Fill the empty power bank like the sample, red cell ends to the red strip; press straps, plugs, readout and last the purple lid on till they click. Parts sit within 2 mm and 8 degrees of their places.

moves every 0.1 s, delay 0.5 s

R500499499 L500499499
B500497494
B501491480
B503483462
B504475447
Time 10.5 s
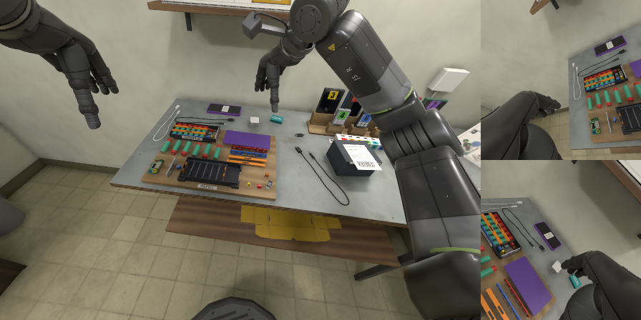C546 R520555363500600500473500596096t515488623i521606624m504606625r487607622l472604602e587550315 L442540321500600500527500404096t515512623i521394624m504394625r487393622l472396602e388519254

B504471439
B503471439
B503476447
B502483463
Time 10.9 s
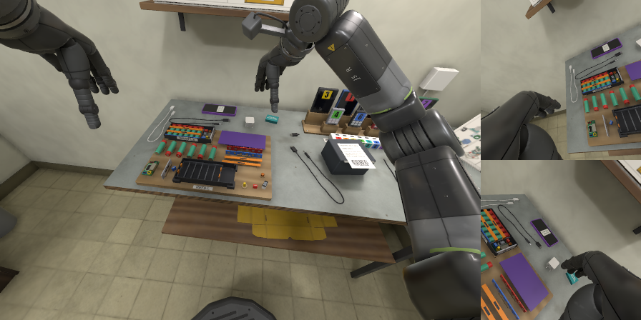C546 R520554364501600500473500596096t515488623i521606624m504606625r487607622l472604602e589550315 L442540321501600500527500404096t515512623i521394624m504394625r487393622l472396602e389519255

B501492482
hold
hold
hold
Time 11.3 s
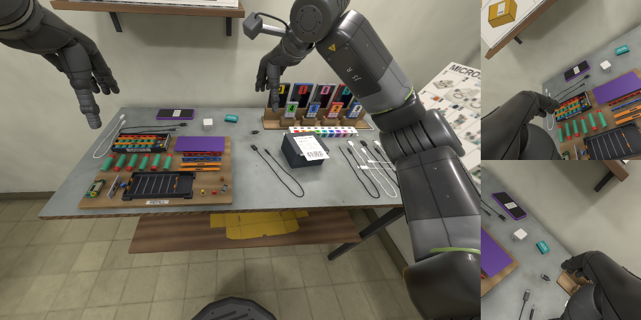C546 R520555363500600499473500596096t515488623i521606624m504606625r487607622l472604602e586550314 L442539321500600499527500404096t515512623i521394624m504394625r487393622l472396602e387519253

hold
hold
hold
hold
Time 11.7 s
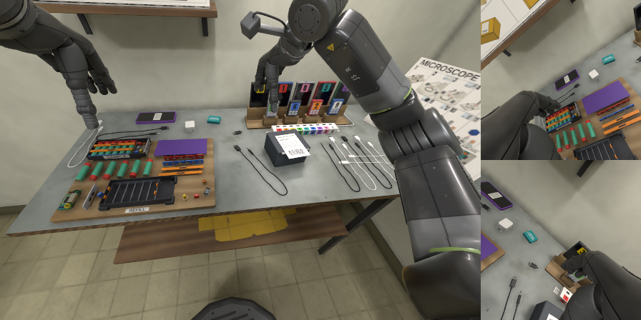C546 R519554363500600500473500596096t515488623i521606624m504606625r487607622l472604602e587550315 L441540321500600500527500404096t515512623i521394624m504394625r487393622l472396602e387519254

hold
hold
Li499500500m500513500r500505501
Li497500500m500539491r500528499l501515506
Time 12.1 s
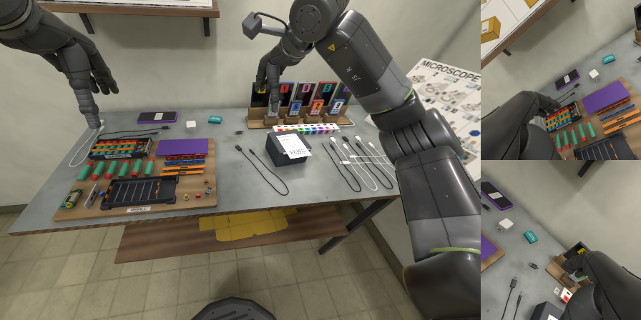C546 R520555363500600500473500596096t515488623i521606624m504606625r487607622l472604602e587550315 L442540321500600500527500404096t515512623i521394624m504394625r487393622l472396602e388519254

Li495500500m501556468r501560477l505546502
Li495500500m502544454r502557452l507562477
Lm502520462r505530449l506545454
Ll504516459
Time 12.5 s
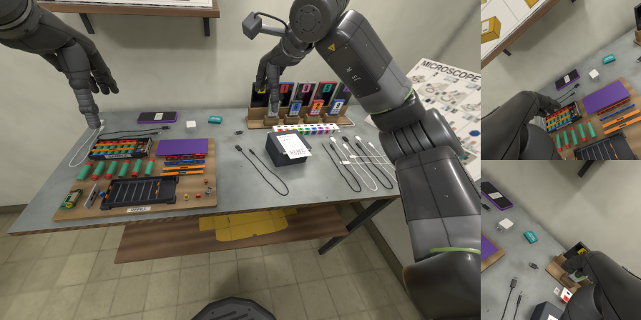C546 R520555363500600500473500596096t515488623i521606624m504606625r487607622l472604602e587550315 L442540321500600500527500404096t515512623i521394624m504397625r488394622l472396602e388519254

Lm500501494r500500490l501500482
Ll501500496
Lm500500499r500500499l501500498
hold
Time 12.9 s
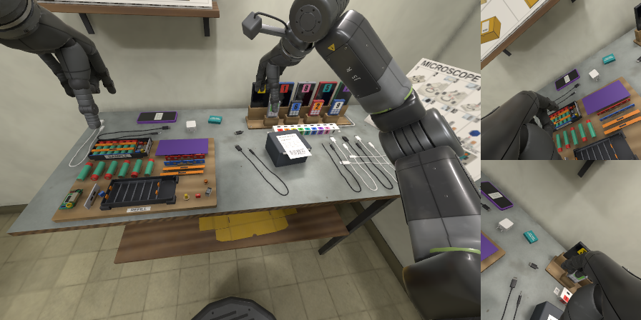C546 R520555363500600500473500596096t515488623i521606624m504606625r487607622l472604602e587550315 L442540321500600500527500404072t515512623i515395624m506456581r490460577l478461581e388519254

R501499498 L500501501t500495502i500511502l500499498
R502499497 L501503504501501500500t500489502i500517502
R504498495 L501506507t500489501i500515501
R507498493 L501507508501501500500t500488500i500511500
R509497492 L501510512502502500500t500491500i500511500
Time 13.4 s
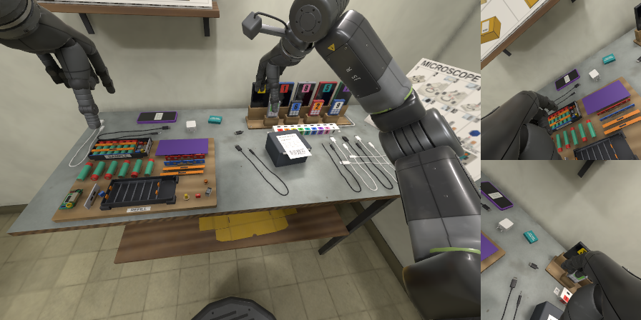C546 R520555363500600500473500596096t515488623i521606624m504606625r487607622l472604602e587550315 L442540321500600500527500404072t515512623i515395624m506456574r490460566l479462561e388519254

R510497491 L502513517502503501500t500489500i500511500
R509497490 L502517521503504501500t500489500i500511500
R510498490 L503519523503504501500t500490500i500512500
R510498490 L502520524503503500500t500491500i500513500
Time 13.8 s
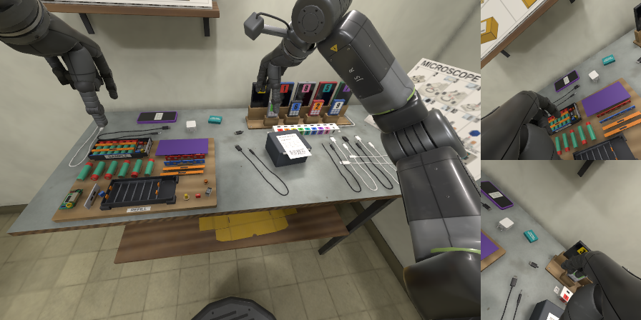C546 R522555362500600500473500596096t515488623i521606624m504606625r487607622l472604602e589550314 L442542324500600501526501403049t515499625i515413626m506456574r490460566l479461560e388520255

R510497490 L502521524503503500500t500491500i501513500
R509497490e512495493 L502522523504504500500t500490500i501507500
R509497490e513493492 L502521521504504500500t500489500i501506500
R510497490e513494492 L502521517503503501500t500488500
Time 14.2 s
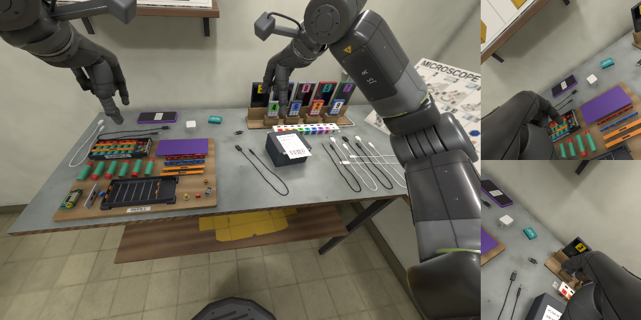C546 R525554359500600500473500596096t515488623i521606624m504606625r487607622l472604602e593550312 L443549333499600504521504402029t515486625i515428626m506456574r490460566l479461560e389524259

R509498490 L501521513502502501500t500493498i501509497l500500499e502508505
R509497490 L501522510t502476491i504524489m500500497r500500497l500500498e501509504
R509497490 L500521506501501499500t500498500i499500500m500501500r500500499l501500500
R509498490 L500522503t501486495i501509496m500500499r500500499l500500499
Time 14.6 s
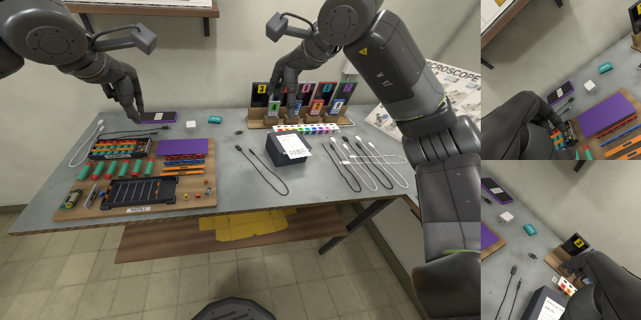C546 R530553355500600500473500596096t515488623i521606624m504606625r487607622l472604602e598549309 L444558343499600508516508402011t515474625i516440626m506456574r490460566l479461560e390530263

R509497490 L500521501501500500500t501492498i501504498m500500497r500500497l501500497
R509497490 L500521500t500503501i499492502m500500501r500500501l500500501
R510497490 L499521499t500505502m500500502
R509497490 L499521499t500504502r500500502l500500502
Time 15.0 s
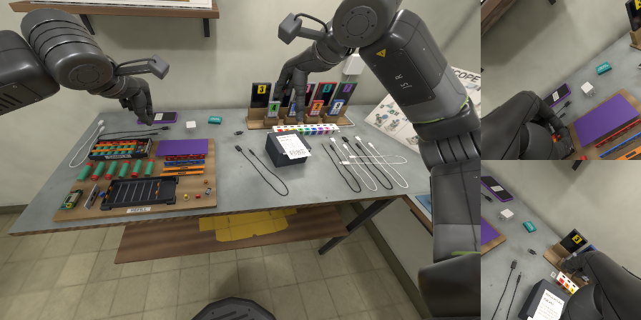C546 R533553351500600500473500596096t515488623i521606624m504606625r487607622l472604602e602548306 L444568348499600510514510401000t515462623i517451623m506457573r490460565l479461559e390534265

R509497490 L500521499r500500501
R509498490 L500521499e498509500
R509498491 L499520498e499507500
R509497490 L499519499
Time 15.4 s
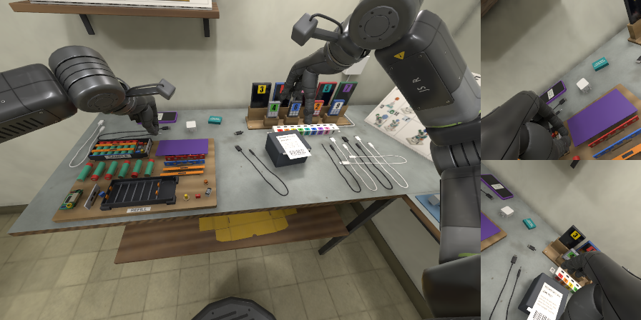C546 R537552348500600500473500596096t515488623i521606624m504606625r487607622l472604602e606548303 L444577349499599510514511401000t515463623i516444625m506457573r490460565l479461559e389539265

R509496490 L500519499
R509498490 L500517499
R509498491 L500512499
R508498492 L499508499
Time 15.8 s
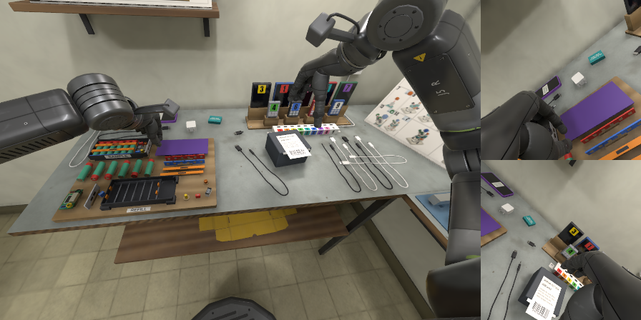C546 R542552344500600500473500596096t515488623i521606624m504606625r487607622l472604602e610548300 L444586348499599511514511402001t515465625i516442625m506456574r490460566l479461559e389543265

R505498494 L499506498
R502498496 L499504498
hold
L500500499
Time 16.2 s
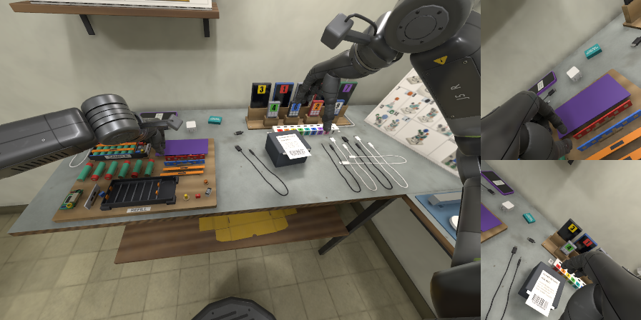C546 R545551341500600500473500596096t515488623i521606624m504606625r487607622l472604602e613548297 L444593349499599511514511402001t515465625i516442625m506456574r490460566l479461559e389547266

hold
L500499499
hold
hold
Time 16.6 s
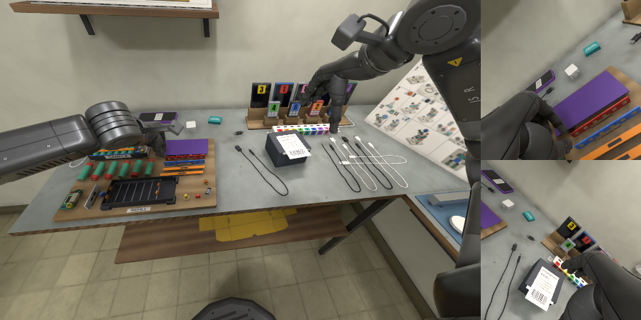C546 R547551340500600500473500596096t515488623i521606624m504606625r487607622l472604602e615548296 L444595348499599510514511402001t515465625i516442625m506456574r490460566l479461559e388548266

R499498498 L499498499
R499497497 L499497498
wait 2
R499499499
hold
L500501499
L503508500
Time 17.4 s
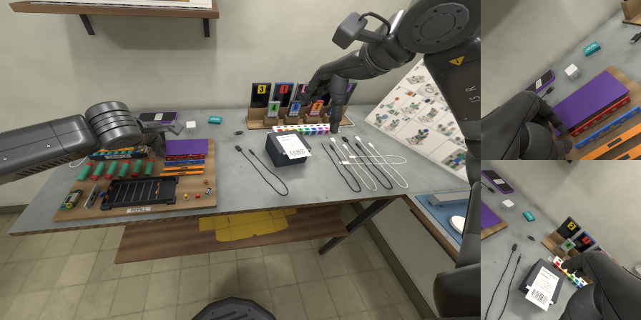C546 R547551339500600500473500596096t515488623i521606624m504606625r487607622l472604602e614548296 L444595348499599511514511402001t515465625i516442625m506456574r490460566l479461559e388548266

L506515500500501500500
L505518500
L501516500
L499513499e501504501
L499510499
L500507499
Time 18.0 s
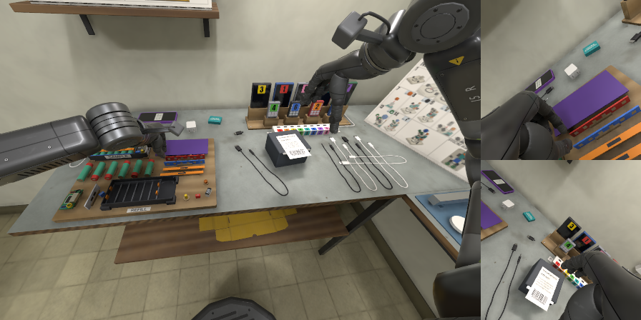C546 R547551339500600500473500596096t515488623i521606624m504606625r487607622l472604602e614548296 L445597349499599511514511401001t515465625i516442625m506456574r490460566l479461559e389550267

L500505499
L500502499
L499500499
hold
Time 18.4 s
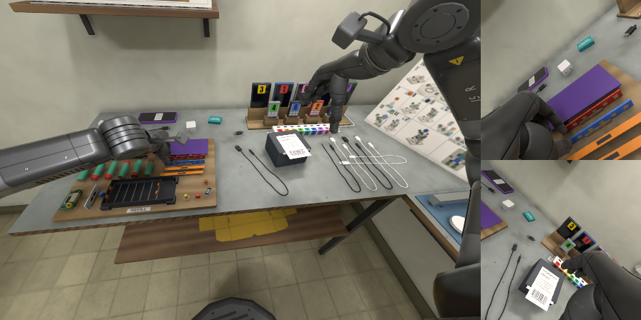C546 R547551339500600500473500596096t515488623i521606624m504606625r487607622l472604602e614548296 L446604349499599510513510401001t515465625i516442625m506456574r490460566l479461559e390552267

hold
hold
Lt500494500i500504501
hold
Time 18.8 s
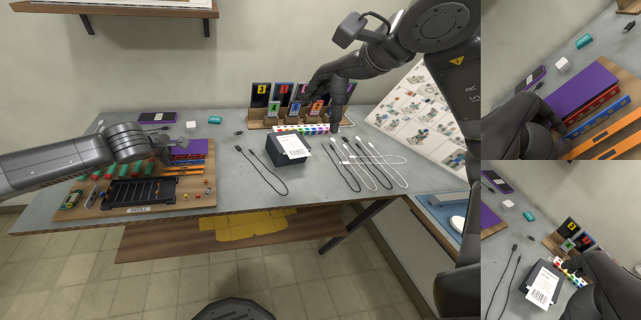C546 R547551339500600500473500596096t515488623i521606624m504606625r487607622l472604602e614548296 L446606349499599510513511401001t515465625i516442625m506456574r490460566l479461559e390553267

Lt500494500i501506500
Lt500495498i501506498
L500497499t501492497i502510497m500500498r500500498l500500499
L500494499t501487495i502513495m500500497r500500497l501500497
L500491499m500500497r500500497
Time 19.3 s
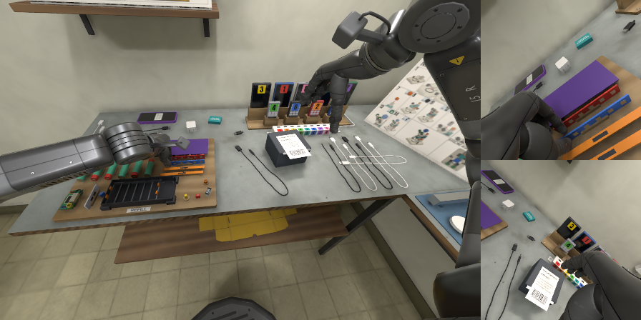C546 R547551339500600500473500596096t515488623i521606624m504606625r487607622l472604602e614548296 L446606349499599510513511401000t515461625i516444626m506456574r490460566l479461559e390553267

L499490498m500500497r500500497l501499497
L499484498m500500497r500500497
L500474499m500500497r500500497l500500498
L499466499m500500497r500500497l500500498
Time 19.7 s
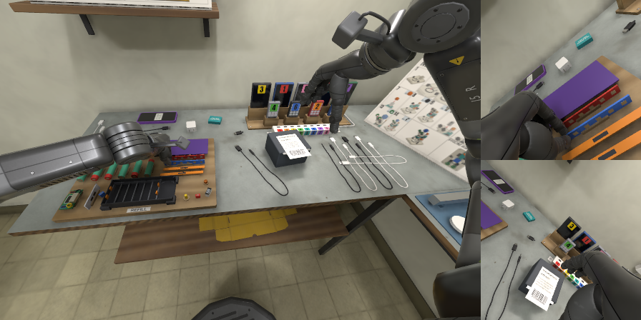C546 R547551339500600500473500596096t515488623i521606624m504606625r487607622l472604602e614548296 L446605349499599510513511401000t515459624i517447626m506456572r490460564l479461558e390553267

L498465497e500481499
L493473489500499502500t502488496m500500497r500499497l500499498
L485484478500497504500
L477493466500496506500
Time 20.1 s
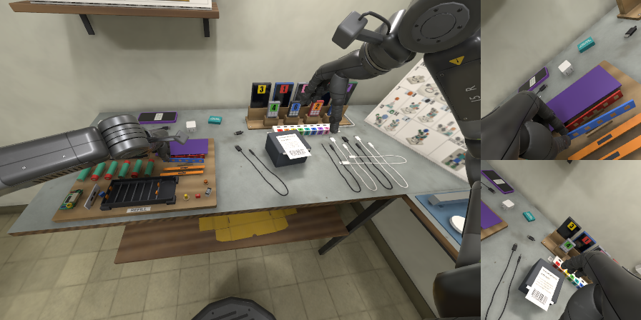C546 R547551339500600500473500596096t515488623i521606624m504606625r487607622l472604602e614548296 L446599349499599511513511401000t515459624i516447626m506456568r490460561l479460555e389550267

L471497457500495507500m500499498r499499499l500499499
L468499453500495508500
L467500452500494508500e478496466
L468502453500494508500r500498499e480496465
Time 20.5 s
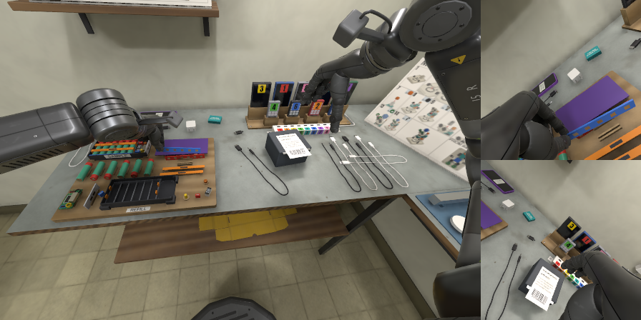C546 R547550339500600500473500596096t515488623i521606624m504606625r487607622l472604602e614548296 L443588344496599511514511402000t515459624i516447626m506456565r490459557l479460552e387543264

L469506455500495508500
L474510463499496507500
L482512474499497505500
L491508486499498503500
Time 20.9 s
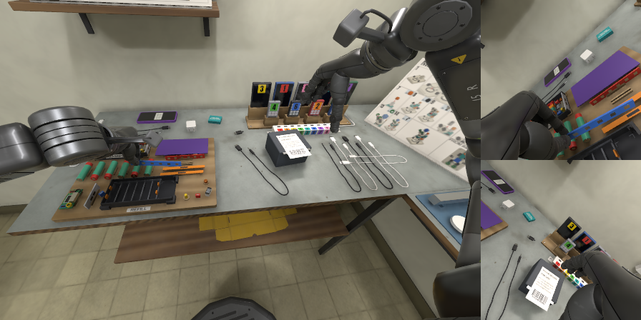C546 R547550339500600500473500596096t515488623i521606624m504606625r487607622l472604602e614548296 L430587326484598511520514403000t515459624i516447626m506455563r490458557l478459551e378542251

L497504494
hold
hold
hold
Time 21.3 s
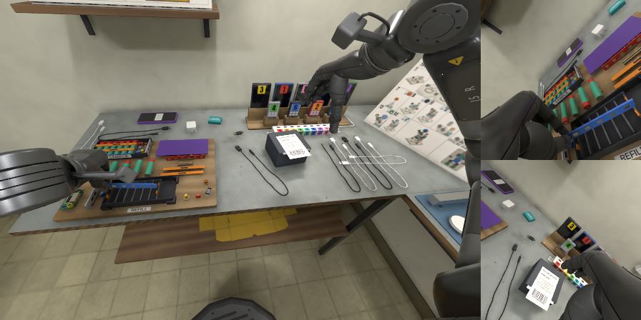C546 R547551340500600500473500596096t515488623i521606624m504606625r487607622l472604602e614548297 L420591312475596509525516404000t515459624i516447626m506455563r490457556l478459551e372544239

L500505499499501499500
L501511499499502498500
L500512499499502498500
L500508499
L500503498500503499500
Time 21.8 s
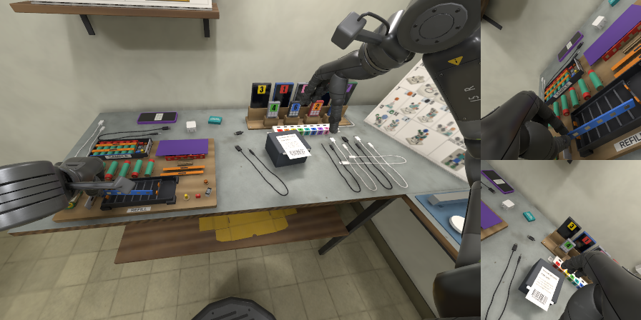C546 R547551339500600500473500596096t515488623i521606624m504606625r487607622l472604602e614548296 L419592310474596509525515404000t515459624i516447626m506455563r490457556l478459551e371545238

L500500498501506500500
L500499498501508500500
L499500498500508500500
L499502499500506497500
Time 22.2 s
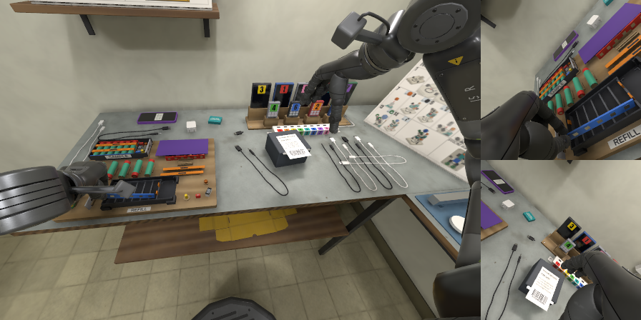C546 R547551339500600500473500596096t515488623i521606624m504606625r487607622l472604602e614548296 L419597310476597508523513404000t515459624i516447626m506455563r490457556l478459551e371547237

L498505499500502495500
L498507499501500494500
L499507499501498494500
L500506499501498495500
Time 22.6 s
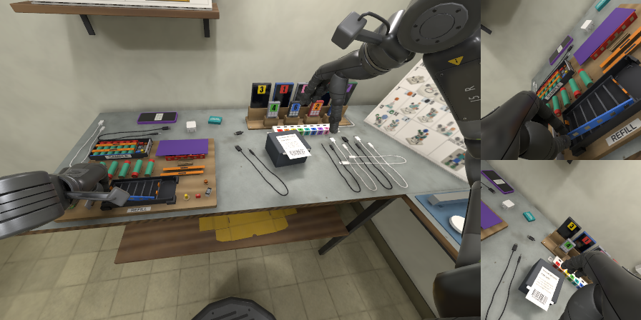C546 R547551339500600500473500596096t515488623i521606624m504606625r487607622l472604602e614548296 L419597310477597510514514402000t515459624i516447626m506455563r490457556l478459551e370548233

L501505500500497495500
L499504499500497495500
L499503499501497496500
L499502499
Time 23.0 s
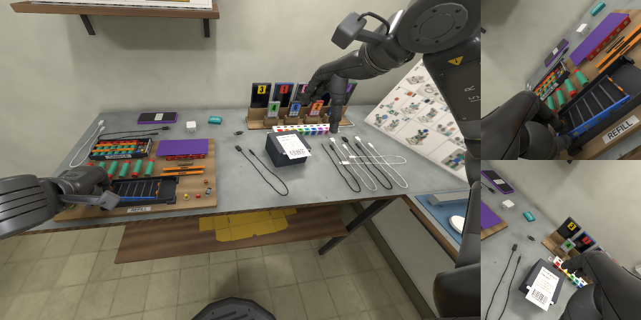C546 R547551340500600500473500596096t515488623i521606624m504606625r487607622l472604602e614548296 L419600310484598511514514402000t515459624i516447626m506455563r490457556l478459551e368550229

L500500499500500499500
hold
hold
hold
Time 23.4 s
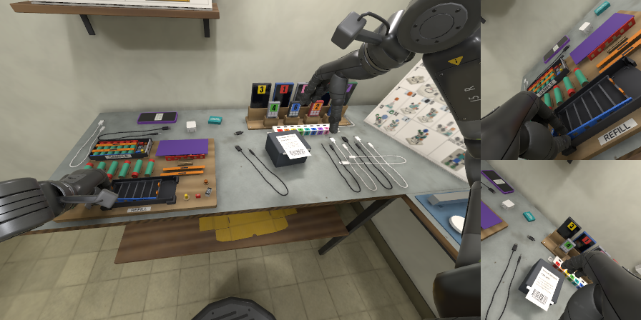C546 R547551340500600500473500596096t515488623i521606624m504606625r487607622l472604602e614548296 L419602310490599511519513403000t515459624i516447626m506455563r490457556l478459551e368551228

Lt501494498i501506498
Lt500499500i500501500
Lt500501500i500499500
Lt500502500i500499500
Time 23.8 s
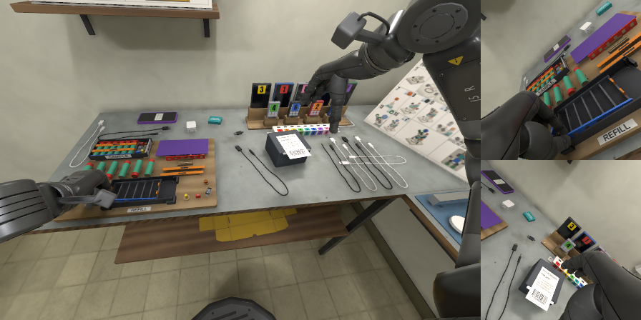C546 R547551340500600500473500596096t515488623i521606624m504606625r487607622l472604602e614548296 L419602310491599511519513403000t515459624i516447626m506455563r490457556l478459551e368551228

Lt500502500i500498500
Lt500503500i499497500
Lt500503500i499497500
Lm500502503r500502503l500501502
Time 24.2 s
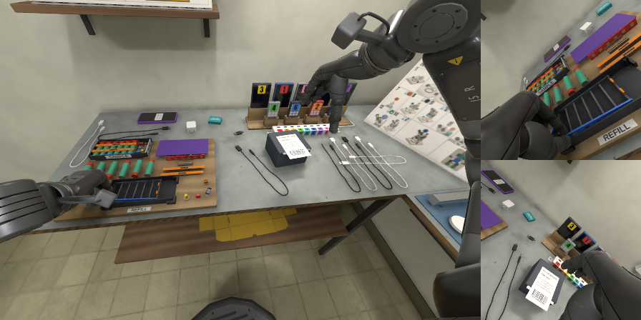C546 R547551340500600500473500596096t515488623i521606624m504606625r487607622l472604602e614548296 L419602310491599511519513403000t515461625i516446626m506455563r490457556l478459551e368551228

Lm500503505r500503504l501502505
Lm500501507r500502507l500501504
hold
Li500500499m500500503r500501503l500500502
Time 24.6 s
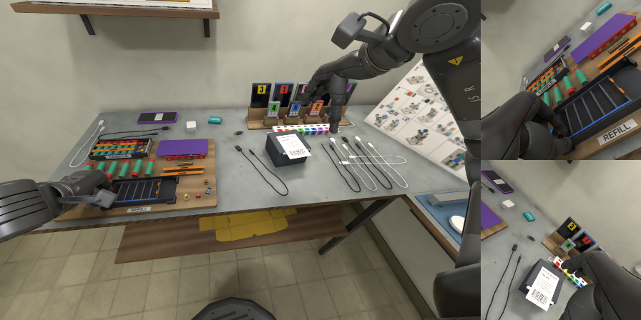C546 R547551340500600500473500596096t515488623i521606624m504606625r487607622l472604602e614548296 L419602310491599511519513403000t515464625i516443626m506455563r490457556l478459551e368551228

L500497499m500500502r500500502
L500493499m500500502r500500502l501500502
L500489500m500500502r500500502e500493500
L501487501m500500502l500500502e501492503
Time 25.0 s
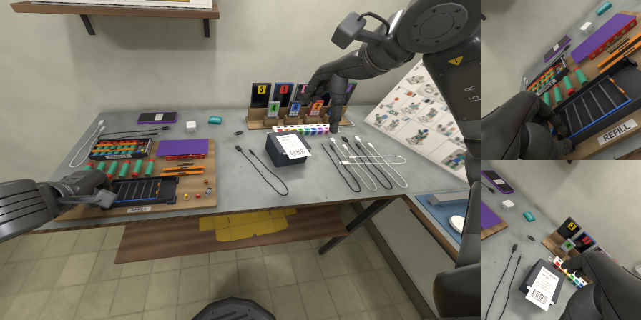C546 R547551340500600500473500596096t515488623i521606624m504606625r487607622l472604602e614548296 L419602310491599511519513403000t515465625i516442626m506457570r490460563l478460556e368551228

L504487506m500499502r500500501
L509487515l500501501
L515488526500501499500
L520493535500502498500
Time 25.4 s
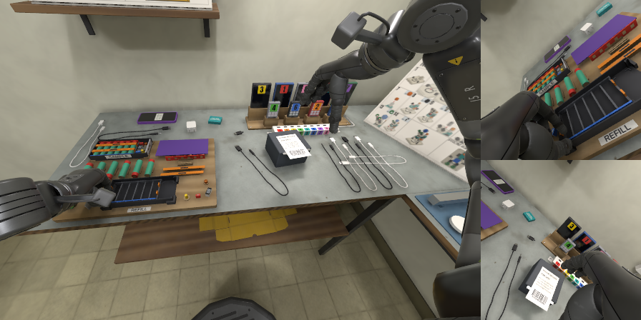C546 R547551340500600500473500596096t515488623i521606624m504606625r487607622l472604602e614548296 L419600310491599511519513403000t515465625i516442625m507457573r490460565l479460558e368550228

L524498542500502498500l501500500
L525499544500502498500e522497544
L526499544500502498500e524496542
L525498544500502498500e525499539
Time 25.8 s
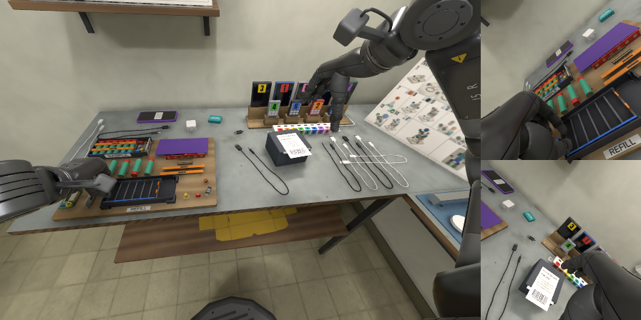C546 R547550339500600500473500596096t515488623i521606624m504606625r487607622l472604602e614548296 L422595316492599511518512402000t515465625i516442625m507456575r490460566l478461560e370547235

L524499542500501498500e526501536
L522498540501501498500e527501533
L519499533501501498500e523501526
L513499523
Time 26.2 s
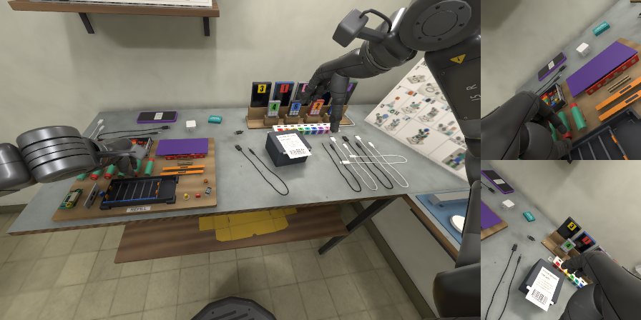C546 R547550339500600500473500596096t515488623i521606624m504606625r487607622l472604602e614548296 L432595334495599510516511402000t515465625i516442625m507456575r490460566l479461560e378546252

L506498512
L502498503501501500500
hold
hold
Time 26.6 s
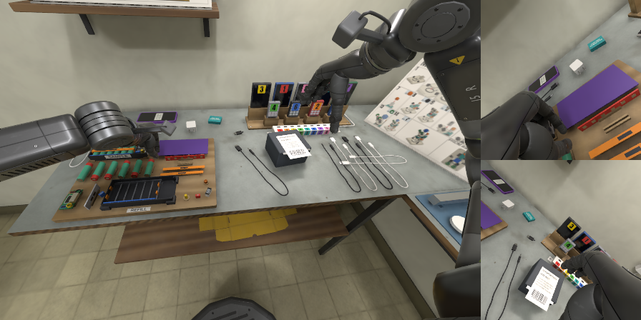C546 R547551339500600500473500596096t515488623i521606624m504606625r487607622l472604602e614548296 L442595351498600510514510402001t515465625i516442625m507456575r490460566l479461560e389546266

L499499499
L500501499
L503508500
L506515500
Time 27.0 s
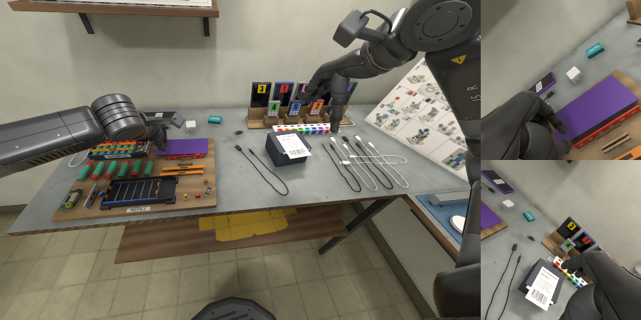C546 R547550339500600500473500596096t515488623i521606624m504606625r487607622l472604602e614548296 L443595354498599510513511401001t515465625i516442625m507456575r490460566l479461560e391546268

L504518499
L501516499
L500512499
L500510499
L500507499
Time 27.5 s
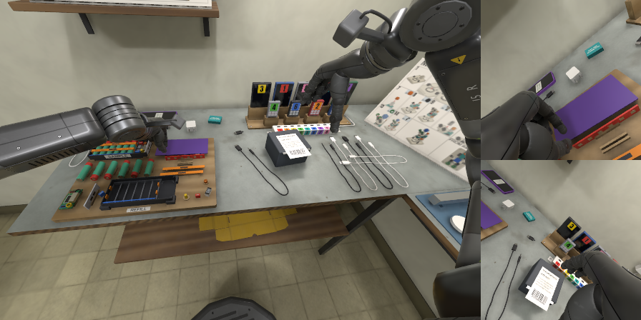C546 R547550339500600500473500596096t515488623i521606624m504606625r487607622l472604602e614548296 L444597354498599511513511401001t515465625i516442625m507456575r490460566l479461560e392548269

L499505499
L499502499
hold
hold
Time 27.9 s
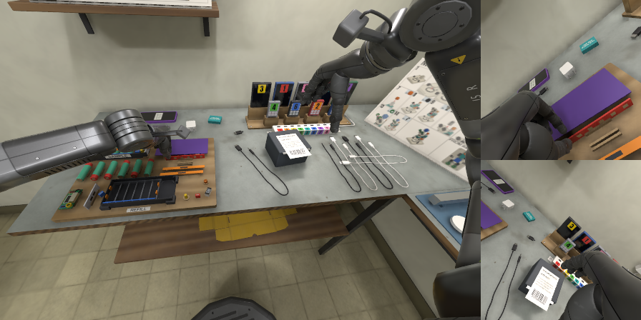C546 R547550339500600500473500596096t515488623i521606624m504606625r487607622l472604602e614548296 L445603354498599510513511401001t515465625i516442625m507456575r490460566l479461560e392551269

Lt500496500i500502500
Lt500494500i500504501
Li500504500
Lt500495499i501506499
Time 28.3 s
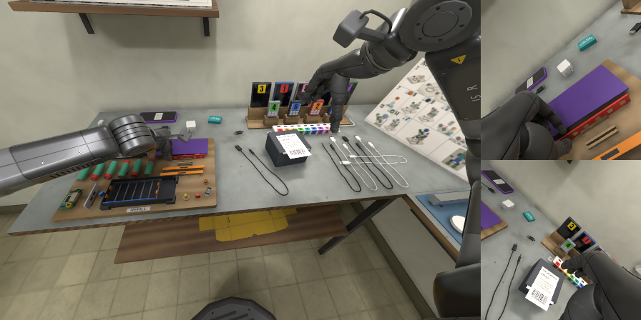C546 R547550339500600500473500596096t515488623i521606624m504606625r487607622l472604602e614548296 L445605354498599511513511401001t515465625i516442625m507456575r490460566l479461560e392552269

Lt501494498i501507498m500500499r500500499
L499496499t501490497i502510497m500500497r500500497l500500498
L499493499t501487495i502513495
L500491499m500500497r500500497l501500497
L500489498m500500497r500500497e500492500
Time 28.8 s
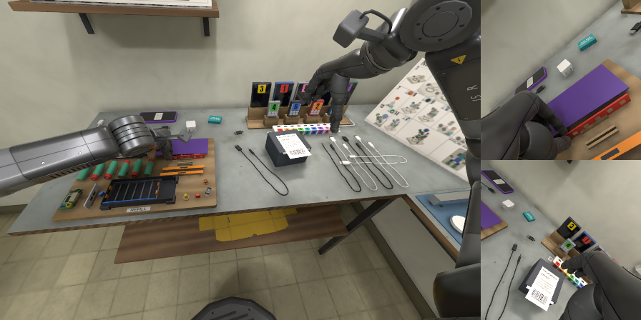C546 R547550339500600500473500596096t515488623i521606624m504606625r487607622l472604602e614548296 L445605354498599510513511401000t515460625i516445626m507456575r490460566l479461560e392552269

L500481498t501488496m500500497r500500497l501499498e500488500
L499472499m500500497r500500497l500500498e500485499
L499468499e500486499
L498468497t502488496m500500497r500499497l500500498e500484498
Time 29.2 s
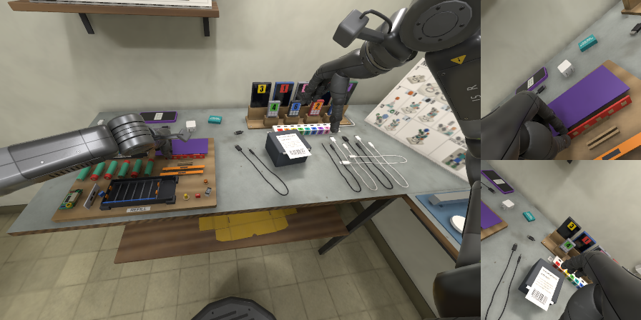C546 R547550339500600500473500596096t515488623i521606624m504606625r487607622l472604602e614548296 L445604354498599511513511401000t515458624i516446626m507456572r490460564l479461558e392551269

L492476491500500502500
L484484484500500504500m500500497r500499498l500499498
L474493474500499506500
L467497466501498507500m500499498r499499499
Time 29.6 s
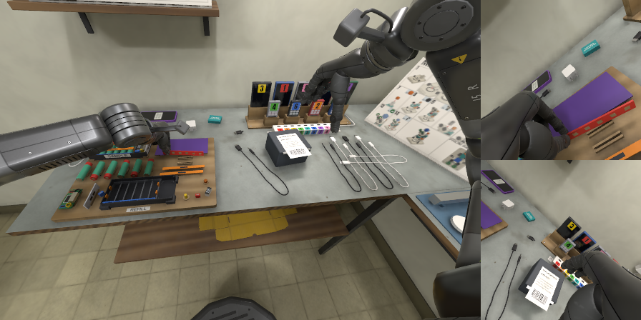C546 R547550339500600500473500596096t515488623i521606624m504606625r487607622l472604602e614548296 L445596354498599511513511401000t515458624i516446626m507456568r490460560l479461555e392546269

L462499462501498509500m500499498l500499499
L462501462501499509500e476497466
L465505464500499509500r500499499l500499499
L469509468500499508500
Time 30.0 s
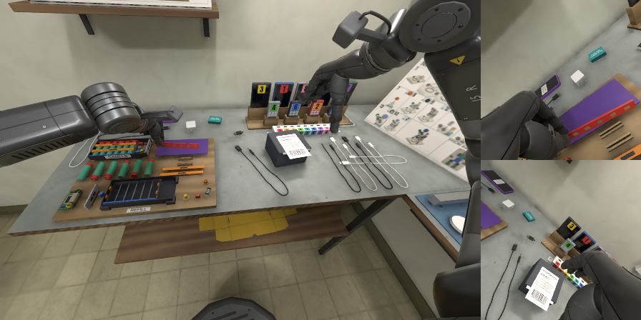C546 R547551339500600500473500596096t515488623i521606624m504606625r487607622l472604602e614548296 L441588350495599511513511402000t515458624i516446626m507456565r490459558l479460552e387542264

L477510477500499506500
L486509485500499504500
L494505493
hold
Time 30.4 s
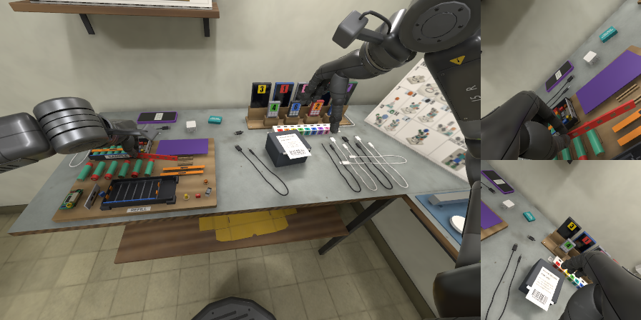C546 R547550339500600500473500596096t515488623i521606624m504606625r487607622l472604602e614548296 L426587335482598512514515402000t515458624i516446626m507455563r490459557l478459551e377541250

L500499499
hold
hold
L500505499499500499500
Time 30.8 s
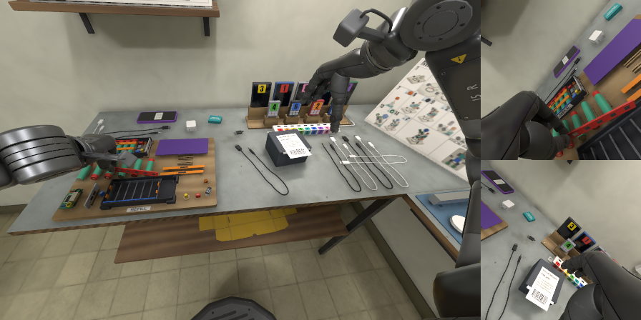C546 R547550339500600500473500596096t515488623i521606624m504606625r487607622l472604602e614548296 L417591327475596512514516402000t515458624i516446626m507455563r490458556l478458551e374543243

L500511500498501497500
L500513500
L499508499499500499500
L500503499500497500500
L500500499500494500500
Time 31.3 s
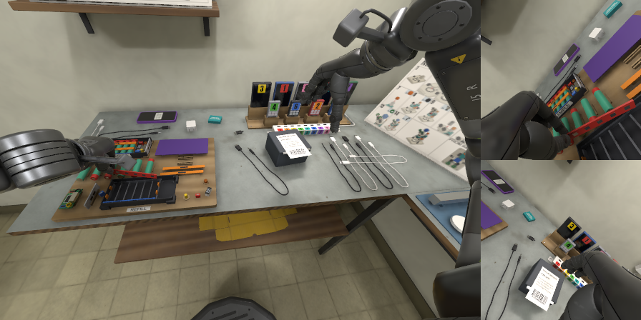C546 R547550339500600500473500596096t515488623i521606624m504606625r487607622l472604602e614548296 L417592327475596512514516402000t515458624i516446626m507455563r490458556l478458551e374544243

L501499500500492500500
L500500500500492500500
L499503500501494498500e502499504
L498506499501498496500
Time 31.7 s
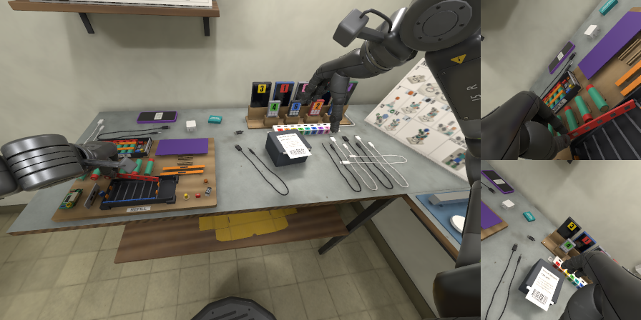C546 R547550339500600500473500596096t515488623i521606624m504606625r487607622l472604602e614548296 L417596327477597510514513402000t515458624i516446626m507455563r490458556l478458551e374545244

L498506498501500494500
L499506498501502494500
L499505499501502494500
L500505499501503495500
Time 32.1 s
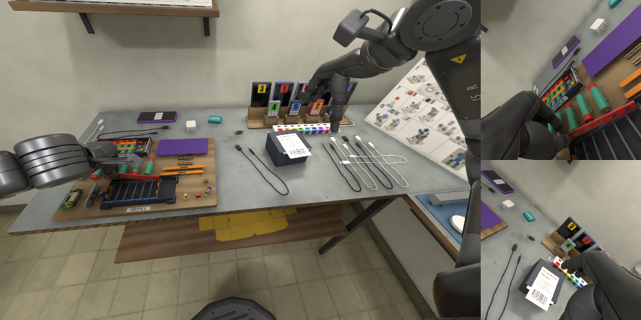C546 R547550339500600500473500596096t515488623i521606624m504606625r487607622l472604602e614548296 L417597327476597507524513404000t515458624i516446626m507455563r490458556l478458551e375545246

L499504499501503496500
L498504498501503496500
Lt503487496r500499500
L500500499
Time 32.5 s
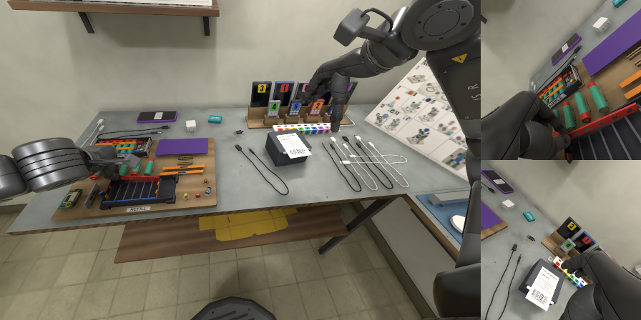C546 R547550339500600500473500596096t515488623i521606624m504606625r487607622l472604602e614548296 L417600327484598509525513404000t515458624i516446626m507455563r490458556l478458551e373547243

hold
hold
hold
hold
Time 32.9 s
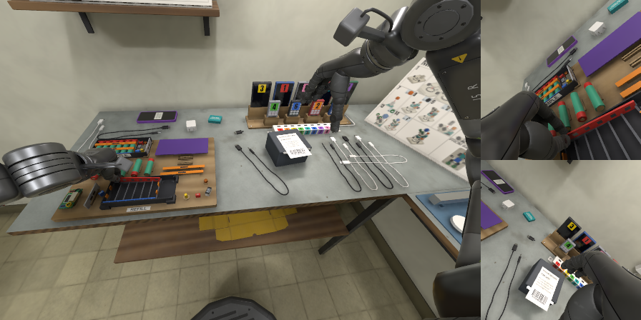C546 R547550339500600500473500596096t515488623i521606624m504606625r487607622l472604602e614548296 L417602327490599510522512403000t515458624i516446626m507455563r490458556l478458551e372549240

hold
L501499499
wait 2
Lt502494498i501506498
Lt501500500i500501500
Lt500501500i500499500
Lt500502500i500499500
Lt500502500i500498500
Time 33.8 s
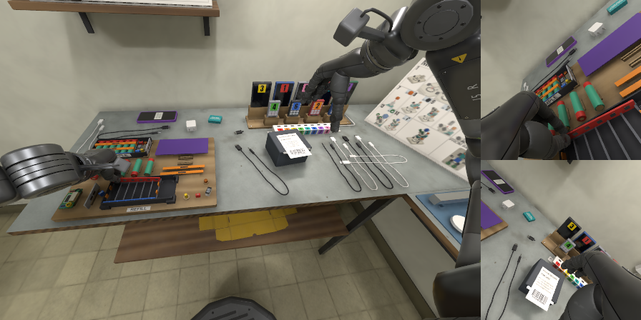C546 R547550339500600500473500596096t515488623i521606624m504606625r487607622l472604602e614548296 L417602327491599511522512403000t515458625i516446626m507455563r490457556l478458551e372549240

Lt501503500i500497500
Lt500505500i499496500m500501504r500501502l500501503
Li499497499r500502506
Li500499499m500501508r500501505l501502506
Lt500501500m500500505
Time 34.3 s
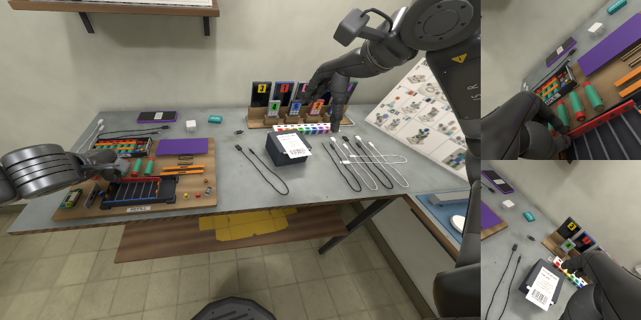C546 R547550339500600500473500596096t515488623i521606624m504606625r487607622l472604602e614548296 L417602327491599511522512403000t514460625i516444626m507455563r490457556l478458551e372549240

Lm499499504r500500502l500500503
Lm499500502r500500502l500500502
L500497499m500500502r500500502
L500493499m500500502r500500502
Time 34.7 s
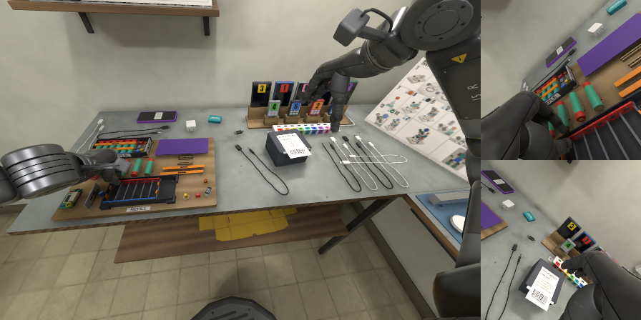C546 R547550339500600500473500596096t515488623i521606624m504606625r487607622l472604602e614548296 L417602327491599511522512403002t514465625i516441626m507456567r490459560l478459554e372549240

L500488499m500500502l501500501
L499486500500498500500
L494486501500492499500r500501501
L487489503499482499500
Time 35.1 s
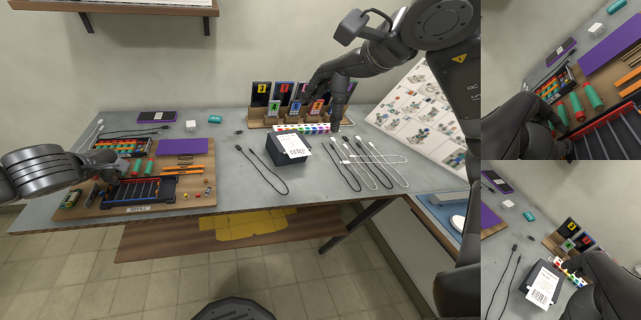C546 R547550339500600500473500596096t515488623i521606624m504606625r487607622l472604602e614548296 L417602327491599510522512403002t515465625i516441625m506456572r490459564l478461558e372549240

L479492505499473498500r500501501e507493514
L473495508499465498500e510494520
L469497508500460498500e513496524
L469500508500458498500e513500524
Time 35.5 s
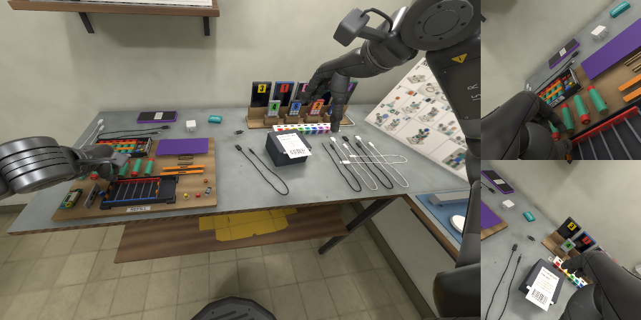C546 R547550339500600500473500596096t515488623i521606624m504606625r487607622l472604602e614548296 L416597327491599510526512404002t515465625i516441625m506456574r490459565l479461559e372547240

L469499508500459498500e515501525
L469499508500459498500e516501525
L469499507501459498500e516501523
L470500507502460498500
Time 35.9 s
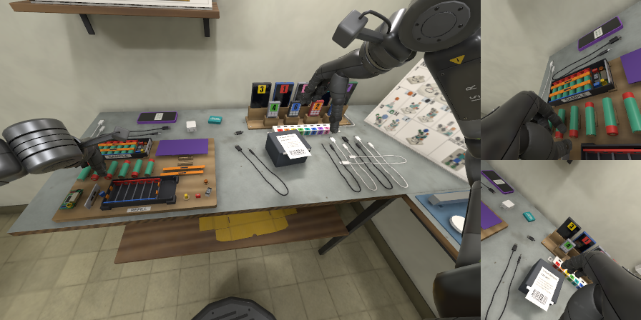C546 R547550339500600500473500596096t515488623i521606624m504606625r487607622l472604602e614548296 L406595330491599504567510426002t515465625i516441625m506456574r490460566l479461559e376545248

L474501505501467499500
L482503503501477499500
L489501502501487500500
L495500500501494500500
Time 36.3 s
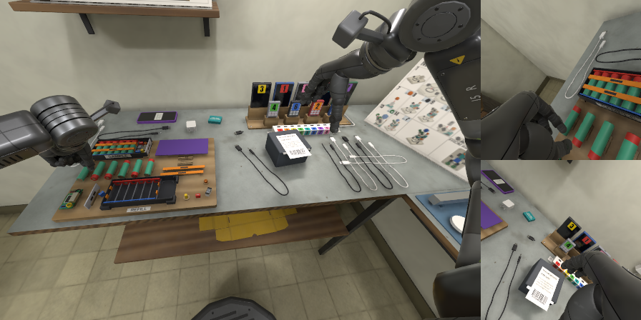C546 R547550339500600500473500596096t515488623i521606624m504606625r487607622l472604602e614548296 L393595333493600500597507476002t515465625i516441625m506456574r490460566l479461559e382545257

hold
hold
hold
L499507503t500503499i499498500
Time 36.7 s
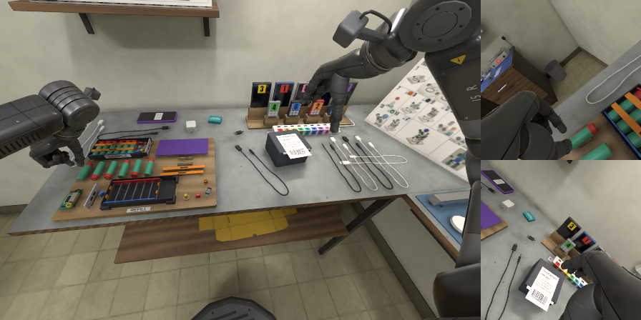C546 R547550339500600500473500596096t515488623i521606624m504606625r487607622l472604602e614548296 L385596335495600499599505512002t515465625i516441625m506456574r490460566l479461559e387547263

L499515506t500507499i499494500
L499519505499501500500
L499516501t501504500
L500513499
L500509499
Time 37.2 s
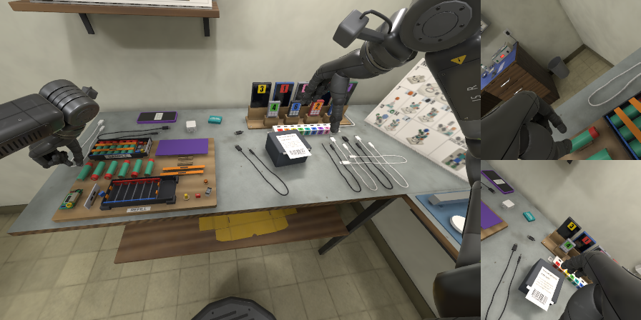C546 R547550339500600500473500596096t515488623i521606624m504606625r487607622l472604602e614548296 L384597335495600500599505514002t514465625i516440625m506456574r490460566l479461559e387548264

L500507499
L500505499
L500503499
hold
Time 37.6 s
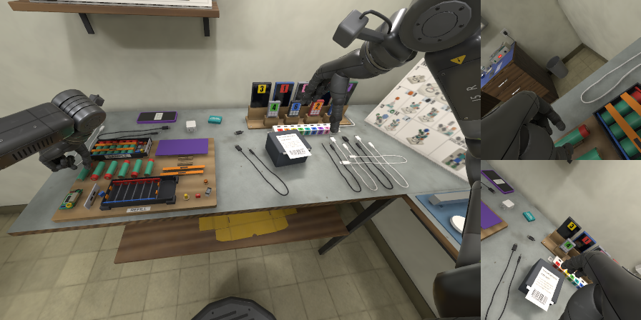C546 R547550339500600500473500596096t515488623i521606624m504606625r487607622l472604602e614548296 L384604337495600498599505513011t515472624i515435625m506456574r490460566l479461559e388552265

hold
hold
hold
hold
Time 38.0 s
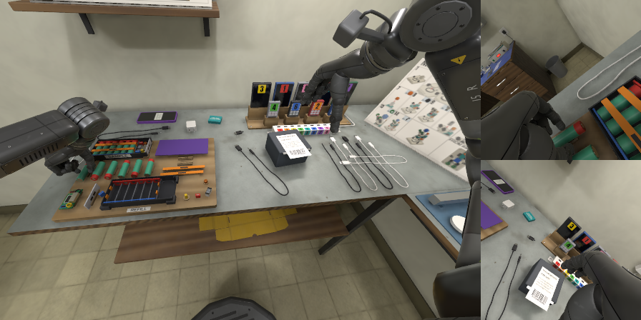C546 R547550339500600500473500596096t515488623i521606624m504606625r487607622l472604602e614548296 L384607337495600499599505513012t515472624i515435625m506456574r490460566l479461559e388553265

L499498499
hold
hold
hold
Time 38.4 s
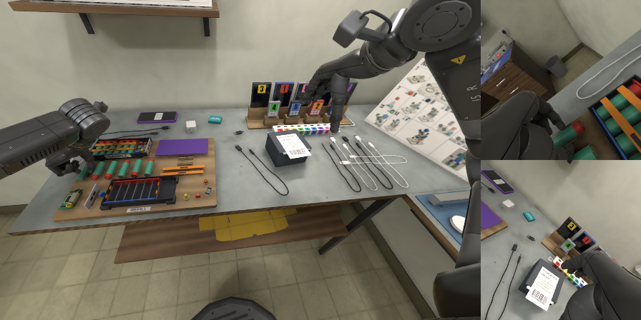C546 R547550339500600500473500596096t515488623i521606624m504606625r487607622l472604602e614548296 L384607337495600499599505513012t515472624i515435625m506456574r490460566l479461559e388553265

Lt500496500i500504500
hold
Lt500496500i501504500
Lt500497500i501504500
Lt500499500i500502500
Lt500495498i500505498m500500499r500500499l500500499
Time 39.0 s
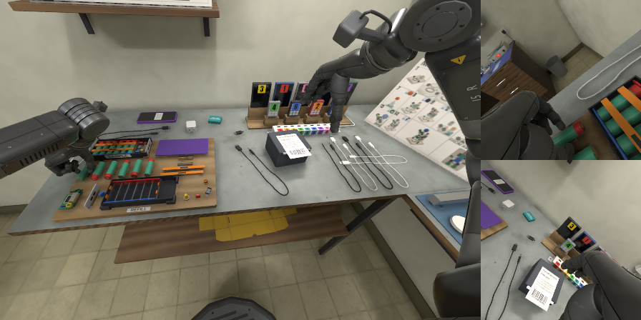C546 R547550339500600500473500596096t515488623i521606624m504606625r487607622l472604602e614548296 L384607337495600499599505513010t515471624i515436625m506456574r490460566l479461559e388553265

Lt500491497i501509496m500500497r500500497l500500497
Lt501490497i502510497
L500497499t501490497m500500497r500500497l501500497
L500494499m500500497r500500497
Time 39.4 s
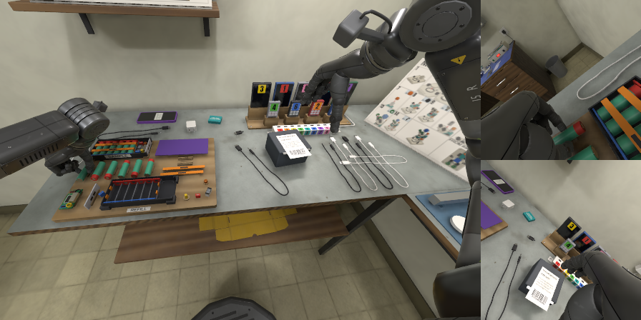C546 R547550339500600500473500596096t515488623i521606624m504606625r487607622l472604602e614548296 L384607337495600499599505513006t515469624i516439626m506456574r490460566l479461559e388553265

L500492499i501509497m500500497r500500497l501499498e501493501
L500491499m500500497r500500497l500500498
L500485499
L500477499m500500497r500499497l500500498
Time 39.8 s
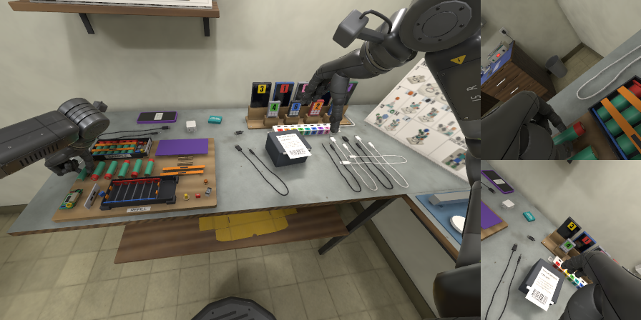C546 R547550339500600500473500596096t515488623i521606624m504606625r487607622l472604602e614548296 L384607337495600499599505513005t515468624i516440625m506456571r490460563l479461556e388553265

L503472497501500502500
L511476492501500504500m500500497l500499498e501482500
L523484486501500507500e503478501
L536493479501499510500m500499498r499499499l500499499e507475503
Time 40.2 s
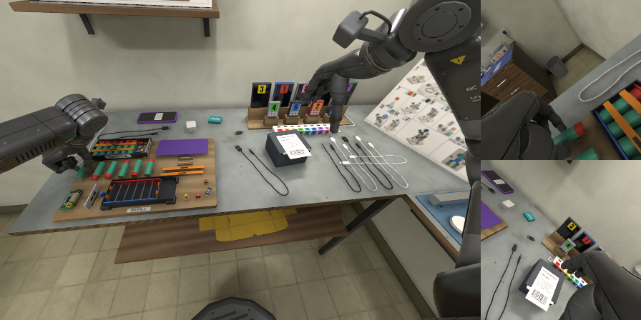C546 R547550339500600500473500596096t515488623i521606624m504606625r487607622l472604602e614548296 L384604337495600499599505513005t515468624i516440625m506456568r490460559l479460554e388550265

L546498474502499513500e514474509
L549500471502499514500e523471515
L548504472502499514500t502490497m500500499r500498499l500499500e529475519
L543509475502499512500e533481521
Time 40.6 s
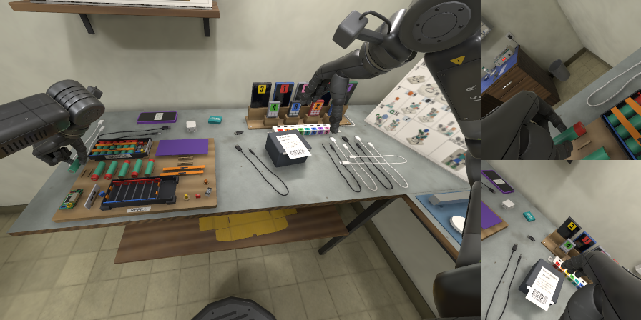C546 R547550339500600500473500596096t515488623i521606624m504606625r487607622l472604602e615548296 L388594335490599500599510513005t515468624i516440625m506456564r490459557l479459552e388543265

L532512480501500509500e530489519
L519511487500500506500e522496514
L508509494e511502508
L502503498
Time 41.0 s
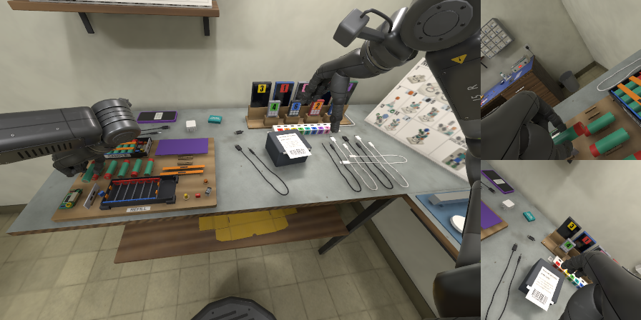C546 R547550339500600500473500596096t515488623i521606624m504606625r487607622l472604602e614548296 L407594324471596503595529514005t515468624i516440625m506455563r490458556l478459551e396532270

hold
hold
hold
L500502499500499500500
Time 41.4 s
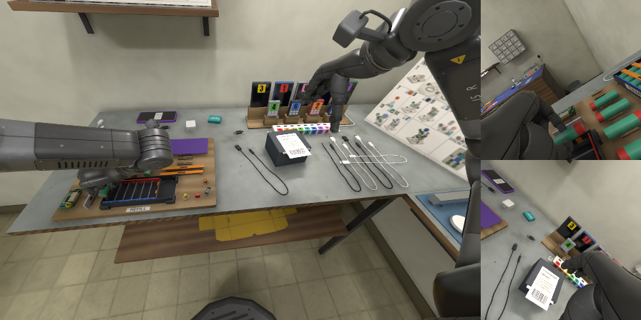C546 R547550339500600500473500596096t515488623i521606624m504606625r487607622l472604602e614548296 L415599319461592504591538515005t516468624i516440625m506455562r490457556l478458551e405530275

L500506499499498500500e506501504
L500507499e508497504
L500504498e506495502
L500503497e503498501
L500502497500500499500e503498501
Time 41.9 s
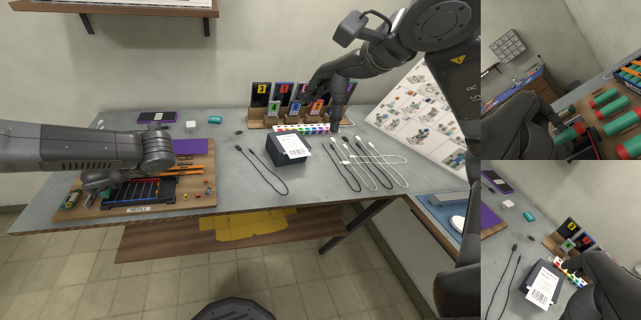C546 R547550339500600500473500596096t515488623i521606624m504606625r487607622l472604602e614548296 L416599319462592504592537515005t516468624i516440625m506455562r490457556l478458551e405530276

L501502498498500499500e504499502
L501502499496500499500e506498503
L501502501494500499500e509497504
L500501502493500499500
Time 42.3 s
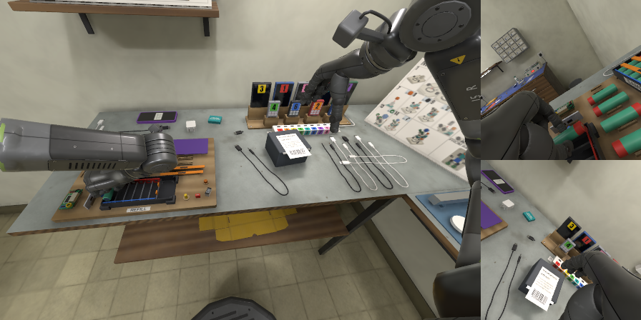C546 R547551339500600500473500596096t515488623i521606624m504606625r487607622l472604602e614548296 L416602318461592502591538516005t516468624i516440625m506455562r490457556l478458551e407529277

L500499501495500499500
L499500499
hold
hold
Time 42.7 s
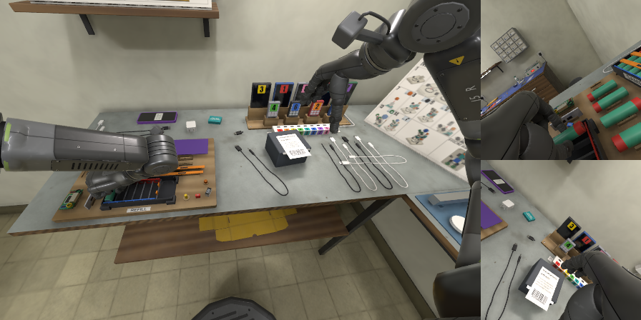C546 R547550339500600500473500596096t515488623i521606624m504606625r487607622l472604602e614548296 L417603318463593498592537515005t516468624i516440625m506455562r490457556l478458551e409528278

Lt500495499i500505499
Lt500499500i500500501
Lt500501500i500499500
Lt500501500i500499500
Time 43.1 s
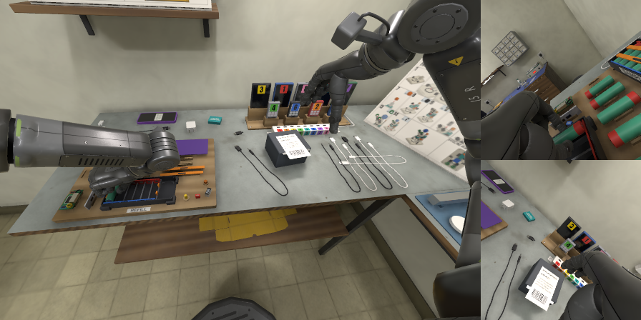C546 R547551339500600500473500596096t515488623i521606624m504606625r487607622l472604602e614548296 L417604319463593493592537513005t516468624i516440625m506455562r490457556l478458551e410529278

Lt500503500i500498499
Lt500501500
Lt500502500i500497500m500500502r500501502l500500502
Lm500501507r500502506l501502505
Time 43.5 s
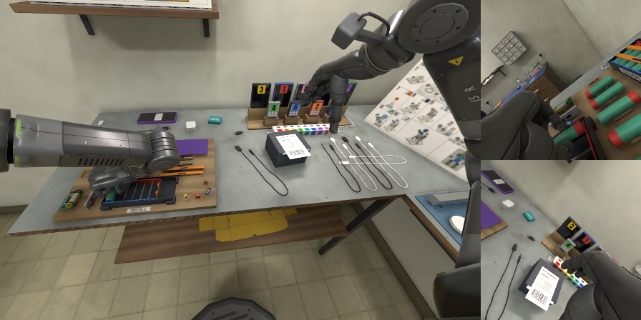C546 R547551339500600500473500596096t515488623i521606624m504606625r487607622l472604602e614548296 L417604319463593493592537513006t516468624i516439626m506455562r490457556l478458551e410529278

L499497499t499502500i499498500m500501505r500501504l501503504e503495500
L499492499m500501507r500503504l501502504e502494499
L500487499m500500505r500502504l500500503e500494498
L500485499500500500500m500500505l500500503e500492497
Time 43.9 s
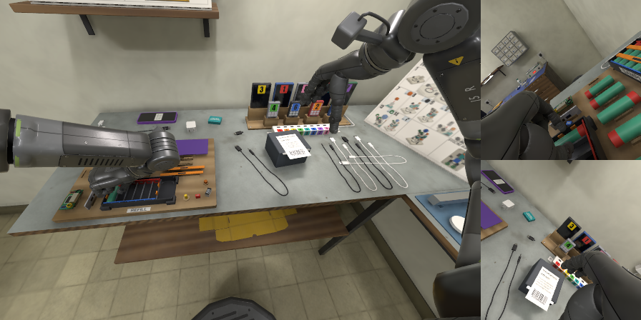C546 R547551339500600500473500596096t515488623i521606624m504606625r487607622l472604602e614548296 L417604319463593493592537513009t516470624i516437625m506455563r490457556l478458552e410529278

L496484501500500499500
L490480505500500497500r500499502
L480484513501500493500l501500501
L467491523503500488500
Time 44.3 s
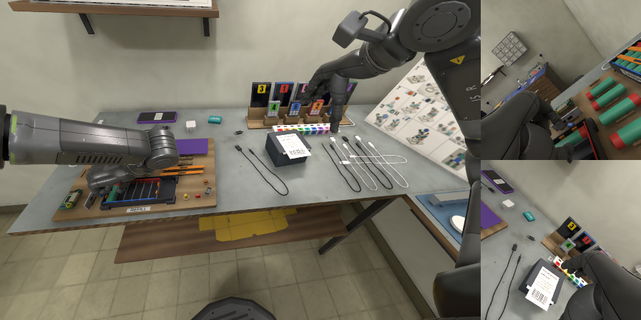C546 R547551339500600500473500596096t515488623i521606624m504606625r487607622l472604602e614548296 L417601319463593493592537513011t515472624i515434625m507457571r490461563l479461557e411526278

L459498529504500484500
L455501531504500482500
L461503526503501485500e483509491
L471504519503501490500
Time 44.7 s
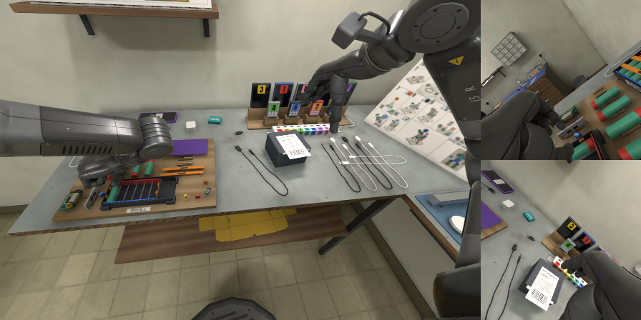C546 R547551339500600500473500596096t515488623i521606624m504606625r487607622l472604602e614548296 L413595321468594493594533513012t515472624i515434625m507456574r490460566l479461559e407523275

L485504511502500494500
L494501504
L499500500
hold
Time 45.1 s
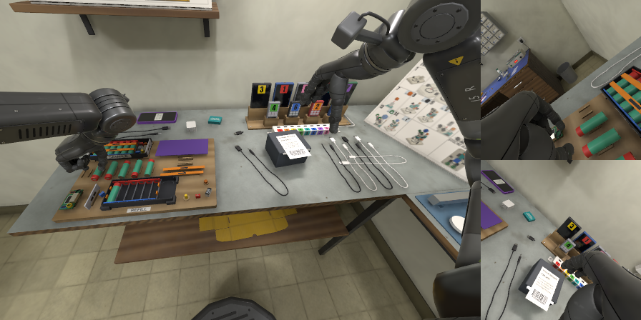C546 R547551339500600500473500596096t515488623i521606624m504606625r487607622l472604602e614548296 L397595333490599497598510514012t515472624i515434625m507456574r490460566l479461560e398526269

hold
hold
L499507503500501500500
L498515506
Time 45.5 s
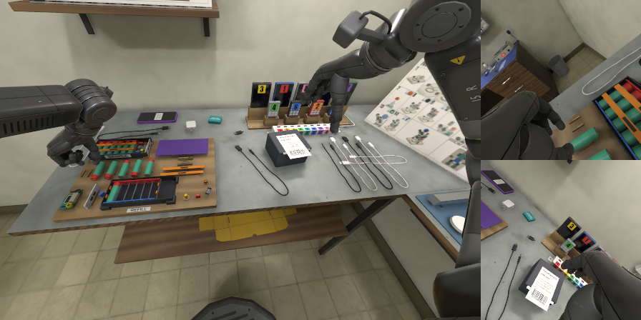C546 R547550339500600500473500596096t515488623i521606624m504606625r487607622l472604602e614548296 L394596336495600499599505514012t515472624i515434625m507456574r490460566l479461560e397527268

L498518504
L499516501
L500513499
L500510498
L499507498
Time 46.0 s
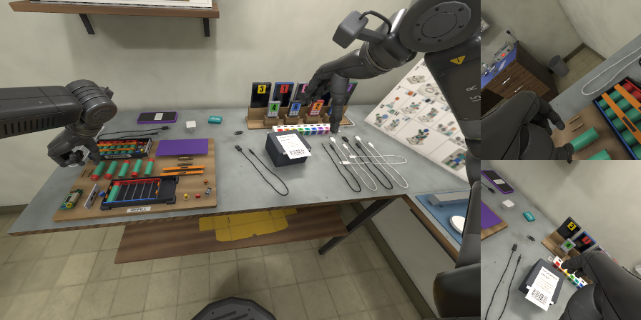C546 R547550339500600500473500596096t515488623i521606624m504606625r487607622l472604602e614548296 L393599338495600499599505513012t515472624i515434625m507456574r490460566l479461560e397529270

L499505499
hold
L500500499
hold
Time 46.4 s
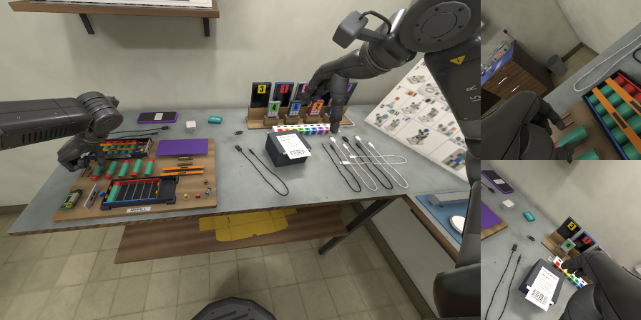C546 R547551339500600500473500596096t515488623i521606624m504606625r487607622l472604602e614548296 L393605338495600499599505513012t515472624i515434625m507456574r490460566l479461560e397533271

hold
hold
Lt500497500i500504500
hold
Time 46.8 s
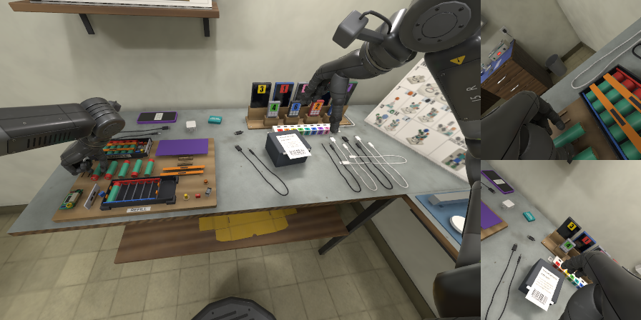C546 R547550339500600500473500596096t515488623i521606624m504606625r487607622l472604602e614548296 L393607338495600499599505513012t515472624i515434625m507456574r490460566l479461560e397534271

Lt500497500i500504500
Lt500497500i501504500
Lt500502500i501504500
Lt500501500i500501500
Lt500495499i500504499r500500499l500500499
Lt501490498i501508497m500500497r500500497l500500497
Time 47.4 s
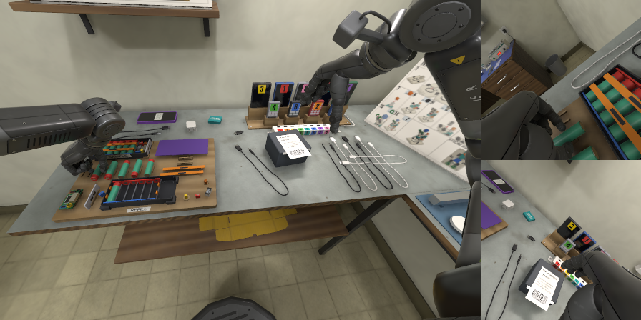C546 R547551339500600500473500596096t515488623i521606624m504606625r487607622l472604602e614548296 L393607338495600499599505513008t515470624i515438625m507456574r490460566l479461560e397533271

Lt501489497i502510496
Lm500500497r500500497l501500497
L500498499t501489497i502510497m500500497r500500497
L500495499i501510497m500500497r500500497l501500498
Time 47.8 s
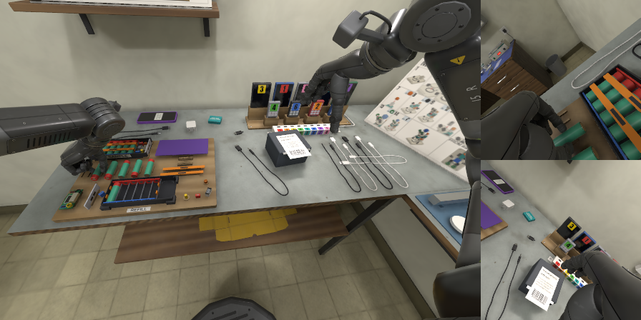C546 R547551339500600500473500596096t515488623i521606624m504606625r487607622l472604602e614548296 L393607338495600499599505513007t515470624i516440625m507456574r490460566l479461559e397533271

L500492499m500500497r500500497l500500498
L499491499m500500497r500500497l500500498
L499485499e502490498
L499476499m500500497r500499498l500499498
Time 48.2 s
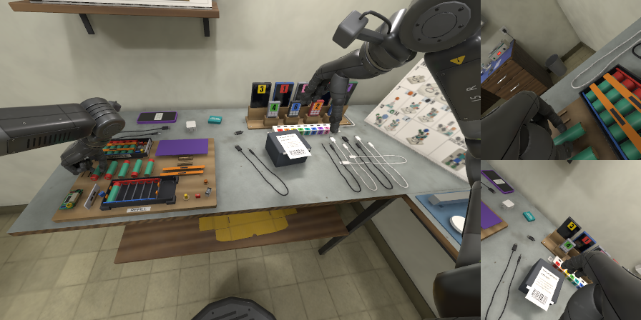C546 R547551339500600500473500596096t515488623i521606624m504606625r487607622l472604602e614548296 L393607338495600499599505513005t515469624i516441625m507456570r490460562l479461556e397533271

L501472498500503500500
L503477496500509499500
L505485495500518498500m500499498r499499499l500499499
L507493494499528497500
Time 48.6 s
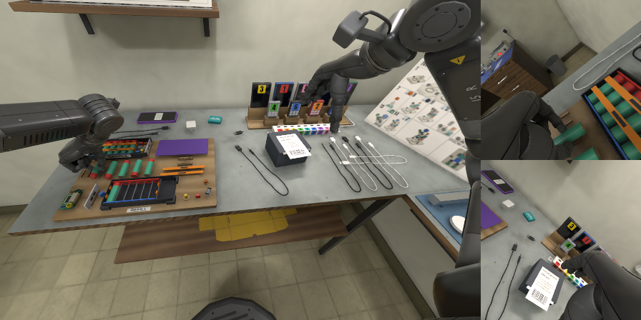C546 R547550339500600500473500596096t515488623i521606624m504606625r487607622l472604602e614548296 L393604338495600499599505513005t515469624i516441625m507456566r491460559l479461553e397531270

L509498492498535497500e479493475
L511499491498538497500r500498499e478494472
L512499491498539497500e479498473
L512499491497539497500e479501472
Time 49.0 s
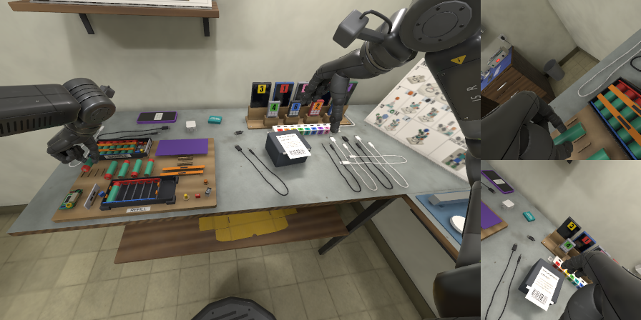C546 R547550339500600500473500596096t515488623i521606624m504606625r487607622l472604602e614548296 L394595337496600500600504500005t515469624i516441625m507456564r490459557l479459552e395526266

L512499492496539497500
L512499491496539498500
L512499491496539499500
L512498491496539499500e488507482
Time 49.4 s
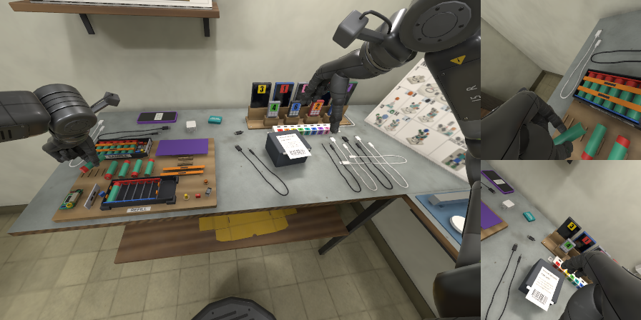C546 R547550339500600500473500596096t515488623i521606624m504606625r487607622l472604602e614548296 L399594334500600497587499451005t515469624i516441625m507455563r490457556l478459551e386524255

L512499492496539500500e491506486
L512499492496540500500e493507490
L513499491496540501500e494507492
L513499491496540501500e496507496
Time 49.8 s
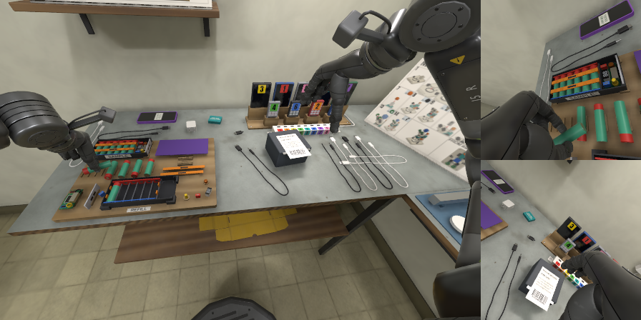C546 R547550339500600500473500596096t515488623i521606624m504606625r487607622l472604602e614548296 L404594331499600492548493413005t515468624i516441625m507455563r490457556l478459551e379526245

L513499491497539502500
L513500491497539503500
L513499491497539503500
L513499490497540503500
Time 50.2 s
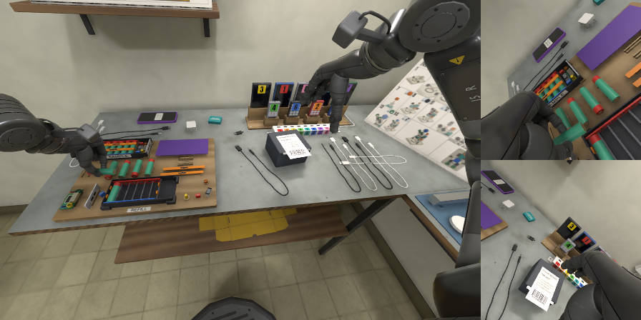C546 R547551339500600500473500596096t515488623i521606624m504606625r487607622l472604602e614548296 L409595328493599488495487401005t515468624i516441625m507455563r490457556l478459551e376529241

L513499490498539504500e503504509
L513499489499539504500e504503510
L512502490500537504500e504504510
L511508491500535503500e504507511
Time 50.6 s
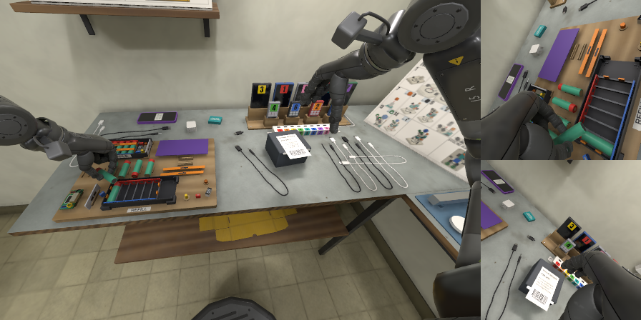C546 R547551339500600500473500596096t515488623i521606624m504606625r487607622l472604602e614548296 L414595325483598490444482419005t515468624i516441625m507455563r490457556l478459551e375532242

L508511493500526503500
L505511495500516502500
L502508497500508501500
hold
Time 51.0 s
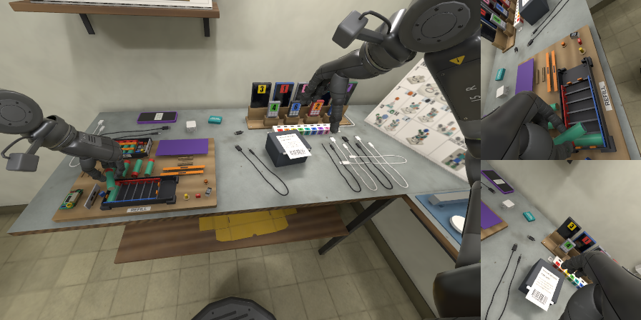C546 R547550339500600500473500596096t515488623i521606624m504606625r487607622l472604602e614548296 L419595321475597500411477460005t515468624i516441625m507455563r490457556l478459551e376534245

hold
L500499499
hold
L500500499
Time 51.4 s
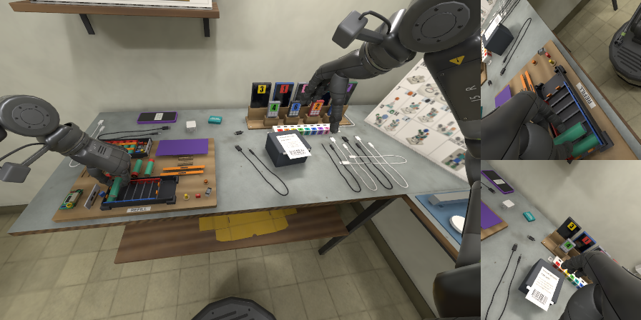C546 R547551339500600500473500596096t515488623i521606624m504606625r487607622l472604602e614548296 L422599320473596507405474485005t515468624i516441625m507455563r490457556l478459551e377537248

L500503499501498500500
L501506499501497499500
L501506498
L500504498501499500500
L500502498
L501502497
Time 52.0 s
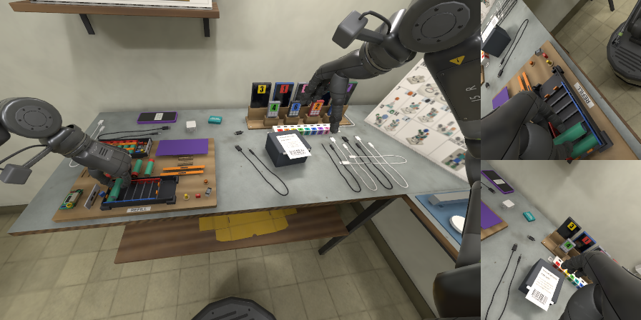C546 R547551339500600500473500596096t515488623i521606624m504606625r487607622l472604602e614548296 L422600320473596507405474485005t515468624i516441625m507455563r490457556l478459551e377537248

L502502498498500500500
L502502500496500499500
L502502502493500499500
L501503502492500499500
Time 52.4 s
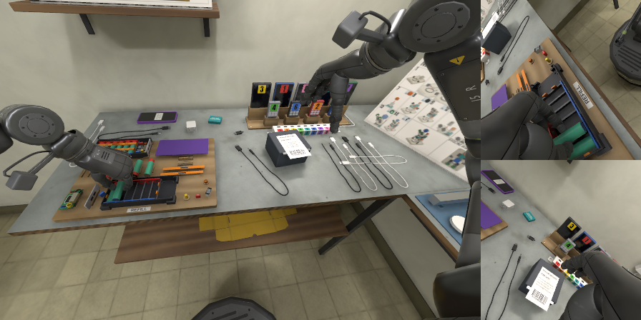C546 R547551339500600500473500596096t515488623i521606624m504606625r487607622l472604602e614548296 L422603319473596507405475482005t515468624i516441625m507455563r490457556l478459551e376538247

hold
L500499500498500500500
hold
hold
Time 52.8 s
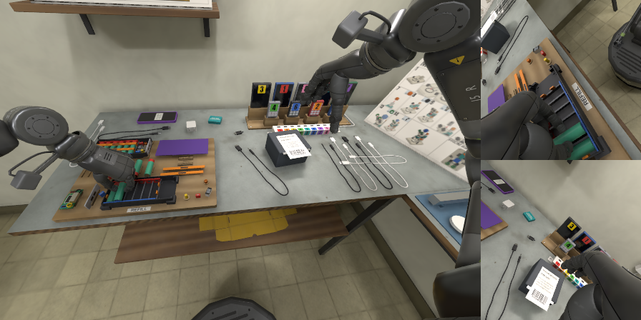C546 R547551339500600500473500596096t515488623i521606624m504606625r487607622l472604602e614548296 L423604319474596502405474484005t515468624i516441625m507455563r490457556l478459551e378539250

hold
Lt501494499i501505499
Lt500501500i500501500
Li500499500
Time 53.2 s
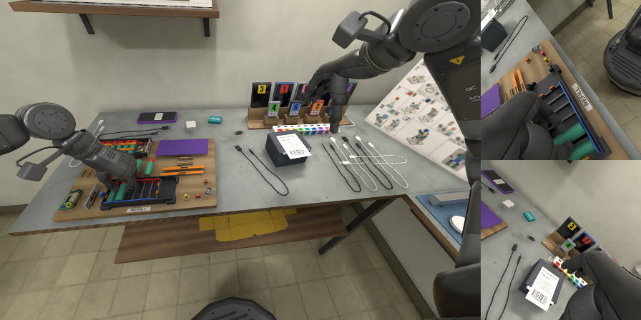C546 R547551339500600500473500596096t515488623i521606624m504606625r487607622l472604602e614548296 L423604320474597497405474485005t515468624i516441625m507455563r490457556l478459551e379539252

Lt500503500i500497500m500500501
Lt500503500i499494500m500500502r500501502l501502503
Li499494500m500501507r500502506l500502505
Lm500501504r500501504
Lm499501506r500503504
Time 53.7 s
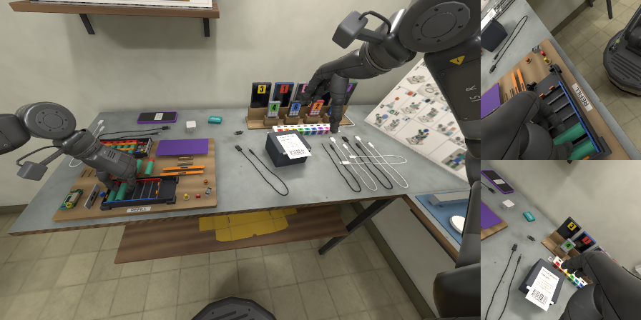C546 R547551339500600500473500596096t515488623i521606624m504606625r487607622l472604602e614548296 L423604320474597497405474485005t515468624i516442625m507455563r490457556l478459551e379539252

L500497498m499500505r500502504l501500502
L500492498m500500505
L499487499m500500502l500500502
L499485500m500500502r500499501l500500502
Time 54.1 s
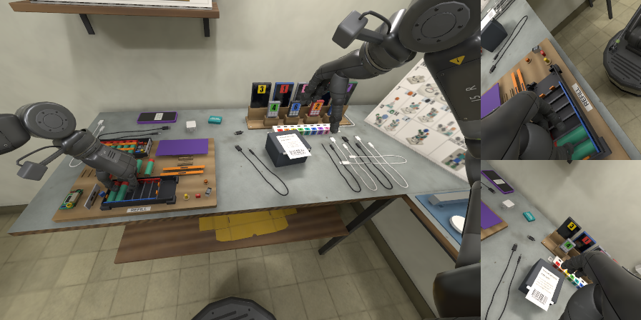C546 R547551339500600500473500596096t515488623i521606624m504606625r487607622l472604602e614548296 L423604320474597497405474485011t515471624i515435625m507456567r490459560l478461555e379539252

L497484502500500499500r500499501
L492482507501500496500r500499501e501495500
L483485517501501492500
L471491529501501488500r500500501
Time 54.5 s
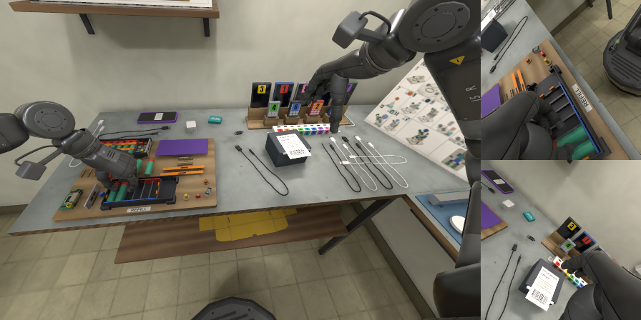C546 R547551339500600500473500596096t515488623i521606624m504606625r487607622l472604602e614548296 L423603319474597497405474485011t515471624i515434625m506456573r490461564l479461557e379538252

L465498535501501486500
L465501535502501486500
L469501531502501487500
L476502524501500490500
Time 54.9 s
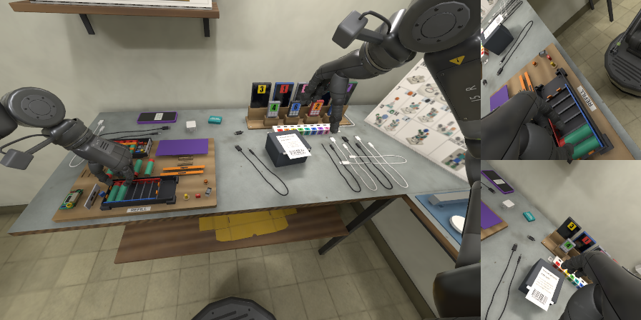C546 R547551339500600500473500596096t515488623i521606624m504606625r487607622l472604602e614548296 L421596322478597498404478485011t515472624i515434625m506457574r490460565l478461559e379537252

L484502515501500494500
L492501507
hold
L499499499
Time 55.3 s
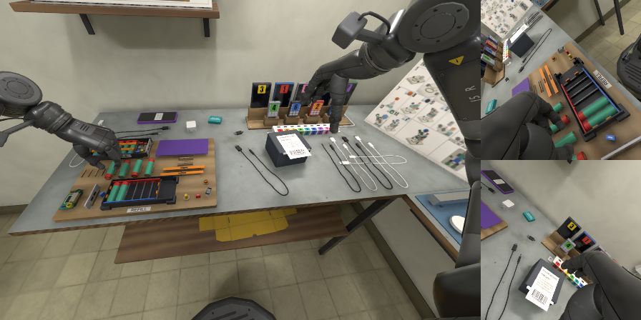C546 R547551339500600500473500596096t515488623i521606624m504606625r487607622l472604602e615548296 L408596336497600500401497487011t515472624i515434625m506457574r490460566l478461559e385545261

hold
hold
L500504497
L501512493e494503495
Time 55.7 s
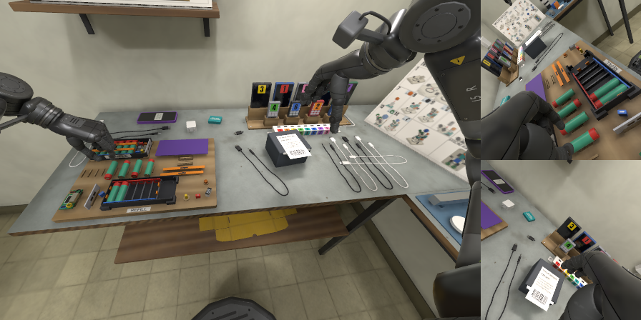C546 R547551339500600500473500596096t515488623i521606624m504606625r487607622l472604602e614548296 L403597342505600501401505487011t515472624i515434625m506457574r490460566l478461559e390548267

L501517492500501500500e494505495
L500516495e498506498
L501514498
L500511500
L500509499
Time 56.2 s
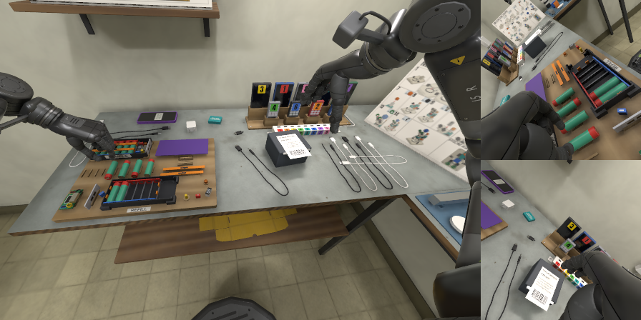C546 R547551339500600500473500596096t515488623i521606624m504606625r487607622l472604602e614548296 L403598341505600501401505487011t515472624i515434625m506457574r490460566l478461559e389549266

L500506499
hold
L500501499
hold
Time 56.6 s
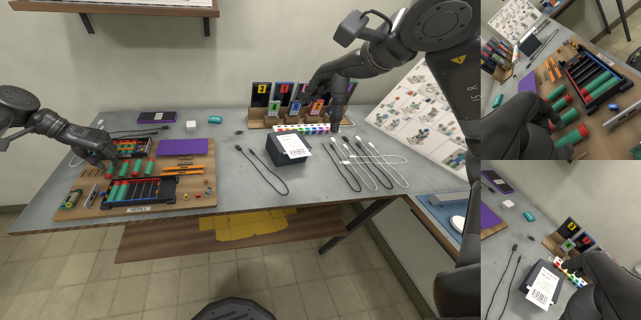C546 R547550339500600500473500596096t515488623i521606624m504606625r487607622l472604602e614548296 L403605340505600501401505488011t515472624i515434625m506457574r490460566l478461559e388551265

hold
hold
Lt500498500i500502500
Lt500497500i500504500
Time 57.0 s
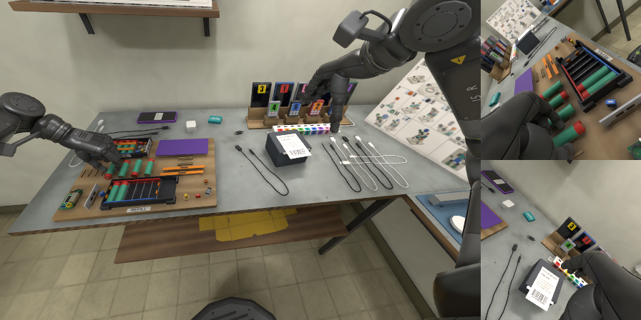C546 R547550339500600500473500596096t515488623i521606624m504606625r487607622l472604602e615548296 L403607340505600501401505488011t515472624i515434625m506457574r490460566l478461559e388552265

Lt500497500i500504500
Lt500497500i501504500
Lt500497500i501504500
Lt500501500i500501500
Lt500497499i500505498m500500499r500500499
Lt501492498i501509497m500500497r500500497l500500498
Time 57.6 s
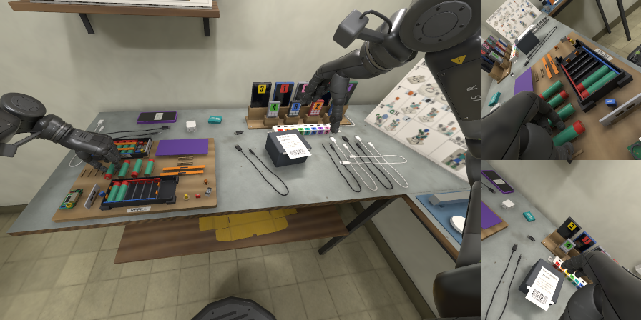C546 R547550339500600500473500596096t515488623i521606624m504606625r487607622l472604602e614548296 L403607340505600501401505488008t515469624i515437625m506457574r490460566l478461559e388552265

L500498499t501490497i502510497l501500497
L500496498m500500497r500500497
L500493498t501490497i502510497m500500497r500500497l501499498
L500491499i501510497m500500497r500500497l501499498
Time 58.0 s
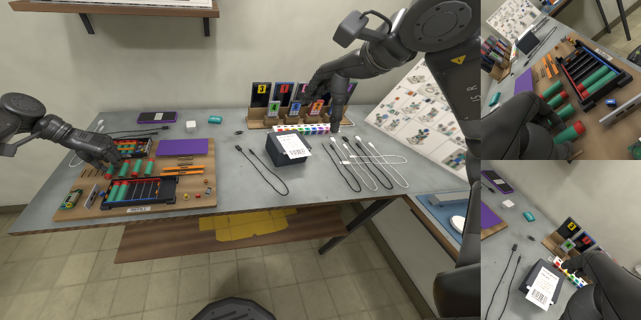C546 R547550339500600500473500596096t515488623i521606624m504606625r487607622l472604602e614548296 L403607340505600501401505488007t515469624i516438626m506456574r490460566l478461559e388552265

L500488499m500500497r500500497l500500498
L500479499m500500497r500500497l500500498
L501472499500498500500
L502474497500492499500m500500497r500499498l500499498
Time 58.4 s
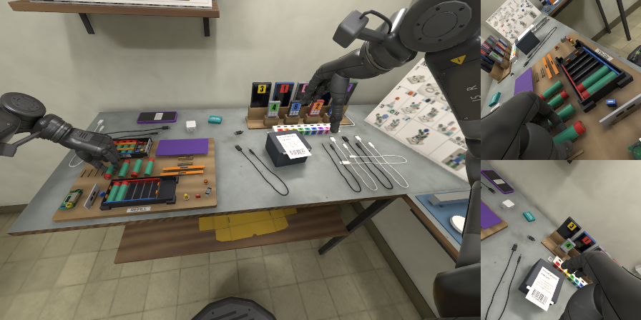C546 R547550339500600500473500596096t515488623i521606624m504606625r487607622l472604602e614548296 L403607340505600501401505488005t515467624i516439625m506456571r490460563l479461556e388552265

L504483495500485498500e484488481
L505491493500475498500m500500497r499499498l500499498
L507496491500467498500
L509499490500463497500
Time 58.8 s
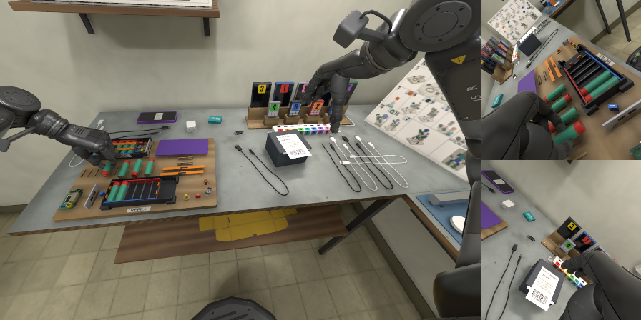C546 R547550339500600500473500596096t515488623i521606624m504606625r487607622l472604602e615548296 L403600340505600501401505487005t515467624i516440625m507456567r491460559l479460554e388549265

L510499490501462497500m500499499r500498499l500499500e479489458
L510499490501460497500e484484461
L511498490502461497500e491475470
Re500500500 L510497491502467497500e497474479
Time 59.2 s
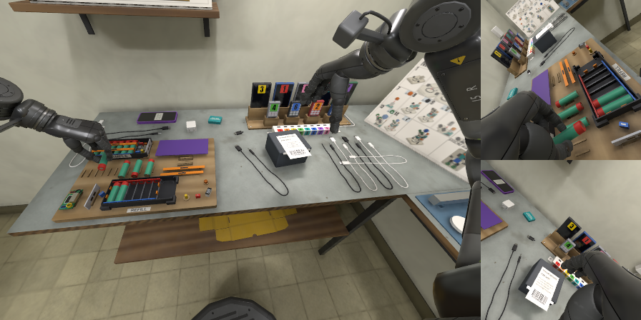C546 R547551339500600500473500596096t515488623i521606624m504606625r487607622l472604602e614548296 L405595338506600502408506462005t515467624i516440625m507456564r490459557l478459551e379545252

L509498492502473497500e501475487
L508500493501475498500e502482493
L508499494501476498500e501491496
L507500493501475499500e498503497
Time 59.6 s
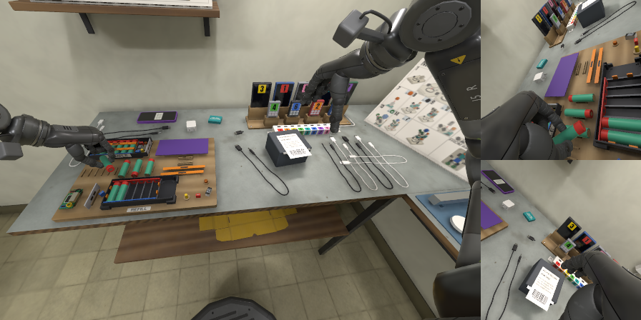C546 R547550339500600500473500596096t515488623i521606624m504606625r487607622l472604602e615548296 L408595335507600506442509419005t515467624i516440625m507455562r490457556l478458551e372538237

L506498494502473499500e497512501
L508498493502469499500
L510498492503464499500
L511498491503461500500
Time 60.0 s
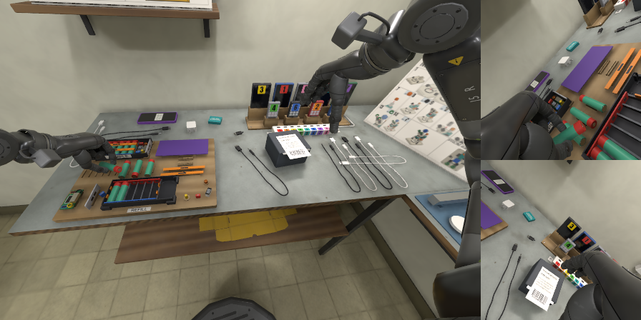C546 R547551339500600500473500596096t515488623i521606624m504606625r487607622l472604602e614548297 L412595332507599511476513404005t515467624i516440625m507455562r490457556l478458551e372531233

L511498492504460500500e518492537
L511499492504461500500e525489543
L511499491503460501500
L512499490502460501500e535492548
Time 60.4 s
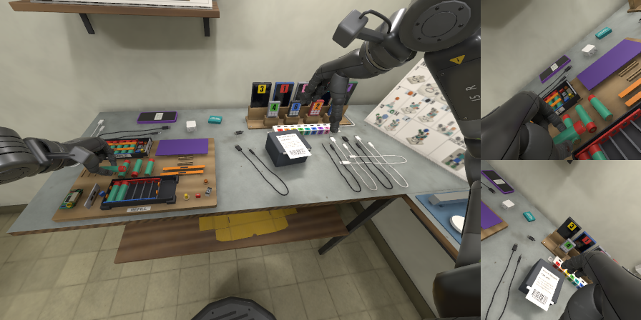C546 R547550339500600500473500596096t515488623i521606624m504606625r487607622l472604602e614548296 L415595329503599516516515402005t515467624i516440625m507455562r490457556l478458551e373534236

L512500491501460502500e539493547
L512500491501460502500e542492543
L511501491501461502500e546487538
L510504492501463502500e546485532
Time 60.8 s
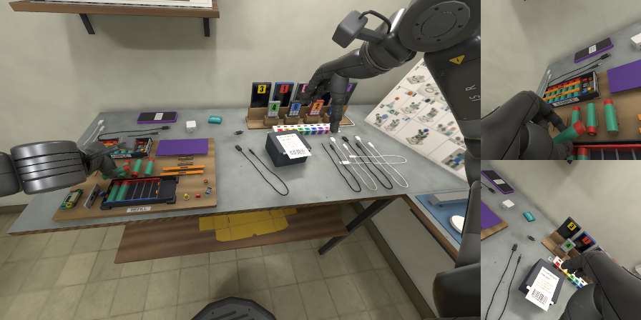C546 R547550339500600500473500596096t515488623i521606624m504606625r487607622l472604602e614548296 L419595326493598520565520426005t515467624i516440625m507455562r490457556l478458551e381531252

L509508493501467502500e545485526
Re500500500 L507511494500475502500e534494519
L503509496500486501500e518501511
L500508497500493500500
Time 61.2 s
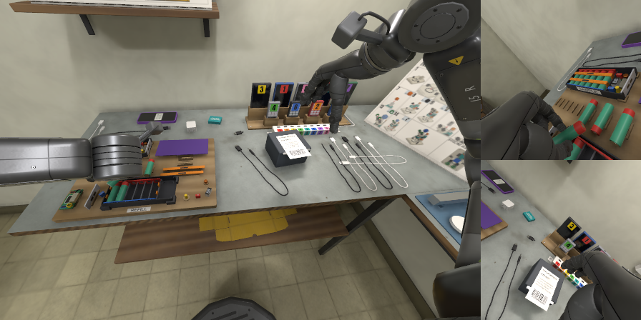C546 R547551339500600500473500596096t515488623i521606624m504606625r487607622l472604602e614548296 L423595323481597516593523473005t515467624i516440625m507455562r490457556l478458551e397527269

hold
hold
hold
hold
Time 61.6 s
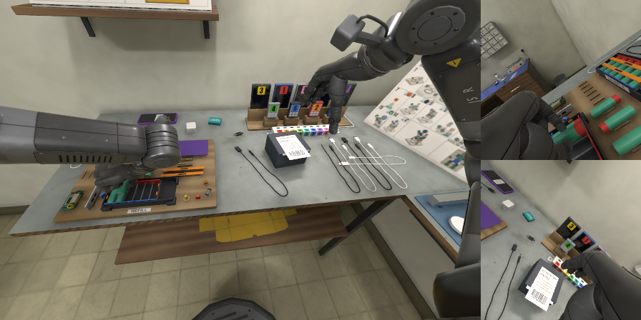C546 R547551339500600500473500596096t515488623i521606624m504606625r487607622l472604602e614549296 L426599320473596508596526512005t515467624i516440625m507455562r490457556l478458551e410525277

L500503499499500500500
L500506499
L500507499
L500504499
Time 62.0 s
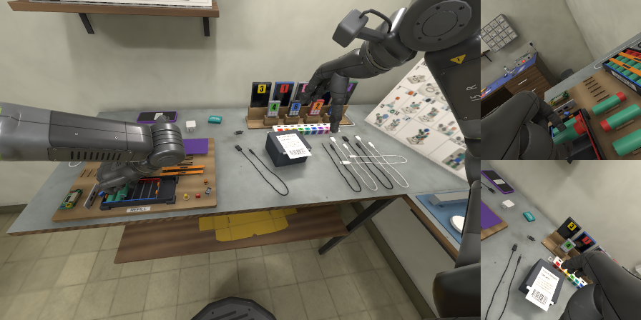C546 R547550339500600500473500596096t515488623i521606624m504606625r487607622l472604602e614548296 L426600320473596507595526516005t515467624i516440625m507455562r490457556l478458551e411524277

L500502497
L500502496500500499500
L500502497498500499500
L500503500496500499500
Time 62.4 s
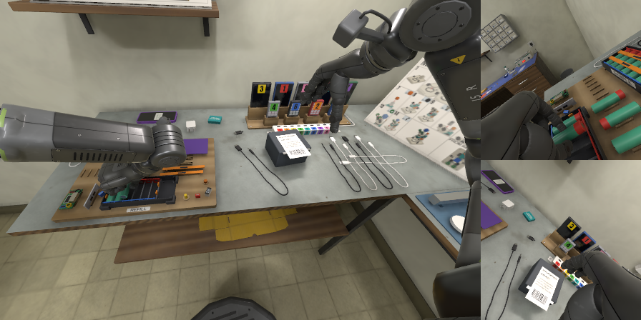C546 R547550339500600500473500596096t515488623i521606624m504606625r487607622l472604602e614548296 L427601320473596506595526516005t515467624i516440625m507455562r490457556l478458551e411526278

L501503501493500499500
L501504502492500499500
L500502501495500499500
hold
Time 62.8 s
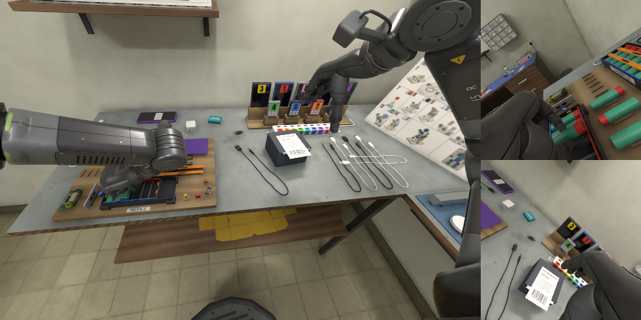C546 R547550339500600500473500596096t515488623i521606624m504606625r487607622l472604602e614548296 L427603319473596506595526516005t515467624i516440625m507455562r490457556l478458551e411527278

hold
hold
hold
Lt501493498i501507498
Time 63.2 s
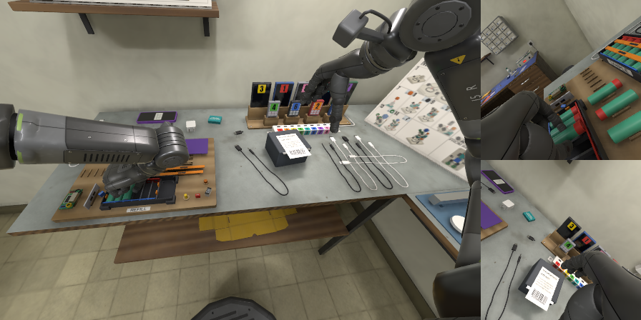C546 R547550339500600500473500596096t515488623i521606624m504606625r487607622l472604602e614548296 L427605320474597496596526513005t515467624i516440625m507455562r490457556l478458551e412529279

Lt500498499i500503499
Lt500501500i500499500
Lt500501500
Lt500501500i500498500
Lt500502500i500497500m500500502r500501501l500501501
Lr500502503l500500502
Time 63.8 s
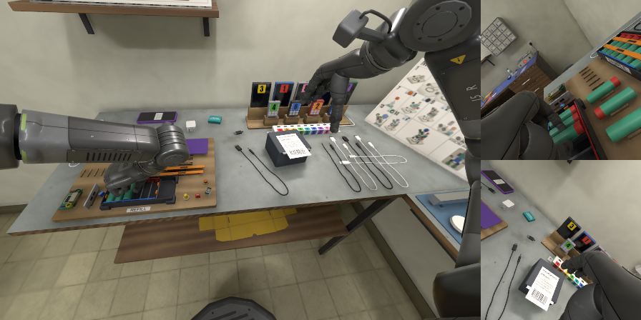C546 R547550339500600500473500596096t515488623i521606624m504606625r487607622l472604602e614548296 L427605320475597496596525513005t515468624i516439625m507455562r490457556l478458551e412529279

Li499497500l500500502
Li499497500m500500502l500500501
L499495499r500500502l500501501e504494500
L499490499i500497501m500500502e505487498
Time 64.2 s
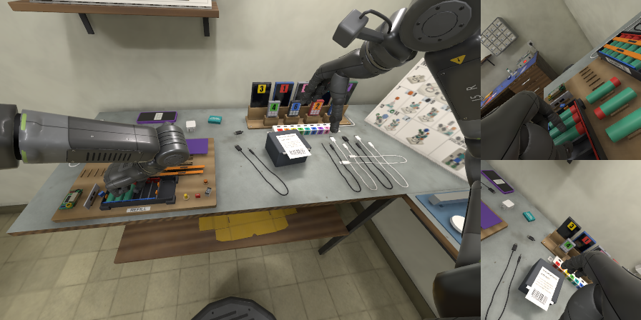C546 R547550339500600500473500596096t515488623i521606624m504606625r487607622l472604602e614548296 L427605320475597496596525513008t515469624i516438625m507455563r490457556l478458551e412529279

L499486499m500501503l501500501e506486498
L499486499t500501500i500501500m500502504r500500502l501500502e504486496
L497482502t500501501i500501500m500501505l501502503
L493480507500500498500m499500505r500500502l501502503
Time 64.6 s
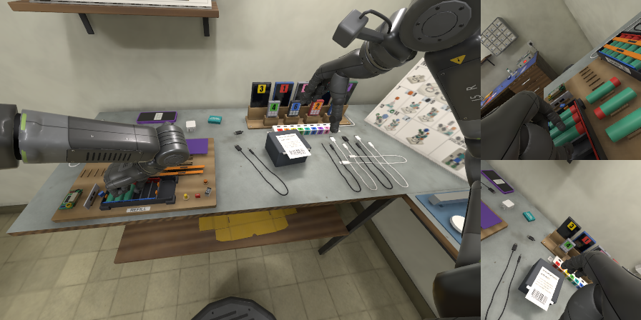C546 R547550339500600500473500596096t515488623i521606624m504606625r487607622l472604602e614548296 L427605320475597496596525513010t515470624i515436625m507455565r490459559l478458553e412528279

L485485517501500494500r500500502l500502503
L476492527501500491500m500500502r500500502l500500502
L471499534502500489500r500500502l500500502
L470501535502500489500m500500501r500500502
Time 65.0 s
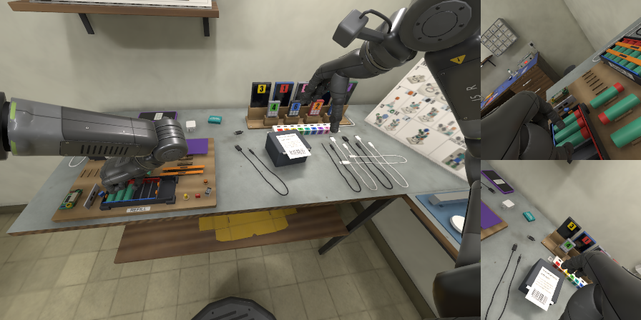C546 R547551339500600500473500596096t515488623i521606624m504606625r487607622l472604602e614548296 L427600320475597496596525513011t515471624i515434625m507457569r490459561l478459555e414522278

L477503526502500491500
L485503516502500494500
L494502507r500500501
L498500502
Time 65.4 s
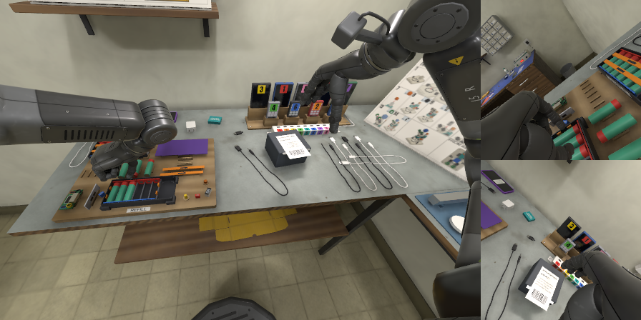C546 R547551339500600500473500596096t515488623i521606624m504606625r487607622l472604602e614548296 L420595329484599497598517513011t515472625i515434626m506457573r490459564l478461558e409523275

hold
hold
hold
hold
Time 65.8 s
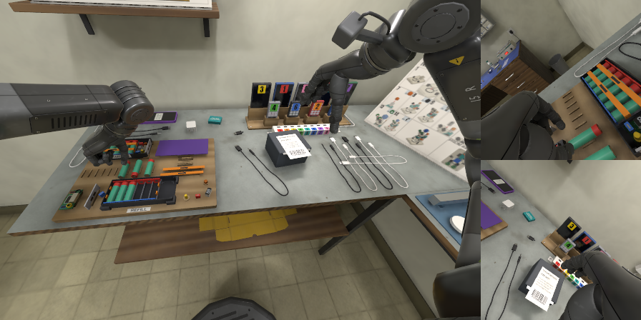C546 R547551339500600500473500596096t515488623i521606624m504606625r487607622l472604602e614548296 L413597338495600499599505514011t515472625i515434626m506457574r490459565l479461559e406527275

L499499498
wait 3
L499507503
L498515506500501500500
L498519504
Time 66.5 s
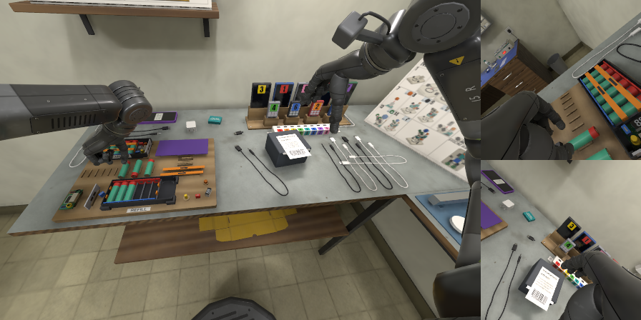C546 R547551339500600500473500596096t515488623i521606624m504606625r487607622l472604602e614548296 L412597339495600499599505514011t515472625i515434626m506457574r490459566l479461559e406527275

L499516501
L500513499
L500510499
L499507499
L499505499
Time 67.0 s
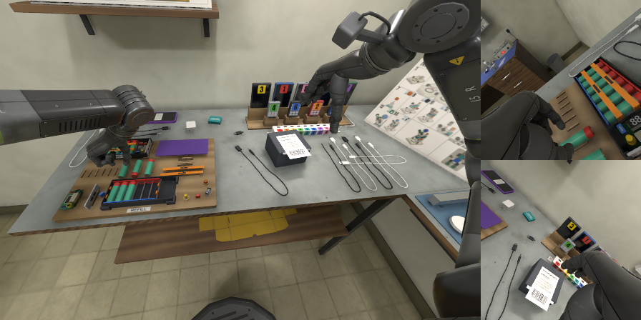C546 R547551339500600500473500596096t515488623i521606624m504606625r487607622l472604602e614548296 L412602341495600499599505513011t515472625i515434626m506457574r490459566l479461559e407530277

L499502499
hold
hold
Lt500496500i500504500
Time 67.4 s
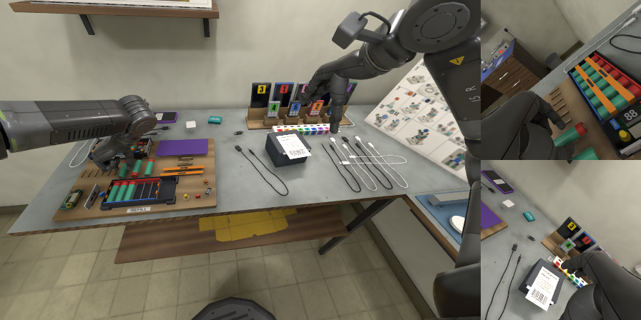C546 R547551339500600500473500596096t515488623i521606624m504606625r487607622l472604602e614548296 L412607341495600499599505513011t515472625i515434626m506457574r490459566l479461559e407533278

Lt500494500i500506500
Lt500494500i500506500
Lt500500499i501506500
Lt500496499i500504499
Lt501491497i501508497m500500499r500500498l500500499
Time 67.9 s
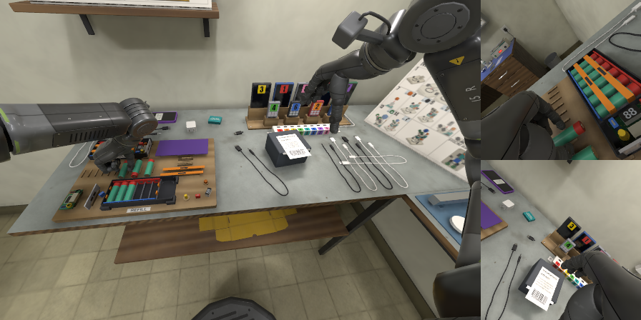C546 R547551339500600500473500596096t515488623i521606624m504606625r487607622l472604602e614548296 L412608341495600499599505513010t515471625i515435626m506457574r490459566l479461559e407533278

Lt501486496i501510496m500500497r500500497l501500497
Lt501486496i502511496r500500497
Lm500500497r500500497l501499497
L500496499m500500497r500500497
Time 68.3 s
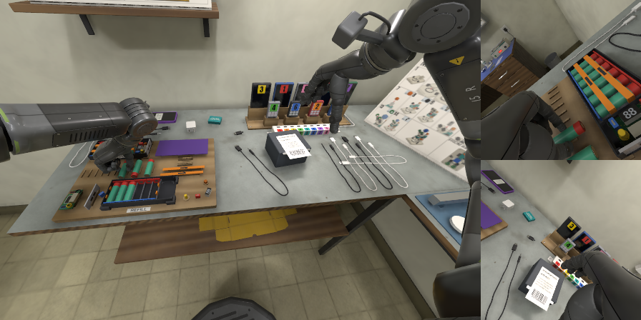C546 R547551339500600500473500596096t515488623i521606624m504606625r487607622l472604602e614548296 L412607341495600499599505513006t515469625i516440626m506457574r490459566l479461559e407533278

L500493499m500500497r500500497l500500498
L500491499m500500497r500500497l500500498
L499489498
L499481498m500500497r500499497l500499498
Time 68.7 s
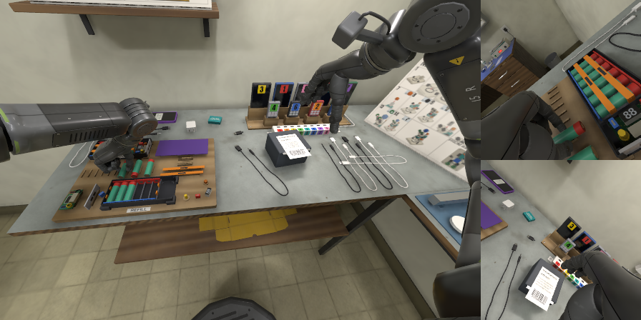C546 R547551339500600500473500596096t515488623i521606624m504606625r487607622l472604602e614548296 L412608341495600499599505513004t515468624i516440625m506457571r490460563l479461556e407533278

L500473497
L507474492501500502500m500500497l500499498e503484497
L515482484502500505500r499499499e505483497
L527491473503500508500e508486500
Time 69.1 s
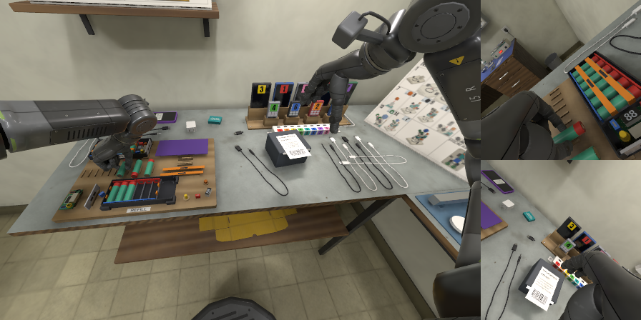C546 R547551339500600500473500596096t515488623i521606624m504606625r487607622l472604602e614548296 L412604341495600499599505513004t515467624i516440625m506456567r490460559l479460554e407532277

Re500499500 L534497465503499511500m500499499r500499499l500499499e512489502
L536505462503499511500e518493507
L532511465503499510500e519500510
L522511476502499507500
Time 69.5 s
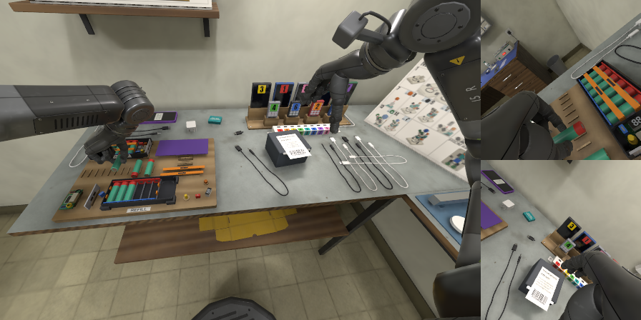C546 R547551339500600500473500596096t515488623i521606624m504606625r487607622l472604602e614548296 L415596338492600500599508513004t515467624i516440625m506456564r490458557l478459551e407525275

L512511486501500504500
L505506494
hold
hold
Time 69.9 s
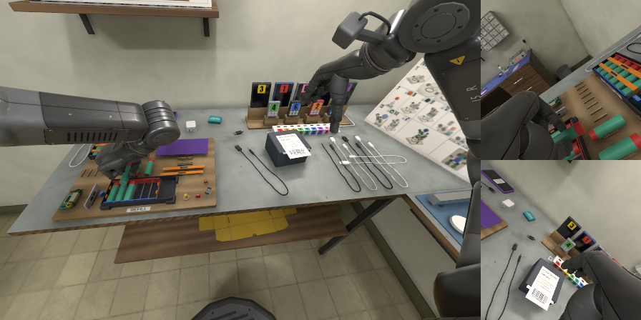C546 R547551339500600500473500596096t515488623i521606624m504606625r487607622l472604602e614548296 L428597324477597505596522515005t515467624i516440625m506455563r490458556l478458551e413522277

hold
L499503499500498500500
L500506499500497500500
L500506498500497500500
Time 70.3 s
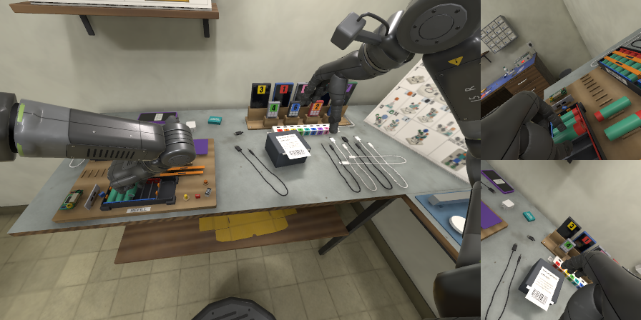C546 R547551339500600500473500596096t515488623i521606624m504606625r487607622l472604602e614548296 L432600321473596506595526515005t515467624i516440625m506455563r490458556l478458551e415524279

L500504498
L500503497
L500503497
L500502498499500499500t502488496r499499500
L500502500496500499500
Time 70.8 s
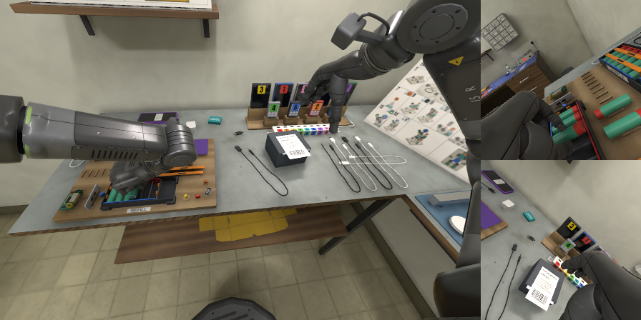C546 R547551339500600500473500596096t515488623i521606624m504606625r487607622l472604602e614548296 L432602321473596505595526518005t515467624i516440625m506455563r490458556l478458551e416526280

L500503501493500499500
L500504501492501499500
L500503500495500499500
hold
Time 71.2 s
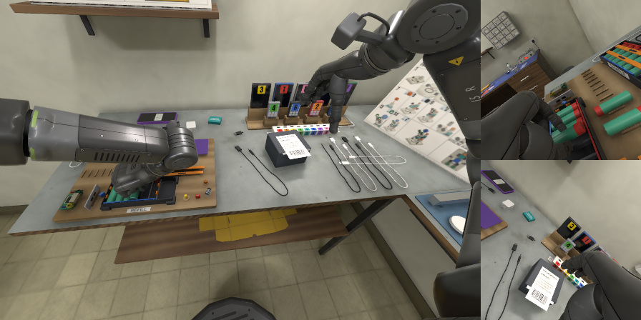C546 R547551339500600500473500596096t515488623i521606624m504606625r487607622l472604602e614548296 L432604320473596505595526518005t515467624i516440625m506455563r490457556l478458551e416527281

L500499499500500500500
hold
hold
L499499499
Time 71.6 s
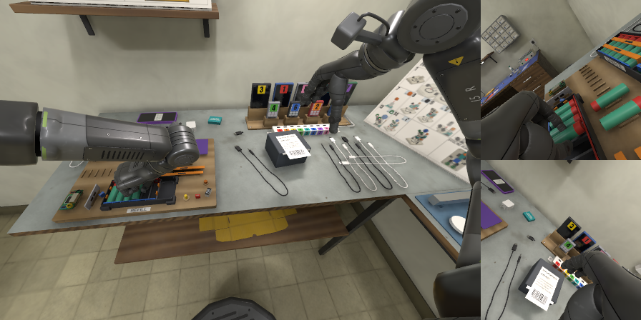C546 R547551339500600500473500596096t515488623i521606624m504606625r487607622l472604602e614548296 L432605321475597496595526515005t515467624i516440625m506455563r490457556l478458551e417529282

hold
L498499499
hold
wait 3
Lt501494498i501506498
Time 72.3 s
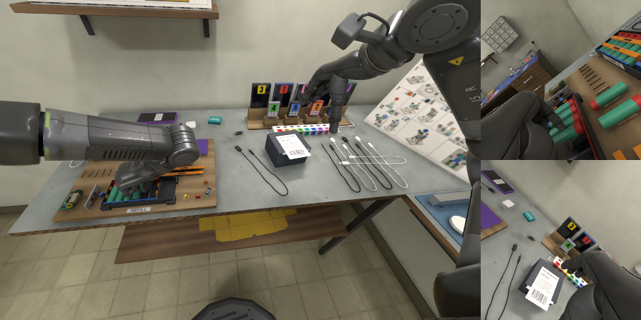C546 R547551339500600500473500596096t515488623i521606624m504606625r487607622l472604602e614548296 L432605321474597496595526515005t515467624i516440625m506455563r490457556l478458551e417529282

Lt500499500i500500501
Lt500501500i500499500
Lt500501500i500498500
Lt500501500i499497500
Lt500502500i499496500
Li499495500
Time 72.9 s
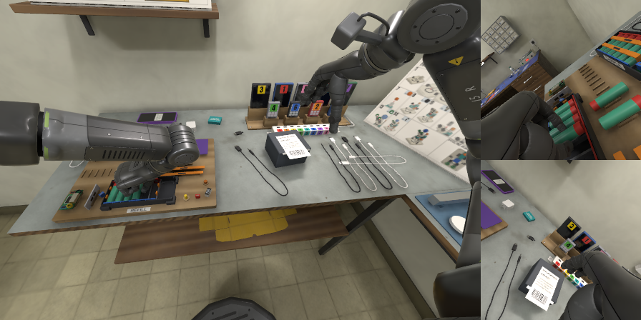C546 R547551339500600500473500596096t515488623i521606624m504606625r487607622l472604602e614548296 L432605321475597496595526515006t515469624i516440625m506455563r490457556l478458551e417529282

Li499494500
hold
L499499499i500494501
L499497499
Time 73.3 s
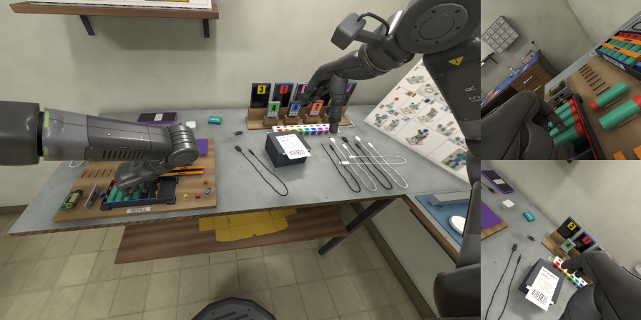C546 R547551339500600500473500596096t515488623i521606624m504606625r487607622l472604602e614548296 L432605321474597496595526515009t515471625i516439625m506455563r490457556l478458551e417529282

L499492499
L499488499i499496501
L500486499i499501500m500501504r500502503l500502503
L499484501i500502500m500500506r500503504
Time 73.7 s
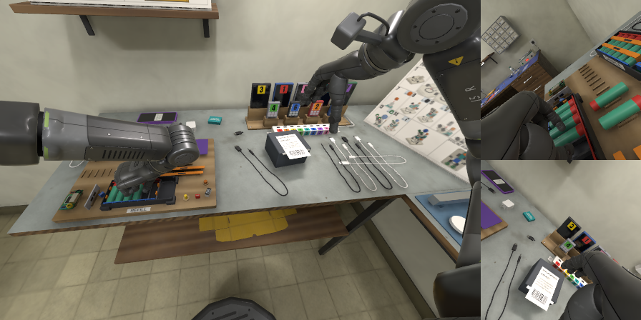C546 R547551339500600500473500596096t515488623i521606624m504606625r487607622l472604602e614548296 L432605321475597496595526515011t515472625i516437624m506455563r490457556l478458551e417529282

L497481504500500498500r500502507l501502506
L492482511501500496500m500500502l501500504
L485488522501501493500i500501500m500500502r500500504l501500502e493495495
L480496531501502490500m500500502l500500502e493502497
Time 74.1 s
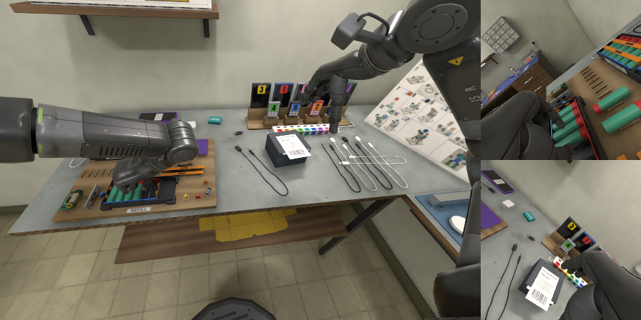C546 R547551339500600500473500596096t515488623i521606624m504606625r487607622l472604602e614548296 L432602321474597496595526515013t515472625i515432626m506456564r490458557l478459551e417527281

L477500537502502488500m500500502r500500502e491508499
L480502532502502490500m500500502l500500502e493511501
L485503523502501493500m500500502e495510501
L492502512501501496500m500500502e499505501
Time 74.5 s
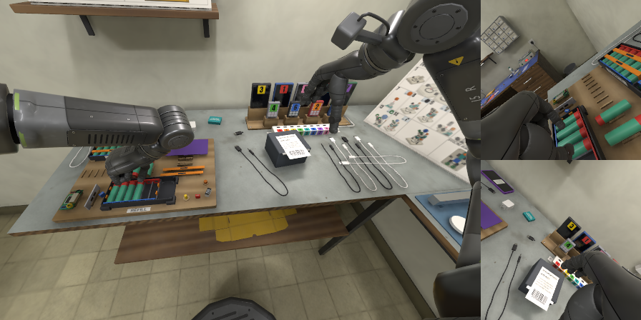C546 R547551339500600500473500596096t515488623i521606624m504606625r487607622l472604602e614548296 L429595326480598496597521515012t515472625i515434626m507456569r490460564l479460557e414524279

L497501504m500500502
hold
L500501498501500500500l501501501
L499500499
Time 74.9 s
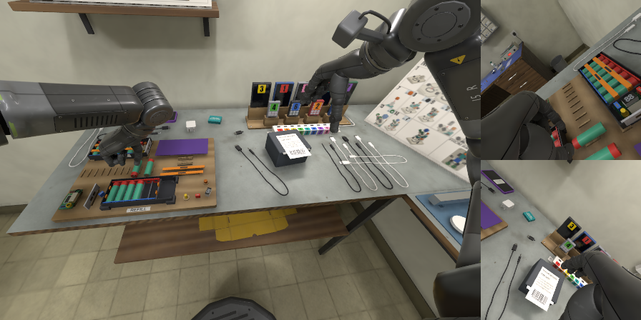C546 R547550339500600500473500596096t515488623i521606624m504606625r487607622l472604602e614547296 L422596339493600498599507513012t515472625i515434626m507456572r490460566l478460559e412526278

hold
L499500500
L499506502
L499514505500499500500
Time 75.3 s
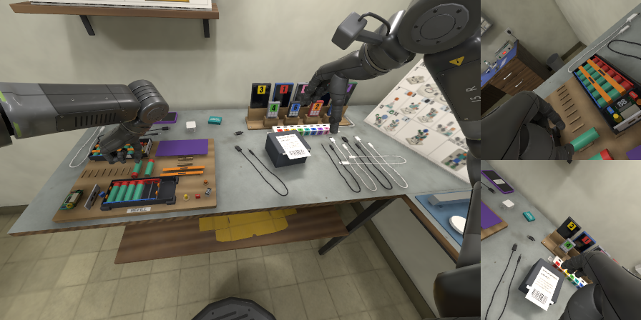C546 R547551339500600500473500596096t515488623i521606624m504606625r487607622l472604602e614548296 L422597340495600499599505513012t515472625i515434626m507456573r490460566l478461559e411527279

L499518504
L499517501
L499512499
L499510498
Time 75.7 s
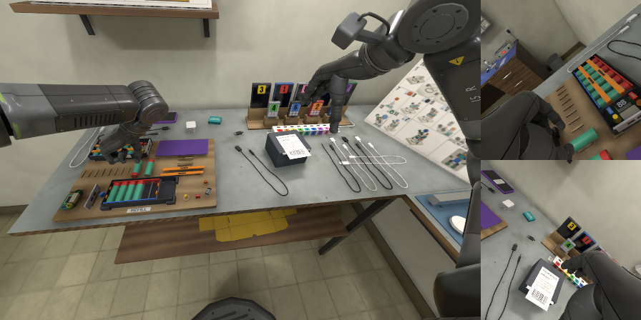C546 R547551339500600500473500596096t515488623i521606624m504606625r487607622l472604602e614548296 L421598341495600499599505513012t515472625i515434626m507456573r490460566l479461560e412528279

L500507498
L500505499
L500502499
hold
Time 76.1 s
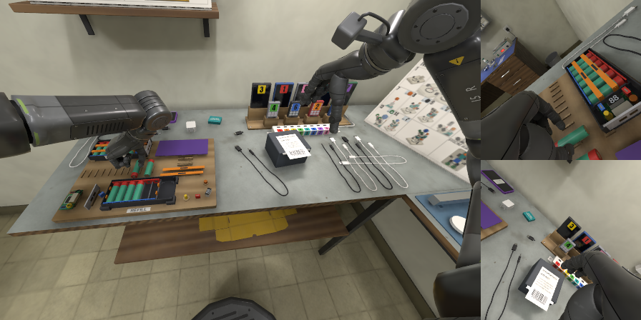C546 R547551339500600500473500596096t515488623i521606624m504606625r487607622l472604602e614548296 L421605342495600499599505514012t515472625i515434626m507456574r490460566l479461560e413533281

hold
L499499499
hold
Lt500494500i500506500
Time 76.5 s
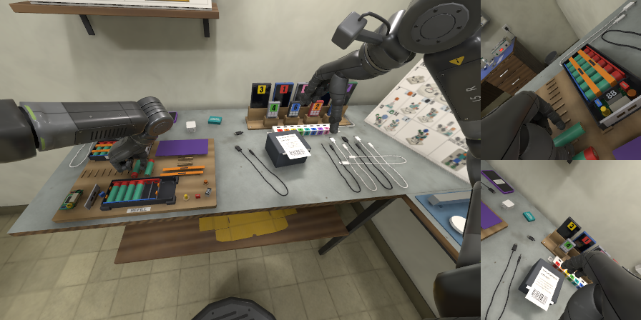C546 R547551339500600500473500596096t515488623i521606624m504606625r487607622l472604602e614548296 L421607342495600499599505514012t515472625i515434626m507456574r490460566l479461560e413534281

hold
Lt500494500i500506500
Lt500500499i501506500
Lt500495498i501505498l500500499
Lt501490497i502508497m500500498r500500498l500499498
Lt501485496i501511496m500500497r500500497l501500497
Li501511496m500500497l501500497
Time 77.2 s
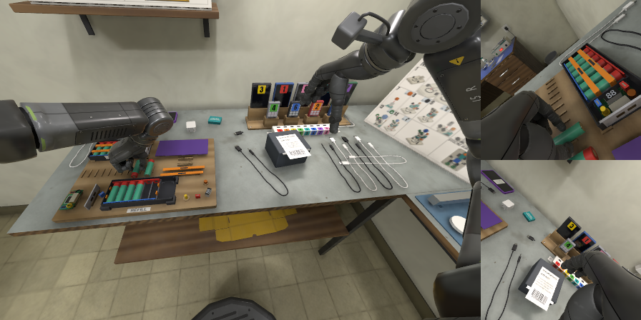C546 R547551339500600500473500596096t515488623i521606624m504606625r487607622l472604602e614548296 L421608342495600499599505514007t515469625i515439626m507456574r490460566l479461560e413534281

L500497499m500500497r500500497l501500497
L499495499i502511496m500500497r500500497
L499492499m500500497l500500498
L499491498m500500497r500499497l500500498
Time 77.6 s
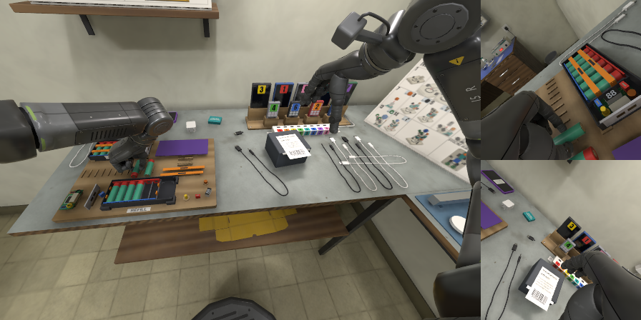C546 R547551339500600500473500596096t515488623i521606624m504606625r487607622l472604602e614548296 L421608342495600499599505514006t515469624i516441625m507456572r490460565l479461558e413534281

L500485498
L500476499m500500497r500499497l500499498e502486497
L500472499500503500500
L501477497500509499500t502487496m500500497r500499498
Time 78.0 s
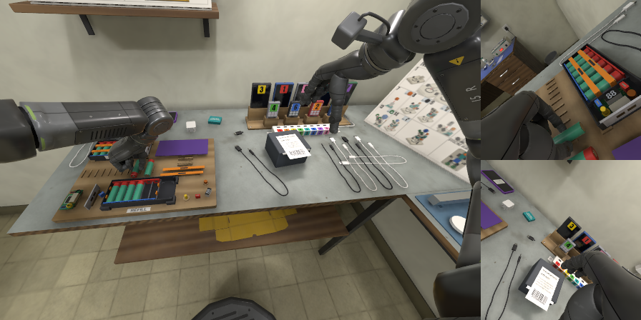C546 R547551339500600500473500596096t515488623i521606624m504606625r487607622l472604602e614548296 L421607342495600499599505514005t515468624i516440625m507456569r490460561l479461555e412534281

L502485494500518498500m500499498l500499499
L503493492499528497500
L504497491498535497500r500499499l500499499e475488479
L505499491498538496500
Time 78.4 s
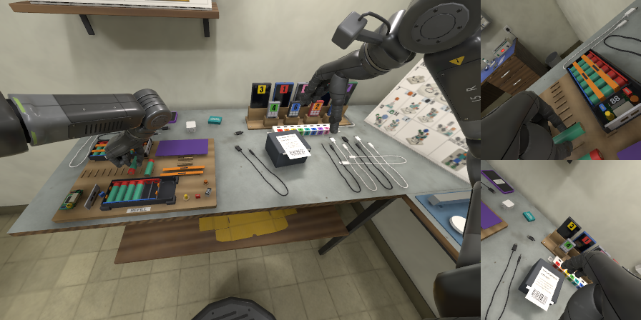C546 R547550339500600500473500596096t515488623i521606624m504606625r487607622l472604602e614548296 L421599342495600499599505514005t515468624i516440625m507456565r490459558l479460553e413528279

L506499491497538497500
L507499491497538497500
L507498491497539497500e475499476
L506499490496539498500
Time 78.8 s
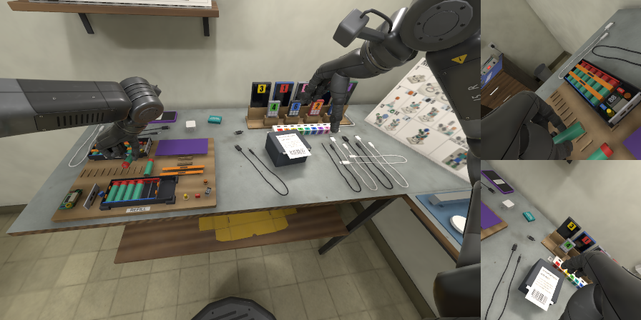C546 R547550339500600500473500596096t515488623i521606624m504606625r487607622l472604602e614547296 L423594340497600499599502483005t515467624i516440625m507455563r490458557l478459551e404523272

L506500490496539499500
L507499491496539499500
L507499491496539500500e482506481
L507499491496539500500e487504485
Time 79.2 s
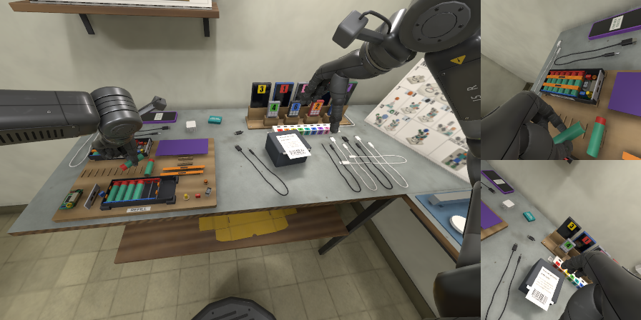C546 R547551339500600500473500596096t515488623i521606624m504606625r487607622l472604602e614548296 L426594337500600495575497435005t515467624i516440625m507455563r490458556l478459551e393522263

L507499490496539501500
L507498490496539501500
L507499490497539502500
L507499490497539503500
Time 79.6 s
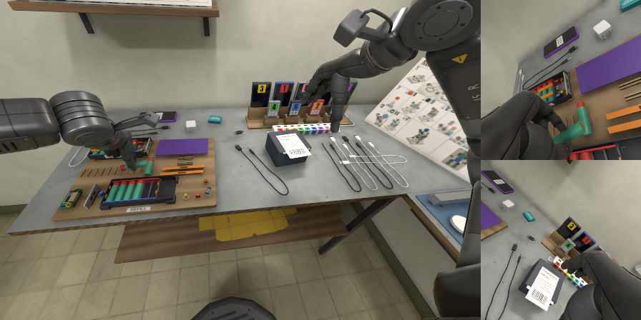C546 R547550339500600500473500596096t515488623i521606624m504606625r487607622l472604602e614548296 L429594333498599490529491405005t515467624i516440625m507455563r490458556l478459551e386524255

L507500490497540503500
L508499490498540503500e500510505
L507499489499539504500e501508505
L507499489499539504500e502507506
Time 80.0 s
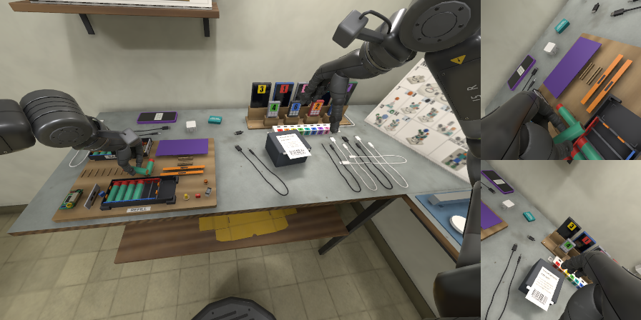C546 R547550339500600500473500596096t515488623i521606624m504606625r487607622l472604602e615548296 L432594330490599488475485404005t515467624i516440625m507455563r490458556l478459551e382528251

Re499502501 L507503489499537504500e503509509
L507509490500534504500e504510510
L504512493500526503500e503510508
L502511495500517501500
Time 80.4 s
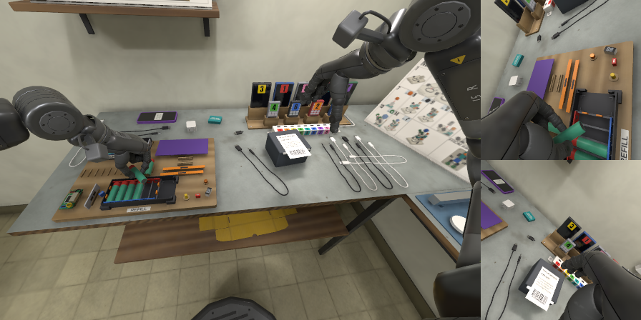C546 R547550339500600500473500596096t515488623i521606624m504606625r487607622l472604602e615547296 L434594326480598493429480432005t515467624i516440625m507455563r490458556l478459551e381532252

L501507497500508500500
hold
hold
hold
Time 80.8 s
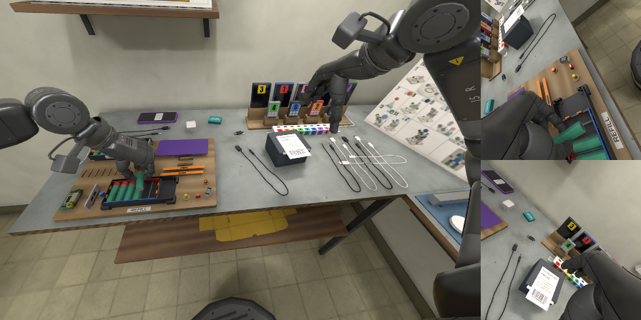C546 R547550339500600500473500596096t515488623i521606624m504606625r487607622l472604602e614548296 L437596322473596504407475474005t515467624i516440625m507455563r490458556l478459551e382536255

hold
hold
L500503498501498500500
L500506497502497501500
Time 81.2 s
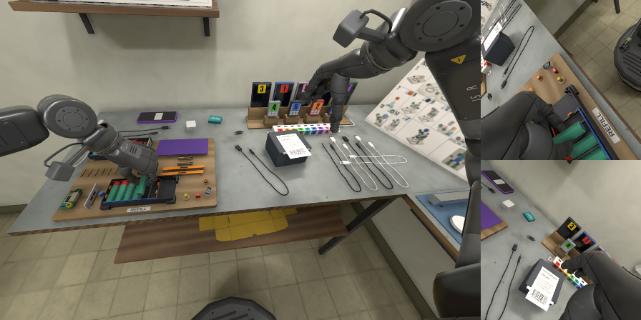C546 R547550339500600500473500596096t515488623i521606624m504606625r487607622l472604602e614548296 L438599322473596507404475485005t515467624i516440625m507455563r490458556l478459551e382537256

L499506497502498501500
L499504498
L500503498
L501503497t502488497
L501502498498500499500
L501502499496500499500
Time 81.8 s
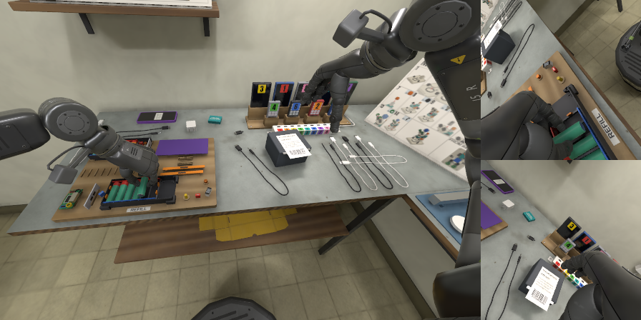C546 R547550339500600500473500596096t515488623i521606624m504606625r487607622l472604602e614548296 L438601321472596508405474482005t515467624i516440625m507455563r490458556l478459551e381538255

L501502502494500499500
L501503502492500499500
hold
hold
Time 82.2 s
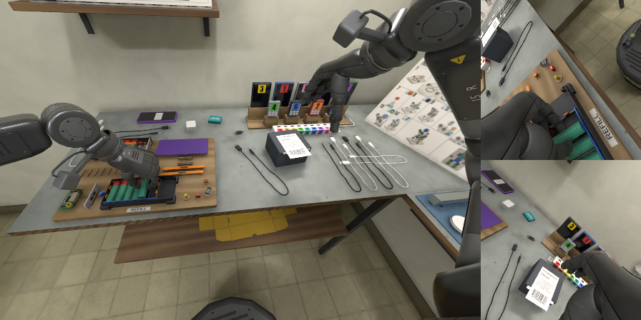C546 R547550339500600500473500596096t515488623i521606624m504606625r487607622l472604602e614548296 L438603321472596508405474482005t515468624i516440625m507455563r490458556l478459551e381538255

hold
hold
hold
Lt501494498i501506498
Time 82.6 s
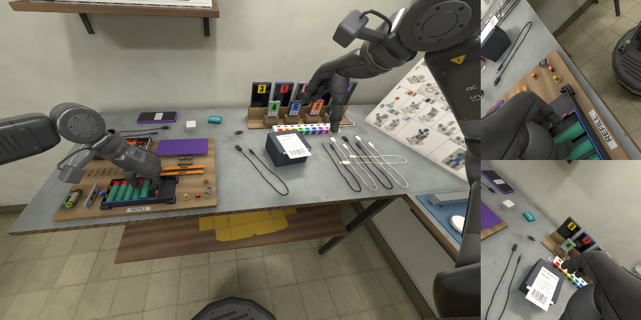C546 R547550339500600500473500596096t515488623i521606624m504606625r487607622l472604602e614548296 L438604321474597499405474484005t516468625i516440625m507455563r490458556l478459551e384540259

Lt500499500i500501500
Lt500501500i500499500
Lt500502500i500499500
Lt500502500i500498500
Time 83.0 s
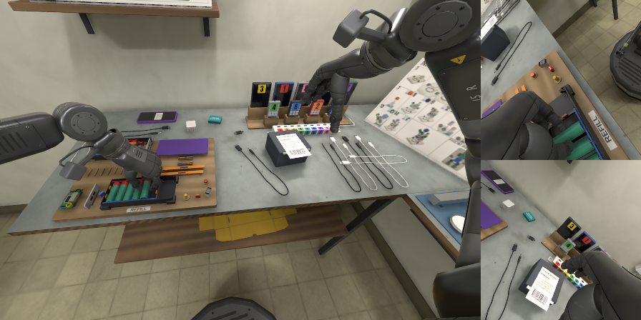C546 R547550339500600500473500596096t515488623i521606624m504606625r487607622l472604602e614548296 L438604321474597499405474484005t516468625i516440625m507455563r490458556l478459551e384540259

Lt500504500i500496500m500500502r500501502l500501501
Lm500501503l500501502
Lm500500502
Li499499500m500501501r500500501
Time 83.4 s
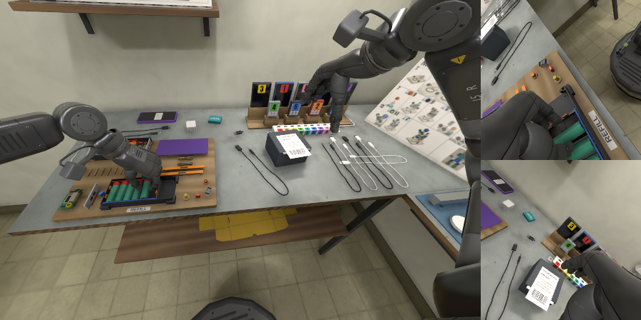C546 R547550339500600500473500596096t515488623i521606624m504606625r487607622l472604602e614548296 L438604321474597499405474484007t516469625i516439625m507455563r490458556l478459551e384540259

Lr500500501
L500496499
L500492499
L500488499m500500502r500500502l501500502
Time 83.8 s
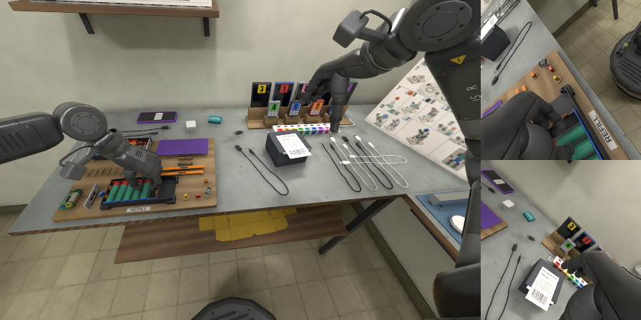C546 R547550339500600500473500596096t515488623i521606624m504606625r487607622l472604602e614548296 L438604321474597499405474484012t516472625i516435625m507455565r490459558l478459553e384540259

L500486499m499499504r500500503e501492499
L498484502500500499500m499500504r500500504e502491500
L496482507500501497500t499500500m500499504l500500502
L493485518500501493500m500500502
L488491531500501488500m500500502r500500502
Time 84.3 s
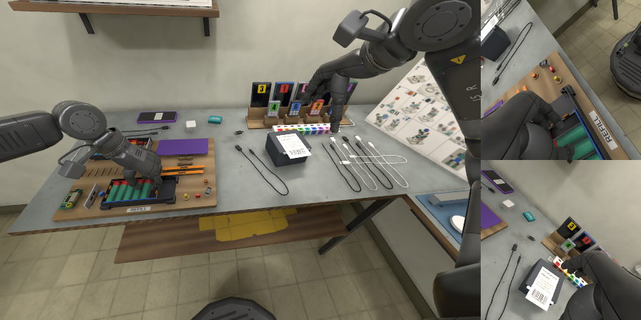C546 R547550339500600500473500596096t515488623i521606624m504606625r487607622l472604602e614548296 L438603321474597499405474484012t516473625i515435625m507456566r490459559l478460553e384539259

L484497539501501485500m500500502l500500502
L483500542501501484500m500500502r500500502
L486502536501501486500m500500502r500501501e518518521
L490503526501501489500r500501501l500500501
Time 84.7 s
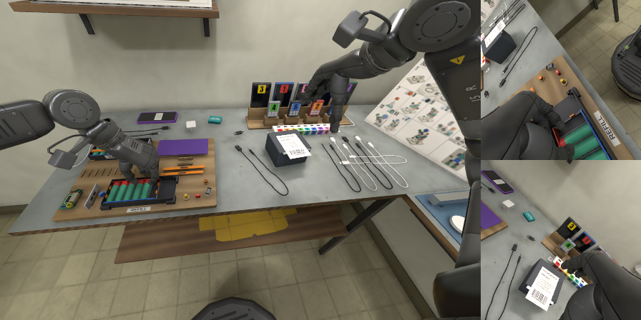C546 R547550339500600500473500596096t515488623i521606624m504606625r487607622l472604602e614548296 L438596324477597499404477485013t515473625i515434625m507456571r490459563l478460556e384537259

L494502514501500494500
L497500505501500498500l501501502
Lt500499500l501501501
hold
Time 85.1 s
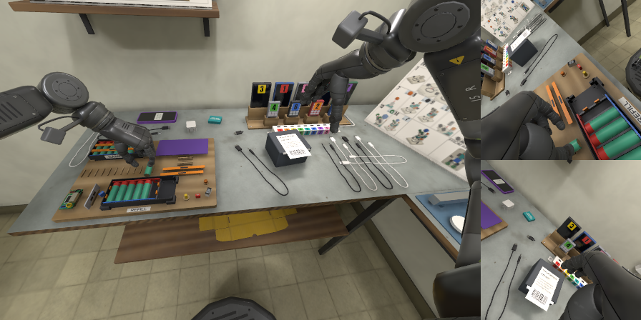C546 R547551339500600500473500596096t515488623i521606624m504606625r487607622l472604602e614548296 L432595340498600500401498486013t515473625i515434625m507456573r490459565l478460558e390546267

hold
L500508496
L501516493
L500518493
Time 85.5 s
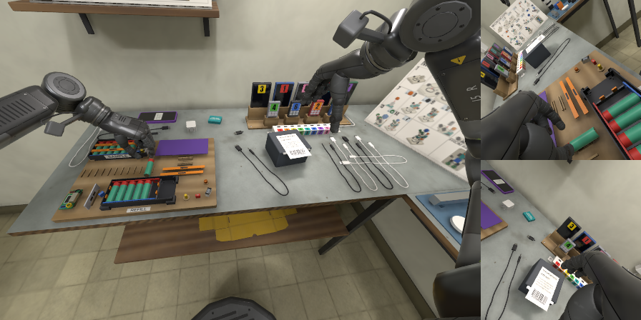C546 R547550339500600500473500596096t515488623i521606624m504606625r487607622l472604602e614548296 L431596345505600501401505487013t515473625i515434625m507456574r490460566l479460559e393548269

L500515496
L500512499
L500511499
L500508499
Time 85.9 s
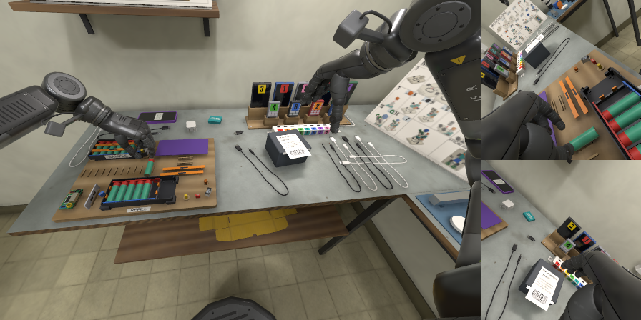C546 R547550339500600500473500596096t515488623i521606624m504606625r487607622l472604602e614548296 L431599345505600501401505487012t515472625i515434625m507456574r490460566l479461559e391550269

L499505499
hold
L500500499
hold
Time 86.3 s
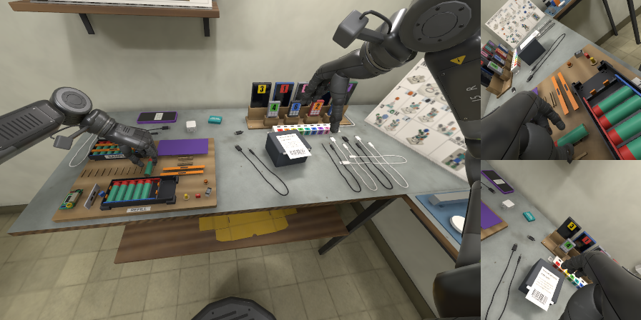C546 R547550339500600500473500596096t515488623i521606624m504606625r487607622l472604602e614548296 L431605344505600501401505487012t515472625i515434625m507456574r490460566l479461559e391553268

hold
hold
hold
hold
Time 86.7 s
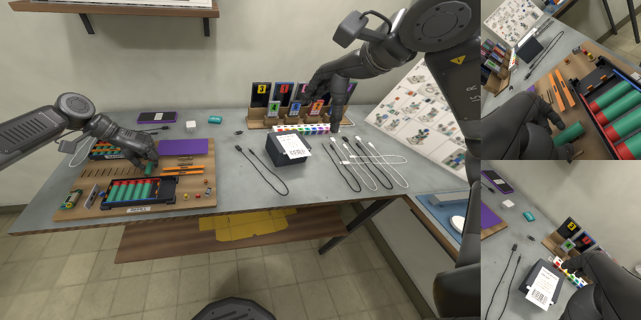C546 R547550339500600500473500596096t515488623i521606624m504606625r487607622l472604602e614548296 L431607344505600501401505487012t515472625i515434625m507456574r490460566l479461559e391554268

L500498498
hold
hold
L500499499
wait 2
Lt500494500i500505500
hold
Lt500494500i501506500
Lt500498500i500502500
Lt501494498i501505498
Lt501490497i501510497m500501497r500500497l500500498
Lt501487496i502512496m500500497
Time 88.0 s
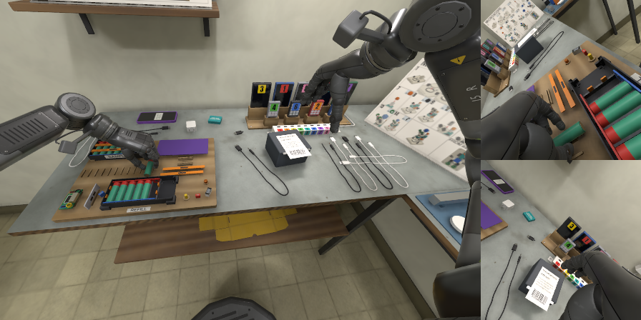C546 R547550339500600500473500596096t515488623i521606624m504606625r487607622l472604602e614548296 L431607344505600501401505487008t515469625i515437626m507456574r490460566l479461559e391554268

Lm500500497r500500497l501500497
L500497499t501487496i502512496m500500497r500500497
L500495499m500500497l501500498
L500492499m500500497r500500497l500500498e501493501
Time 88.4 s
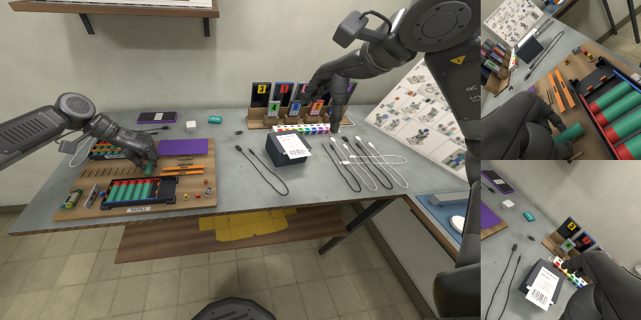C546 R547550339500600500473500596096t515488623i521606624m504606625r487607622l472604602e614548296 L431607343505600501401505487005t515467625i515439625m507456573r490460565l479461559e391554268

L500490499
L499483499m500500497r499500497l500500498
L500475498
L502471495501500502500m500500497r500499498l500499498
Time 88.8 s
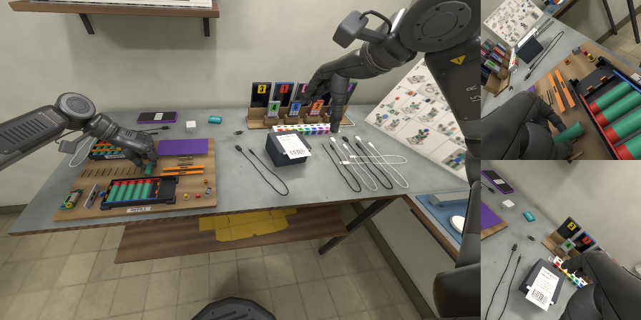C546 R547550339500600500473500596096t515488623i521606624m504606625r487607622l472604602e614548296 L431607343505600501401505487004t515467625i516440625m507456569r491460561l479461556e391553268

L507477487501500505500
L514487476502499509500m500499498
L520494465503499514500r499499499l500499499e486477482
L523501460503499517500e489475483
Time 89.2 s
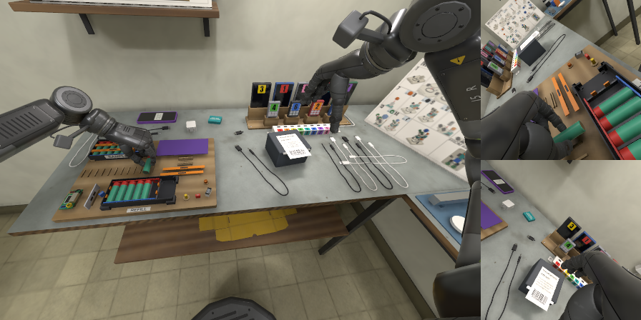C546 R547551339500600500473500596096t515488623i521606624m504606625r487607622l472604602e614548296 L431600343505600501401505487004t515467625i516440625m507456566r490460558l479460553e391550268

L523507461503499516500e494478488
L519512469502499512500r500498499e498487494
L511512481501500508500e501493499
L505508491
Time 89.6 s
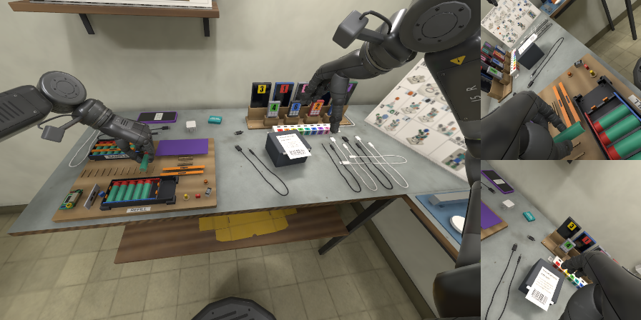C546 R547551339500600500473500596096t515488623i521606624m504606625r487607622l472604602e614548296 L436594335492600503401493486005t515467625i516439625m507455563r490459557l479459552e386542262

L501503496500500501500
L500500498
hold
hold
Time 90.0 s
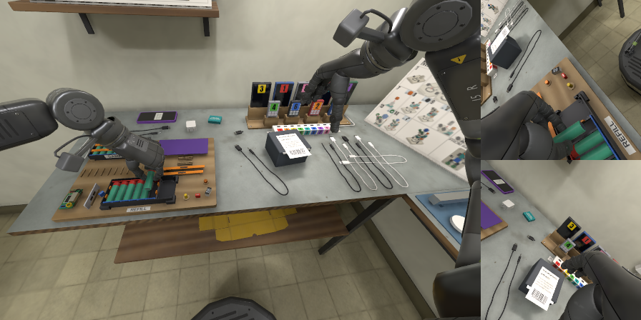C546 R547550339500600500473500596096t515488623i521606624m504606625r487607622l472604602e614548296 L443598323474596507404475484005t515467625i516439625m507455563r490457556l478459551e385536259

L499503499
L499506500499500499500
L498506499
L499504499499500500500
L500503497
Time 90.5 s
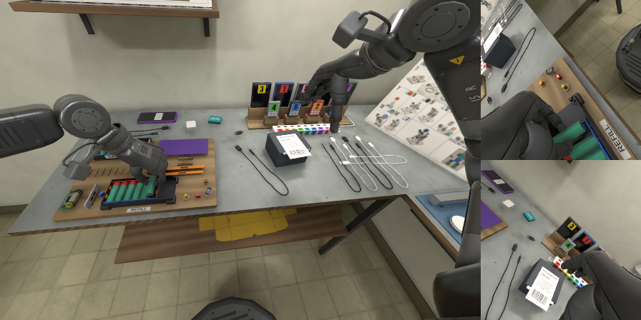C546 R547551339500600500473500596096t515488623i521606624m504606625r487607622l472604602e614548296 L443599322473596506405474484005t515467625i516439625m507455563r490457556l478459551e385536259

L502502497
L502502498498500500500
L501502500496500499500
L501503501494500499500
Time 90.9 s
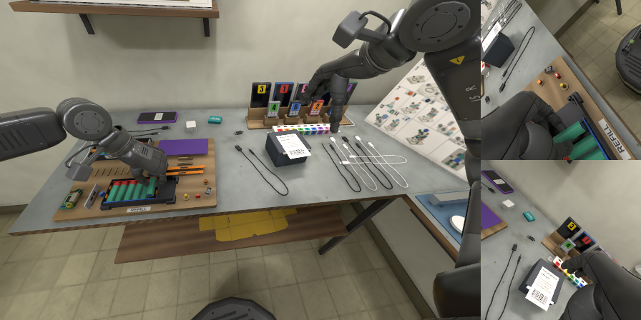C546 R547551339500600500473500596096t515488623i521606624m504606625r487607622l472604602e614548296 L443602323474596505405475484005t515467625i516439625m507455563r490457556l478459551e385537259

L501503501492500499500
L501502501
hold
hold
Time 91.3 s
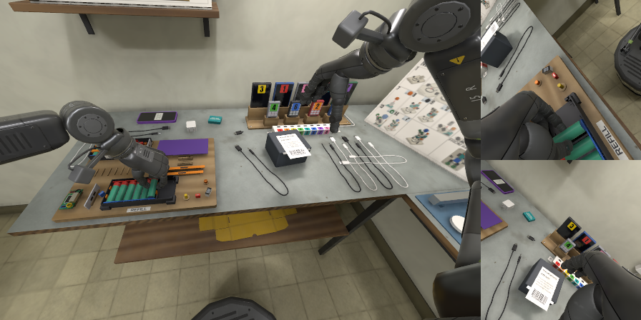C546 R547550339500600500473500596096t515488623i521606624m504606625r487607622l472604602e614548296 L443603322473596503405474485005t515467625i516440625m507455563r490457556l478459551e386538261

hold
Lt501493498i501505499
Lt501500500i500501500
Lt500501500i500499500
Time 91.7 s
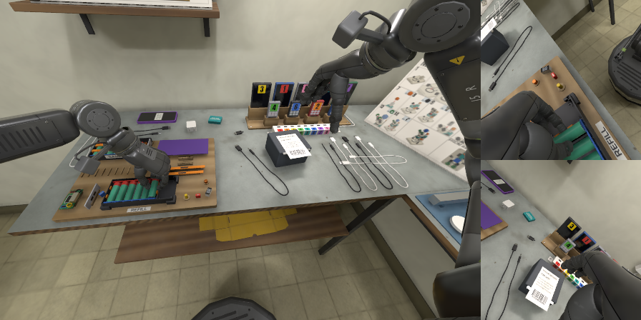C546 R547551339500600500473500596096t515488623i521606624m504606625r487607622l472604602e614548296 L444605322474597495404474487005t515468625i516441625m507455563r490457556l478459551e388539263

Lt500501500i500498500
Lt500501500i500497500
Lt500502500i500497500
Lt500503500i500497500m500500501
Lt499502499i499498500m500499503r500501502l500501504
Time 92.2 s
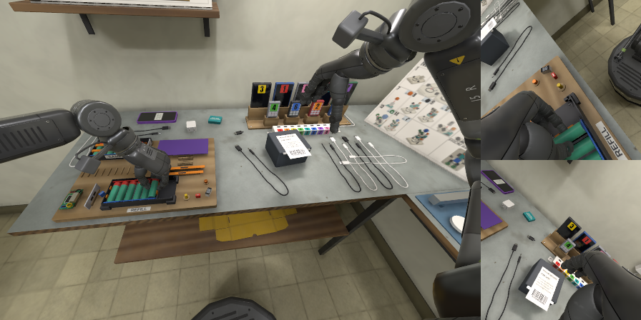C546 R547550339500600500473500596096t515488623i521606624m504606625r487607622l472604602e614548296 L444604323474597495404474487007t516470625i516440625m507455563r490457556l478459551e388539263

Lt500500499i499498500m500499504
Lm500502506r500502505
L499496499m499501504l500500503
L499492499
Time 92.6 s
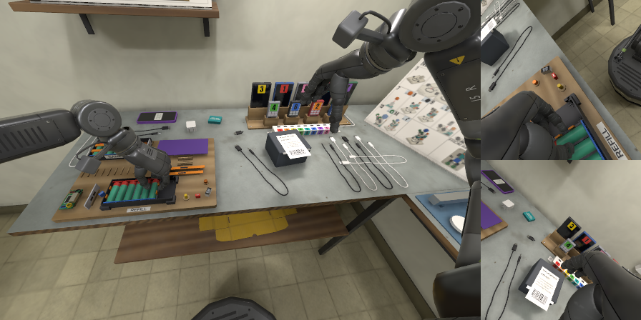C546 R547551339500600500473500596096t515488623i521606624m504606625r487607622l472604602e614548296 L444604323474597495404474487011t515472625i516437625m507455563r490457556l478459551e388539263

L500486499m500501504r500500502
L500482499r500500502l501500501e501491499
L500483499m500501503r500500502l501500501e502491500
Lm500500502r500500502e501496500
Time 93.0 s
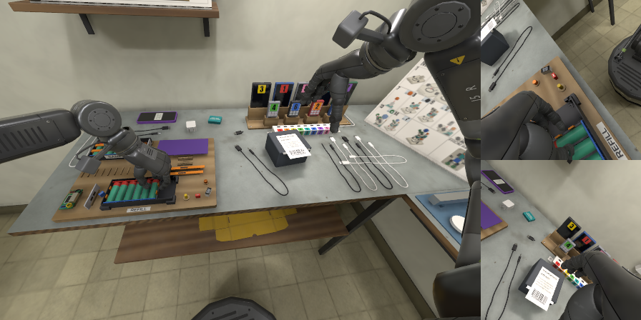C546 R547550339500600500473500596096t515488623i521606624m504606625r487607622l472604602e614548296 L444604323474597495404474487013t515473624i515435625m507456569r490459560l478460555e387539263

Lr500500502l500501501
Lr500500502
L499499499r500500502
Ll501500501
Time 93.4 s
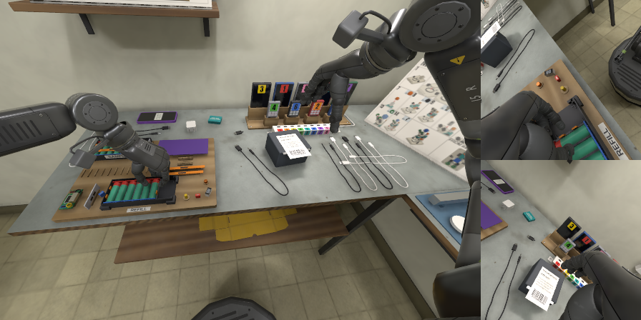C546 R547550339500600500473500596096t515488623i521606624m504606625r487607622l472604602e614548296 L444599322474597496404474487012t515472624i515434625m507457573r490459563l478460557e388536263

Lt500504501i500494501
Lt499516502i499481502
Lt500529501i500469500
Lt500533498i500469497
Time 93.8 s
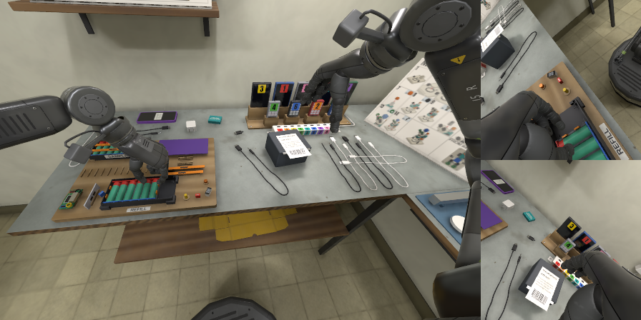C546 R547550339500600500473500596096t515488623i521606624m504606625r487607622l472604602e614548296 L444598322474597495404474487012t515472624i515434625m507457574r490460566l478461559e388536263

Lt501524497i501480497
Lt500512497
hold
hold
hold
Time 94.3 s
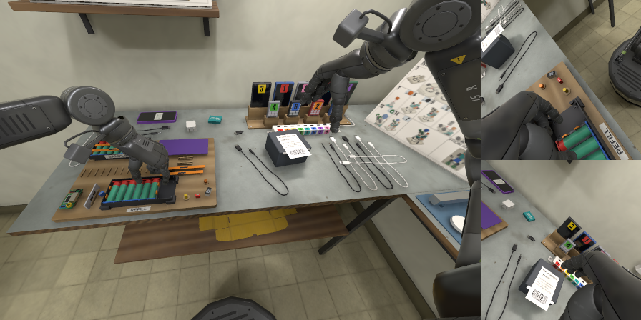C546 R547550339500600500473500596096t515488623i521606624m504606625r487607622l472604602e614548296 L444598322474597495404474487047t515495626i514408627m507457574r490459566l479461559e388536263

hold
L500499500500497499500t500490502i500504501
L501499501500495499500t500485502i500510501
L501499502500493498500t500485499i500512501
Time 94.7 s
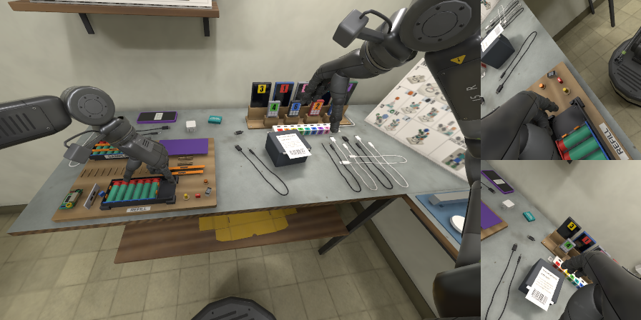C546 R547550339500600500473500596096t515488623i521606624m504606625r487607622l472604602e614548296 L444598322474597495404474487071t515512623i515396624m507457574r490459566l479460559e388536263

L502499502500491498500t500489493i500508498
L502499503501487497500t500490487i500508490
L503499504501484497500t501490485i500511484e498495496
L504499505501482496500t501489489i501510485
L505498506501481496500t501487494i501510491
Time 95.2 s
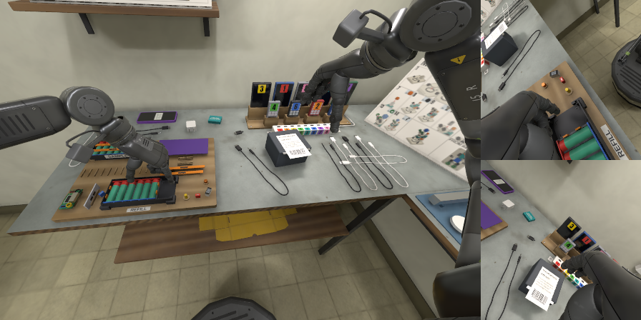C546 R547550339500600500473500596096t515488623i521606624m504606625r487607622l472604602e614548296 L444598323476597494405475481051t515498624i515407626m507457574r490459566l479460559e387536262

L504499506502481496500i501510497
L504499507503480496500t501490499i501510499
L504499507503480496500i501511500
L505499506502480497500i501505500e501491498
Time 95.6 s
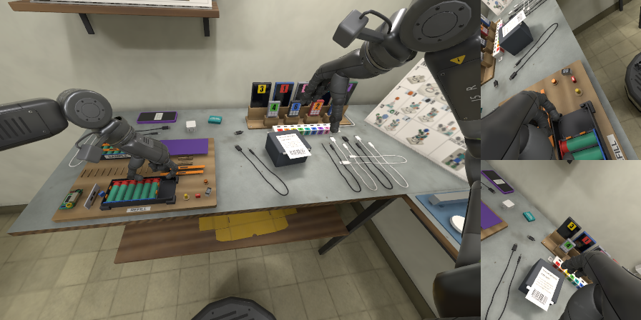C546 R547550339500600500473500596096t515488623i521606624m504606625r487607622l472604602e614548296 L446598325482598490410480461030t516484609i516422611m507457574r490459566l479460559e387535261

L505498506503479497500t500496500i500505500e502488498
L505498505503479497500t500504499i501502499r500500499e503486498
L504499505503479497500t500504500i500502500r500501500e504486500
L505499506504480497500t500499500
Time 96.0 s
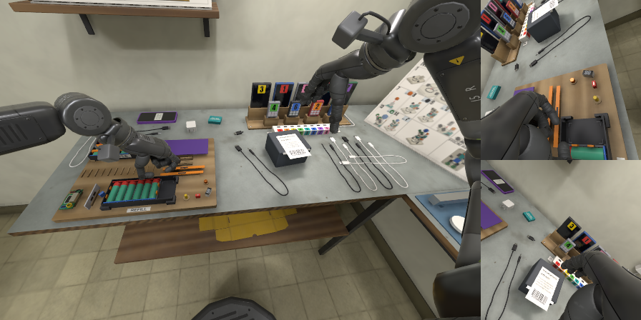C546 R547551339500600500473500596096t515488623i521606624m504606625r487607622l472604602e614548296 L448598328491599489423486437011t517471606i517434608m507457574r490459566l479460559e386534260

L505499506504480497500
L505498506504479497500t500496500
L505499505504479498500t500499499i500502499r500499499
L505499505504479499500t500499500i500501500r500499500
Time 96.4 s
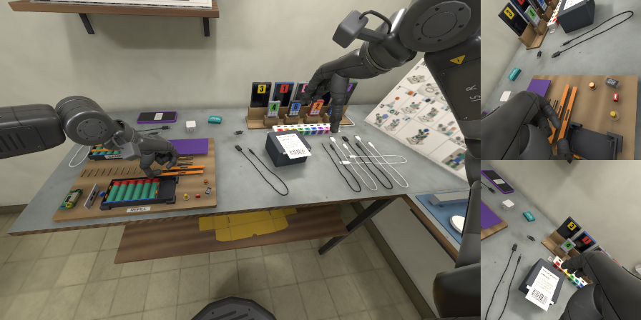C546 R547550339500600500473500596096t515488623i521606624m504606625r487607622l472604602e614548296 L450598331498600491445491417009t517472606i518438607m507457574r490460566l479460559e387528259

L505500505504480499500t500499500i500502500
L505500505504480499500t501496499i501504499m500500498r500500498l500500498e511497510
L505501504504481499500t500500501i500499500m500499500r500501500l500501500e512498511
L505501504504482499500t500501501r500500501e514498512
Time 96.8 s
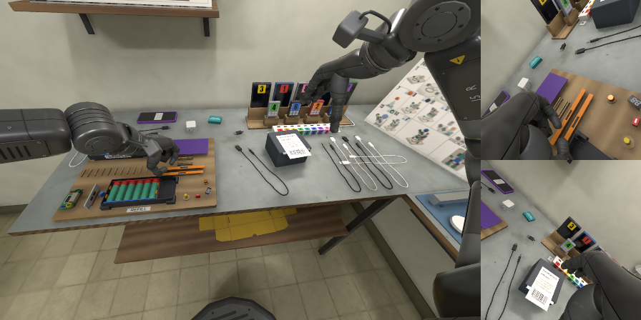C546 R547550339500600500473500596096t515488623i521606624m504606625r487607622l472604602e614548296 L453598334503600497470498404005t517468606i518439607m507457574r490460566l479460559e390524260

L504502503503485499500r500500501l500500501
L503501503503489500500
L502501502502492500500
L502502501502494500500
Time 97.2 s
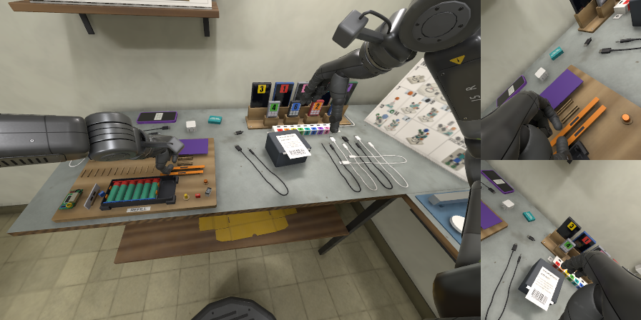C546 R547550339500600500473500596096t515488623i521606624m504606625r487607622l472604602e614548296 L455598337504600503498503400002t518466606i519442607m507457573r490460565l479461559e394523264

L500501500501496500500
hold
hold
hold
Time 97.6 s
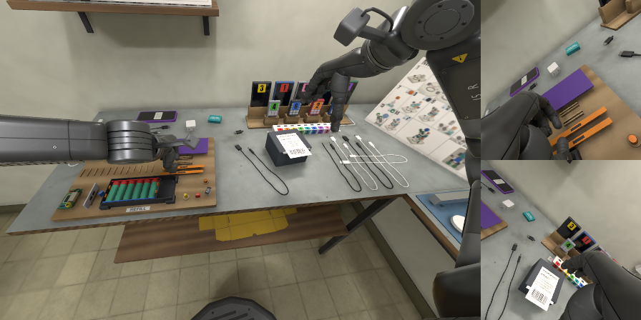C546 R547550339500600500473500596096t515488623i521606624m504606625r487607622l472604602e614548296 L457599338503600508515507401005t517467607i518439608m507456574r490460566l479461559e398522267

L503507499
L506515500
L505519500
L502516500
L500513499
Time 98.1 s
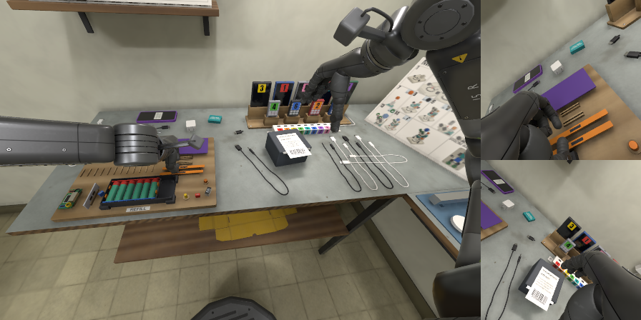C546 R547550339500600500473500596096t515488623i521606624m504606625r487607622l472604602e614548296 L457599339503600509518508402005t517467607i518439608m507456574r490460566l479461559e399523268

L499510498
L499507498
L499505499e502502502
Le502499501
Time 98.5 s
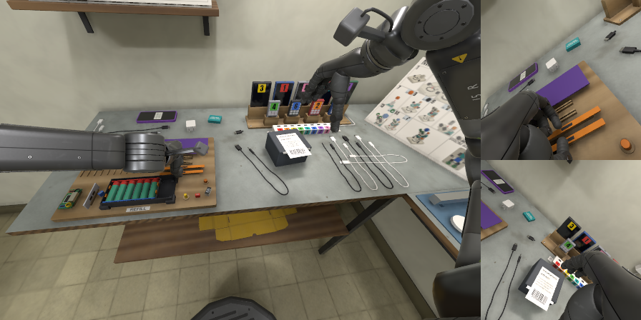C546 R547550339500600500473500596096t515488623i521606624m504606625r487607622l472604602e614548296 L459606339503600509518508402005t517467607i518439608m507456574r490460566l479461559e400527271

L500500499
hold
hold
hold
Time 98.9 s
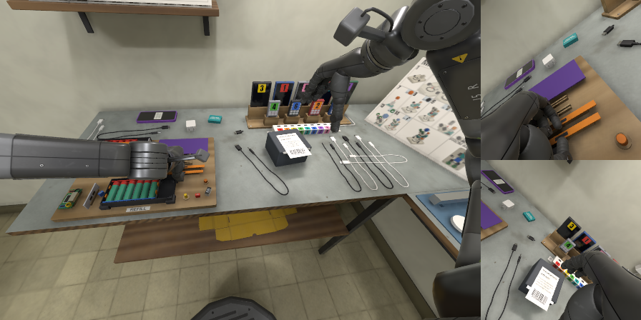C546 R547550339500600500473500596096t515488623i521606624m504606625r487607622l472604602e614548296 L459610339503600509518508402005t517467607i518439608m507456574r490460566l479461559e400530272

Lt500495499i500505500
hold
Lt500496500i500505500
Li500505500
Lt500501500i501505500
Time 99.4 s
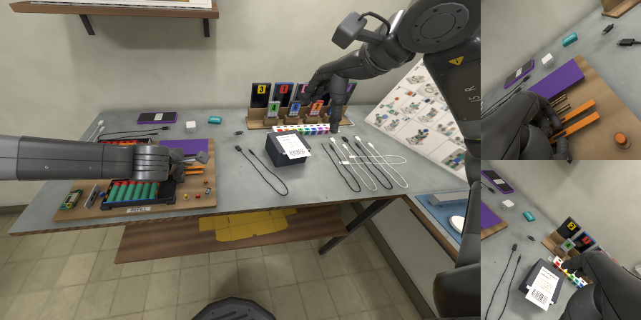C546 R547551339500600500473500596096t515488623i521606624m504606625r487607622l472604602e614548296 L459611339503600509518508402005t517467607i518439608m507456574r490460566l479461559e401530273

Lt500503500i500500499
Lt500498499i500502499m500501499r500500499l500500499
Lt501496498i501503498m500500497r500500497l501500497
L499498499m500500497
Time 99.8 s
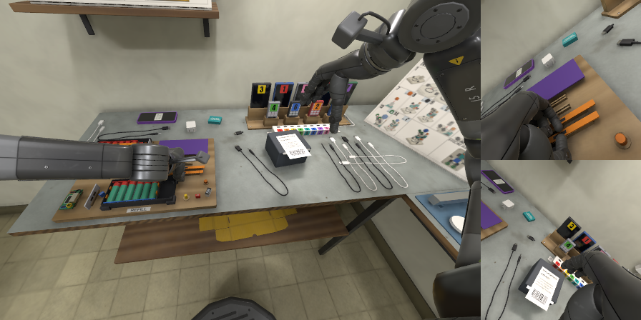C546 R547551339500600500473500596096t515488623i521606624m504606625r487607622l472604602e614548296 L459610339503600509518508402000t517463607i519445608m507456574r490460566l479461559e401530273

L499495499t500497499i500502499m500500497r500500497l501500497
L499492499i500502500m500500497r500500497l500500498
L500491499m500500497r500500497l500500498
L499486498i500503499m500500497r500500497l500500498
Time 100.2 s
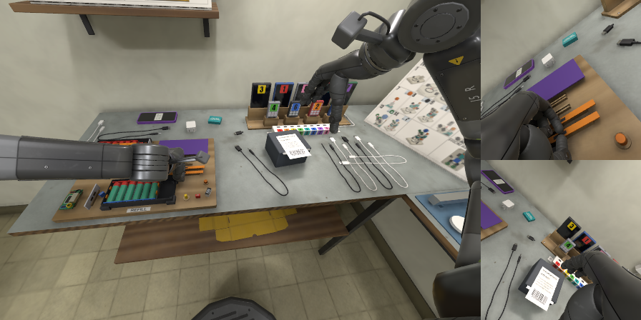C546 R547551339500600500473500596096t515488623i521606624m504606625r487607622l472604602e614548296 L459611339503600509518508402000t518462606i519448607m507456573r490460565l479461558e401530273

L498478498t500499500i500501500m500500497r500499498l500499498
L491476495500500499500i500501500m500500499l500499499
L480483490r499498500l500499501e483489481
L467492483500500499500t500498499i500502499m500500501r499499501e475494474
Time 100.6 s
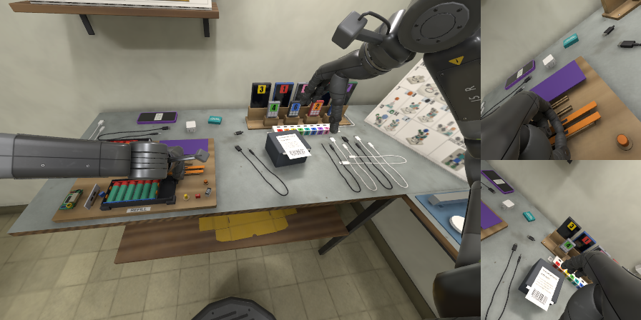C546 R547551339500600500473500596096t515488623i521606624m504606625r487607622l472604602e614548296 L459608339503600509518508402000t517461605i520449607m507456569r490460561l479461555e400529272

L457496478500500499500e466499465
L452500476500500498500e462506459
L452503476500500498500
L460507479500500498500m499500501e468520462
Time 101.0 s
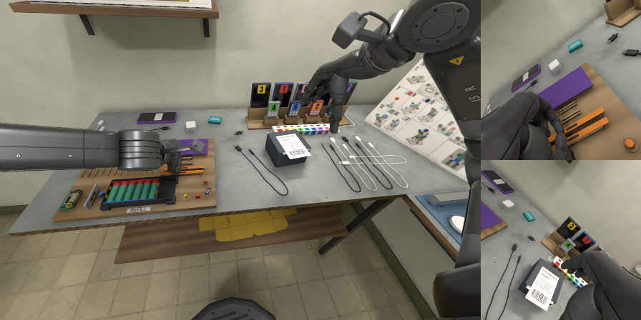C546 R547551339500600500473500596096t515488623i521606624m504606625r487607622l472604602e614548296 L455601337504600509518508402000t517461606i519449607m507456567r490459559l479460554e396524267

L472506486e478520473
L484505491m500500501
L494502496
hold
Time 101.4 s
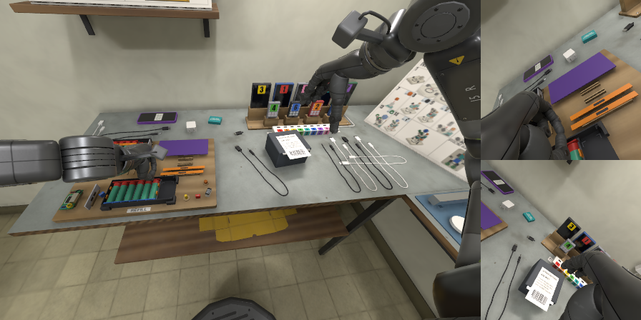C546 R547551339500600500473500596096t515488623i521606624m504606625r487607622l472604602e614548296 L437601328506599509519508402000t517461606i519449607m507456567r490459560l478459555e382526251

hold
L500499499
L500499500
L504496502t501500500i500499500m500500501r500500502l500501501
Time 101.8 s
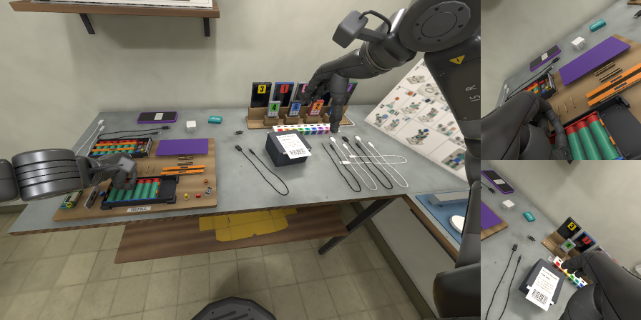C546 R547550339500600500473500596096t515488623i521606624m504606625r487607622l472604602e614548296 L429603324507599509519508402000t517461606i519449607m507456568r490459560l478459555e376531243

L511493505t500503500i499493500m500501503r500502503l501502503
L522491511500500501500t500506500i499490500m500501504r500502504l501501504
L531492516m500501504l501501504e522489531
L539494519500500502500m500500502r500500502l500500502
L541497521500500502500m499499502
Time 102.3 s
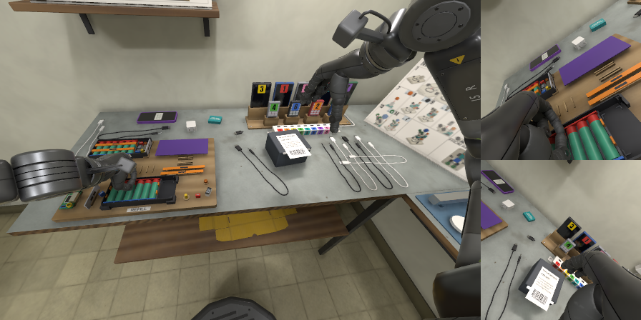C546 R547550339500600500473500596096t515488623i521606624m504606625r487607622l472604602e614548296 L429603325507599509519508402000t517461606i519449607m507456568r490459560l478459555e376531244

L541499520r500499501
L537499518500500501500e532498532
L527499513e525496522
L516499508
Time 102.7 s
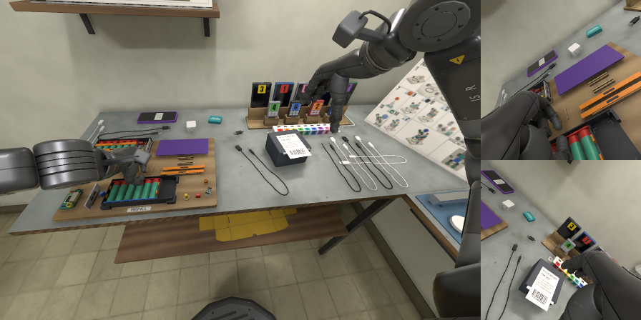C546 R547550339500600500473500596096t515488623i521606624m504606625r487607622l472604602e614548296 L439600330506599509519508402003t517467606i518440607m507457573r490461565l479461559e384527255

L506499503
hold
hold
hold
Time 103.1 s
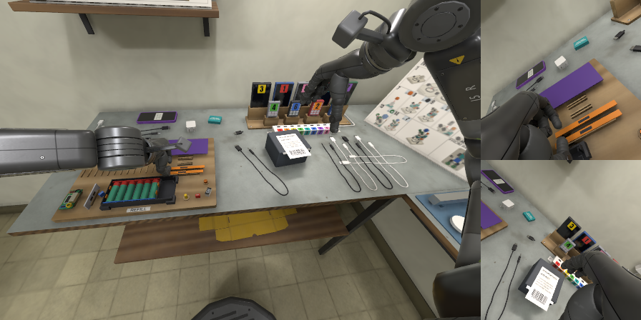C546 R547550339500600500473500596096t515488623i521606624m504606625r487607622l472604602e614548296 L455600338504600508518507402005t517467606i518439607m506457574r490460566l479461559e397526268

hold
L503507499
L506515499
L505518500
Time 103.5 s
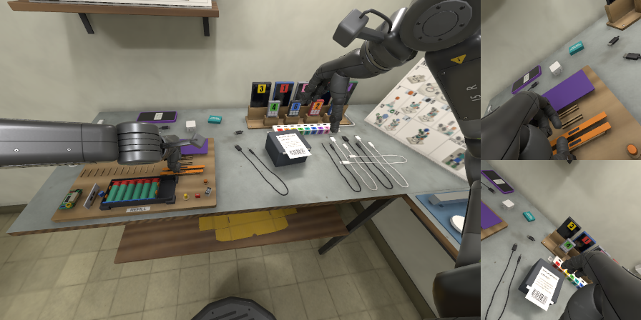C546 R547550339500600500473500596096t515488623i521606624m504606625r487607622l472604602e614548296 L458600340504600508518508402005t517467606i518439607m506457574r490460566l479461559e398526269

L502516500500500501500
L499512499
L499510498
L499507499
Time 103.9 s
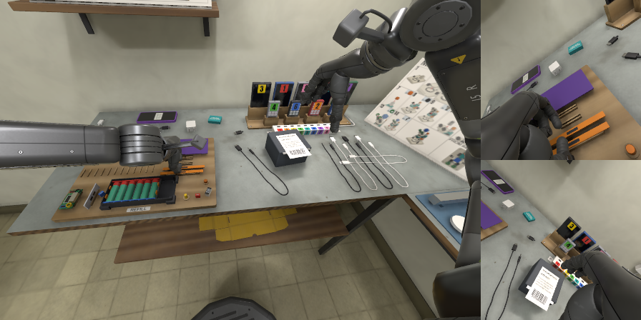C546 R547550339500600500473500596096t515488623i521606624m504606625r487607622l472604602e614548296 L459603340504600508518508402005t517467606i518439607m506457574r490460566l479461559e399528271

L500505499
L500502499
hold
hold
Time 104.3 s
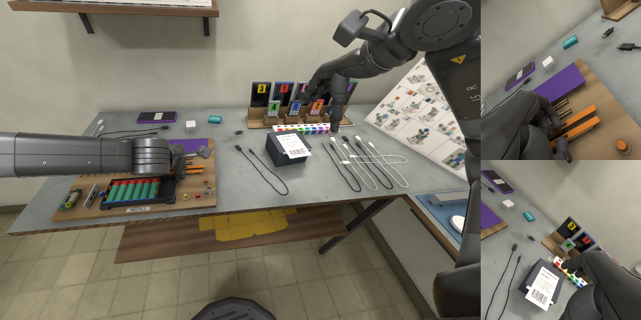C546 R547550339500600500473500596096t515488623i521606624m504606625r487607622l472604602e614548296 L459609340503600508518508402005t517467606i518439607m506457574r490460566l479461559e400532273

hold
Lt500498500i500502500
Lt500496500i500504500
Li500505500
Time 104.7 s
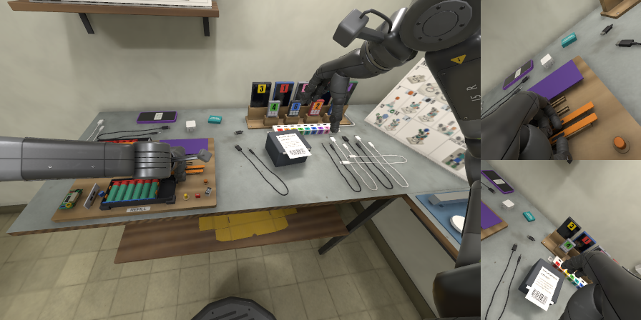C546 R547550339500600500473500596096t515488623i521606624m504606625r487607622l472604602e614548296 L459610340503600508518508402005t517467606i518439607m506457574r490460566l479461559e400533273

L499499499t500497500i500505500
Li500505500
Li501505500
Lt500498500i501504500
Lt500498500i500501500
Lt500496500
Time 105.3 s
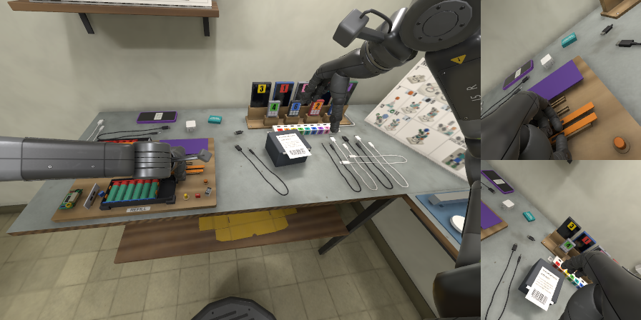C546 R547550339500600500473500596096t515488623i521606624m504606625r487607622l472604602e614548296 L459610340503600508518508402000t517463606i519443608m506457574r490460566l479461559e400533273

L500497499t500500499
L500493499t501499499i501504498m500500499r500500499l500500499e501494499
L500491499t501497498i501505497m500500497r500500497l501500497e502492499
L499489498
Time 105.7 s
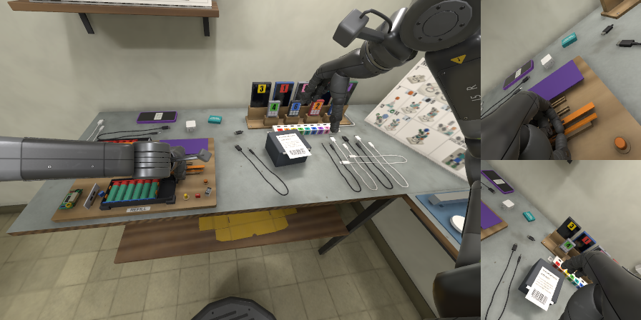C546 R547550339500600500473500596096t515488623i521606624m504606625r487607622l472604602e614548296 L459610340503600508518508402000t517462606i519447608m506457574r490460566l479461559e400533273

L498483498m500500497r500500497l501499497
L495476497m500500497r500500497l501500498
L485479492500500499500m500500497r500500497l500500498
L473487485m500500497r500500497l500500498e476492477
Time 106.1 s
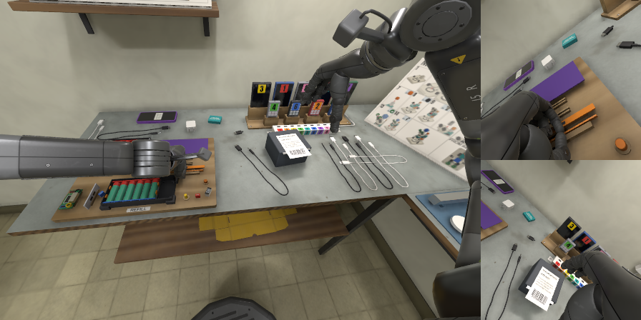C546 R547550339500600500473500596096t515488623i521606624m504606625r487607622l472604602e614548296 L460608340503600508518508402000t518461606i520449607m506457573r490460564l479461558e400531273

L461495479500500499500m500500497r500499498l500499498e468497468
L453498476500500499500t500499500i500502500m500499498e464500461
L452502475500500498500r500498500l500499500e464506458
L455504476m500500501r500499501l500500501e468510459
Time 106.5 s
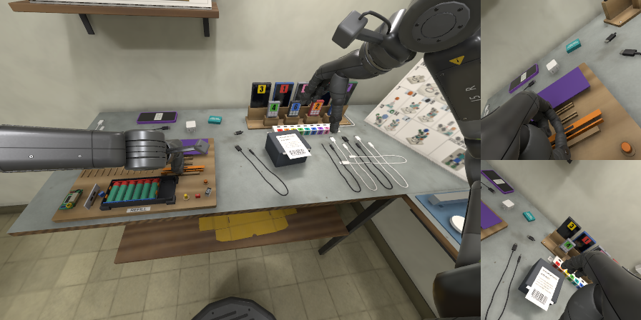C546 R547551339500600500473500596096t515488623i521606624m504606625r487607622l472604602e614548296 L457601339503600508518508402000t518460606i519449607m506456569r490460561l479461555e397527269

L466506481500500499500t500498499e477510468
L478506488m500500502
L490505494m500500501
hold
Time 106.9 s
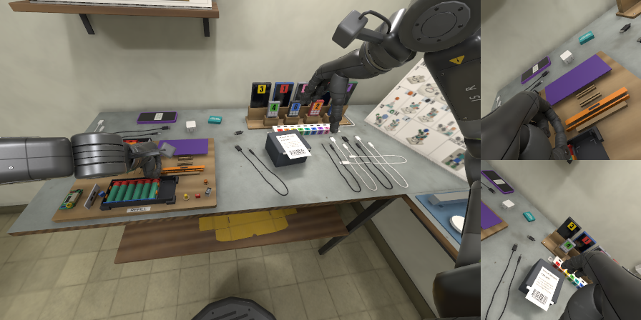C546 R547550339500600500473500596096t515488623i521606624m504606625r487607622l472604602e614548296 L440600330505599509518508402000t518460606i519449608m506456566r490459559l479460553e383528254

hold
Lr500500501
Ll501500501
L503497500t500499500i500501499m500500501
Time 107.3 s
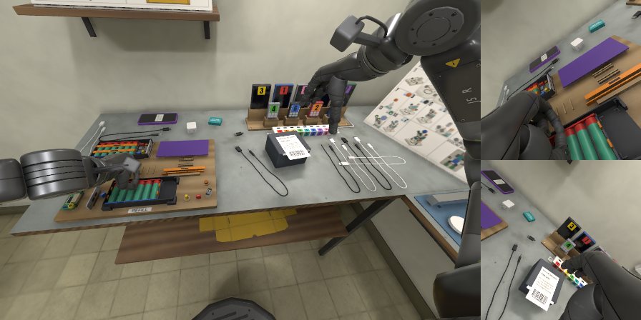C546 R547551340500600500473500596096t515488623i521606624m504606625r487607622l472604602e614549297 L429604325506599509518507402000t518460606i519449608m506456567r490458560l478460554e377532245

L507494503t500502500i500497500m500500502r500500502l500500502
L516491508t500505500i499492500m500500502l500501504
L526490514500500501500t500506501i499491500m500500502r500500502l500501504
L535493519t500505500m500500502r500500502e526488534
L540496521500500501500m500500502
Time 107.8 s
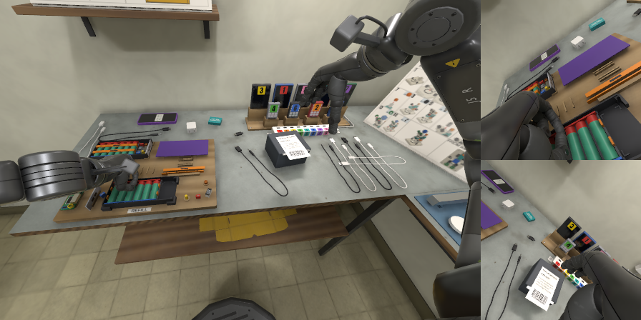C546 R547551340500600500473500596096t515488623i521606624m504606625r487607622l472604602e614548296 L430604325506599509518507402000t518460606i519449608m506456567r490459561l479460555e377532245

L541498522m500500502r500500502
L538498520500500501500m500500502
L531499515m500500502r500501501
L521498510501500501500m500500502
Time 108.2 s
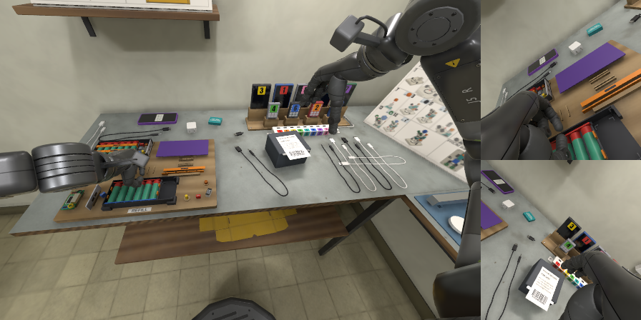C546 R547551340500600500473500596096t515488623i521606624m504606625r487607622l472604602e614549297 L437601329505599508518507402002t518466607i518440608m506456570r490459563l479461559e383528254

L511499505r500501501e513498510
hold
hold
hold
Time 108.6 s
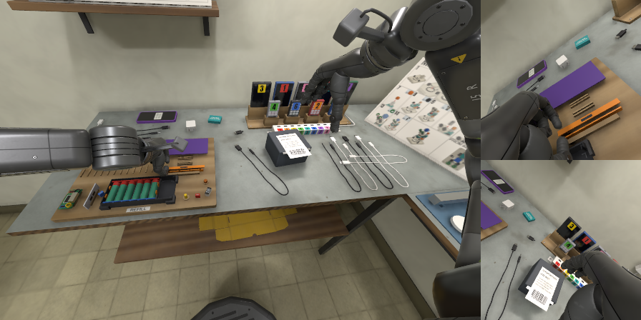C546 R547550339500600500473500596096t515488623i521606624m504606625r487607622l472604602e614548296 L454599338504600508518507402005t518467606i518439608m506456572r490459565l479461559e396526267

L499499499
L499501500
L498512502500499500500
L498522504500498500500
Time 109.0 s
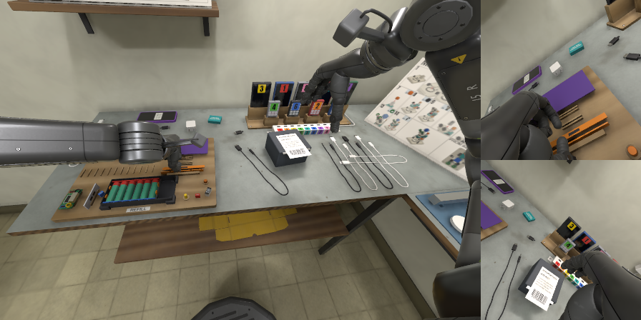C546 R547550339500600500473500596096t515488623i521606624m504606625r487607622l472604602e614548296 L458599340503600509518508402005t518467606i518439608m506457574r490460566l479461559e399526269

L498524503
L498518501
L499513499
L500509498e503503503
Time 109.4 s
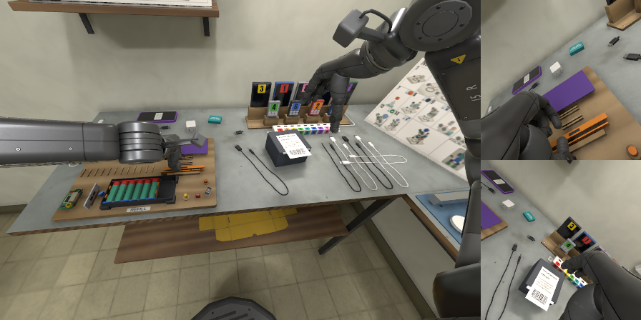C546 R547550339500600500473500596096t515488623i521606624m504606625r487607622l472604602e614548296 L458600341503600509518508402005t518467606i518439608m506457574r490460566l479461559e399527270

L500507498e502502502
L499506498
L499506498
Lt500500501
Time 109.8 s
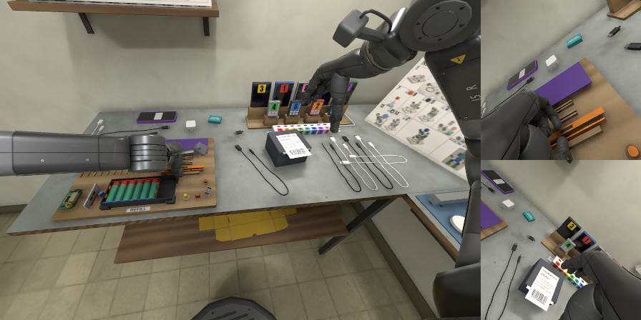C546 R547550339500600500473500596096t515488623i521606624m504606625r487607622l472604602e614548296 L457609342503600508520508402005t518467606i518439608m506457574r490460566l479461559e399533272

hold
Lt500500502
Li499500502
L499502499
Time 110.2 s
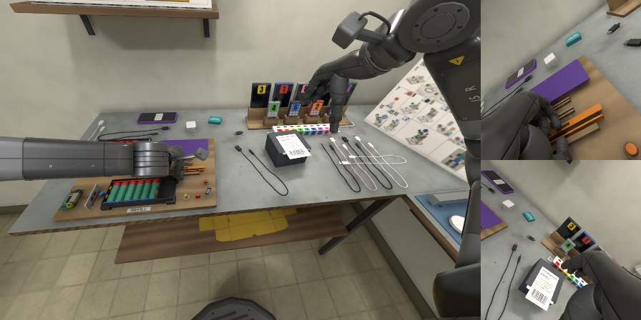C546 R547551339500600500473500596096t515488623i521606624m504606625r487607622l472604602e614548297 L457611342503600509520509402005t518467605i518439607m506456574r490460566l479461559e399533273

L499495499
L499488499
L499481498i500500501
L498478497t500500499i500501499
L494480497
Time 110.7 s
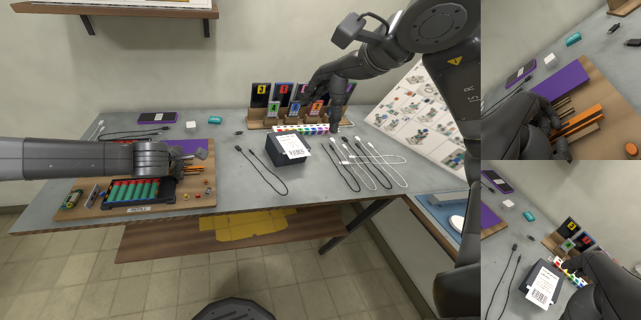C546 R547551340500600500473500596096t515488623i521606624m504606625r487607622l472604602e614548297 L457611342503600509520508402004t517467606i518439607m506456574r490460566l479461559e399533273

L493488498e496492494
Le499494497
L498498499
hold
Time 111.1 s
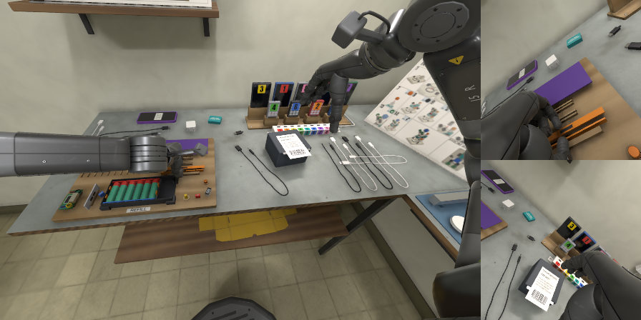C546 R547551339500600500473500596096t515488623i521606624m504606625r487607622l472604602e614548296 L457606342503600509520508402005t518467607i518438609m506456574r490460566l479461559e399530271

hold
L503508502
L506515505500501500500
L505518503
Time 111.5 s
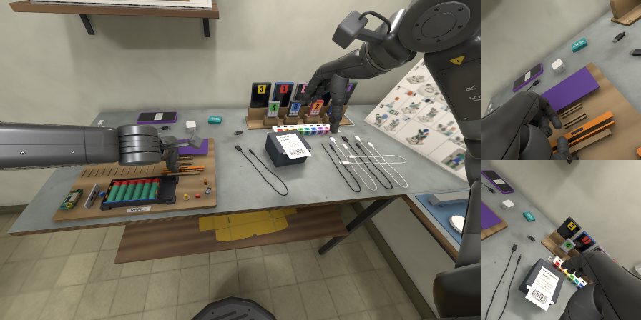C546 R547551339500600500473500596096t515488623i521606624m504606625r487607622l472604602e614548296 L455602342503600509520508402004t517467606i518439608m506456574r490460566l479461559e398528270

L502515501500501500500
L500513499
L499510499
L499508499
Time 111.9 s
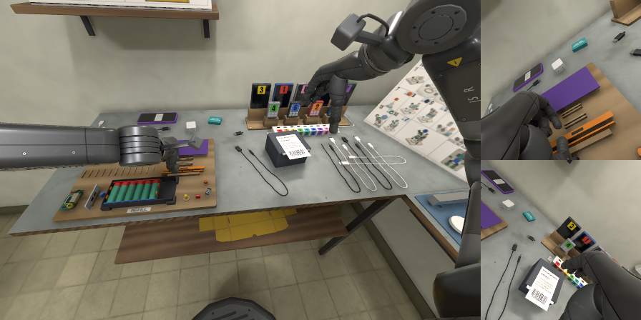C546 R547551340500600500473500596096t515488623i521606624m504606625r487607622l472604602e614548296 L456604343503600508520508402004t517467606i518439608m506456574r490460566l479461559e399530272

L499507498
Lt500502502
Lt500503503i500500501
Lt500504503
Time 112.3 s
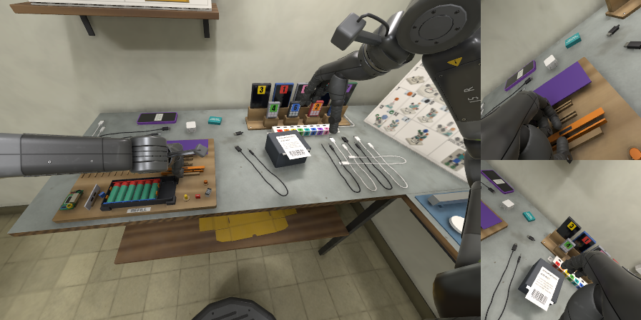C546 R547551339500600500473500596096t515488623i521606624m504606625r487607622l472604602e614548296 L457611343503600508519507402004t517467606i518439608m506456574r490460566l479461559e400534273

Lt500505504i500499502
hold
Lt499505503
Li499499503
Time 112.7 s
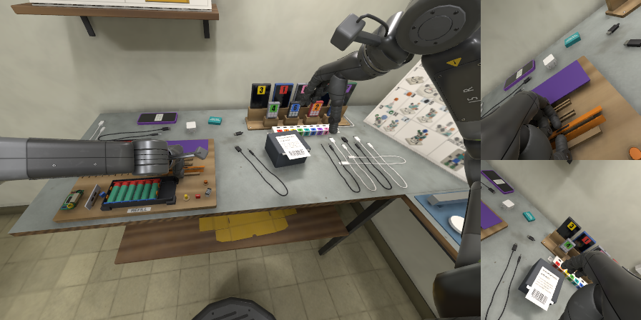C546 R547551340500600500473500596096t515488623i521606624m504606625r487607622l472604602e614548296 L457611344503600509519508402002t518464604i518439607m506456574r490460566l479461559e399534274

L500499497t499506503
L499491497t500507504e500492498
L499483497i500502499e499488496
L499477497t500504502e499486495
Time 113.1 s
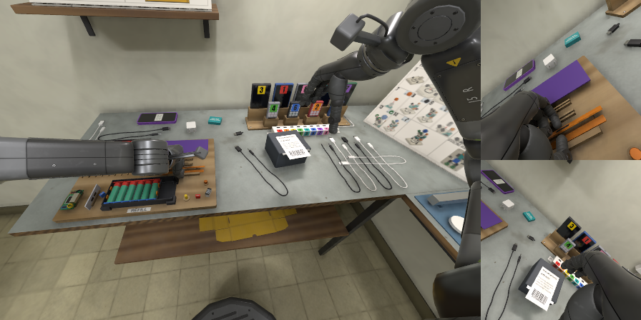C546 R547551340500600500473500596096t515488623i521606624m504606625r487607622l472604602e614548296 L457611344503600509519508402003t518465605i518439607m506456574r490460566l479461559e399534273

L496479498t500498499i500501498e498487494
L493484498t500496498
L494491499
L497496499
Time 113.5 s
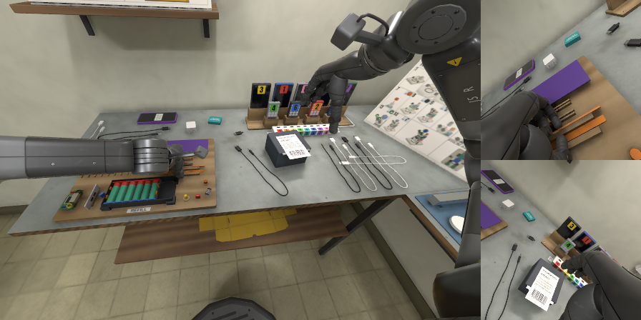C546 R547551339500600500473500596096t515488623i521606624m504606625r487607622l472604602e614548296 L457609343503600508519507402007t517469608i518438610m506456574r490460566l479461559e399531272

hold
hold
L504499500499500501500
L510499503497500503500
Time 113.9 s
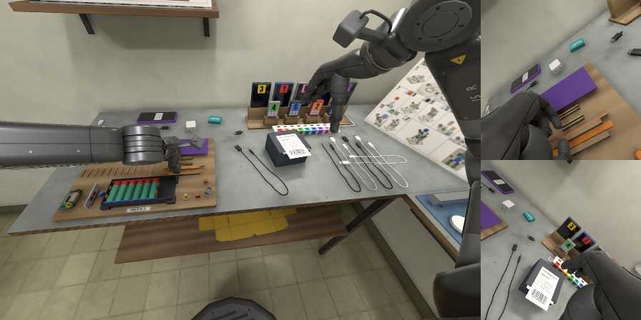C546 R547550339500600500473500596096t515488623i521606624m504606625r487607622l472604602e614548296 L455602343503600508519508402006t517468607i518439608m506456574r490460566l479461559e398527270

L520499507494500506500
L527500509492500508500
L532502510491500510500
L531505509491499509500e547502523
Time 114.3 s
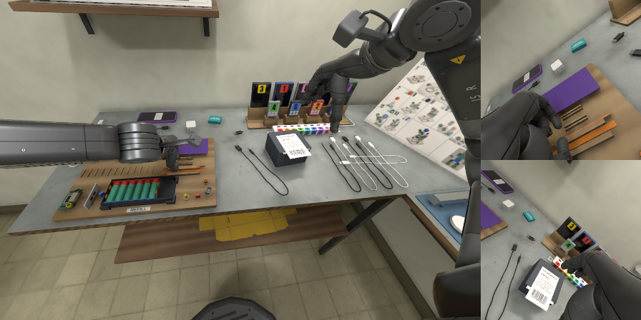C546 R547550339500600500473500596096t515488623i521606624m504606625r487607622l472604602e614548296 L455602343502600508519507402005t517467607i518439608m506456574r490460566l479461559e399527270

L524506507493499507500e539503517
L514505504496500505500
L505502501
L501500499
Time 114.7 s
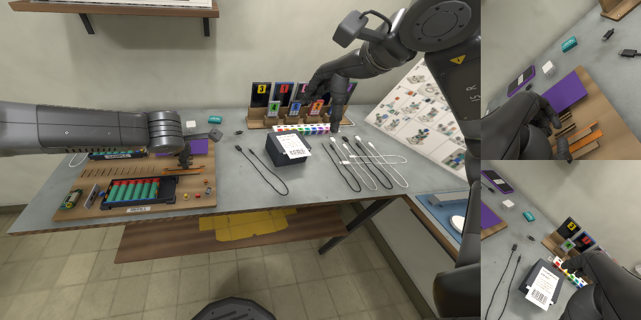C546 R547550339500600500473500596096t515488623i521606624m504606625r487607622l472604602e614548296 L465602346492600497518499402005t517467607i518439608m506456574r490460566l479461559e413526279

hold
hold
hold
L500506499
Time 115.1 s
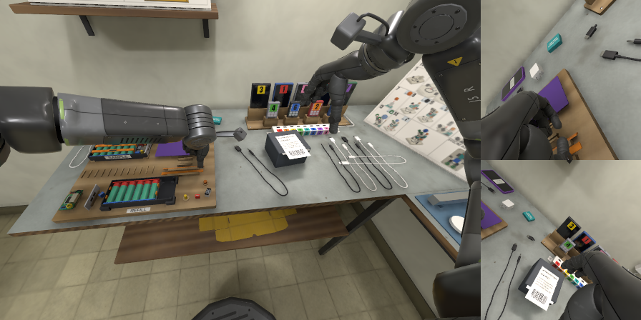C546 R546551339500600500473500596096t515488623i521606624m504606625r487607622l472604602e614548296 L472605348484598490519493402005t517467607i518439608m506456574r490460566l479461559e424528284

L500513499
L499515499
L499512500
L499509499
L499507499
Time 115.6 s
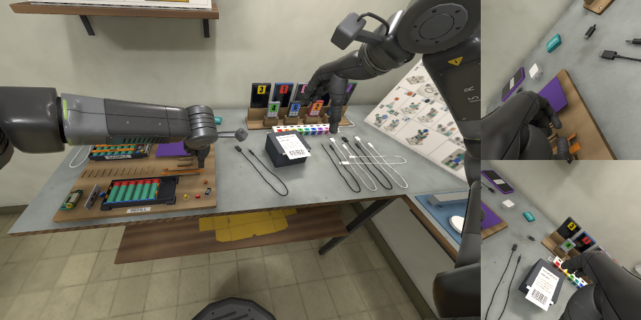C546 R547551339500600500473500596096t515488623i521606624m504606625r487607622l472604602e614548296 L472605348484598490519493402005t517467607i518439608m506456574r490460566l479461559e424528284

hold
L499500499
hold
hold
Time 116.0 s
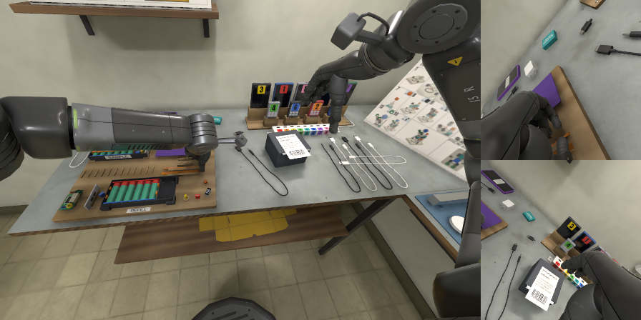C546 R547551339500600500473500596096t515488623i521606624m504606625r487607622l472604602e614548296 L472611348484598490519493402005t517467607i518439608m506456574r490460566l479461559e424532285

hold
Li500502501
Lt500497500i501505501
Lt500497500i501505500
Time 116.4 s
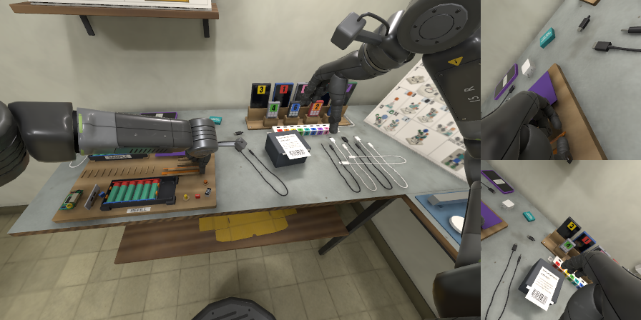C546 R547551339500600500473500596096t515488623i521606624m504606625r487607622l472604602e614548296 L472612349484598490519493402005t517467607i518439608m506456574r490460566l479461559e424532285

Lt500496500i501506500
Li500506500
Lt500502500i500501500
Lt500500498i500502497r500500499
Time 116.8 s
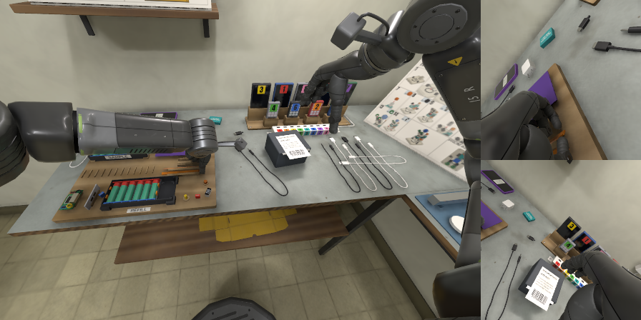C546 R547551339500600500473500596096t515488623i521606624m504606625r487607622l472604602e614548296 L472612349484598490519493402004t517467607i518439608m506456574r490460566l479461559e424532285

Lt501498498i501504497m500500497r500500497l500500498
hold
Lt501497499m500500497r500500497l501500497
Lm500500497r500500497
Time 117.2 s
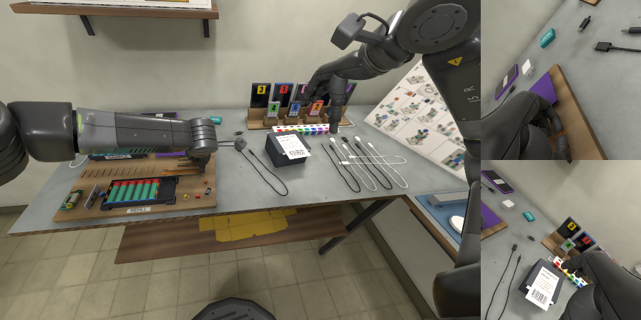C546 R547551339500600500473500596096t515488623i521606624m504606625r487607622l472604602e614548296 L472612349485598490519493402000t517464607i518444609m506456574r490460566l479461559e424532285

L500498499m500500497l500499498
L500496499i500503499r499499498
L500493499m500500498l500499499
L499491499t500498500
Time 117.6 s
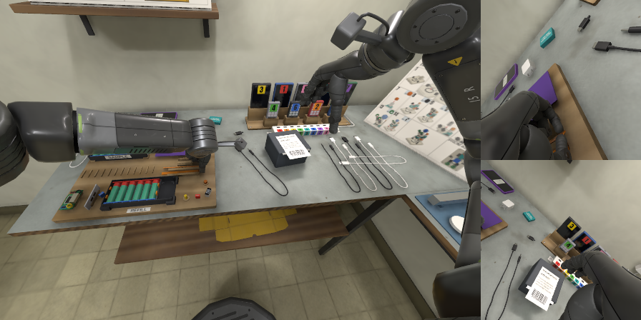C546 R547551339500600500473500596096t515488623i521606624m504606625r487607622l472604602e614548296 L472612349485598490519493402000t518464605i519447607m506456571r491460563l479461557e424532285

L499488499t500497499i501503499r500499499l500500499
L499485499t500496499m500499499r500499498l500500498e502490498
L499483499t500496498i501504498m500499498r500499498
L500484499t500495498i500505498m500500497r500499498l500499498
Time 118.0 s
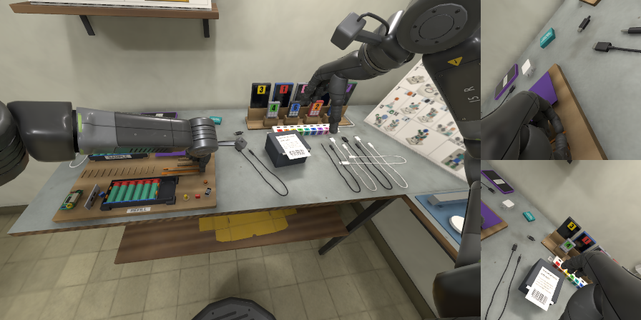C546 R547551339500600500473500596096t515488623i521606624m504606625r487607622l472604602e614548296 L472612348484598490519493402000t518462605i519448607m506456568r490459561l479460555e424532285

L500489499t500496499m500500497r500499498
Lt500498500i500503499
L499498499i501502499m500500501l501500500
Lt501498499m500500502r500500501l501501501
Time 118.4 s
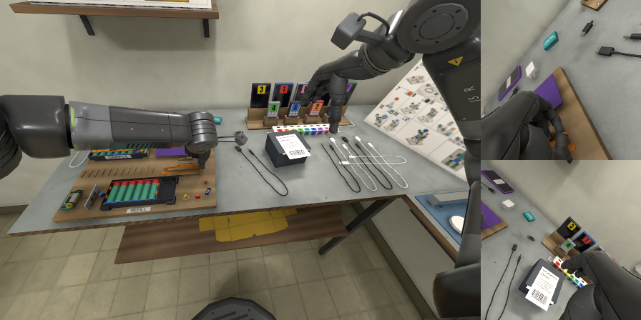C546 R547551339500600500473500596096t515488623i521606624m504606625r487607622l472604602e614548296 L472607348484598490519493402000t518461605i520448607m507456566r490458559l478459553e424528284

Lt501497499i501503499m500500503r500501502
L498497498i500503498l500501501
L495494495501500500500
L489492491503499500500
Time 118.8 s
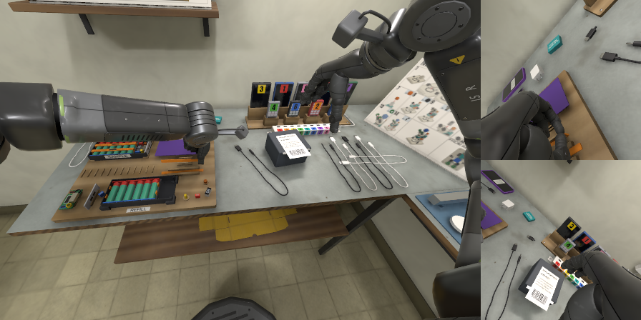C546 R547550339500600500473500596096t515488623i521606624m504606625r487607622l472604602e614548296 L472603348484598490519493402000t517462606i519449608m507455563r490457557l478459552e424527284

L482492487505499500500
L476494483506499501500
L474497480506499501500e469501486
L473499479506499500500e469504486
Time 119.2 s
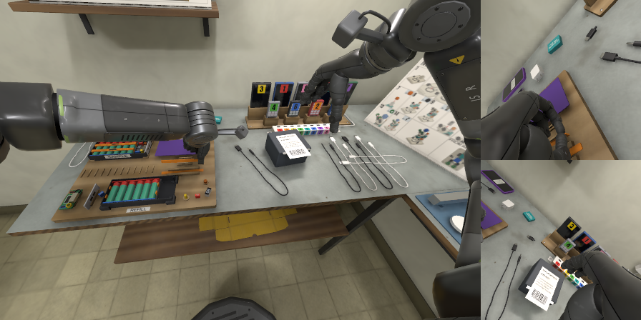C546 R547551339500600500473500596096t515488623i521606624m504606625r487607622l472604602e614548296 L472603348484598490519493402000t517462606i519449608m507456566r490458559l478460553e423526283

L472500479507499500500e469503484
L472498480507499501500e473500483
L472499479507498501500e476500483
L473501480507498501500e477501483
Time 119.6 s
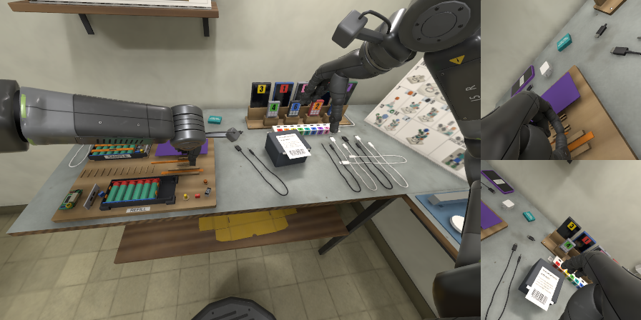C546 R547550339500600500473500596096t515488623i521606624m504606625r487607622l472604602e614548296 L464600343484599497521500402000t517462607i519449608m507456566r490458559l478460553e413523278

L474504480507499501500e477504483
L478506484505499501500e483505487
L484506488504499500500
L491505493
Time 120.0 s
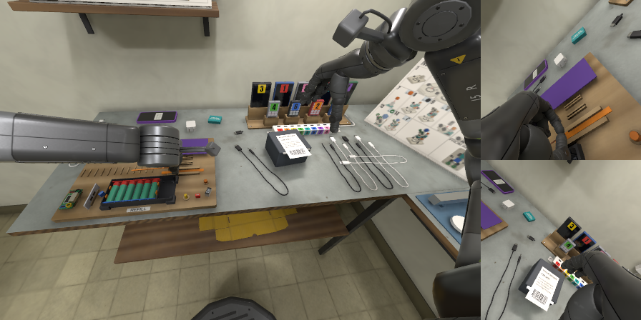C546 R547550339500600500473500596096t515488623i521606624m504606625r487607622l472604602e614548296 L453600335483598506522510403000t517462607i519449608m507456566r490458559l478460553e401524271

hold
L499500498500500501500
hold
hold
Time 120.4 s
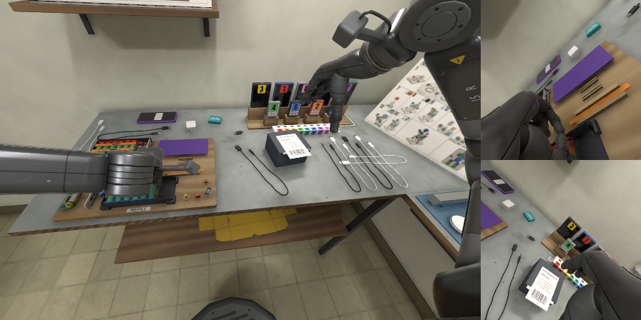C546 R547550339500600500473500596096t515488623i521606624m504606625r487607622l472604602e614548296 L444602329482597515524519405000t517462607i519449608m507456566r490458559l478460553e394525265

L500500499496502500500
L500502499492503499500
L499503498492503499500
L499504498495502499500
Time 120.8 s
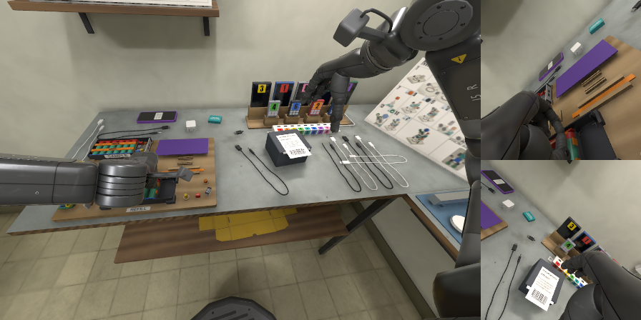C546 R547550339500600500473500596096t515488623i521606624m504606625r487607622l472604602e614548296 L442603327481597516524520405000t517462607i519449608m507456566r490458559l478460553e393526264

L499503498497501500500
L500502499
L500501499
hold
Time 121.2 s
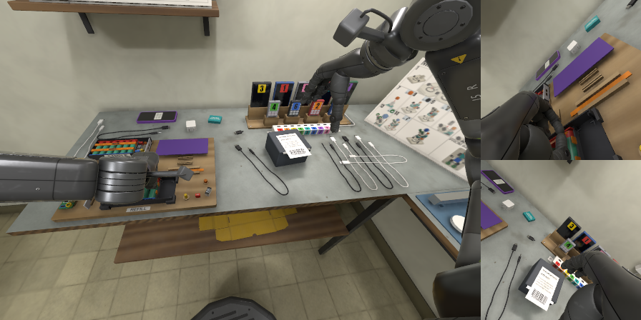C546 R547550339500600500473500596096t515488623i521606624m504606625r487607622l472604602e614548296 L442604327482598510521513403000t517462607i519449608m507456566r490458559l478460553e393525264

Lt501496498i500502500r500500501l501500501
hold
hold
Lt500498499i500501500
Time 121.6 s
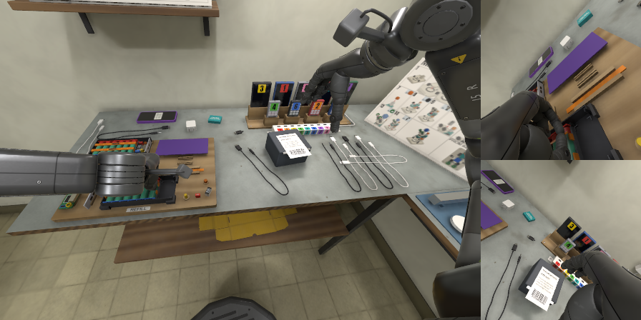C546 R547550339500600500473500596096t515488623i521606624m504606625r487607622l472604602e614548296 L442605327482598506520510402000t517462607i519449608m507456566r490458559l478460553e393526264

Lt500500499i500500499r500500499l500500499
Lt500501500i500499500
Lt500502500i500498500
Lt500506500i499492500m500500502r500500502l500500502
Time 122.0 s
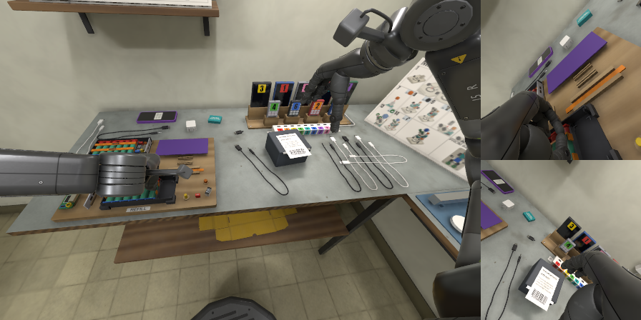C546 R547550339500600500473500596096t515488623i521606624m504606625r487607622l472604602e614548296 L442605327482598506520510403000t517462607i519449608m507456566r490458560l479460554e393526264

Lt500506500i499491500m500499503r500501505l501502503
Lt500503500m500499504l501502503
Lm500500502r500501504l501501503
Lm500500502
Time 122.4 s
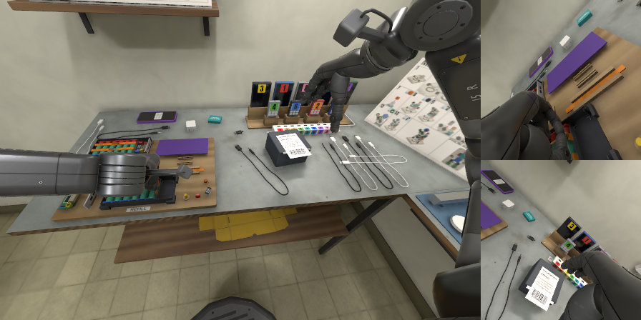C546 R547550339500600500473500596096t515488623i521606624m504606625r487607622l472604602e614548296 L442605327482598506520510403000t517462607i519448608m507456566r490459559l478460553e393526264

Lm500500502r500500502
L499498499l500500501
L499497499
L500494499m500501501l500499501
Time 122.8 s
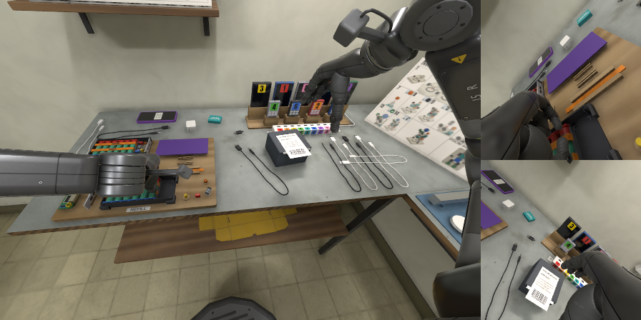C546 R547550339500600500473500596096t515488623i521606624m504606625r487607622l472604602e614548296 L442605327482598506520510403006t517468607i518439608m507455570r490460563l479462557e393526264

L500491499
L497491498501502498500
L491493497501504493500m499501501e484500482
L486495497501505490500
L484495497501505489500m500500501
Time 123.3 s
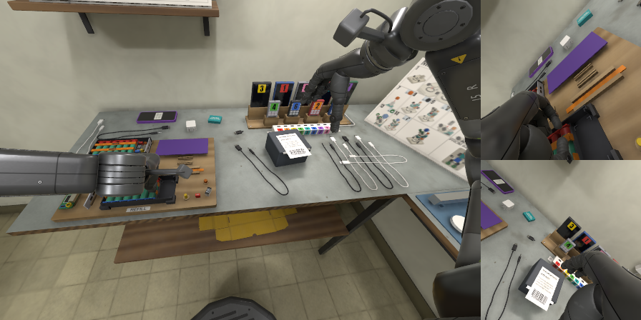C546 R547550339500600500473500596096t515488623i521606624m504606625r487607622l472604602e614548296 L442605327482598506520510403006t517467607i518439608m507455572r490460566l479462559e393526264

L480499495501504491500
L472501494500503495500
L473502494
L484501497
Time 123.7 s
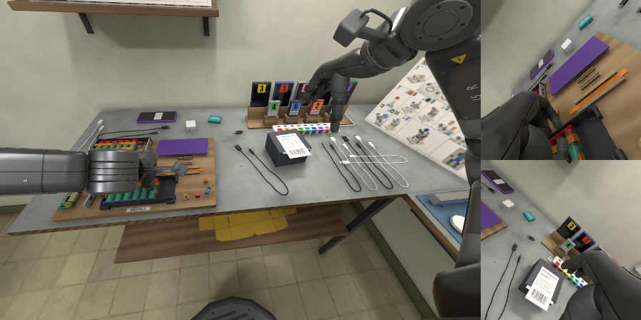C546 R547550339500600500473500596096t515488623i521606624m504606625r487607622l472604602e614548296 L440602326488599507517509402005t517467607i518439608m506456574r490460566l479461559e387525257

hold
hold
hold
L496501499t500497500i500503500
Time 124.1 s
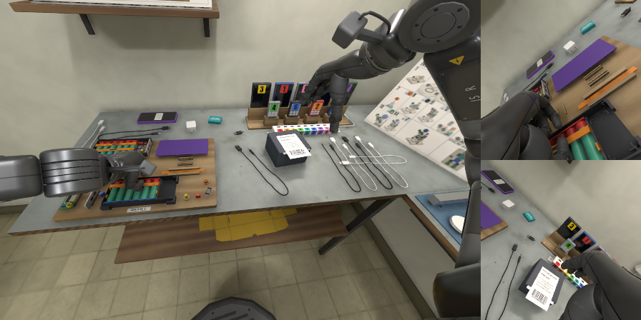C546 R547551339500600500473500596096t515488623i521606624m504606625r487607622l472604602e614548296 L432602325499600508513508401005t517467607i518439608m506456574r490460566l479461559e378530246

L493504499501500500500t500495500i500505500
L494505499i500505500e499500498
L497504499i501505500
L500502499i501505500
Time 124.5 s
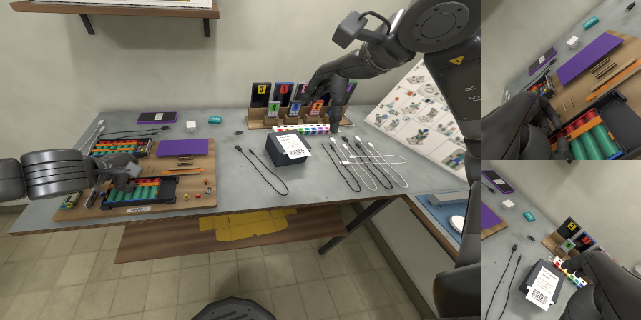C546 R547551339500600500473500596096t515488623i521606624m504606625r487607622l472604602e614548296 L429603325499600508513508401005t517467607i518439608m506456574r490460566l479461559e378530246

L500502499t500499500i501505500
L500502499t500498500
L500503499t500496500i500502499
L500505499t500495499
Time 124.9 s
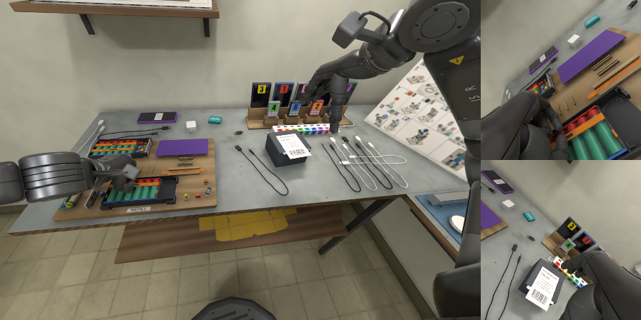C546 R547550339500600500473500596096t515488623i521606624m504606625r487607622l472604602e614548296 L428605325499600509513509401000t517463607i518443608m506456574r490460566l479461559e377530245

L500506499t500498498i500503498
L500507499t501495496i501507496m500500498r500500498l500500499
L500510499t502487492i503514491m500500497r500500497l500500497
L500511499t504479486i505519485m500500497
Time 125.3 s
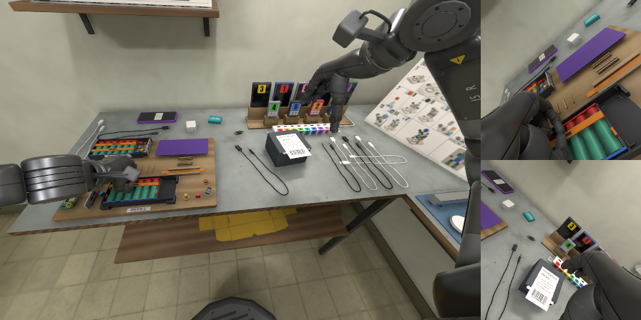C546 R547550339500600500473500596096t515488623i521606624m504606625r487607622l472604602e614548296 L428606324499600509513509401000t517462607i519448609m506456574r490460566l479461559e377531245

L499513499m500500497r500500497l501499497e498512502
L499514499m500500497r500500497e498514502
L499515499m500500497r500500497l501499498e498514502
Lm500500497r500500497l500500498e499512503
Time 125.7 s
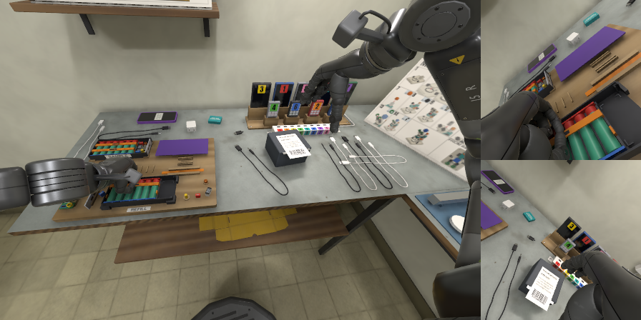C546 R547550339500600500473500596096t515488623i521606624m504606625r487607622l472604602e614548297 L428607325499600510513510401000t517460605i519450607m507456573r490460565l479461559e377532246

Lm500500497l500500498
L499510499i504519487m500500497r500499497l500500498
L499505499m500500497l500499498
L499500499
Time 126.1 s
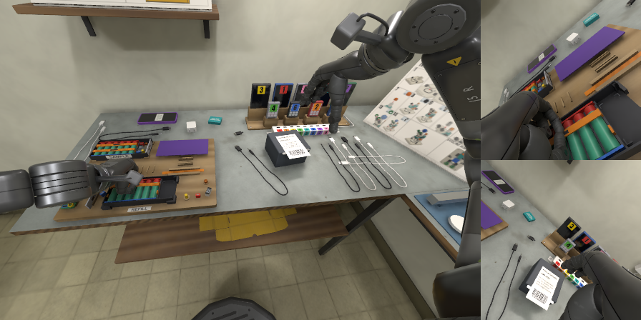C546 R547551340500600500473500596096t515488623i521606624m504606625r487607622l472604602e614549297 L427609326499599510513510401000t516460604i520450606m507456569r490460561l479460555e376536247

L499496499m500499498r499499499
Li504518485l500499499
L500497499t504479485i504518485r499499499
Lt504480486i504517486r500498499
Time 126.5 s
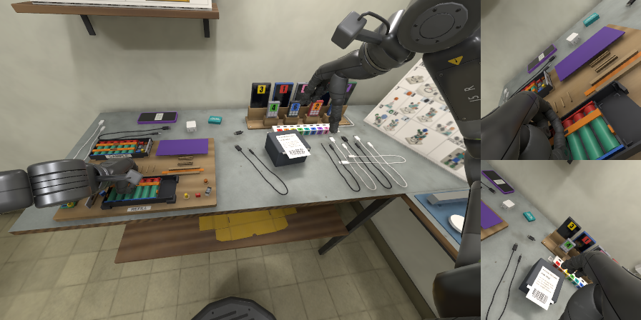C546 R547550340500600500473500596096t515488623i521606624m504606625r487607622l472604602e614548297 L428608325499600510513510401000t516460605i520450606m507456565r491459558l479460552e376535246

Lr500499500
hold
Ll500500501
hold
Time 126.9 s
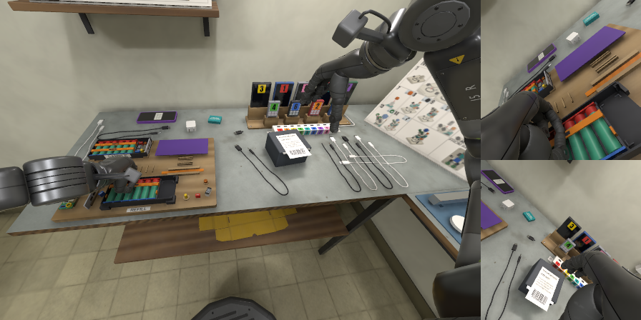C546 R547550339500600500473500596096t515488623i521606624m504606625r487607622l472604602e614548296 L428607324499600509513509401000t516460606i520450607m507455563r490458556l478458551e376535244

L500496499t503484489i503513489m500500502r500500501
L500491499t502495495i501501496m500501505r500502503l500500503
L505485501500499500500t501507500i499490500m499500506r500503506l501502504
L511483504499499501500t501510501i499487501m499501509r500502507l501503506
L524487510499499502500i499490502e519485524
L536494516498499503500t500504501i499496501m500500502r500499503l501501503e529486540
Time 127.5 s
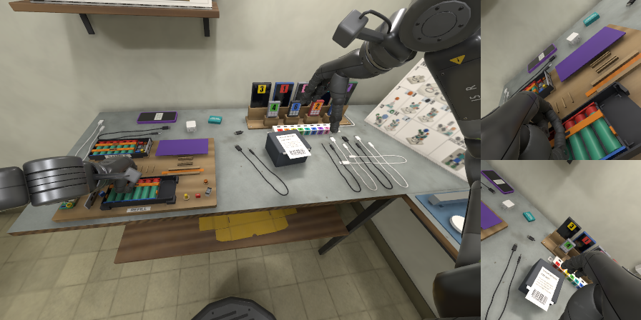C546 R547550339500600500473500596096t515488623i521606624m504606625r487607622l472604602e614548296 L428606324499600509513509401000t516459606i520450607m507455563r490457556l478458551e376535245

L546498520498498504500m500500501r500500502l500500502e539489548
L549499521498498504500e544492548
L551499521498498504500r500500501e548493545
L550499521498498504500t500499500
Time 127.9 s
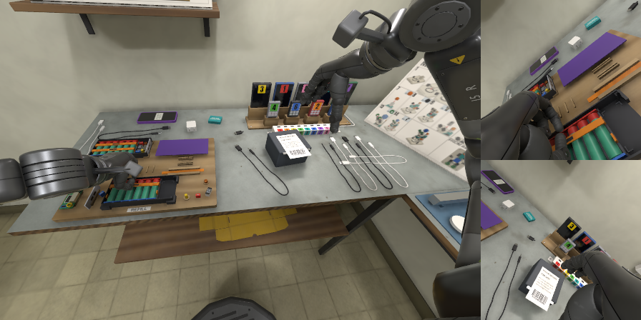C546 R547550339500600500473500596096t515488623i521606624m504606625r487607622l472604602e614548296 L431601326498600508514508401004t517466606i519439607m506456572r490460563l479461557e379531249

L549503520498498504500
L545507519498498503500
L535510514498498502500e540507523
L523509509499499502500
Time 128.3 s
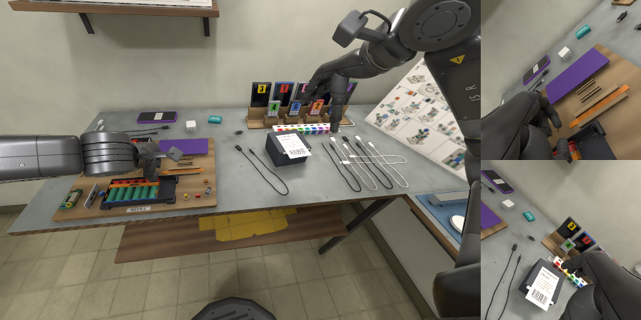C546 R547550339500600500473500596096t515488623i521606624m504606625r487607622l472604602e614548296 L449600334492600505516506401007t517468606i518438608m506457574r490460566l478461559e396526267

L511505504
L503502501
hold
hold
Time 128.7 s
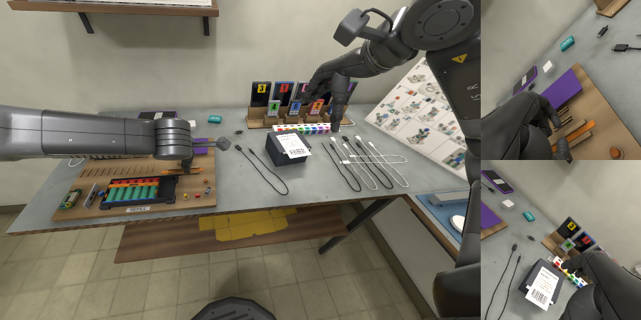C546 R547550339500600500473500596096t515488623i521606624m504606625r487607622l472604602e614548296 L468602342487599501518503402006t517468606i518438608m506457574r490460566l478461560e415528280

hold
L499506498
L499513498
L499515498
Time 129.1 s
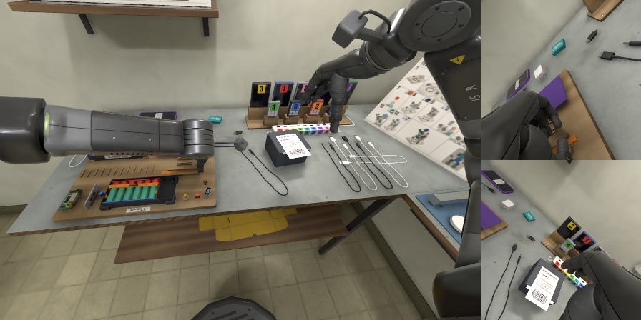C546 R547550339500600500473500596096t515488623i521606624m504606625r487607622l472604602e614548296 L472605344486599500519503402006t517468606i518438608m506457574r490460566l478461560e419529283

L500512499
L499509499500499500500
L499507499
L499504499
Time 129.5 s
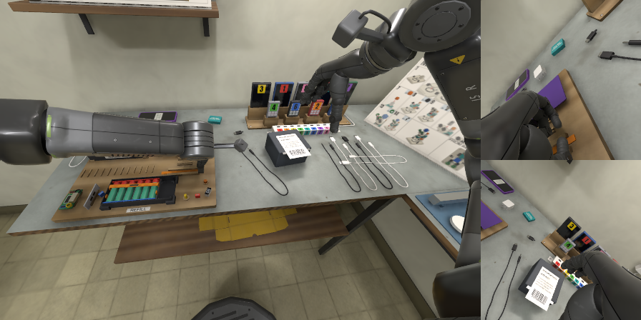C546 R547550339500600500473500596096t515488623i521606624m504606625r487607622l472604602e614548296 L472607344486599500519503402006t517468606i518438608m506457574r490460566l478461560e419531283

hold
hold
Lt500498500i500502500
Lt500496500i500504500
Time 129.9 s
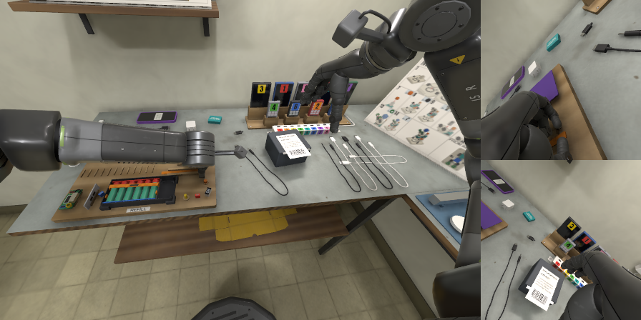C546 R547550339500600500473500596096t515488623i521606624m504606625r487607622l472604602e614548296 L472612344486599500520503402006t517468606i518438608m506457574r490460566l478461560e419534284

hold
Lt500497500i500504500
Lt500503500i500504500
Li500504500
Li500504500
Li501505500
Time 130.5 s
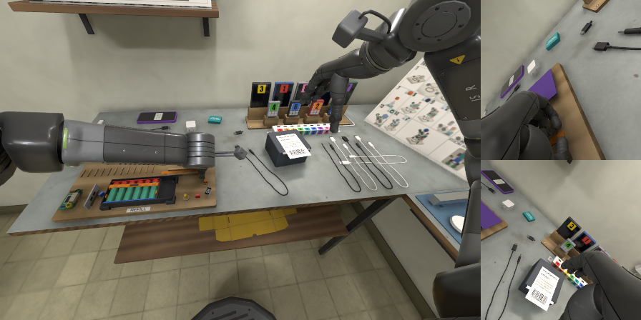C546 R547550339500600500473500596096t515488623i521606624m504606625r487607622l472604602e614548296 L472612344486599500520503402002t517465606i518440608m506457574r490460566l478461560e419534284

Li501505500
Lt500499500i500501500
Lt500496499i500502499m500500499r500500499l501500499
Lt500495498i500503498m500500497r500500497l501500497
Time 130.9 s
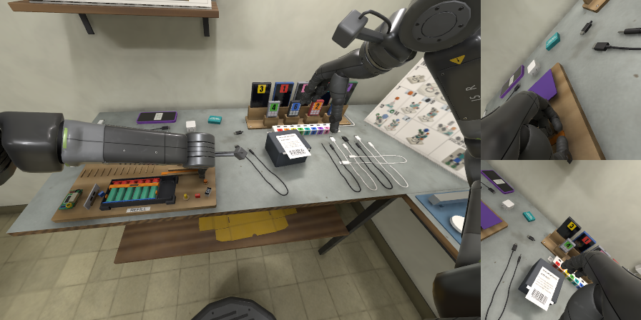C546 R547550339500600500473500596096t515488623i521606624m504606625r487607622l472604602e614548296 L472612344486599500520503402002t517467606i518443608m506457574r490460566l478461560e419534284

L499499499
L499497499m500500497r500500497l501500497
L499495500t501496498m500500497r500500497
L500492500m500500497r500500497l500500498
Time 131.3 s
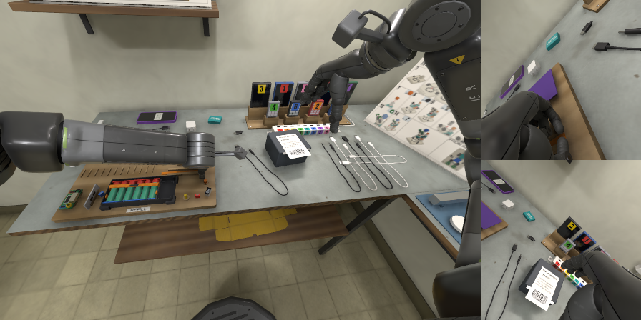C546 R547550339500600500473500596096t515488623i521606624m504606625r487607622l472604602e614548296 L472612344486599500520503402001t517467607i519446608m506457574r490460566l478461560e419534284

L501490499t500498499i500503499m500500497
L502488499r500499499l500499499
L503488499e503492499
L502490500m500500501e504491499
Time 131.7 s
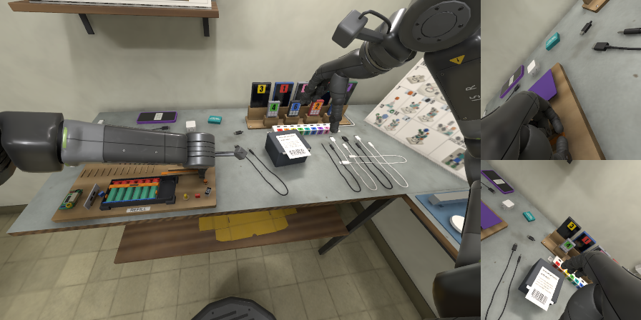C546 R547550339500600500473500596096t515488623i521606624m504606625r487607622l472604602e614548296 L472612344486599500520503402000t517466607i519446608m506456570r490460562l479461556e419534284

L502492499e503496500
L501495499e501499500
hold
hold
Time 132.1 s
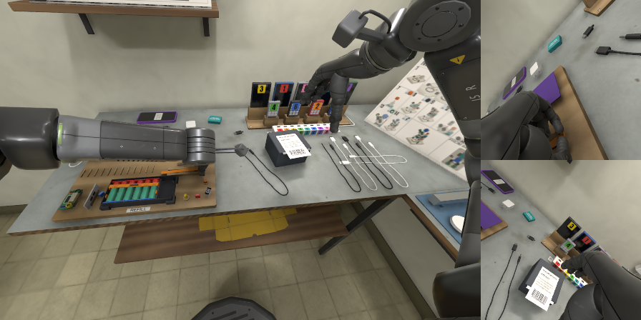C546 R547550339500600500473500596096t515488623i521606624m504606625r487607622l472604602e614548296 L473608344486599500519503402000t517466607i519446608m506456567r490460560l479460554e420532284

hold
L500503499507501502500
L501507499514502504500
L501509499516503504500e502512504
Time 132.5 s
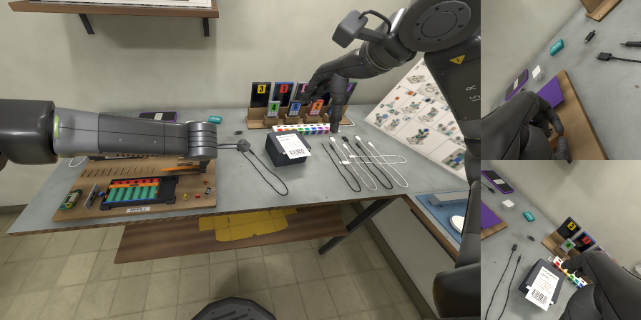C546 R547550339500600500473500596096t515488623i521606624m504606625r487607622l472604602e614548296 L474606344486599500520503402000t517466607i519446609m506457568r490459560l479460554e420530283

L501507499514503504500e498518504
L500504499508501502500
L500502499
L500501499501500500500
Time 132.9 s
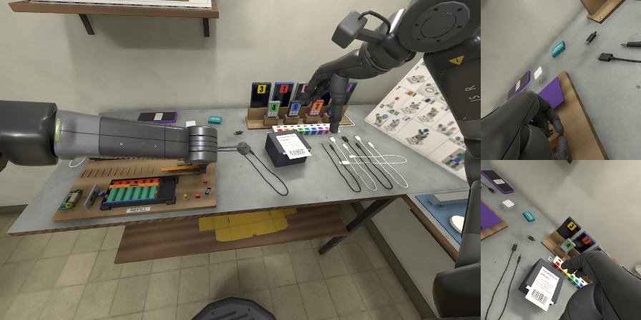C546 R547551339500600500473500596096t515488623i521606624m504606625r487607622l472604602e614548296 L474607345483598509518512402000t517466607i519446609m506457568r490459560l479460554e421531284

hold
L499500499
hold
hold
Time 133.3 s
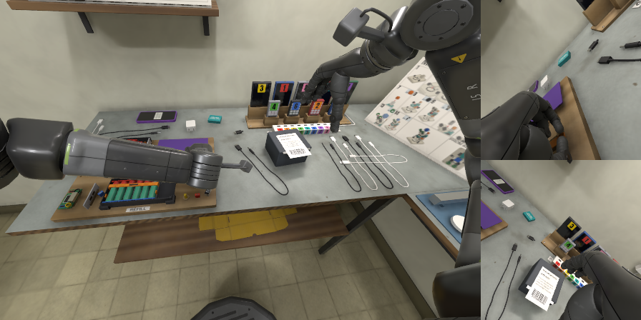C546 R547550339500600500473500596096t515488623i521606624m504606625r487607622l472604602e614548296 L474609345480596522515525404000t517466607i519446609m506457568r490459560l479460554e420535285

hold
Lt500499499i500502499
Lt501500500i500501500
Lt500501500i500499500
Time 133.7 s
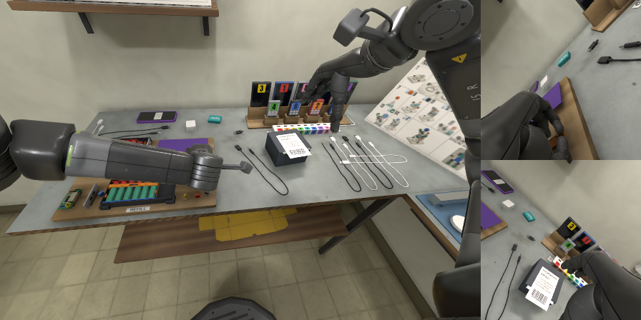C546 R547550339500600500473500596096t515488623i521606624m504606625r487607622l472604602e614548296 L474610345480595522515525404000t517466607i519446609m506457568r490459560l479460554e420536285

Lt500502500i500498500
Lt500503500i500495500m500500501r500500501l500500501
Li499494500m500500502r500500502l500500502
Lt500499499i499495499m500499503
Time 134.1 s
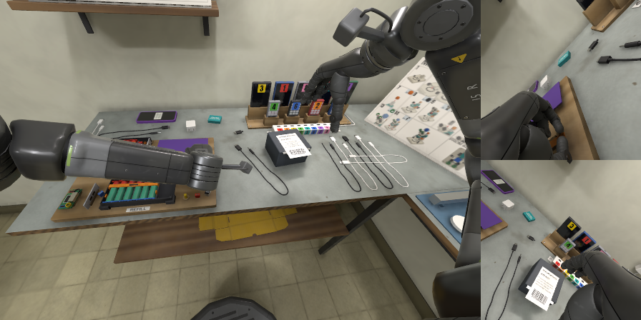C546 R547550339500600500473500596096t515488623i521606624m504606625r487607622l472604602e614548296 L474610345480595522515525404000t517466607i519446609m506457568r490459560l479460554e420536285

Lm500500502r500500502l500500502
Lm500500502r500500502
Lm500500502r500500502l500500502
L500498499m500500502r500500502
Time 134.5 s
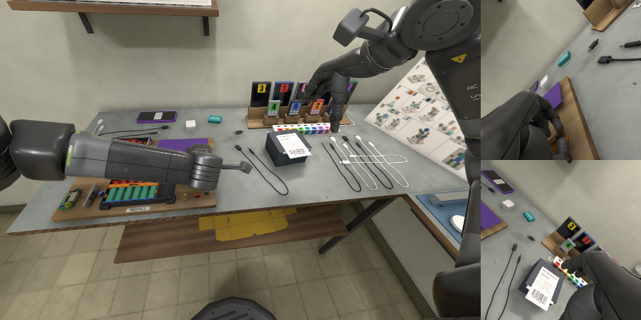C546 R547550339500600500473500596096t515488623i521606624m504606625r487607622l472604602e614548296 L474610345480595522515525404006t518469607i518441609m506457569r490459561l479460555e420536285

L500496499i500501500m500500502r500500502
L499493499m500500502l500501501
L499490499
L499488499497500500500
L498488499492498499500l501500501
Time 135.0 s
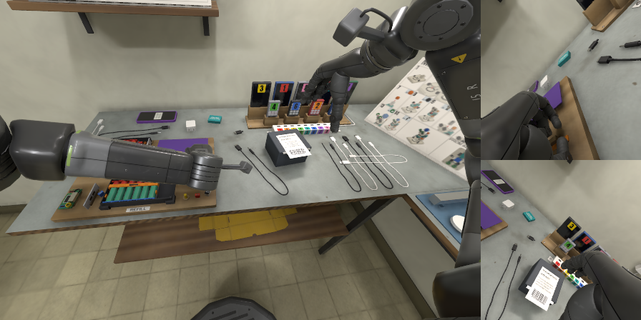C546 R547550339500600500473500596096t515488623i521606624m504606625r487607622l472604602e614548296 L474610345480595522515525404005t518467606i518438608m506456572r490459564l478460558e420536285

L497492500488497498500
L497497499486497498500
L498500499488498499500
hold
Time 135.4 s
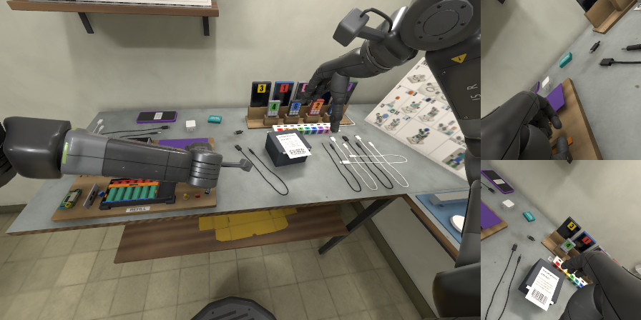C546 R547550339500600500473500596096t515488623i521606624m504606625r487607622l472604602e614548296 L474607345480596521515524404005t518467606i518439608m506457574r490459566l478461559e420534284

hold
hold
L497505497496500500500
L495512495491500500500e501504501
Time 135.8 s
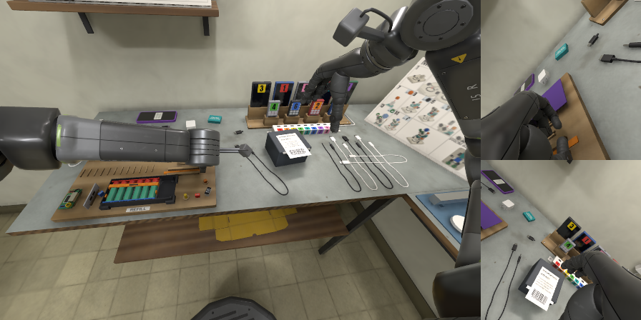C546 R547550339500600500473500596096t515488623i521606624m504606625r487607622l472604602e614548296 L474605345482598503519506402005t518467606i518439608m506456574r490459566l479461560e420533284

L496514495
L499510497
L500507498
L500504499
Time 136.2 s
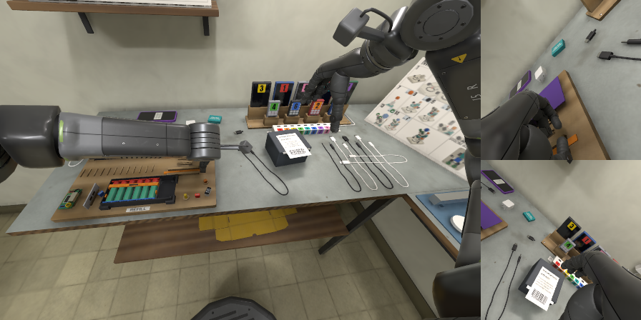C546 R547550339500600500473500596096t515488623i521606624m504606625r487607622l472604602e614548296 L473606344482598500519503402005t518467606i518439608m506456574r490459566l479461560e420534284

L499501497
L500500496
L500499495
L500499496
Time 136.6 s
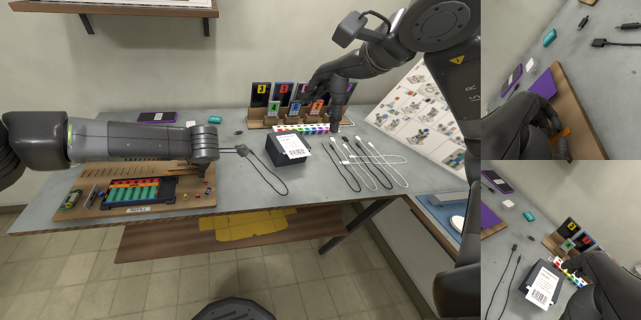C546 R547551339500600500473500596096t515488623i521606624m504606625r487607622l472604602e614548296 L472612343482598493519497402005t518467606i518439608m506456574r490459566l479461560e420536285

L500499496
L500499497
L500498497
Lt500500501
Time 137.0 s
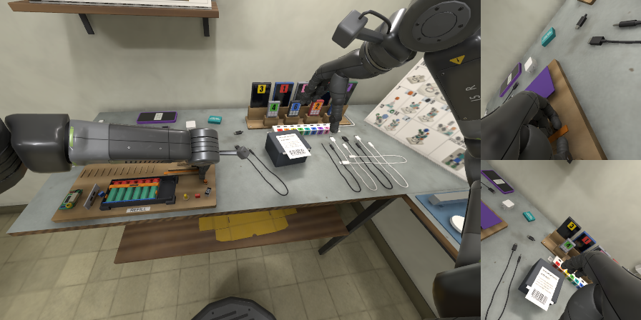C546 R547550339500600500473500596096t515488623i521606624m504606625r487607622l472604602e614548296 L473612342482598494519497402005t518467606i518439608m506456574r490459566l479461560e420536285

L499497498
L499497498
L499497498
L499497498
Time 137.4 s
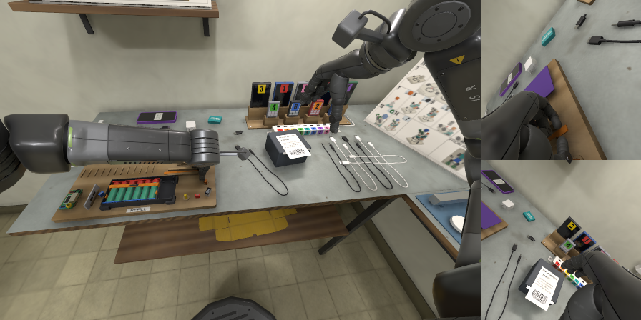C546 R547550339500600500473500596096t515488623i521606624m504606625r487607622l472604602e614548296 L473612342482598494519497402005t517467606i518438608m506456574r490459566l479461560e420536285

L499497498
hold
L500498498
L500497498
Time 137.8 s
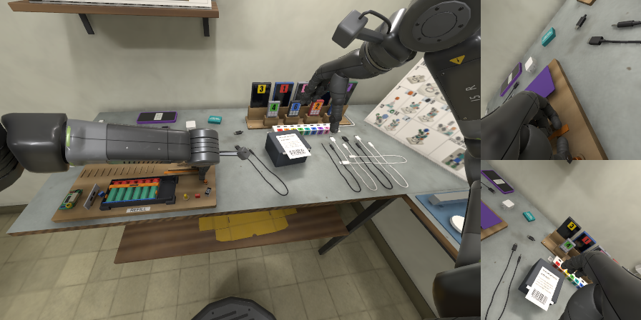C546 R547550339500600500473500596096t515488623i521606624m504606625r487607622l472604602e614548296 L473611341482598494519497402005t517467607i518439608m506456574r490459566l479461560e420536285

hold
L499499498
L499500498
L499501498
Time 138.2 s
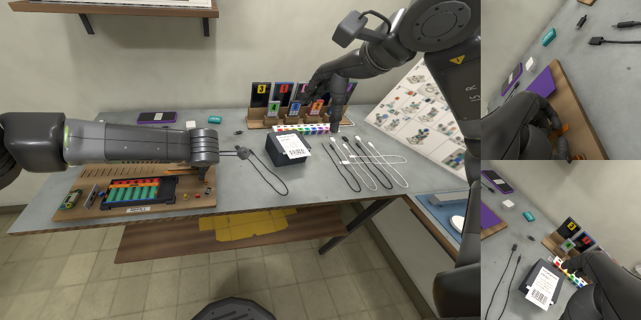C546 R547550339500600500473500596096t515488623i521606624m504606625r487607622l472604602e614548296 L473611341482598494519497402005t517467607i518439608m506456574r490459566l479461560e420535284

L499501498
L500502498
hold
L500501499
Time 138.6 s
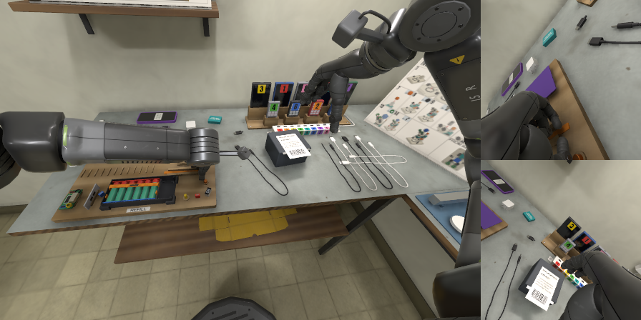C546 R547550339500600500473500596096t515488623i521606624m504606625r487607622l472604602e614548296 L473611340482598494519497402005t517467607i518439608m506456574r490459566l479461560e419535284

L499500499
Lt500500499
hold
hold
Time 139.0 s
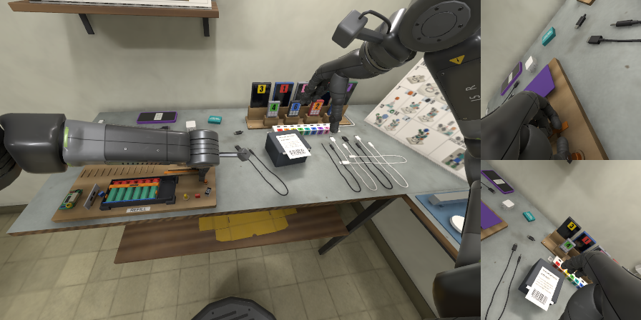C546 R547550339500600500473500596096t515488623i521606624m504606625r487607622l472604602e614548296 L473612340482598494519497402005t517467607i518439608m506456574r490459566l479461560e420536284

L499498499499501500500
L499497500
L499497503
L499498505
L499501504
L499503502
hold
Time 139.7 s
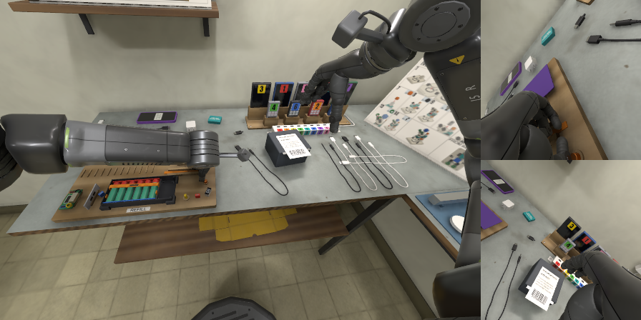C546 R547551339500600500473500596096t515488623i521606624m504606625r487607622l472604602e614548296 L473612340481598493518496402005t517467606i518439608m506456574r490459566l479461560e419536284

L500501499
L500501497
L500500496
L500500495
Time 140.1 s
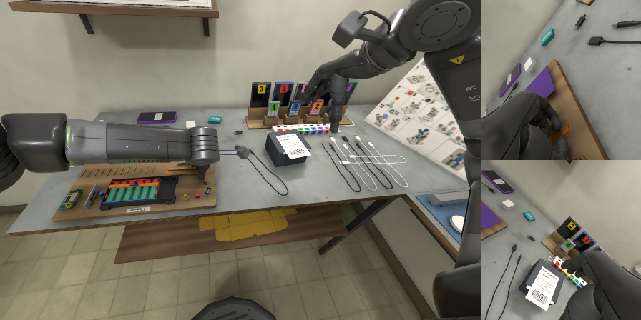C546 R547550339500600500473500596096t515488623i521606624m504606625r487607622l472604602e614548296 L473612342482598493518496402005t517467606i518439608m506456574r490459566l479461560e420537285

L500500495
L500500495
hold
L499500496t500500501
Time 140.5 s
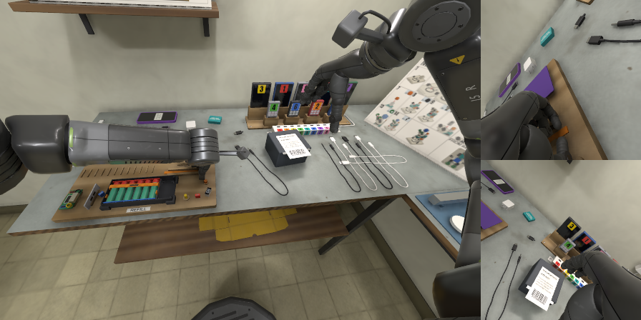C546 R547550339500600500473500596096t515488623i521606624m504606625r487607622l472604602e614548296 L473612342482598493519497402005t517467606i518439608m506456574r490459566l479461560e420537285

L499499496
Lt501501501i501503500
L499498497i501504499e501498500
Le502497500
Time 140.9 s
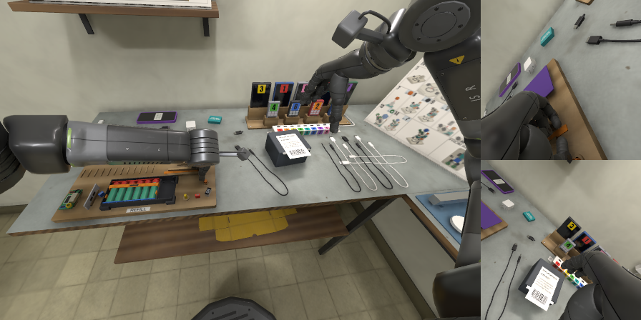C546 R547551339500600500473500596096t515488623i521606624m504606625r487607622l472604602e614548296 L473612341482598493518497402005t517467606i518437608m506456574r490459566l479461560e420537284

Li500505498
Li500505498
Li500505498
Li501505498
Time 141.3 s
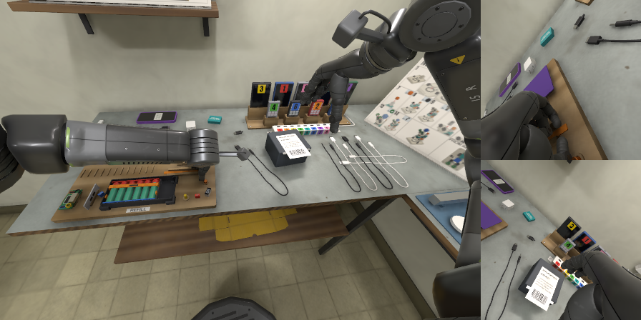C546 R547550339500600500473500596096t515488623i521606624m504606625r487607622l472604602e614548296 L473612341482598493518497402006t517467607i518436609m506456574r490459566l479461560e419536284

Li501506498
L500499497
L500498497
Li501506497
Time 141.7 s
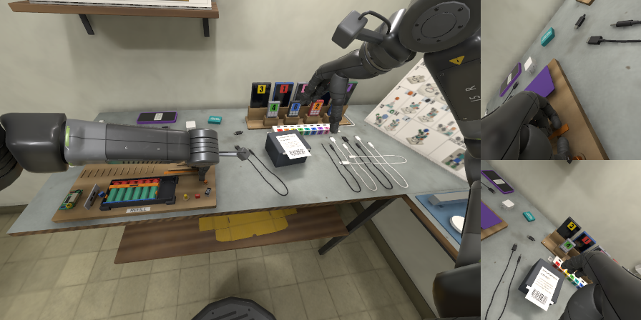C546 R547551339500600500473500596096t515488623i521606624m504606625r487607622l472604602e614548296 L473612341482598493519497402006t518468607i518438608m506456574r490459566l479461560e420536284

L499497498i500499500
Li499496501
L500498499
L500498499
L500497498
L499498498
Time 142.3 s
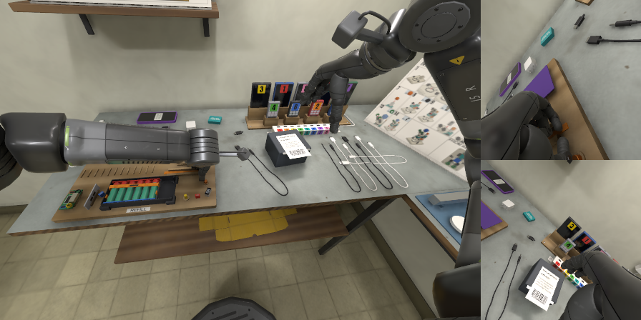C546 R547551339500600500473500596096t515488623i521606624m504606625r487607622l472604602e614548296 L473611341482598493518496402003t518468607i519443606m506456574r490459566l479461560e420535285

hold
hold
hold
L499498502502500499500
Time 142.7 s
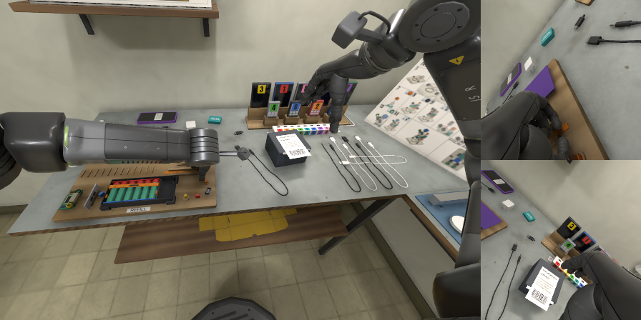C546 R547551339500600500473500596096t515488623i521606624m504606625r487607622l472604602e614548296 L473611341482598493518496402005t518468607i518439607m506456574r490459566l479461560e420535284

L499497504504501498500
L500498505505502498500
L500501505504502498500
L500503503
L499504501501500499500
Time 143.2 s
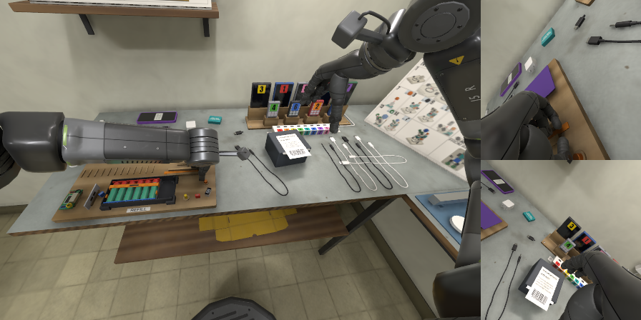C546 R547551339500600500473500596096t515488623i521606624m504606625r487607622l472604602e614548296 L473611341482598494518497402005t518468607i518439607m506456574r490459566l479461560e419535284

L500503499501500500500
L499503498
hold
hold
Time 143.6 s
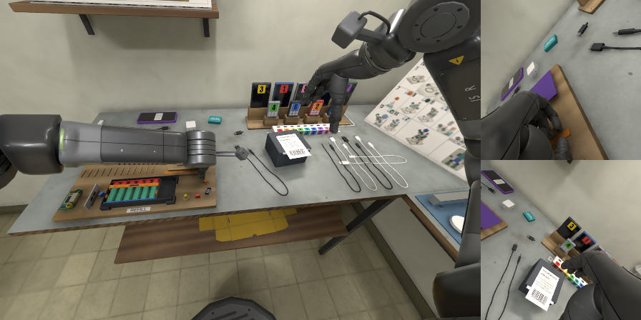C546 R547551339500600500473500596096t515488623i521606624m504606625r487607622l472604602e614548296 L473611343484599499516502401005t518468607i518439607m506456574r490459566l479461560e418536284

Lt499500500
hold
hold
Lt500495500i501504500
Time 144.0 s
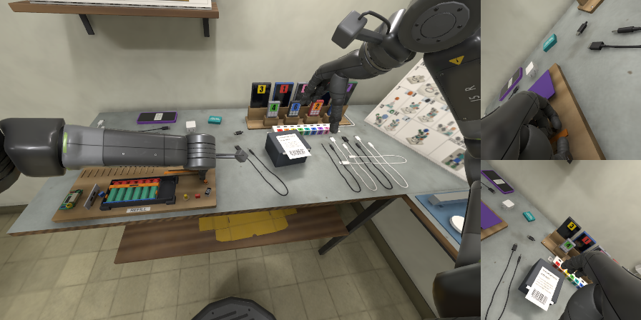C546 R547551339500600500473500596096t515488623i521606624m504606625r487607622l472604602e614548296 L473613343484599500516502401005t518467606i518439607m506456574r490459566l479461560e418537284

hold
Li500504500
L500500499i500504500
Lt500502500i500501500
Lt501500498i501502498m500500498r500500498l500500498
L500499498t501499498i501502498m500500497r500500497
L500496498t500497499i500504499m500500497l500500497
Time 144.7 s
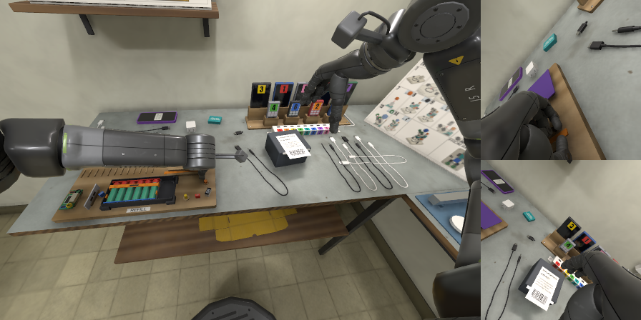C546 R547551339500600500473500596096t515488623i521606624m504606625r487607622l472604602e614548296 L473613343484599500516502401000t518463606i519442607m506456574r490459566l479461560e418537284

L500493499i500503500m500500497r500500497
L499490500m500500497l500500498
L499490500t500498499i500502499m500500497r499500497l500500498
L499491499m500500497r499500497l500499498
L499493497503500500500t500498502i500503502m500500506r500500505l500500504
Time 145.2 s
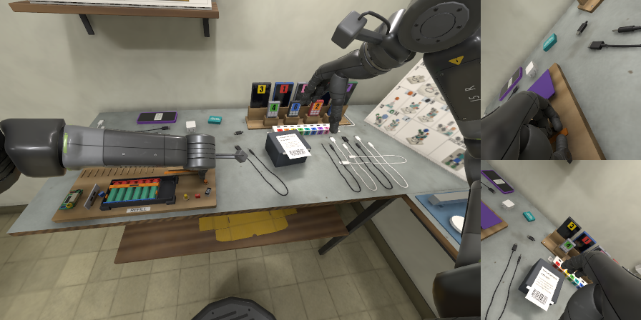C546 R547551339500600500473500596096t515488623i521606624m504606625r487607622l472604602e614548296 L473613343484599500516502401000t518464605i519443606m506456572r491459564l479461558e418537284

L499494494507500501500t500498502i500502502e499493498
L499496492509501502500t500497501i500502501
L500497494507501502500t500499499i500502499
Lt500498498i500503498m500500498r500500498l500500499
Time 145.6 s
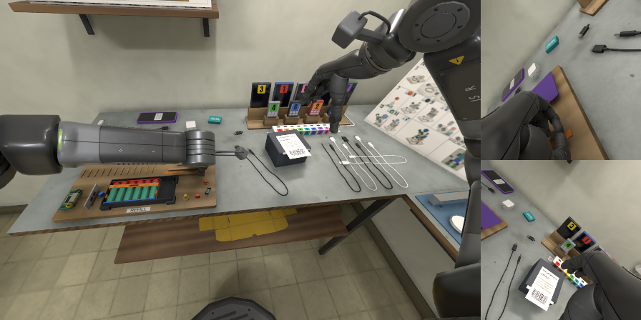C546 R547551339500600500473500596096t515488623i521606624m504606625r487607622l472604602e614548296 L473609344484599500516502401000t518461605i519447606m506456568r490460560l479460555e418535284

Lm500500497r500500497l500500497
Ll501500498
L500500502497500499500t500500499i500500499
L500501505493500497500t500504500i499495500m500500501r500500502l500500501
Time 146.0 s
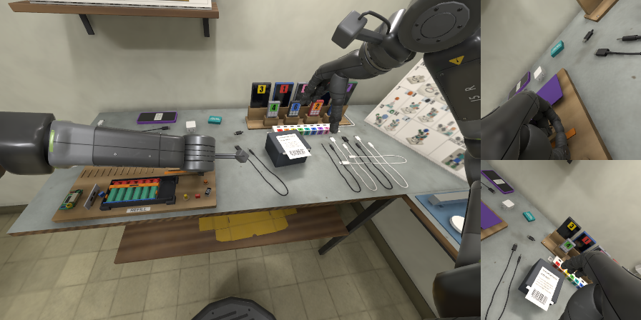C546 R547551339500600500473500596096t515488623i521606624m504606625r487607622l472604602e614548296 L473608342482598509515512402000t518460607i519447608m507457574r490460566l479461559e417533283

L500502506493500497500t500507501i499491500m500500502l500500502
L499502504495500497500
L499503502497500498500m499500502r500500502
L499504500t500502500
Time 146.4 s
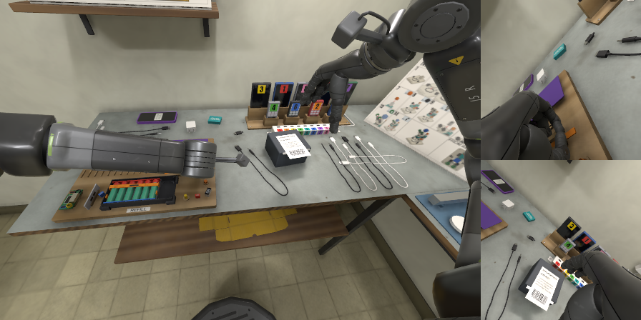C546 R547551339500600500473500596096t515488623i521606624m504606625r487607622l472604602e614548296 L473608342482598510515513402000t517460606i519448608m507456571r490460563l479461557e417534283

L499505499m500500501
L500505499
L499505499
L500505499
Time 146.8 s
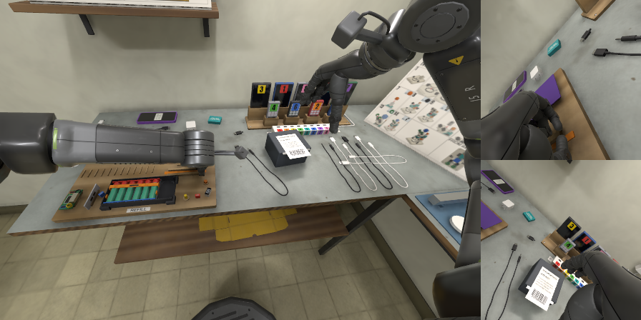C546 R547551339500600500473500596096t515488623i521606624m504606625r487607622l472604602e614548296 L473609344486599501515503401003t517466607i518440607m507456573r490460565l479461559e417535283

L499503499
hold
hold
Lt500496500i500504500
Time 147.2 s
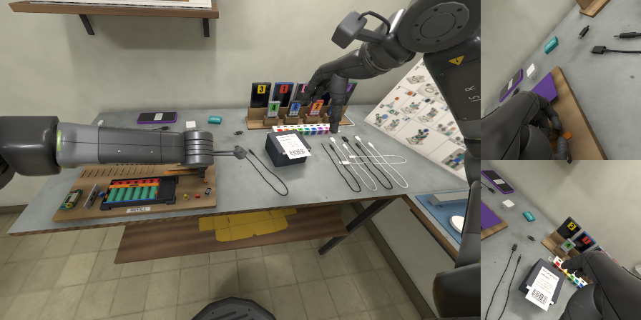C546 R547551339500600500473500596096t515488623i521606624m504606625r487607622l472604602e614548296 L473611344486599500516502401005t517467606i518439608m506456574r490460566l479461559e417537284

Lt500495500
Li500504500
Li500504500
Lt500503500i500504501
Lt500501499i500501499r500500499
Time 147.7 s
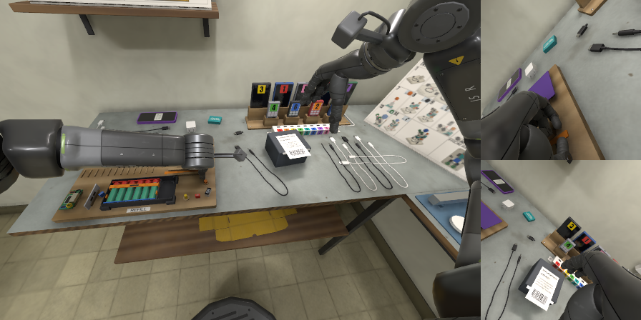C546 R547551339500600500473500596096t515488623i521606624m504606625r487607622l472604602e614548296 L473613344486599501516503401005t517467606i518439607m506457574r490460566l479461559e417538284

Lt501498498i501502498m500500497r500500497l500500498
L500500498t501496498i501503498
Lm500500497r500500497l501500497
L500497499m500500497r500500497
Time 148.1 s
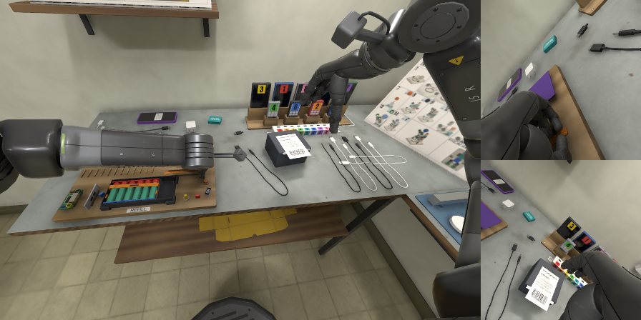C546 R547551339500600500473500596096t515488623i521606624m504606625r487607622l472604602e614548296 L473613344486599501516503401000t517464607i518443608m506457574r490460566l479461559e417538284

L500494499m500500497l500500498
L500491499m500500497r500500497l500500498
L499490499m500500497l500500498
L499490499
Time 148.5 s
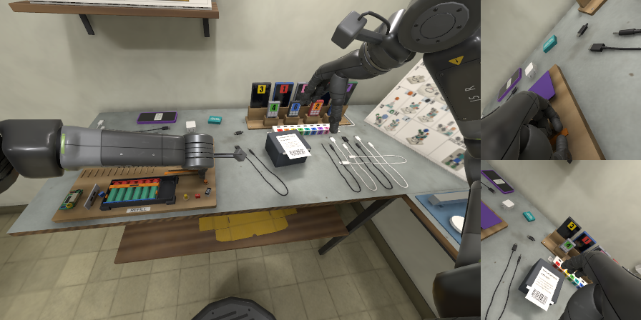C546 R547551339500600500473500596096t515488623i521606624m504606625r487607622l472604602e614548296 L473613344486599500516503401000t518465606i519444607m507456572r491460564l479460557e417538284

L499491498502500501500m500500497r499499498l500499498e502492499
L499493494505500502500
L499496491509500502500
L499497490510500502500m500499500r500498499l500499500
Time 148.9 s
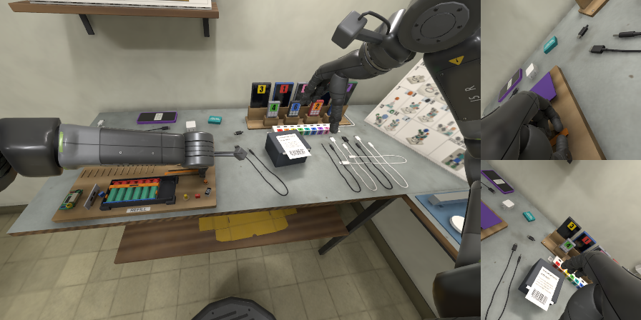C546 R547551339500600500473500596096t515488623i521606624m504606625r487607622l472604602e614548296 L473611344486599500516503401000t518465606i519444607m507456568r491460560l479460554e417536284

L499498491510500502500
L499499493508500502500
L499499495505500502500
hold
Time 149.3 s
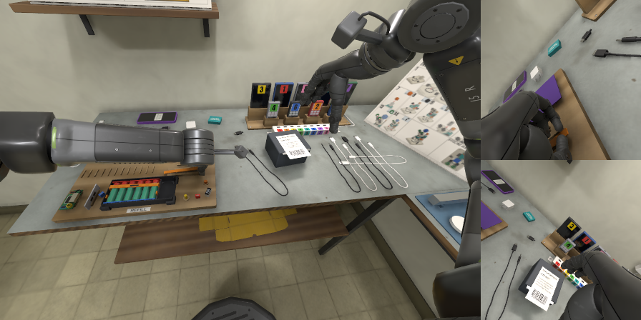C546 R547551339500600500473500596096t515488623i521606624m504606625r487607622l472604602e614548296 L473608343484599505516507401000t518465606i519444607m507456565r490459558l479459552e417534283

L499499499501500500500
hold
hold
hold
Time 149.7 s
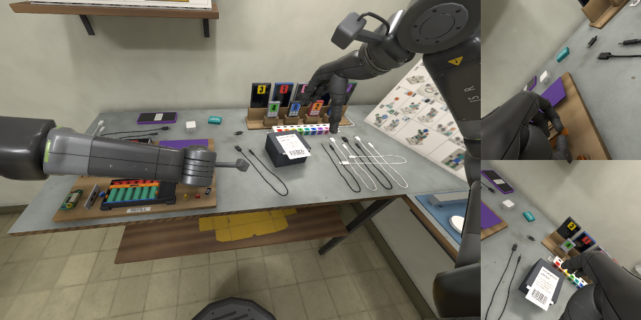C546 R547551339500600500473500596096t515488623i521606624m504606625r487607622l472604602e614548296 L473608341482597518515520403000t518465606i519444607m507455565r490457557l478459552e417534283

hold
L499502498500501502500
L499505498500501503500
L500506498500501503500
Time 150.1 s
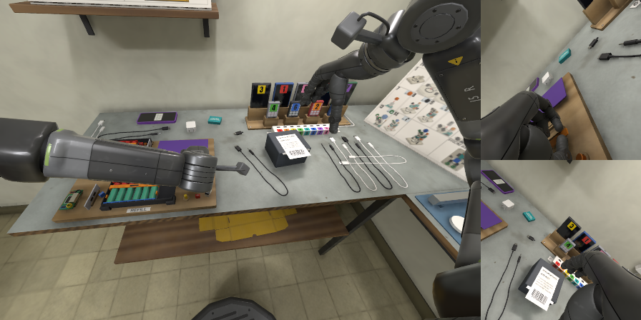C546 R547551339500600500473500596096t515488623i521606624m504606625r487607622l472604602e614548296 L473608341481596519515522404000t518465606i519444607m507455565r490457557l478459552e416534283

L500504499
L500502498
L500501498
hold
L499500499
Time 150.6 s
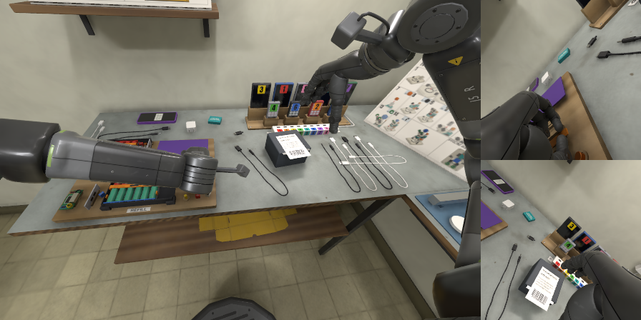C546 R547551339500600500473500596096t515488623i521606624m504606625r487607622l472604602e614548296 L472609340479596519513522403000t518465606i519444607m507455565r490457557l478459552e418535284

hold
hold
L500499499
hold
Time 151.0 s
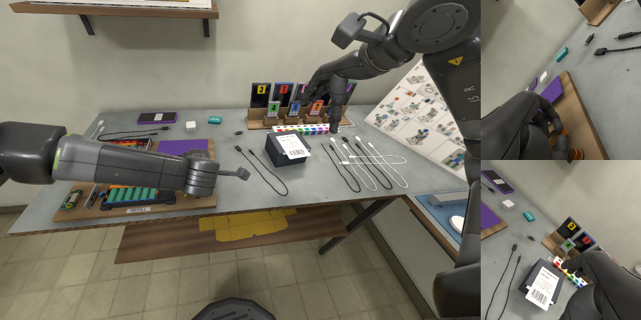C546 R547551339500600500473500596096t515488623i521606624m504606625r487607622l472604602e614548296 L473610340478596519513522403000t518465606i519444607m507455565r490457557l478459552e418535284

hold
Lt500498499i500502499
Lt501500500i500501500
Lt500501500i500499500
Lt500502500i500498500
Lt500503500i500497500
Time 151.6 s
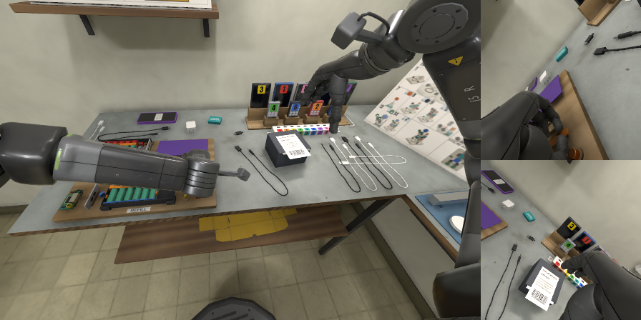C546 R547551339500600500473500596096t515488623i521606624m504606625r487607622l472604602e614548296 L473611340478596519513522403000t518465606i519444607m507455565r490457557l478459552e418536284

hold
Lt500502500
hold
hold
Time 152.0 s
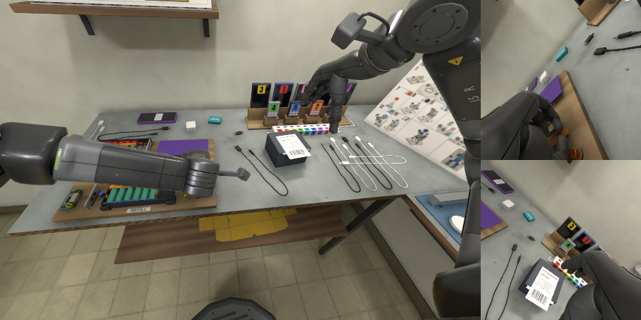C546 R547551339500600500473500596096t515488623i521606624m504606625r487607622l472604602e614548296 L473611340478596519513522403001t518465606i519443607m507455565r490457557l478459552e418536284

hold
L499498499
L499496499
L499494499
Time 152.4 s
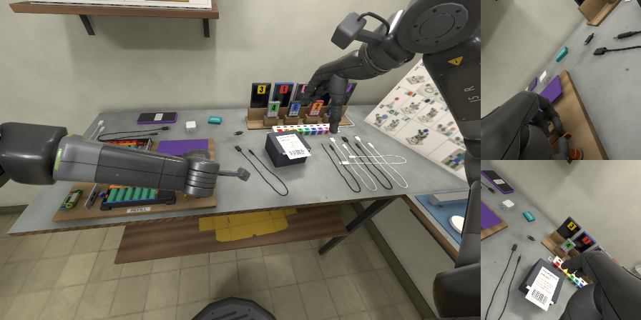C546 R547551339500600500473500596096t515488623i521606624m504606625r487607622l472604602e614548296 L473611340478596519513522403005t518468606i519441608m507455565r490457557l478459552e418536284

L500492499t500499500i499498500m500501504r500500502l500500502e501493499
L499492499497499499500m500500506l500500503e500491498
L499494499491498497500m500500506r500503504l500502505
L498497500487497496500m500500505r500501504l500501503
L497499501485497496500m500500502r500500502
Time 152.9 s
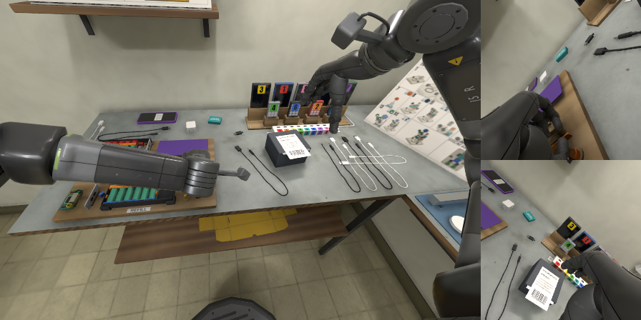C546 R547551339500600500473500596096t515488623i521606624m504606625r487607622l472604602e614548296 L473610340478596519513522403005t518468606i519441608m507455565r490457557l478459552e418535284

L498499501488497496500m500500502r500500502l501500502
Lr500500502
hold
Lr500500502l500501501
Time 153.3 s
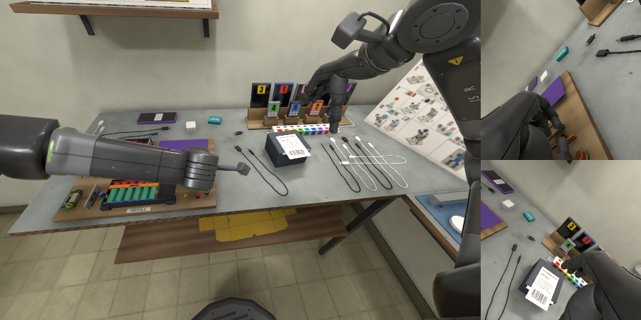C546 R547551339500600500473500596096t515488623i521606624m504606625r487607622l472604602e614548296 L472608340480597511515514402005t518467606i518439608m507456571r490459561l478460556e417533283

L499498499
hold
Lr500501501
L499501498500501498500
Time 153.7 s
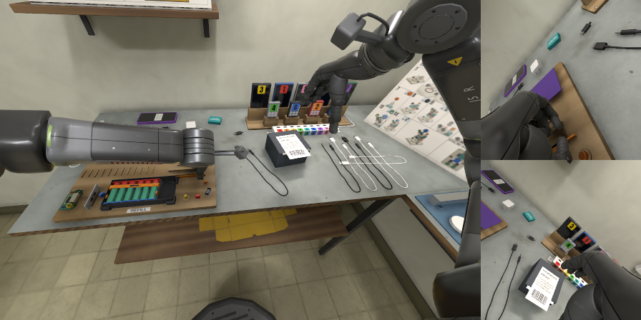C546 R547551339500600500473500596096t515488623i521606624m504606625r487607622l472604602e614548296 L472608340484599497519500402005t518467606i518439608m507456574r490459564l479460559e417534283

L500503497500502495500
L501506497500502495500
L500508498
L500509499
L500507499
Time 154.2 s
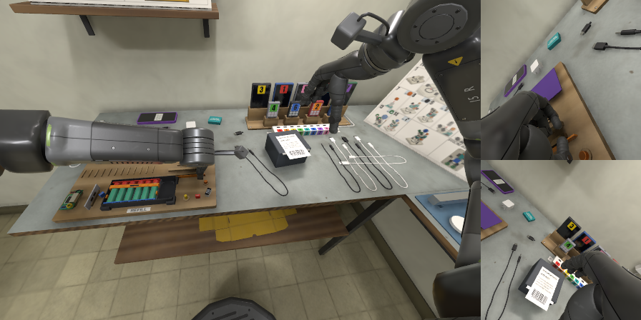C546 R547551339500600500473500596096t515488623i521606624m504606625r487607622l472604602e614548296 L472608340485599497518500402005t518467606i518439608m507456574r490460566l478461560e416534283

L500504499
hold
hold
hold
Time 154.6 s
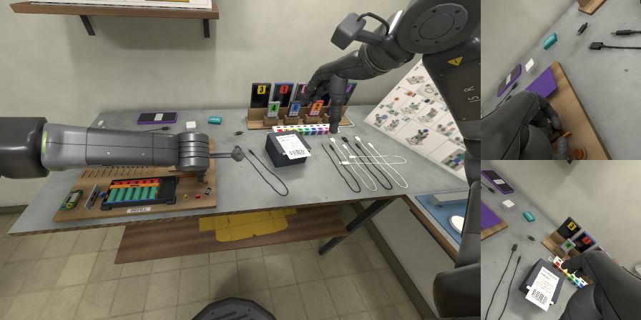C546 R547551339500600500473500596096t515488623i521606624m504606625r487607622l472604602e614548296 L473612340489599497516499401005t518467606i518439608m507456574r490460566l478461560e414537283

Lt500496500i501505500
hold
Li500505500
Lt500498500i500505500
Li500505500
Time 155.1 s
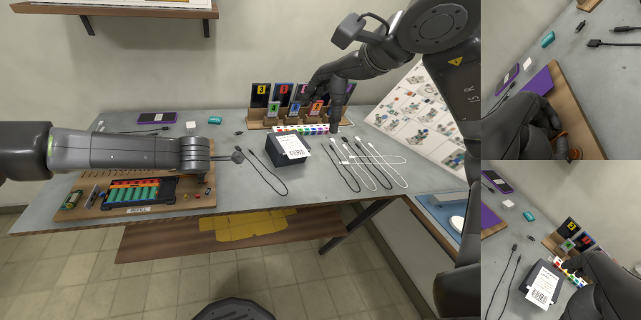C546 R547551339500600500473500596096t515488623i521606624m504606625r487607622l472604602e614548296 L473613340489599497516499401005t518467606i518439608m507456574r490460566l478461560e414537283

Lt500498501i501505500
Lt500498501
Lt500501500i500501500
Lt500498498i500503498m500500499r500500499l501500499
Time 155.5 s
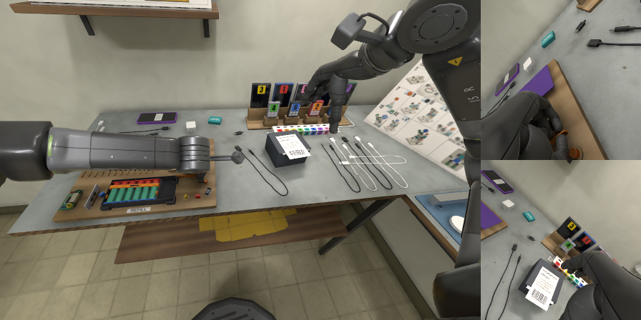C546 R547551339500600500473500596096t515488623i521606624m504606625r487607622l472604602e614548296 L473613340489599497516499401000t518464606i519444608m507456574r490460566l478461560e414537283

Lt501496497i501505497m500500497r500500497l501500497
Lt501495497
Lt501495497i501505497m500500497r500500497l501500497
L499498499m500500497r500500497
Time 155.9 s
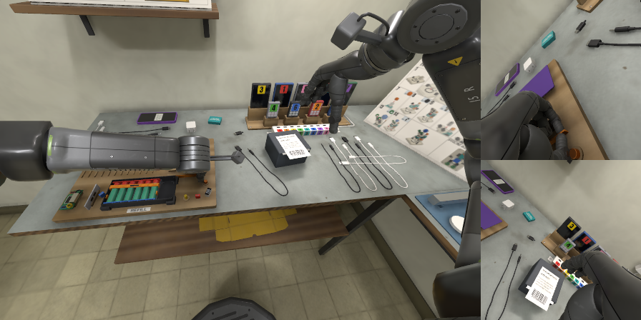C546 R547551339500600500473500596096t515488623i521606624m504606625r487607622l472604602e614548296 L473613340489599498517499401000t518462607i519447608m507456574r490460566l478461560e414537283

L499496499m500500497r500500497l501500498
L499493499m500500497r500500497l500500498
L499491499m500500497r500500497l500500498
L500489499e501492499
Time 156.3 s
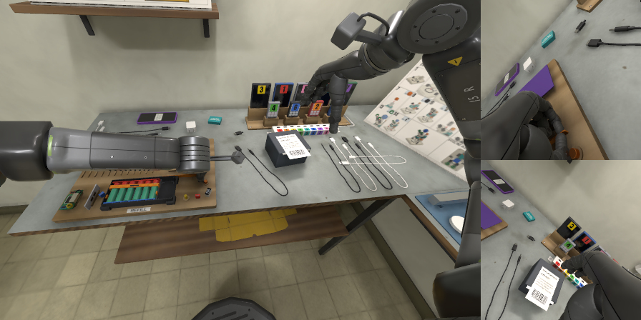C546 R547551339500600500473500596096t515488623i521606624m504606625r487607622l472604602e614548296 L473613340489599497517499401000t518462606i520449608m507456571r490460563l479461557e414537283

L500487499m500500497r500499498l500499498e502491499
L500486499e500492498
L499485499e498492497
L499489498m500499499r499499499l500499499
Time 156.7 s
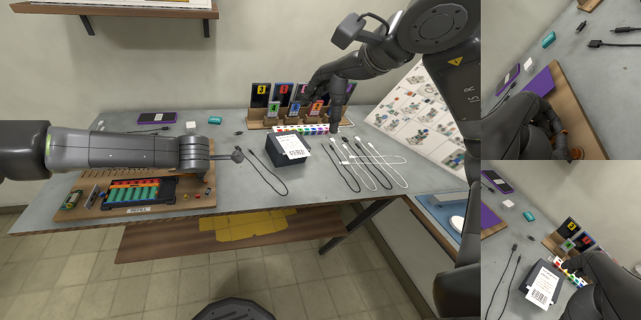C546 R547551339500600500473500596096t515488623i521606624m504606625r487607622l472604602e614548296 L473611339489599497516499401000t518462606i519449607m507456567r491460560l479461554e414536282

hold
L500497499
Lr500498499l500499500
hold
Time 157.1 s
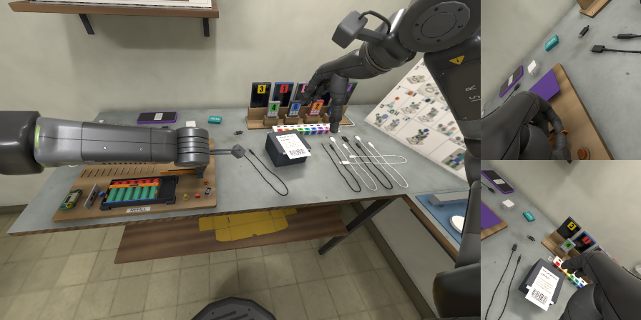C546 R547551339500600500473500596096t515488623i521606624m504606625r487607622l472604602e614548296 L473606339489599497516499401000t518462606i519449607m507456564r491460558l479460552e414533281

L499499499
L496497497
L491494495
L484493490501500499500
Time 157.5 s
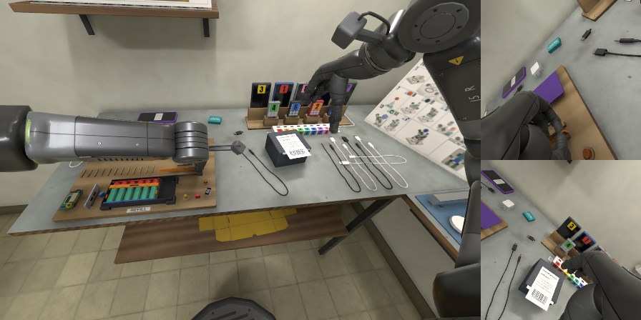C546 R547551339500600500473500596096t515488623i521606624m504606625r487607622l472604602e614548296 L473604339489599497516499401000t518462606i519449607m507455563r490459557l478459551e414532281

L478494486
L474497484502500500500
L472498483502500500500e475497483
L472499482e475495481
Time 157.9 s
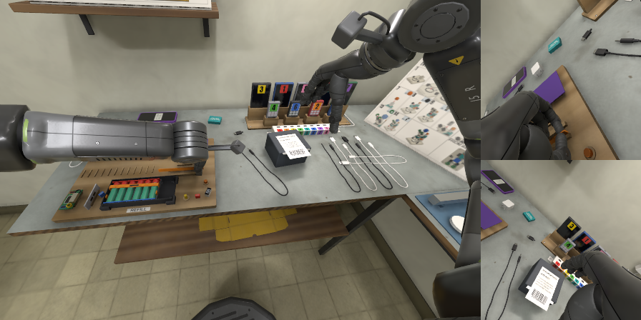C546 R547551339500600500473500596096t515488623i521606624m504606625r487607622l472604602e614548296 L471603338489599497516499401000t518462606i519449607m507455563r490457556l478458551e412531280

L471499483502500500500
L471499482
L472500482502500500500
L473502483
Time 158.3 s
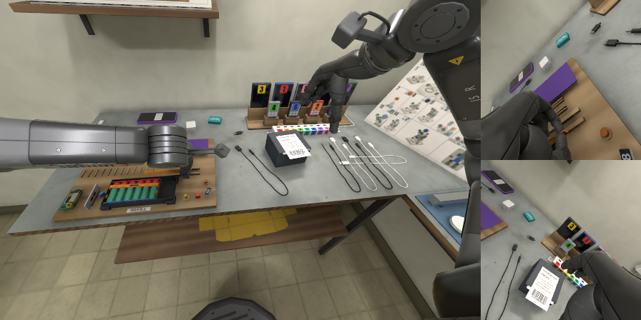C546 R547551339500600500473500596096t515488623i521606624m504606625r487607622l472604602e614548296 L462602333490599500516502401000t518462606i519449607m507455563r490457556l478458551e402530274

L475506485501500499500e480503479
L482507489e486504485
L488506492
hold
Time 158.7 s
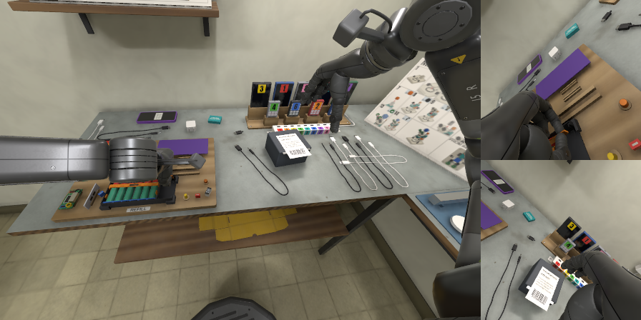C546 R547550339500600500473500596096t515488623i521606624m504606625r487607622l472604602e614548296 L450602326490599503516504401000t518462606i519449607m507455563r490457556l478458551e392530265

hold
L500499499
hold
hold
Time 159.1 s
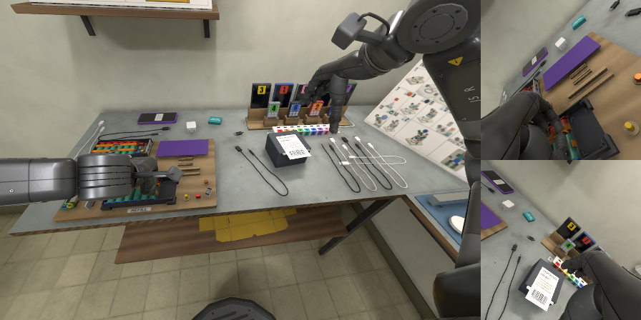C546 R547551339500600500473500596096t515488623i521606624m504606625r487607622l472604602e614548296 L443605322491600503516505401000t518462606i519449607m507455563r490457556l478458551e385532259

L499501499501499501500
L499503499
L500504499500499500500
L500503499
L499502499
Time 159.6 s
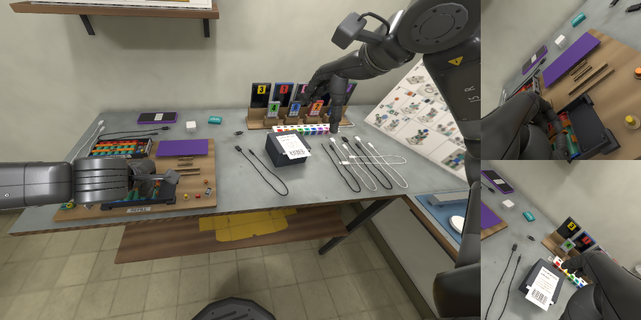C546 R547551339500600500473500596096t515488623i521606624m504606625r487607622l472604602e614548296 L442605321491600503516505401000t518462606i519449607m507455563r490457556l478458551e385532258

hold
hold
hold
Lt500497499i500502499
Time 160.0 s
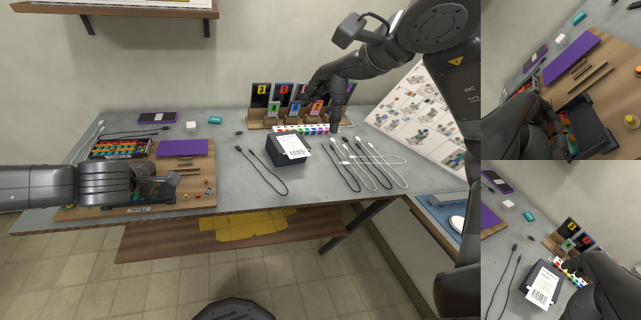C546 R547551339500600500473500596096t515488623i521606624m504606625r487607622l472604602e614548296 L442607321490599504518505402000t518462606i519449607m507455563r490457556l478458551e385533259

Lt499500500i500501500
Lt500501500i500499500
Lt500502500i500498500
Lt501502500i500497500
Lt500503500i499497500
Lt500505500i499493500m500501504r500500503l501502502
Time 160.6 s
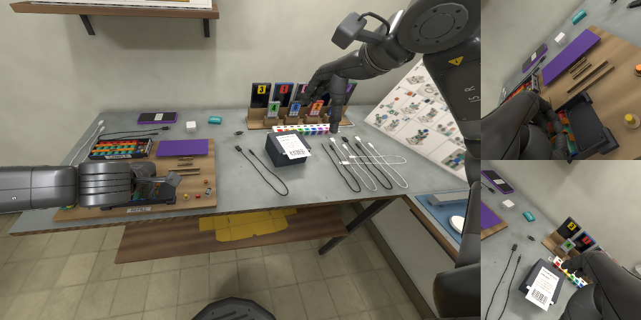C546 R547551339500600500473500596096t515488623i521606624m504606625r487607622l472604602e614548296 L442607321490599503518505402000t517462606i519448608m507455563r490457556l478458551e385534259

Lt500503500m500501506r500501504l501502503
Li499494500m499500506r500502507l500502506
Li499494501m499500502l500501505
Li499494501m500500502r500499503
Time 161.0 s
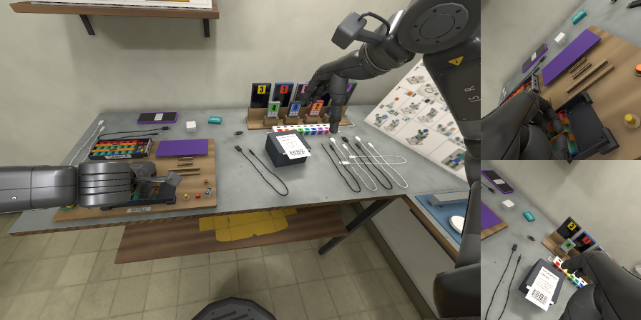C546 R547551339500600500473500596096t515488623i521606624m504606625r487607622l472604602e614548296 L442607321490599504518505402000t518465606i519445608m507455563r490457556l478458551e385534259

Li499493502m500500502r500500502l501500502
Lm500500502
L499497500i499493503m500500502l500500501
L500496500m500500502r500501501l500500501
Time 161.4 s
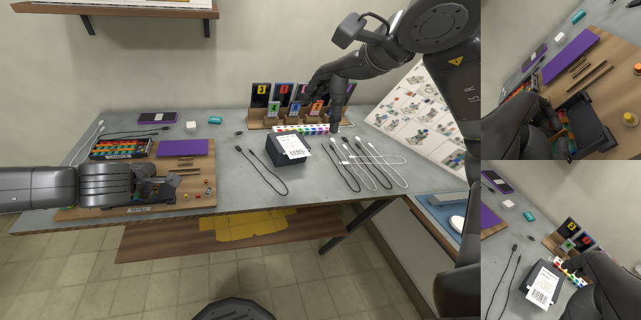C546 R547551339500600500473500596096t515488623i521606624m504606625r487607622l472604602e614548296 L442608321490599503518505402004t518468606i519442606m506456569r490459563l478461557e385534259

L500496499i499493503m500500502
Li499493503m500500502
L499496500i499494502
Li498494502
Li499495502
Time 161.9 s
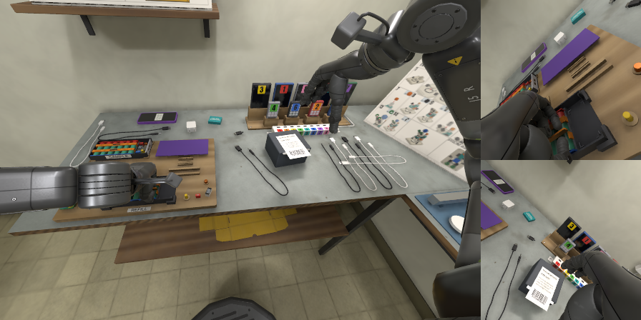C546 R547551340500600500473500596096t515488623i521606624m504606625r487607622l472604602e614548297 L442608320490599503517505402005t518468606i518440607m506456572r490459565l479461559e385534259

Li500503499
Li501505498
L500498499497500500500
L500497498495500499500
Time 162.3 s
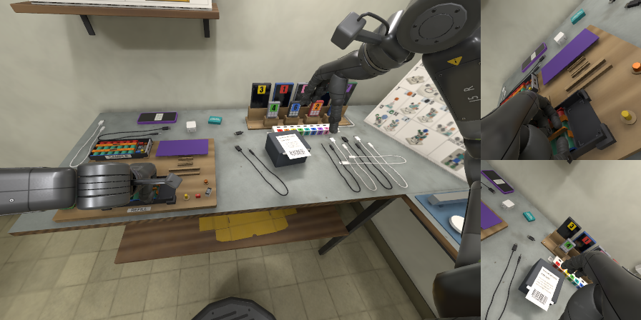C546 R547551340500600500473500596096t515488623i521606624m504606625r487607622l472604602e614548297 L442607320490599504518505402007t518468606i518436609m506456574r490460566l479461560e385533259

L500497497i500501500
L500498496
L500499496
L500499496
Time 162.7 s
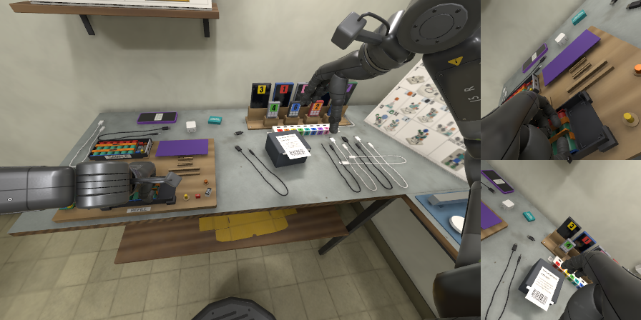C546 R547551339500600500473500596096t515488623i521606624m504606625r487607622l472604602e614548296 L442607320490599503518505402006t518468606i518437608m506456574r490460566l479461560e385533258

L500499496
L500499496
L500499497
L500499497
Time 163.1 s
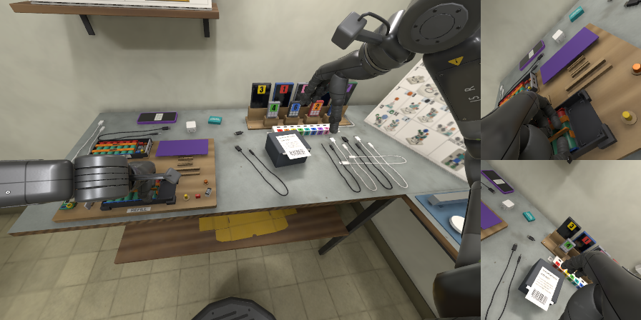C546 R547551339500600500473500596096t515488623i521606624m504606625r487607622l472604602e614548296 L442606319491600499518501402006t518468606i518438608m506456574r490460566l479461560e385532258

L500499496
L500499496
L500499496
L500498497
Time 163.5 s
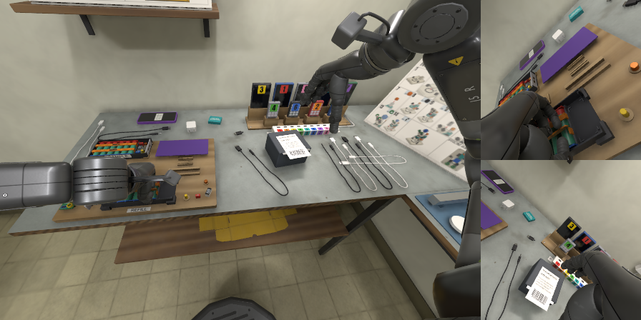C546 R547551339500600500473500596096t515488623i521606624m504606625r487607622l472604602e614548296 L442606318491600499518501402006t518468606i518438608m506456574r490460566l479461560e385532258

L499496498
L498494499
L492493499501500499500e495494491
L486492500503501498500e488499483
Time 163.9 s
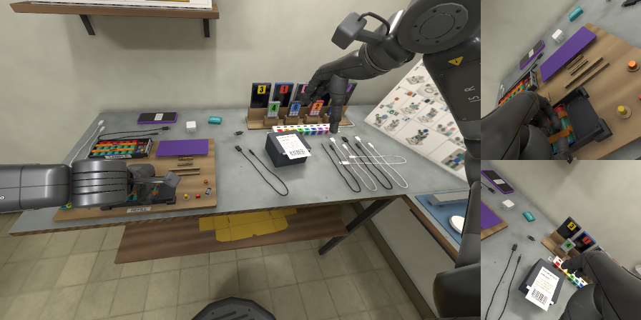C546 R547551339500600500473500596096t515488623i521606624m504606625r487607622l472604602e614548296 L443606317491600499518501402006t518468606i518438608m506456574r490460566l479461560e384532257

L479494500505503496500e481504473
L475498500506503496500
L477499500505503496500
L483500499504502497500
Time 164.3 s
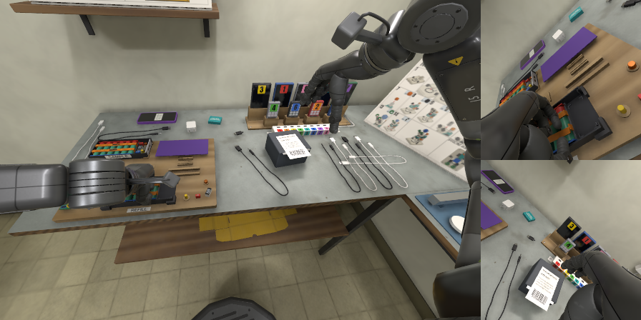C546 R547551339500600500473500596096t515488623i521606624m504606625r487607622l472604602e614548296 L442605317491600499518501402006t518468606i518438608m506456574r490460566l479461560e383531256

L491500499
hold
L500499500
hold
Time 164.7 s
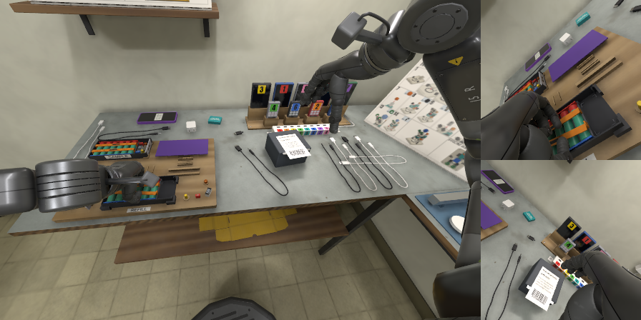C546 R547551339500600500473500596096t515488623i521606624m504606625r487607622l472604602e614548296 L434603317496600506515507401006t518468606i518438608m506456574r490460566l479461560e376534245

hold
hold
L497503499499499499500
L494506500497498499500
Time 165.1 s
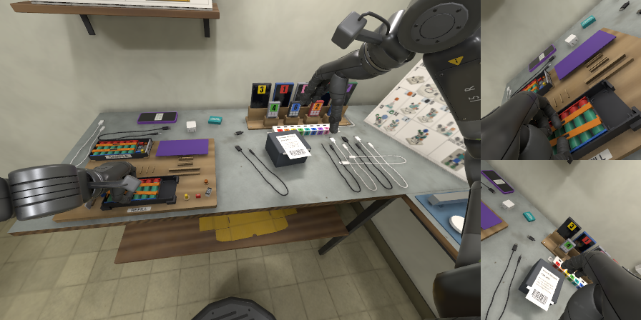C546 R547551339500600500473500596096t515488623i521606624m504606625r487607622l472604602e614548296 L431603317498600509513509401006t518468606i518438608m506456574r490460566l479461560e374535242

L493508500497498499500
L496506500498499500500
L498505499
L500503499
hold
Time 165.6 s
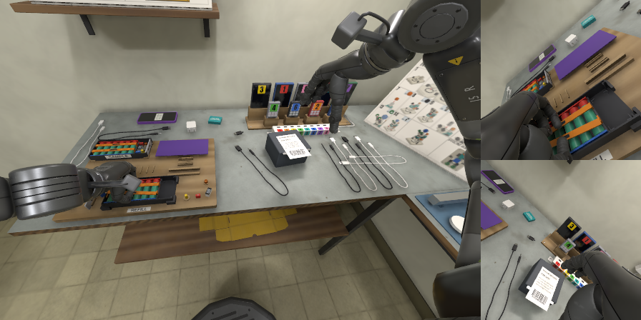C546 R547551339500600500473500596096t515488623i521606624m504606625r487607622l472604602e614548296 L430604318499600507515508401006t518468606i518438608m506456574r490460566l479461560e374536242

hold
hold
Lt500496501i501505500
hold
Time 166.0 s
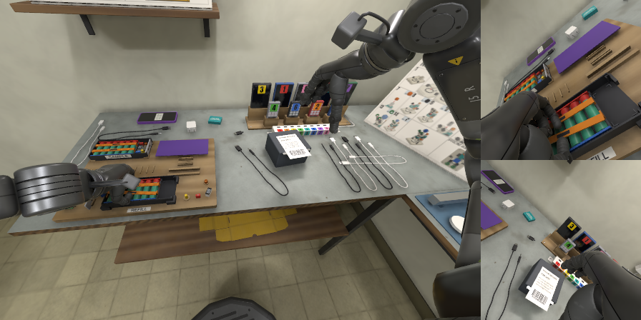C546 R547551339500600500473500596096t515488623i521606624m504606625r487607622l472604602e614548296 L428607318499600505516505401006t518468606i518438608m506456574r490460566l479461560e374537242

Lt500496500i501505500
Li500505500
Lt500503500i500505500
Lt500501499i500502499
Lt500498498i500502498m500500497r500499498l500499498
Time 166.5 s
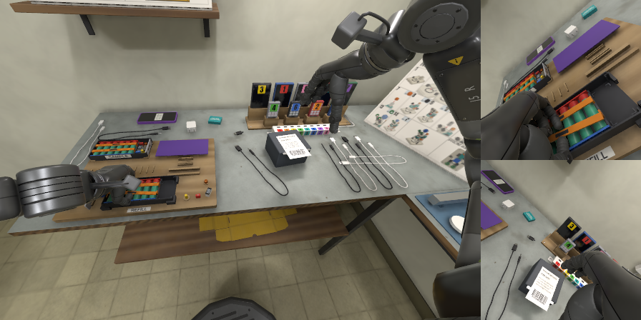C546 R547551339500600500473500596096t515488623i521606624m504606625r487607622l472604602e614548296 L429607318499600505516505401001t518465607i519442608m506456574r490460566l479461560e374537242

Lr500500497l501500497
Lt500496499i501504498m500500497r500500497l501500497
Lm500500497r500500497l500500498
Lm500500497r500500497l500500498
Lm500500497r500499498l500499498
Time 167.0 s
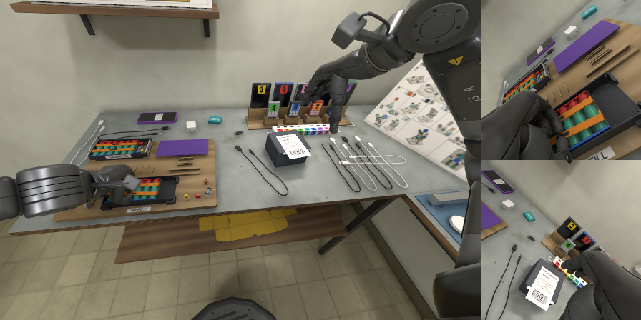C546 R547551339500600500473500596096t515488623i521606624m504606625r487607622l472604602e614548296 L429607318499600505516505401001t518466607i519445608m506456574r490460566l479461560e374537242

Lr500499498
hold
L500499499500498500500
L500499499500496500500
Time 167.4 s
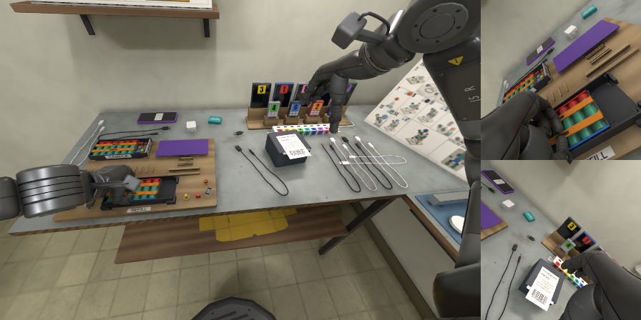C546 R547551339500600500473500596096t515488623i521606624m504606625r487607622l472604602e614548296 L429607318499600505516505401000t518465606i519445608m506456569r490460562l479461556e374537242

L500499499500495500500
L500499499500496500500
hold
L500499499500499500500
hold
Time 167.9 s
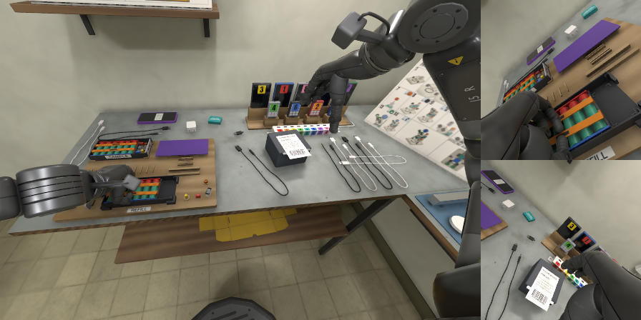C546 R547551339500600500473500596096t515488623i521606624m504606625r487607622l472604602e614548296 L429607318499600505518505402000t518465607i519445609m507456567r490459559l479460554e375537243

hold
Lt500498499i500503498m500500499l500500499
Lt500499500i500501500m500500499l500500499
Lt500501500i500499500m500500501l500500501
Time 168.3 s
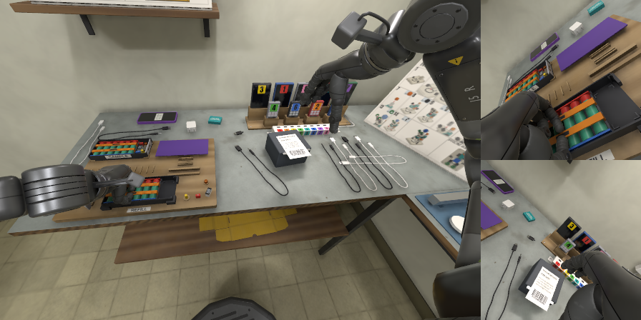C546 R547551339500600500473500596096t515488623i521606624m504606625r487607622l472604602e614548296 L429607318499600504522505403000t518465607i519445609m507456567r490459559l479460554e375537244

Lt500502500i500498500m500500501l500500501
Lt500503500i500497500
Lt500503500i499494500m500500502r500500502l500500502
Lt500501500i499495499m500501505r500501505l501501503
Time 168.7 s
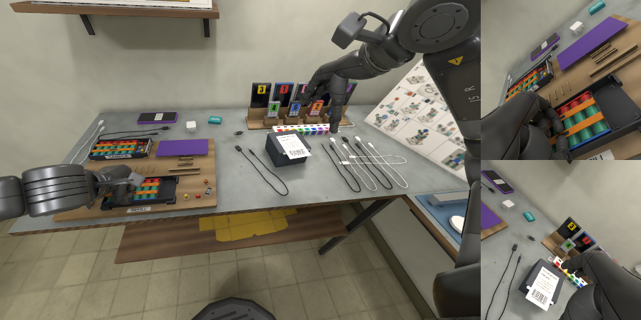C546 R547551339500600500473500596096t515488623i521606624m504606625r487607622l472604602e614548296 L429607318499600504522504403000t518465607i519445609m507456567r490459559l479460554e375537244

Lt500499500m500500505l501501504
Lm500501503r500501503
Lm500500502r500500502l500500502
Li500501500
L499498499
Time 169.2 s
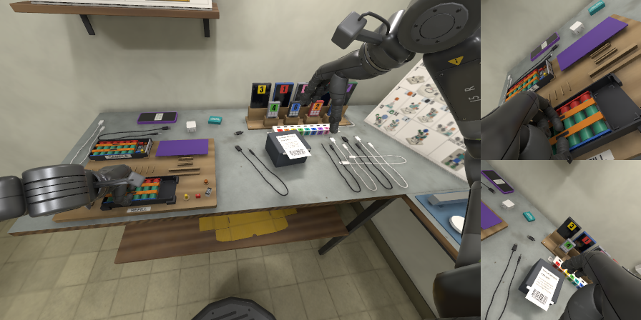C546 R547551339500600500473500596096t515488623i521606624m504606625r487607622l472604602e614548296 L429607318499600504522504403006t518468607i518440609m507456569r490459561l478460556e375537244

L499496499m500500501
L500493499
L500491499
L500493499
hold
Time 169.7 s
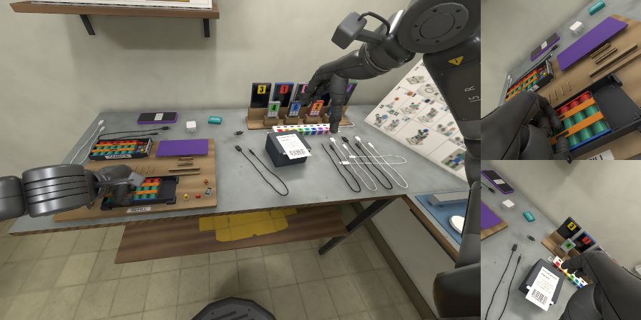C546 R547551339500600500473500596096t515488623i521606624m504606625r487607622l472604602e614548296 L429607318499600504522504403005t518467607i518438608m507457573r491460565l479461559e375537244

hold
hold
L499499499503500500500t500496500i501505500
L499499498505500500500
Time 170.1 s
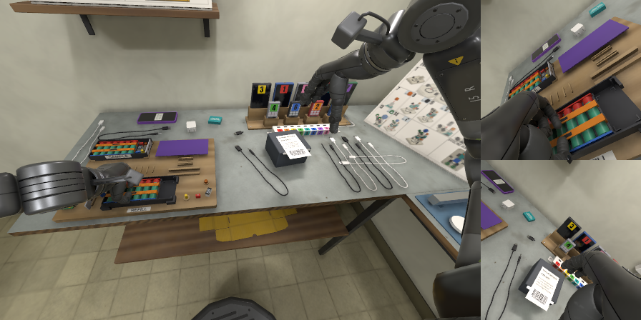C546 R547551339500600500473500596096t515488623i521606624m504606625r487607622l472604602e614548296 L429605318499600504522505403005t518467607i518439608m507457574r491460565l479461559e375536243

L500500498t500496500i501505500
L500502498i500505500
L500503499i500505500e501499502
L500503499t500498500i500504500e502497502
L501502499t500498500e501499502
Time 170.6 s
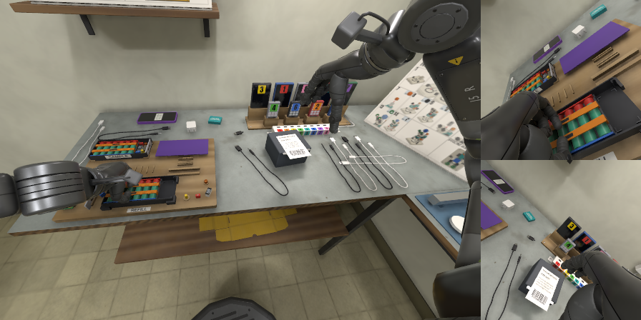C546 R547551339500600500473500596096t515488623i521606624m504606625r487607622l472604602e614548296 L428605318499600508522508403000t518465607i519442608m507457574r491460565l479461559e374537242

L500501499t500496500
L500507498t500495499
L499505500t500495497i501506497m500500499l500500499
L499508499t502487491i503513491m500500497r499500498l500500498
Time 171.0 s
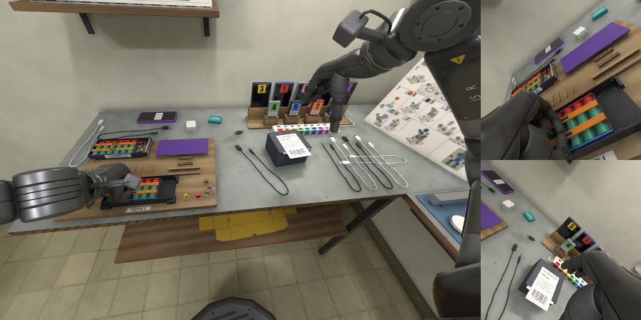C546 R547551339500600499473501596096t515488623i521606624m504606625r487607622l472604602e614548296 L428606317499600508522508403000t518462607i519448608m507457574r491460565l479461559e374536242

L499510499t504480486i505519485r500500497l501500497
L499512499t504479485i505519485m500500497r500500497
L499513500t504479486m500500497r500500497l501499498
L499515500m500500497r500500497l500500498
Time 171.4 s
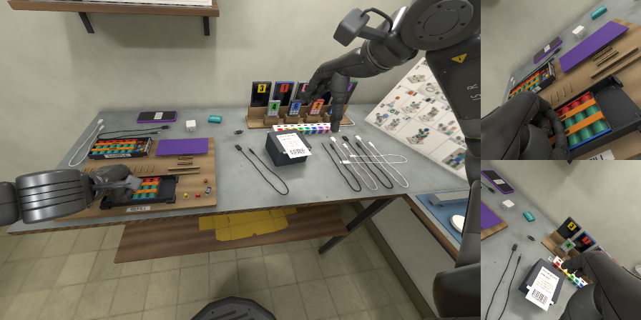C546 R547550339500600500473500596096t515488623i521606624m504606625r487607622l472604602e614548297 L429606317499600509522509403000t517459606i519448608m507457574r491460565l479461559e374537243

L499516500m500500497r500500497l500500498
Lm500500497r500500497l500500498
L499515500m500500497l500499498
L499511500m500500497r500499498l500499498
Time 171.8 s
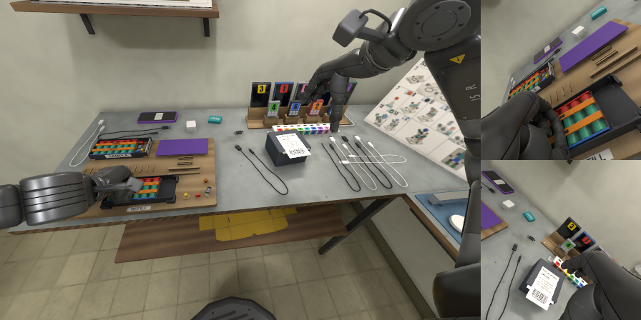C546 R547550339500600500473500596096t515488623i521606624m504606625r487607622l472604602e614548297 L428607318499599510522510403000t517460605i519449606m507457570r490460562l479460556e374538244

L499506499l500499498
L499501500m500499498r499499499
L499497500r499499499l500499499
L499496500500500501500m500499499
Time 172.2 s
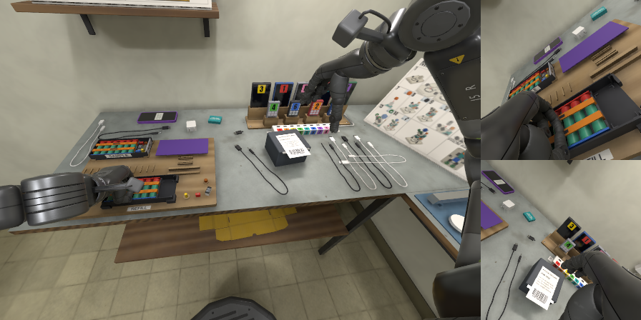C546 R547550339500600500473500596096t515488623i521606624m504606625r487607622l472604602e614548298 L428607318499599510522510403000t517460604i520449606m507457566r490460559l479460553e374538244

L500497499t504479485r500499499
Lr500498499
hold
hold
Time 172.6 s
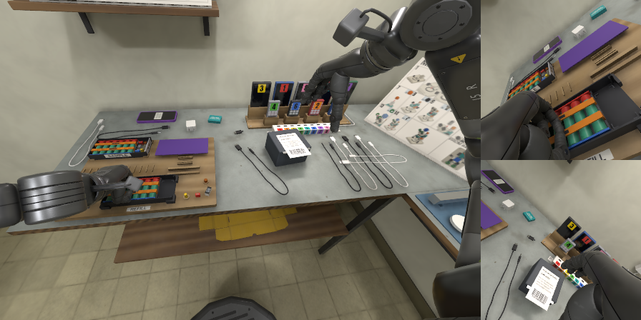C546 R547550339500600500473500596096t515488623i521606624m504606625r487607622l472604602e614548296 L429607317499600508522508403000t517459606i519450607m507456563r490459557l478459551e374537242

L499493499t503481487i504517487m500500501r500500501
L498486499500501500500t502492494i502506494m500500502r500501502l500500502e500490495
L494480499500507500500t500506500i499492500m499501506r500501505l501502504
L489479499499514499500t500511500i498486501m499501510r500502505l501503507
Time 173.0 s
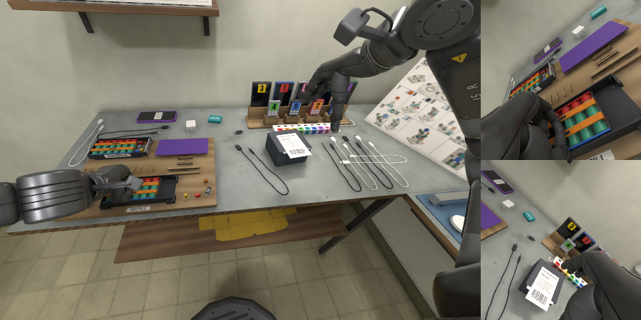C546 R547550339500600500473500596096t515488623i521606624m504606625r487607622l472604602e614548296 L429606317498600509522509403000t517459606i519450607m507455563r490457556l478458551e374537242

L482486498499522499500
L476492499499528499500m500500505r500500502l500501504e490500464
L475498499499530499500r500500502e492500470
L477498499500528499500r500500502
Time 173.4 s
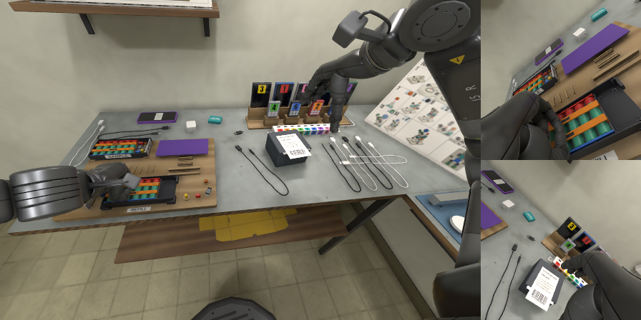C546 R547551340500600500473500596096t515488623i521606624m504606625r487607622l472604602e614548296 L428603318498600509519509402000t517460605i519448606m507456566r490458559l478459553e374535240

L479498499500527499500r500500502e495512487
Re501499499 L479499499500527500500r500500502e495521492
L478500499499528500500t500499501e496526498
L477500498499529500500r500501501e498525505
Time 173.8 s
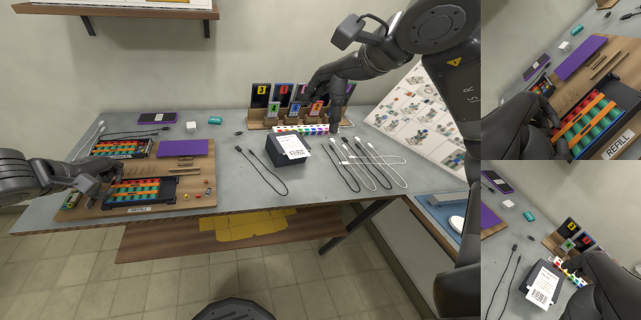C546 R547551339500600500473500596096t515488623i521606624m504606625r487607622l472604602e614548297 L419599317503600506483507402009t517470606i518436608m506457574r490459563l478461559e370534227

L475499499499533499500e501519513
L472499499499538499500
L471499499499540500500
L472499499499539500500
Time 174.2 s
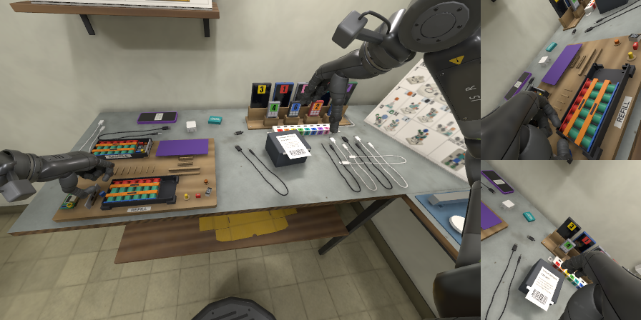C546 R547550339500600500473500596096t515488623i521606624m504606625r487607622l472604602e614548296 L410598317505600504448506415009t517470606i517436608m506457574r490459565l478461559e368541223

L478499499499531500500
L485499499499522501500
L492499499500512501500
hold
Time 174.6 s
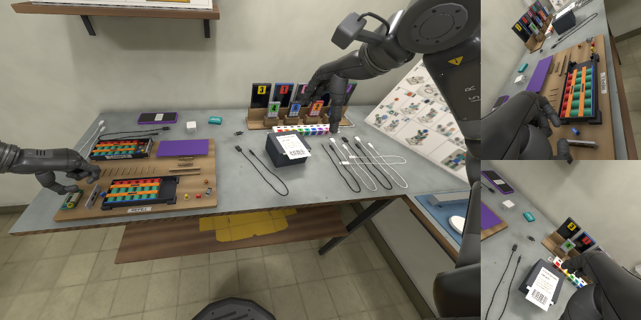C546 R547551340500600500473500596096t515488623i521606624m504606625r487607622l472604602e615548296 L399599317507600499414506450008t517469607i517436608m506457574r490460566l478461559e369548231

hold
L500499499
hold
L500501498
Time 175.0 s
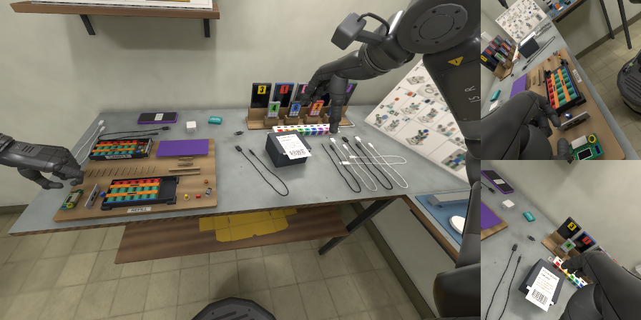C546 R547551339500600500473500596096t515488623i521606624m504606625r487607622l472604602e615548296 L392599316507600496402506481008t517469607i517436608m506457574r490460566l478461559e373549241

L501508495499499501500e499498497
L501515493
L501517494
L500516497
L500512499
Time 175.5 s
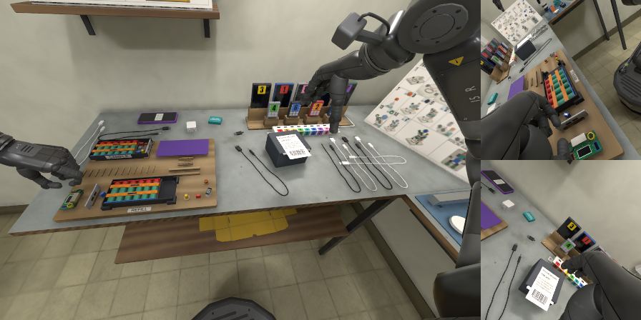C546 R547551339500600500473500596096t515488623i521606624m504606625r487607622l472604602e615548296 L392599316507600496402506482008t517469607i517436608m506457574r490460566l478461559e373549241

L500509500
L501507499
L501504499
L500502499
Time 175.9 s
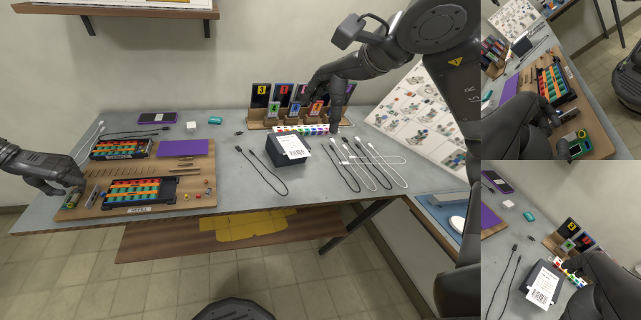C546 R547551340500600500473500596096t515488623i521606624m504606625r487607622l472604602e615548296 L392606314506600495402505481008t517469607i517436608m506457574r490460566l478461559e372551240

hold
hold
L501499499
Lt500496500i500504500
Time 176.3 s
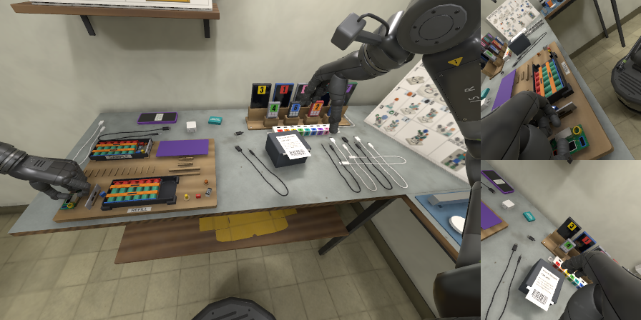C546 R547551339500600500473500596096t515488623i521606624m504606625r487607622l472604602e615548296 L392609314506600495402505481008t517469607i517436608m506457574r490460566l478461559e372552240

hold
Li500504500
Li501504500
Lt500499500i501504500
Lt500498500i500505500
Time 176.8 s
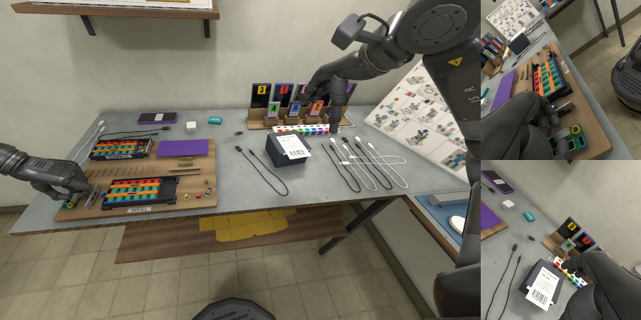C546 R547551339500600500473500596096t515488623i521606624m504606625r487607622l472604602e615548296 L392609315506600495402505481007t517468607i518436608m506457574r490460566l478461559e372552240

Lt500502499i500500499
Lt501499498i501502498m500500499r500500499l501499499
Lt501498497i501503497m500500497r500500497l501499498
Lt500496498i500505498l501500497
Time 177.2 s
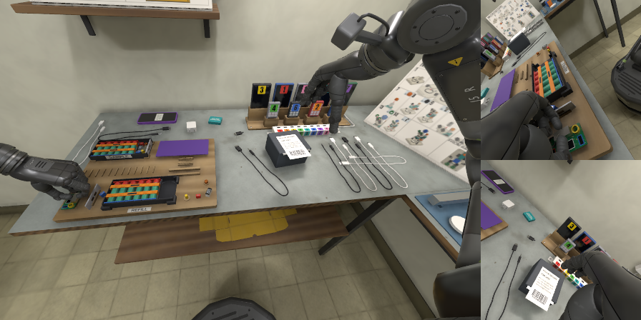C546 R547551339500600500473500596096t515488623i521606624m504606625r487607622l472604602e615548296 L392609315506600495402505481001t517465607i519441609m506457574r490460566l478461559e372552240

L500497499i500505498m500500497r500500497l500500497
L500494499t500495498i501506498m500500497r500500497
L500492499t500494498i501507497m500500497r500500497l500500498
L501491499m500500497r500500497l501499498
L502486500t501493497m500500497l501499498
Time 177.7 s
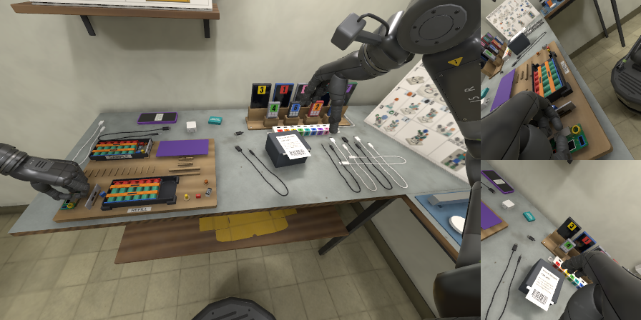C546 R547551340500600500473500596096t515488623i521606624m504606625r487607622l472604602e615548296 L392609315506600495402505481001t518466606i519442607m506457572r490460564l479460558e372552240

L504478501m500500497r500499497l500499498
L513479504
L524486507m500499497l500499498e503492506
L537494512e505495511
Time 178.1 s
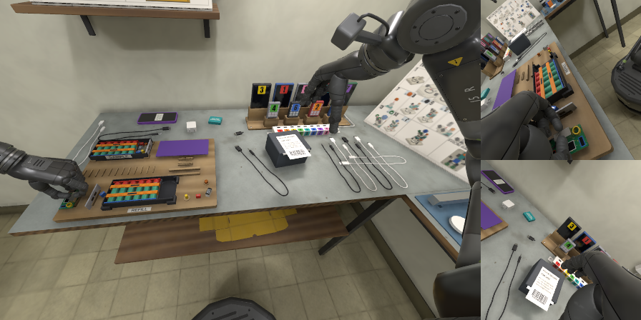C546 R547551339500600500473500596096t515488623i521606624m504606625r487607622l472604602e615548296 L392608314506600495402505481001t517466606i518443608m506457569r490460560l479461555e372552240

L545497515r499499499l500499499e508496517
L551499517e510498519
L552498517e512497522
L552500516m500499499r500498499e514499525
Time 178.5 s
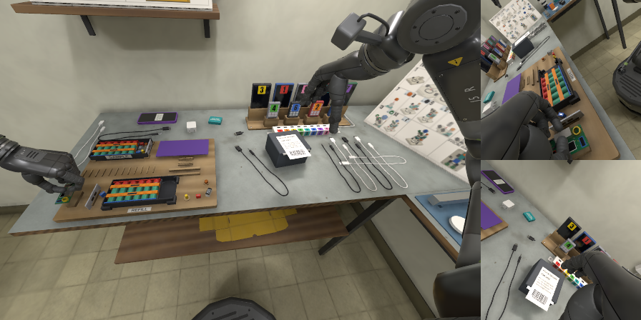C546 R547551339500600500473500596096t515488623i521606624m504606625r487607622l472604602e615548296 L396601316506600495402505481001t518466607i518443608m506457565r490459557l479459552e373549241

L551499517e516498525
L552500517501500500500e518499526
L550500517e520499527
L551499517e523498528
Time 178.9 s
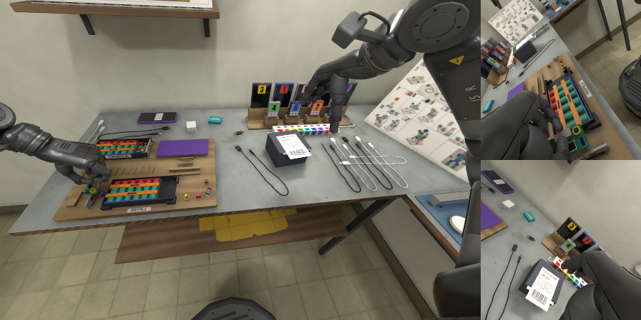C546 R547551339500600500473500596096t515488623i521606624m504606625r487607622l472604602e615548296 L414600322506600495402505481002t518466607i518443608m506456563r490458556l478458551e376547249

L551499517e526498529
L550499516e528499528
L551499516e531501529
L551499517e534500528
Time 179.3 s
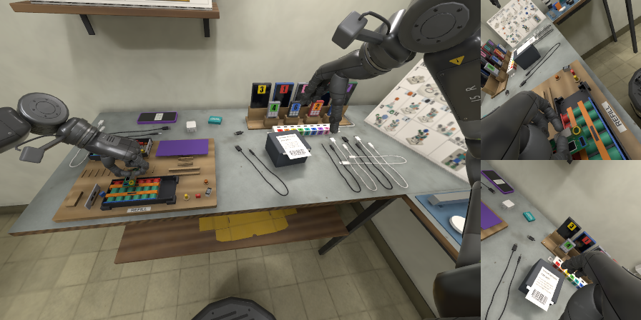C546 R547551339500600500473500596096t515488623i521606624m504606625r487607622l472604602e614548296 L435600330505600495402504481002t518466607i518443608m506455562r490457556l478458551e384547260

L550501517e536500526
L545505515e534503523
L537511511e530508519
L523513507e520509512
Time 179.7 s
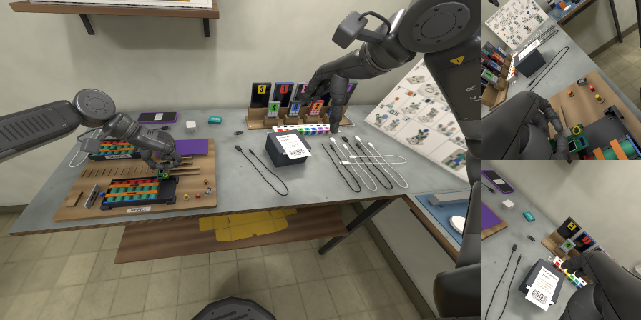C546 R547551339500600500473500596096t515488623i521606624m504606625r487607622l472604602e614548296 L456600337505600495402504481002t518466607i518443608m506455562r490457556l478458551e395546271

L511510503
L503507500
hold
L500499499
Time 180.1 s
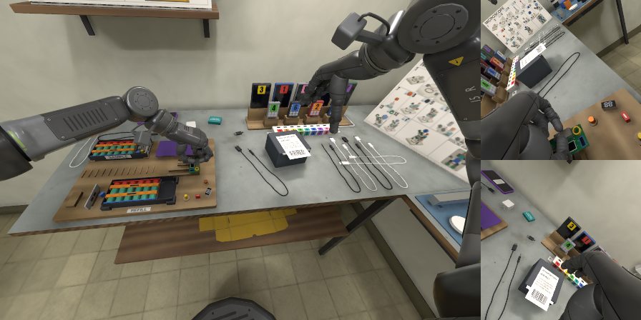C546 R547551339500600500473500596096t515488623i521606624m504606625r487607622l472604602e614548296 L476602344505600495402504481002t518466607i518443608m506455562r490457556l478458551e408547281

hold
hold
L499505499498501502500
L500510499496502504500
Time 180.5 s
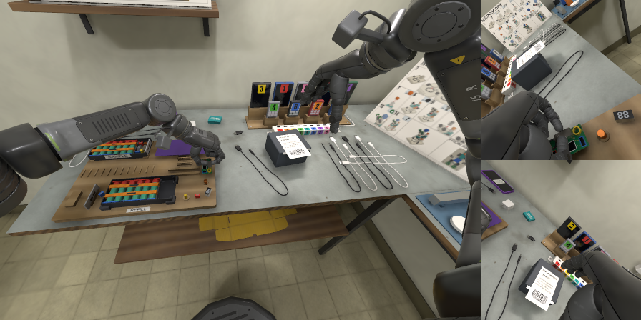C546 R547550339500600500473500596096t515488623i521606624m504606625r487607622l472604602e614548296 L481606346506600496402505481002t518466607i518443608m506455562r490457556l478458551e411549282

L500511499496502504500
L500507499497501504500
L499505498498501503500
L500503499
hold
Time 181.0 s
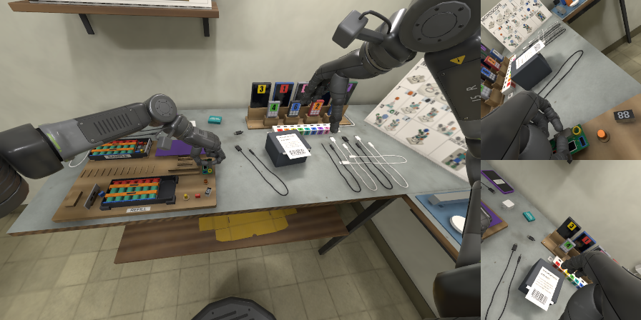C546 R547550339500600500473500596096t515488623i521606624m504606625r487607622l472604602e614548296 L481607346504600494402503482002t518466607i518443608m506455562r490457556l478458551e413550284

L499500499
hold
hold
Lt500496498i501503498
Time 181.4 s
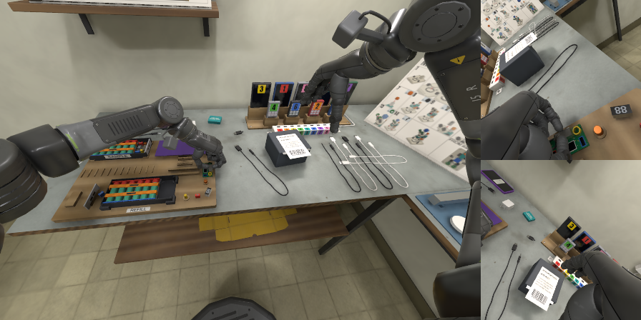C546 R547551339500600500473500596096t515488623i521606624m504606625r487607622l472604602e614548296 L481611345499599490401497484002t518466607i518443608m506455562r490457556l478458551e416551285

Lt499500500i500501500
Lt500501500i500499500
Lt500502500i500498500
Lt500503500i499497500
Lt500504500i499497500
L500498499500500500500t500502500i499495500m500501505r500501502l500500502
Lm500502507r500502506l501502505
Lt500499500i500498500m500502507r500501504l500501503
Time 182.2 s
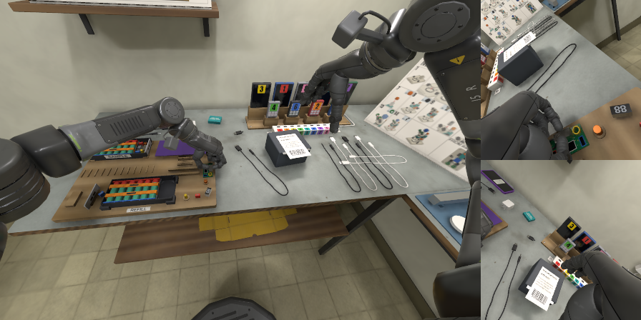C546 R547551339500600500473500596096t515488623i521606624m504606625r487607622l472604602e614548296 L481611346499599490401497484004t517467606i519443608m506455562r490457556l478458551e416551285

L499499498m500500506r500503504l500502505
L499498498m500500505r500502504
L499497499l501501503
L499494499r500500502l501500502
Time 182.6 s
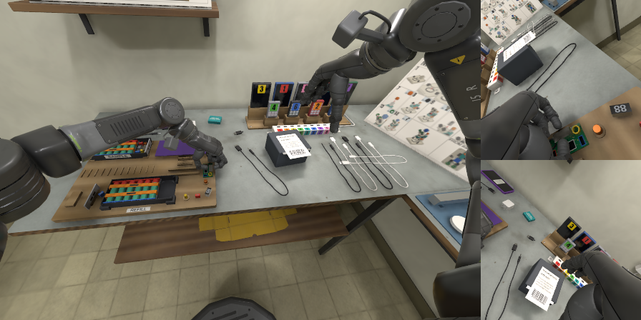C546 R547550339500600500473500596096t515488623i521606624m504606625r487607622l472604602e614548296 L481611346499599489401497484009t517470606i518437608m506456567r490458558l478459553e417551285

L500491499r500500502
L500488499r500499501
L500487499r500499501
L499485497e499490499
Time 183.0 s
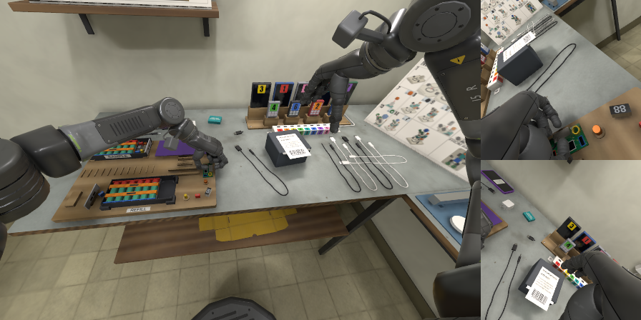C546 R547550339500600500473500596096t515488623i521606624m504606625r487607622l472604602e614548296 L481611345499599490401497484008t518469606i518437608m506457573r490461564l478461558e416551285

L498482493502501499500e493488496
L496484486504501497500e481490490
L493490476507502495500
L492496473507502494500
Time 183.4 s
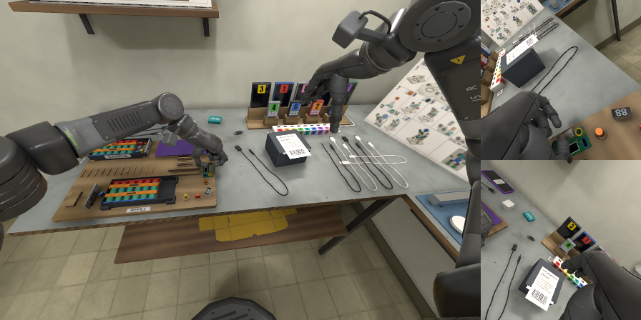C546 R547550339500600500473500596096t515488623i521606624m504606625r487607622l472604602e614548296 L481607345499599489401497484008t518469606i518437608m506457574r490460565l479461559e416549285

L494498478506501495500
L497499486503501497500
hold
hold
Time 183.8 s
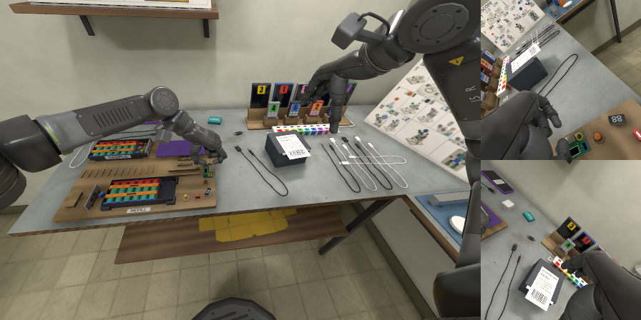C546 R547551339500600500473500596096t515488623i521606624m504606625r487607622l472604602e614548296 L479602341502600495401501485008t518469606i518437608m506457574r490460566l479461559e408545281

L499499499
hold
hold
hold
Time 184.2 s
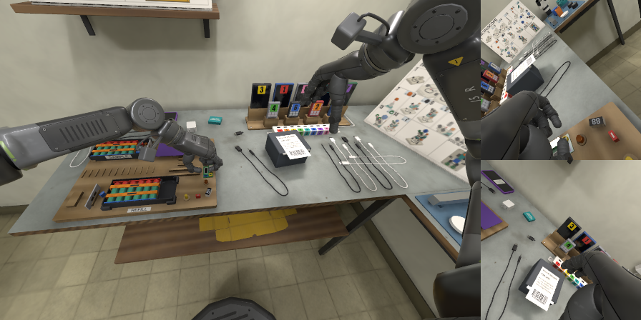C546 R547551339500600500473500596096t515488623i521606624m504606625r487607622l472604602e614548296 L478602335507600501401507487008t518469606i518437608m506457574r490460566l479461559e401546276

L500507495501500500500
L500514492
L499518492
L499515496e500506501
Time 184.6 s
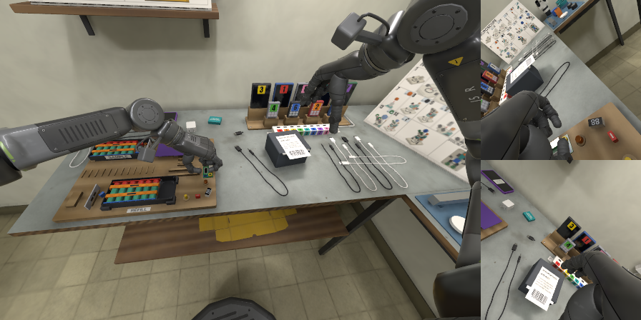C546 R547551339500600500473500596096t515488623i521606624m504606625r487607622l472604602e614548296 L478602335507600500401507487008t518469606i518437608m506457574r490460566l479461559e401546276

L500513498e501504501
L500510499
L500507499
L499505499
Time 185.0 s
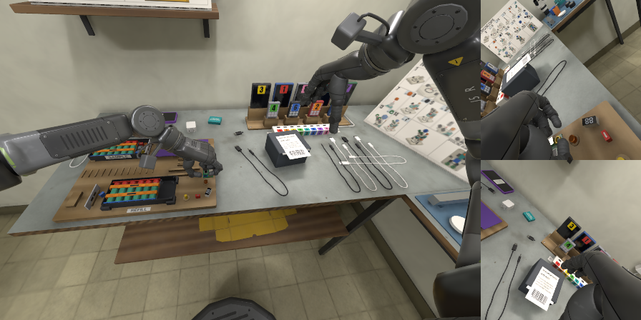C546 R547551339500600500473500596096t515488623i521606624m504606625r487607622l472604602e614548296 L478607333507600501401507487008t518469606i518437608m506457574r490460566l479461559e400548275

hold
hold
L500499499
hold
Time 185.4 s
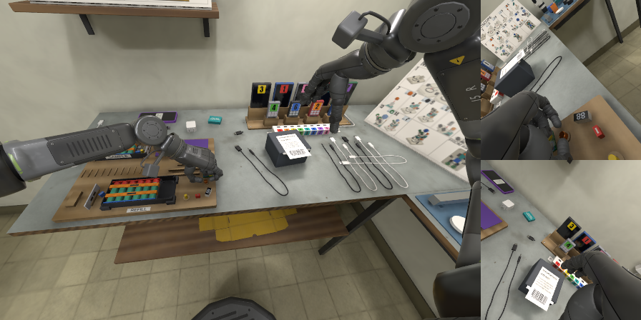C546 R547551339500600500473500596096t515488623i521606624m504606625r487607622l472604602e614548296 L478611333507600501401507487008t518469606i518437608m506457574r490460566l479461559e400550276

hold
Lt500495500i500505500
hold
Lt500500499i501505500
Lt500501499i501505500
Li500501499
Lt500497499i500501499
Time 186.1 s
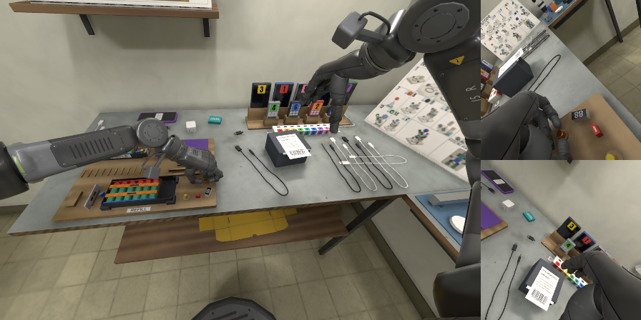C546 R547551339500600500473500596096t515488623i521606624m504606625r487607622l472604602e614548296 L478612333507600501401507487007t518469606i518437608m506457574r490460566l479461559e400550276

Lt500495498i500503498m500500497r500500497l500500497
hold
L499497499m500500497r500500497
L499494499i501504499m500500497r500500497l501499498
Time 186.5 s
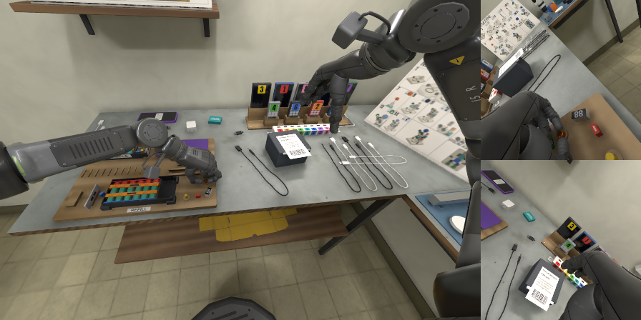C546 R547551339500600500473500596096t515488623i521606624m504606625r487607622l472604602e614548296 L479612333507600501401507487004t517469606i519443608m506457574r490460566l479461559e400550276

L499492499t501497500m500500497l501499498
L500490499m500500497r500500497l501499498
L500485499t500497499m500500497r500499497l500500498
L500476500t500498499i500502499m500499498r500499498
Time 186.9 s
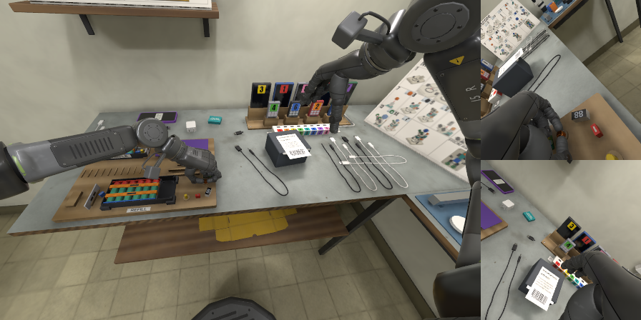C546 R547551339500600500473500596096t515488623i521606624m504606625r487607622l472604602e614548296 L478612333507600501401507487001t517466605i519444607m507457571r490460563l479461557e400550276

L499475505498500499500
L500482514493500499500m500500501r499499501l500500501e516495510
L501491523489499498500t500499499
L502497530486500498500
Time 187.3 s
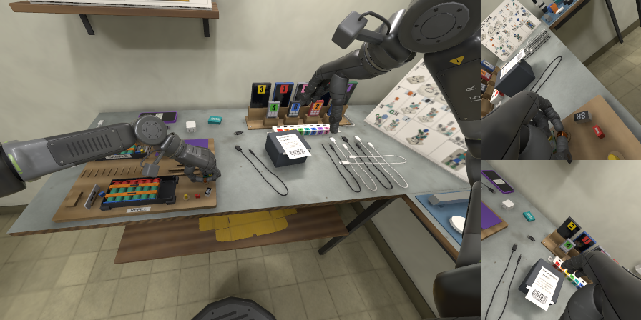C546 R547551339500600500473500596096t515488623i521606624m504606625r487607622l472604602e614548296 L478609333507600501401507487001t518466606i519444608m507457567r490460560l479460554e400548276

L501502532485500498500
L501509528487500498500
L501515521490500498500t500498499i500503498
L500516511
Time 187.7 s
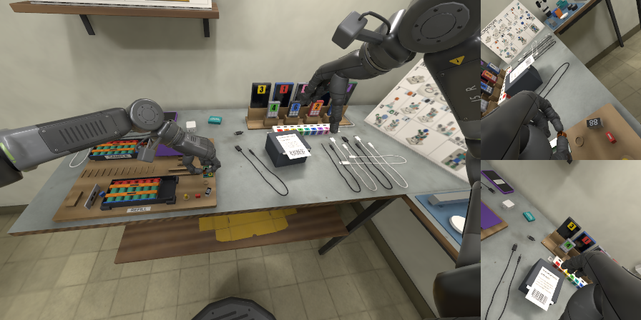C546 R547551339500600500473500596096t515488623i521606624m504606625r487607622l472604602e614548296 L479601337508600495401507486001t517466606i519444608m507456566r490459559l478460554e405547279

L499511504498499500500t501496499i501505498m500499499r500500499l501500499
L497505501i501504498
L498501499t500498499i500503499
Lm500500501r500500501
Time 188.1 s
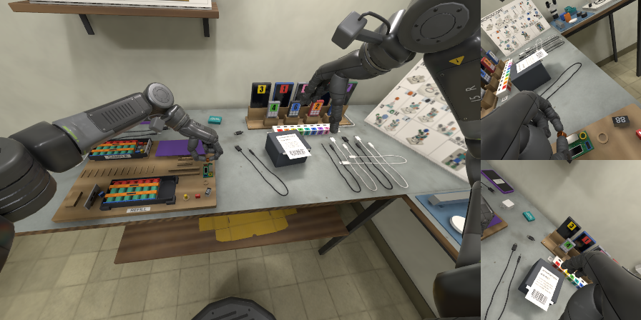C546 R547551339500600500473500596096t515488623i521606624m504606625r487607622l472604602e614548296 L479603348511596475401508485001t517466606i519444608m507456567r490458560l478460554e426554288

Ll500500501
hold
L500501499
L500505499
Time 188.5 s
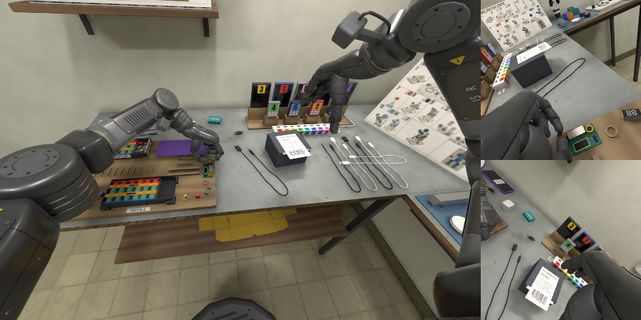C546 R547551339500600500473500596096t515488623i521606624m504606625r487607622l472604602e614548296 L479607350512595472402508484001t518466607i519444608m507455566r490459559l479460554e430557289

L500506499501499500500
L499504499
L499502500
L499502500
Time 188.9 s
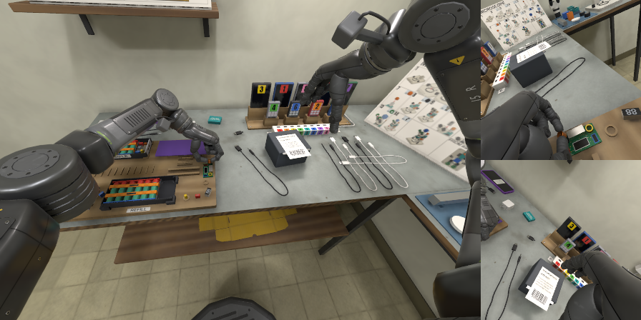C546 R547551339500600500473500596096t515488623i521606624m504606625r487607622l472604602e614548296 L479608350512595472402507484001t517466607i519444608m507456567r490459560l478460554e430557289

L499501501
L499500501
L499499500504500500500
L499499499510500501500
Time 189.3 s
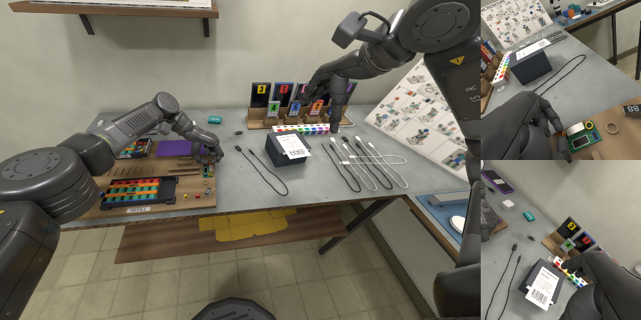C546 R547551339500600500473500596096t515488623i521606624m504606625r487607622l472604602e614548296 L479610350512596473402507483001t517466607i519444608m507456567r490459560l478460555e430558289

L498499498514500502500
L499499497515500502500
L500499497515500502500
L500499497514500501500
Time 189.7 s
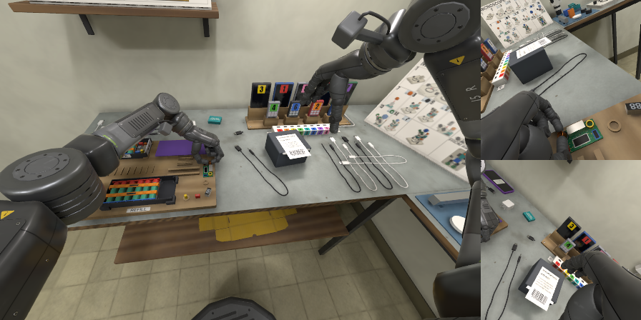C546 R547551339500600500473500596096t515488623i521606624m504606625r487607622l472604602e614548296 L479611351512596474402508484001t517466606i519444608m507456567r490459560l478460555e431559289

L500499497509500501500
L500499498503500500500
hold
hold
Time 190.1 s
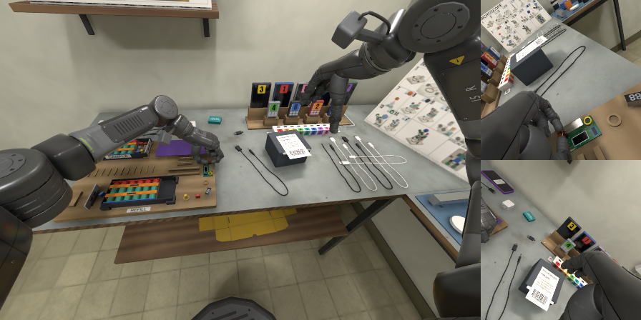C546 R547551339500600500473500596096t515488623i521606624m504606625r487607622l472604602e614548296 L479611352508599495401508485001t517466606i519444608m507456567r490459560l478460555e418556285

hold
Li501503498m500501501
Lt500499499i500502499m500500501
Lt500501500i500500501m500499500
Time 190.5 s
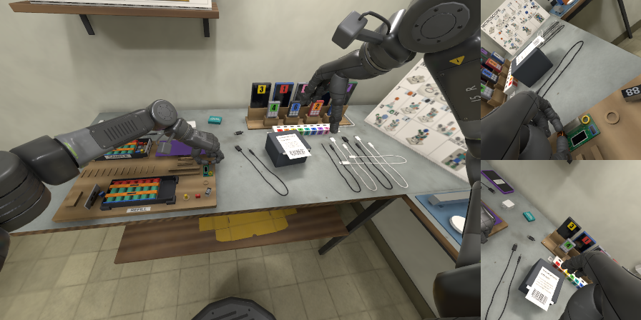C546 R547551339500600500473500596096t515488623i521606624m504606625r487607622l472604602e614548296 L479611352508600502401508486001t517466606i519444608m507456567r490459560l478460555e414556284

Li500499500m500499499
Lt500502500i500498500
Lt500503500i500497499
Lt500504500i499497499
Lt500502500i499495500m500501502r500500502l500500501
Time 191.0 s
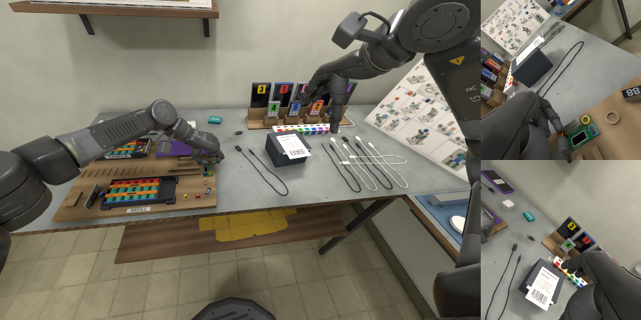C546 R547551339500600500473500596096t515488623i521606624m504606625r487607622l472604602e614548296 L479611352508600502401508486001t517466606i519444608m507456568r490459560l478460555e414556284

Lt500499500m500501505l501501503
Li500498500m500501505r500500503l501502503
Lm500500504l501501503
L499498499m499500503r500500502l500500502
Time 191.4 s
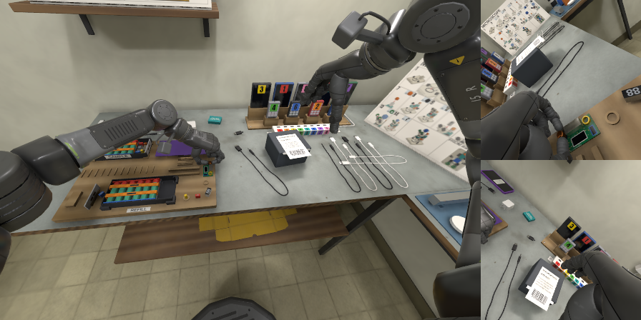C546 R547551339500600500473500596096t515488623i521606624m504606625r487607622l472604602e614548296 L480611352508600502401508486006t517469606i518441608m507455567r490459560l478460555e414556284

L499496499r500500502
L499493499m500500501l500500501
L499490498r500501501
L499487498r500501501
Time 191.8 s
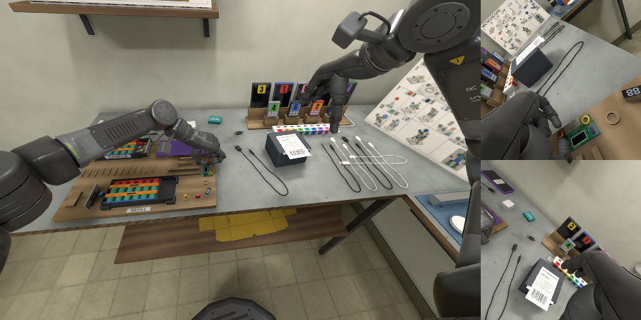C546 R547551339500600500473500596096t515488623i521606624m504606625r487607622l472604602e614548296 L480611352508600502401508486007t517469606i518437608m507457572r490459563l479461558e414556284

L500485499
L499481497500497500500
L499478493499492500500
L496481487499483500500
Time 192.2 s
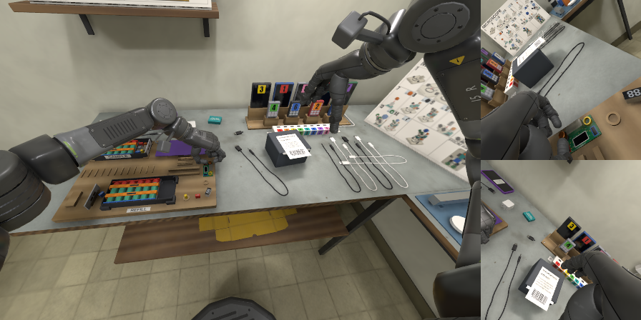C546 R547551339500600500473500596096t515488623i521606624m504606625r487607622l472604602e614548296 L479609352508600502401508486007t517469606i518437608m506457574r490459565l478461559e414555284

L494490479499472500500e469470481
L493496475499467500500e471461478
L494498476499469499500e484454481
L496499478499472499500e499447485
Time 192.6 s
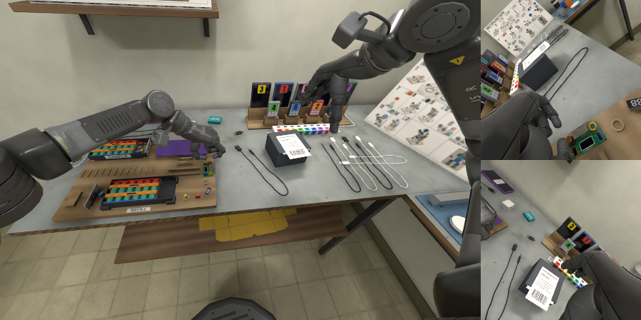C546 R547551339500600500473500596096t515488623i521606624m504606625r487607622l472604602e614548296 L479602351508600502402508481007t517469606i518437608m506457574r490460566l478461559e411551282

L496499481499474499500e513442488
L497499484499478499500e521446490
L496500485499481499500e520460492
L496500485498481500500e509479494
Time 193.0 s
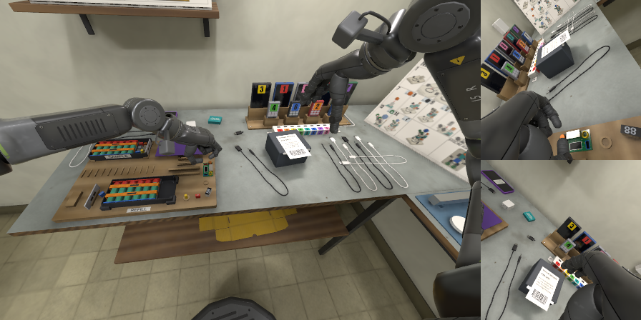C546 R547551339500600500473500596096t515488623i521606624m504606625r487607622l472604602e614548296 L477600343506600504418507444007t517469606i518437608m506457574r490460566l478461559e401536274

L496499484498479500500e492502496
L494499479499471499500e481519498
L493500474500463498500
L493497473501460498500
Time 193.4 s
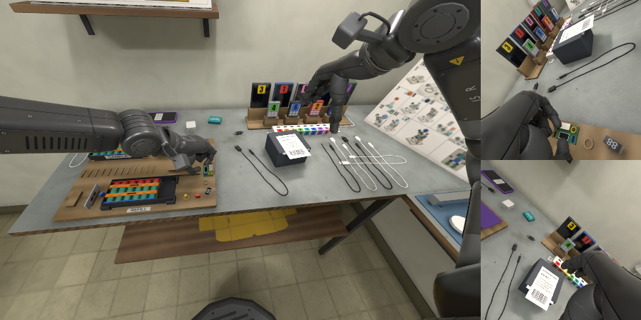C546 R547551339500600500473500596096t515488623i521606624m504606625r487607622l472604602e614548296 L475600336506600505440507421007t517469606i518437608m506457574r490460566l478461559e407514270

L494498474500463499500e512497507
L496499480499472499500
L497499487499482500500
L497499493499490500500
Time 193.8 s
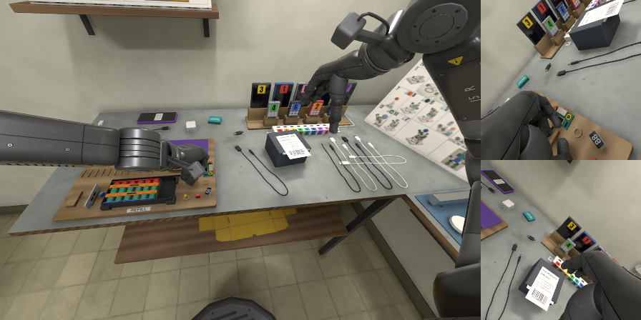C546 R547551339500600500473500596096t515488623i521606624m504606625r487607622l472604602e614548296 L473601328505600505474506403007t517469606i518437608m506457574r490460566l478461559e402518268

L498499497
hold
hold
L501501499i500501500
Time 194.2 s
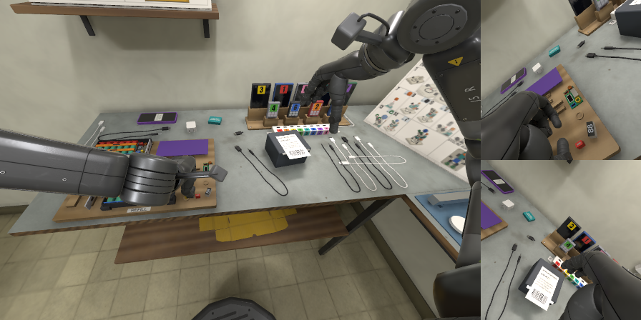C546 R547551339500600500473500596096t515488623i521606624m504606625r487607622l472604602e614548296 L471600320504600507515506401007t517469606i518437608m506457574r490460566l478461559e405517271

L504508499t500498499i500502499
L507515500500499500500t500496498i500504498m500500498r500500498l501499498
L505517500t500499500i500501500m500500501r500500501l501500500
L502515499t500498499i500502499m500500499r500500499l500500499
L499512499t500501501i500499501m500500501r500500501l500500501e503508505
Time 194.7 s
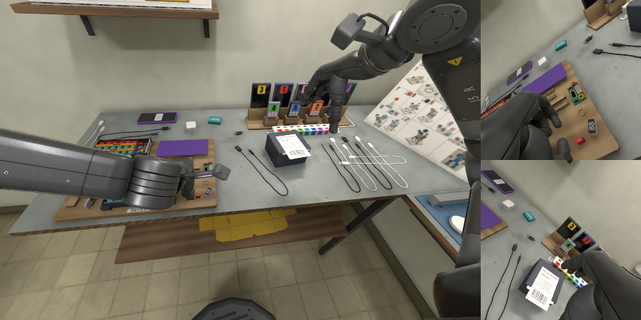C546 R547551339500600500473500596096t515488623i521606624m504606625r487607622l472604602e614548296 L471600319504600506518506402007t517469606i518437608m506457574r490460566l478461559e406517271

L499510499l500500501e503505504
L499508499
L500505499
L500502499
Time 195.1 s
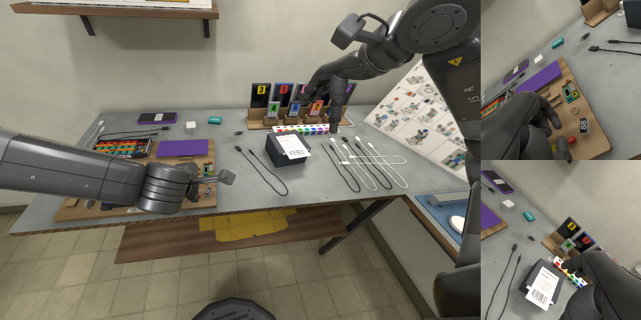C546 R547551339500600500473500596096t515488623i521606624m504606625r487607622l472604602e614548296 L473606320504600506519505402003t517466605i518440607m507457573r490460566l479461559e409522275

hold
hold
hold
Lt500495500i500505500
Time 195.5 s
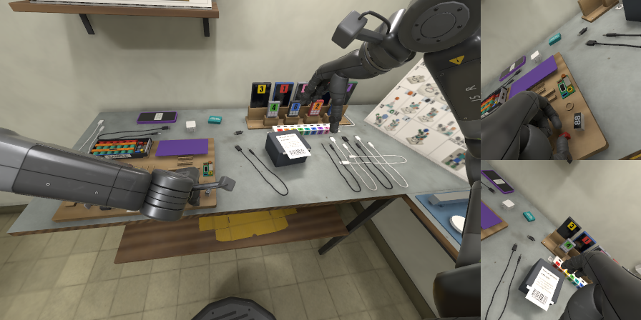C546 R547550339500600500473500596096t515488623i521606624m504606625r487607622l472604602e614548296 L473610319504600506519505402004t517467606i518439608m507457574r490460566l479461560e409523276

hold
Li500505500
Li501505500
Lt500503500i500501500
Lt500501499i500502499r500500499l500500499
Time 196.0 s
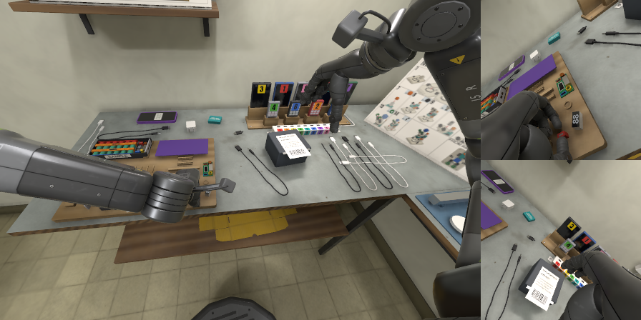C546 R547550339500600500473500596096t515488623i521606624m504606625r487607622l472604602e614548296 L474611319504600506519505402003t517466606i518440608m507457574r490460566l479461560e410524276

Lt501498498i501502498m500500497r500500497l500500497
Lt501496498i501505498l501500497
L499498499i501504498m500500497r500500497
L499495499m500500497r500500497l501499498
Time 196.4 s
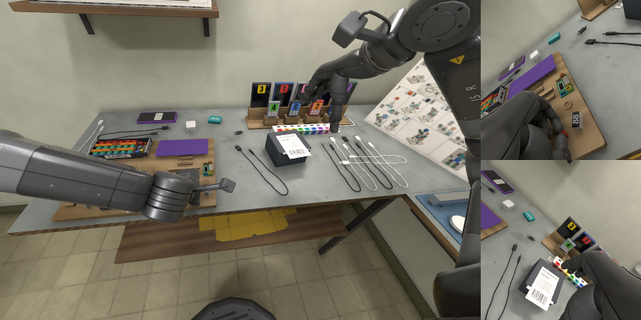C546 R547550339500600500473500596096t515488623i521606624m504606625r487607622l472604602e614548296 L474611319504600506519506402000t517464607i519445608m507457574r490460566l479461560e410524276

L499492499t500496499i500504498m500500497l500500498
L500492499t500496498m500500497r500500497l500500498
L500487498m500500497l500500498
L500479499t500495498i501505498m500500497r500499497l500499498
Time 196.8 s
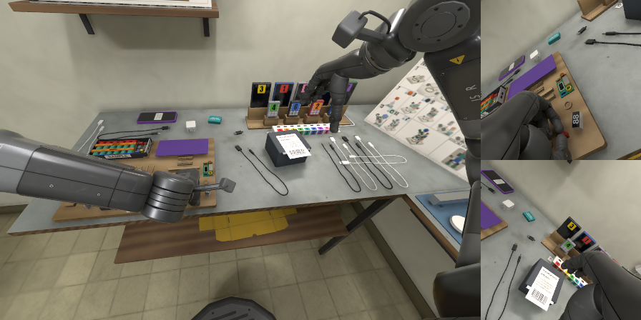C546 R547550339500600500473500596096t515488623i521606624m504606625r487607622l472604602e614548296 L473611319504600506519505402000t518464606i519446608m507457571r490460563l479461557e409524276

L499475504e499482491
L500479513m500499498r500499498l500499498
L500487526
L501495538
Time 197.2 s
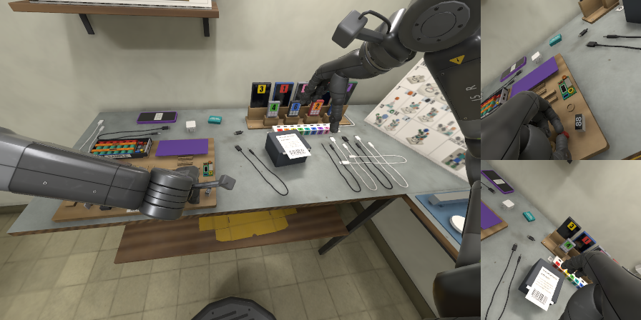C546 R547550339500600500473500596096t515488623i521606624m504606625r487607622l472604602e614548296 L474607319504600506519505402000t518464606i519446608m507457567r490460560l479460554e409522275

L501499547500499500500t501495498i501505497m500499499r499499499l500499499e514509512
L501500550e515513514
Re500501500 L501504546e510524516
L501511537m500500499r500498499e506528514
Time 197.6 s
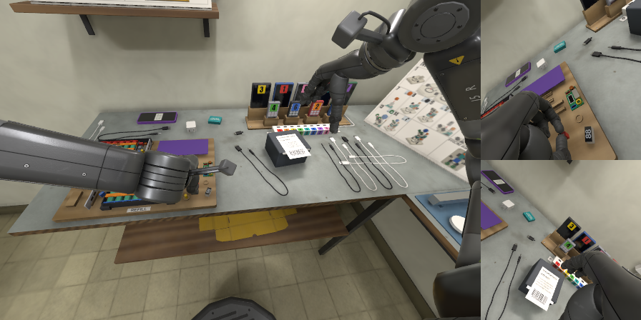C546 R547551339500600500473500596096t515488623i521606624m504606625r487607622l472604602e614548296 L474599325504600506519506402000t517464606i519446608m507456564r490459557l478459552e409517273

L500515523
L500513511
L500507503
L500503499
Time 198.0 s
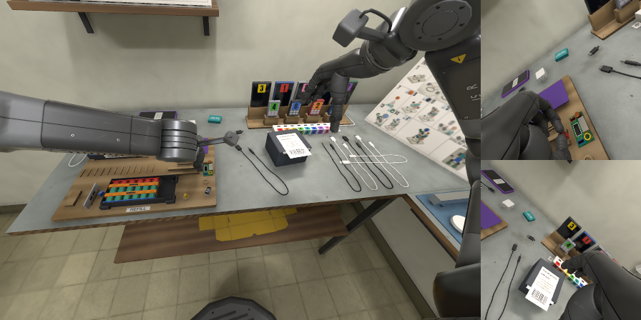C546 R547550339500600500473500596096t515488623i521606624m504606625r487607622l472604602e614548296 L474600344504600506520505402000t517464606i519446608m507455563r490458556l478458551e414523278

hold
hold
hold
L499504499502500500500
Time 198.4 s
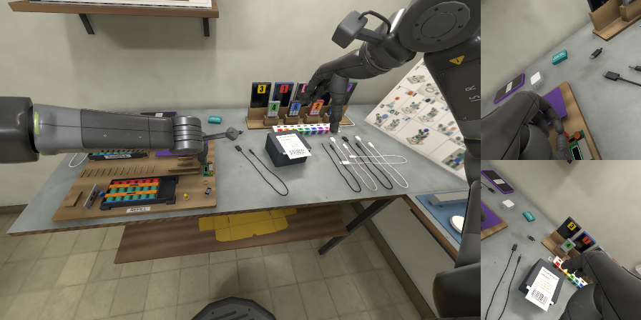C546 R547551339500600500473500596096t515488623i521606624m504606625r487607622l472604602e614548296 L475605351504600506520505402000t517464606i519446608m507455562r490457555l478458551e416530281

L499508499504501500500e496510501
L499508499e495516502
L499505499e495513501
L499503499e498508501
Le500504501
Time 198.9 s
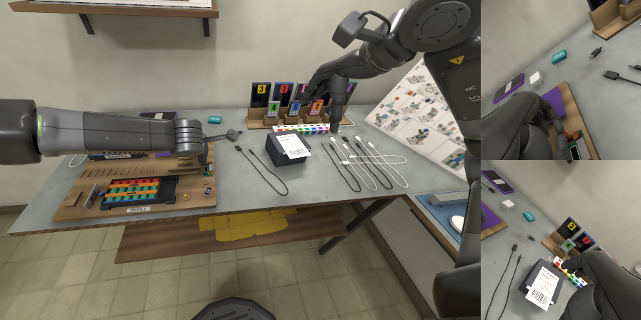C546 R547551339500600500473500596096t515488623i521606624m504606625r487607622l472604602e614548296 L475606351504600507520506402000t517464606i519446608m507455562r490457555l478458551e416530282

hold
hold
hold
Lt501496498i501504497
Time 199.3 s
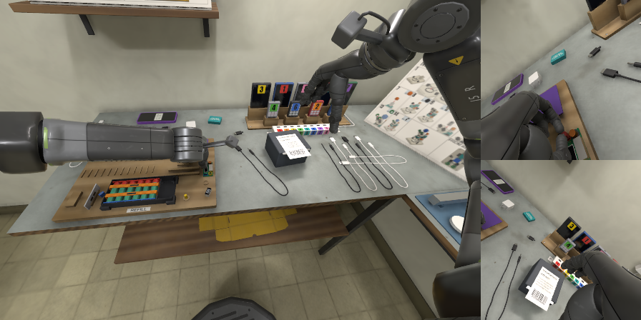C546 R547551339500600500473500596096t515488623i521606624m504606625r487607622l472604602e614548296 L474609352504599510519509402000t517464606i519446608m507455562r490457555l478458551e414535282

Lt500498499i500502499
Lt500501500i500499500
hold
Lt500502500i500498500
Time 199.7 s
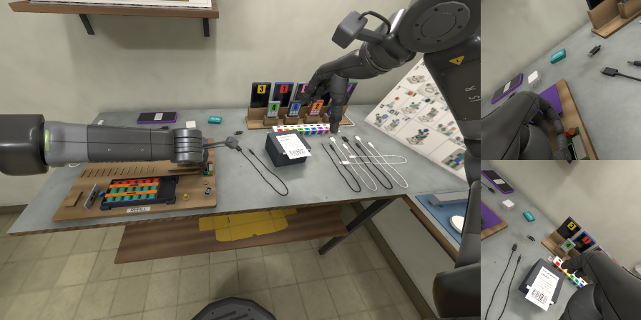C546 R547551339500600500473500596096t515488623i521606624m504606625r487607622l472604602e614548296 L474609352504599510519509402000t517464606i519446608m507455562r490457555l478458551e414535282

Lt500504500i499495500m500501502r500501501l500501501
Li499494500m500501506r500501502
Lt500501500r500502506l501502505
Lm500500506r500501504l501501504
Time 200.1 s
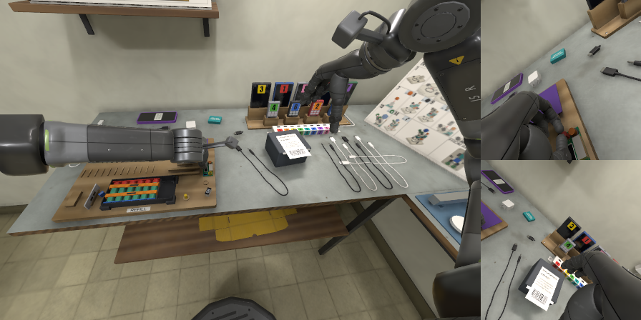C546 R547551339500600500473500596096t515488623i521606624m504606625r487607622l472604602e614548296 L474609351504599510519509402000t517464606i519446608m507455562r490457555l478458551e414535282

Lm500500506r500501506l501501506
Lr500501505
L499497499i500500499m499500503r500502503l501501503
L499495499r500500502
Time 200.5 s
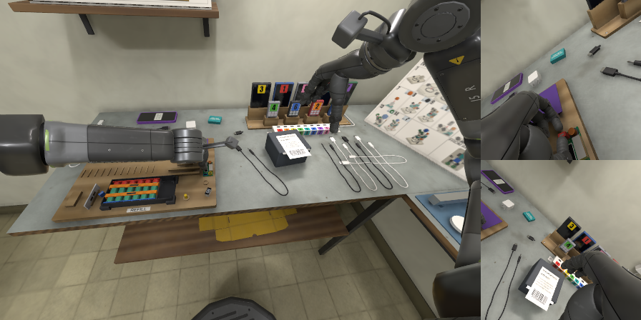C546 R547551339500600500473500596096t515488623i521606624m504606625r487607622l472604602e614548296 L474610351504599510519509402005t517468606i518440608m507456566r490458557l478459552e414535282

L499492499m500500501r500500501l500500501
L500490499
L500492499
hold
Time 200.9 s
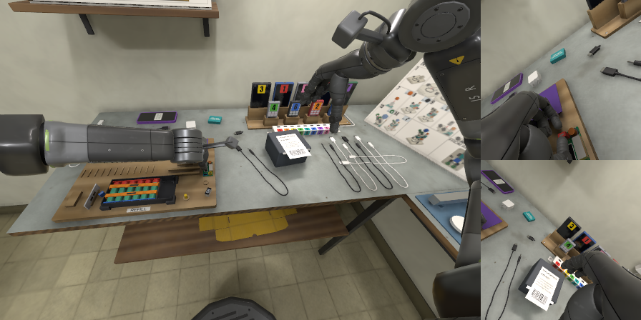C546 R547551339500600500473500596096t515488623i521606624m504606625r487607622l472604602e614548296 L474610351504599510519509402005t517467606i518439608m507456573r490460565l479461558e414535282

hold
hold
hold
L498497505503500502500
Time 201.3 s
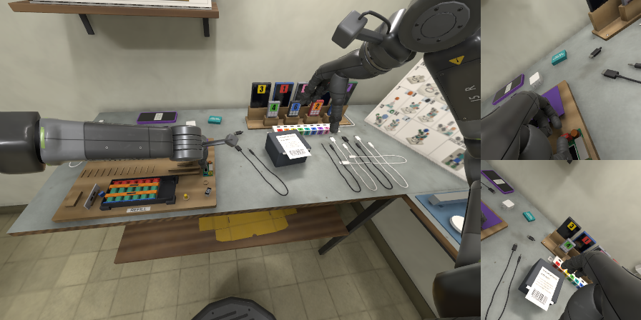C546 R547551339500600500473500596096t515488623i521606624m504606625r487607622l472604602e614548296 L474607352504599510519509402005t517467606i518439608m506456574r490460566l479461560e414534282

L497497511506500504500
L498499514507500505500
L498502514507500505500
L498503510505500503500
L498503505503500502500
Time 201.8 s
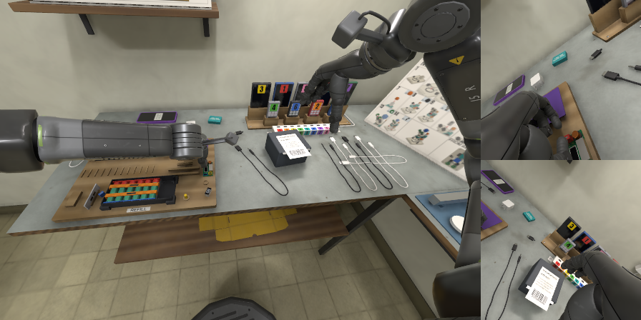C546 R547551339500600500473500596096t515488623i521606624m504606625r487607622l472604602e614548296 L474606352503599511519510402005t517467606i518439608m506456574r490460566l479461560e414534282

L499502501
L500503499
L500503499
L499503499
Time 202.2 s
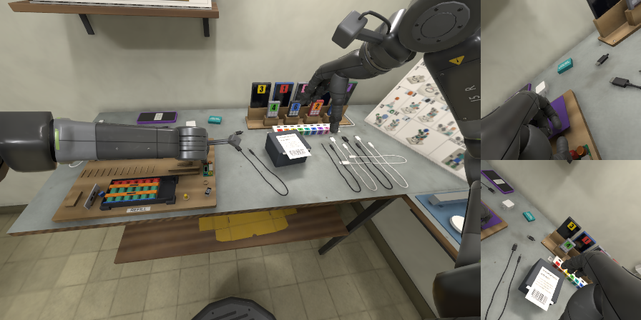C546 R547551339500600500473500596096t515488623i521606624m504606625r487607622l472604602e614548296 L473607358497598519518520404005t517467606i518439608m506456574r490460566l479461560e417536283

L499503499e503500501
L499505499
L500507499
L499510499t501501501
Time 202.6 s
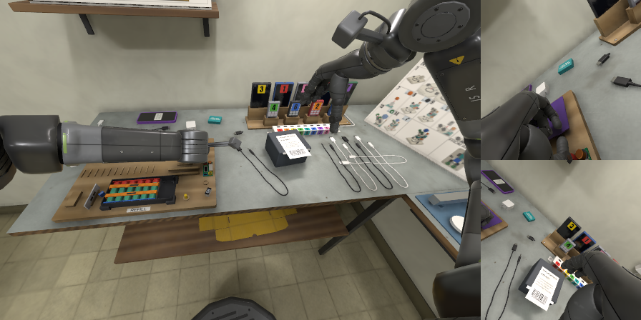C546 R547551339500600500473500596096t515488623i521606624m504606625r487607622l472604602e614548296 L473608359496598520518521404004t517467606i518439608m506456574r490460566l479461560e418537284

L498511499
L498513499
Lt502503503
hold
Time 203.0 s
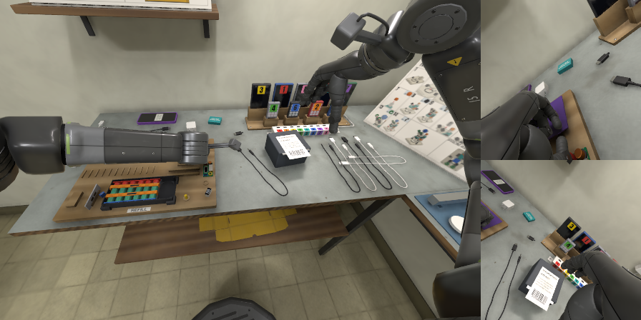C546 R547551340500600500473500596096t515488623i521606624m504606625r487607622l472604602e614548297 L473609360496598520518521404004t517466605i518439608m506456574r490460566l479461560e418537285

L498508500t502504504
L498504500t502505504
L499498499t502505504
L499493498
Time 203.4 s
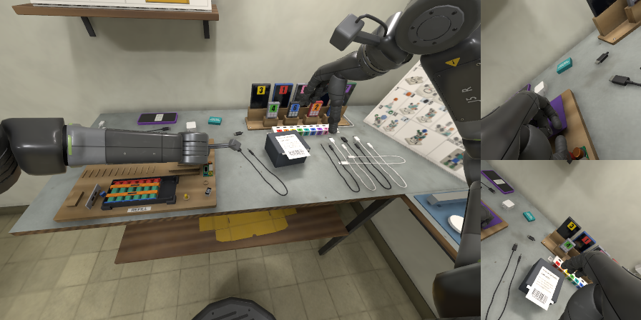C546 R546551340500600500473500596096t515488623i521606624m504606625r487607622l472604602e614549297 L473610360496598520518520404003t517465604i518439608m506456574r490460566l479461560e418538285

L500493498
hold
Lt499498498
hold
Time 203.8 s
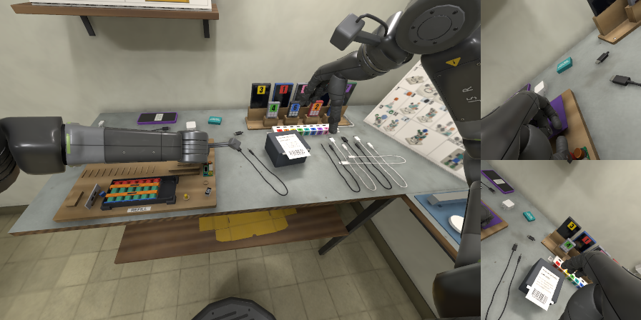C546 R547551340500600500473500596096t515488623i521606624m504606625r487607622l472604602e614548297 L473609360496598519518520404004t518467607i518439608m506456574r490460566l479461560e418537284

hold
L499494499t499502499i499497500
L499488499e500491498
L496480497500499500500e498486496
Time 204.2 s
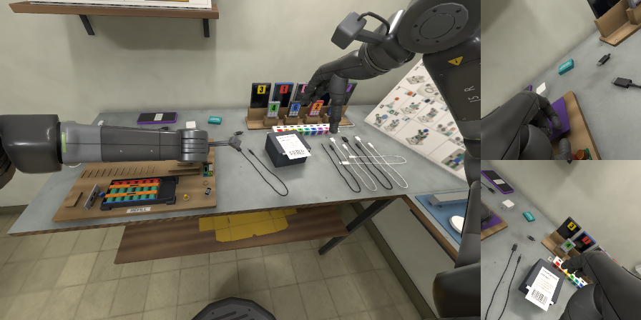C546 R547551339500600500473500596096t515488623i521606624m504606625r487607622l472604602e614548296 L473607359496598520518521404007t519470608i518439608m506456574r490460566l479461560e418536284

L491479494e492486493
L479484488499498499500e482489489
L468492481498497498500e472492484
L458498475498495498500e465494479
L453498473498495499500e464495476
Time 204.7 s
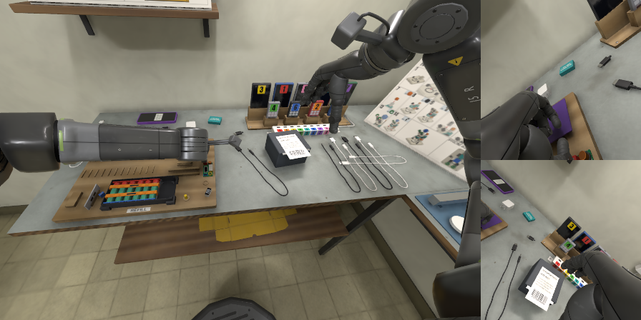C546 R547551339500600500473500596096t515488623i521606624m504606625r487607622l472604602e614548296 L473605359496598520518521404009t517470606i518436608m506456574r490460566l479461560e417533283

L452499471497495499500e462496472
L453499471497495498500e462499469
L453499472497495498500e464500467
L452498472497495498500e466499465
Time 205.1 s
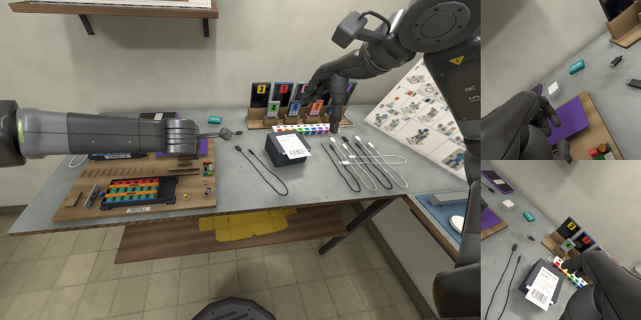C546 R547551339500600500473500596096t515488623i521606624m504606625r487607622l472604602e614548296 L464599353497598519521519404009t517470606i518436608m506456574r490460566l479461560e407529276

L452500471497495498500e469501462
L453500472497495498500e470503460
L453500472497495498500e472506458
L453499472497495498500e474506455
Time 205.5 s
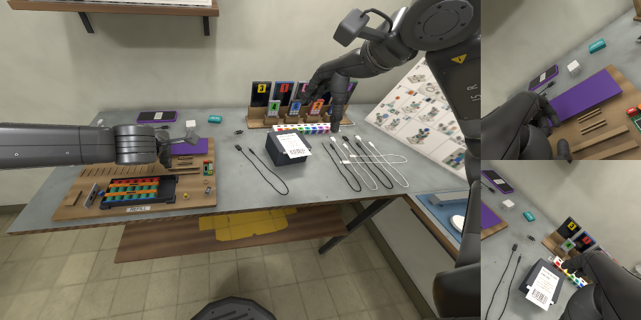C546 R547550339500600500473500596096t515488623i521606624m504606625r487607622l472604602e614548296 L444599342498599515529515406009t517470606i518436608m506456574r490460566l479461560e391527263

L455499473497496498500
L459500476498496498500e480518459
L469500482498497499500e485517468
L480501487499498500500e492510480
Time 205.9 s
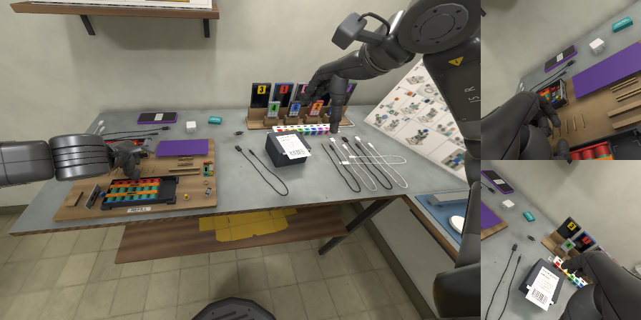C546 R547551339500600500473500596096t515488623i521606624m504606625r487607622l472604602e614548296 L425600330500599511536511407009t517470606i518436608m506456574r490460566l479461560e378529247

L491500494499499500500
hold
hold
hold
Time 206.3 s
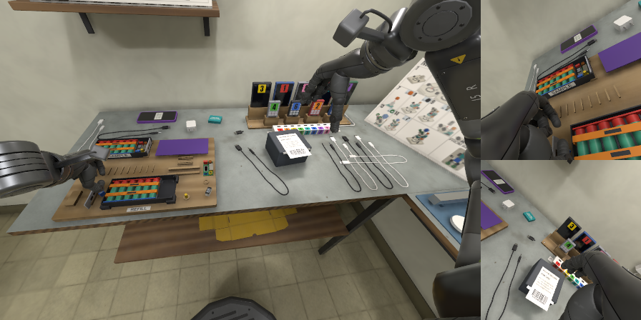C546 R547550339500600500473500596096t515488623i521606624m504606625r487607622l472604602e614548296 L408599320502600508542507409009t517470606i518436608m506456574r490460566l479461560e370535230

hold
L504507501500498500500
L507515502500496500500
L506518501
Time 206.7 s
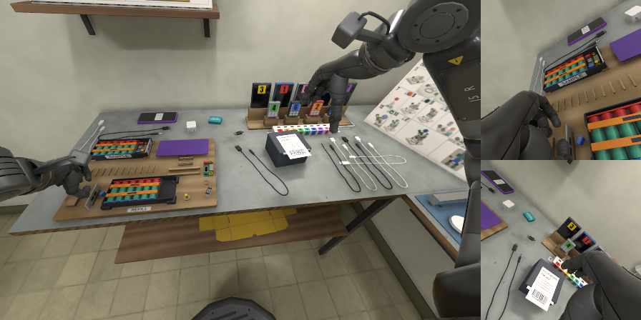C546 R547551339500600500473500596096t515488623i521606624m504606625r487607622l472604602e614548297 L404600318502600507543505410009t517470606i518436608m506456574r490460566l479461560e370535228

L502516500
L500513499
L500510499
L500507499
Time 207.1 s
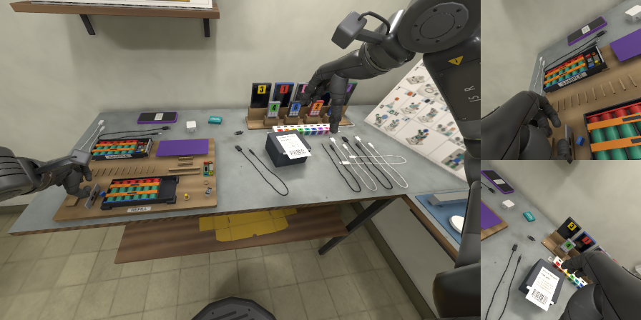C546 R547551339500600500473500596096t515488623i521606624m504606625r487607622l472604602e614548297 L405602318502600507544505411009t517470606i518436608m506456574r490460566l479461560e370536231

L500505499
L500503499
hold
hold
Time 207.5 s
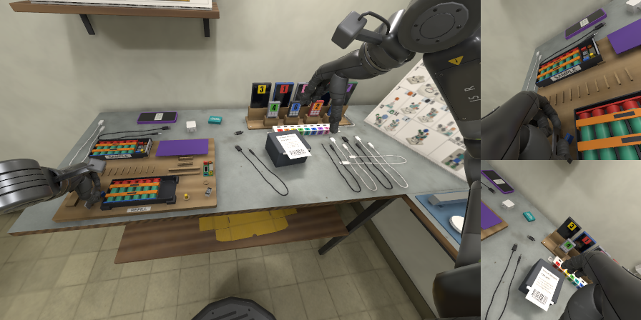C546 R547551339500600500473500596096t515488623i521606624m504606625r487607622l472604602e614548296 L406608319502600507546505411009t517470606i518436608m506456574r490460566l479461560e370538232

hold
hold
Lt500499500i500501500
Lt500495500i500505500
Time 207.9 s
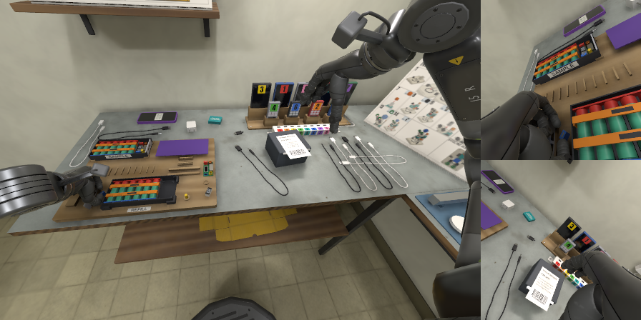C546 R547551339500600500473500596096t515488623i521606624m504606625r487607622l472604602e614548296 L406611319502600507546505411009t517470606i518436608m506456574r490460566l479461560e370539233

hold
Li500505500
Li500505500
Lt500499500i500505500
Lt501498500i501505500
Lt501497500i501505500
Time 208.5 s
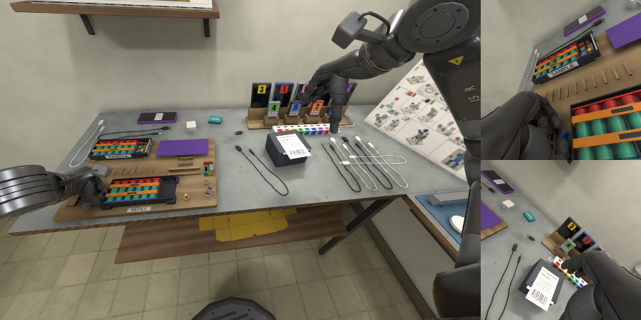C546 R547551339500600500473500596096t515488623i521606624m504606625r487607622l472604602e614548296 L406611319502600507546505411004t517467606i518440608m506456574r490460566l479461560e370539233

Lt500500499i500501499
Lt500498498i500503497m500500498r500500498l500500498
Lm500500497r500500497l501500497
Lt501496499i501503499m500500497r500500497
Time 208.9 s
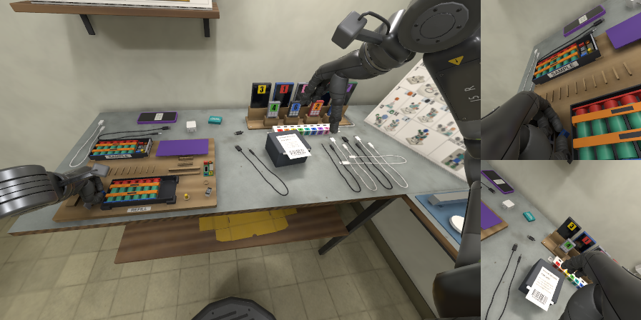C546 R547551339500600500473500596096t515488623i521606624m504606625r487607622l472604602e614548296 L406611319502600507546505411000t517465606i519445608m507456574r490460566l479461560e370539233

Lt500498500i500502500m500500497r500500497l501499497
Lm500500497
Lm500500497r500499498l500499498
L501497499
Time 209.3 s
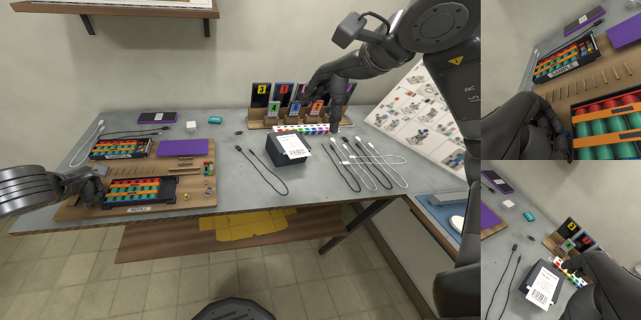C546 R547551339500600500473500596096t515488623i521606624m504606625r487607622l472604602e614548296 L406611319502600507546505411000t517465606i519446607m507456572r490460564l479461558e370539233

L501494499
L500491500t501497499i501503499
L500490499
L500483499
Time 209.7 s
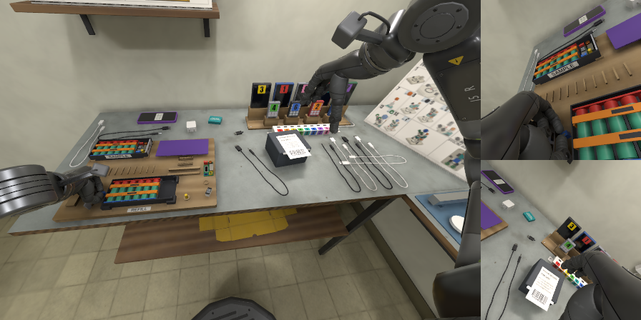C546 R547551339500600500473500596096t515488623i521606624m504606625r487607622l472604602e614548296 L406610319502600507546505411000t517464606i519446608m507456569r490460561l479460555e370539233

L502474500e501488497
L510475503500501500500e505486504
L522483506500502500500e507486514
L536493510500504500500e512491528
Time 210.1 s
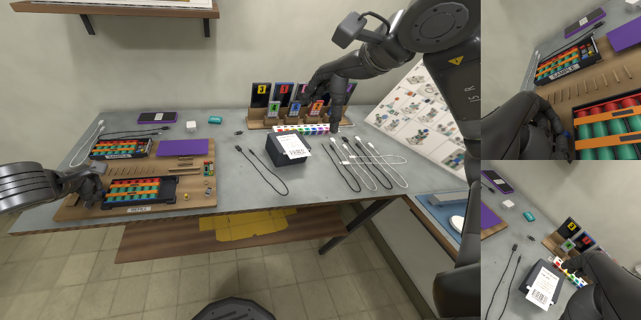C546 R547551339500600500473500596096t515488623i521606624m504606625r487607622l472604602e614548296 L406608319502600507546505411000t518464607i519447608m507456568r490459560l479460554e370538232

L547496514500506500500e518489537
L553499515500506500500
L555499516500506500500
L556498516501507500500
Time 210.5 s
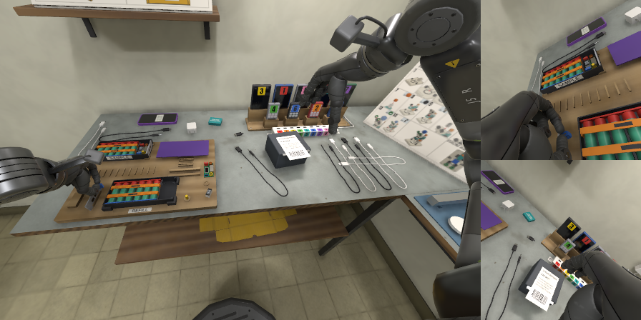C546 R547551340500600500473500596096t515488623i521606624m504606625r487607622l472604602e614549297 L410600320502600507545505411000t518464607i520447609m507456568r490459560l479460554e372534234

L556499515501507500500e532494541
L554499515500506500500e535494539
L554499516500506500500e537497537
L554500516500507500500e537501534
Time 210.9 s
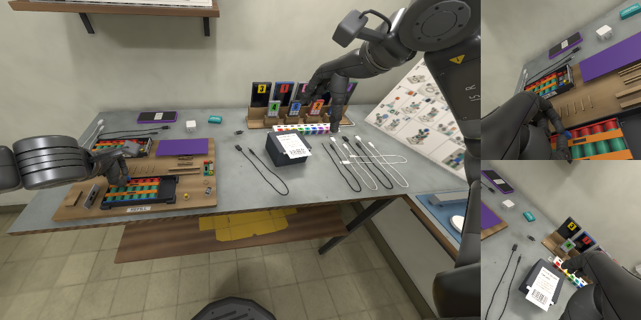C546 R547550339500600500473500596096t515488623i521606624m504606625r487607622l472604602e614548296 L430598326502600507538505407000t518464607i520447609m507456568r490459560l479460554e380530250

L553500515501507499500e538500530
L547507513500506499500
L538512511500504499500
L523515506500503500500
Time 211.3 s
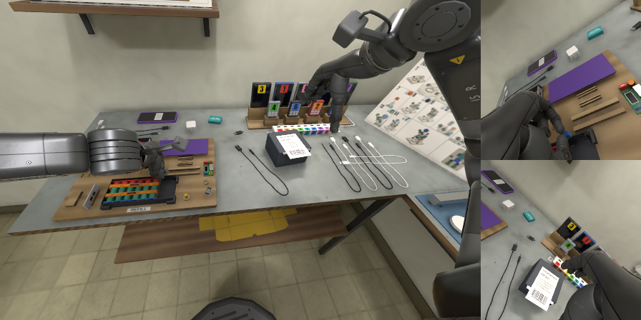C546 R547551339500600500473500596096t515488623i521606624m504606625r487607622l472604602e614548296 L453599333503600506529505404000t518464607i519447609m507456568r490459560l479460554e394528267

L510513502
L501507500
L499502499
hold
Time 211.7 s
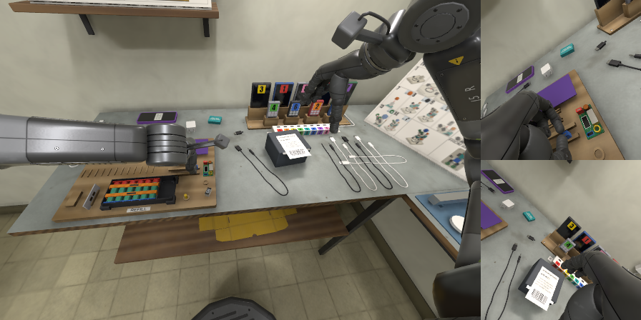C546 R547551339500600500473500596096t515488623i521606624m504606625r487607622l472604602e614548296 L473602339504600506521505402000t518464607i519447609m507456568r490459560l479460554e408530278

hold
L499504499500501500500
L499508499500502501500
L498508500500502501500
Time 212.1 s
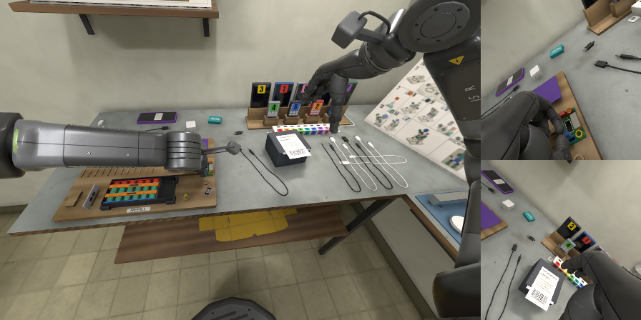C546 R547551339500600500473500596096t515488623i521606624m504606625r487607622l472604602e614548296 L476606340504600506519505402000t518464607i520447609m507456568r490459560l479460554e411533280

L499505500
L500503499
hold
hold
hold
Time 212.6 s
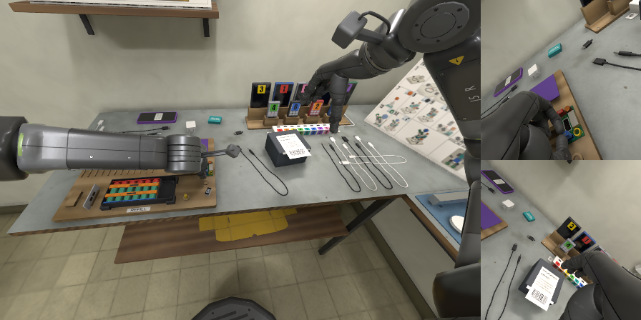C546 R547551339500600500473500596096t515488623i521606624m504606625r487607622l472604602e614548296 L475608340503600506517505402000t518464607i520447609m507456568r490459560l479460554e410534280

Lt500498499i500501499
Lt499500500i500501500
Lt500501500i500499500
Lt500502500i500498500
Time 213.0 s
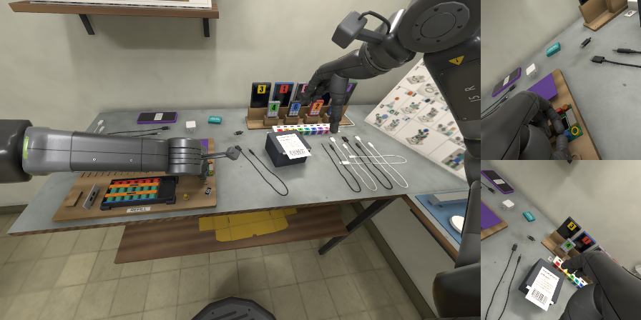C546 R547551339500600500473500596096t515488623i521606624m504606625r487607622l472604602e614548296 L475609340503600506517505402000t518464607i519447609m507456568r490459560l479460554e411535280

L499499499t501503500i500497500
Lt500504500i499493500m500500503r500500502l500500502
Lt500502500m500500505
Li499496499r500500502l500500503
Lt500499500m500500503r500500502
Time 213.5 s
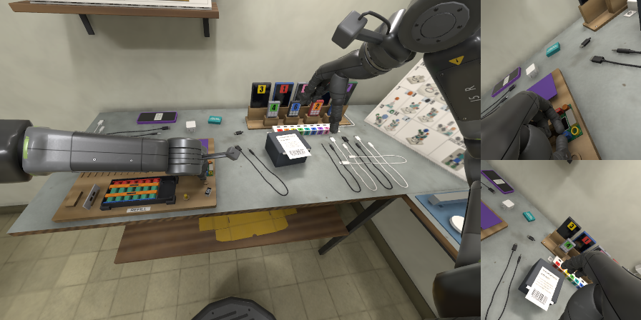C546 R547551339500600500473500596096t515488623i521606624m504606625r487607622l472604602e614548296 L475609340503600506517505402000t517465607i519446608m507456568r490459560l479460554e411535280

Lr500500502
Lr500500502l500500501
Lm500500501r500500502l500501501
L499498499
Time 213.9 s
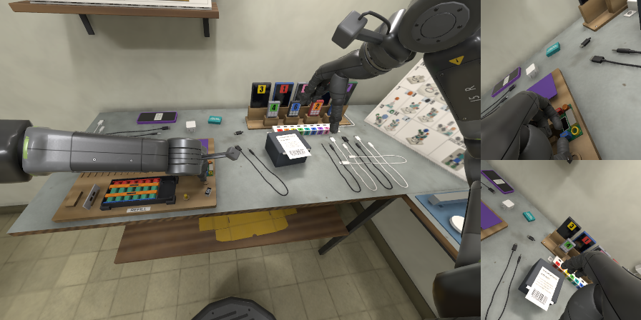C546 R547551339500600500473500596096t515488623i521606624m504606625r487607622l472604602e614548296 L475609340503600506517505402005t518468607i518439608m507456572r490459562l479460557e410535280

L499496499
L500493499l501500501e503494500
L500490499
L500491498
L499495498
hold
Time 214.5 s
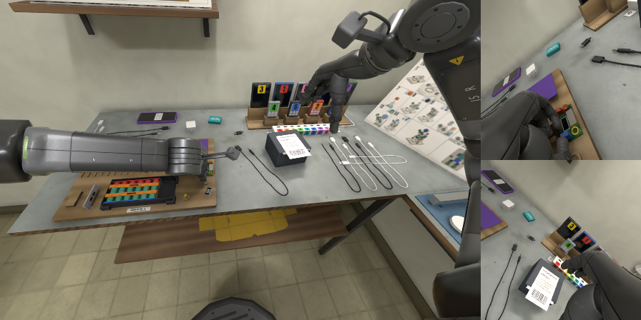C546 R547551339500600500473500596096t515488623i521606624m504606625r487607622l472604602e614548296 L475609340503600506517505402005t518467607i518439608m507456574r490459566l478461559e410535280

hold
hold
L500498506504500502500
L500498512508500503500
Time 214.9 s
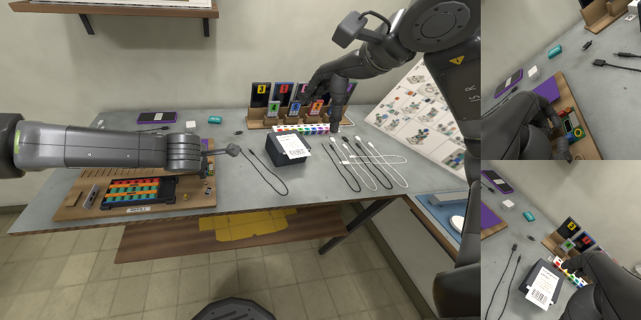C546 R547551339500600500473500596096t515488623i521606624m504606625r487607622l472604602e614548296 L475606340503600506517505402005t518467607i518439608m507456574r490459566l479461560e410533280

L500500514510500504500
L499502513509500504500
L499503509507500503500
L499503505
L499503501
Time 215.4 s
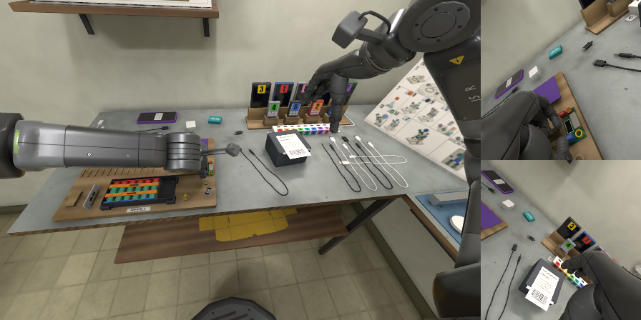C546 R547551339500600500473500596096t515488623i521606624m504606625r487607622l472604602e614548296 L475606342501600509517509402005t518467607i518439608m507456574r490459566l479461560e412533281

L499503500501500500500
L500503499
L500503499
L499504499e502501501
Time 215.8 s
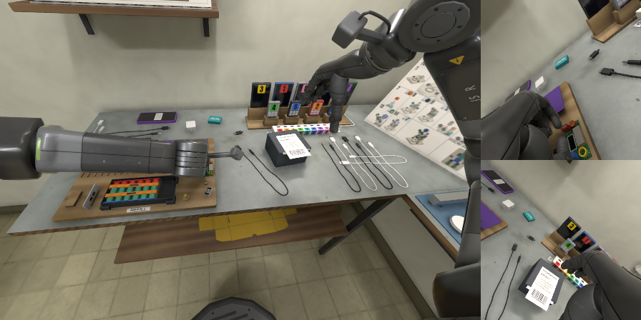C546 R547551339500600500473500596096t515488623i521606624m504606625r487607622l472604602e614548296 L475607347496598520516520403005t518467607i518439608m507456574r490459566l479461560e414535282

L499506499e504502502
L499509499
L499511499
L498512499t501501501
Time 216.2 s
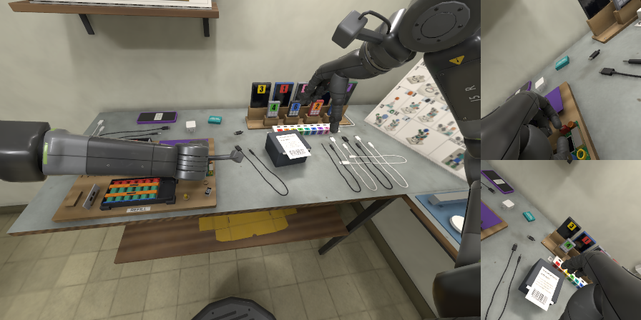C546 R547551339500600500473500596096t515488623i521606624m504606625r487607622l472604602e614548296 L475608348496598521516521404005t518467606i518439608m507456574r490459566l479461560e414536282

L498513499t501502501
L498513499
Lt502503502
L498509500t502503503
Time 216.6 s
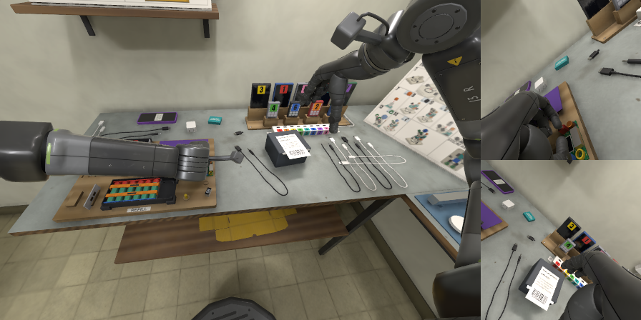C546 R547551340500600500473500596096t515488623i521606624m504606625r487607622l472604602e614548297 L475609349497598521516521404004t517466605i518439608m507456574r490459566l479461560e414536283

L498504499t503504504
L498498499
L499493499t502504503
L499493499
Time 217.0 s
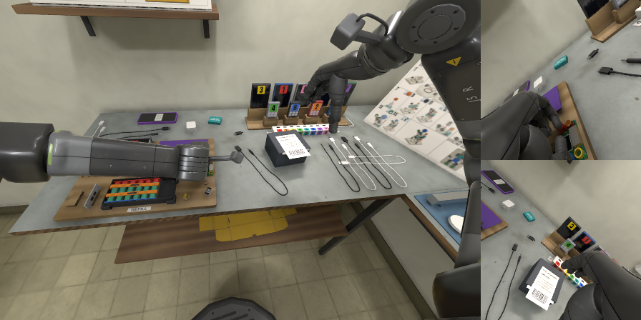C546 R547551340500600500473500596096t515488623i521606624m504606625r487607622l472604602e614549297 L475610349497598520516520403003t516465604i518439608m507456574r490459566l479461560e414537284

L499495498t500501500
Lt499499499
Lt499498498
Lt499498499
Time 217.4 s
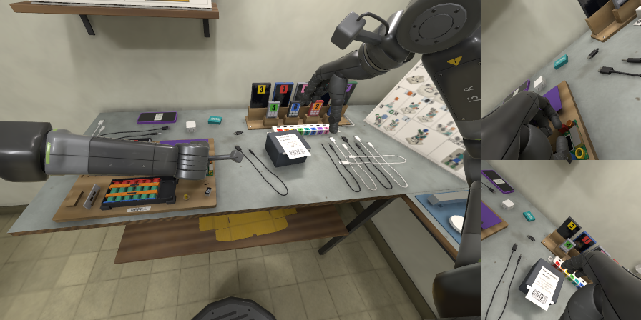C546 R547551339500600500473500596096t515488623i521606624m504606625r487607622l472604602e614548296 L475609348497598520516520403005t518467607i518439608m507456574r490459566l479461560e414536282

hold
hold
L500494499
L500488498e500491498
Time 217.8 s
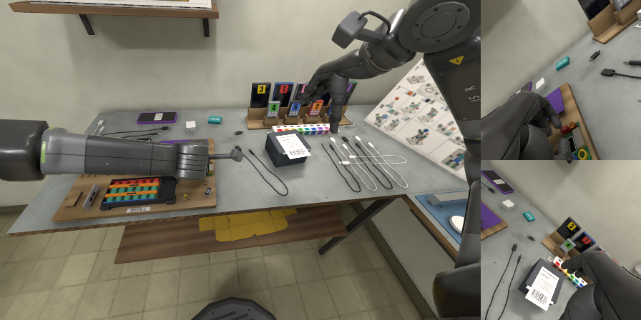C546 R547551339500600500473500596096t515488623i521606624m504606625r487607622l472604602e614548296 L475607348496598521516521404006t518468607i518439608m507456574r490459566l479461560e414535282

L498482496e499486496
L496479492499500500500
L492484482498500499500
L488491470496501499500
L483497460495501499500
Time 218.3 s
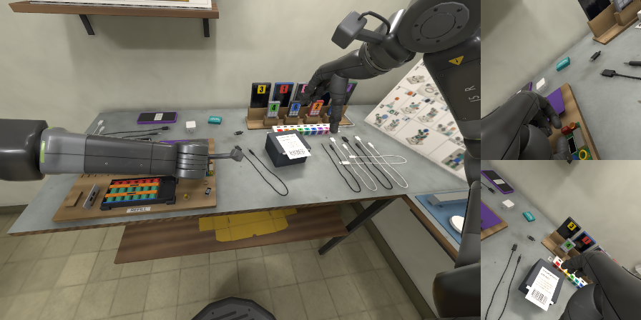C546 R547551339500600500473500596096t515488623i521606624m504606625r487607622l472604602e614548296 L475605348496598521516521404005t518467607i518439608m507456574r490459566l479461560e414534282

L481498456495502499500e475491481
L481500455495502499500e476491480
L482500458495502500500
L487500468496501500500
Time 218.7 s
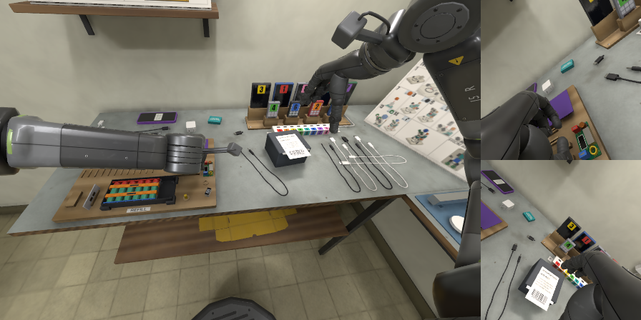C546 R547551339500600500473500596096t515488623i521606624m504606625r487607622l472604602e614548296 L472600341497598518516518403005t518467607i518439608m507456574r490459566l479461560e409529278

L491501479497500500500
L496501490498500500500
hold
hold
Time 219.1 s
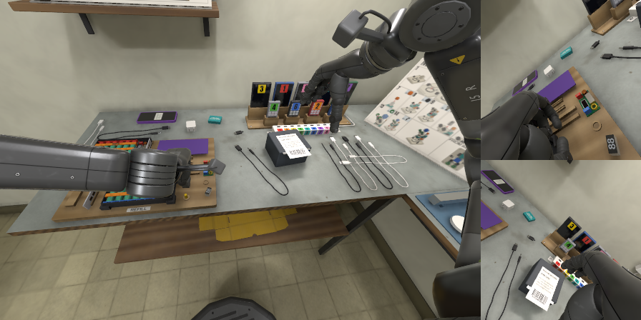C546 R547550339500600500473500596096t515488623i521606624m504606625r487607622l472604602e614548296 L465599323499599512513512402005t518467607i518439608m507456574r490459566l479461560e399526270

hold
hold
L503507499
L507515500
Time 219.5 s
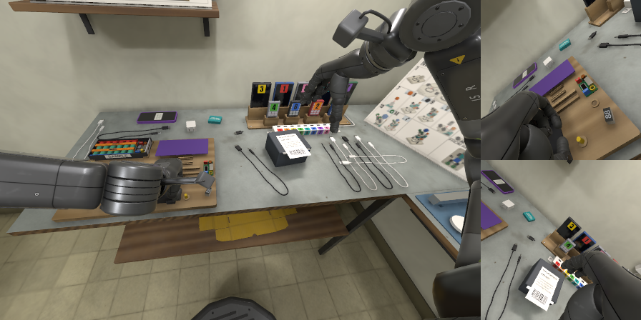C546 R547550339500600500473500596096t515488623i521606624m504606625r487607622l472604602e614548296 L463600318499600509513509401005t518467607i518439608m507456574r490459566l479461560e396526267

L506519500
L502516500
L499512499e503506504
L499510498
L499507498
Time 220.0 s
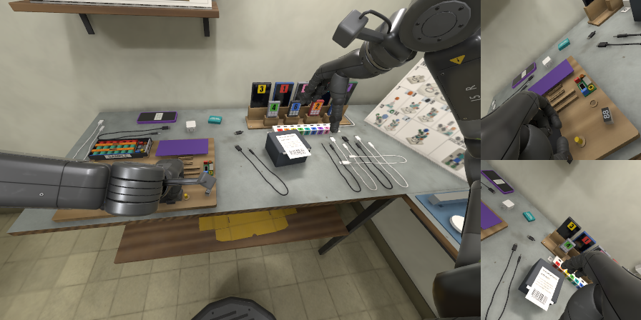C546 R547550339500600500473500596096t515488623i521606624m504606625r487607622l472604602e614548296 L465603318499600509513509401005t518467607i518439608m507456574r490459566l479461560e397528269

L499506499
hold
hold
hold
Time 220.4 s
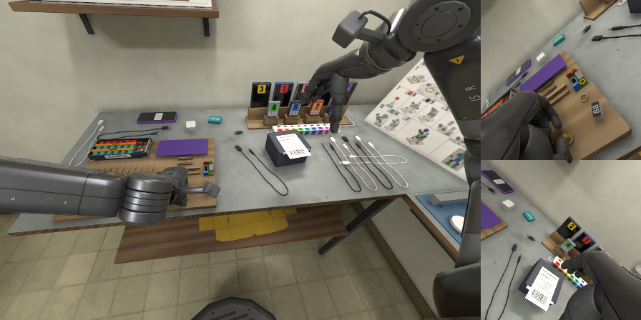C546 R547551339500600500473500596096t515488623i521606624m504606625r487607622l472604602e614548296 L465609319498600509513509401005t518467607i518439608m507456574r490459566l479461560e399531272

L500499498t500498500i500502500
Lt500496500i500505500
hold
Lt500497500i501505500
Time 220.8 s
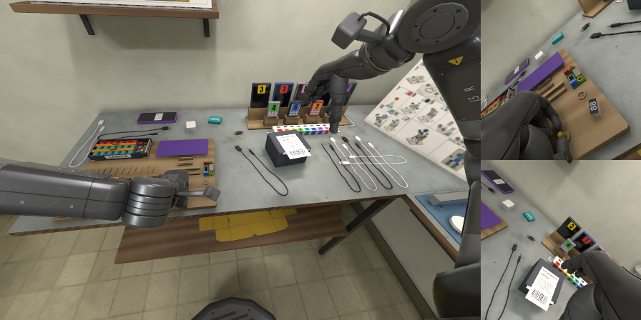C546 R547551339500600500473500596096t515488623i521606624m504606625r487607622l472604602e614548296 L465611319499600509513509401005t518467607i518439608m507456574r490459566l479461560e398532272

Lt500500499i500503500
Li500501499m500500499l500500499
L499499499t500498498i500502498m500500497r500500497l500500497
L499496499
L499493499t501496499i501504499m500500497r500500497l500500497
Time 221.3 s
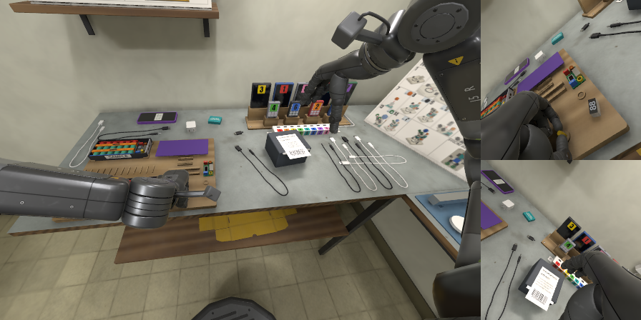C546 R547551339500600500473500596096t515488623i521606624m504606625r487607622l472604602e614548296 L465611318499600509513509401000t518464607i519443608m507456574r490459566l479461560e399532272

L499491499m500500497r500500497l500500498
L500488499m500500497l500499498
L500480500t500496498m500500497r499500497l500499498
L502473502500500501500m500500497l500499498e503482496
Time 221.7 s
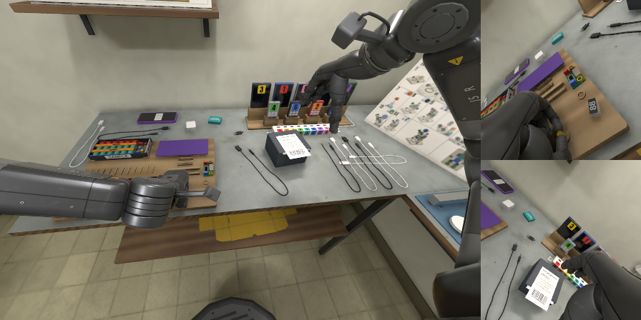C546 R547551339500600500473500596096t515488623i521606624m504606625r487607622l472604602e614548296 L465610318499600509513509401000t517464606i519444607m507456572r490459563l479460557e398532272

L507477511499500504500m500500497r500499498l500499498e515480504
L515485522499500508500
L524493535499500513500
L529501542498500516500i500504498m500499499r500499499
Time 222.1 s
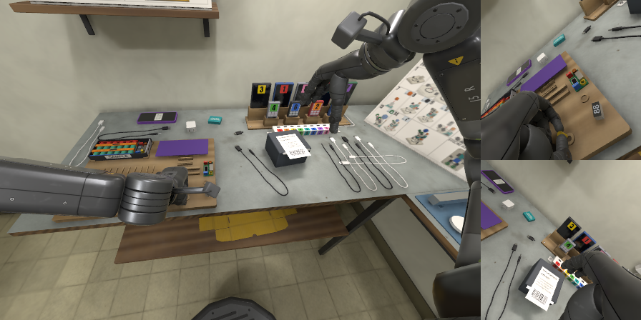C546 R547551339500600500473500596096t515488623i521606624m504606625r487607622l472604602e614548296 L465605319499600509513509401000t518464606i519445608m507456568r490459560l479460554e398529271

L528508540498500515500
L522514532499500512500e550509521
L512515518501500508500
L505512507
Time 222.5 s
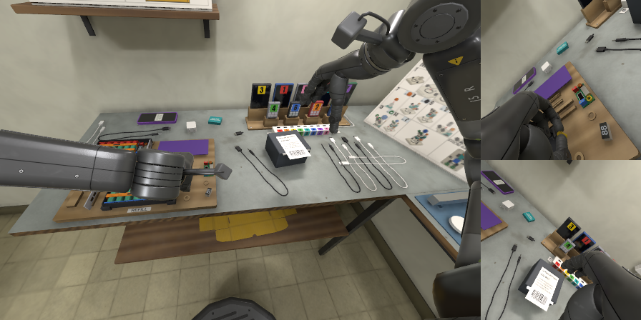C546 R547551340500600500473500596096t515488623i521606624m504606625r487607622l472604602e614548297 L470599328488599508512509401000t517464606i519445608m507456565r490459558l478459553e409524276

L500506501
L499502500500500500500
L499499499
hold
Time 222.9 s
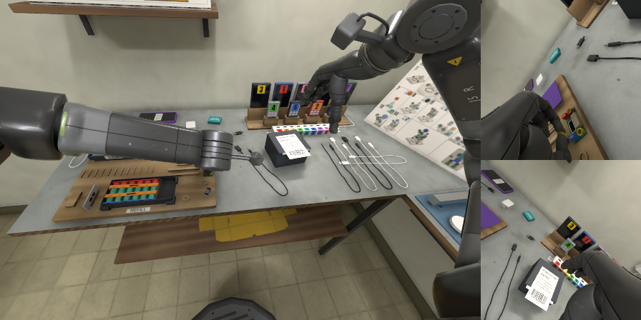C546 R546551339500600500473500596096t515488623i521606624m504606625r487607622l472604602e613548296 L479604341470595505511508401000t517464606i519445608m507455564r490458558l478459552e429526285

hold
L500503499501500499500
L500507499501501498500
L500507498
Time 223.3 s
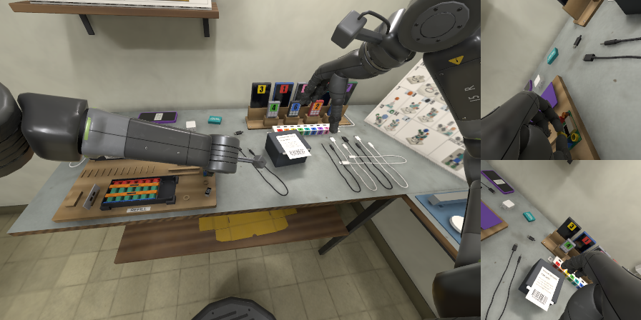C546 R546551339500600500473500596096t515488623i521606624m504606625r487607622l472604602e614548296 L479605341469595505511509401000t517464606i519445608m507455564r490458558l478459552e430527286

L499504499
L500502499
L500502499
L501501499
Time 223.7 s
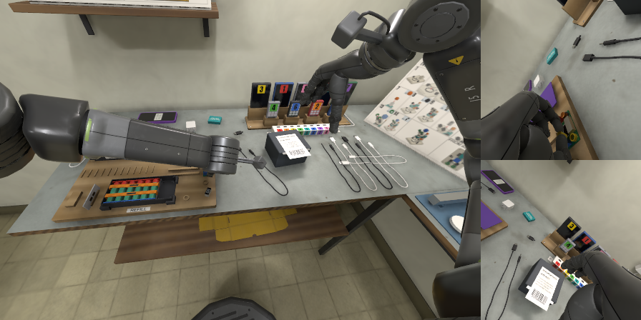C546 R547551339500600500473500596096t515488623i521606624m504606625r487607622l472604602e614548296 L480607341471595506510510401000t517464606i519445608m507455564r490458558l478459552e429529286

L501500499500500499500
L500499499501500494500
L498499499501500488500
L497500499502500485500
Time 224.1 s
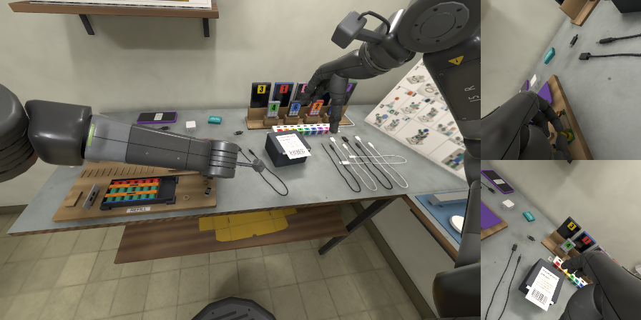C546 R547551339500600500473500596096t515488623i521606624m504606625r487607622l472604602e614548296 L480609341471596506510509401000t517464606i519445608m507455564r490458558l478459552e429530286

L497500498502500484500e476507494
L497500498502500485500
L498499499502500487500
L499500499
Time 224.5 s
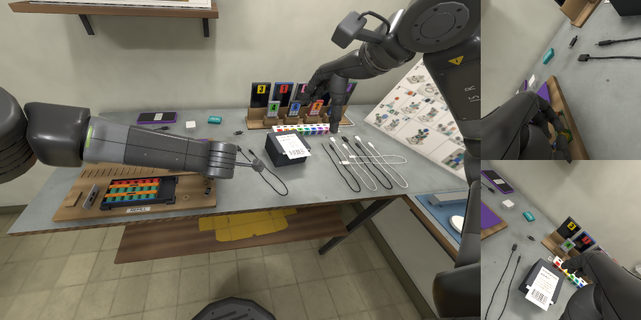C546 R547551339500600500473500596096t515488623i521606624m504606625r487607622l472604602e613548296 L480609341479597507511510401000t517464606i519445608m507455564r490458558l478459552e426531285

L499500499500500499500
hold
L499499499
hold
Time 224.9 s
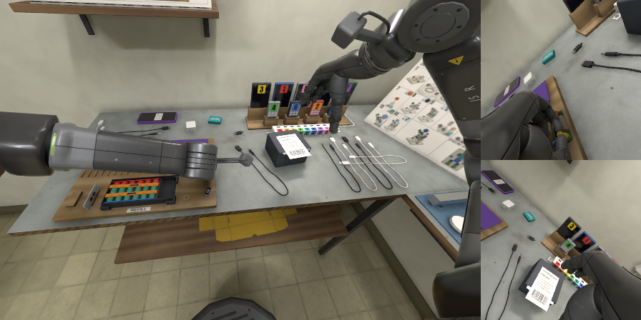C546 R547551339500600500473500596096t515488623i521606624m504606625r487607622l472604602e614548296 L480610341499600510513510401000t517464606i519445608m507455564r490458558l478459552e416534283

Lt502496498
hold
Lt500498499i500502499
Lt499500500i500500501
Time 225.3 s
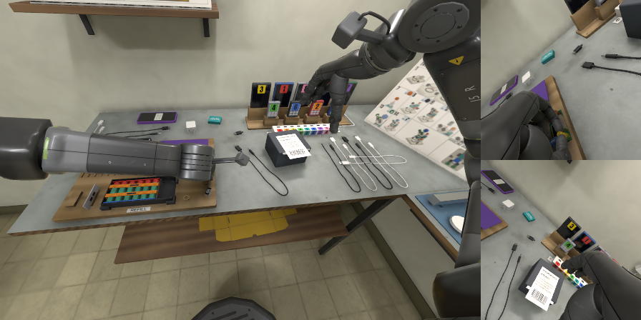C546 R547551339500600500473500596096t515488623i521606624m504606625r487607622l472604602e614548296 L480610341500600510513510401000t517464606i519445608m507455564r490458558l478459552e415534283

Lt499501500i500499500
Lt500502500i500498500
Lt500502499i500498499
Lt500503500i500497500
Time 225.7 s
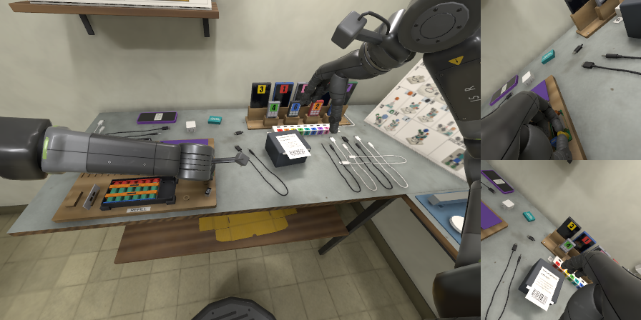C546 R547551339500600500473500596096t515488623i521606624m504606625r487607622l472604602e614548296 L480610341500600510513510401000t518464606i519445608m507455564r490458558l478459552e415534282

Lt500502500i499496500m500501502r500500502l500500502
Lt500500501m500501505r500500503
Lm500501507r500500504l501503503
Lm499500506r499500503l501502503
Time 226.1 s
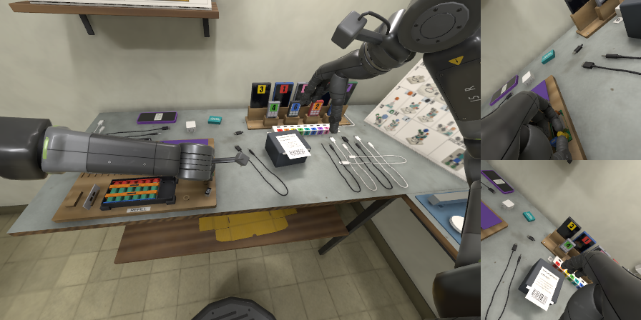C546 R547551339500600500473500596096t515488623i521606624m504606625r487607622l472604602e614548296 L480610341500600510513510401002t518466606i519443608m507455564r490458558l478459552e415534282

L500498499m499500502l500500503
L500496499m500500502r500500502l500500503
L499494499m500500502r500500502
L499491499
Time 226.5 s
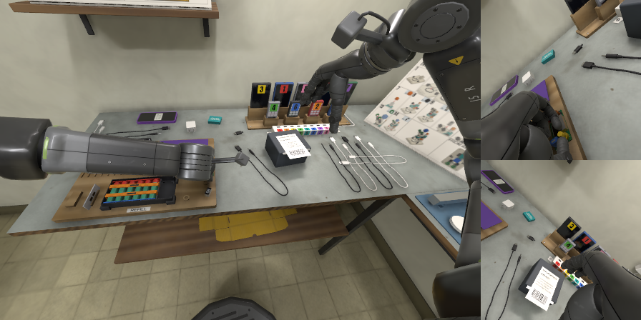C546 R547551339500600500473500596096t515488623i521606624m504606625r487607622l472604602e614548296 L480610341500600510513510401005t518467607i518439608m507456569r490458561l478460555e415534282

L499488499r500501501l500500501
L499486499m500500501r500501501
L499484497500497500500
L499482494500491499500r500501501e506488499
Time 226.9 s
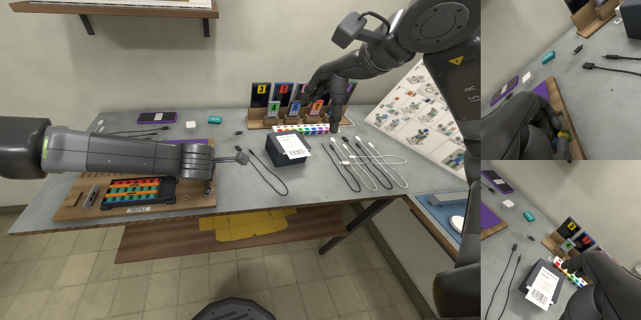C546 R547551339500600500473500596096t515488623i521606624m504606625r487607622l472604602e614548296 L480609341500600510513510401004t518467607i518439608m506457573r490458564l478461559e415534282

L500484489500483499500e514487502
L500490483499473499500e521492506
L500497479499466499500e527497509
L499498477499462499500
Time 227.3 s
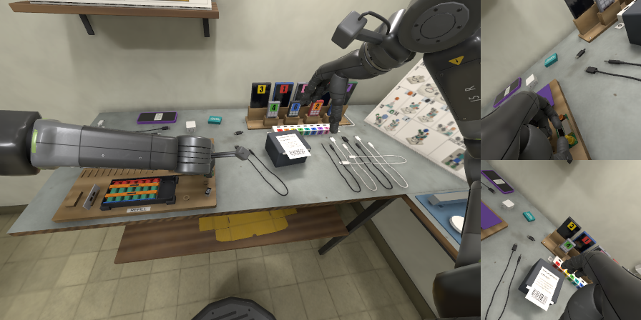C546 R547551339500600500473500596096t515488623i521606624m504606625r487607622l472604602e614548296 L480604341500600510514510401004t518467607i518439608m506457574r490459565l478461559e415531281

L499500476500461498500
L499500475500461498500
L499499476500462498500
L500499477500463499500e516529510
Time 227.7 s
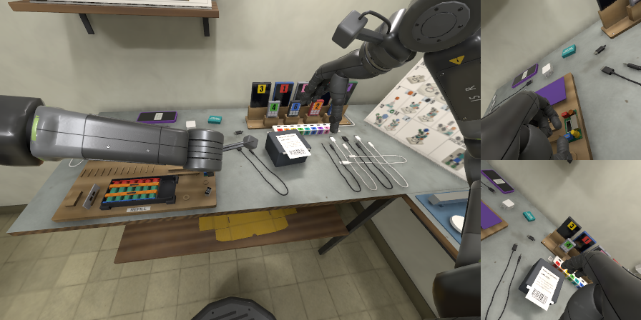C546 R547551339500600500473500596096t515488623i521606624m504606625r487607622l472604602e614548296 L480600335499600509547508412004t518467607i518439608m506457574r490460566l478461559e422527283

L500500481500469499500e509534509
L499501486499477499500e508523506
L499500492500487500500e506506502
L499499496500495500500
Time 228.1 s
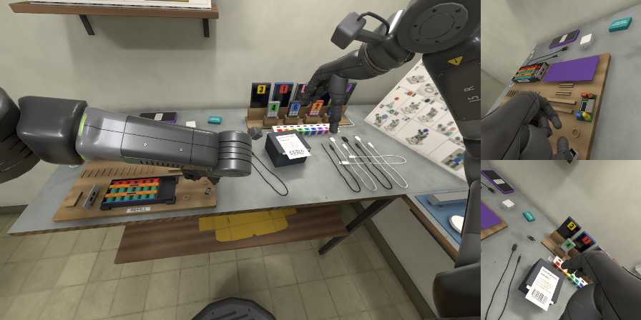C546 R546551339500600500473500596096t515488623i521606624m504606625r487607622l472604602e614548296 L480600326497600508586506449004t518467607i518439608m506457574r490460566l478461560e431531287

hold
hold
hold
hold
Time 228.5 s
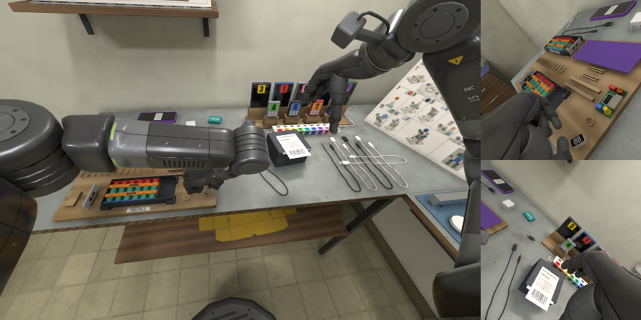C546 R546551339500600500473500596096t515488623i521606624m504606625r487607622l472604602e614548296 L480600320496600506598505480004t518467607i518439608m506457574r490460566l478461560e434539289

hold
L500507503t500502500i500498500
L501514506
L501518505
L500515501e502515502
L500513499e501518502
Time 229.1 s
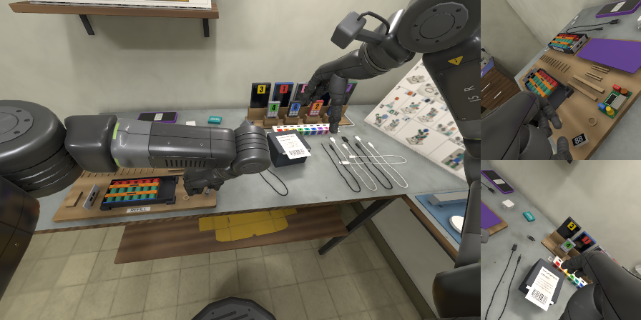C546 R546551339500600500473500596096t515488623i521606624m504606625r487607622l472604602e614548296 L480600320496600506598505481004t518467607i518439608m506457574r490460566l478461560e434539289

L499510499e499516501
L499507499
L499505499
hold
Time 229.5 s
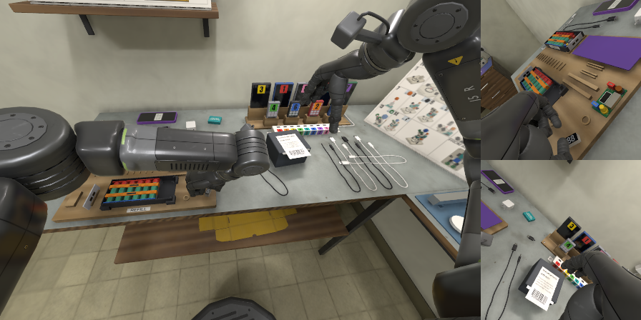C546 R546551339500600500473500596096t515488623i521606624m504606625r487607622l472604602e614548296 L480606322496600506598505481007t518469607i518437608m506457574r490460566l478461560e435544290

hold
hold
Lt500497500i500503500
Lt500495500i500505500
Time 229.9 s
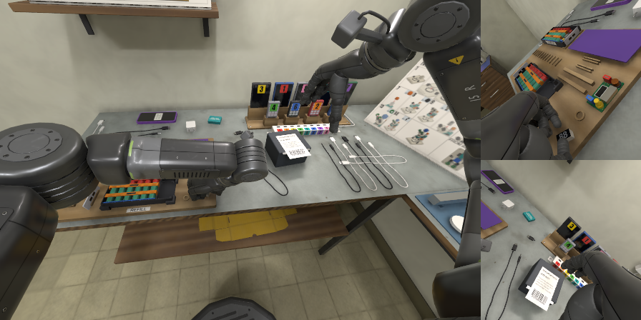C546 R546551339500600500473500596096t515488623i521606624m504606625r487607622l472604602e614548296 L480610322496600506598505481007t518469607i518437608m506457574r490460566l478461560e435548290

Li501505500
Li501506500
Lt500503499i500501499
Lt500500498i500502498m500500499r500500499l501500499
Lt500498497i500503497m500500497r500500497l501500497
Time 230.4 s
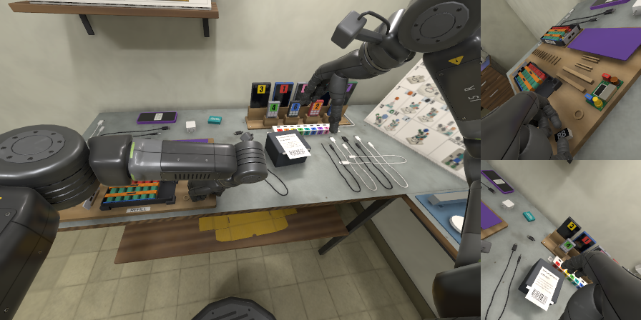C546 R547551339500600500473500596096t515488623i521606624m504606625r487607622l472604602e614548296 L480611322496600506598505481003t518466607i518439608m506457574r490460566l478461560e435549290

L499496499t501496498i501504498
L499493499m500500497r500500497l501500497
L499491499i501505499m500500497r500500497
L500490499t500496498m500500497l501499498
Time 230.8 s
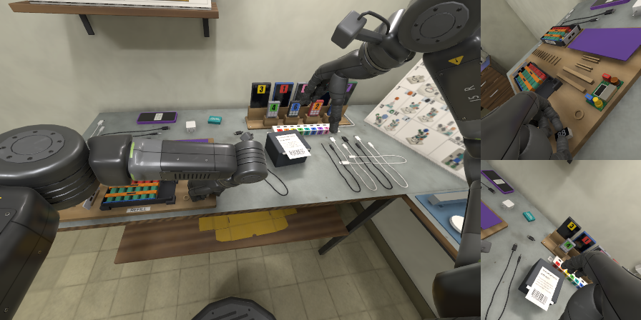C546 R547551339500600500473500596096t515488623i521606624m504606625r487607622l472604602e614548296 L480611322496600506598505481002t517466606i518442607m506457574r490460566l478461559e435548290

L500482499t500495498m500500497r500500497l500500498e501486499
L499475500500499500500e501478498
L498476506500496500500i501505497m500500497r500499497l500500498e504479498
L497484513500493500500e507487499
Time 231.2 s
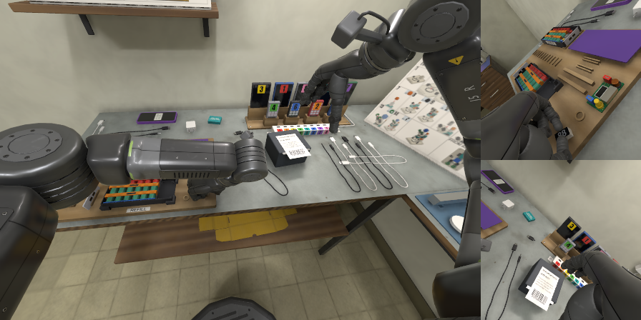C546 R547551339500600500473500596096t515488623i521606624m504606625r487607622l472604602e614548296 L480609322496600506598505481001t518466606i519443608m506457570r490460562l479461556e435547290

L495492523500488500500m500500497r500499498l500499498e513495501
L493497531500484500500e518502502
L493500534500482500500e525506503
L493502534501482500500m500499499r500499499l500499499e528508502
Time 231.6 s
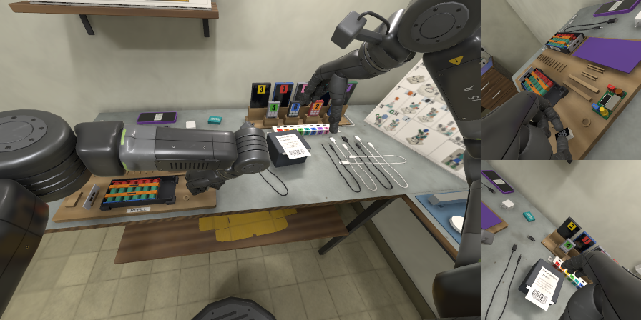C546 R546551339500600500473500596096t515488623i521606624m504606625r487607622l472604602e614548296 L480601323496600506598505483001t518466606i519443608m506457567r490460559l479460553e435541290

L494508528501485500500
L495513521501489500500
L497515512501493500500e515519500
L498511504e507516501
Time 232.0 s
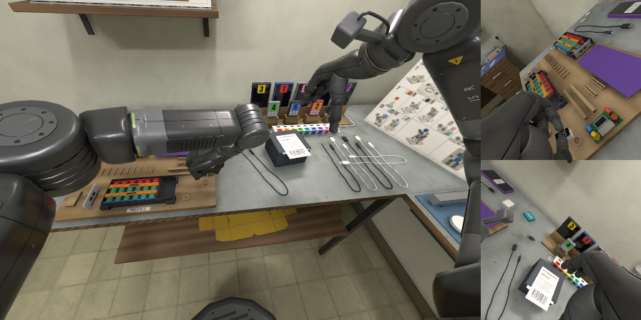C546 R547551339500600500473500596096t515488623i521606624m504606625r487607622l472604602e614548296 L478599335494600504600505504001t518466606i519443608m506457564r490459557l478459551e442540290

L499506500
L499501499
hold
hold
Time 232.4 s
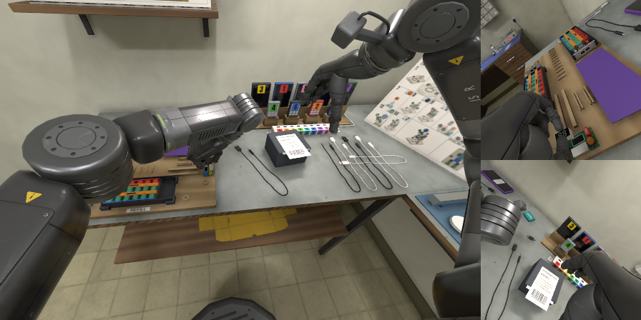C546 R546551339500600500473500596096t515488623i521606624m504606625r487607622l472604602e613548296 L476604344494600504598505521002t518466606i519443608m506456563r490458556l478459551e451546291

L499504498500501502500
L500508498500501504500
L500508498
L500505498
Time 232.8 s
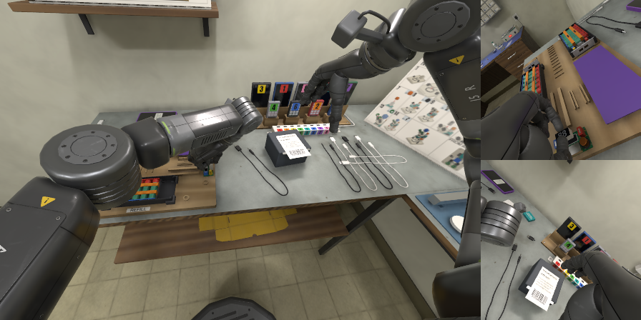C546 R546550339500600500473500596096t515488623i521606624m504606625r487607622l472604602e613548296 L476606345494600504598505521002t518466606i519443608m506456563r490458556l478459551e452548291

L499503498
L499502499
hold
hold
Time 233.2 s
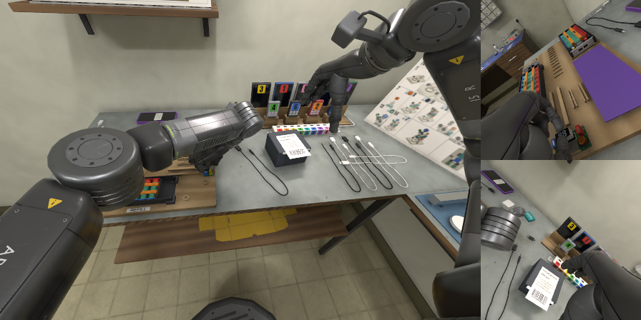C546 R546551339500600500473500596096t515488623i521606624m504606625r487607622l472604602e613548296 L476608345490599504597509521002t518466606i519443608m506456563r490458556l478459551e453550291

hold
hold
Lt500497499i500503498r500499500
Lt500499500i500501500r500499500
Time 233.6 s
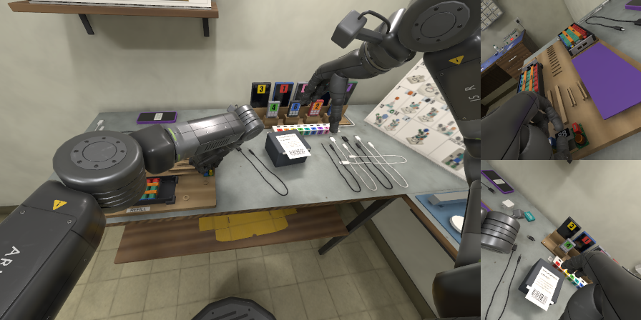C546 R546551339500600500473500596096t515488623i521606624m504606625r487607622l472604602e613548296 L476609345490599504597509521002t518466606i519443608m506456563r490458556l478459551e453551291

Lt500501500i500499500r500501500
Lt500502500i500498500r500501500
Lt500503500i500497500
Lt500504500i499494500m500501504r500500503l500500502
Lt500502500m500500506r500501503l500501503
Lm500500506r500501507l501502506
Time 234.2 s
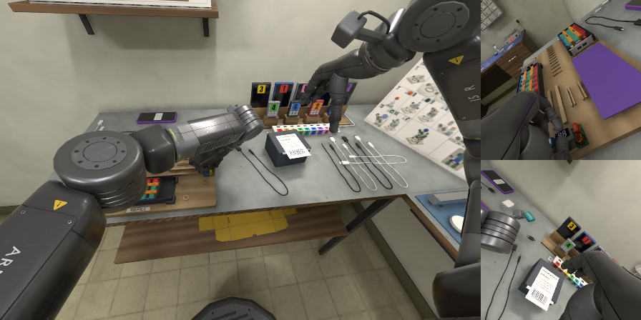C546 R546551339500600500473500596096t515488623i521606624m504606625r487607622l472604602e613548296 L476609345490599504597509521002t517466606i519443608m506456563r490457556l478459551e453551291

Lt500499500m500500506l500501504
Lm500500505l500500503
L499498498r499500502l500500502
L499496498m500500502r500500502l501501503
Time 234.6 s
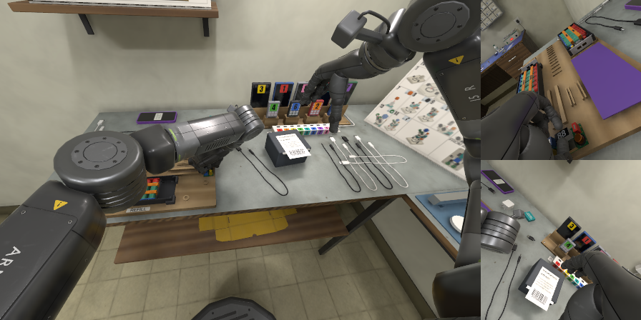C546 R546551339500600500473500596096t515488623i521606624m504606625r487607622l472604602e613548296 L476610345490599504597509521008t517470606i518438608m506456565r491459558l478459552e453551291

L499493499r500500502
L500491499
L500491499
L500494498
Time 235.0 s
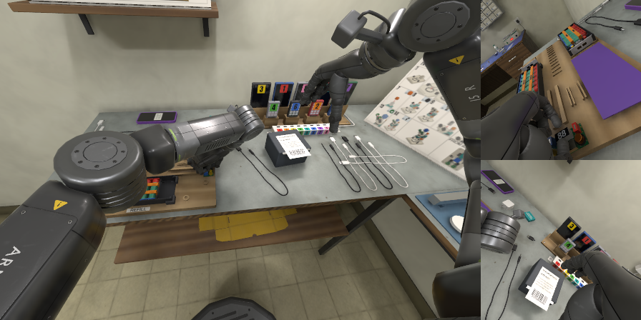C546 R546551339500600500473500596096t515488623i521606624m504606625r487607622l472604602e613548296 L476609345490599504597509521008t517469606i518436608m506456573r490459564l478460557e453551291

Le503496500
hold
hold
L492498498498500503500e504497499
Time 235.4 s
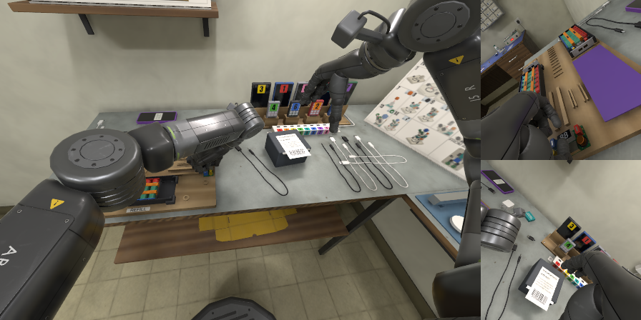C546 R546551339500600500473500596096t515488623i521606624m504606625r487607622l472604602e613548296 L476607345490599504597509521008t517469606i518436608m506456574r490460566l479461560e453549291

L485497498496500506500e505494499
L482498497495500507500e505494499
L483502497495499506500e505499499
L487502498497499504500e504500499
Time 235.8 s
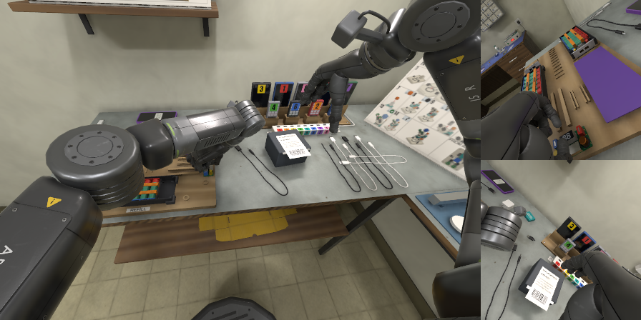C546 R546551339500600500473500596096t515488623i521606624m504606625r487607622l472604602e613548296 L476606344490599504597509521008t517469606i518436608m506456574r490460566l479461560e453548291

L493503498498500502500
L497503498
L499503498
L499503498
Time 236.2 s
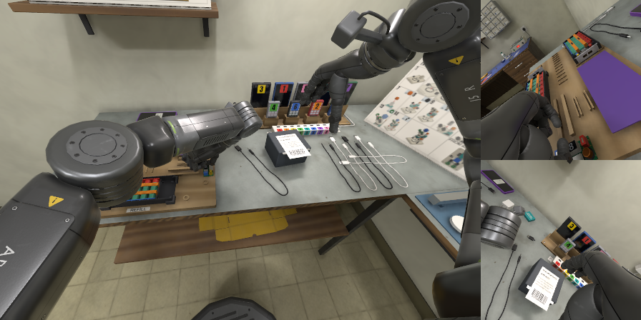C546 R546551339500600500473500596096t515488623i521606624m504606625r487607622l472604602e613548296 L470606344483598499596517520008t517469606i518436608m506456574r490460566l479461560e454546290

L499503498
L499504499
L499506499
L499508499
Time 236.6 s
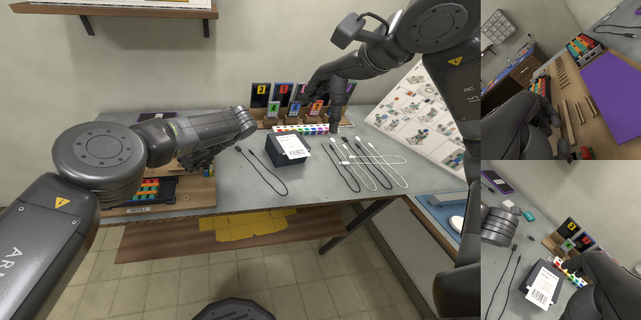C546 R546551339500600500473500596096t515488623i521606624m504606625r487607622l472604602e614548296 L467608344480598496596521520008t517469606i518436608m506456574r490460566l479461560e455547291

L499510498
L499512498t501502502e503513501
L499513498e503514500
L498513498499500502500e504513500
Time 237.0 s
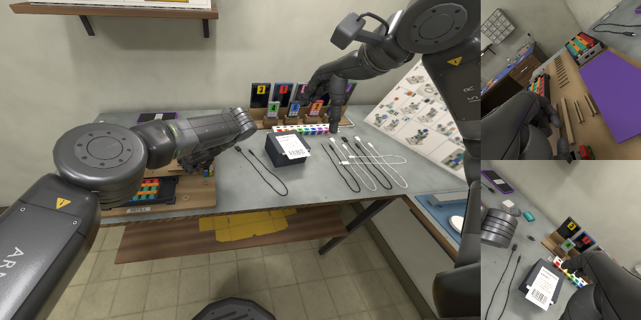C546 R546551339500600500473500596096t515488623i521606624m504606625r487607622l472604602e613548297 L467609344480598496596520520007t517469606i518436608m506456574r490460566l479461560e455548291

L498512498e505509500
L498509498t502504502e506505500
L498504498e506501500
L498498498e507497499
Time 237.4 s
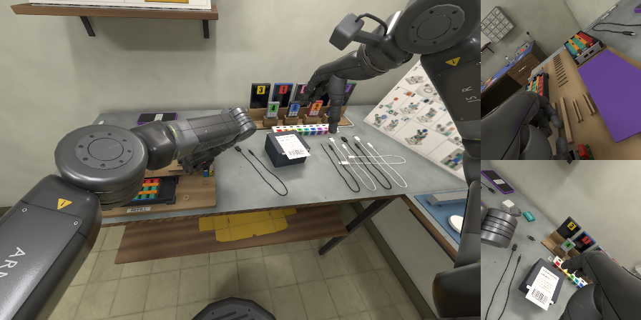C546 R546551340500600500473500596096t515488623i521606624m504606625r487607622l472604602e613548297 L468609345481598497596519520006t517467605i518436608m506456574r490460566l479461560e454549292

L499494498e507495499
L500493498t502503502
Lt500500501
Lt499498499
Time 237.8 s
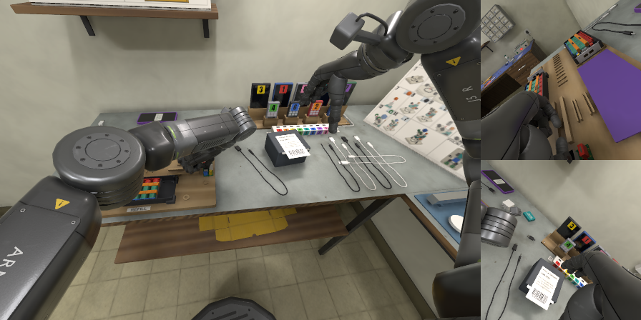C546 R546551340500600500473500596096t515488623i521606624m504606625r487607622l472604602e613548297 L468609344482598497596518520007t517468606i518436608m506456574r490460566l479461560e453548291

hold
hold
L499493499
L500487499e503490498
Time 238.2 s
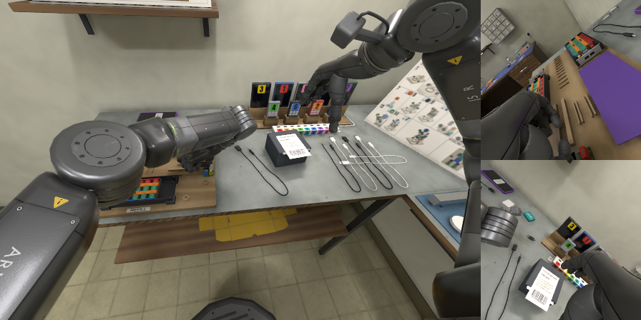C546 R546551339500600500473500596096t515488623i521606624m504606625r487607622l472604602e613548296 L468607343480598496596520520010t519471608i518436608m506456574r490460566l479461560e455546290

L502483499501500498500
L506485499502499496500
L513493500504498493500
L517500501506497490500e498505501
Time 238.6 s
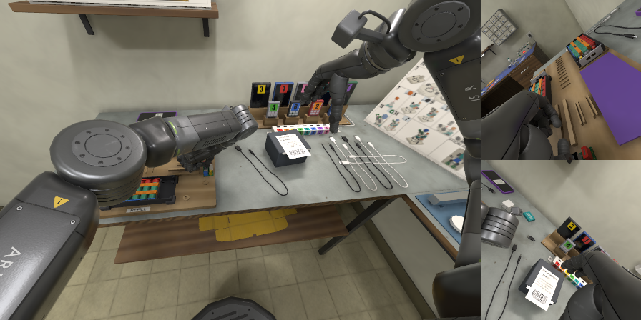C546 R546550339500600500473500596096t515488623i521606624m504606625r487607622l472604602e613548296 L468607343479598496596521520008t518470607i518436608m506456574r490460566l479461560e455546290

L515505500505497491500e497510501
L509506500503498494500e498511501
L504504499
L501502499501500499500
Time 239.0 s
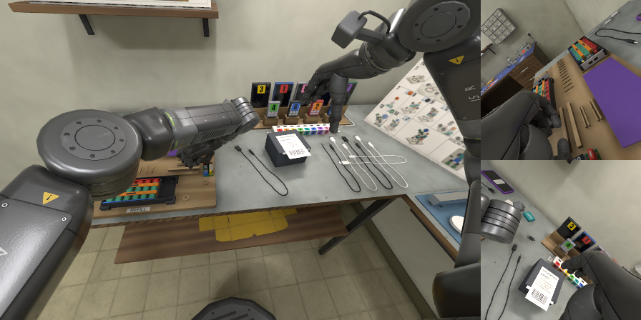C546 R546551339500600500473500596096t515488623i521606624m504606625r487607622l472604602e613548296 L470601344483599498596517521008t518469607i518436608m506456574r490460566l479461560e455542290

hold
hold
hold
L499498499
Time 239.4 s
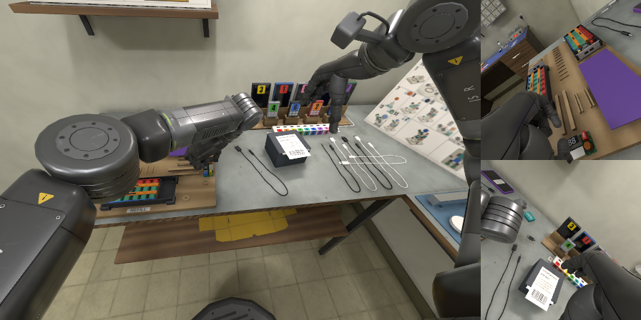C546 R546551339500600500473500596096t515488623i521606624m504606625r487607622l472604602e613548296 L476604345493600503597506525008t518469607i518436608m506456574r490460566l479461560e453545291

hold
L499504498e500510501
L499510498e500515501
L498513498e501514501
L499510499e502511500
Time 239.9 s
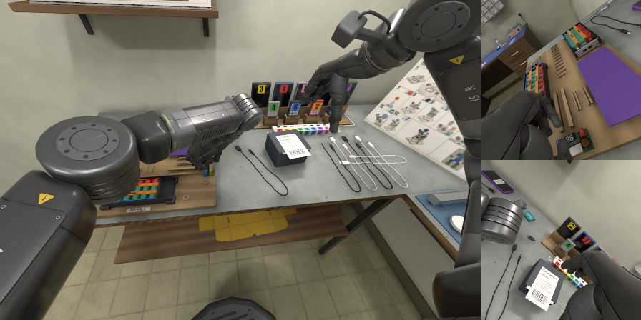C546 R546550339500600500473500596096t515488623i521606624m504606625r487607622l472604602e613548296 L476604345494600504597505525008t518469607i518436608m506456574r490460566l479461560e453545291

L500508499e502510500
L500505499e502508500
L499502499e502505500
hold
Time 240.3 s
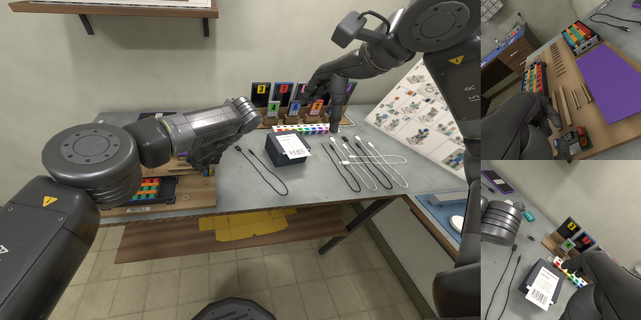C546 R546551339500600500473500596096t515488623i521606624m504606625r487607622l472604602e613548296 L476607344494600504597505525008t518469607i518436608m506456574r490460566l479461560e452549291

hold
hold
Lt500498500i500503500
Lt500496500i500505500
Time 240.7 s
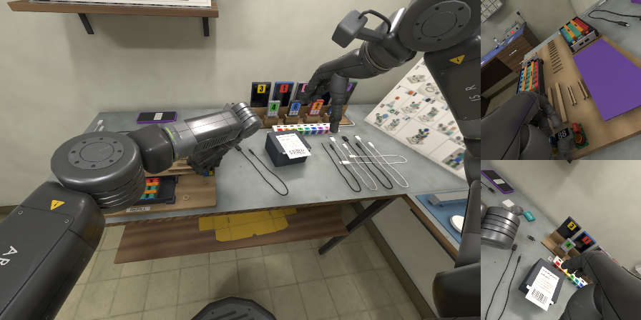C546 R547550339500600500473500596096t515488623i521606624m504606625r487607622l472604602e613548296 L476610344494600504597505525008t518469607i518436608m506456574r490460566l479461560e453552291

Li501505500
Lt500497500i501506500
Li501505500
Li500503500
Lt500500498i500503498
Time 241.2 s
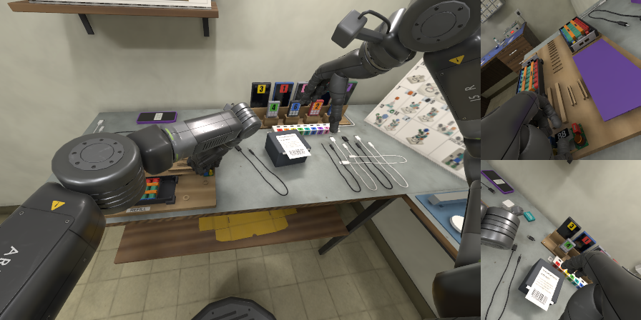C546 R546550339500600500473500596096t515488623i521606624m504606625r487607622l472604602e613548296 L476610345494600504597505525005t518468607i518439608m506456574r490460566l479461560e452552291

Lt500497497i500505496m500500497r500500497l500500498
Lt500494496i501507495l501500497
L499496498i501506496m500500497r500500497
L499493498t501493497i502508496m500500497r500500497l501499497
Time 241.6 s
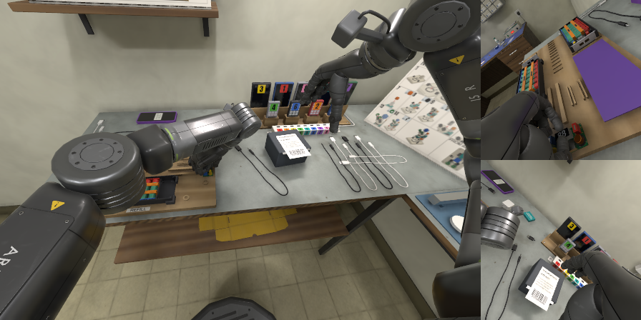C546 R546550339500600500473500596096t515488623i521606624m504606625r487607622l472604602e614548296 L476610345494600504597505525001t518466607i519443609m506456574r490460566l479461560e452552291

L499491499m500500497
L499489499m500500497r500500497l500500498e503490499
L499481498m500500497r500500497l500500498e503481499
L499473497e502475498
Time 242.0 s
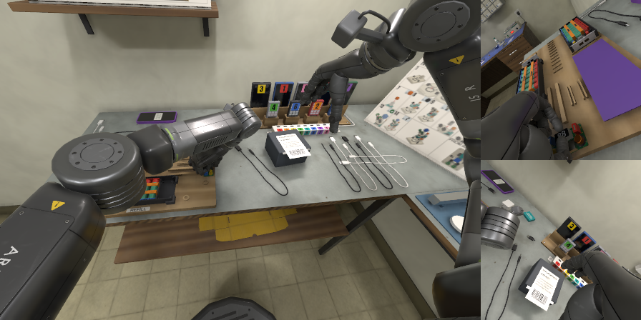C546 R546551339500600500473500596096t515488623i521606624m504606625r487607622l472604602e613548296 L476610344494600504597505525001t518466606i518443608m507456571r490460563l479461557e452552291

L495472494500501501500i500507496m500500497r499499497l500499498e496475498
L487478489500501503500e488476498
L475488480501501505500e474478498
L466495473501501507500m500499498r500499499l500499499e465481496
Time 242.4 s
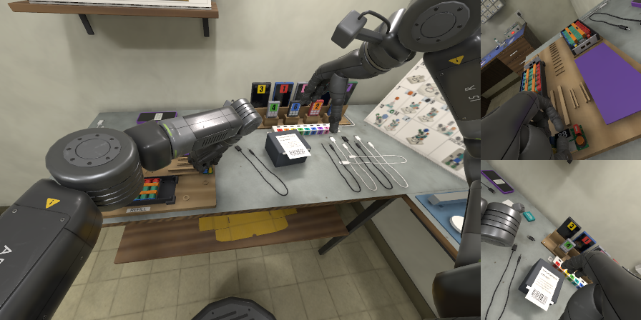C546 R546551339500600500473500596096t515488623i521606624m504606625r487607622l472604602e614548296 L476605345494600504597505525001t518466607i520444608m507456567r491460559l479461554e452547291

L459499467501501509500e460483493
L459501465501501510500e467480491
L462505468501501509500r500498499e475478490
L467510473501501508500e486479491
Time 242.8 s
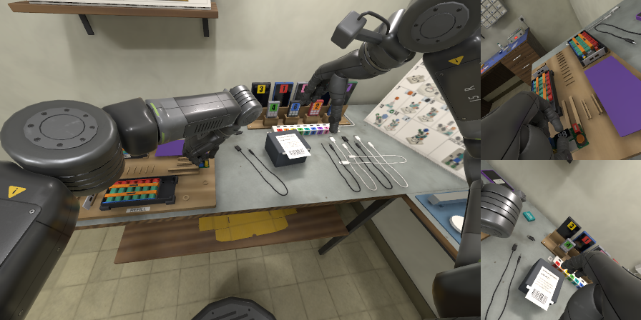C546 R546551339500600500473500596096t515488623i521606624m504606625r487607622l472604602e613548296 L471596340490599505597509524001t518467607i519444608m507456564r490459557l479460552e446537290

L477512481e494488495
L487509489500500503500
L495506495
hold
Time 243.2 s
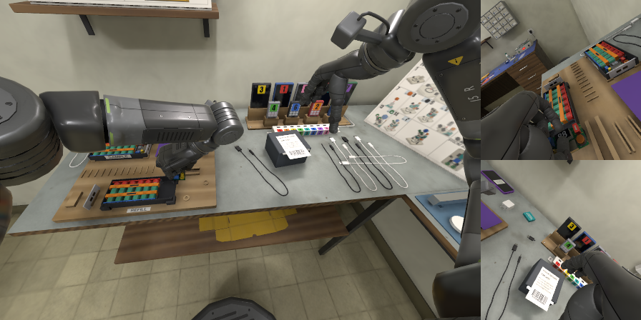C546 R547550339500600500473500596096t515488623i521606624m504606625r487607622l472604602e614548296 L454597328477597507595521522002t518467607i519444608m507455563r490458556l478459551e432528286

hold
hold
hold
Le504497500
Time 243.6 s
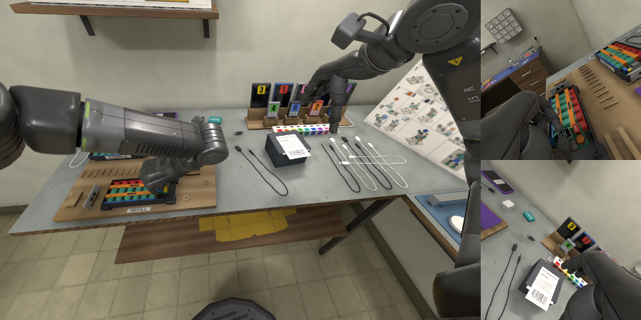C546 R547551339500600500473500596096t515488623i521606624m504606625r487607622l472604602e614548296 L448602323472596508594525522002t518467607i519444608m507455563r490457556l478459551e430526285

Le508490499
Le512486497
L500499499502501499500e510485496
L499502498506504497500
L500505498509507496500e506480492
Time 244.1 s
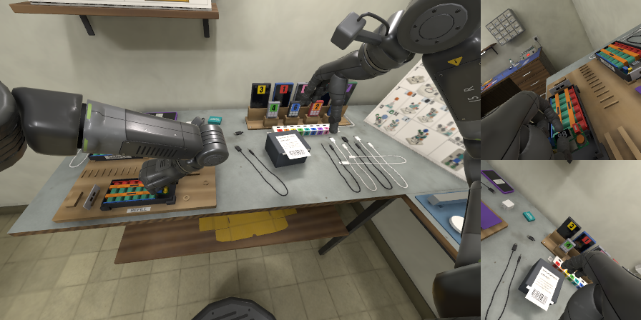C546 R547551339500600500473500596096t515488623i521606624m504606625r487607622l472604602e614548296 L448602322472596508594526522002t518467607i519444608m507455563r490457556l478459551e430525285

L500507497510509495500e541454481
L499505498508507496500e564449476
L498503499505502499500e550473484
L499505500501500500500t500492495e526496496
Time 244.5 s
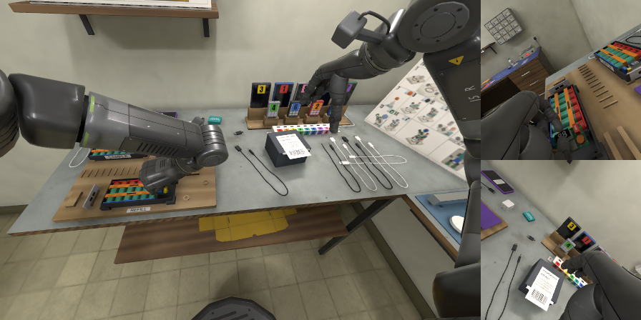C546 R546551339500600500473500596096t515488623i521606624m504606625r487607622l472604602e614548296 L448602323474596512595523520002t518467607i519444608m507455563r490457556l478459551e433520283

L498506500e510504502
L498503500
L500501497
L501500497498500500500
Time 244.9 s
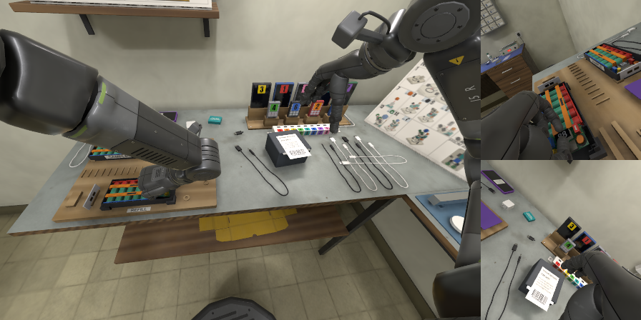C546 R547551339500600500473500596096t515488623i521606624m504606625r487607622l472604602e613548297 L448605323479595525597517514002t518467607i519444608m507455563r490457556l478459551e451505277

L500500498495500500500
L500501500494500498500e488508506
L500501500496500497500
L500501500499500494500e479504503
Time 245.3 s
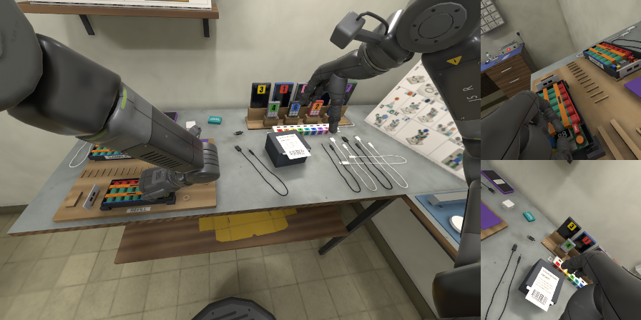C546 R546551339500600500473500596096t515488623i521606624m504606625r487607622l472604602e614548296 L448607323479595524597518514002t518466607i519444608m507455563r490457556l478459551e454505277

L499500499501500491500e469504502
L498500499502500491500
L499500499e483502500
L500499499501501498500e494501500
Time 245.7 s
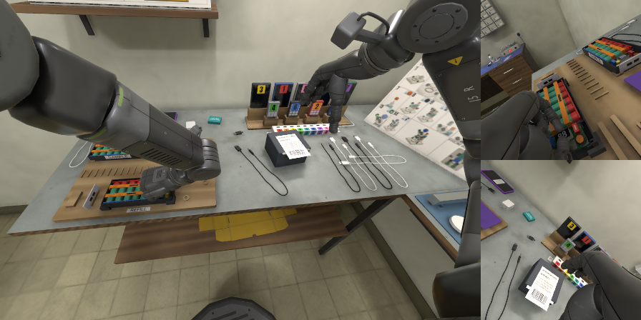C546 R546551339500600500473500596096t515488623i521606624m504606625r487607622l472604602e614548296 L448608323481597517598517513002t518466607i519444608m507455563r490457556l478459551e450507278

Le497502501
L500499499
hold
Lt500493496i501506497
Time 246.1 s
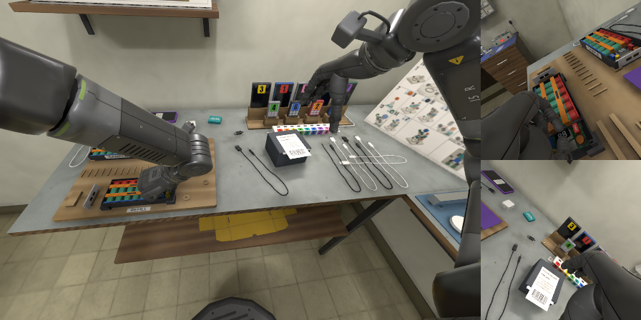C546 R547550339500600500473500596096t515488623i521606624m504606625r487607622l472604602e614548296 L448608323491598519599506513002t518466607i519444608m507455563r490457556l478459551e440508278

Lt500497499i501502499
Lt500501500i500499500
Lt500502500
Lt500503500i499498500
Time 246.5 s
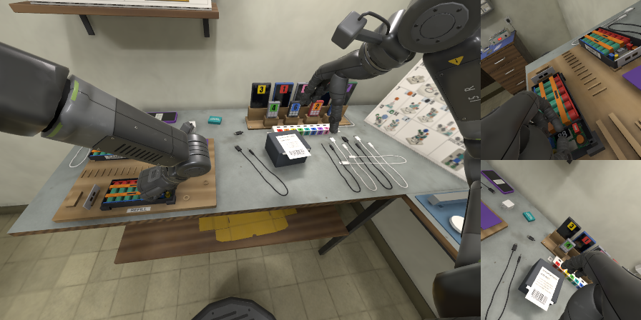C546 R547551339500600500473500596096t515488623i521606624m504606625r487607622l472604602e614548296 L448608323492598519599506513002t518466607i519444608m507455563r490457556l478459551e439508278

Lt500503500i499497500
Lt500504500i499494500m500500501r500501501l500500501
Lt500501500m500501505r500502504l500500503
Lm500501506r500501503l500501503
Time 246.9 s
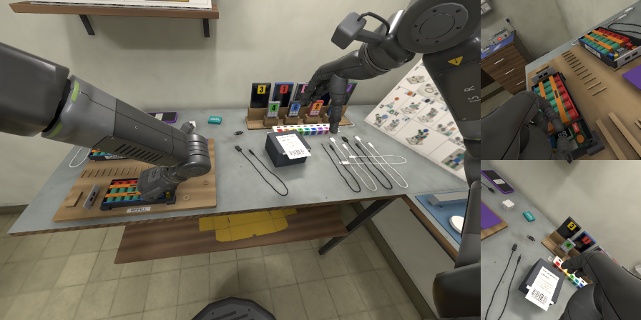C546 R547551339500600500473500596096t515488623i521606624m504606625r487607622l472604602e614548296 L448608323492598519599506513003t518467607i519443608m507455563r490457556l478459551e439508278

Lm500500506r500502506l501502505
Lm500500506r500500504l500501503
L500499499m500500505r500500504l500500503
Lr500500502l500500502e496504502
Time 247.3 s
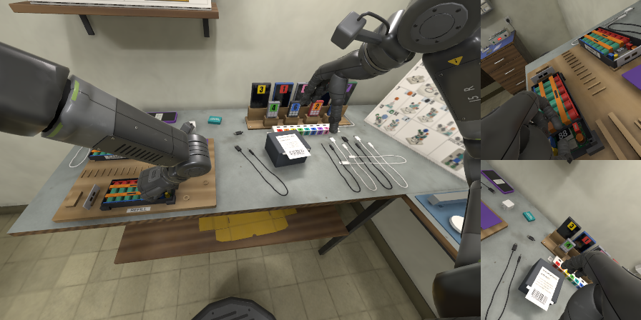C546 R547551339500600500473500596096t515488623i521606624m504606625r487607622l472604602e614548296 L448608323492598519599506513009t518471607i518438608m507456564r490458557l478459552e439508278

L501499499r500500502
L501498499e492507503
L501495499r500501501l501500501e490506502
L500493499r500501501e492504501
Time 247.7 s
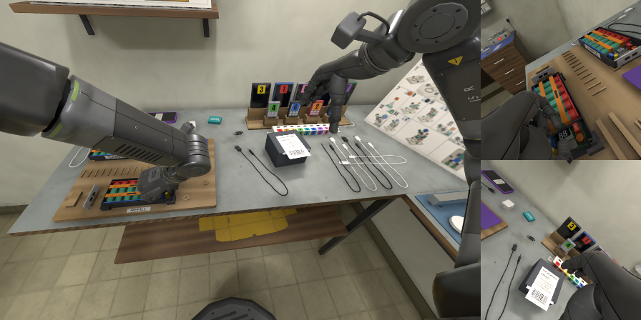C546 R547551339500600500473500596096t515488623i521606624m504606625r487607622l472604602e614548296 L448608323492598519599506513009t518470607i518437608m507456573r490459563l478460557e439508278

L499489499e492499498
L499486499l500501501e490500498
L500487499e491500498
L499490499e493501499
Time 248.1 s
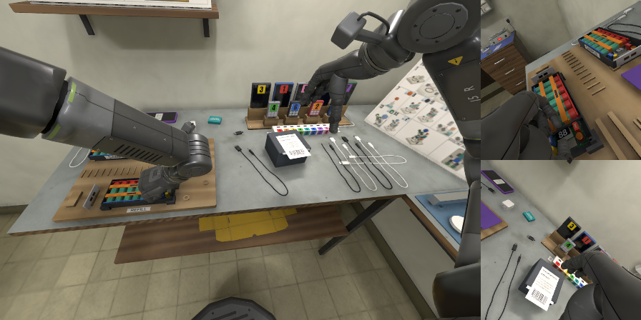C546 R547551339500600500473500596096t515488623i521606624m504606625r487607622l472604602e614548296 L449608323492598519599506513009t518470607i518437608m507456574r490459565l478460559e436510279

L499486499e489501498
L500481499e488500497
L499485499e491501498
L499493499e496502500
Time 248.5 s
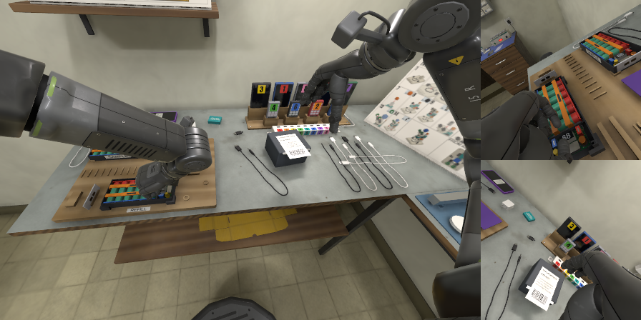C546 R547551339500600500473500596096t515488623i521606624m504606625r487607622l472604602e614548296 L449603323492598519599506513009t518470607i518436608m507456574r490460566l479461560e432509278

hold
hold
Li500499501
Lt500505507i498492509
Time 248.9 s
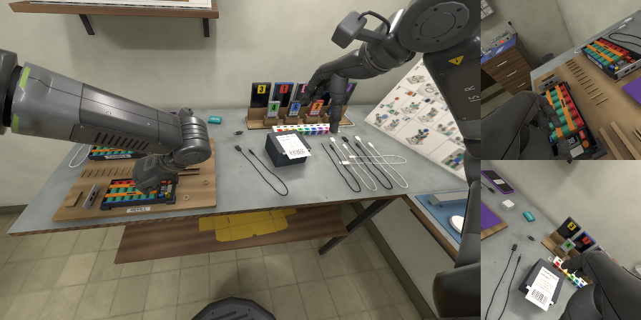C546 R547551339500600500473500596096t515488623i521606624m504606625r487607622l472604602e614548296 L449597323492598519599506513009t518470607i518436608m507456574r490460566l479461560e428509277

Lt500520516i497477516
Lt499533516i498469514
Lt500535507i500470504
Lt498522500i501482499
Lt498510498
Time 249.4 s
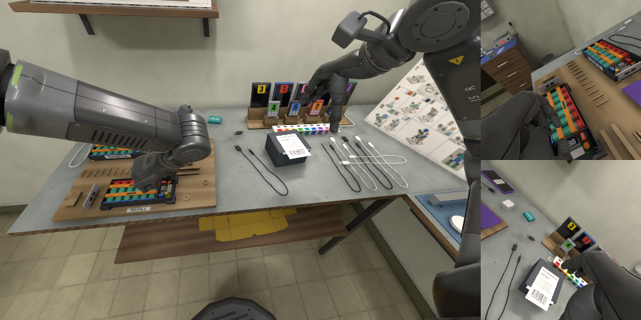C546 R547551339500600500473500596096t515488623i521606624m504606625r487607622l472604602e614548296 L449597323492598519599506513012t518471609i517434612m507456574r490460566l479461560e427510277

hold
Lt499501500
hold
L498498498t500489502i500505502
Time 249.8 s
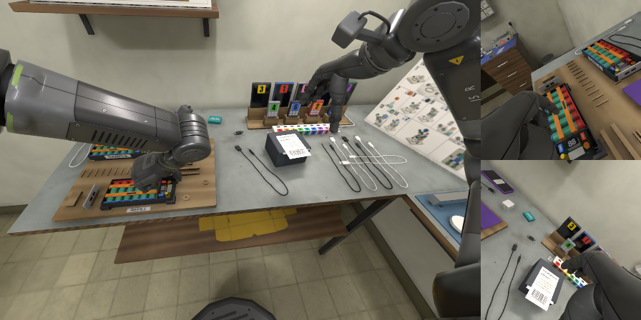C546 R547551339500600500473500596096t515488623i521606624m504606625r487607622l472604602e614548296 L449597323492598519599506513068t517509624i515397624m507456574r490460566l479461560e427510277

L496497498499499500500t500484502i500510502e494503500
L493496498t500485501i500511501e490505500
L492496498t500490500i500512500e489506500
L491496497499500500500t500491500i500511500e487506499
L488497496t500488500i500512500e482510499
L484497496498499500500t500489500i500512500e481510498
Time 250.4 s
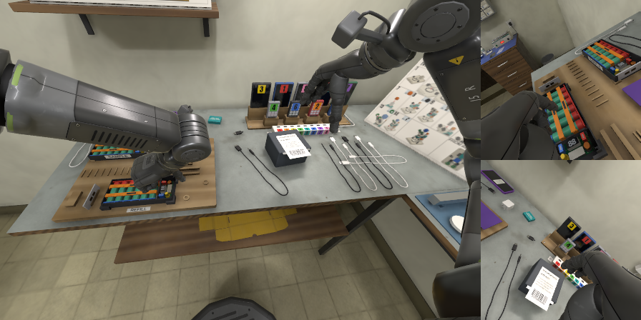C546 R547551339500600500473500596096t515488623i521606624m504606625r487607622l472604602e614548296 L449597323492598519599506513064t515506624i515397625m507456574r490460566l479461560e426510276

L481497496498499500500t500491500i500511500
L480497496498499500500t500491500i500512500
L479497495498499500500t500491500i500512500
L478498495497499500500t500490500i500513500
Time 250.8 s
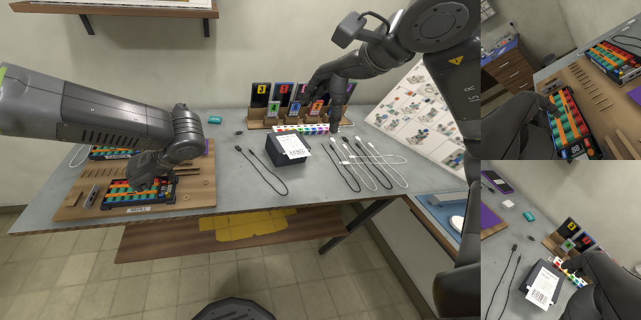C546 R547551339500600500473500596096t515488623i521606624m504606625r487607622l472604602e614548296 L446596322492598517599506514041t515491625i515414626m507456574r490460566l479461560e420513276

L478499495497499500500t500490500i500506500
L477499495497499500500t500495500i500505500
L477499495t500499499i500503499
L477499495498499500500t500495498i501508498r500500499l500499499
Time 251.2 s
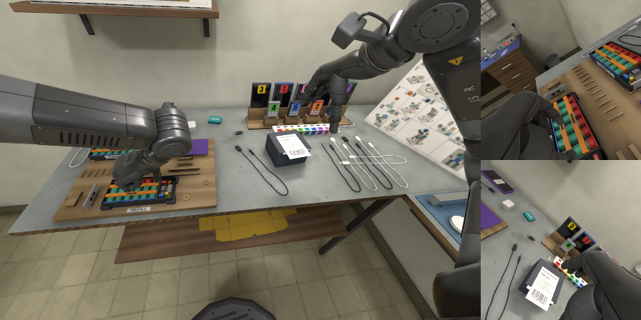C546 R547551339500600500473500596096t515488623i521606624m504606625r487607622l472604602e614548296 L438595321491599514599506515021t515478625i515429626m507456574r490460566l479461560e413514273

L477499495497499500500t500498500i500501500r500500501
L477499495497499500500r500500501
L477499495497499500500l501500500e490498491
L477499495
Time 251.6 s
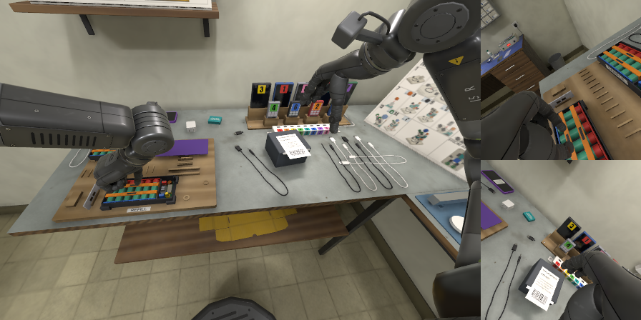C546 R547551339500600500473500596096t515488623i521606624m504606625r487607622l472604602e614548296 L429595319492599510599507516006t515468625i515439626m507456574r490460566l479461560e407514270

L478499495498499500500i500499500
L479499495497499500500
L479499495
L480499496498499500500
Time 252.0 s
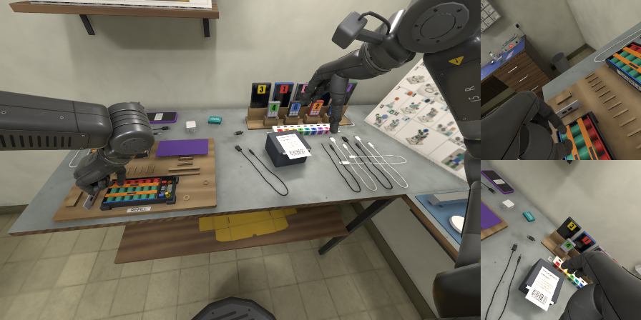C546 R547551339500600500473500596096t515488623i521606624m504606625r487607622l472604602e614548296 L420595317492599506598507516003t515467625i516441625m507456574r490460566l478460559e402514266

L482499496498499500500
L485499496
L489499497499500501500
L492499497499500500500
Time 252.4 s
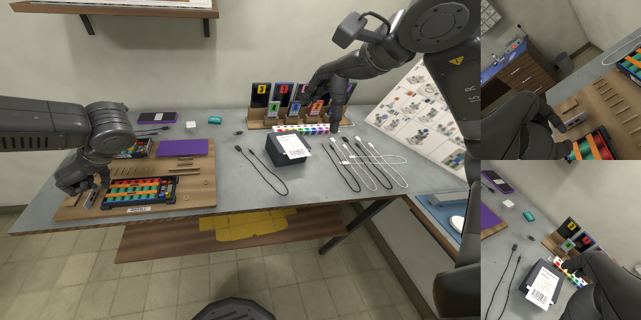C546 R547551339500600500473500596096t515488623i521606624m504606625r487607622l472604602e614548296 L411595315492600502598508517004t515467625i516440625m507456574r490460566l479461559e397515262

L493499498499500500500
L494499498
hold
hold
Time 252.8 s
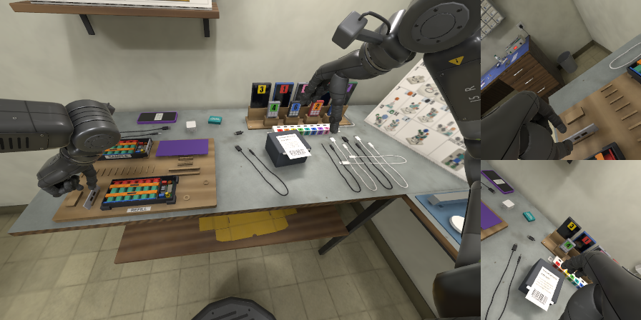C546 R547551339500600500473500596096t515488623i521606624m504606625r487607622l472604602e614548296 L405595314492600500598508518004t515467625i516440625m507456574r490460566l479461559e394515259

hold
L499508503500499500500
L499516506
L499519505e498519510
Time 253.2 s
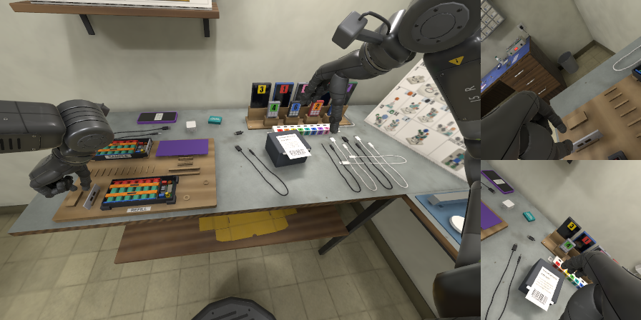C546 R547551339500600500473500596096t515488623i521606624m504606625r487607622l472604602e614548296 L402595314491600499598509518004t515467625i516440625m507456574r490460566l479461559e393516259

L500516502500500500500e496517506
L499513499
L499510498
L500507499
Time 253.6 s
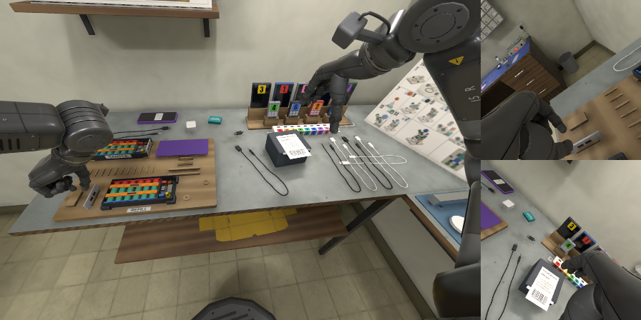C546 R547551339500600500473500596096t515488623i521606624m504606625r487607622l472604602e614548296 L402597315491600498598509519004t515467625i516440625m507456574r490460566l479461559e393518261

L500505499
L500502499
hold
hold
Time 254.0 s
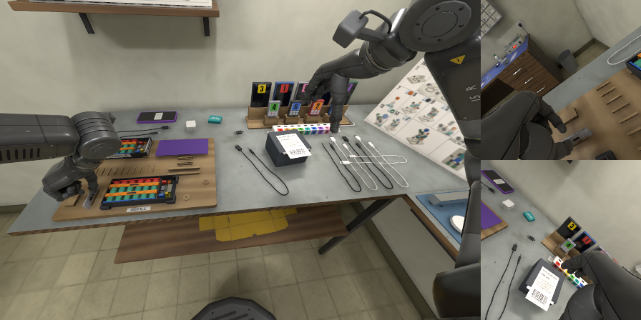C546 R547550339500600500473500596096t515488623i521606624m504606625r487607622l472604602e614548296 L402603315491600498598509519004t515467625i516440625m507456574r490460566l479461559e393522262

hold
Lt500494500i501505500
hold
Lt500494500i501505500
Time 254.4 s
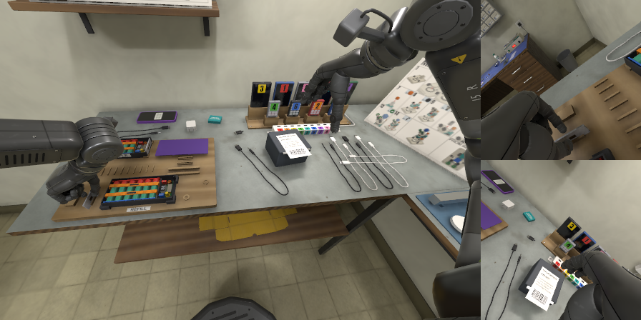C546 R547550339500600500473500596096t515488623i521606624m504606625r487607622l472604602e614548296 L402605315491600498598509519004t515467625i516440625m507456574r490460566l479461559e393523263

Lt500494500i500505500
L500498499t500497499i500503500
L500495499t500493497i500506497r500500499
L499492499t501489495i502510495m500500497r500500497l500500497
L499491499t502485495i502508496
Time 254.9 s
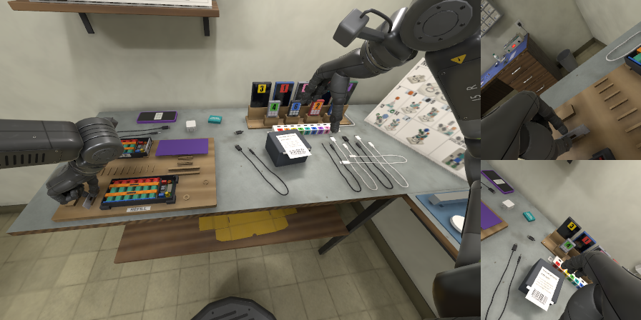C546 R547550339500600500473500596096t515488623i521606624m504606625r487607622l472604602e614548296 L402605315491600498598509519000t515462625i517445626m507456574r490460566l479461559e392523263

L500485499m500500497r500500497
L500476499t501488496i501510496m500500497r500500497l500500498
L506474500t500491496i501512495m500500497r500500497l501499498
L515479502499500500500
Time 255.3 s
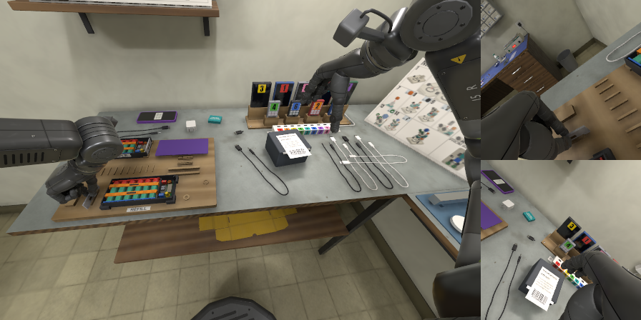C546 R547550339500600500473500596096t515488623i521606624m504606625r487607622l472604602e614548296 L402604315491600498598509519000t515461625i516447626m507456573r490460565l479461558e392523262

L529488504498500501500t501490497m500500497r500500497l500499498e520492515
L542494507497499501500e530494524
L552498508496499501500e536499529
L555500508496499500500t502489496i502510496m500500497r499499498l500500498e539504530
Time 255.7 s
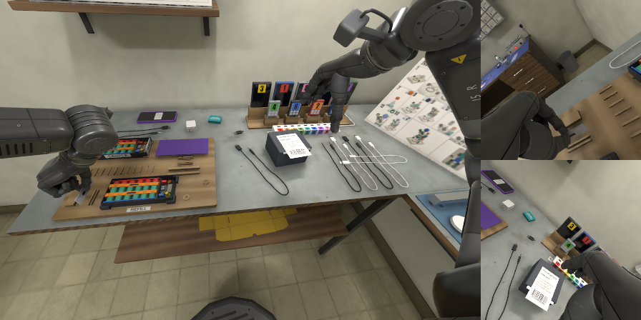C546 R547550339500600500473500596096t515488623i521606624m504606625r487607622l472604602e614548296 L403596315491600498598509519000t515458624i516446625m507456569r491460561l479460555e393519260

L556500508497499500500e541505528
L556500508497499500500e543507526
L554503508497500501500m500499499r500499499l500499499e546510525
L552509507497500501500e545515523
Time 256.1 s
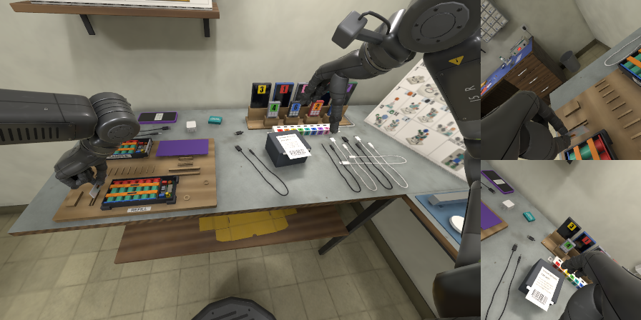C546 R547551339500600500473500596096t515488623i521606624m504606625r487607622l472604602e614548296 L418593318490599494598511519000t515459624i516446625m507456566r491460559l479459553e403518269

L543509506497500500500e539514517
L530507503r500498499
L516502502
L506501500
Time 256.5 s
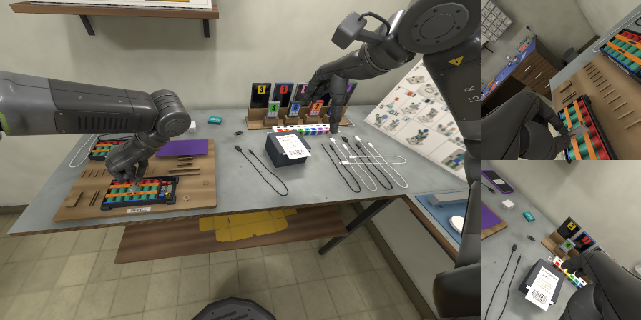C546 R547551339500600500473500596096t515488623i521606624m504606625r487607622l472604602e614548296 L441594322489599489597513520000t515459624i517446625m507456563r490459557l478459551e421520280

hold
L499499499
hold
L500499499500499499500
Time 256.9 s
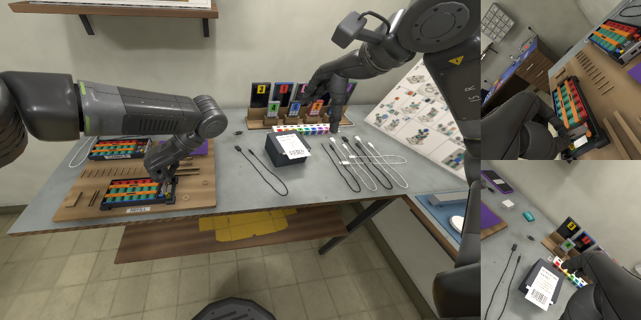C546 R546551339500600500473500596096t515488623i521606624m504606625r487607622l472604602e613548296 L455597324489598486597514519000t515459624i517446625m507455563r490457556l478458551e432525285

L499503499500497497500
L498507499501496494500
L498507498501497495500
L499504498
L501501499500503500500
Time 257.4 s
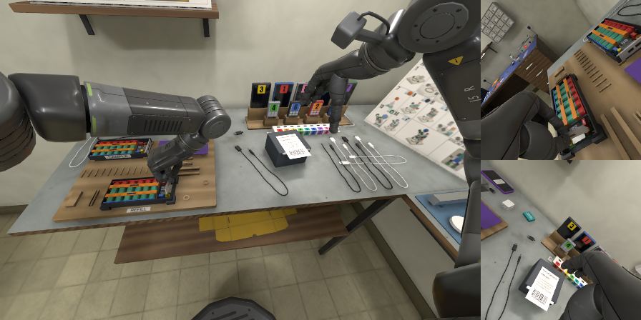C546 R547551339500600500473500596096t515488623i521606624m504606625r487607622l472604602e614548296 L455597324490599486597513520000t515459624i517446625m507455563r490457556l478458551e432525285

L502500499500506500500
L501501500499505500500
L500502500497501499500
L499502501
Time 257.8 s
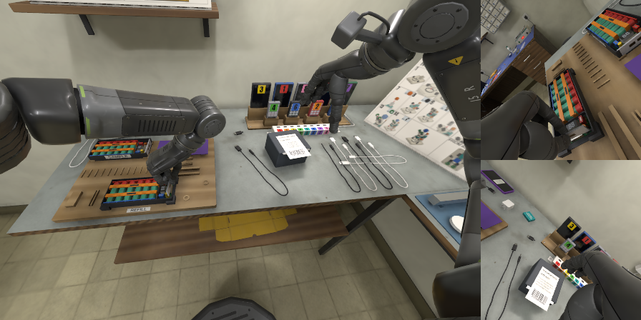C546 R547551339500600500473500596096t515488623i521606624m504606625r487607622l472604602e614548296 L455600324496599487597507524000t515459624i517446625m507455563r490457556l478458551e430526285

L499501502500498500500
L499501500504499501500
L500502497508499501500
L500501497508496500500
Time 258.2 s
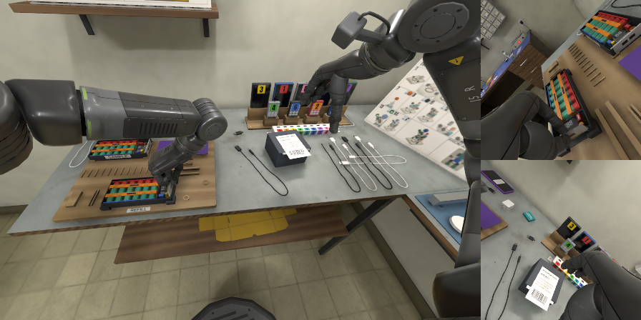C546 R547551339500600500473500596096t515488623i521606624m504606625r487607622l472604602e614548296 L456601324495599485598507519000t515459624i517446625m507455563r490457556l478458551e430527286

L501500498505492500500
L501501498504494500500
L500503497506498501500
hold
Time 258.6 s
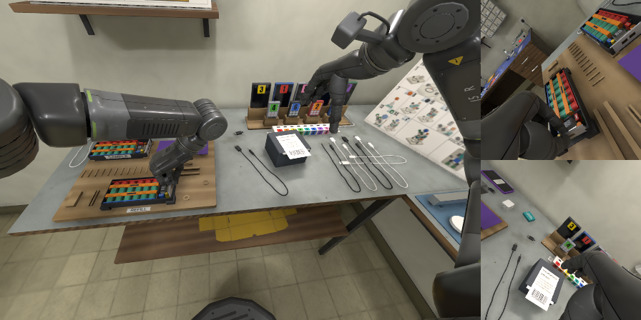C546 R547551339500600500473500596096t515488623i521606624m504606625r487607622l472604602e614548296 L456602325495599489598507520000t515459624i517446625m507455563r490457556l478458551e430527286

hold
hold
hold
L500499499
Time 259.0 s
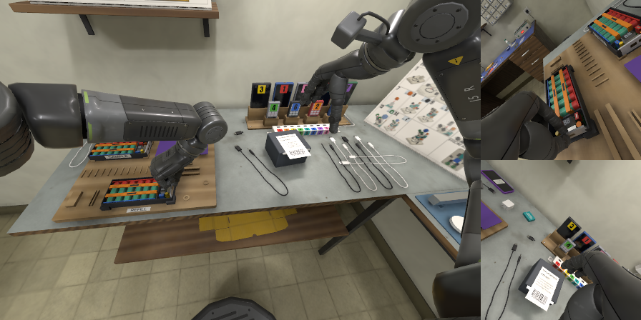C546 R547551339500600500473500596096t515488623i521606624m504606625r487607622l472604602e614548296 L456603324495600496596506528000t515458624i517445625m507455563r490457556l478458551e429527285

L500500499
L499503499499499499500
L499505498
L499505498
L499503498
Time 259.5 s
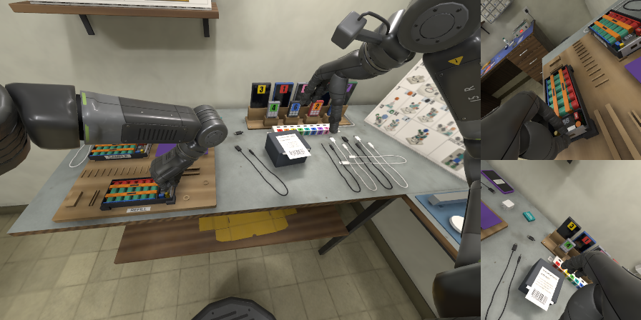C546 R547551339500600500473500596096t515488623i521606624m504606625r487607622l472604602e614548296 L456603324495600498596506528000t515458624i517446625m507455563r490457556l478458551e429527285

L499502499t503491497i502512496
L499501499
hold
hold
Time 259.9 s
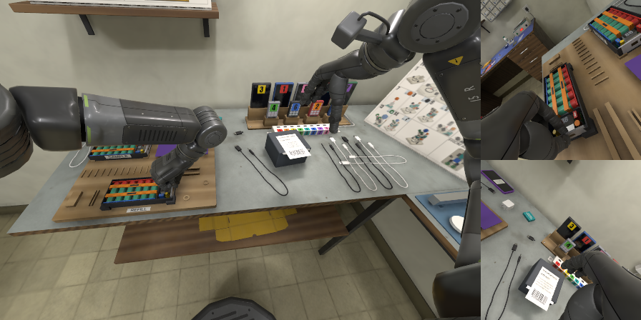C546 R547551339500600500473500596096t515488623i521606624m504606625r487607622l472604602e614548296 L456605324495600497596505529000t515458624i517446625m507455563r490457556l478458551e429528285

hold
hold
Lt501493498i500506498
Lt500499500i500501500
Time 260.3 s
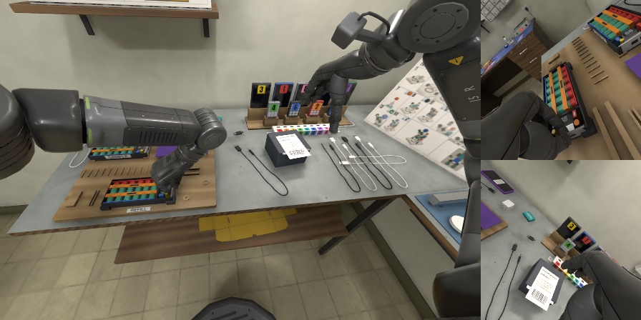C546 R547551339500600500473500596096t515488623i521606624m504606625r487607622l472604602e614548296 L456605324495600497596506529000t516459624i517446625m507455563r490457556l478458551e429529286

Lt500501500i500499500
Lt500501500i500498500
Lt500502500i500498500
Lt501503500i500497500
Lt500505500i499494500m500501503r500502502l500501502
Li499493500r500501504l500501503
Li498493501m500501507r500503505l501502506
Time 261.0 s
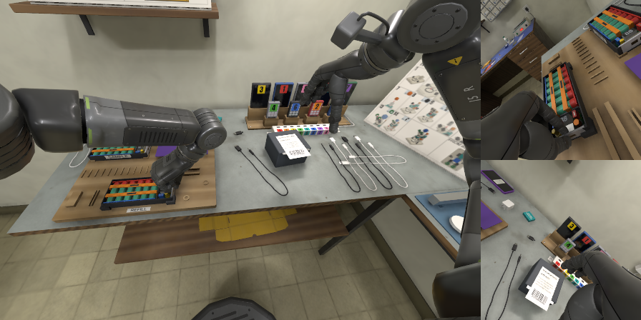C546 R547551339500600500473500596096t515488623i521606624m504606625r487607622l472604602e614548296 L456605324495600497596506529000t515461625i517445625m507455563r490457556l478458551e429529286

Li498494501m500500505r500501506l500501504
Li498495501m499500504l500500503
L499499498i498495501m499500502r500499503l500500502
L499496498m500500502r500500502
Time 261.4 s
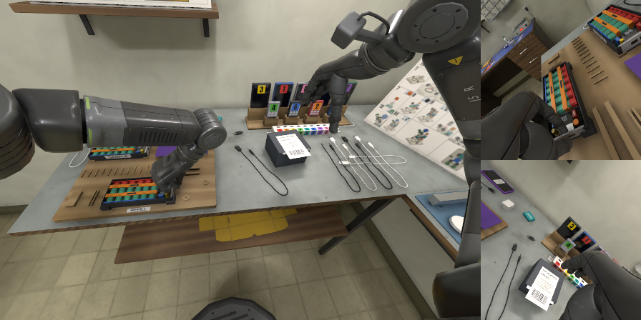C546 R547551339500600500473500596096t515488623i521606624m504606625r487607622l472604602e614548296 L456605324495600497596505529002t515466625i517442625m507456565r490458558l478459553e429529286

L499492499i499497501m500500502r500500502
L499486499i500502500m500500502l501500501e501490497
L499480499i501504500m500500502
L500478499
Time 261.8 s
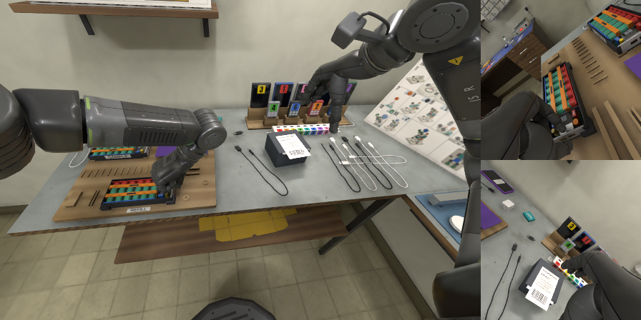C546 R547551339500600500473500596096t515488623i521606624m504606625r487607622l472604602e614548296 L456605324495600497596505529004t515466625i515438625m506456571r490459564l478460557e429529286

L500486499l500501501
hold
L499499499
hold
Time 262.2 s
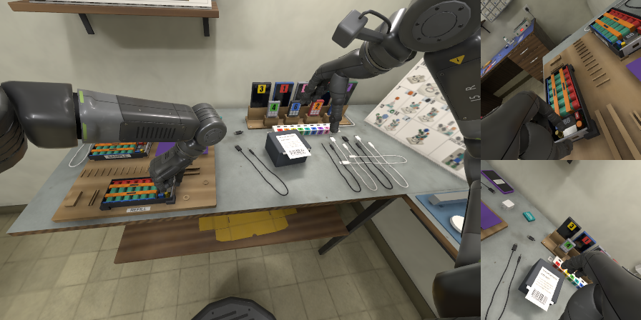C546 R547550339500600500473500596096t515488623i521606624m504606625r487607622l472604602e614548296 L456600324495600497596505529005t515466625i515438626m506456573r490459566l479460559e429524284

hold
Lt500503501i500496501m500500503
Lt499515502i500482502m499498517
Lt499531501i504467501m498479540
Lt500538498i504464498m499450545
Lt501530496i506474496m501447529
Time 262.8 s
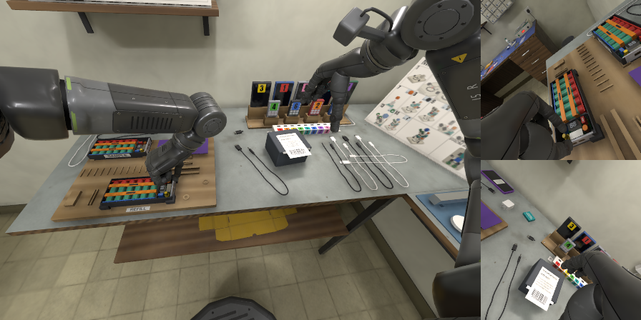C546 R547550339500600500473500596096t515488623i521606624m504606625r487607622l472604602e614548296 L456597324495600497596505529004t515466625i516439626m506456574r490459566l479461560e429523283

Li505487497m502460509
Lm501481500
hold
Lt500501500
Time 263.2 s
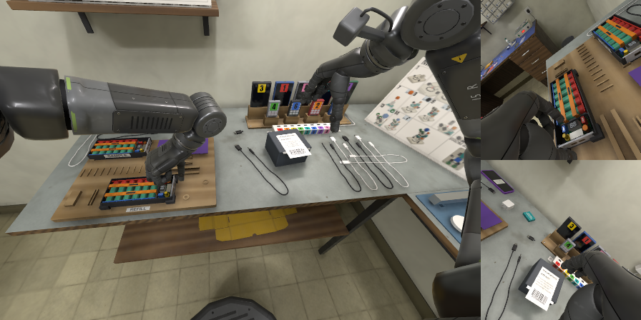C546 R547550339500600500473500596096t515488623i521606624m504606625r487607622l472604602e614548296 L456597324495600497596505529060t514496626i519407627m504435617r490459566l479461560e429523283

hold
L499499500500501500500t500492501i500504501m500504500
L499497503500505500500t500494502i500506501m500505500
L499496509500511499500t500495501i500504500m500505500
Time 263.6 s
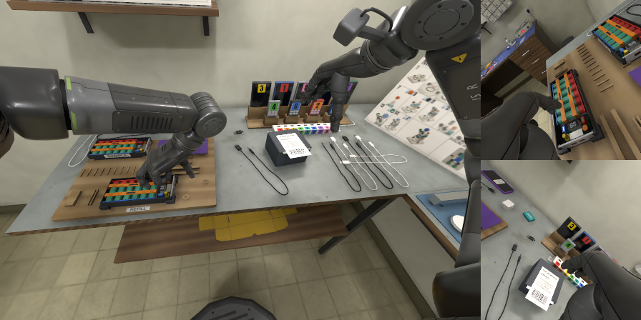C546 R547550339500600500473500596096t515488623i521606624m504606625r487607622l472604602e614548296 L456597324495600497596505529096t515512623i524395625m506394625r490459566l479461560e429523283

L498496518501521499500t500497500i500499499m500505500
L496497525501530499500i501496498m500504500
L496498530501536499500i501496498e495493496
L496498532501537499500i501496498
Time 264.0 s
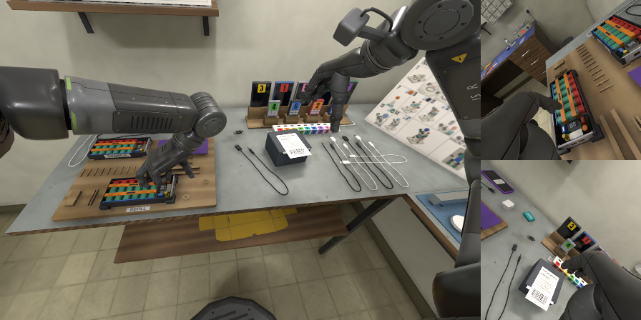C546 R547550339500600500473500596096t515488623i521606624m504606625r487607622l472604602e614548296 L456596324495600497596506526092t515507624i523402627m506397625r490459566l479461560e429523283

L496498533501538499500t500502499i500494498
Re500502500 L495499533500539499500t500497501i500495499m500503501l500500499e476511497
L495500533500539499500t499500500i500494498m500501500l501500500
L495500533501538499500i500498499
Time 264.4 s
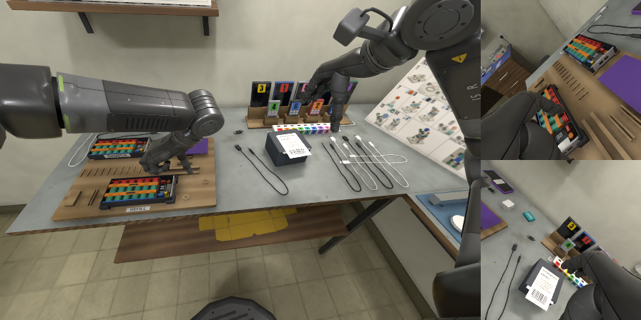C546 R547550339500600500473500596096t515488623i521606624m504606625r487607622l472604602e614548296 L455596334496600499599504488084t515503625i524405627m506402625r490459566l479461560e427521282

L495499533501538499500i500499499
L496499532501538499500t500501500
L496500532500537498500e483514496
L496501529500533498500e489515499
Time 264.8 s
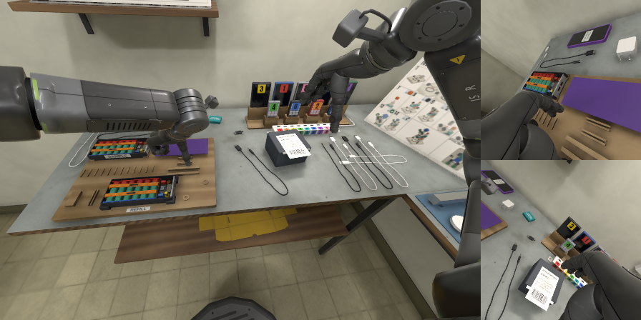C546 R547551339500600500473500596096t515488623i521606624m504606625r487607622l472604602e613549297 L453596349497600500579502438085t515502625i524402627m506404626r490459566l479461559e419524281

L496501521500524499500t500499500i500492498m500501500
L498501513501516499500t500494501i500494499m500503500r500500499l500500499
L499501505501508499500t501489501i500498499m500505500r500500497l500500497
Lt501489501i500503501m500505500
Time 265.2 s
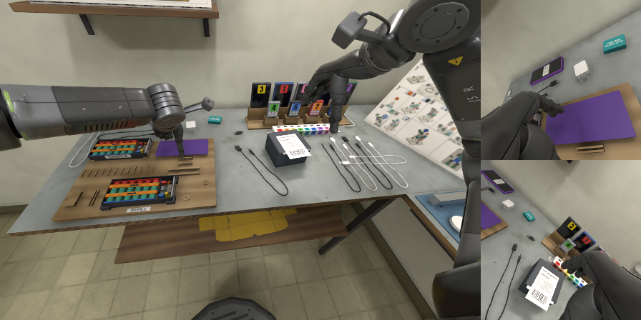C546 R547551339500600500473500596096t515488623i521606624m504606625r487607622l472604602e614549297 L452596362499600501536501407085t515504625i523405627m506403625r490459566l479461560e411529279

Lt500505499i501500499m500497500r500500502l500500501
Lt499508499r500500503
Lt499509499i500499499
L501505499t500504499i500499499l500500501
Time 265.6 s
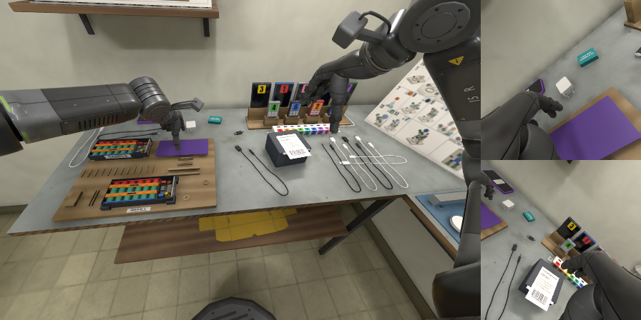C546 R547551339500600500473500596096t515488623i521606624m504606625r487607622l472604602e614549296 L451597369500600501512501401080t515498625i523400626m506406625r490459565l479461558e410533279

L503513499i500499499
L503518498i500497498
L501517499i500497498
L500513499i501495498
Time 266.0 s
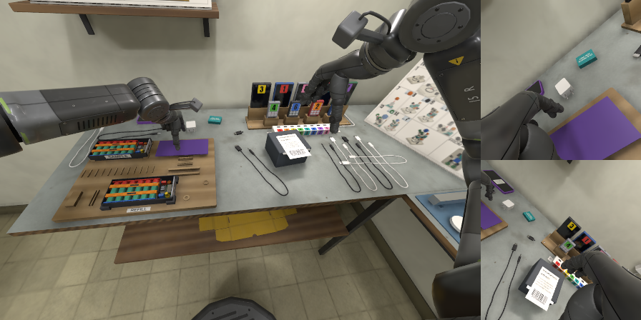C546 R547551339500600500473500596096t515488623i521606624m504606625r487607622l472604602e614549296 L451597369500600501512501401083t515502625i524404627m506404625r490460566l479461559e409533279

L500509499i501497498
L499505500i501495498
L499502502i500496498
L499500504i500495497
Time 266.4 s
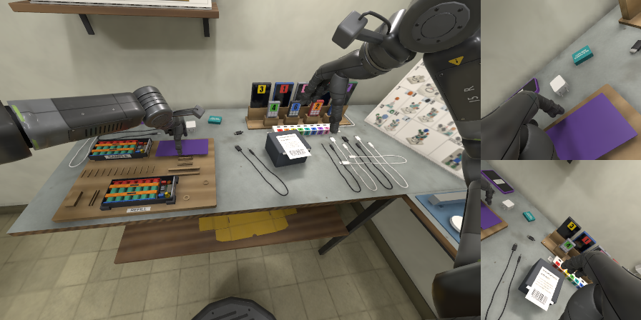C546 R547551339500600500473500596096t515488623i521606624m504606625r487607622l472604602e614549296 L452603369500600501512501401084t515504624i523407628m506403625r490460566l479461560e410537280

L499499507i500497498e509500505
L499500506i500496498e507502504
L499501502i500499499e504503503
L499502499
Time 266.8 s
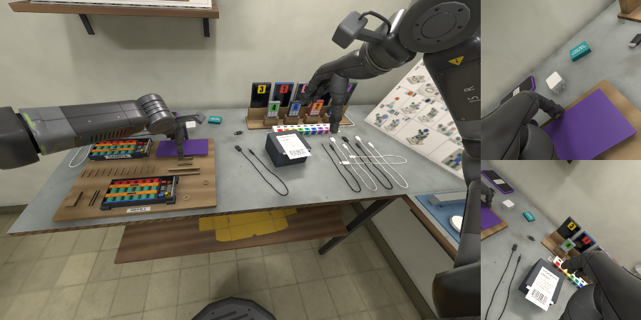C546 R547551339500600500473500596096t515488623i521606624m504606625r487607622l472604602e614549296 L452607369500600501512501401084t515504624i524407628m506403625r490460566l479461560e410539281

hold
hold
hold
Lt500495500i500504500m500504500
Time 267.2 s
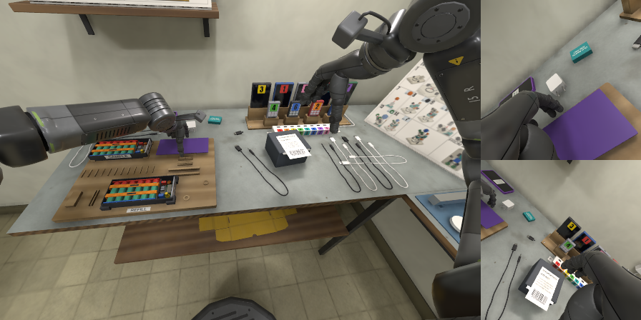C546 R547551339500600500473500596096t515488623i521606624m504606625r487607622l472604602e614549296 L452607372500600501512501401086t515504624i524402625m506403625r490460566l479461560e412539282

Lt500494500i500506500m500505500
Lt500494500i500506500m500505500
Lt500497500i500501500m500501500
Lt500492501i500502501m500502500r500500499l500500499
Lt501487501i500505501m500504500r500500497l500500497
Lt501486501i500507501m500506500l501500497
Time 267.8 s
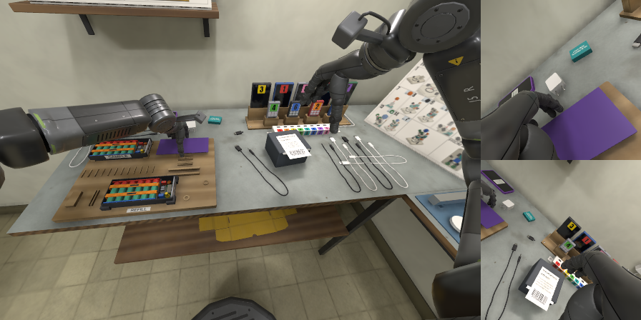C546 R547551339500600500473500596096t515488623i521606624m504606625r487607622l472604602e614549296 L452608372500600501512501401081t515501624i523405625m506405625r490460566l479461560e412539282

L499496499r500500497l501499497
L499493499t500487501i499508501m500507500r500500497l501499497
L499490499
L500488498r500500497l500500498
L499480498
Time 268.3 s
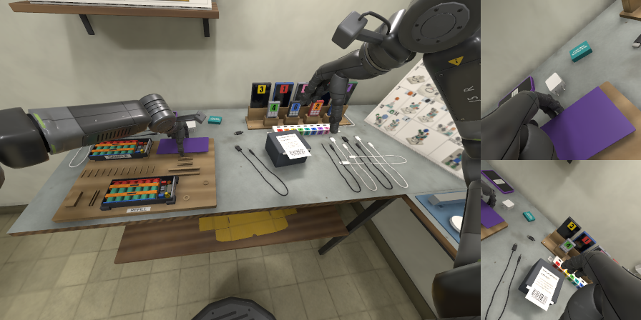C546 R547551339500600500473500596096t515488623i521606624m504606625r487607622l472604602e614549296 L452608372500600501512501401078t515499624i524406625m506406625r490460564l479461557e412539282

L498475495i500507500r499500497l500500498
L494477485
L490486473e480484485
L485493460500499500500m500506500r500499498l500499499e472482478
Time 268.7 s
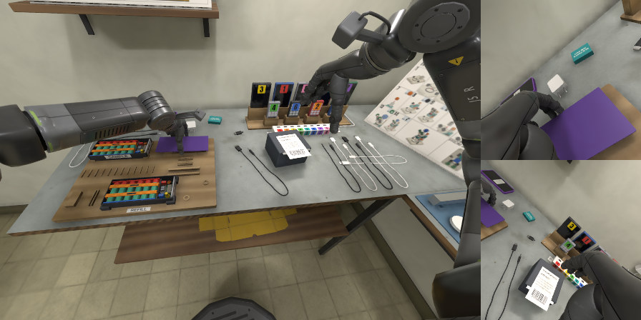C546 R547551339500600500473500596096t515488623i521606624m504606625r487607622l472604602e614549296 L452604372500600501512501401078t515500624i523407626m506407625r491460560l479460554e412538282

Re501498499 L482498451
L480500446
L480499445r500498499l500499499
L480499445499500500500
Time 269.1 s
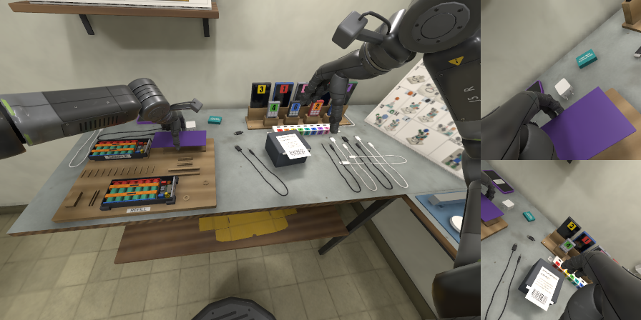C546 R547551339500600500473500596096t515488623i521606624m504606625r487607622l472604602e614549296 L450597366500600502512502401078t515500624i524407625m506407625r490460558l479460552e407532277

L480500446e470498464
L482505449e473501465
L484509455e477505469
L488512469499499500500e484507479
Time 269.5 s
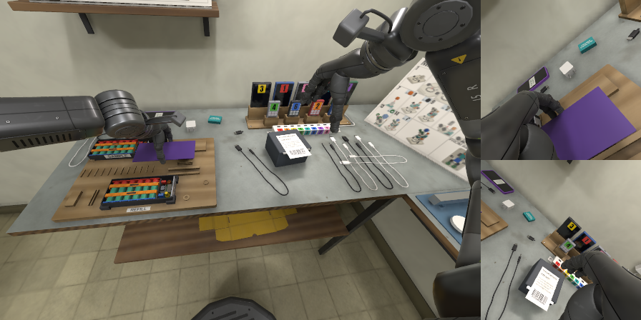C546 R547550339500600500473500596096t515488623i521606624m504606625r487607622l472604602e614548296 L443596346500600502513502401078t515500624i524407625m506407625r490458556l478459551e392527264

L493508483
L497506492
hold
hold
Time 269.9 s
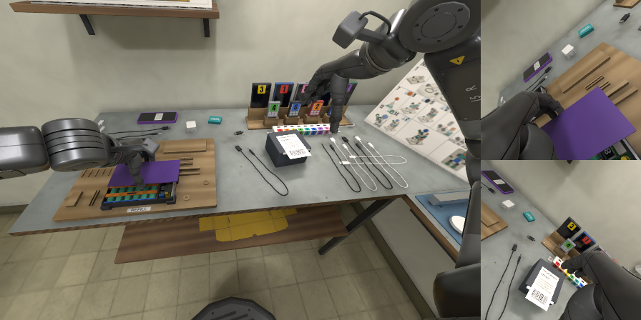C546 R547551339500600500473500596096t515488623i521606624m504606625r487607622l472604602e614548296 L436598326500600502513502401078t515500624i524407625m506407625r490457556l478458551e381528250

L500499499
L500501499
L500504500499501500500
L500505500
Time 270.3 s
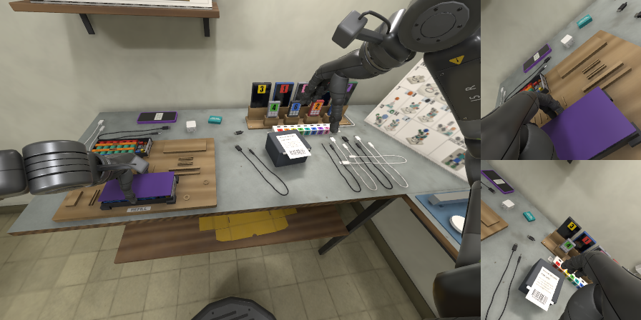C546 R547551339500600500473500596096t515488623i521606624m504606625r487607622l472604602e614548296 L434601321500600501514501401078t515500624i524407625m506407625r490457556l478458551e378529247

L500505500
L500503499
L499502499
Lt502486501
hold
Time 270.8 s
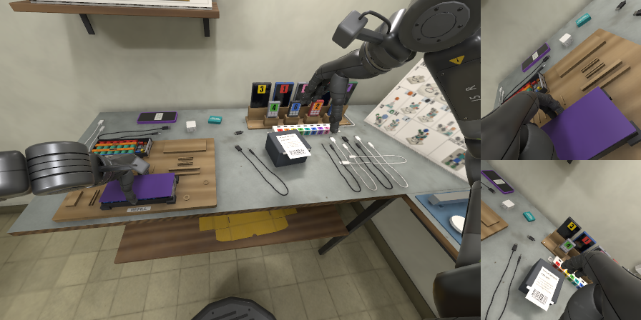C546 R547550339500600500473500596096t515488623i521606624m504606625r487607622l472604602e614548296 L434602321500600500513500401078t515500624i524407625m506407625r490457556l478458551e379530248

L500499499
hold
hold
Lt500493500i500503500m500503500
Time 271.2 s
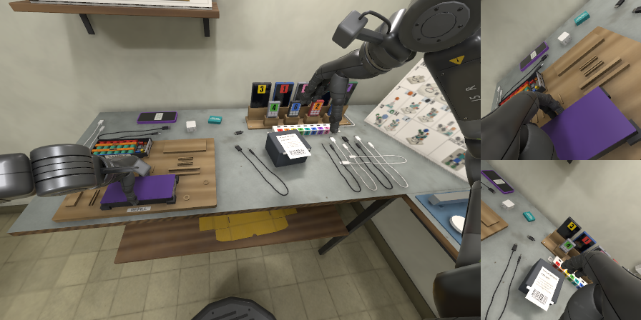C546 R547550339500600500473500596096t515488623i521606624m504606625r487607622l472604602e614548296 L434604321500600500513500401078t515500624i524407625m506407625r490457556l478458551e379531248

Lt499500500i500501500m500500501
Lt500501500i500499500m500499500
Lt500501500i500498500m500498500
Lt500501500i500498500
Lt500502500i500498500m500497500
Li500498500
Lr500503503l500501501
Lr500502506l501502505
Lr500501505l500501504
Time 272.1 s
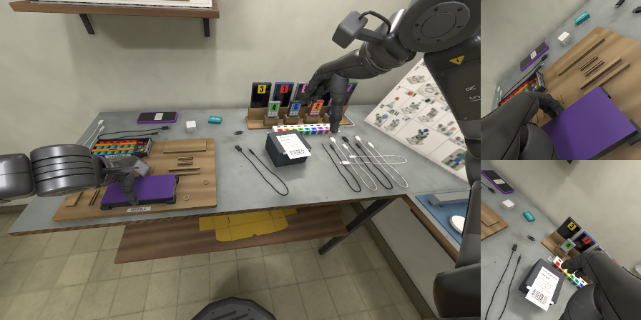C546 R547550339500600500473500596096t515488623i521606624m504606625r487607622l472604602e614548296 L434604321500600500513500401085t515503624i524404625m506404626r490457556l478458551e379531248

L500498499r500500503l501501506
L500495499r500500502
L500490499r500500502l501501504
L500485499r500500502l500500502
L500487499r500500502
L499492499r500500502
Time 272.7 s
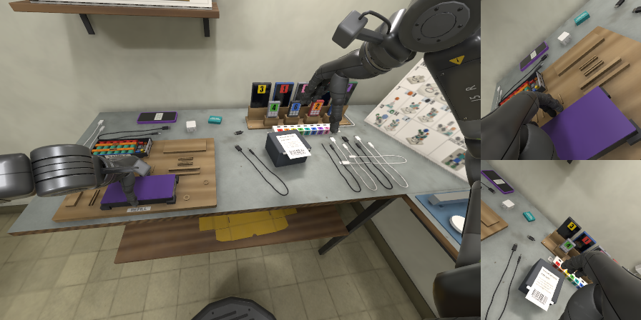C546 R547550339500600500473500596096t515488623i521606624m504606625r487607622l472604602e614548296 L434604321500600500513500401086t515504624i524403625m506403626r490459561l478460555e379531248

Lr500500502
hold
hold
L501498499t500494500i500507500m500505500
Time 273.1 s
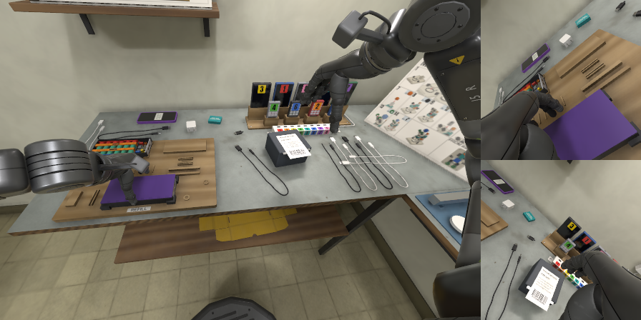C546 R547550339500600500473500596096t515488623i521606624m504606625r487607622l472604602e614548296 L434600321500600500513500401086t515504624i524403625m506403626r490460564l479461559e379529247

L501498499501499500500t500488500i500512500m500511500
L501498499t499488500i500513500m500512500
Lt499495500i500506500m500510500
Lt500496500i500504500m500505500
Lt501500500i500501500m500500499
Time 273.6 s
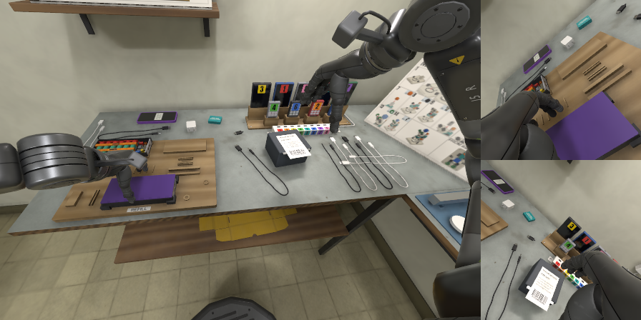C546 R547551339500600500473500596096t515488623i521606624m504606625r487607622l472604602e614548296 L434599321500600500513500401086t515503624i524403625m506403626r490460566l479461560e379529247

Lt501484499i499508500m500507499r500500499l500500499
Lt500498500i500501500m500502500r499500500l501500500
Lt500489499i500505500m500506500r500500499
L500500499t499505500i500497500m500498500r500500501
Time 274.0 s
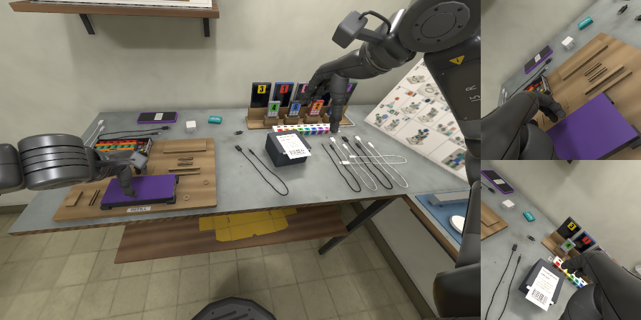C546 R547550339500600500473500596096t515488623i521606624m504606625r487607622l472604602e614548296 L434598321500600501514501401061t515492624i524416625m506417626r490460566l479461560e379529247

Li500498500
L500501499
L499502499
L499504499
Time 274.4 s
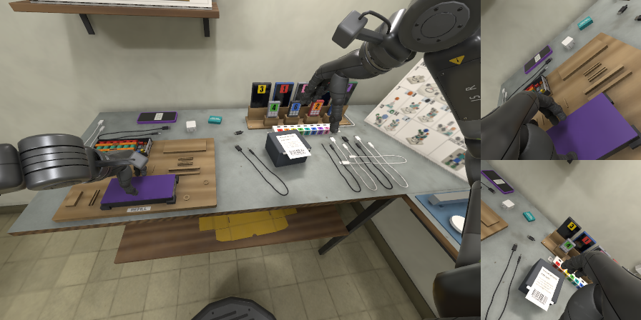C546 R547550339500600500473500596096t515488623i521606624m504606625r487607622l472604602e614548296 L434598321500600501514501401049t516484624i523421625m506421625r490460566l479461559e379529247

L499504499
L500504499e501500502
L500506499e501499502
L500507499
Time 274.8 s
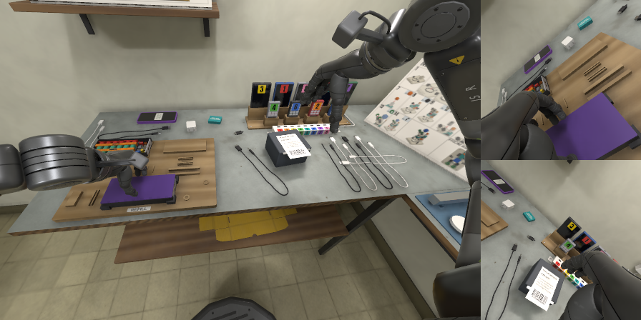C546 R547550339500600500473500596096t515488623i521606624m504606625r487607622l472604602e614548296 L434599321500600501514501401053t515487624i524419625m506419625r490460566l479461560e379529247

L500507499
L500510498
L499511498
L499513498t502499501
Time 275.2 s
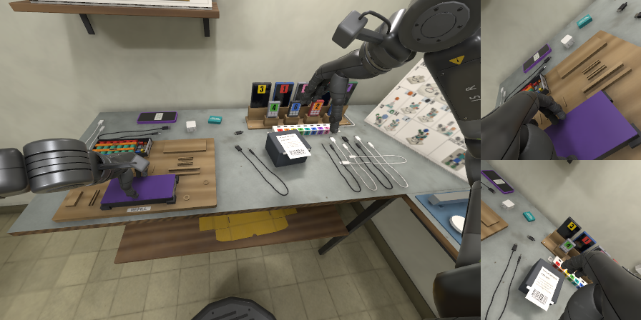C546 R547551339500600500473500596096t515488623i521606624m504606625r487607622l472604602e614548296 L434601322500600501513501401054t515488624i524419625m506419625r490460566l479461560e379530248

L499514498
Lm500499501
Lt503498501
Li501499500m501499501
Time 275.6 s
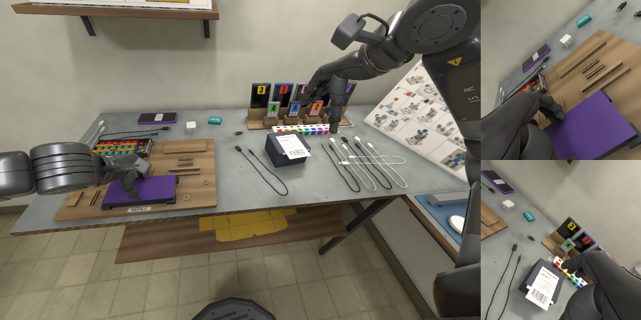C546 R547551340500600500473500596096t515488623i521606624m504606625r487607622l472604602e614548297 L434602322500600501514501401055t513488624i524419625m506419625r490460566l479461560e379530249

L498510497t504498501
L498506497
L499502498t504498501
L499497498m500499501
L499492498i499500500
L500487498
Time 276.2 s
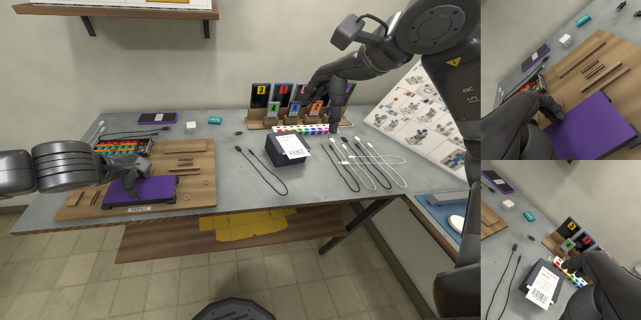C546 R547551340500600500473500596096t515488623i521606624m504606625r487607622l472604602e614548297 L434602323500600501513501401055t513489624i524419625m506419625r490460566l479461560e379530249

L500489498t498501499m499501499
hold
hold
hold
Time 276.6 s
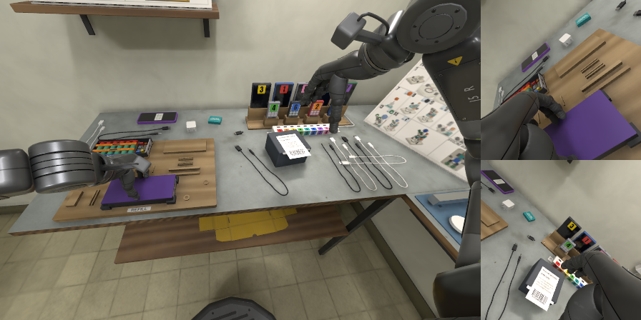C546 R547551340500600500473500596096t515488623i521606624m504606625r487607622l472604602e614548296 L434601322500600500513500401054t517487625i524419625m507418626r490460566l479461560e379530248

hold
L496485492t500503500i500498500m500497500
L491470485t500509500i500492500m500491500e493486477
L487457479t500514500i500487500m500487500
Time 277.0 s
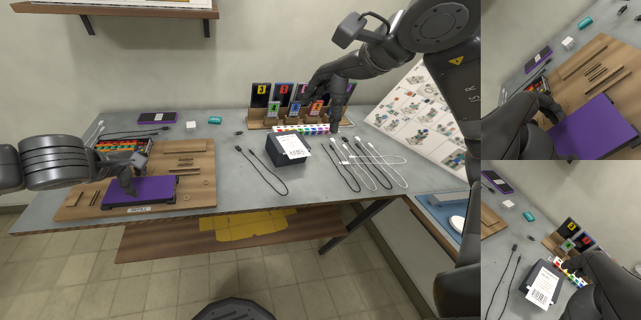C546 R547551339500600500473500596096t515488623i521606624m504606625r487607622l472604602e614548296 L434598321500600501514501401054t515487624i523418625m506419625r490460566l479461560e379529247

L486456477t500516500i500484500m500484500
L487457478t500516498i500485499m500483500
L489463481i500490499
L492472486
L494481490t500502500
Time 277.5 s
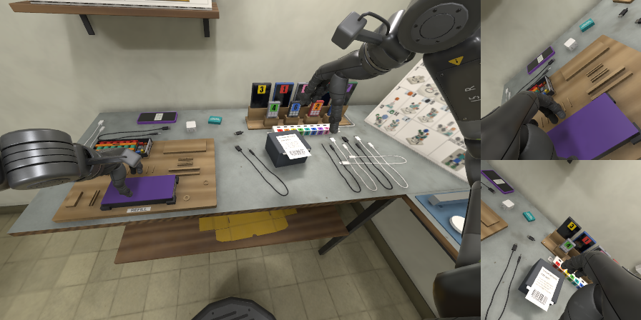C546 R547551339500600500473500596096t515488623i521606624m504606625r487607622l472604602e614548296 L432591318500600501514501401066t515493624i523413625m506413625r490460566l479461560e376525239

L497490494
L499496498
hold
hold
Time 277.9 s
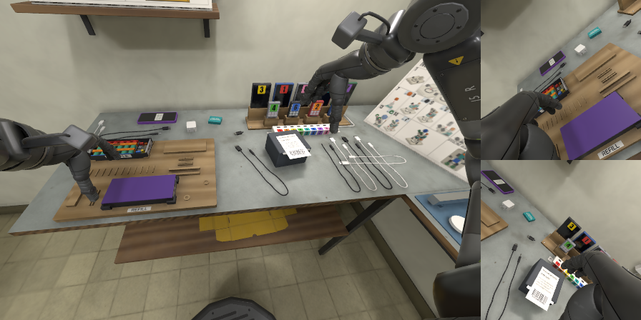C546 R547551340500600500473500596096t515488623i521606624m504606625r487607622l472604602e614548297 L427574310500600502514501401096t515511623i524395624m506394625r490460566l479461560e373523228

hold
hold
hold
hold
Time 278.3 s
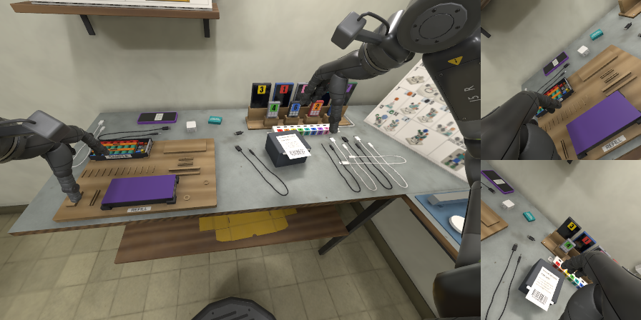C546 R547551340500600500473500596096t515488623i521606624m504606625r487607622l472604602e614548297 L426571308500600501514501401096t515512623i523394624m506393625r490460566l479461560e373523226

hold
hold
hold
hold
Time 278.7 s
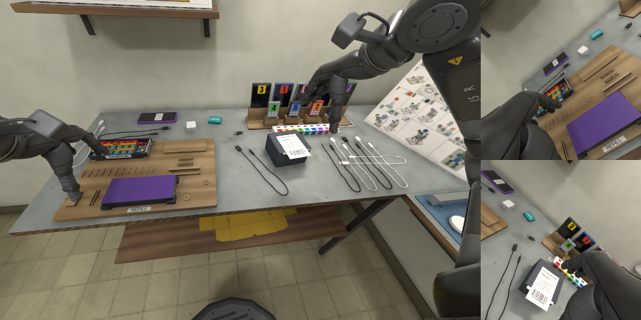C546 R547551340500600500473500596096t515488623i521606624m504606625r487607622l472604602e614548296 L426571308500600501514501401096t515512623i523394624m506393625r490460566l479461560e373523226

hold
hold
hold
hold
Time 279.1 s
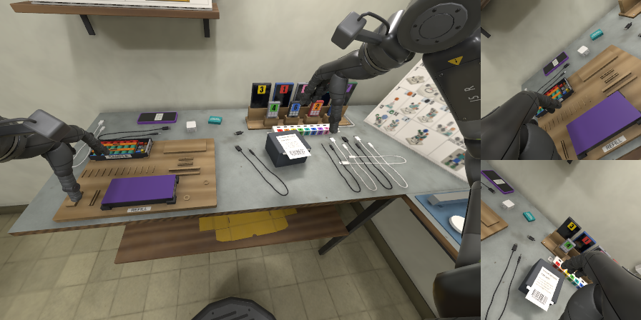C546 R547551340500600500473500596096t515488623i521606624m504606625r487607622l472604602e614548296 L426571308500600501514501401096t515512623i523394624m506393625r490460566l479461560e373523226

done
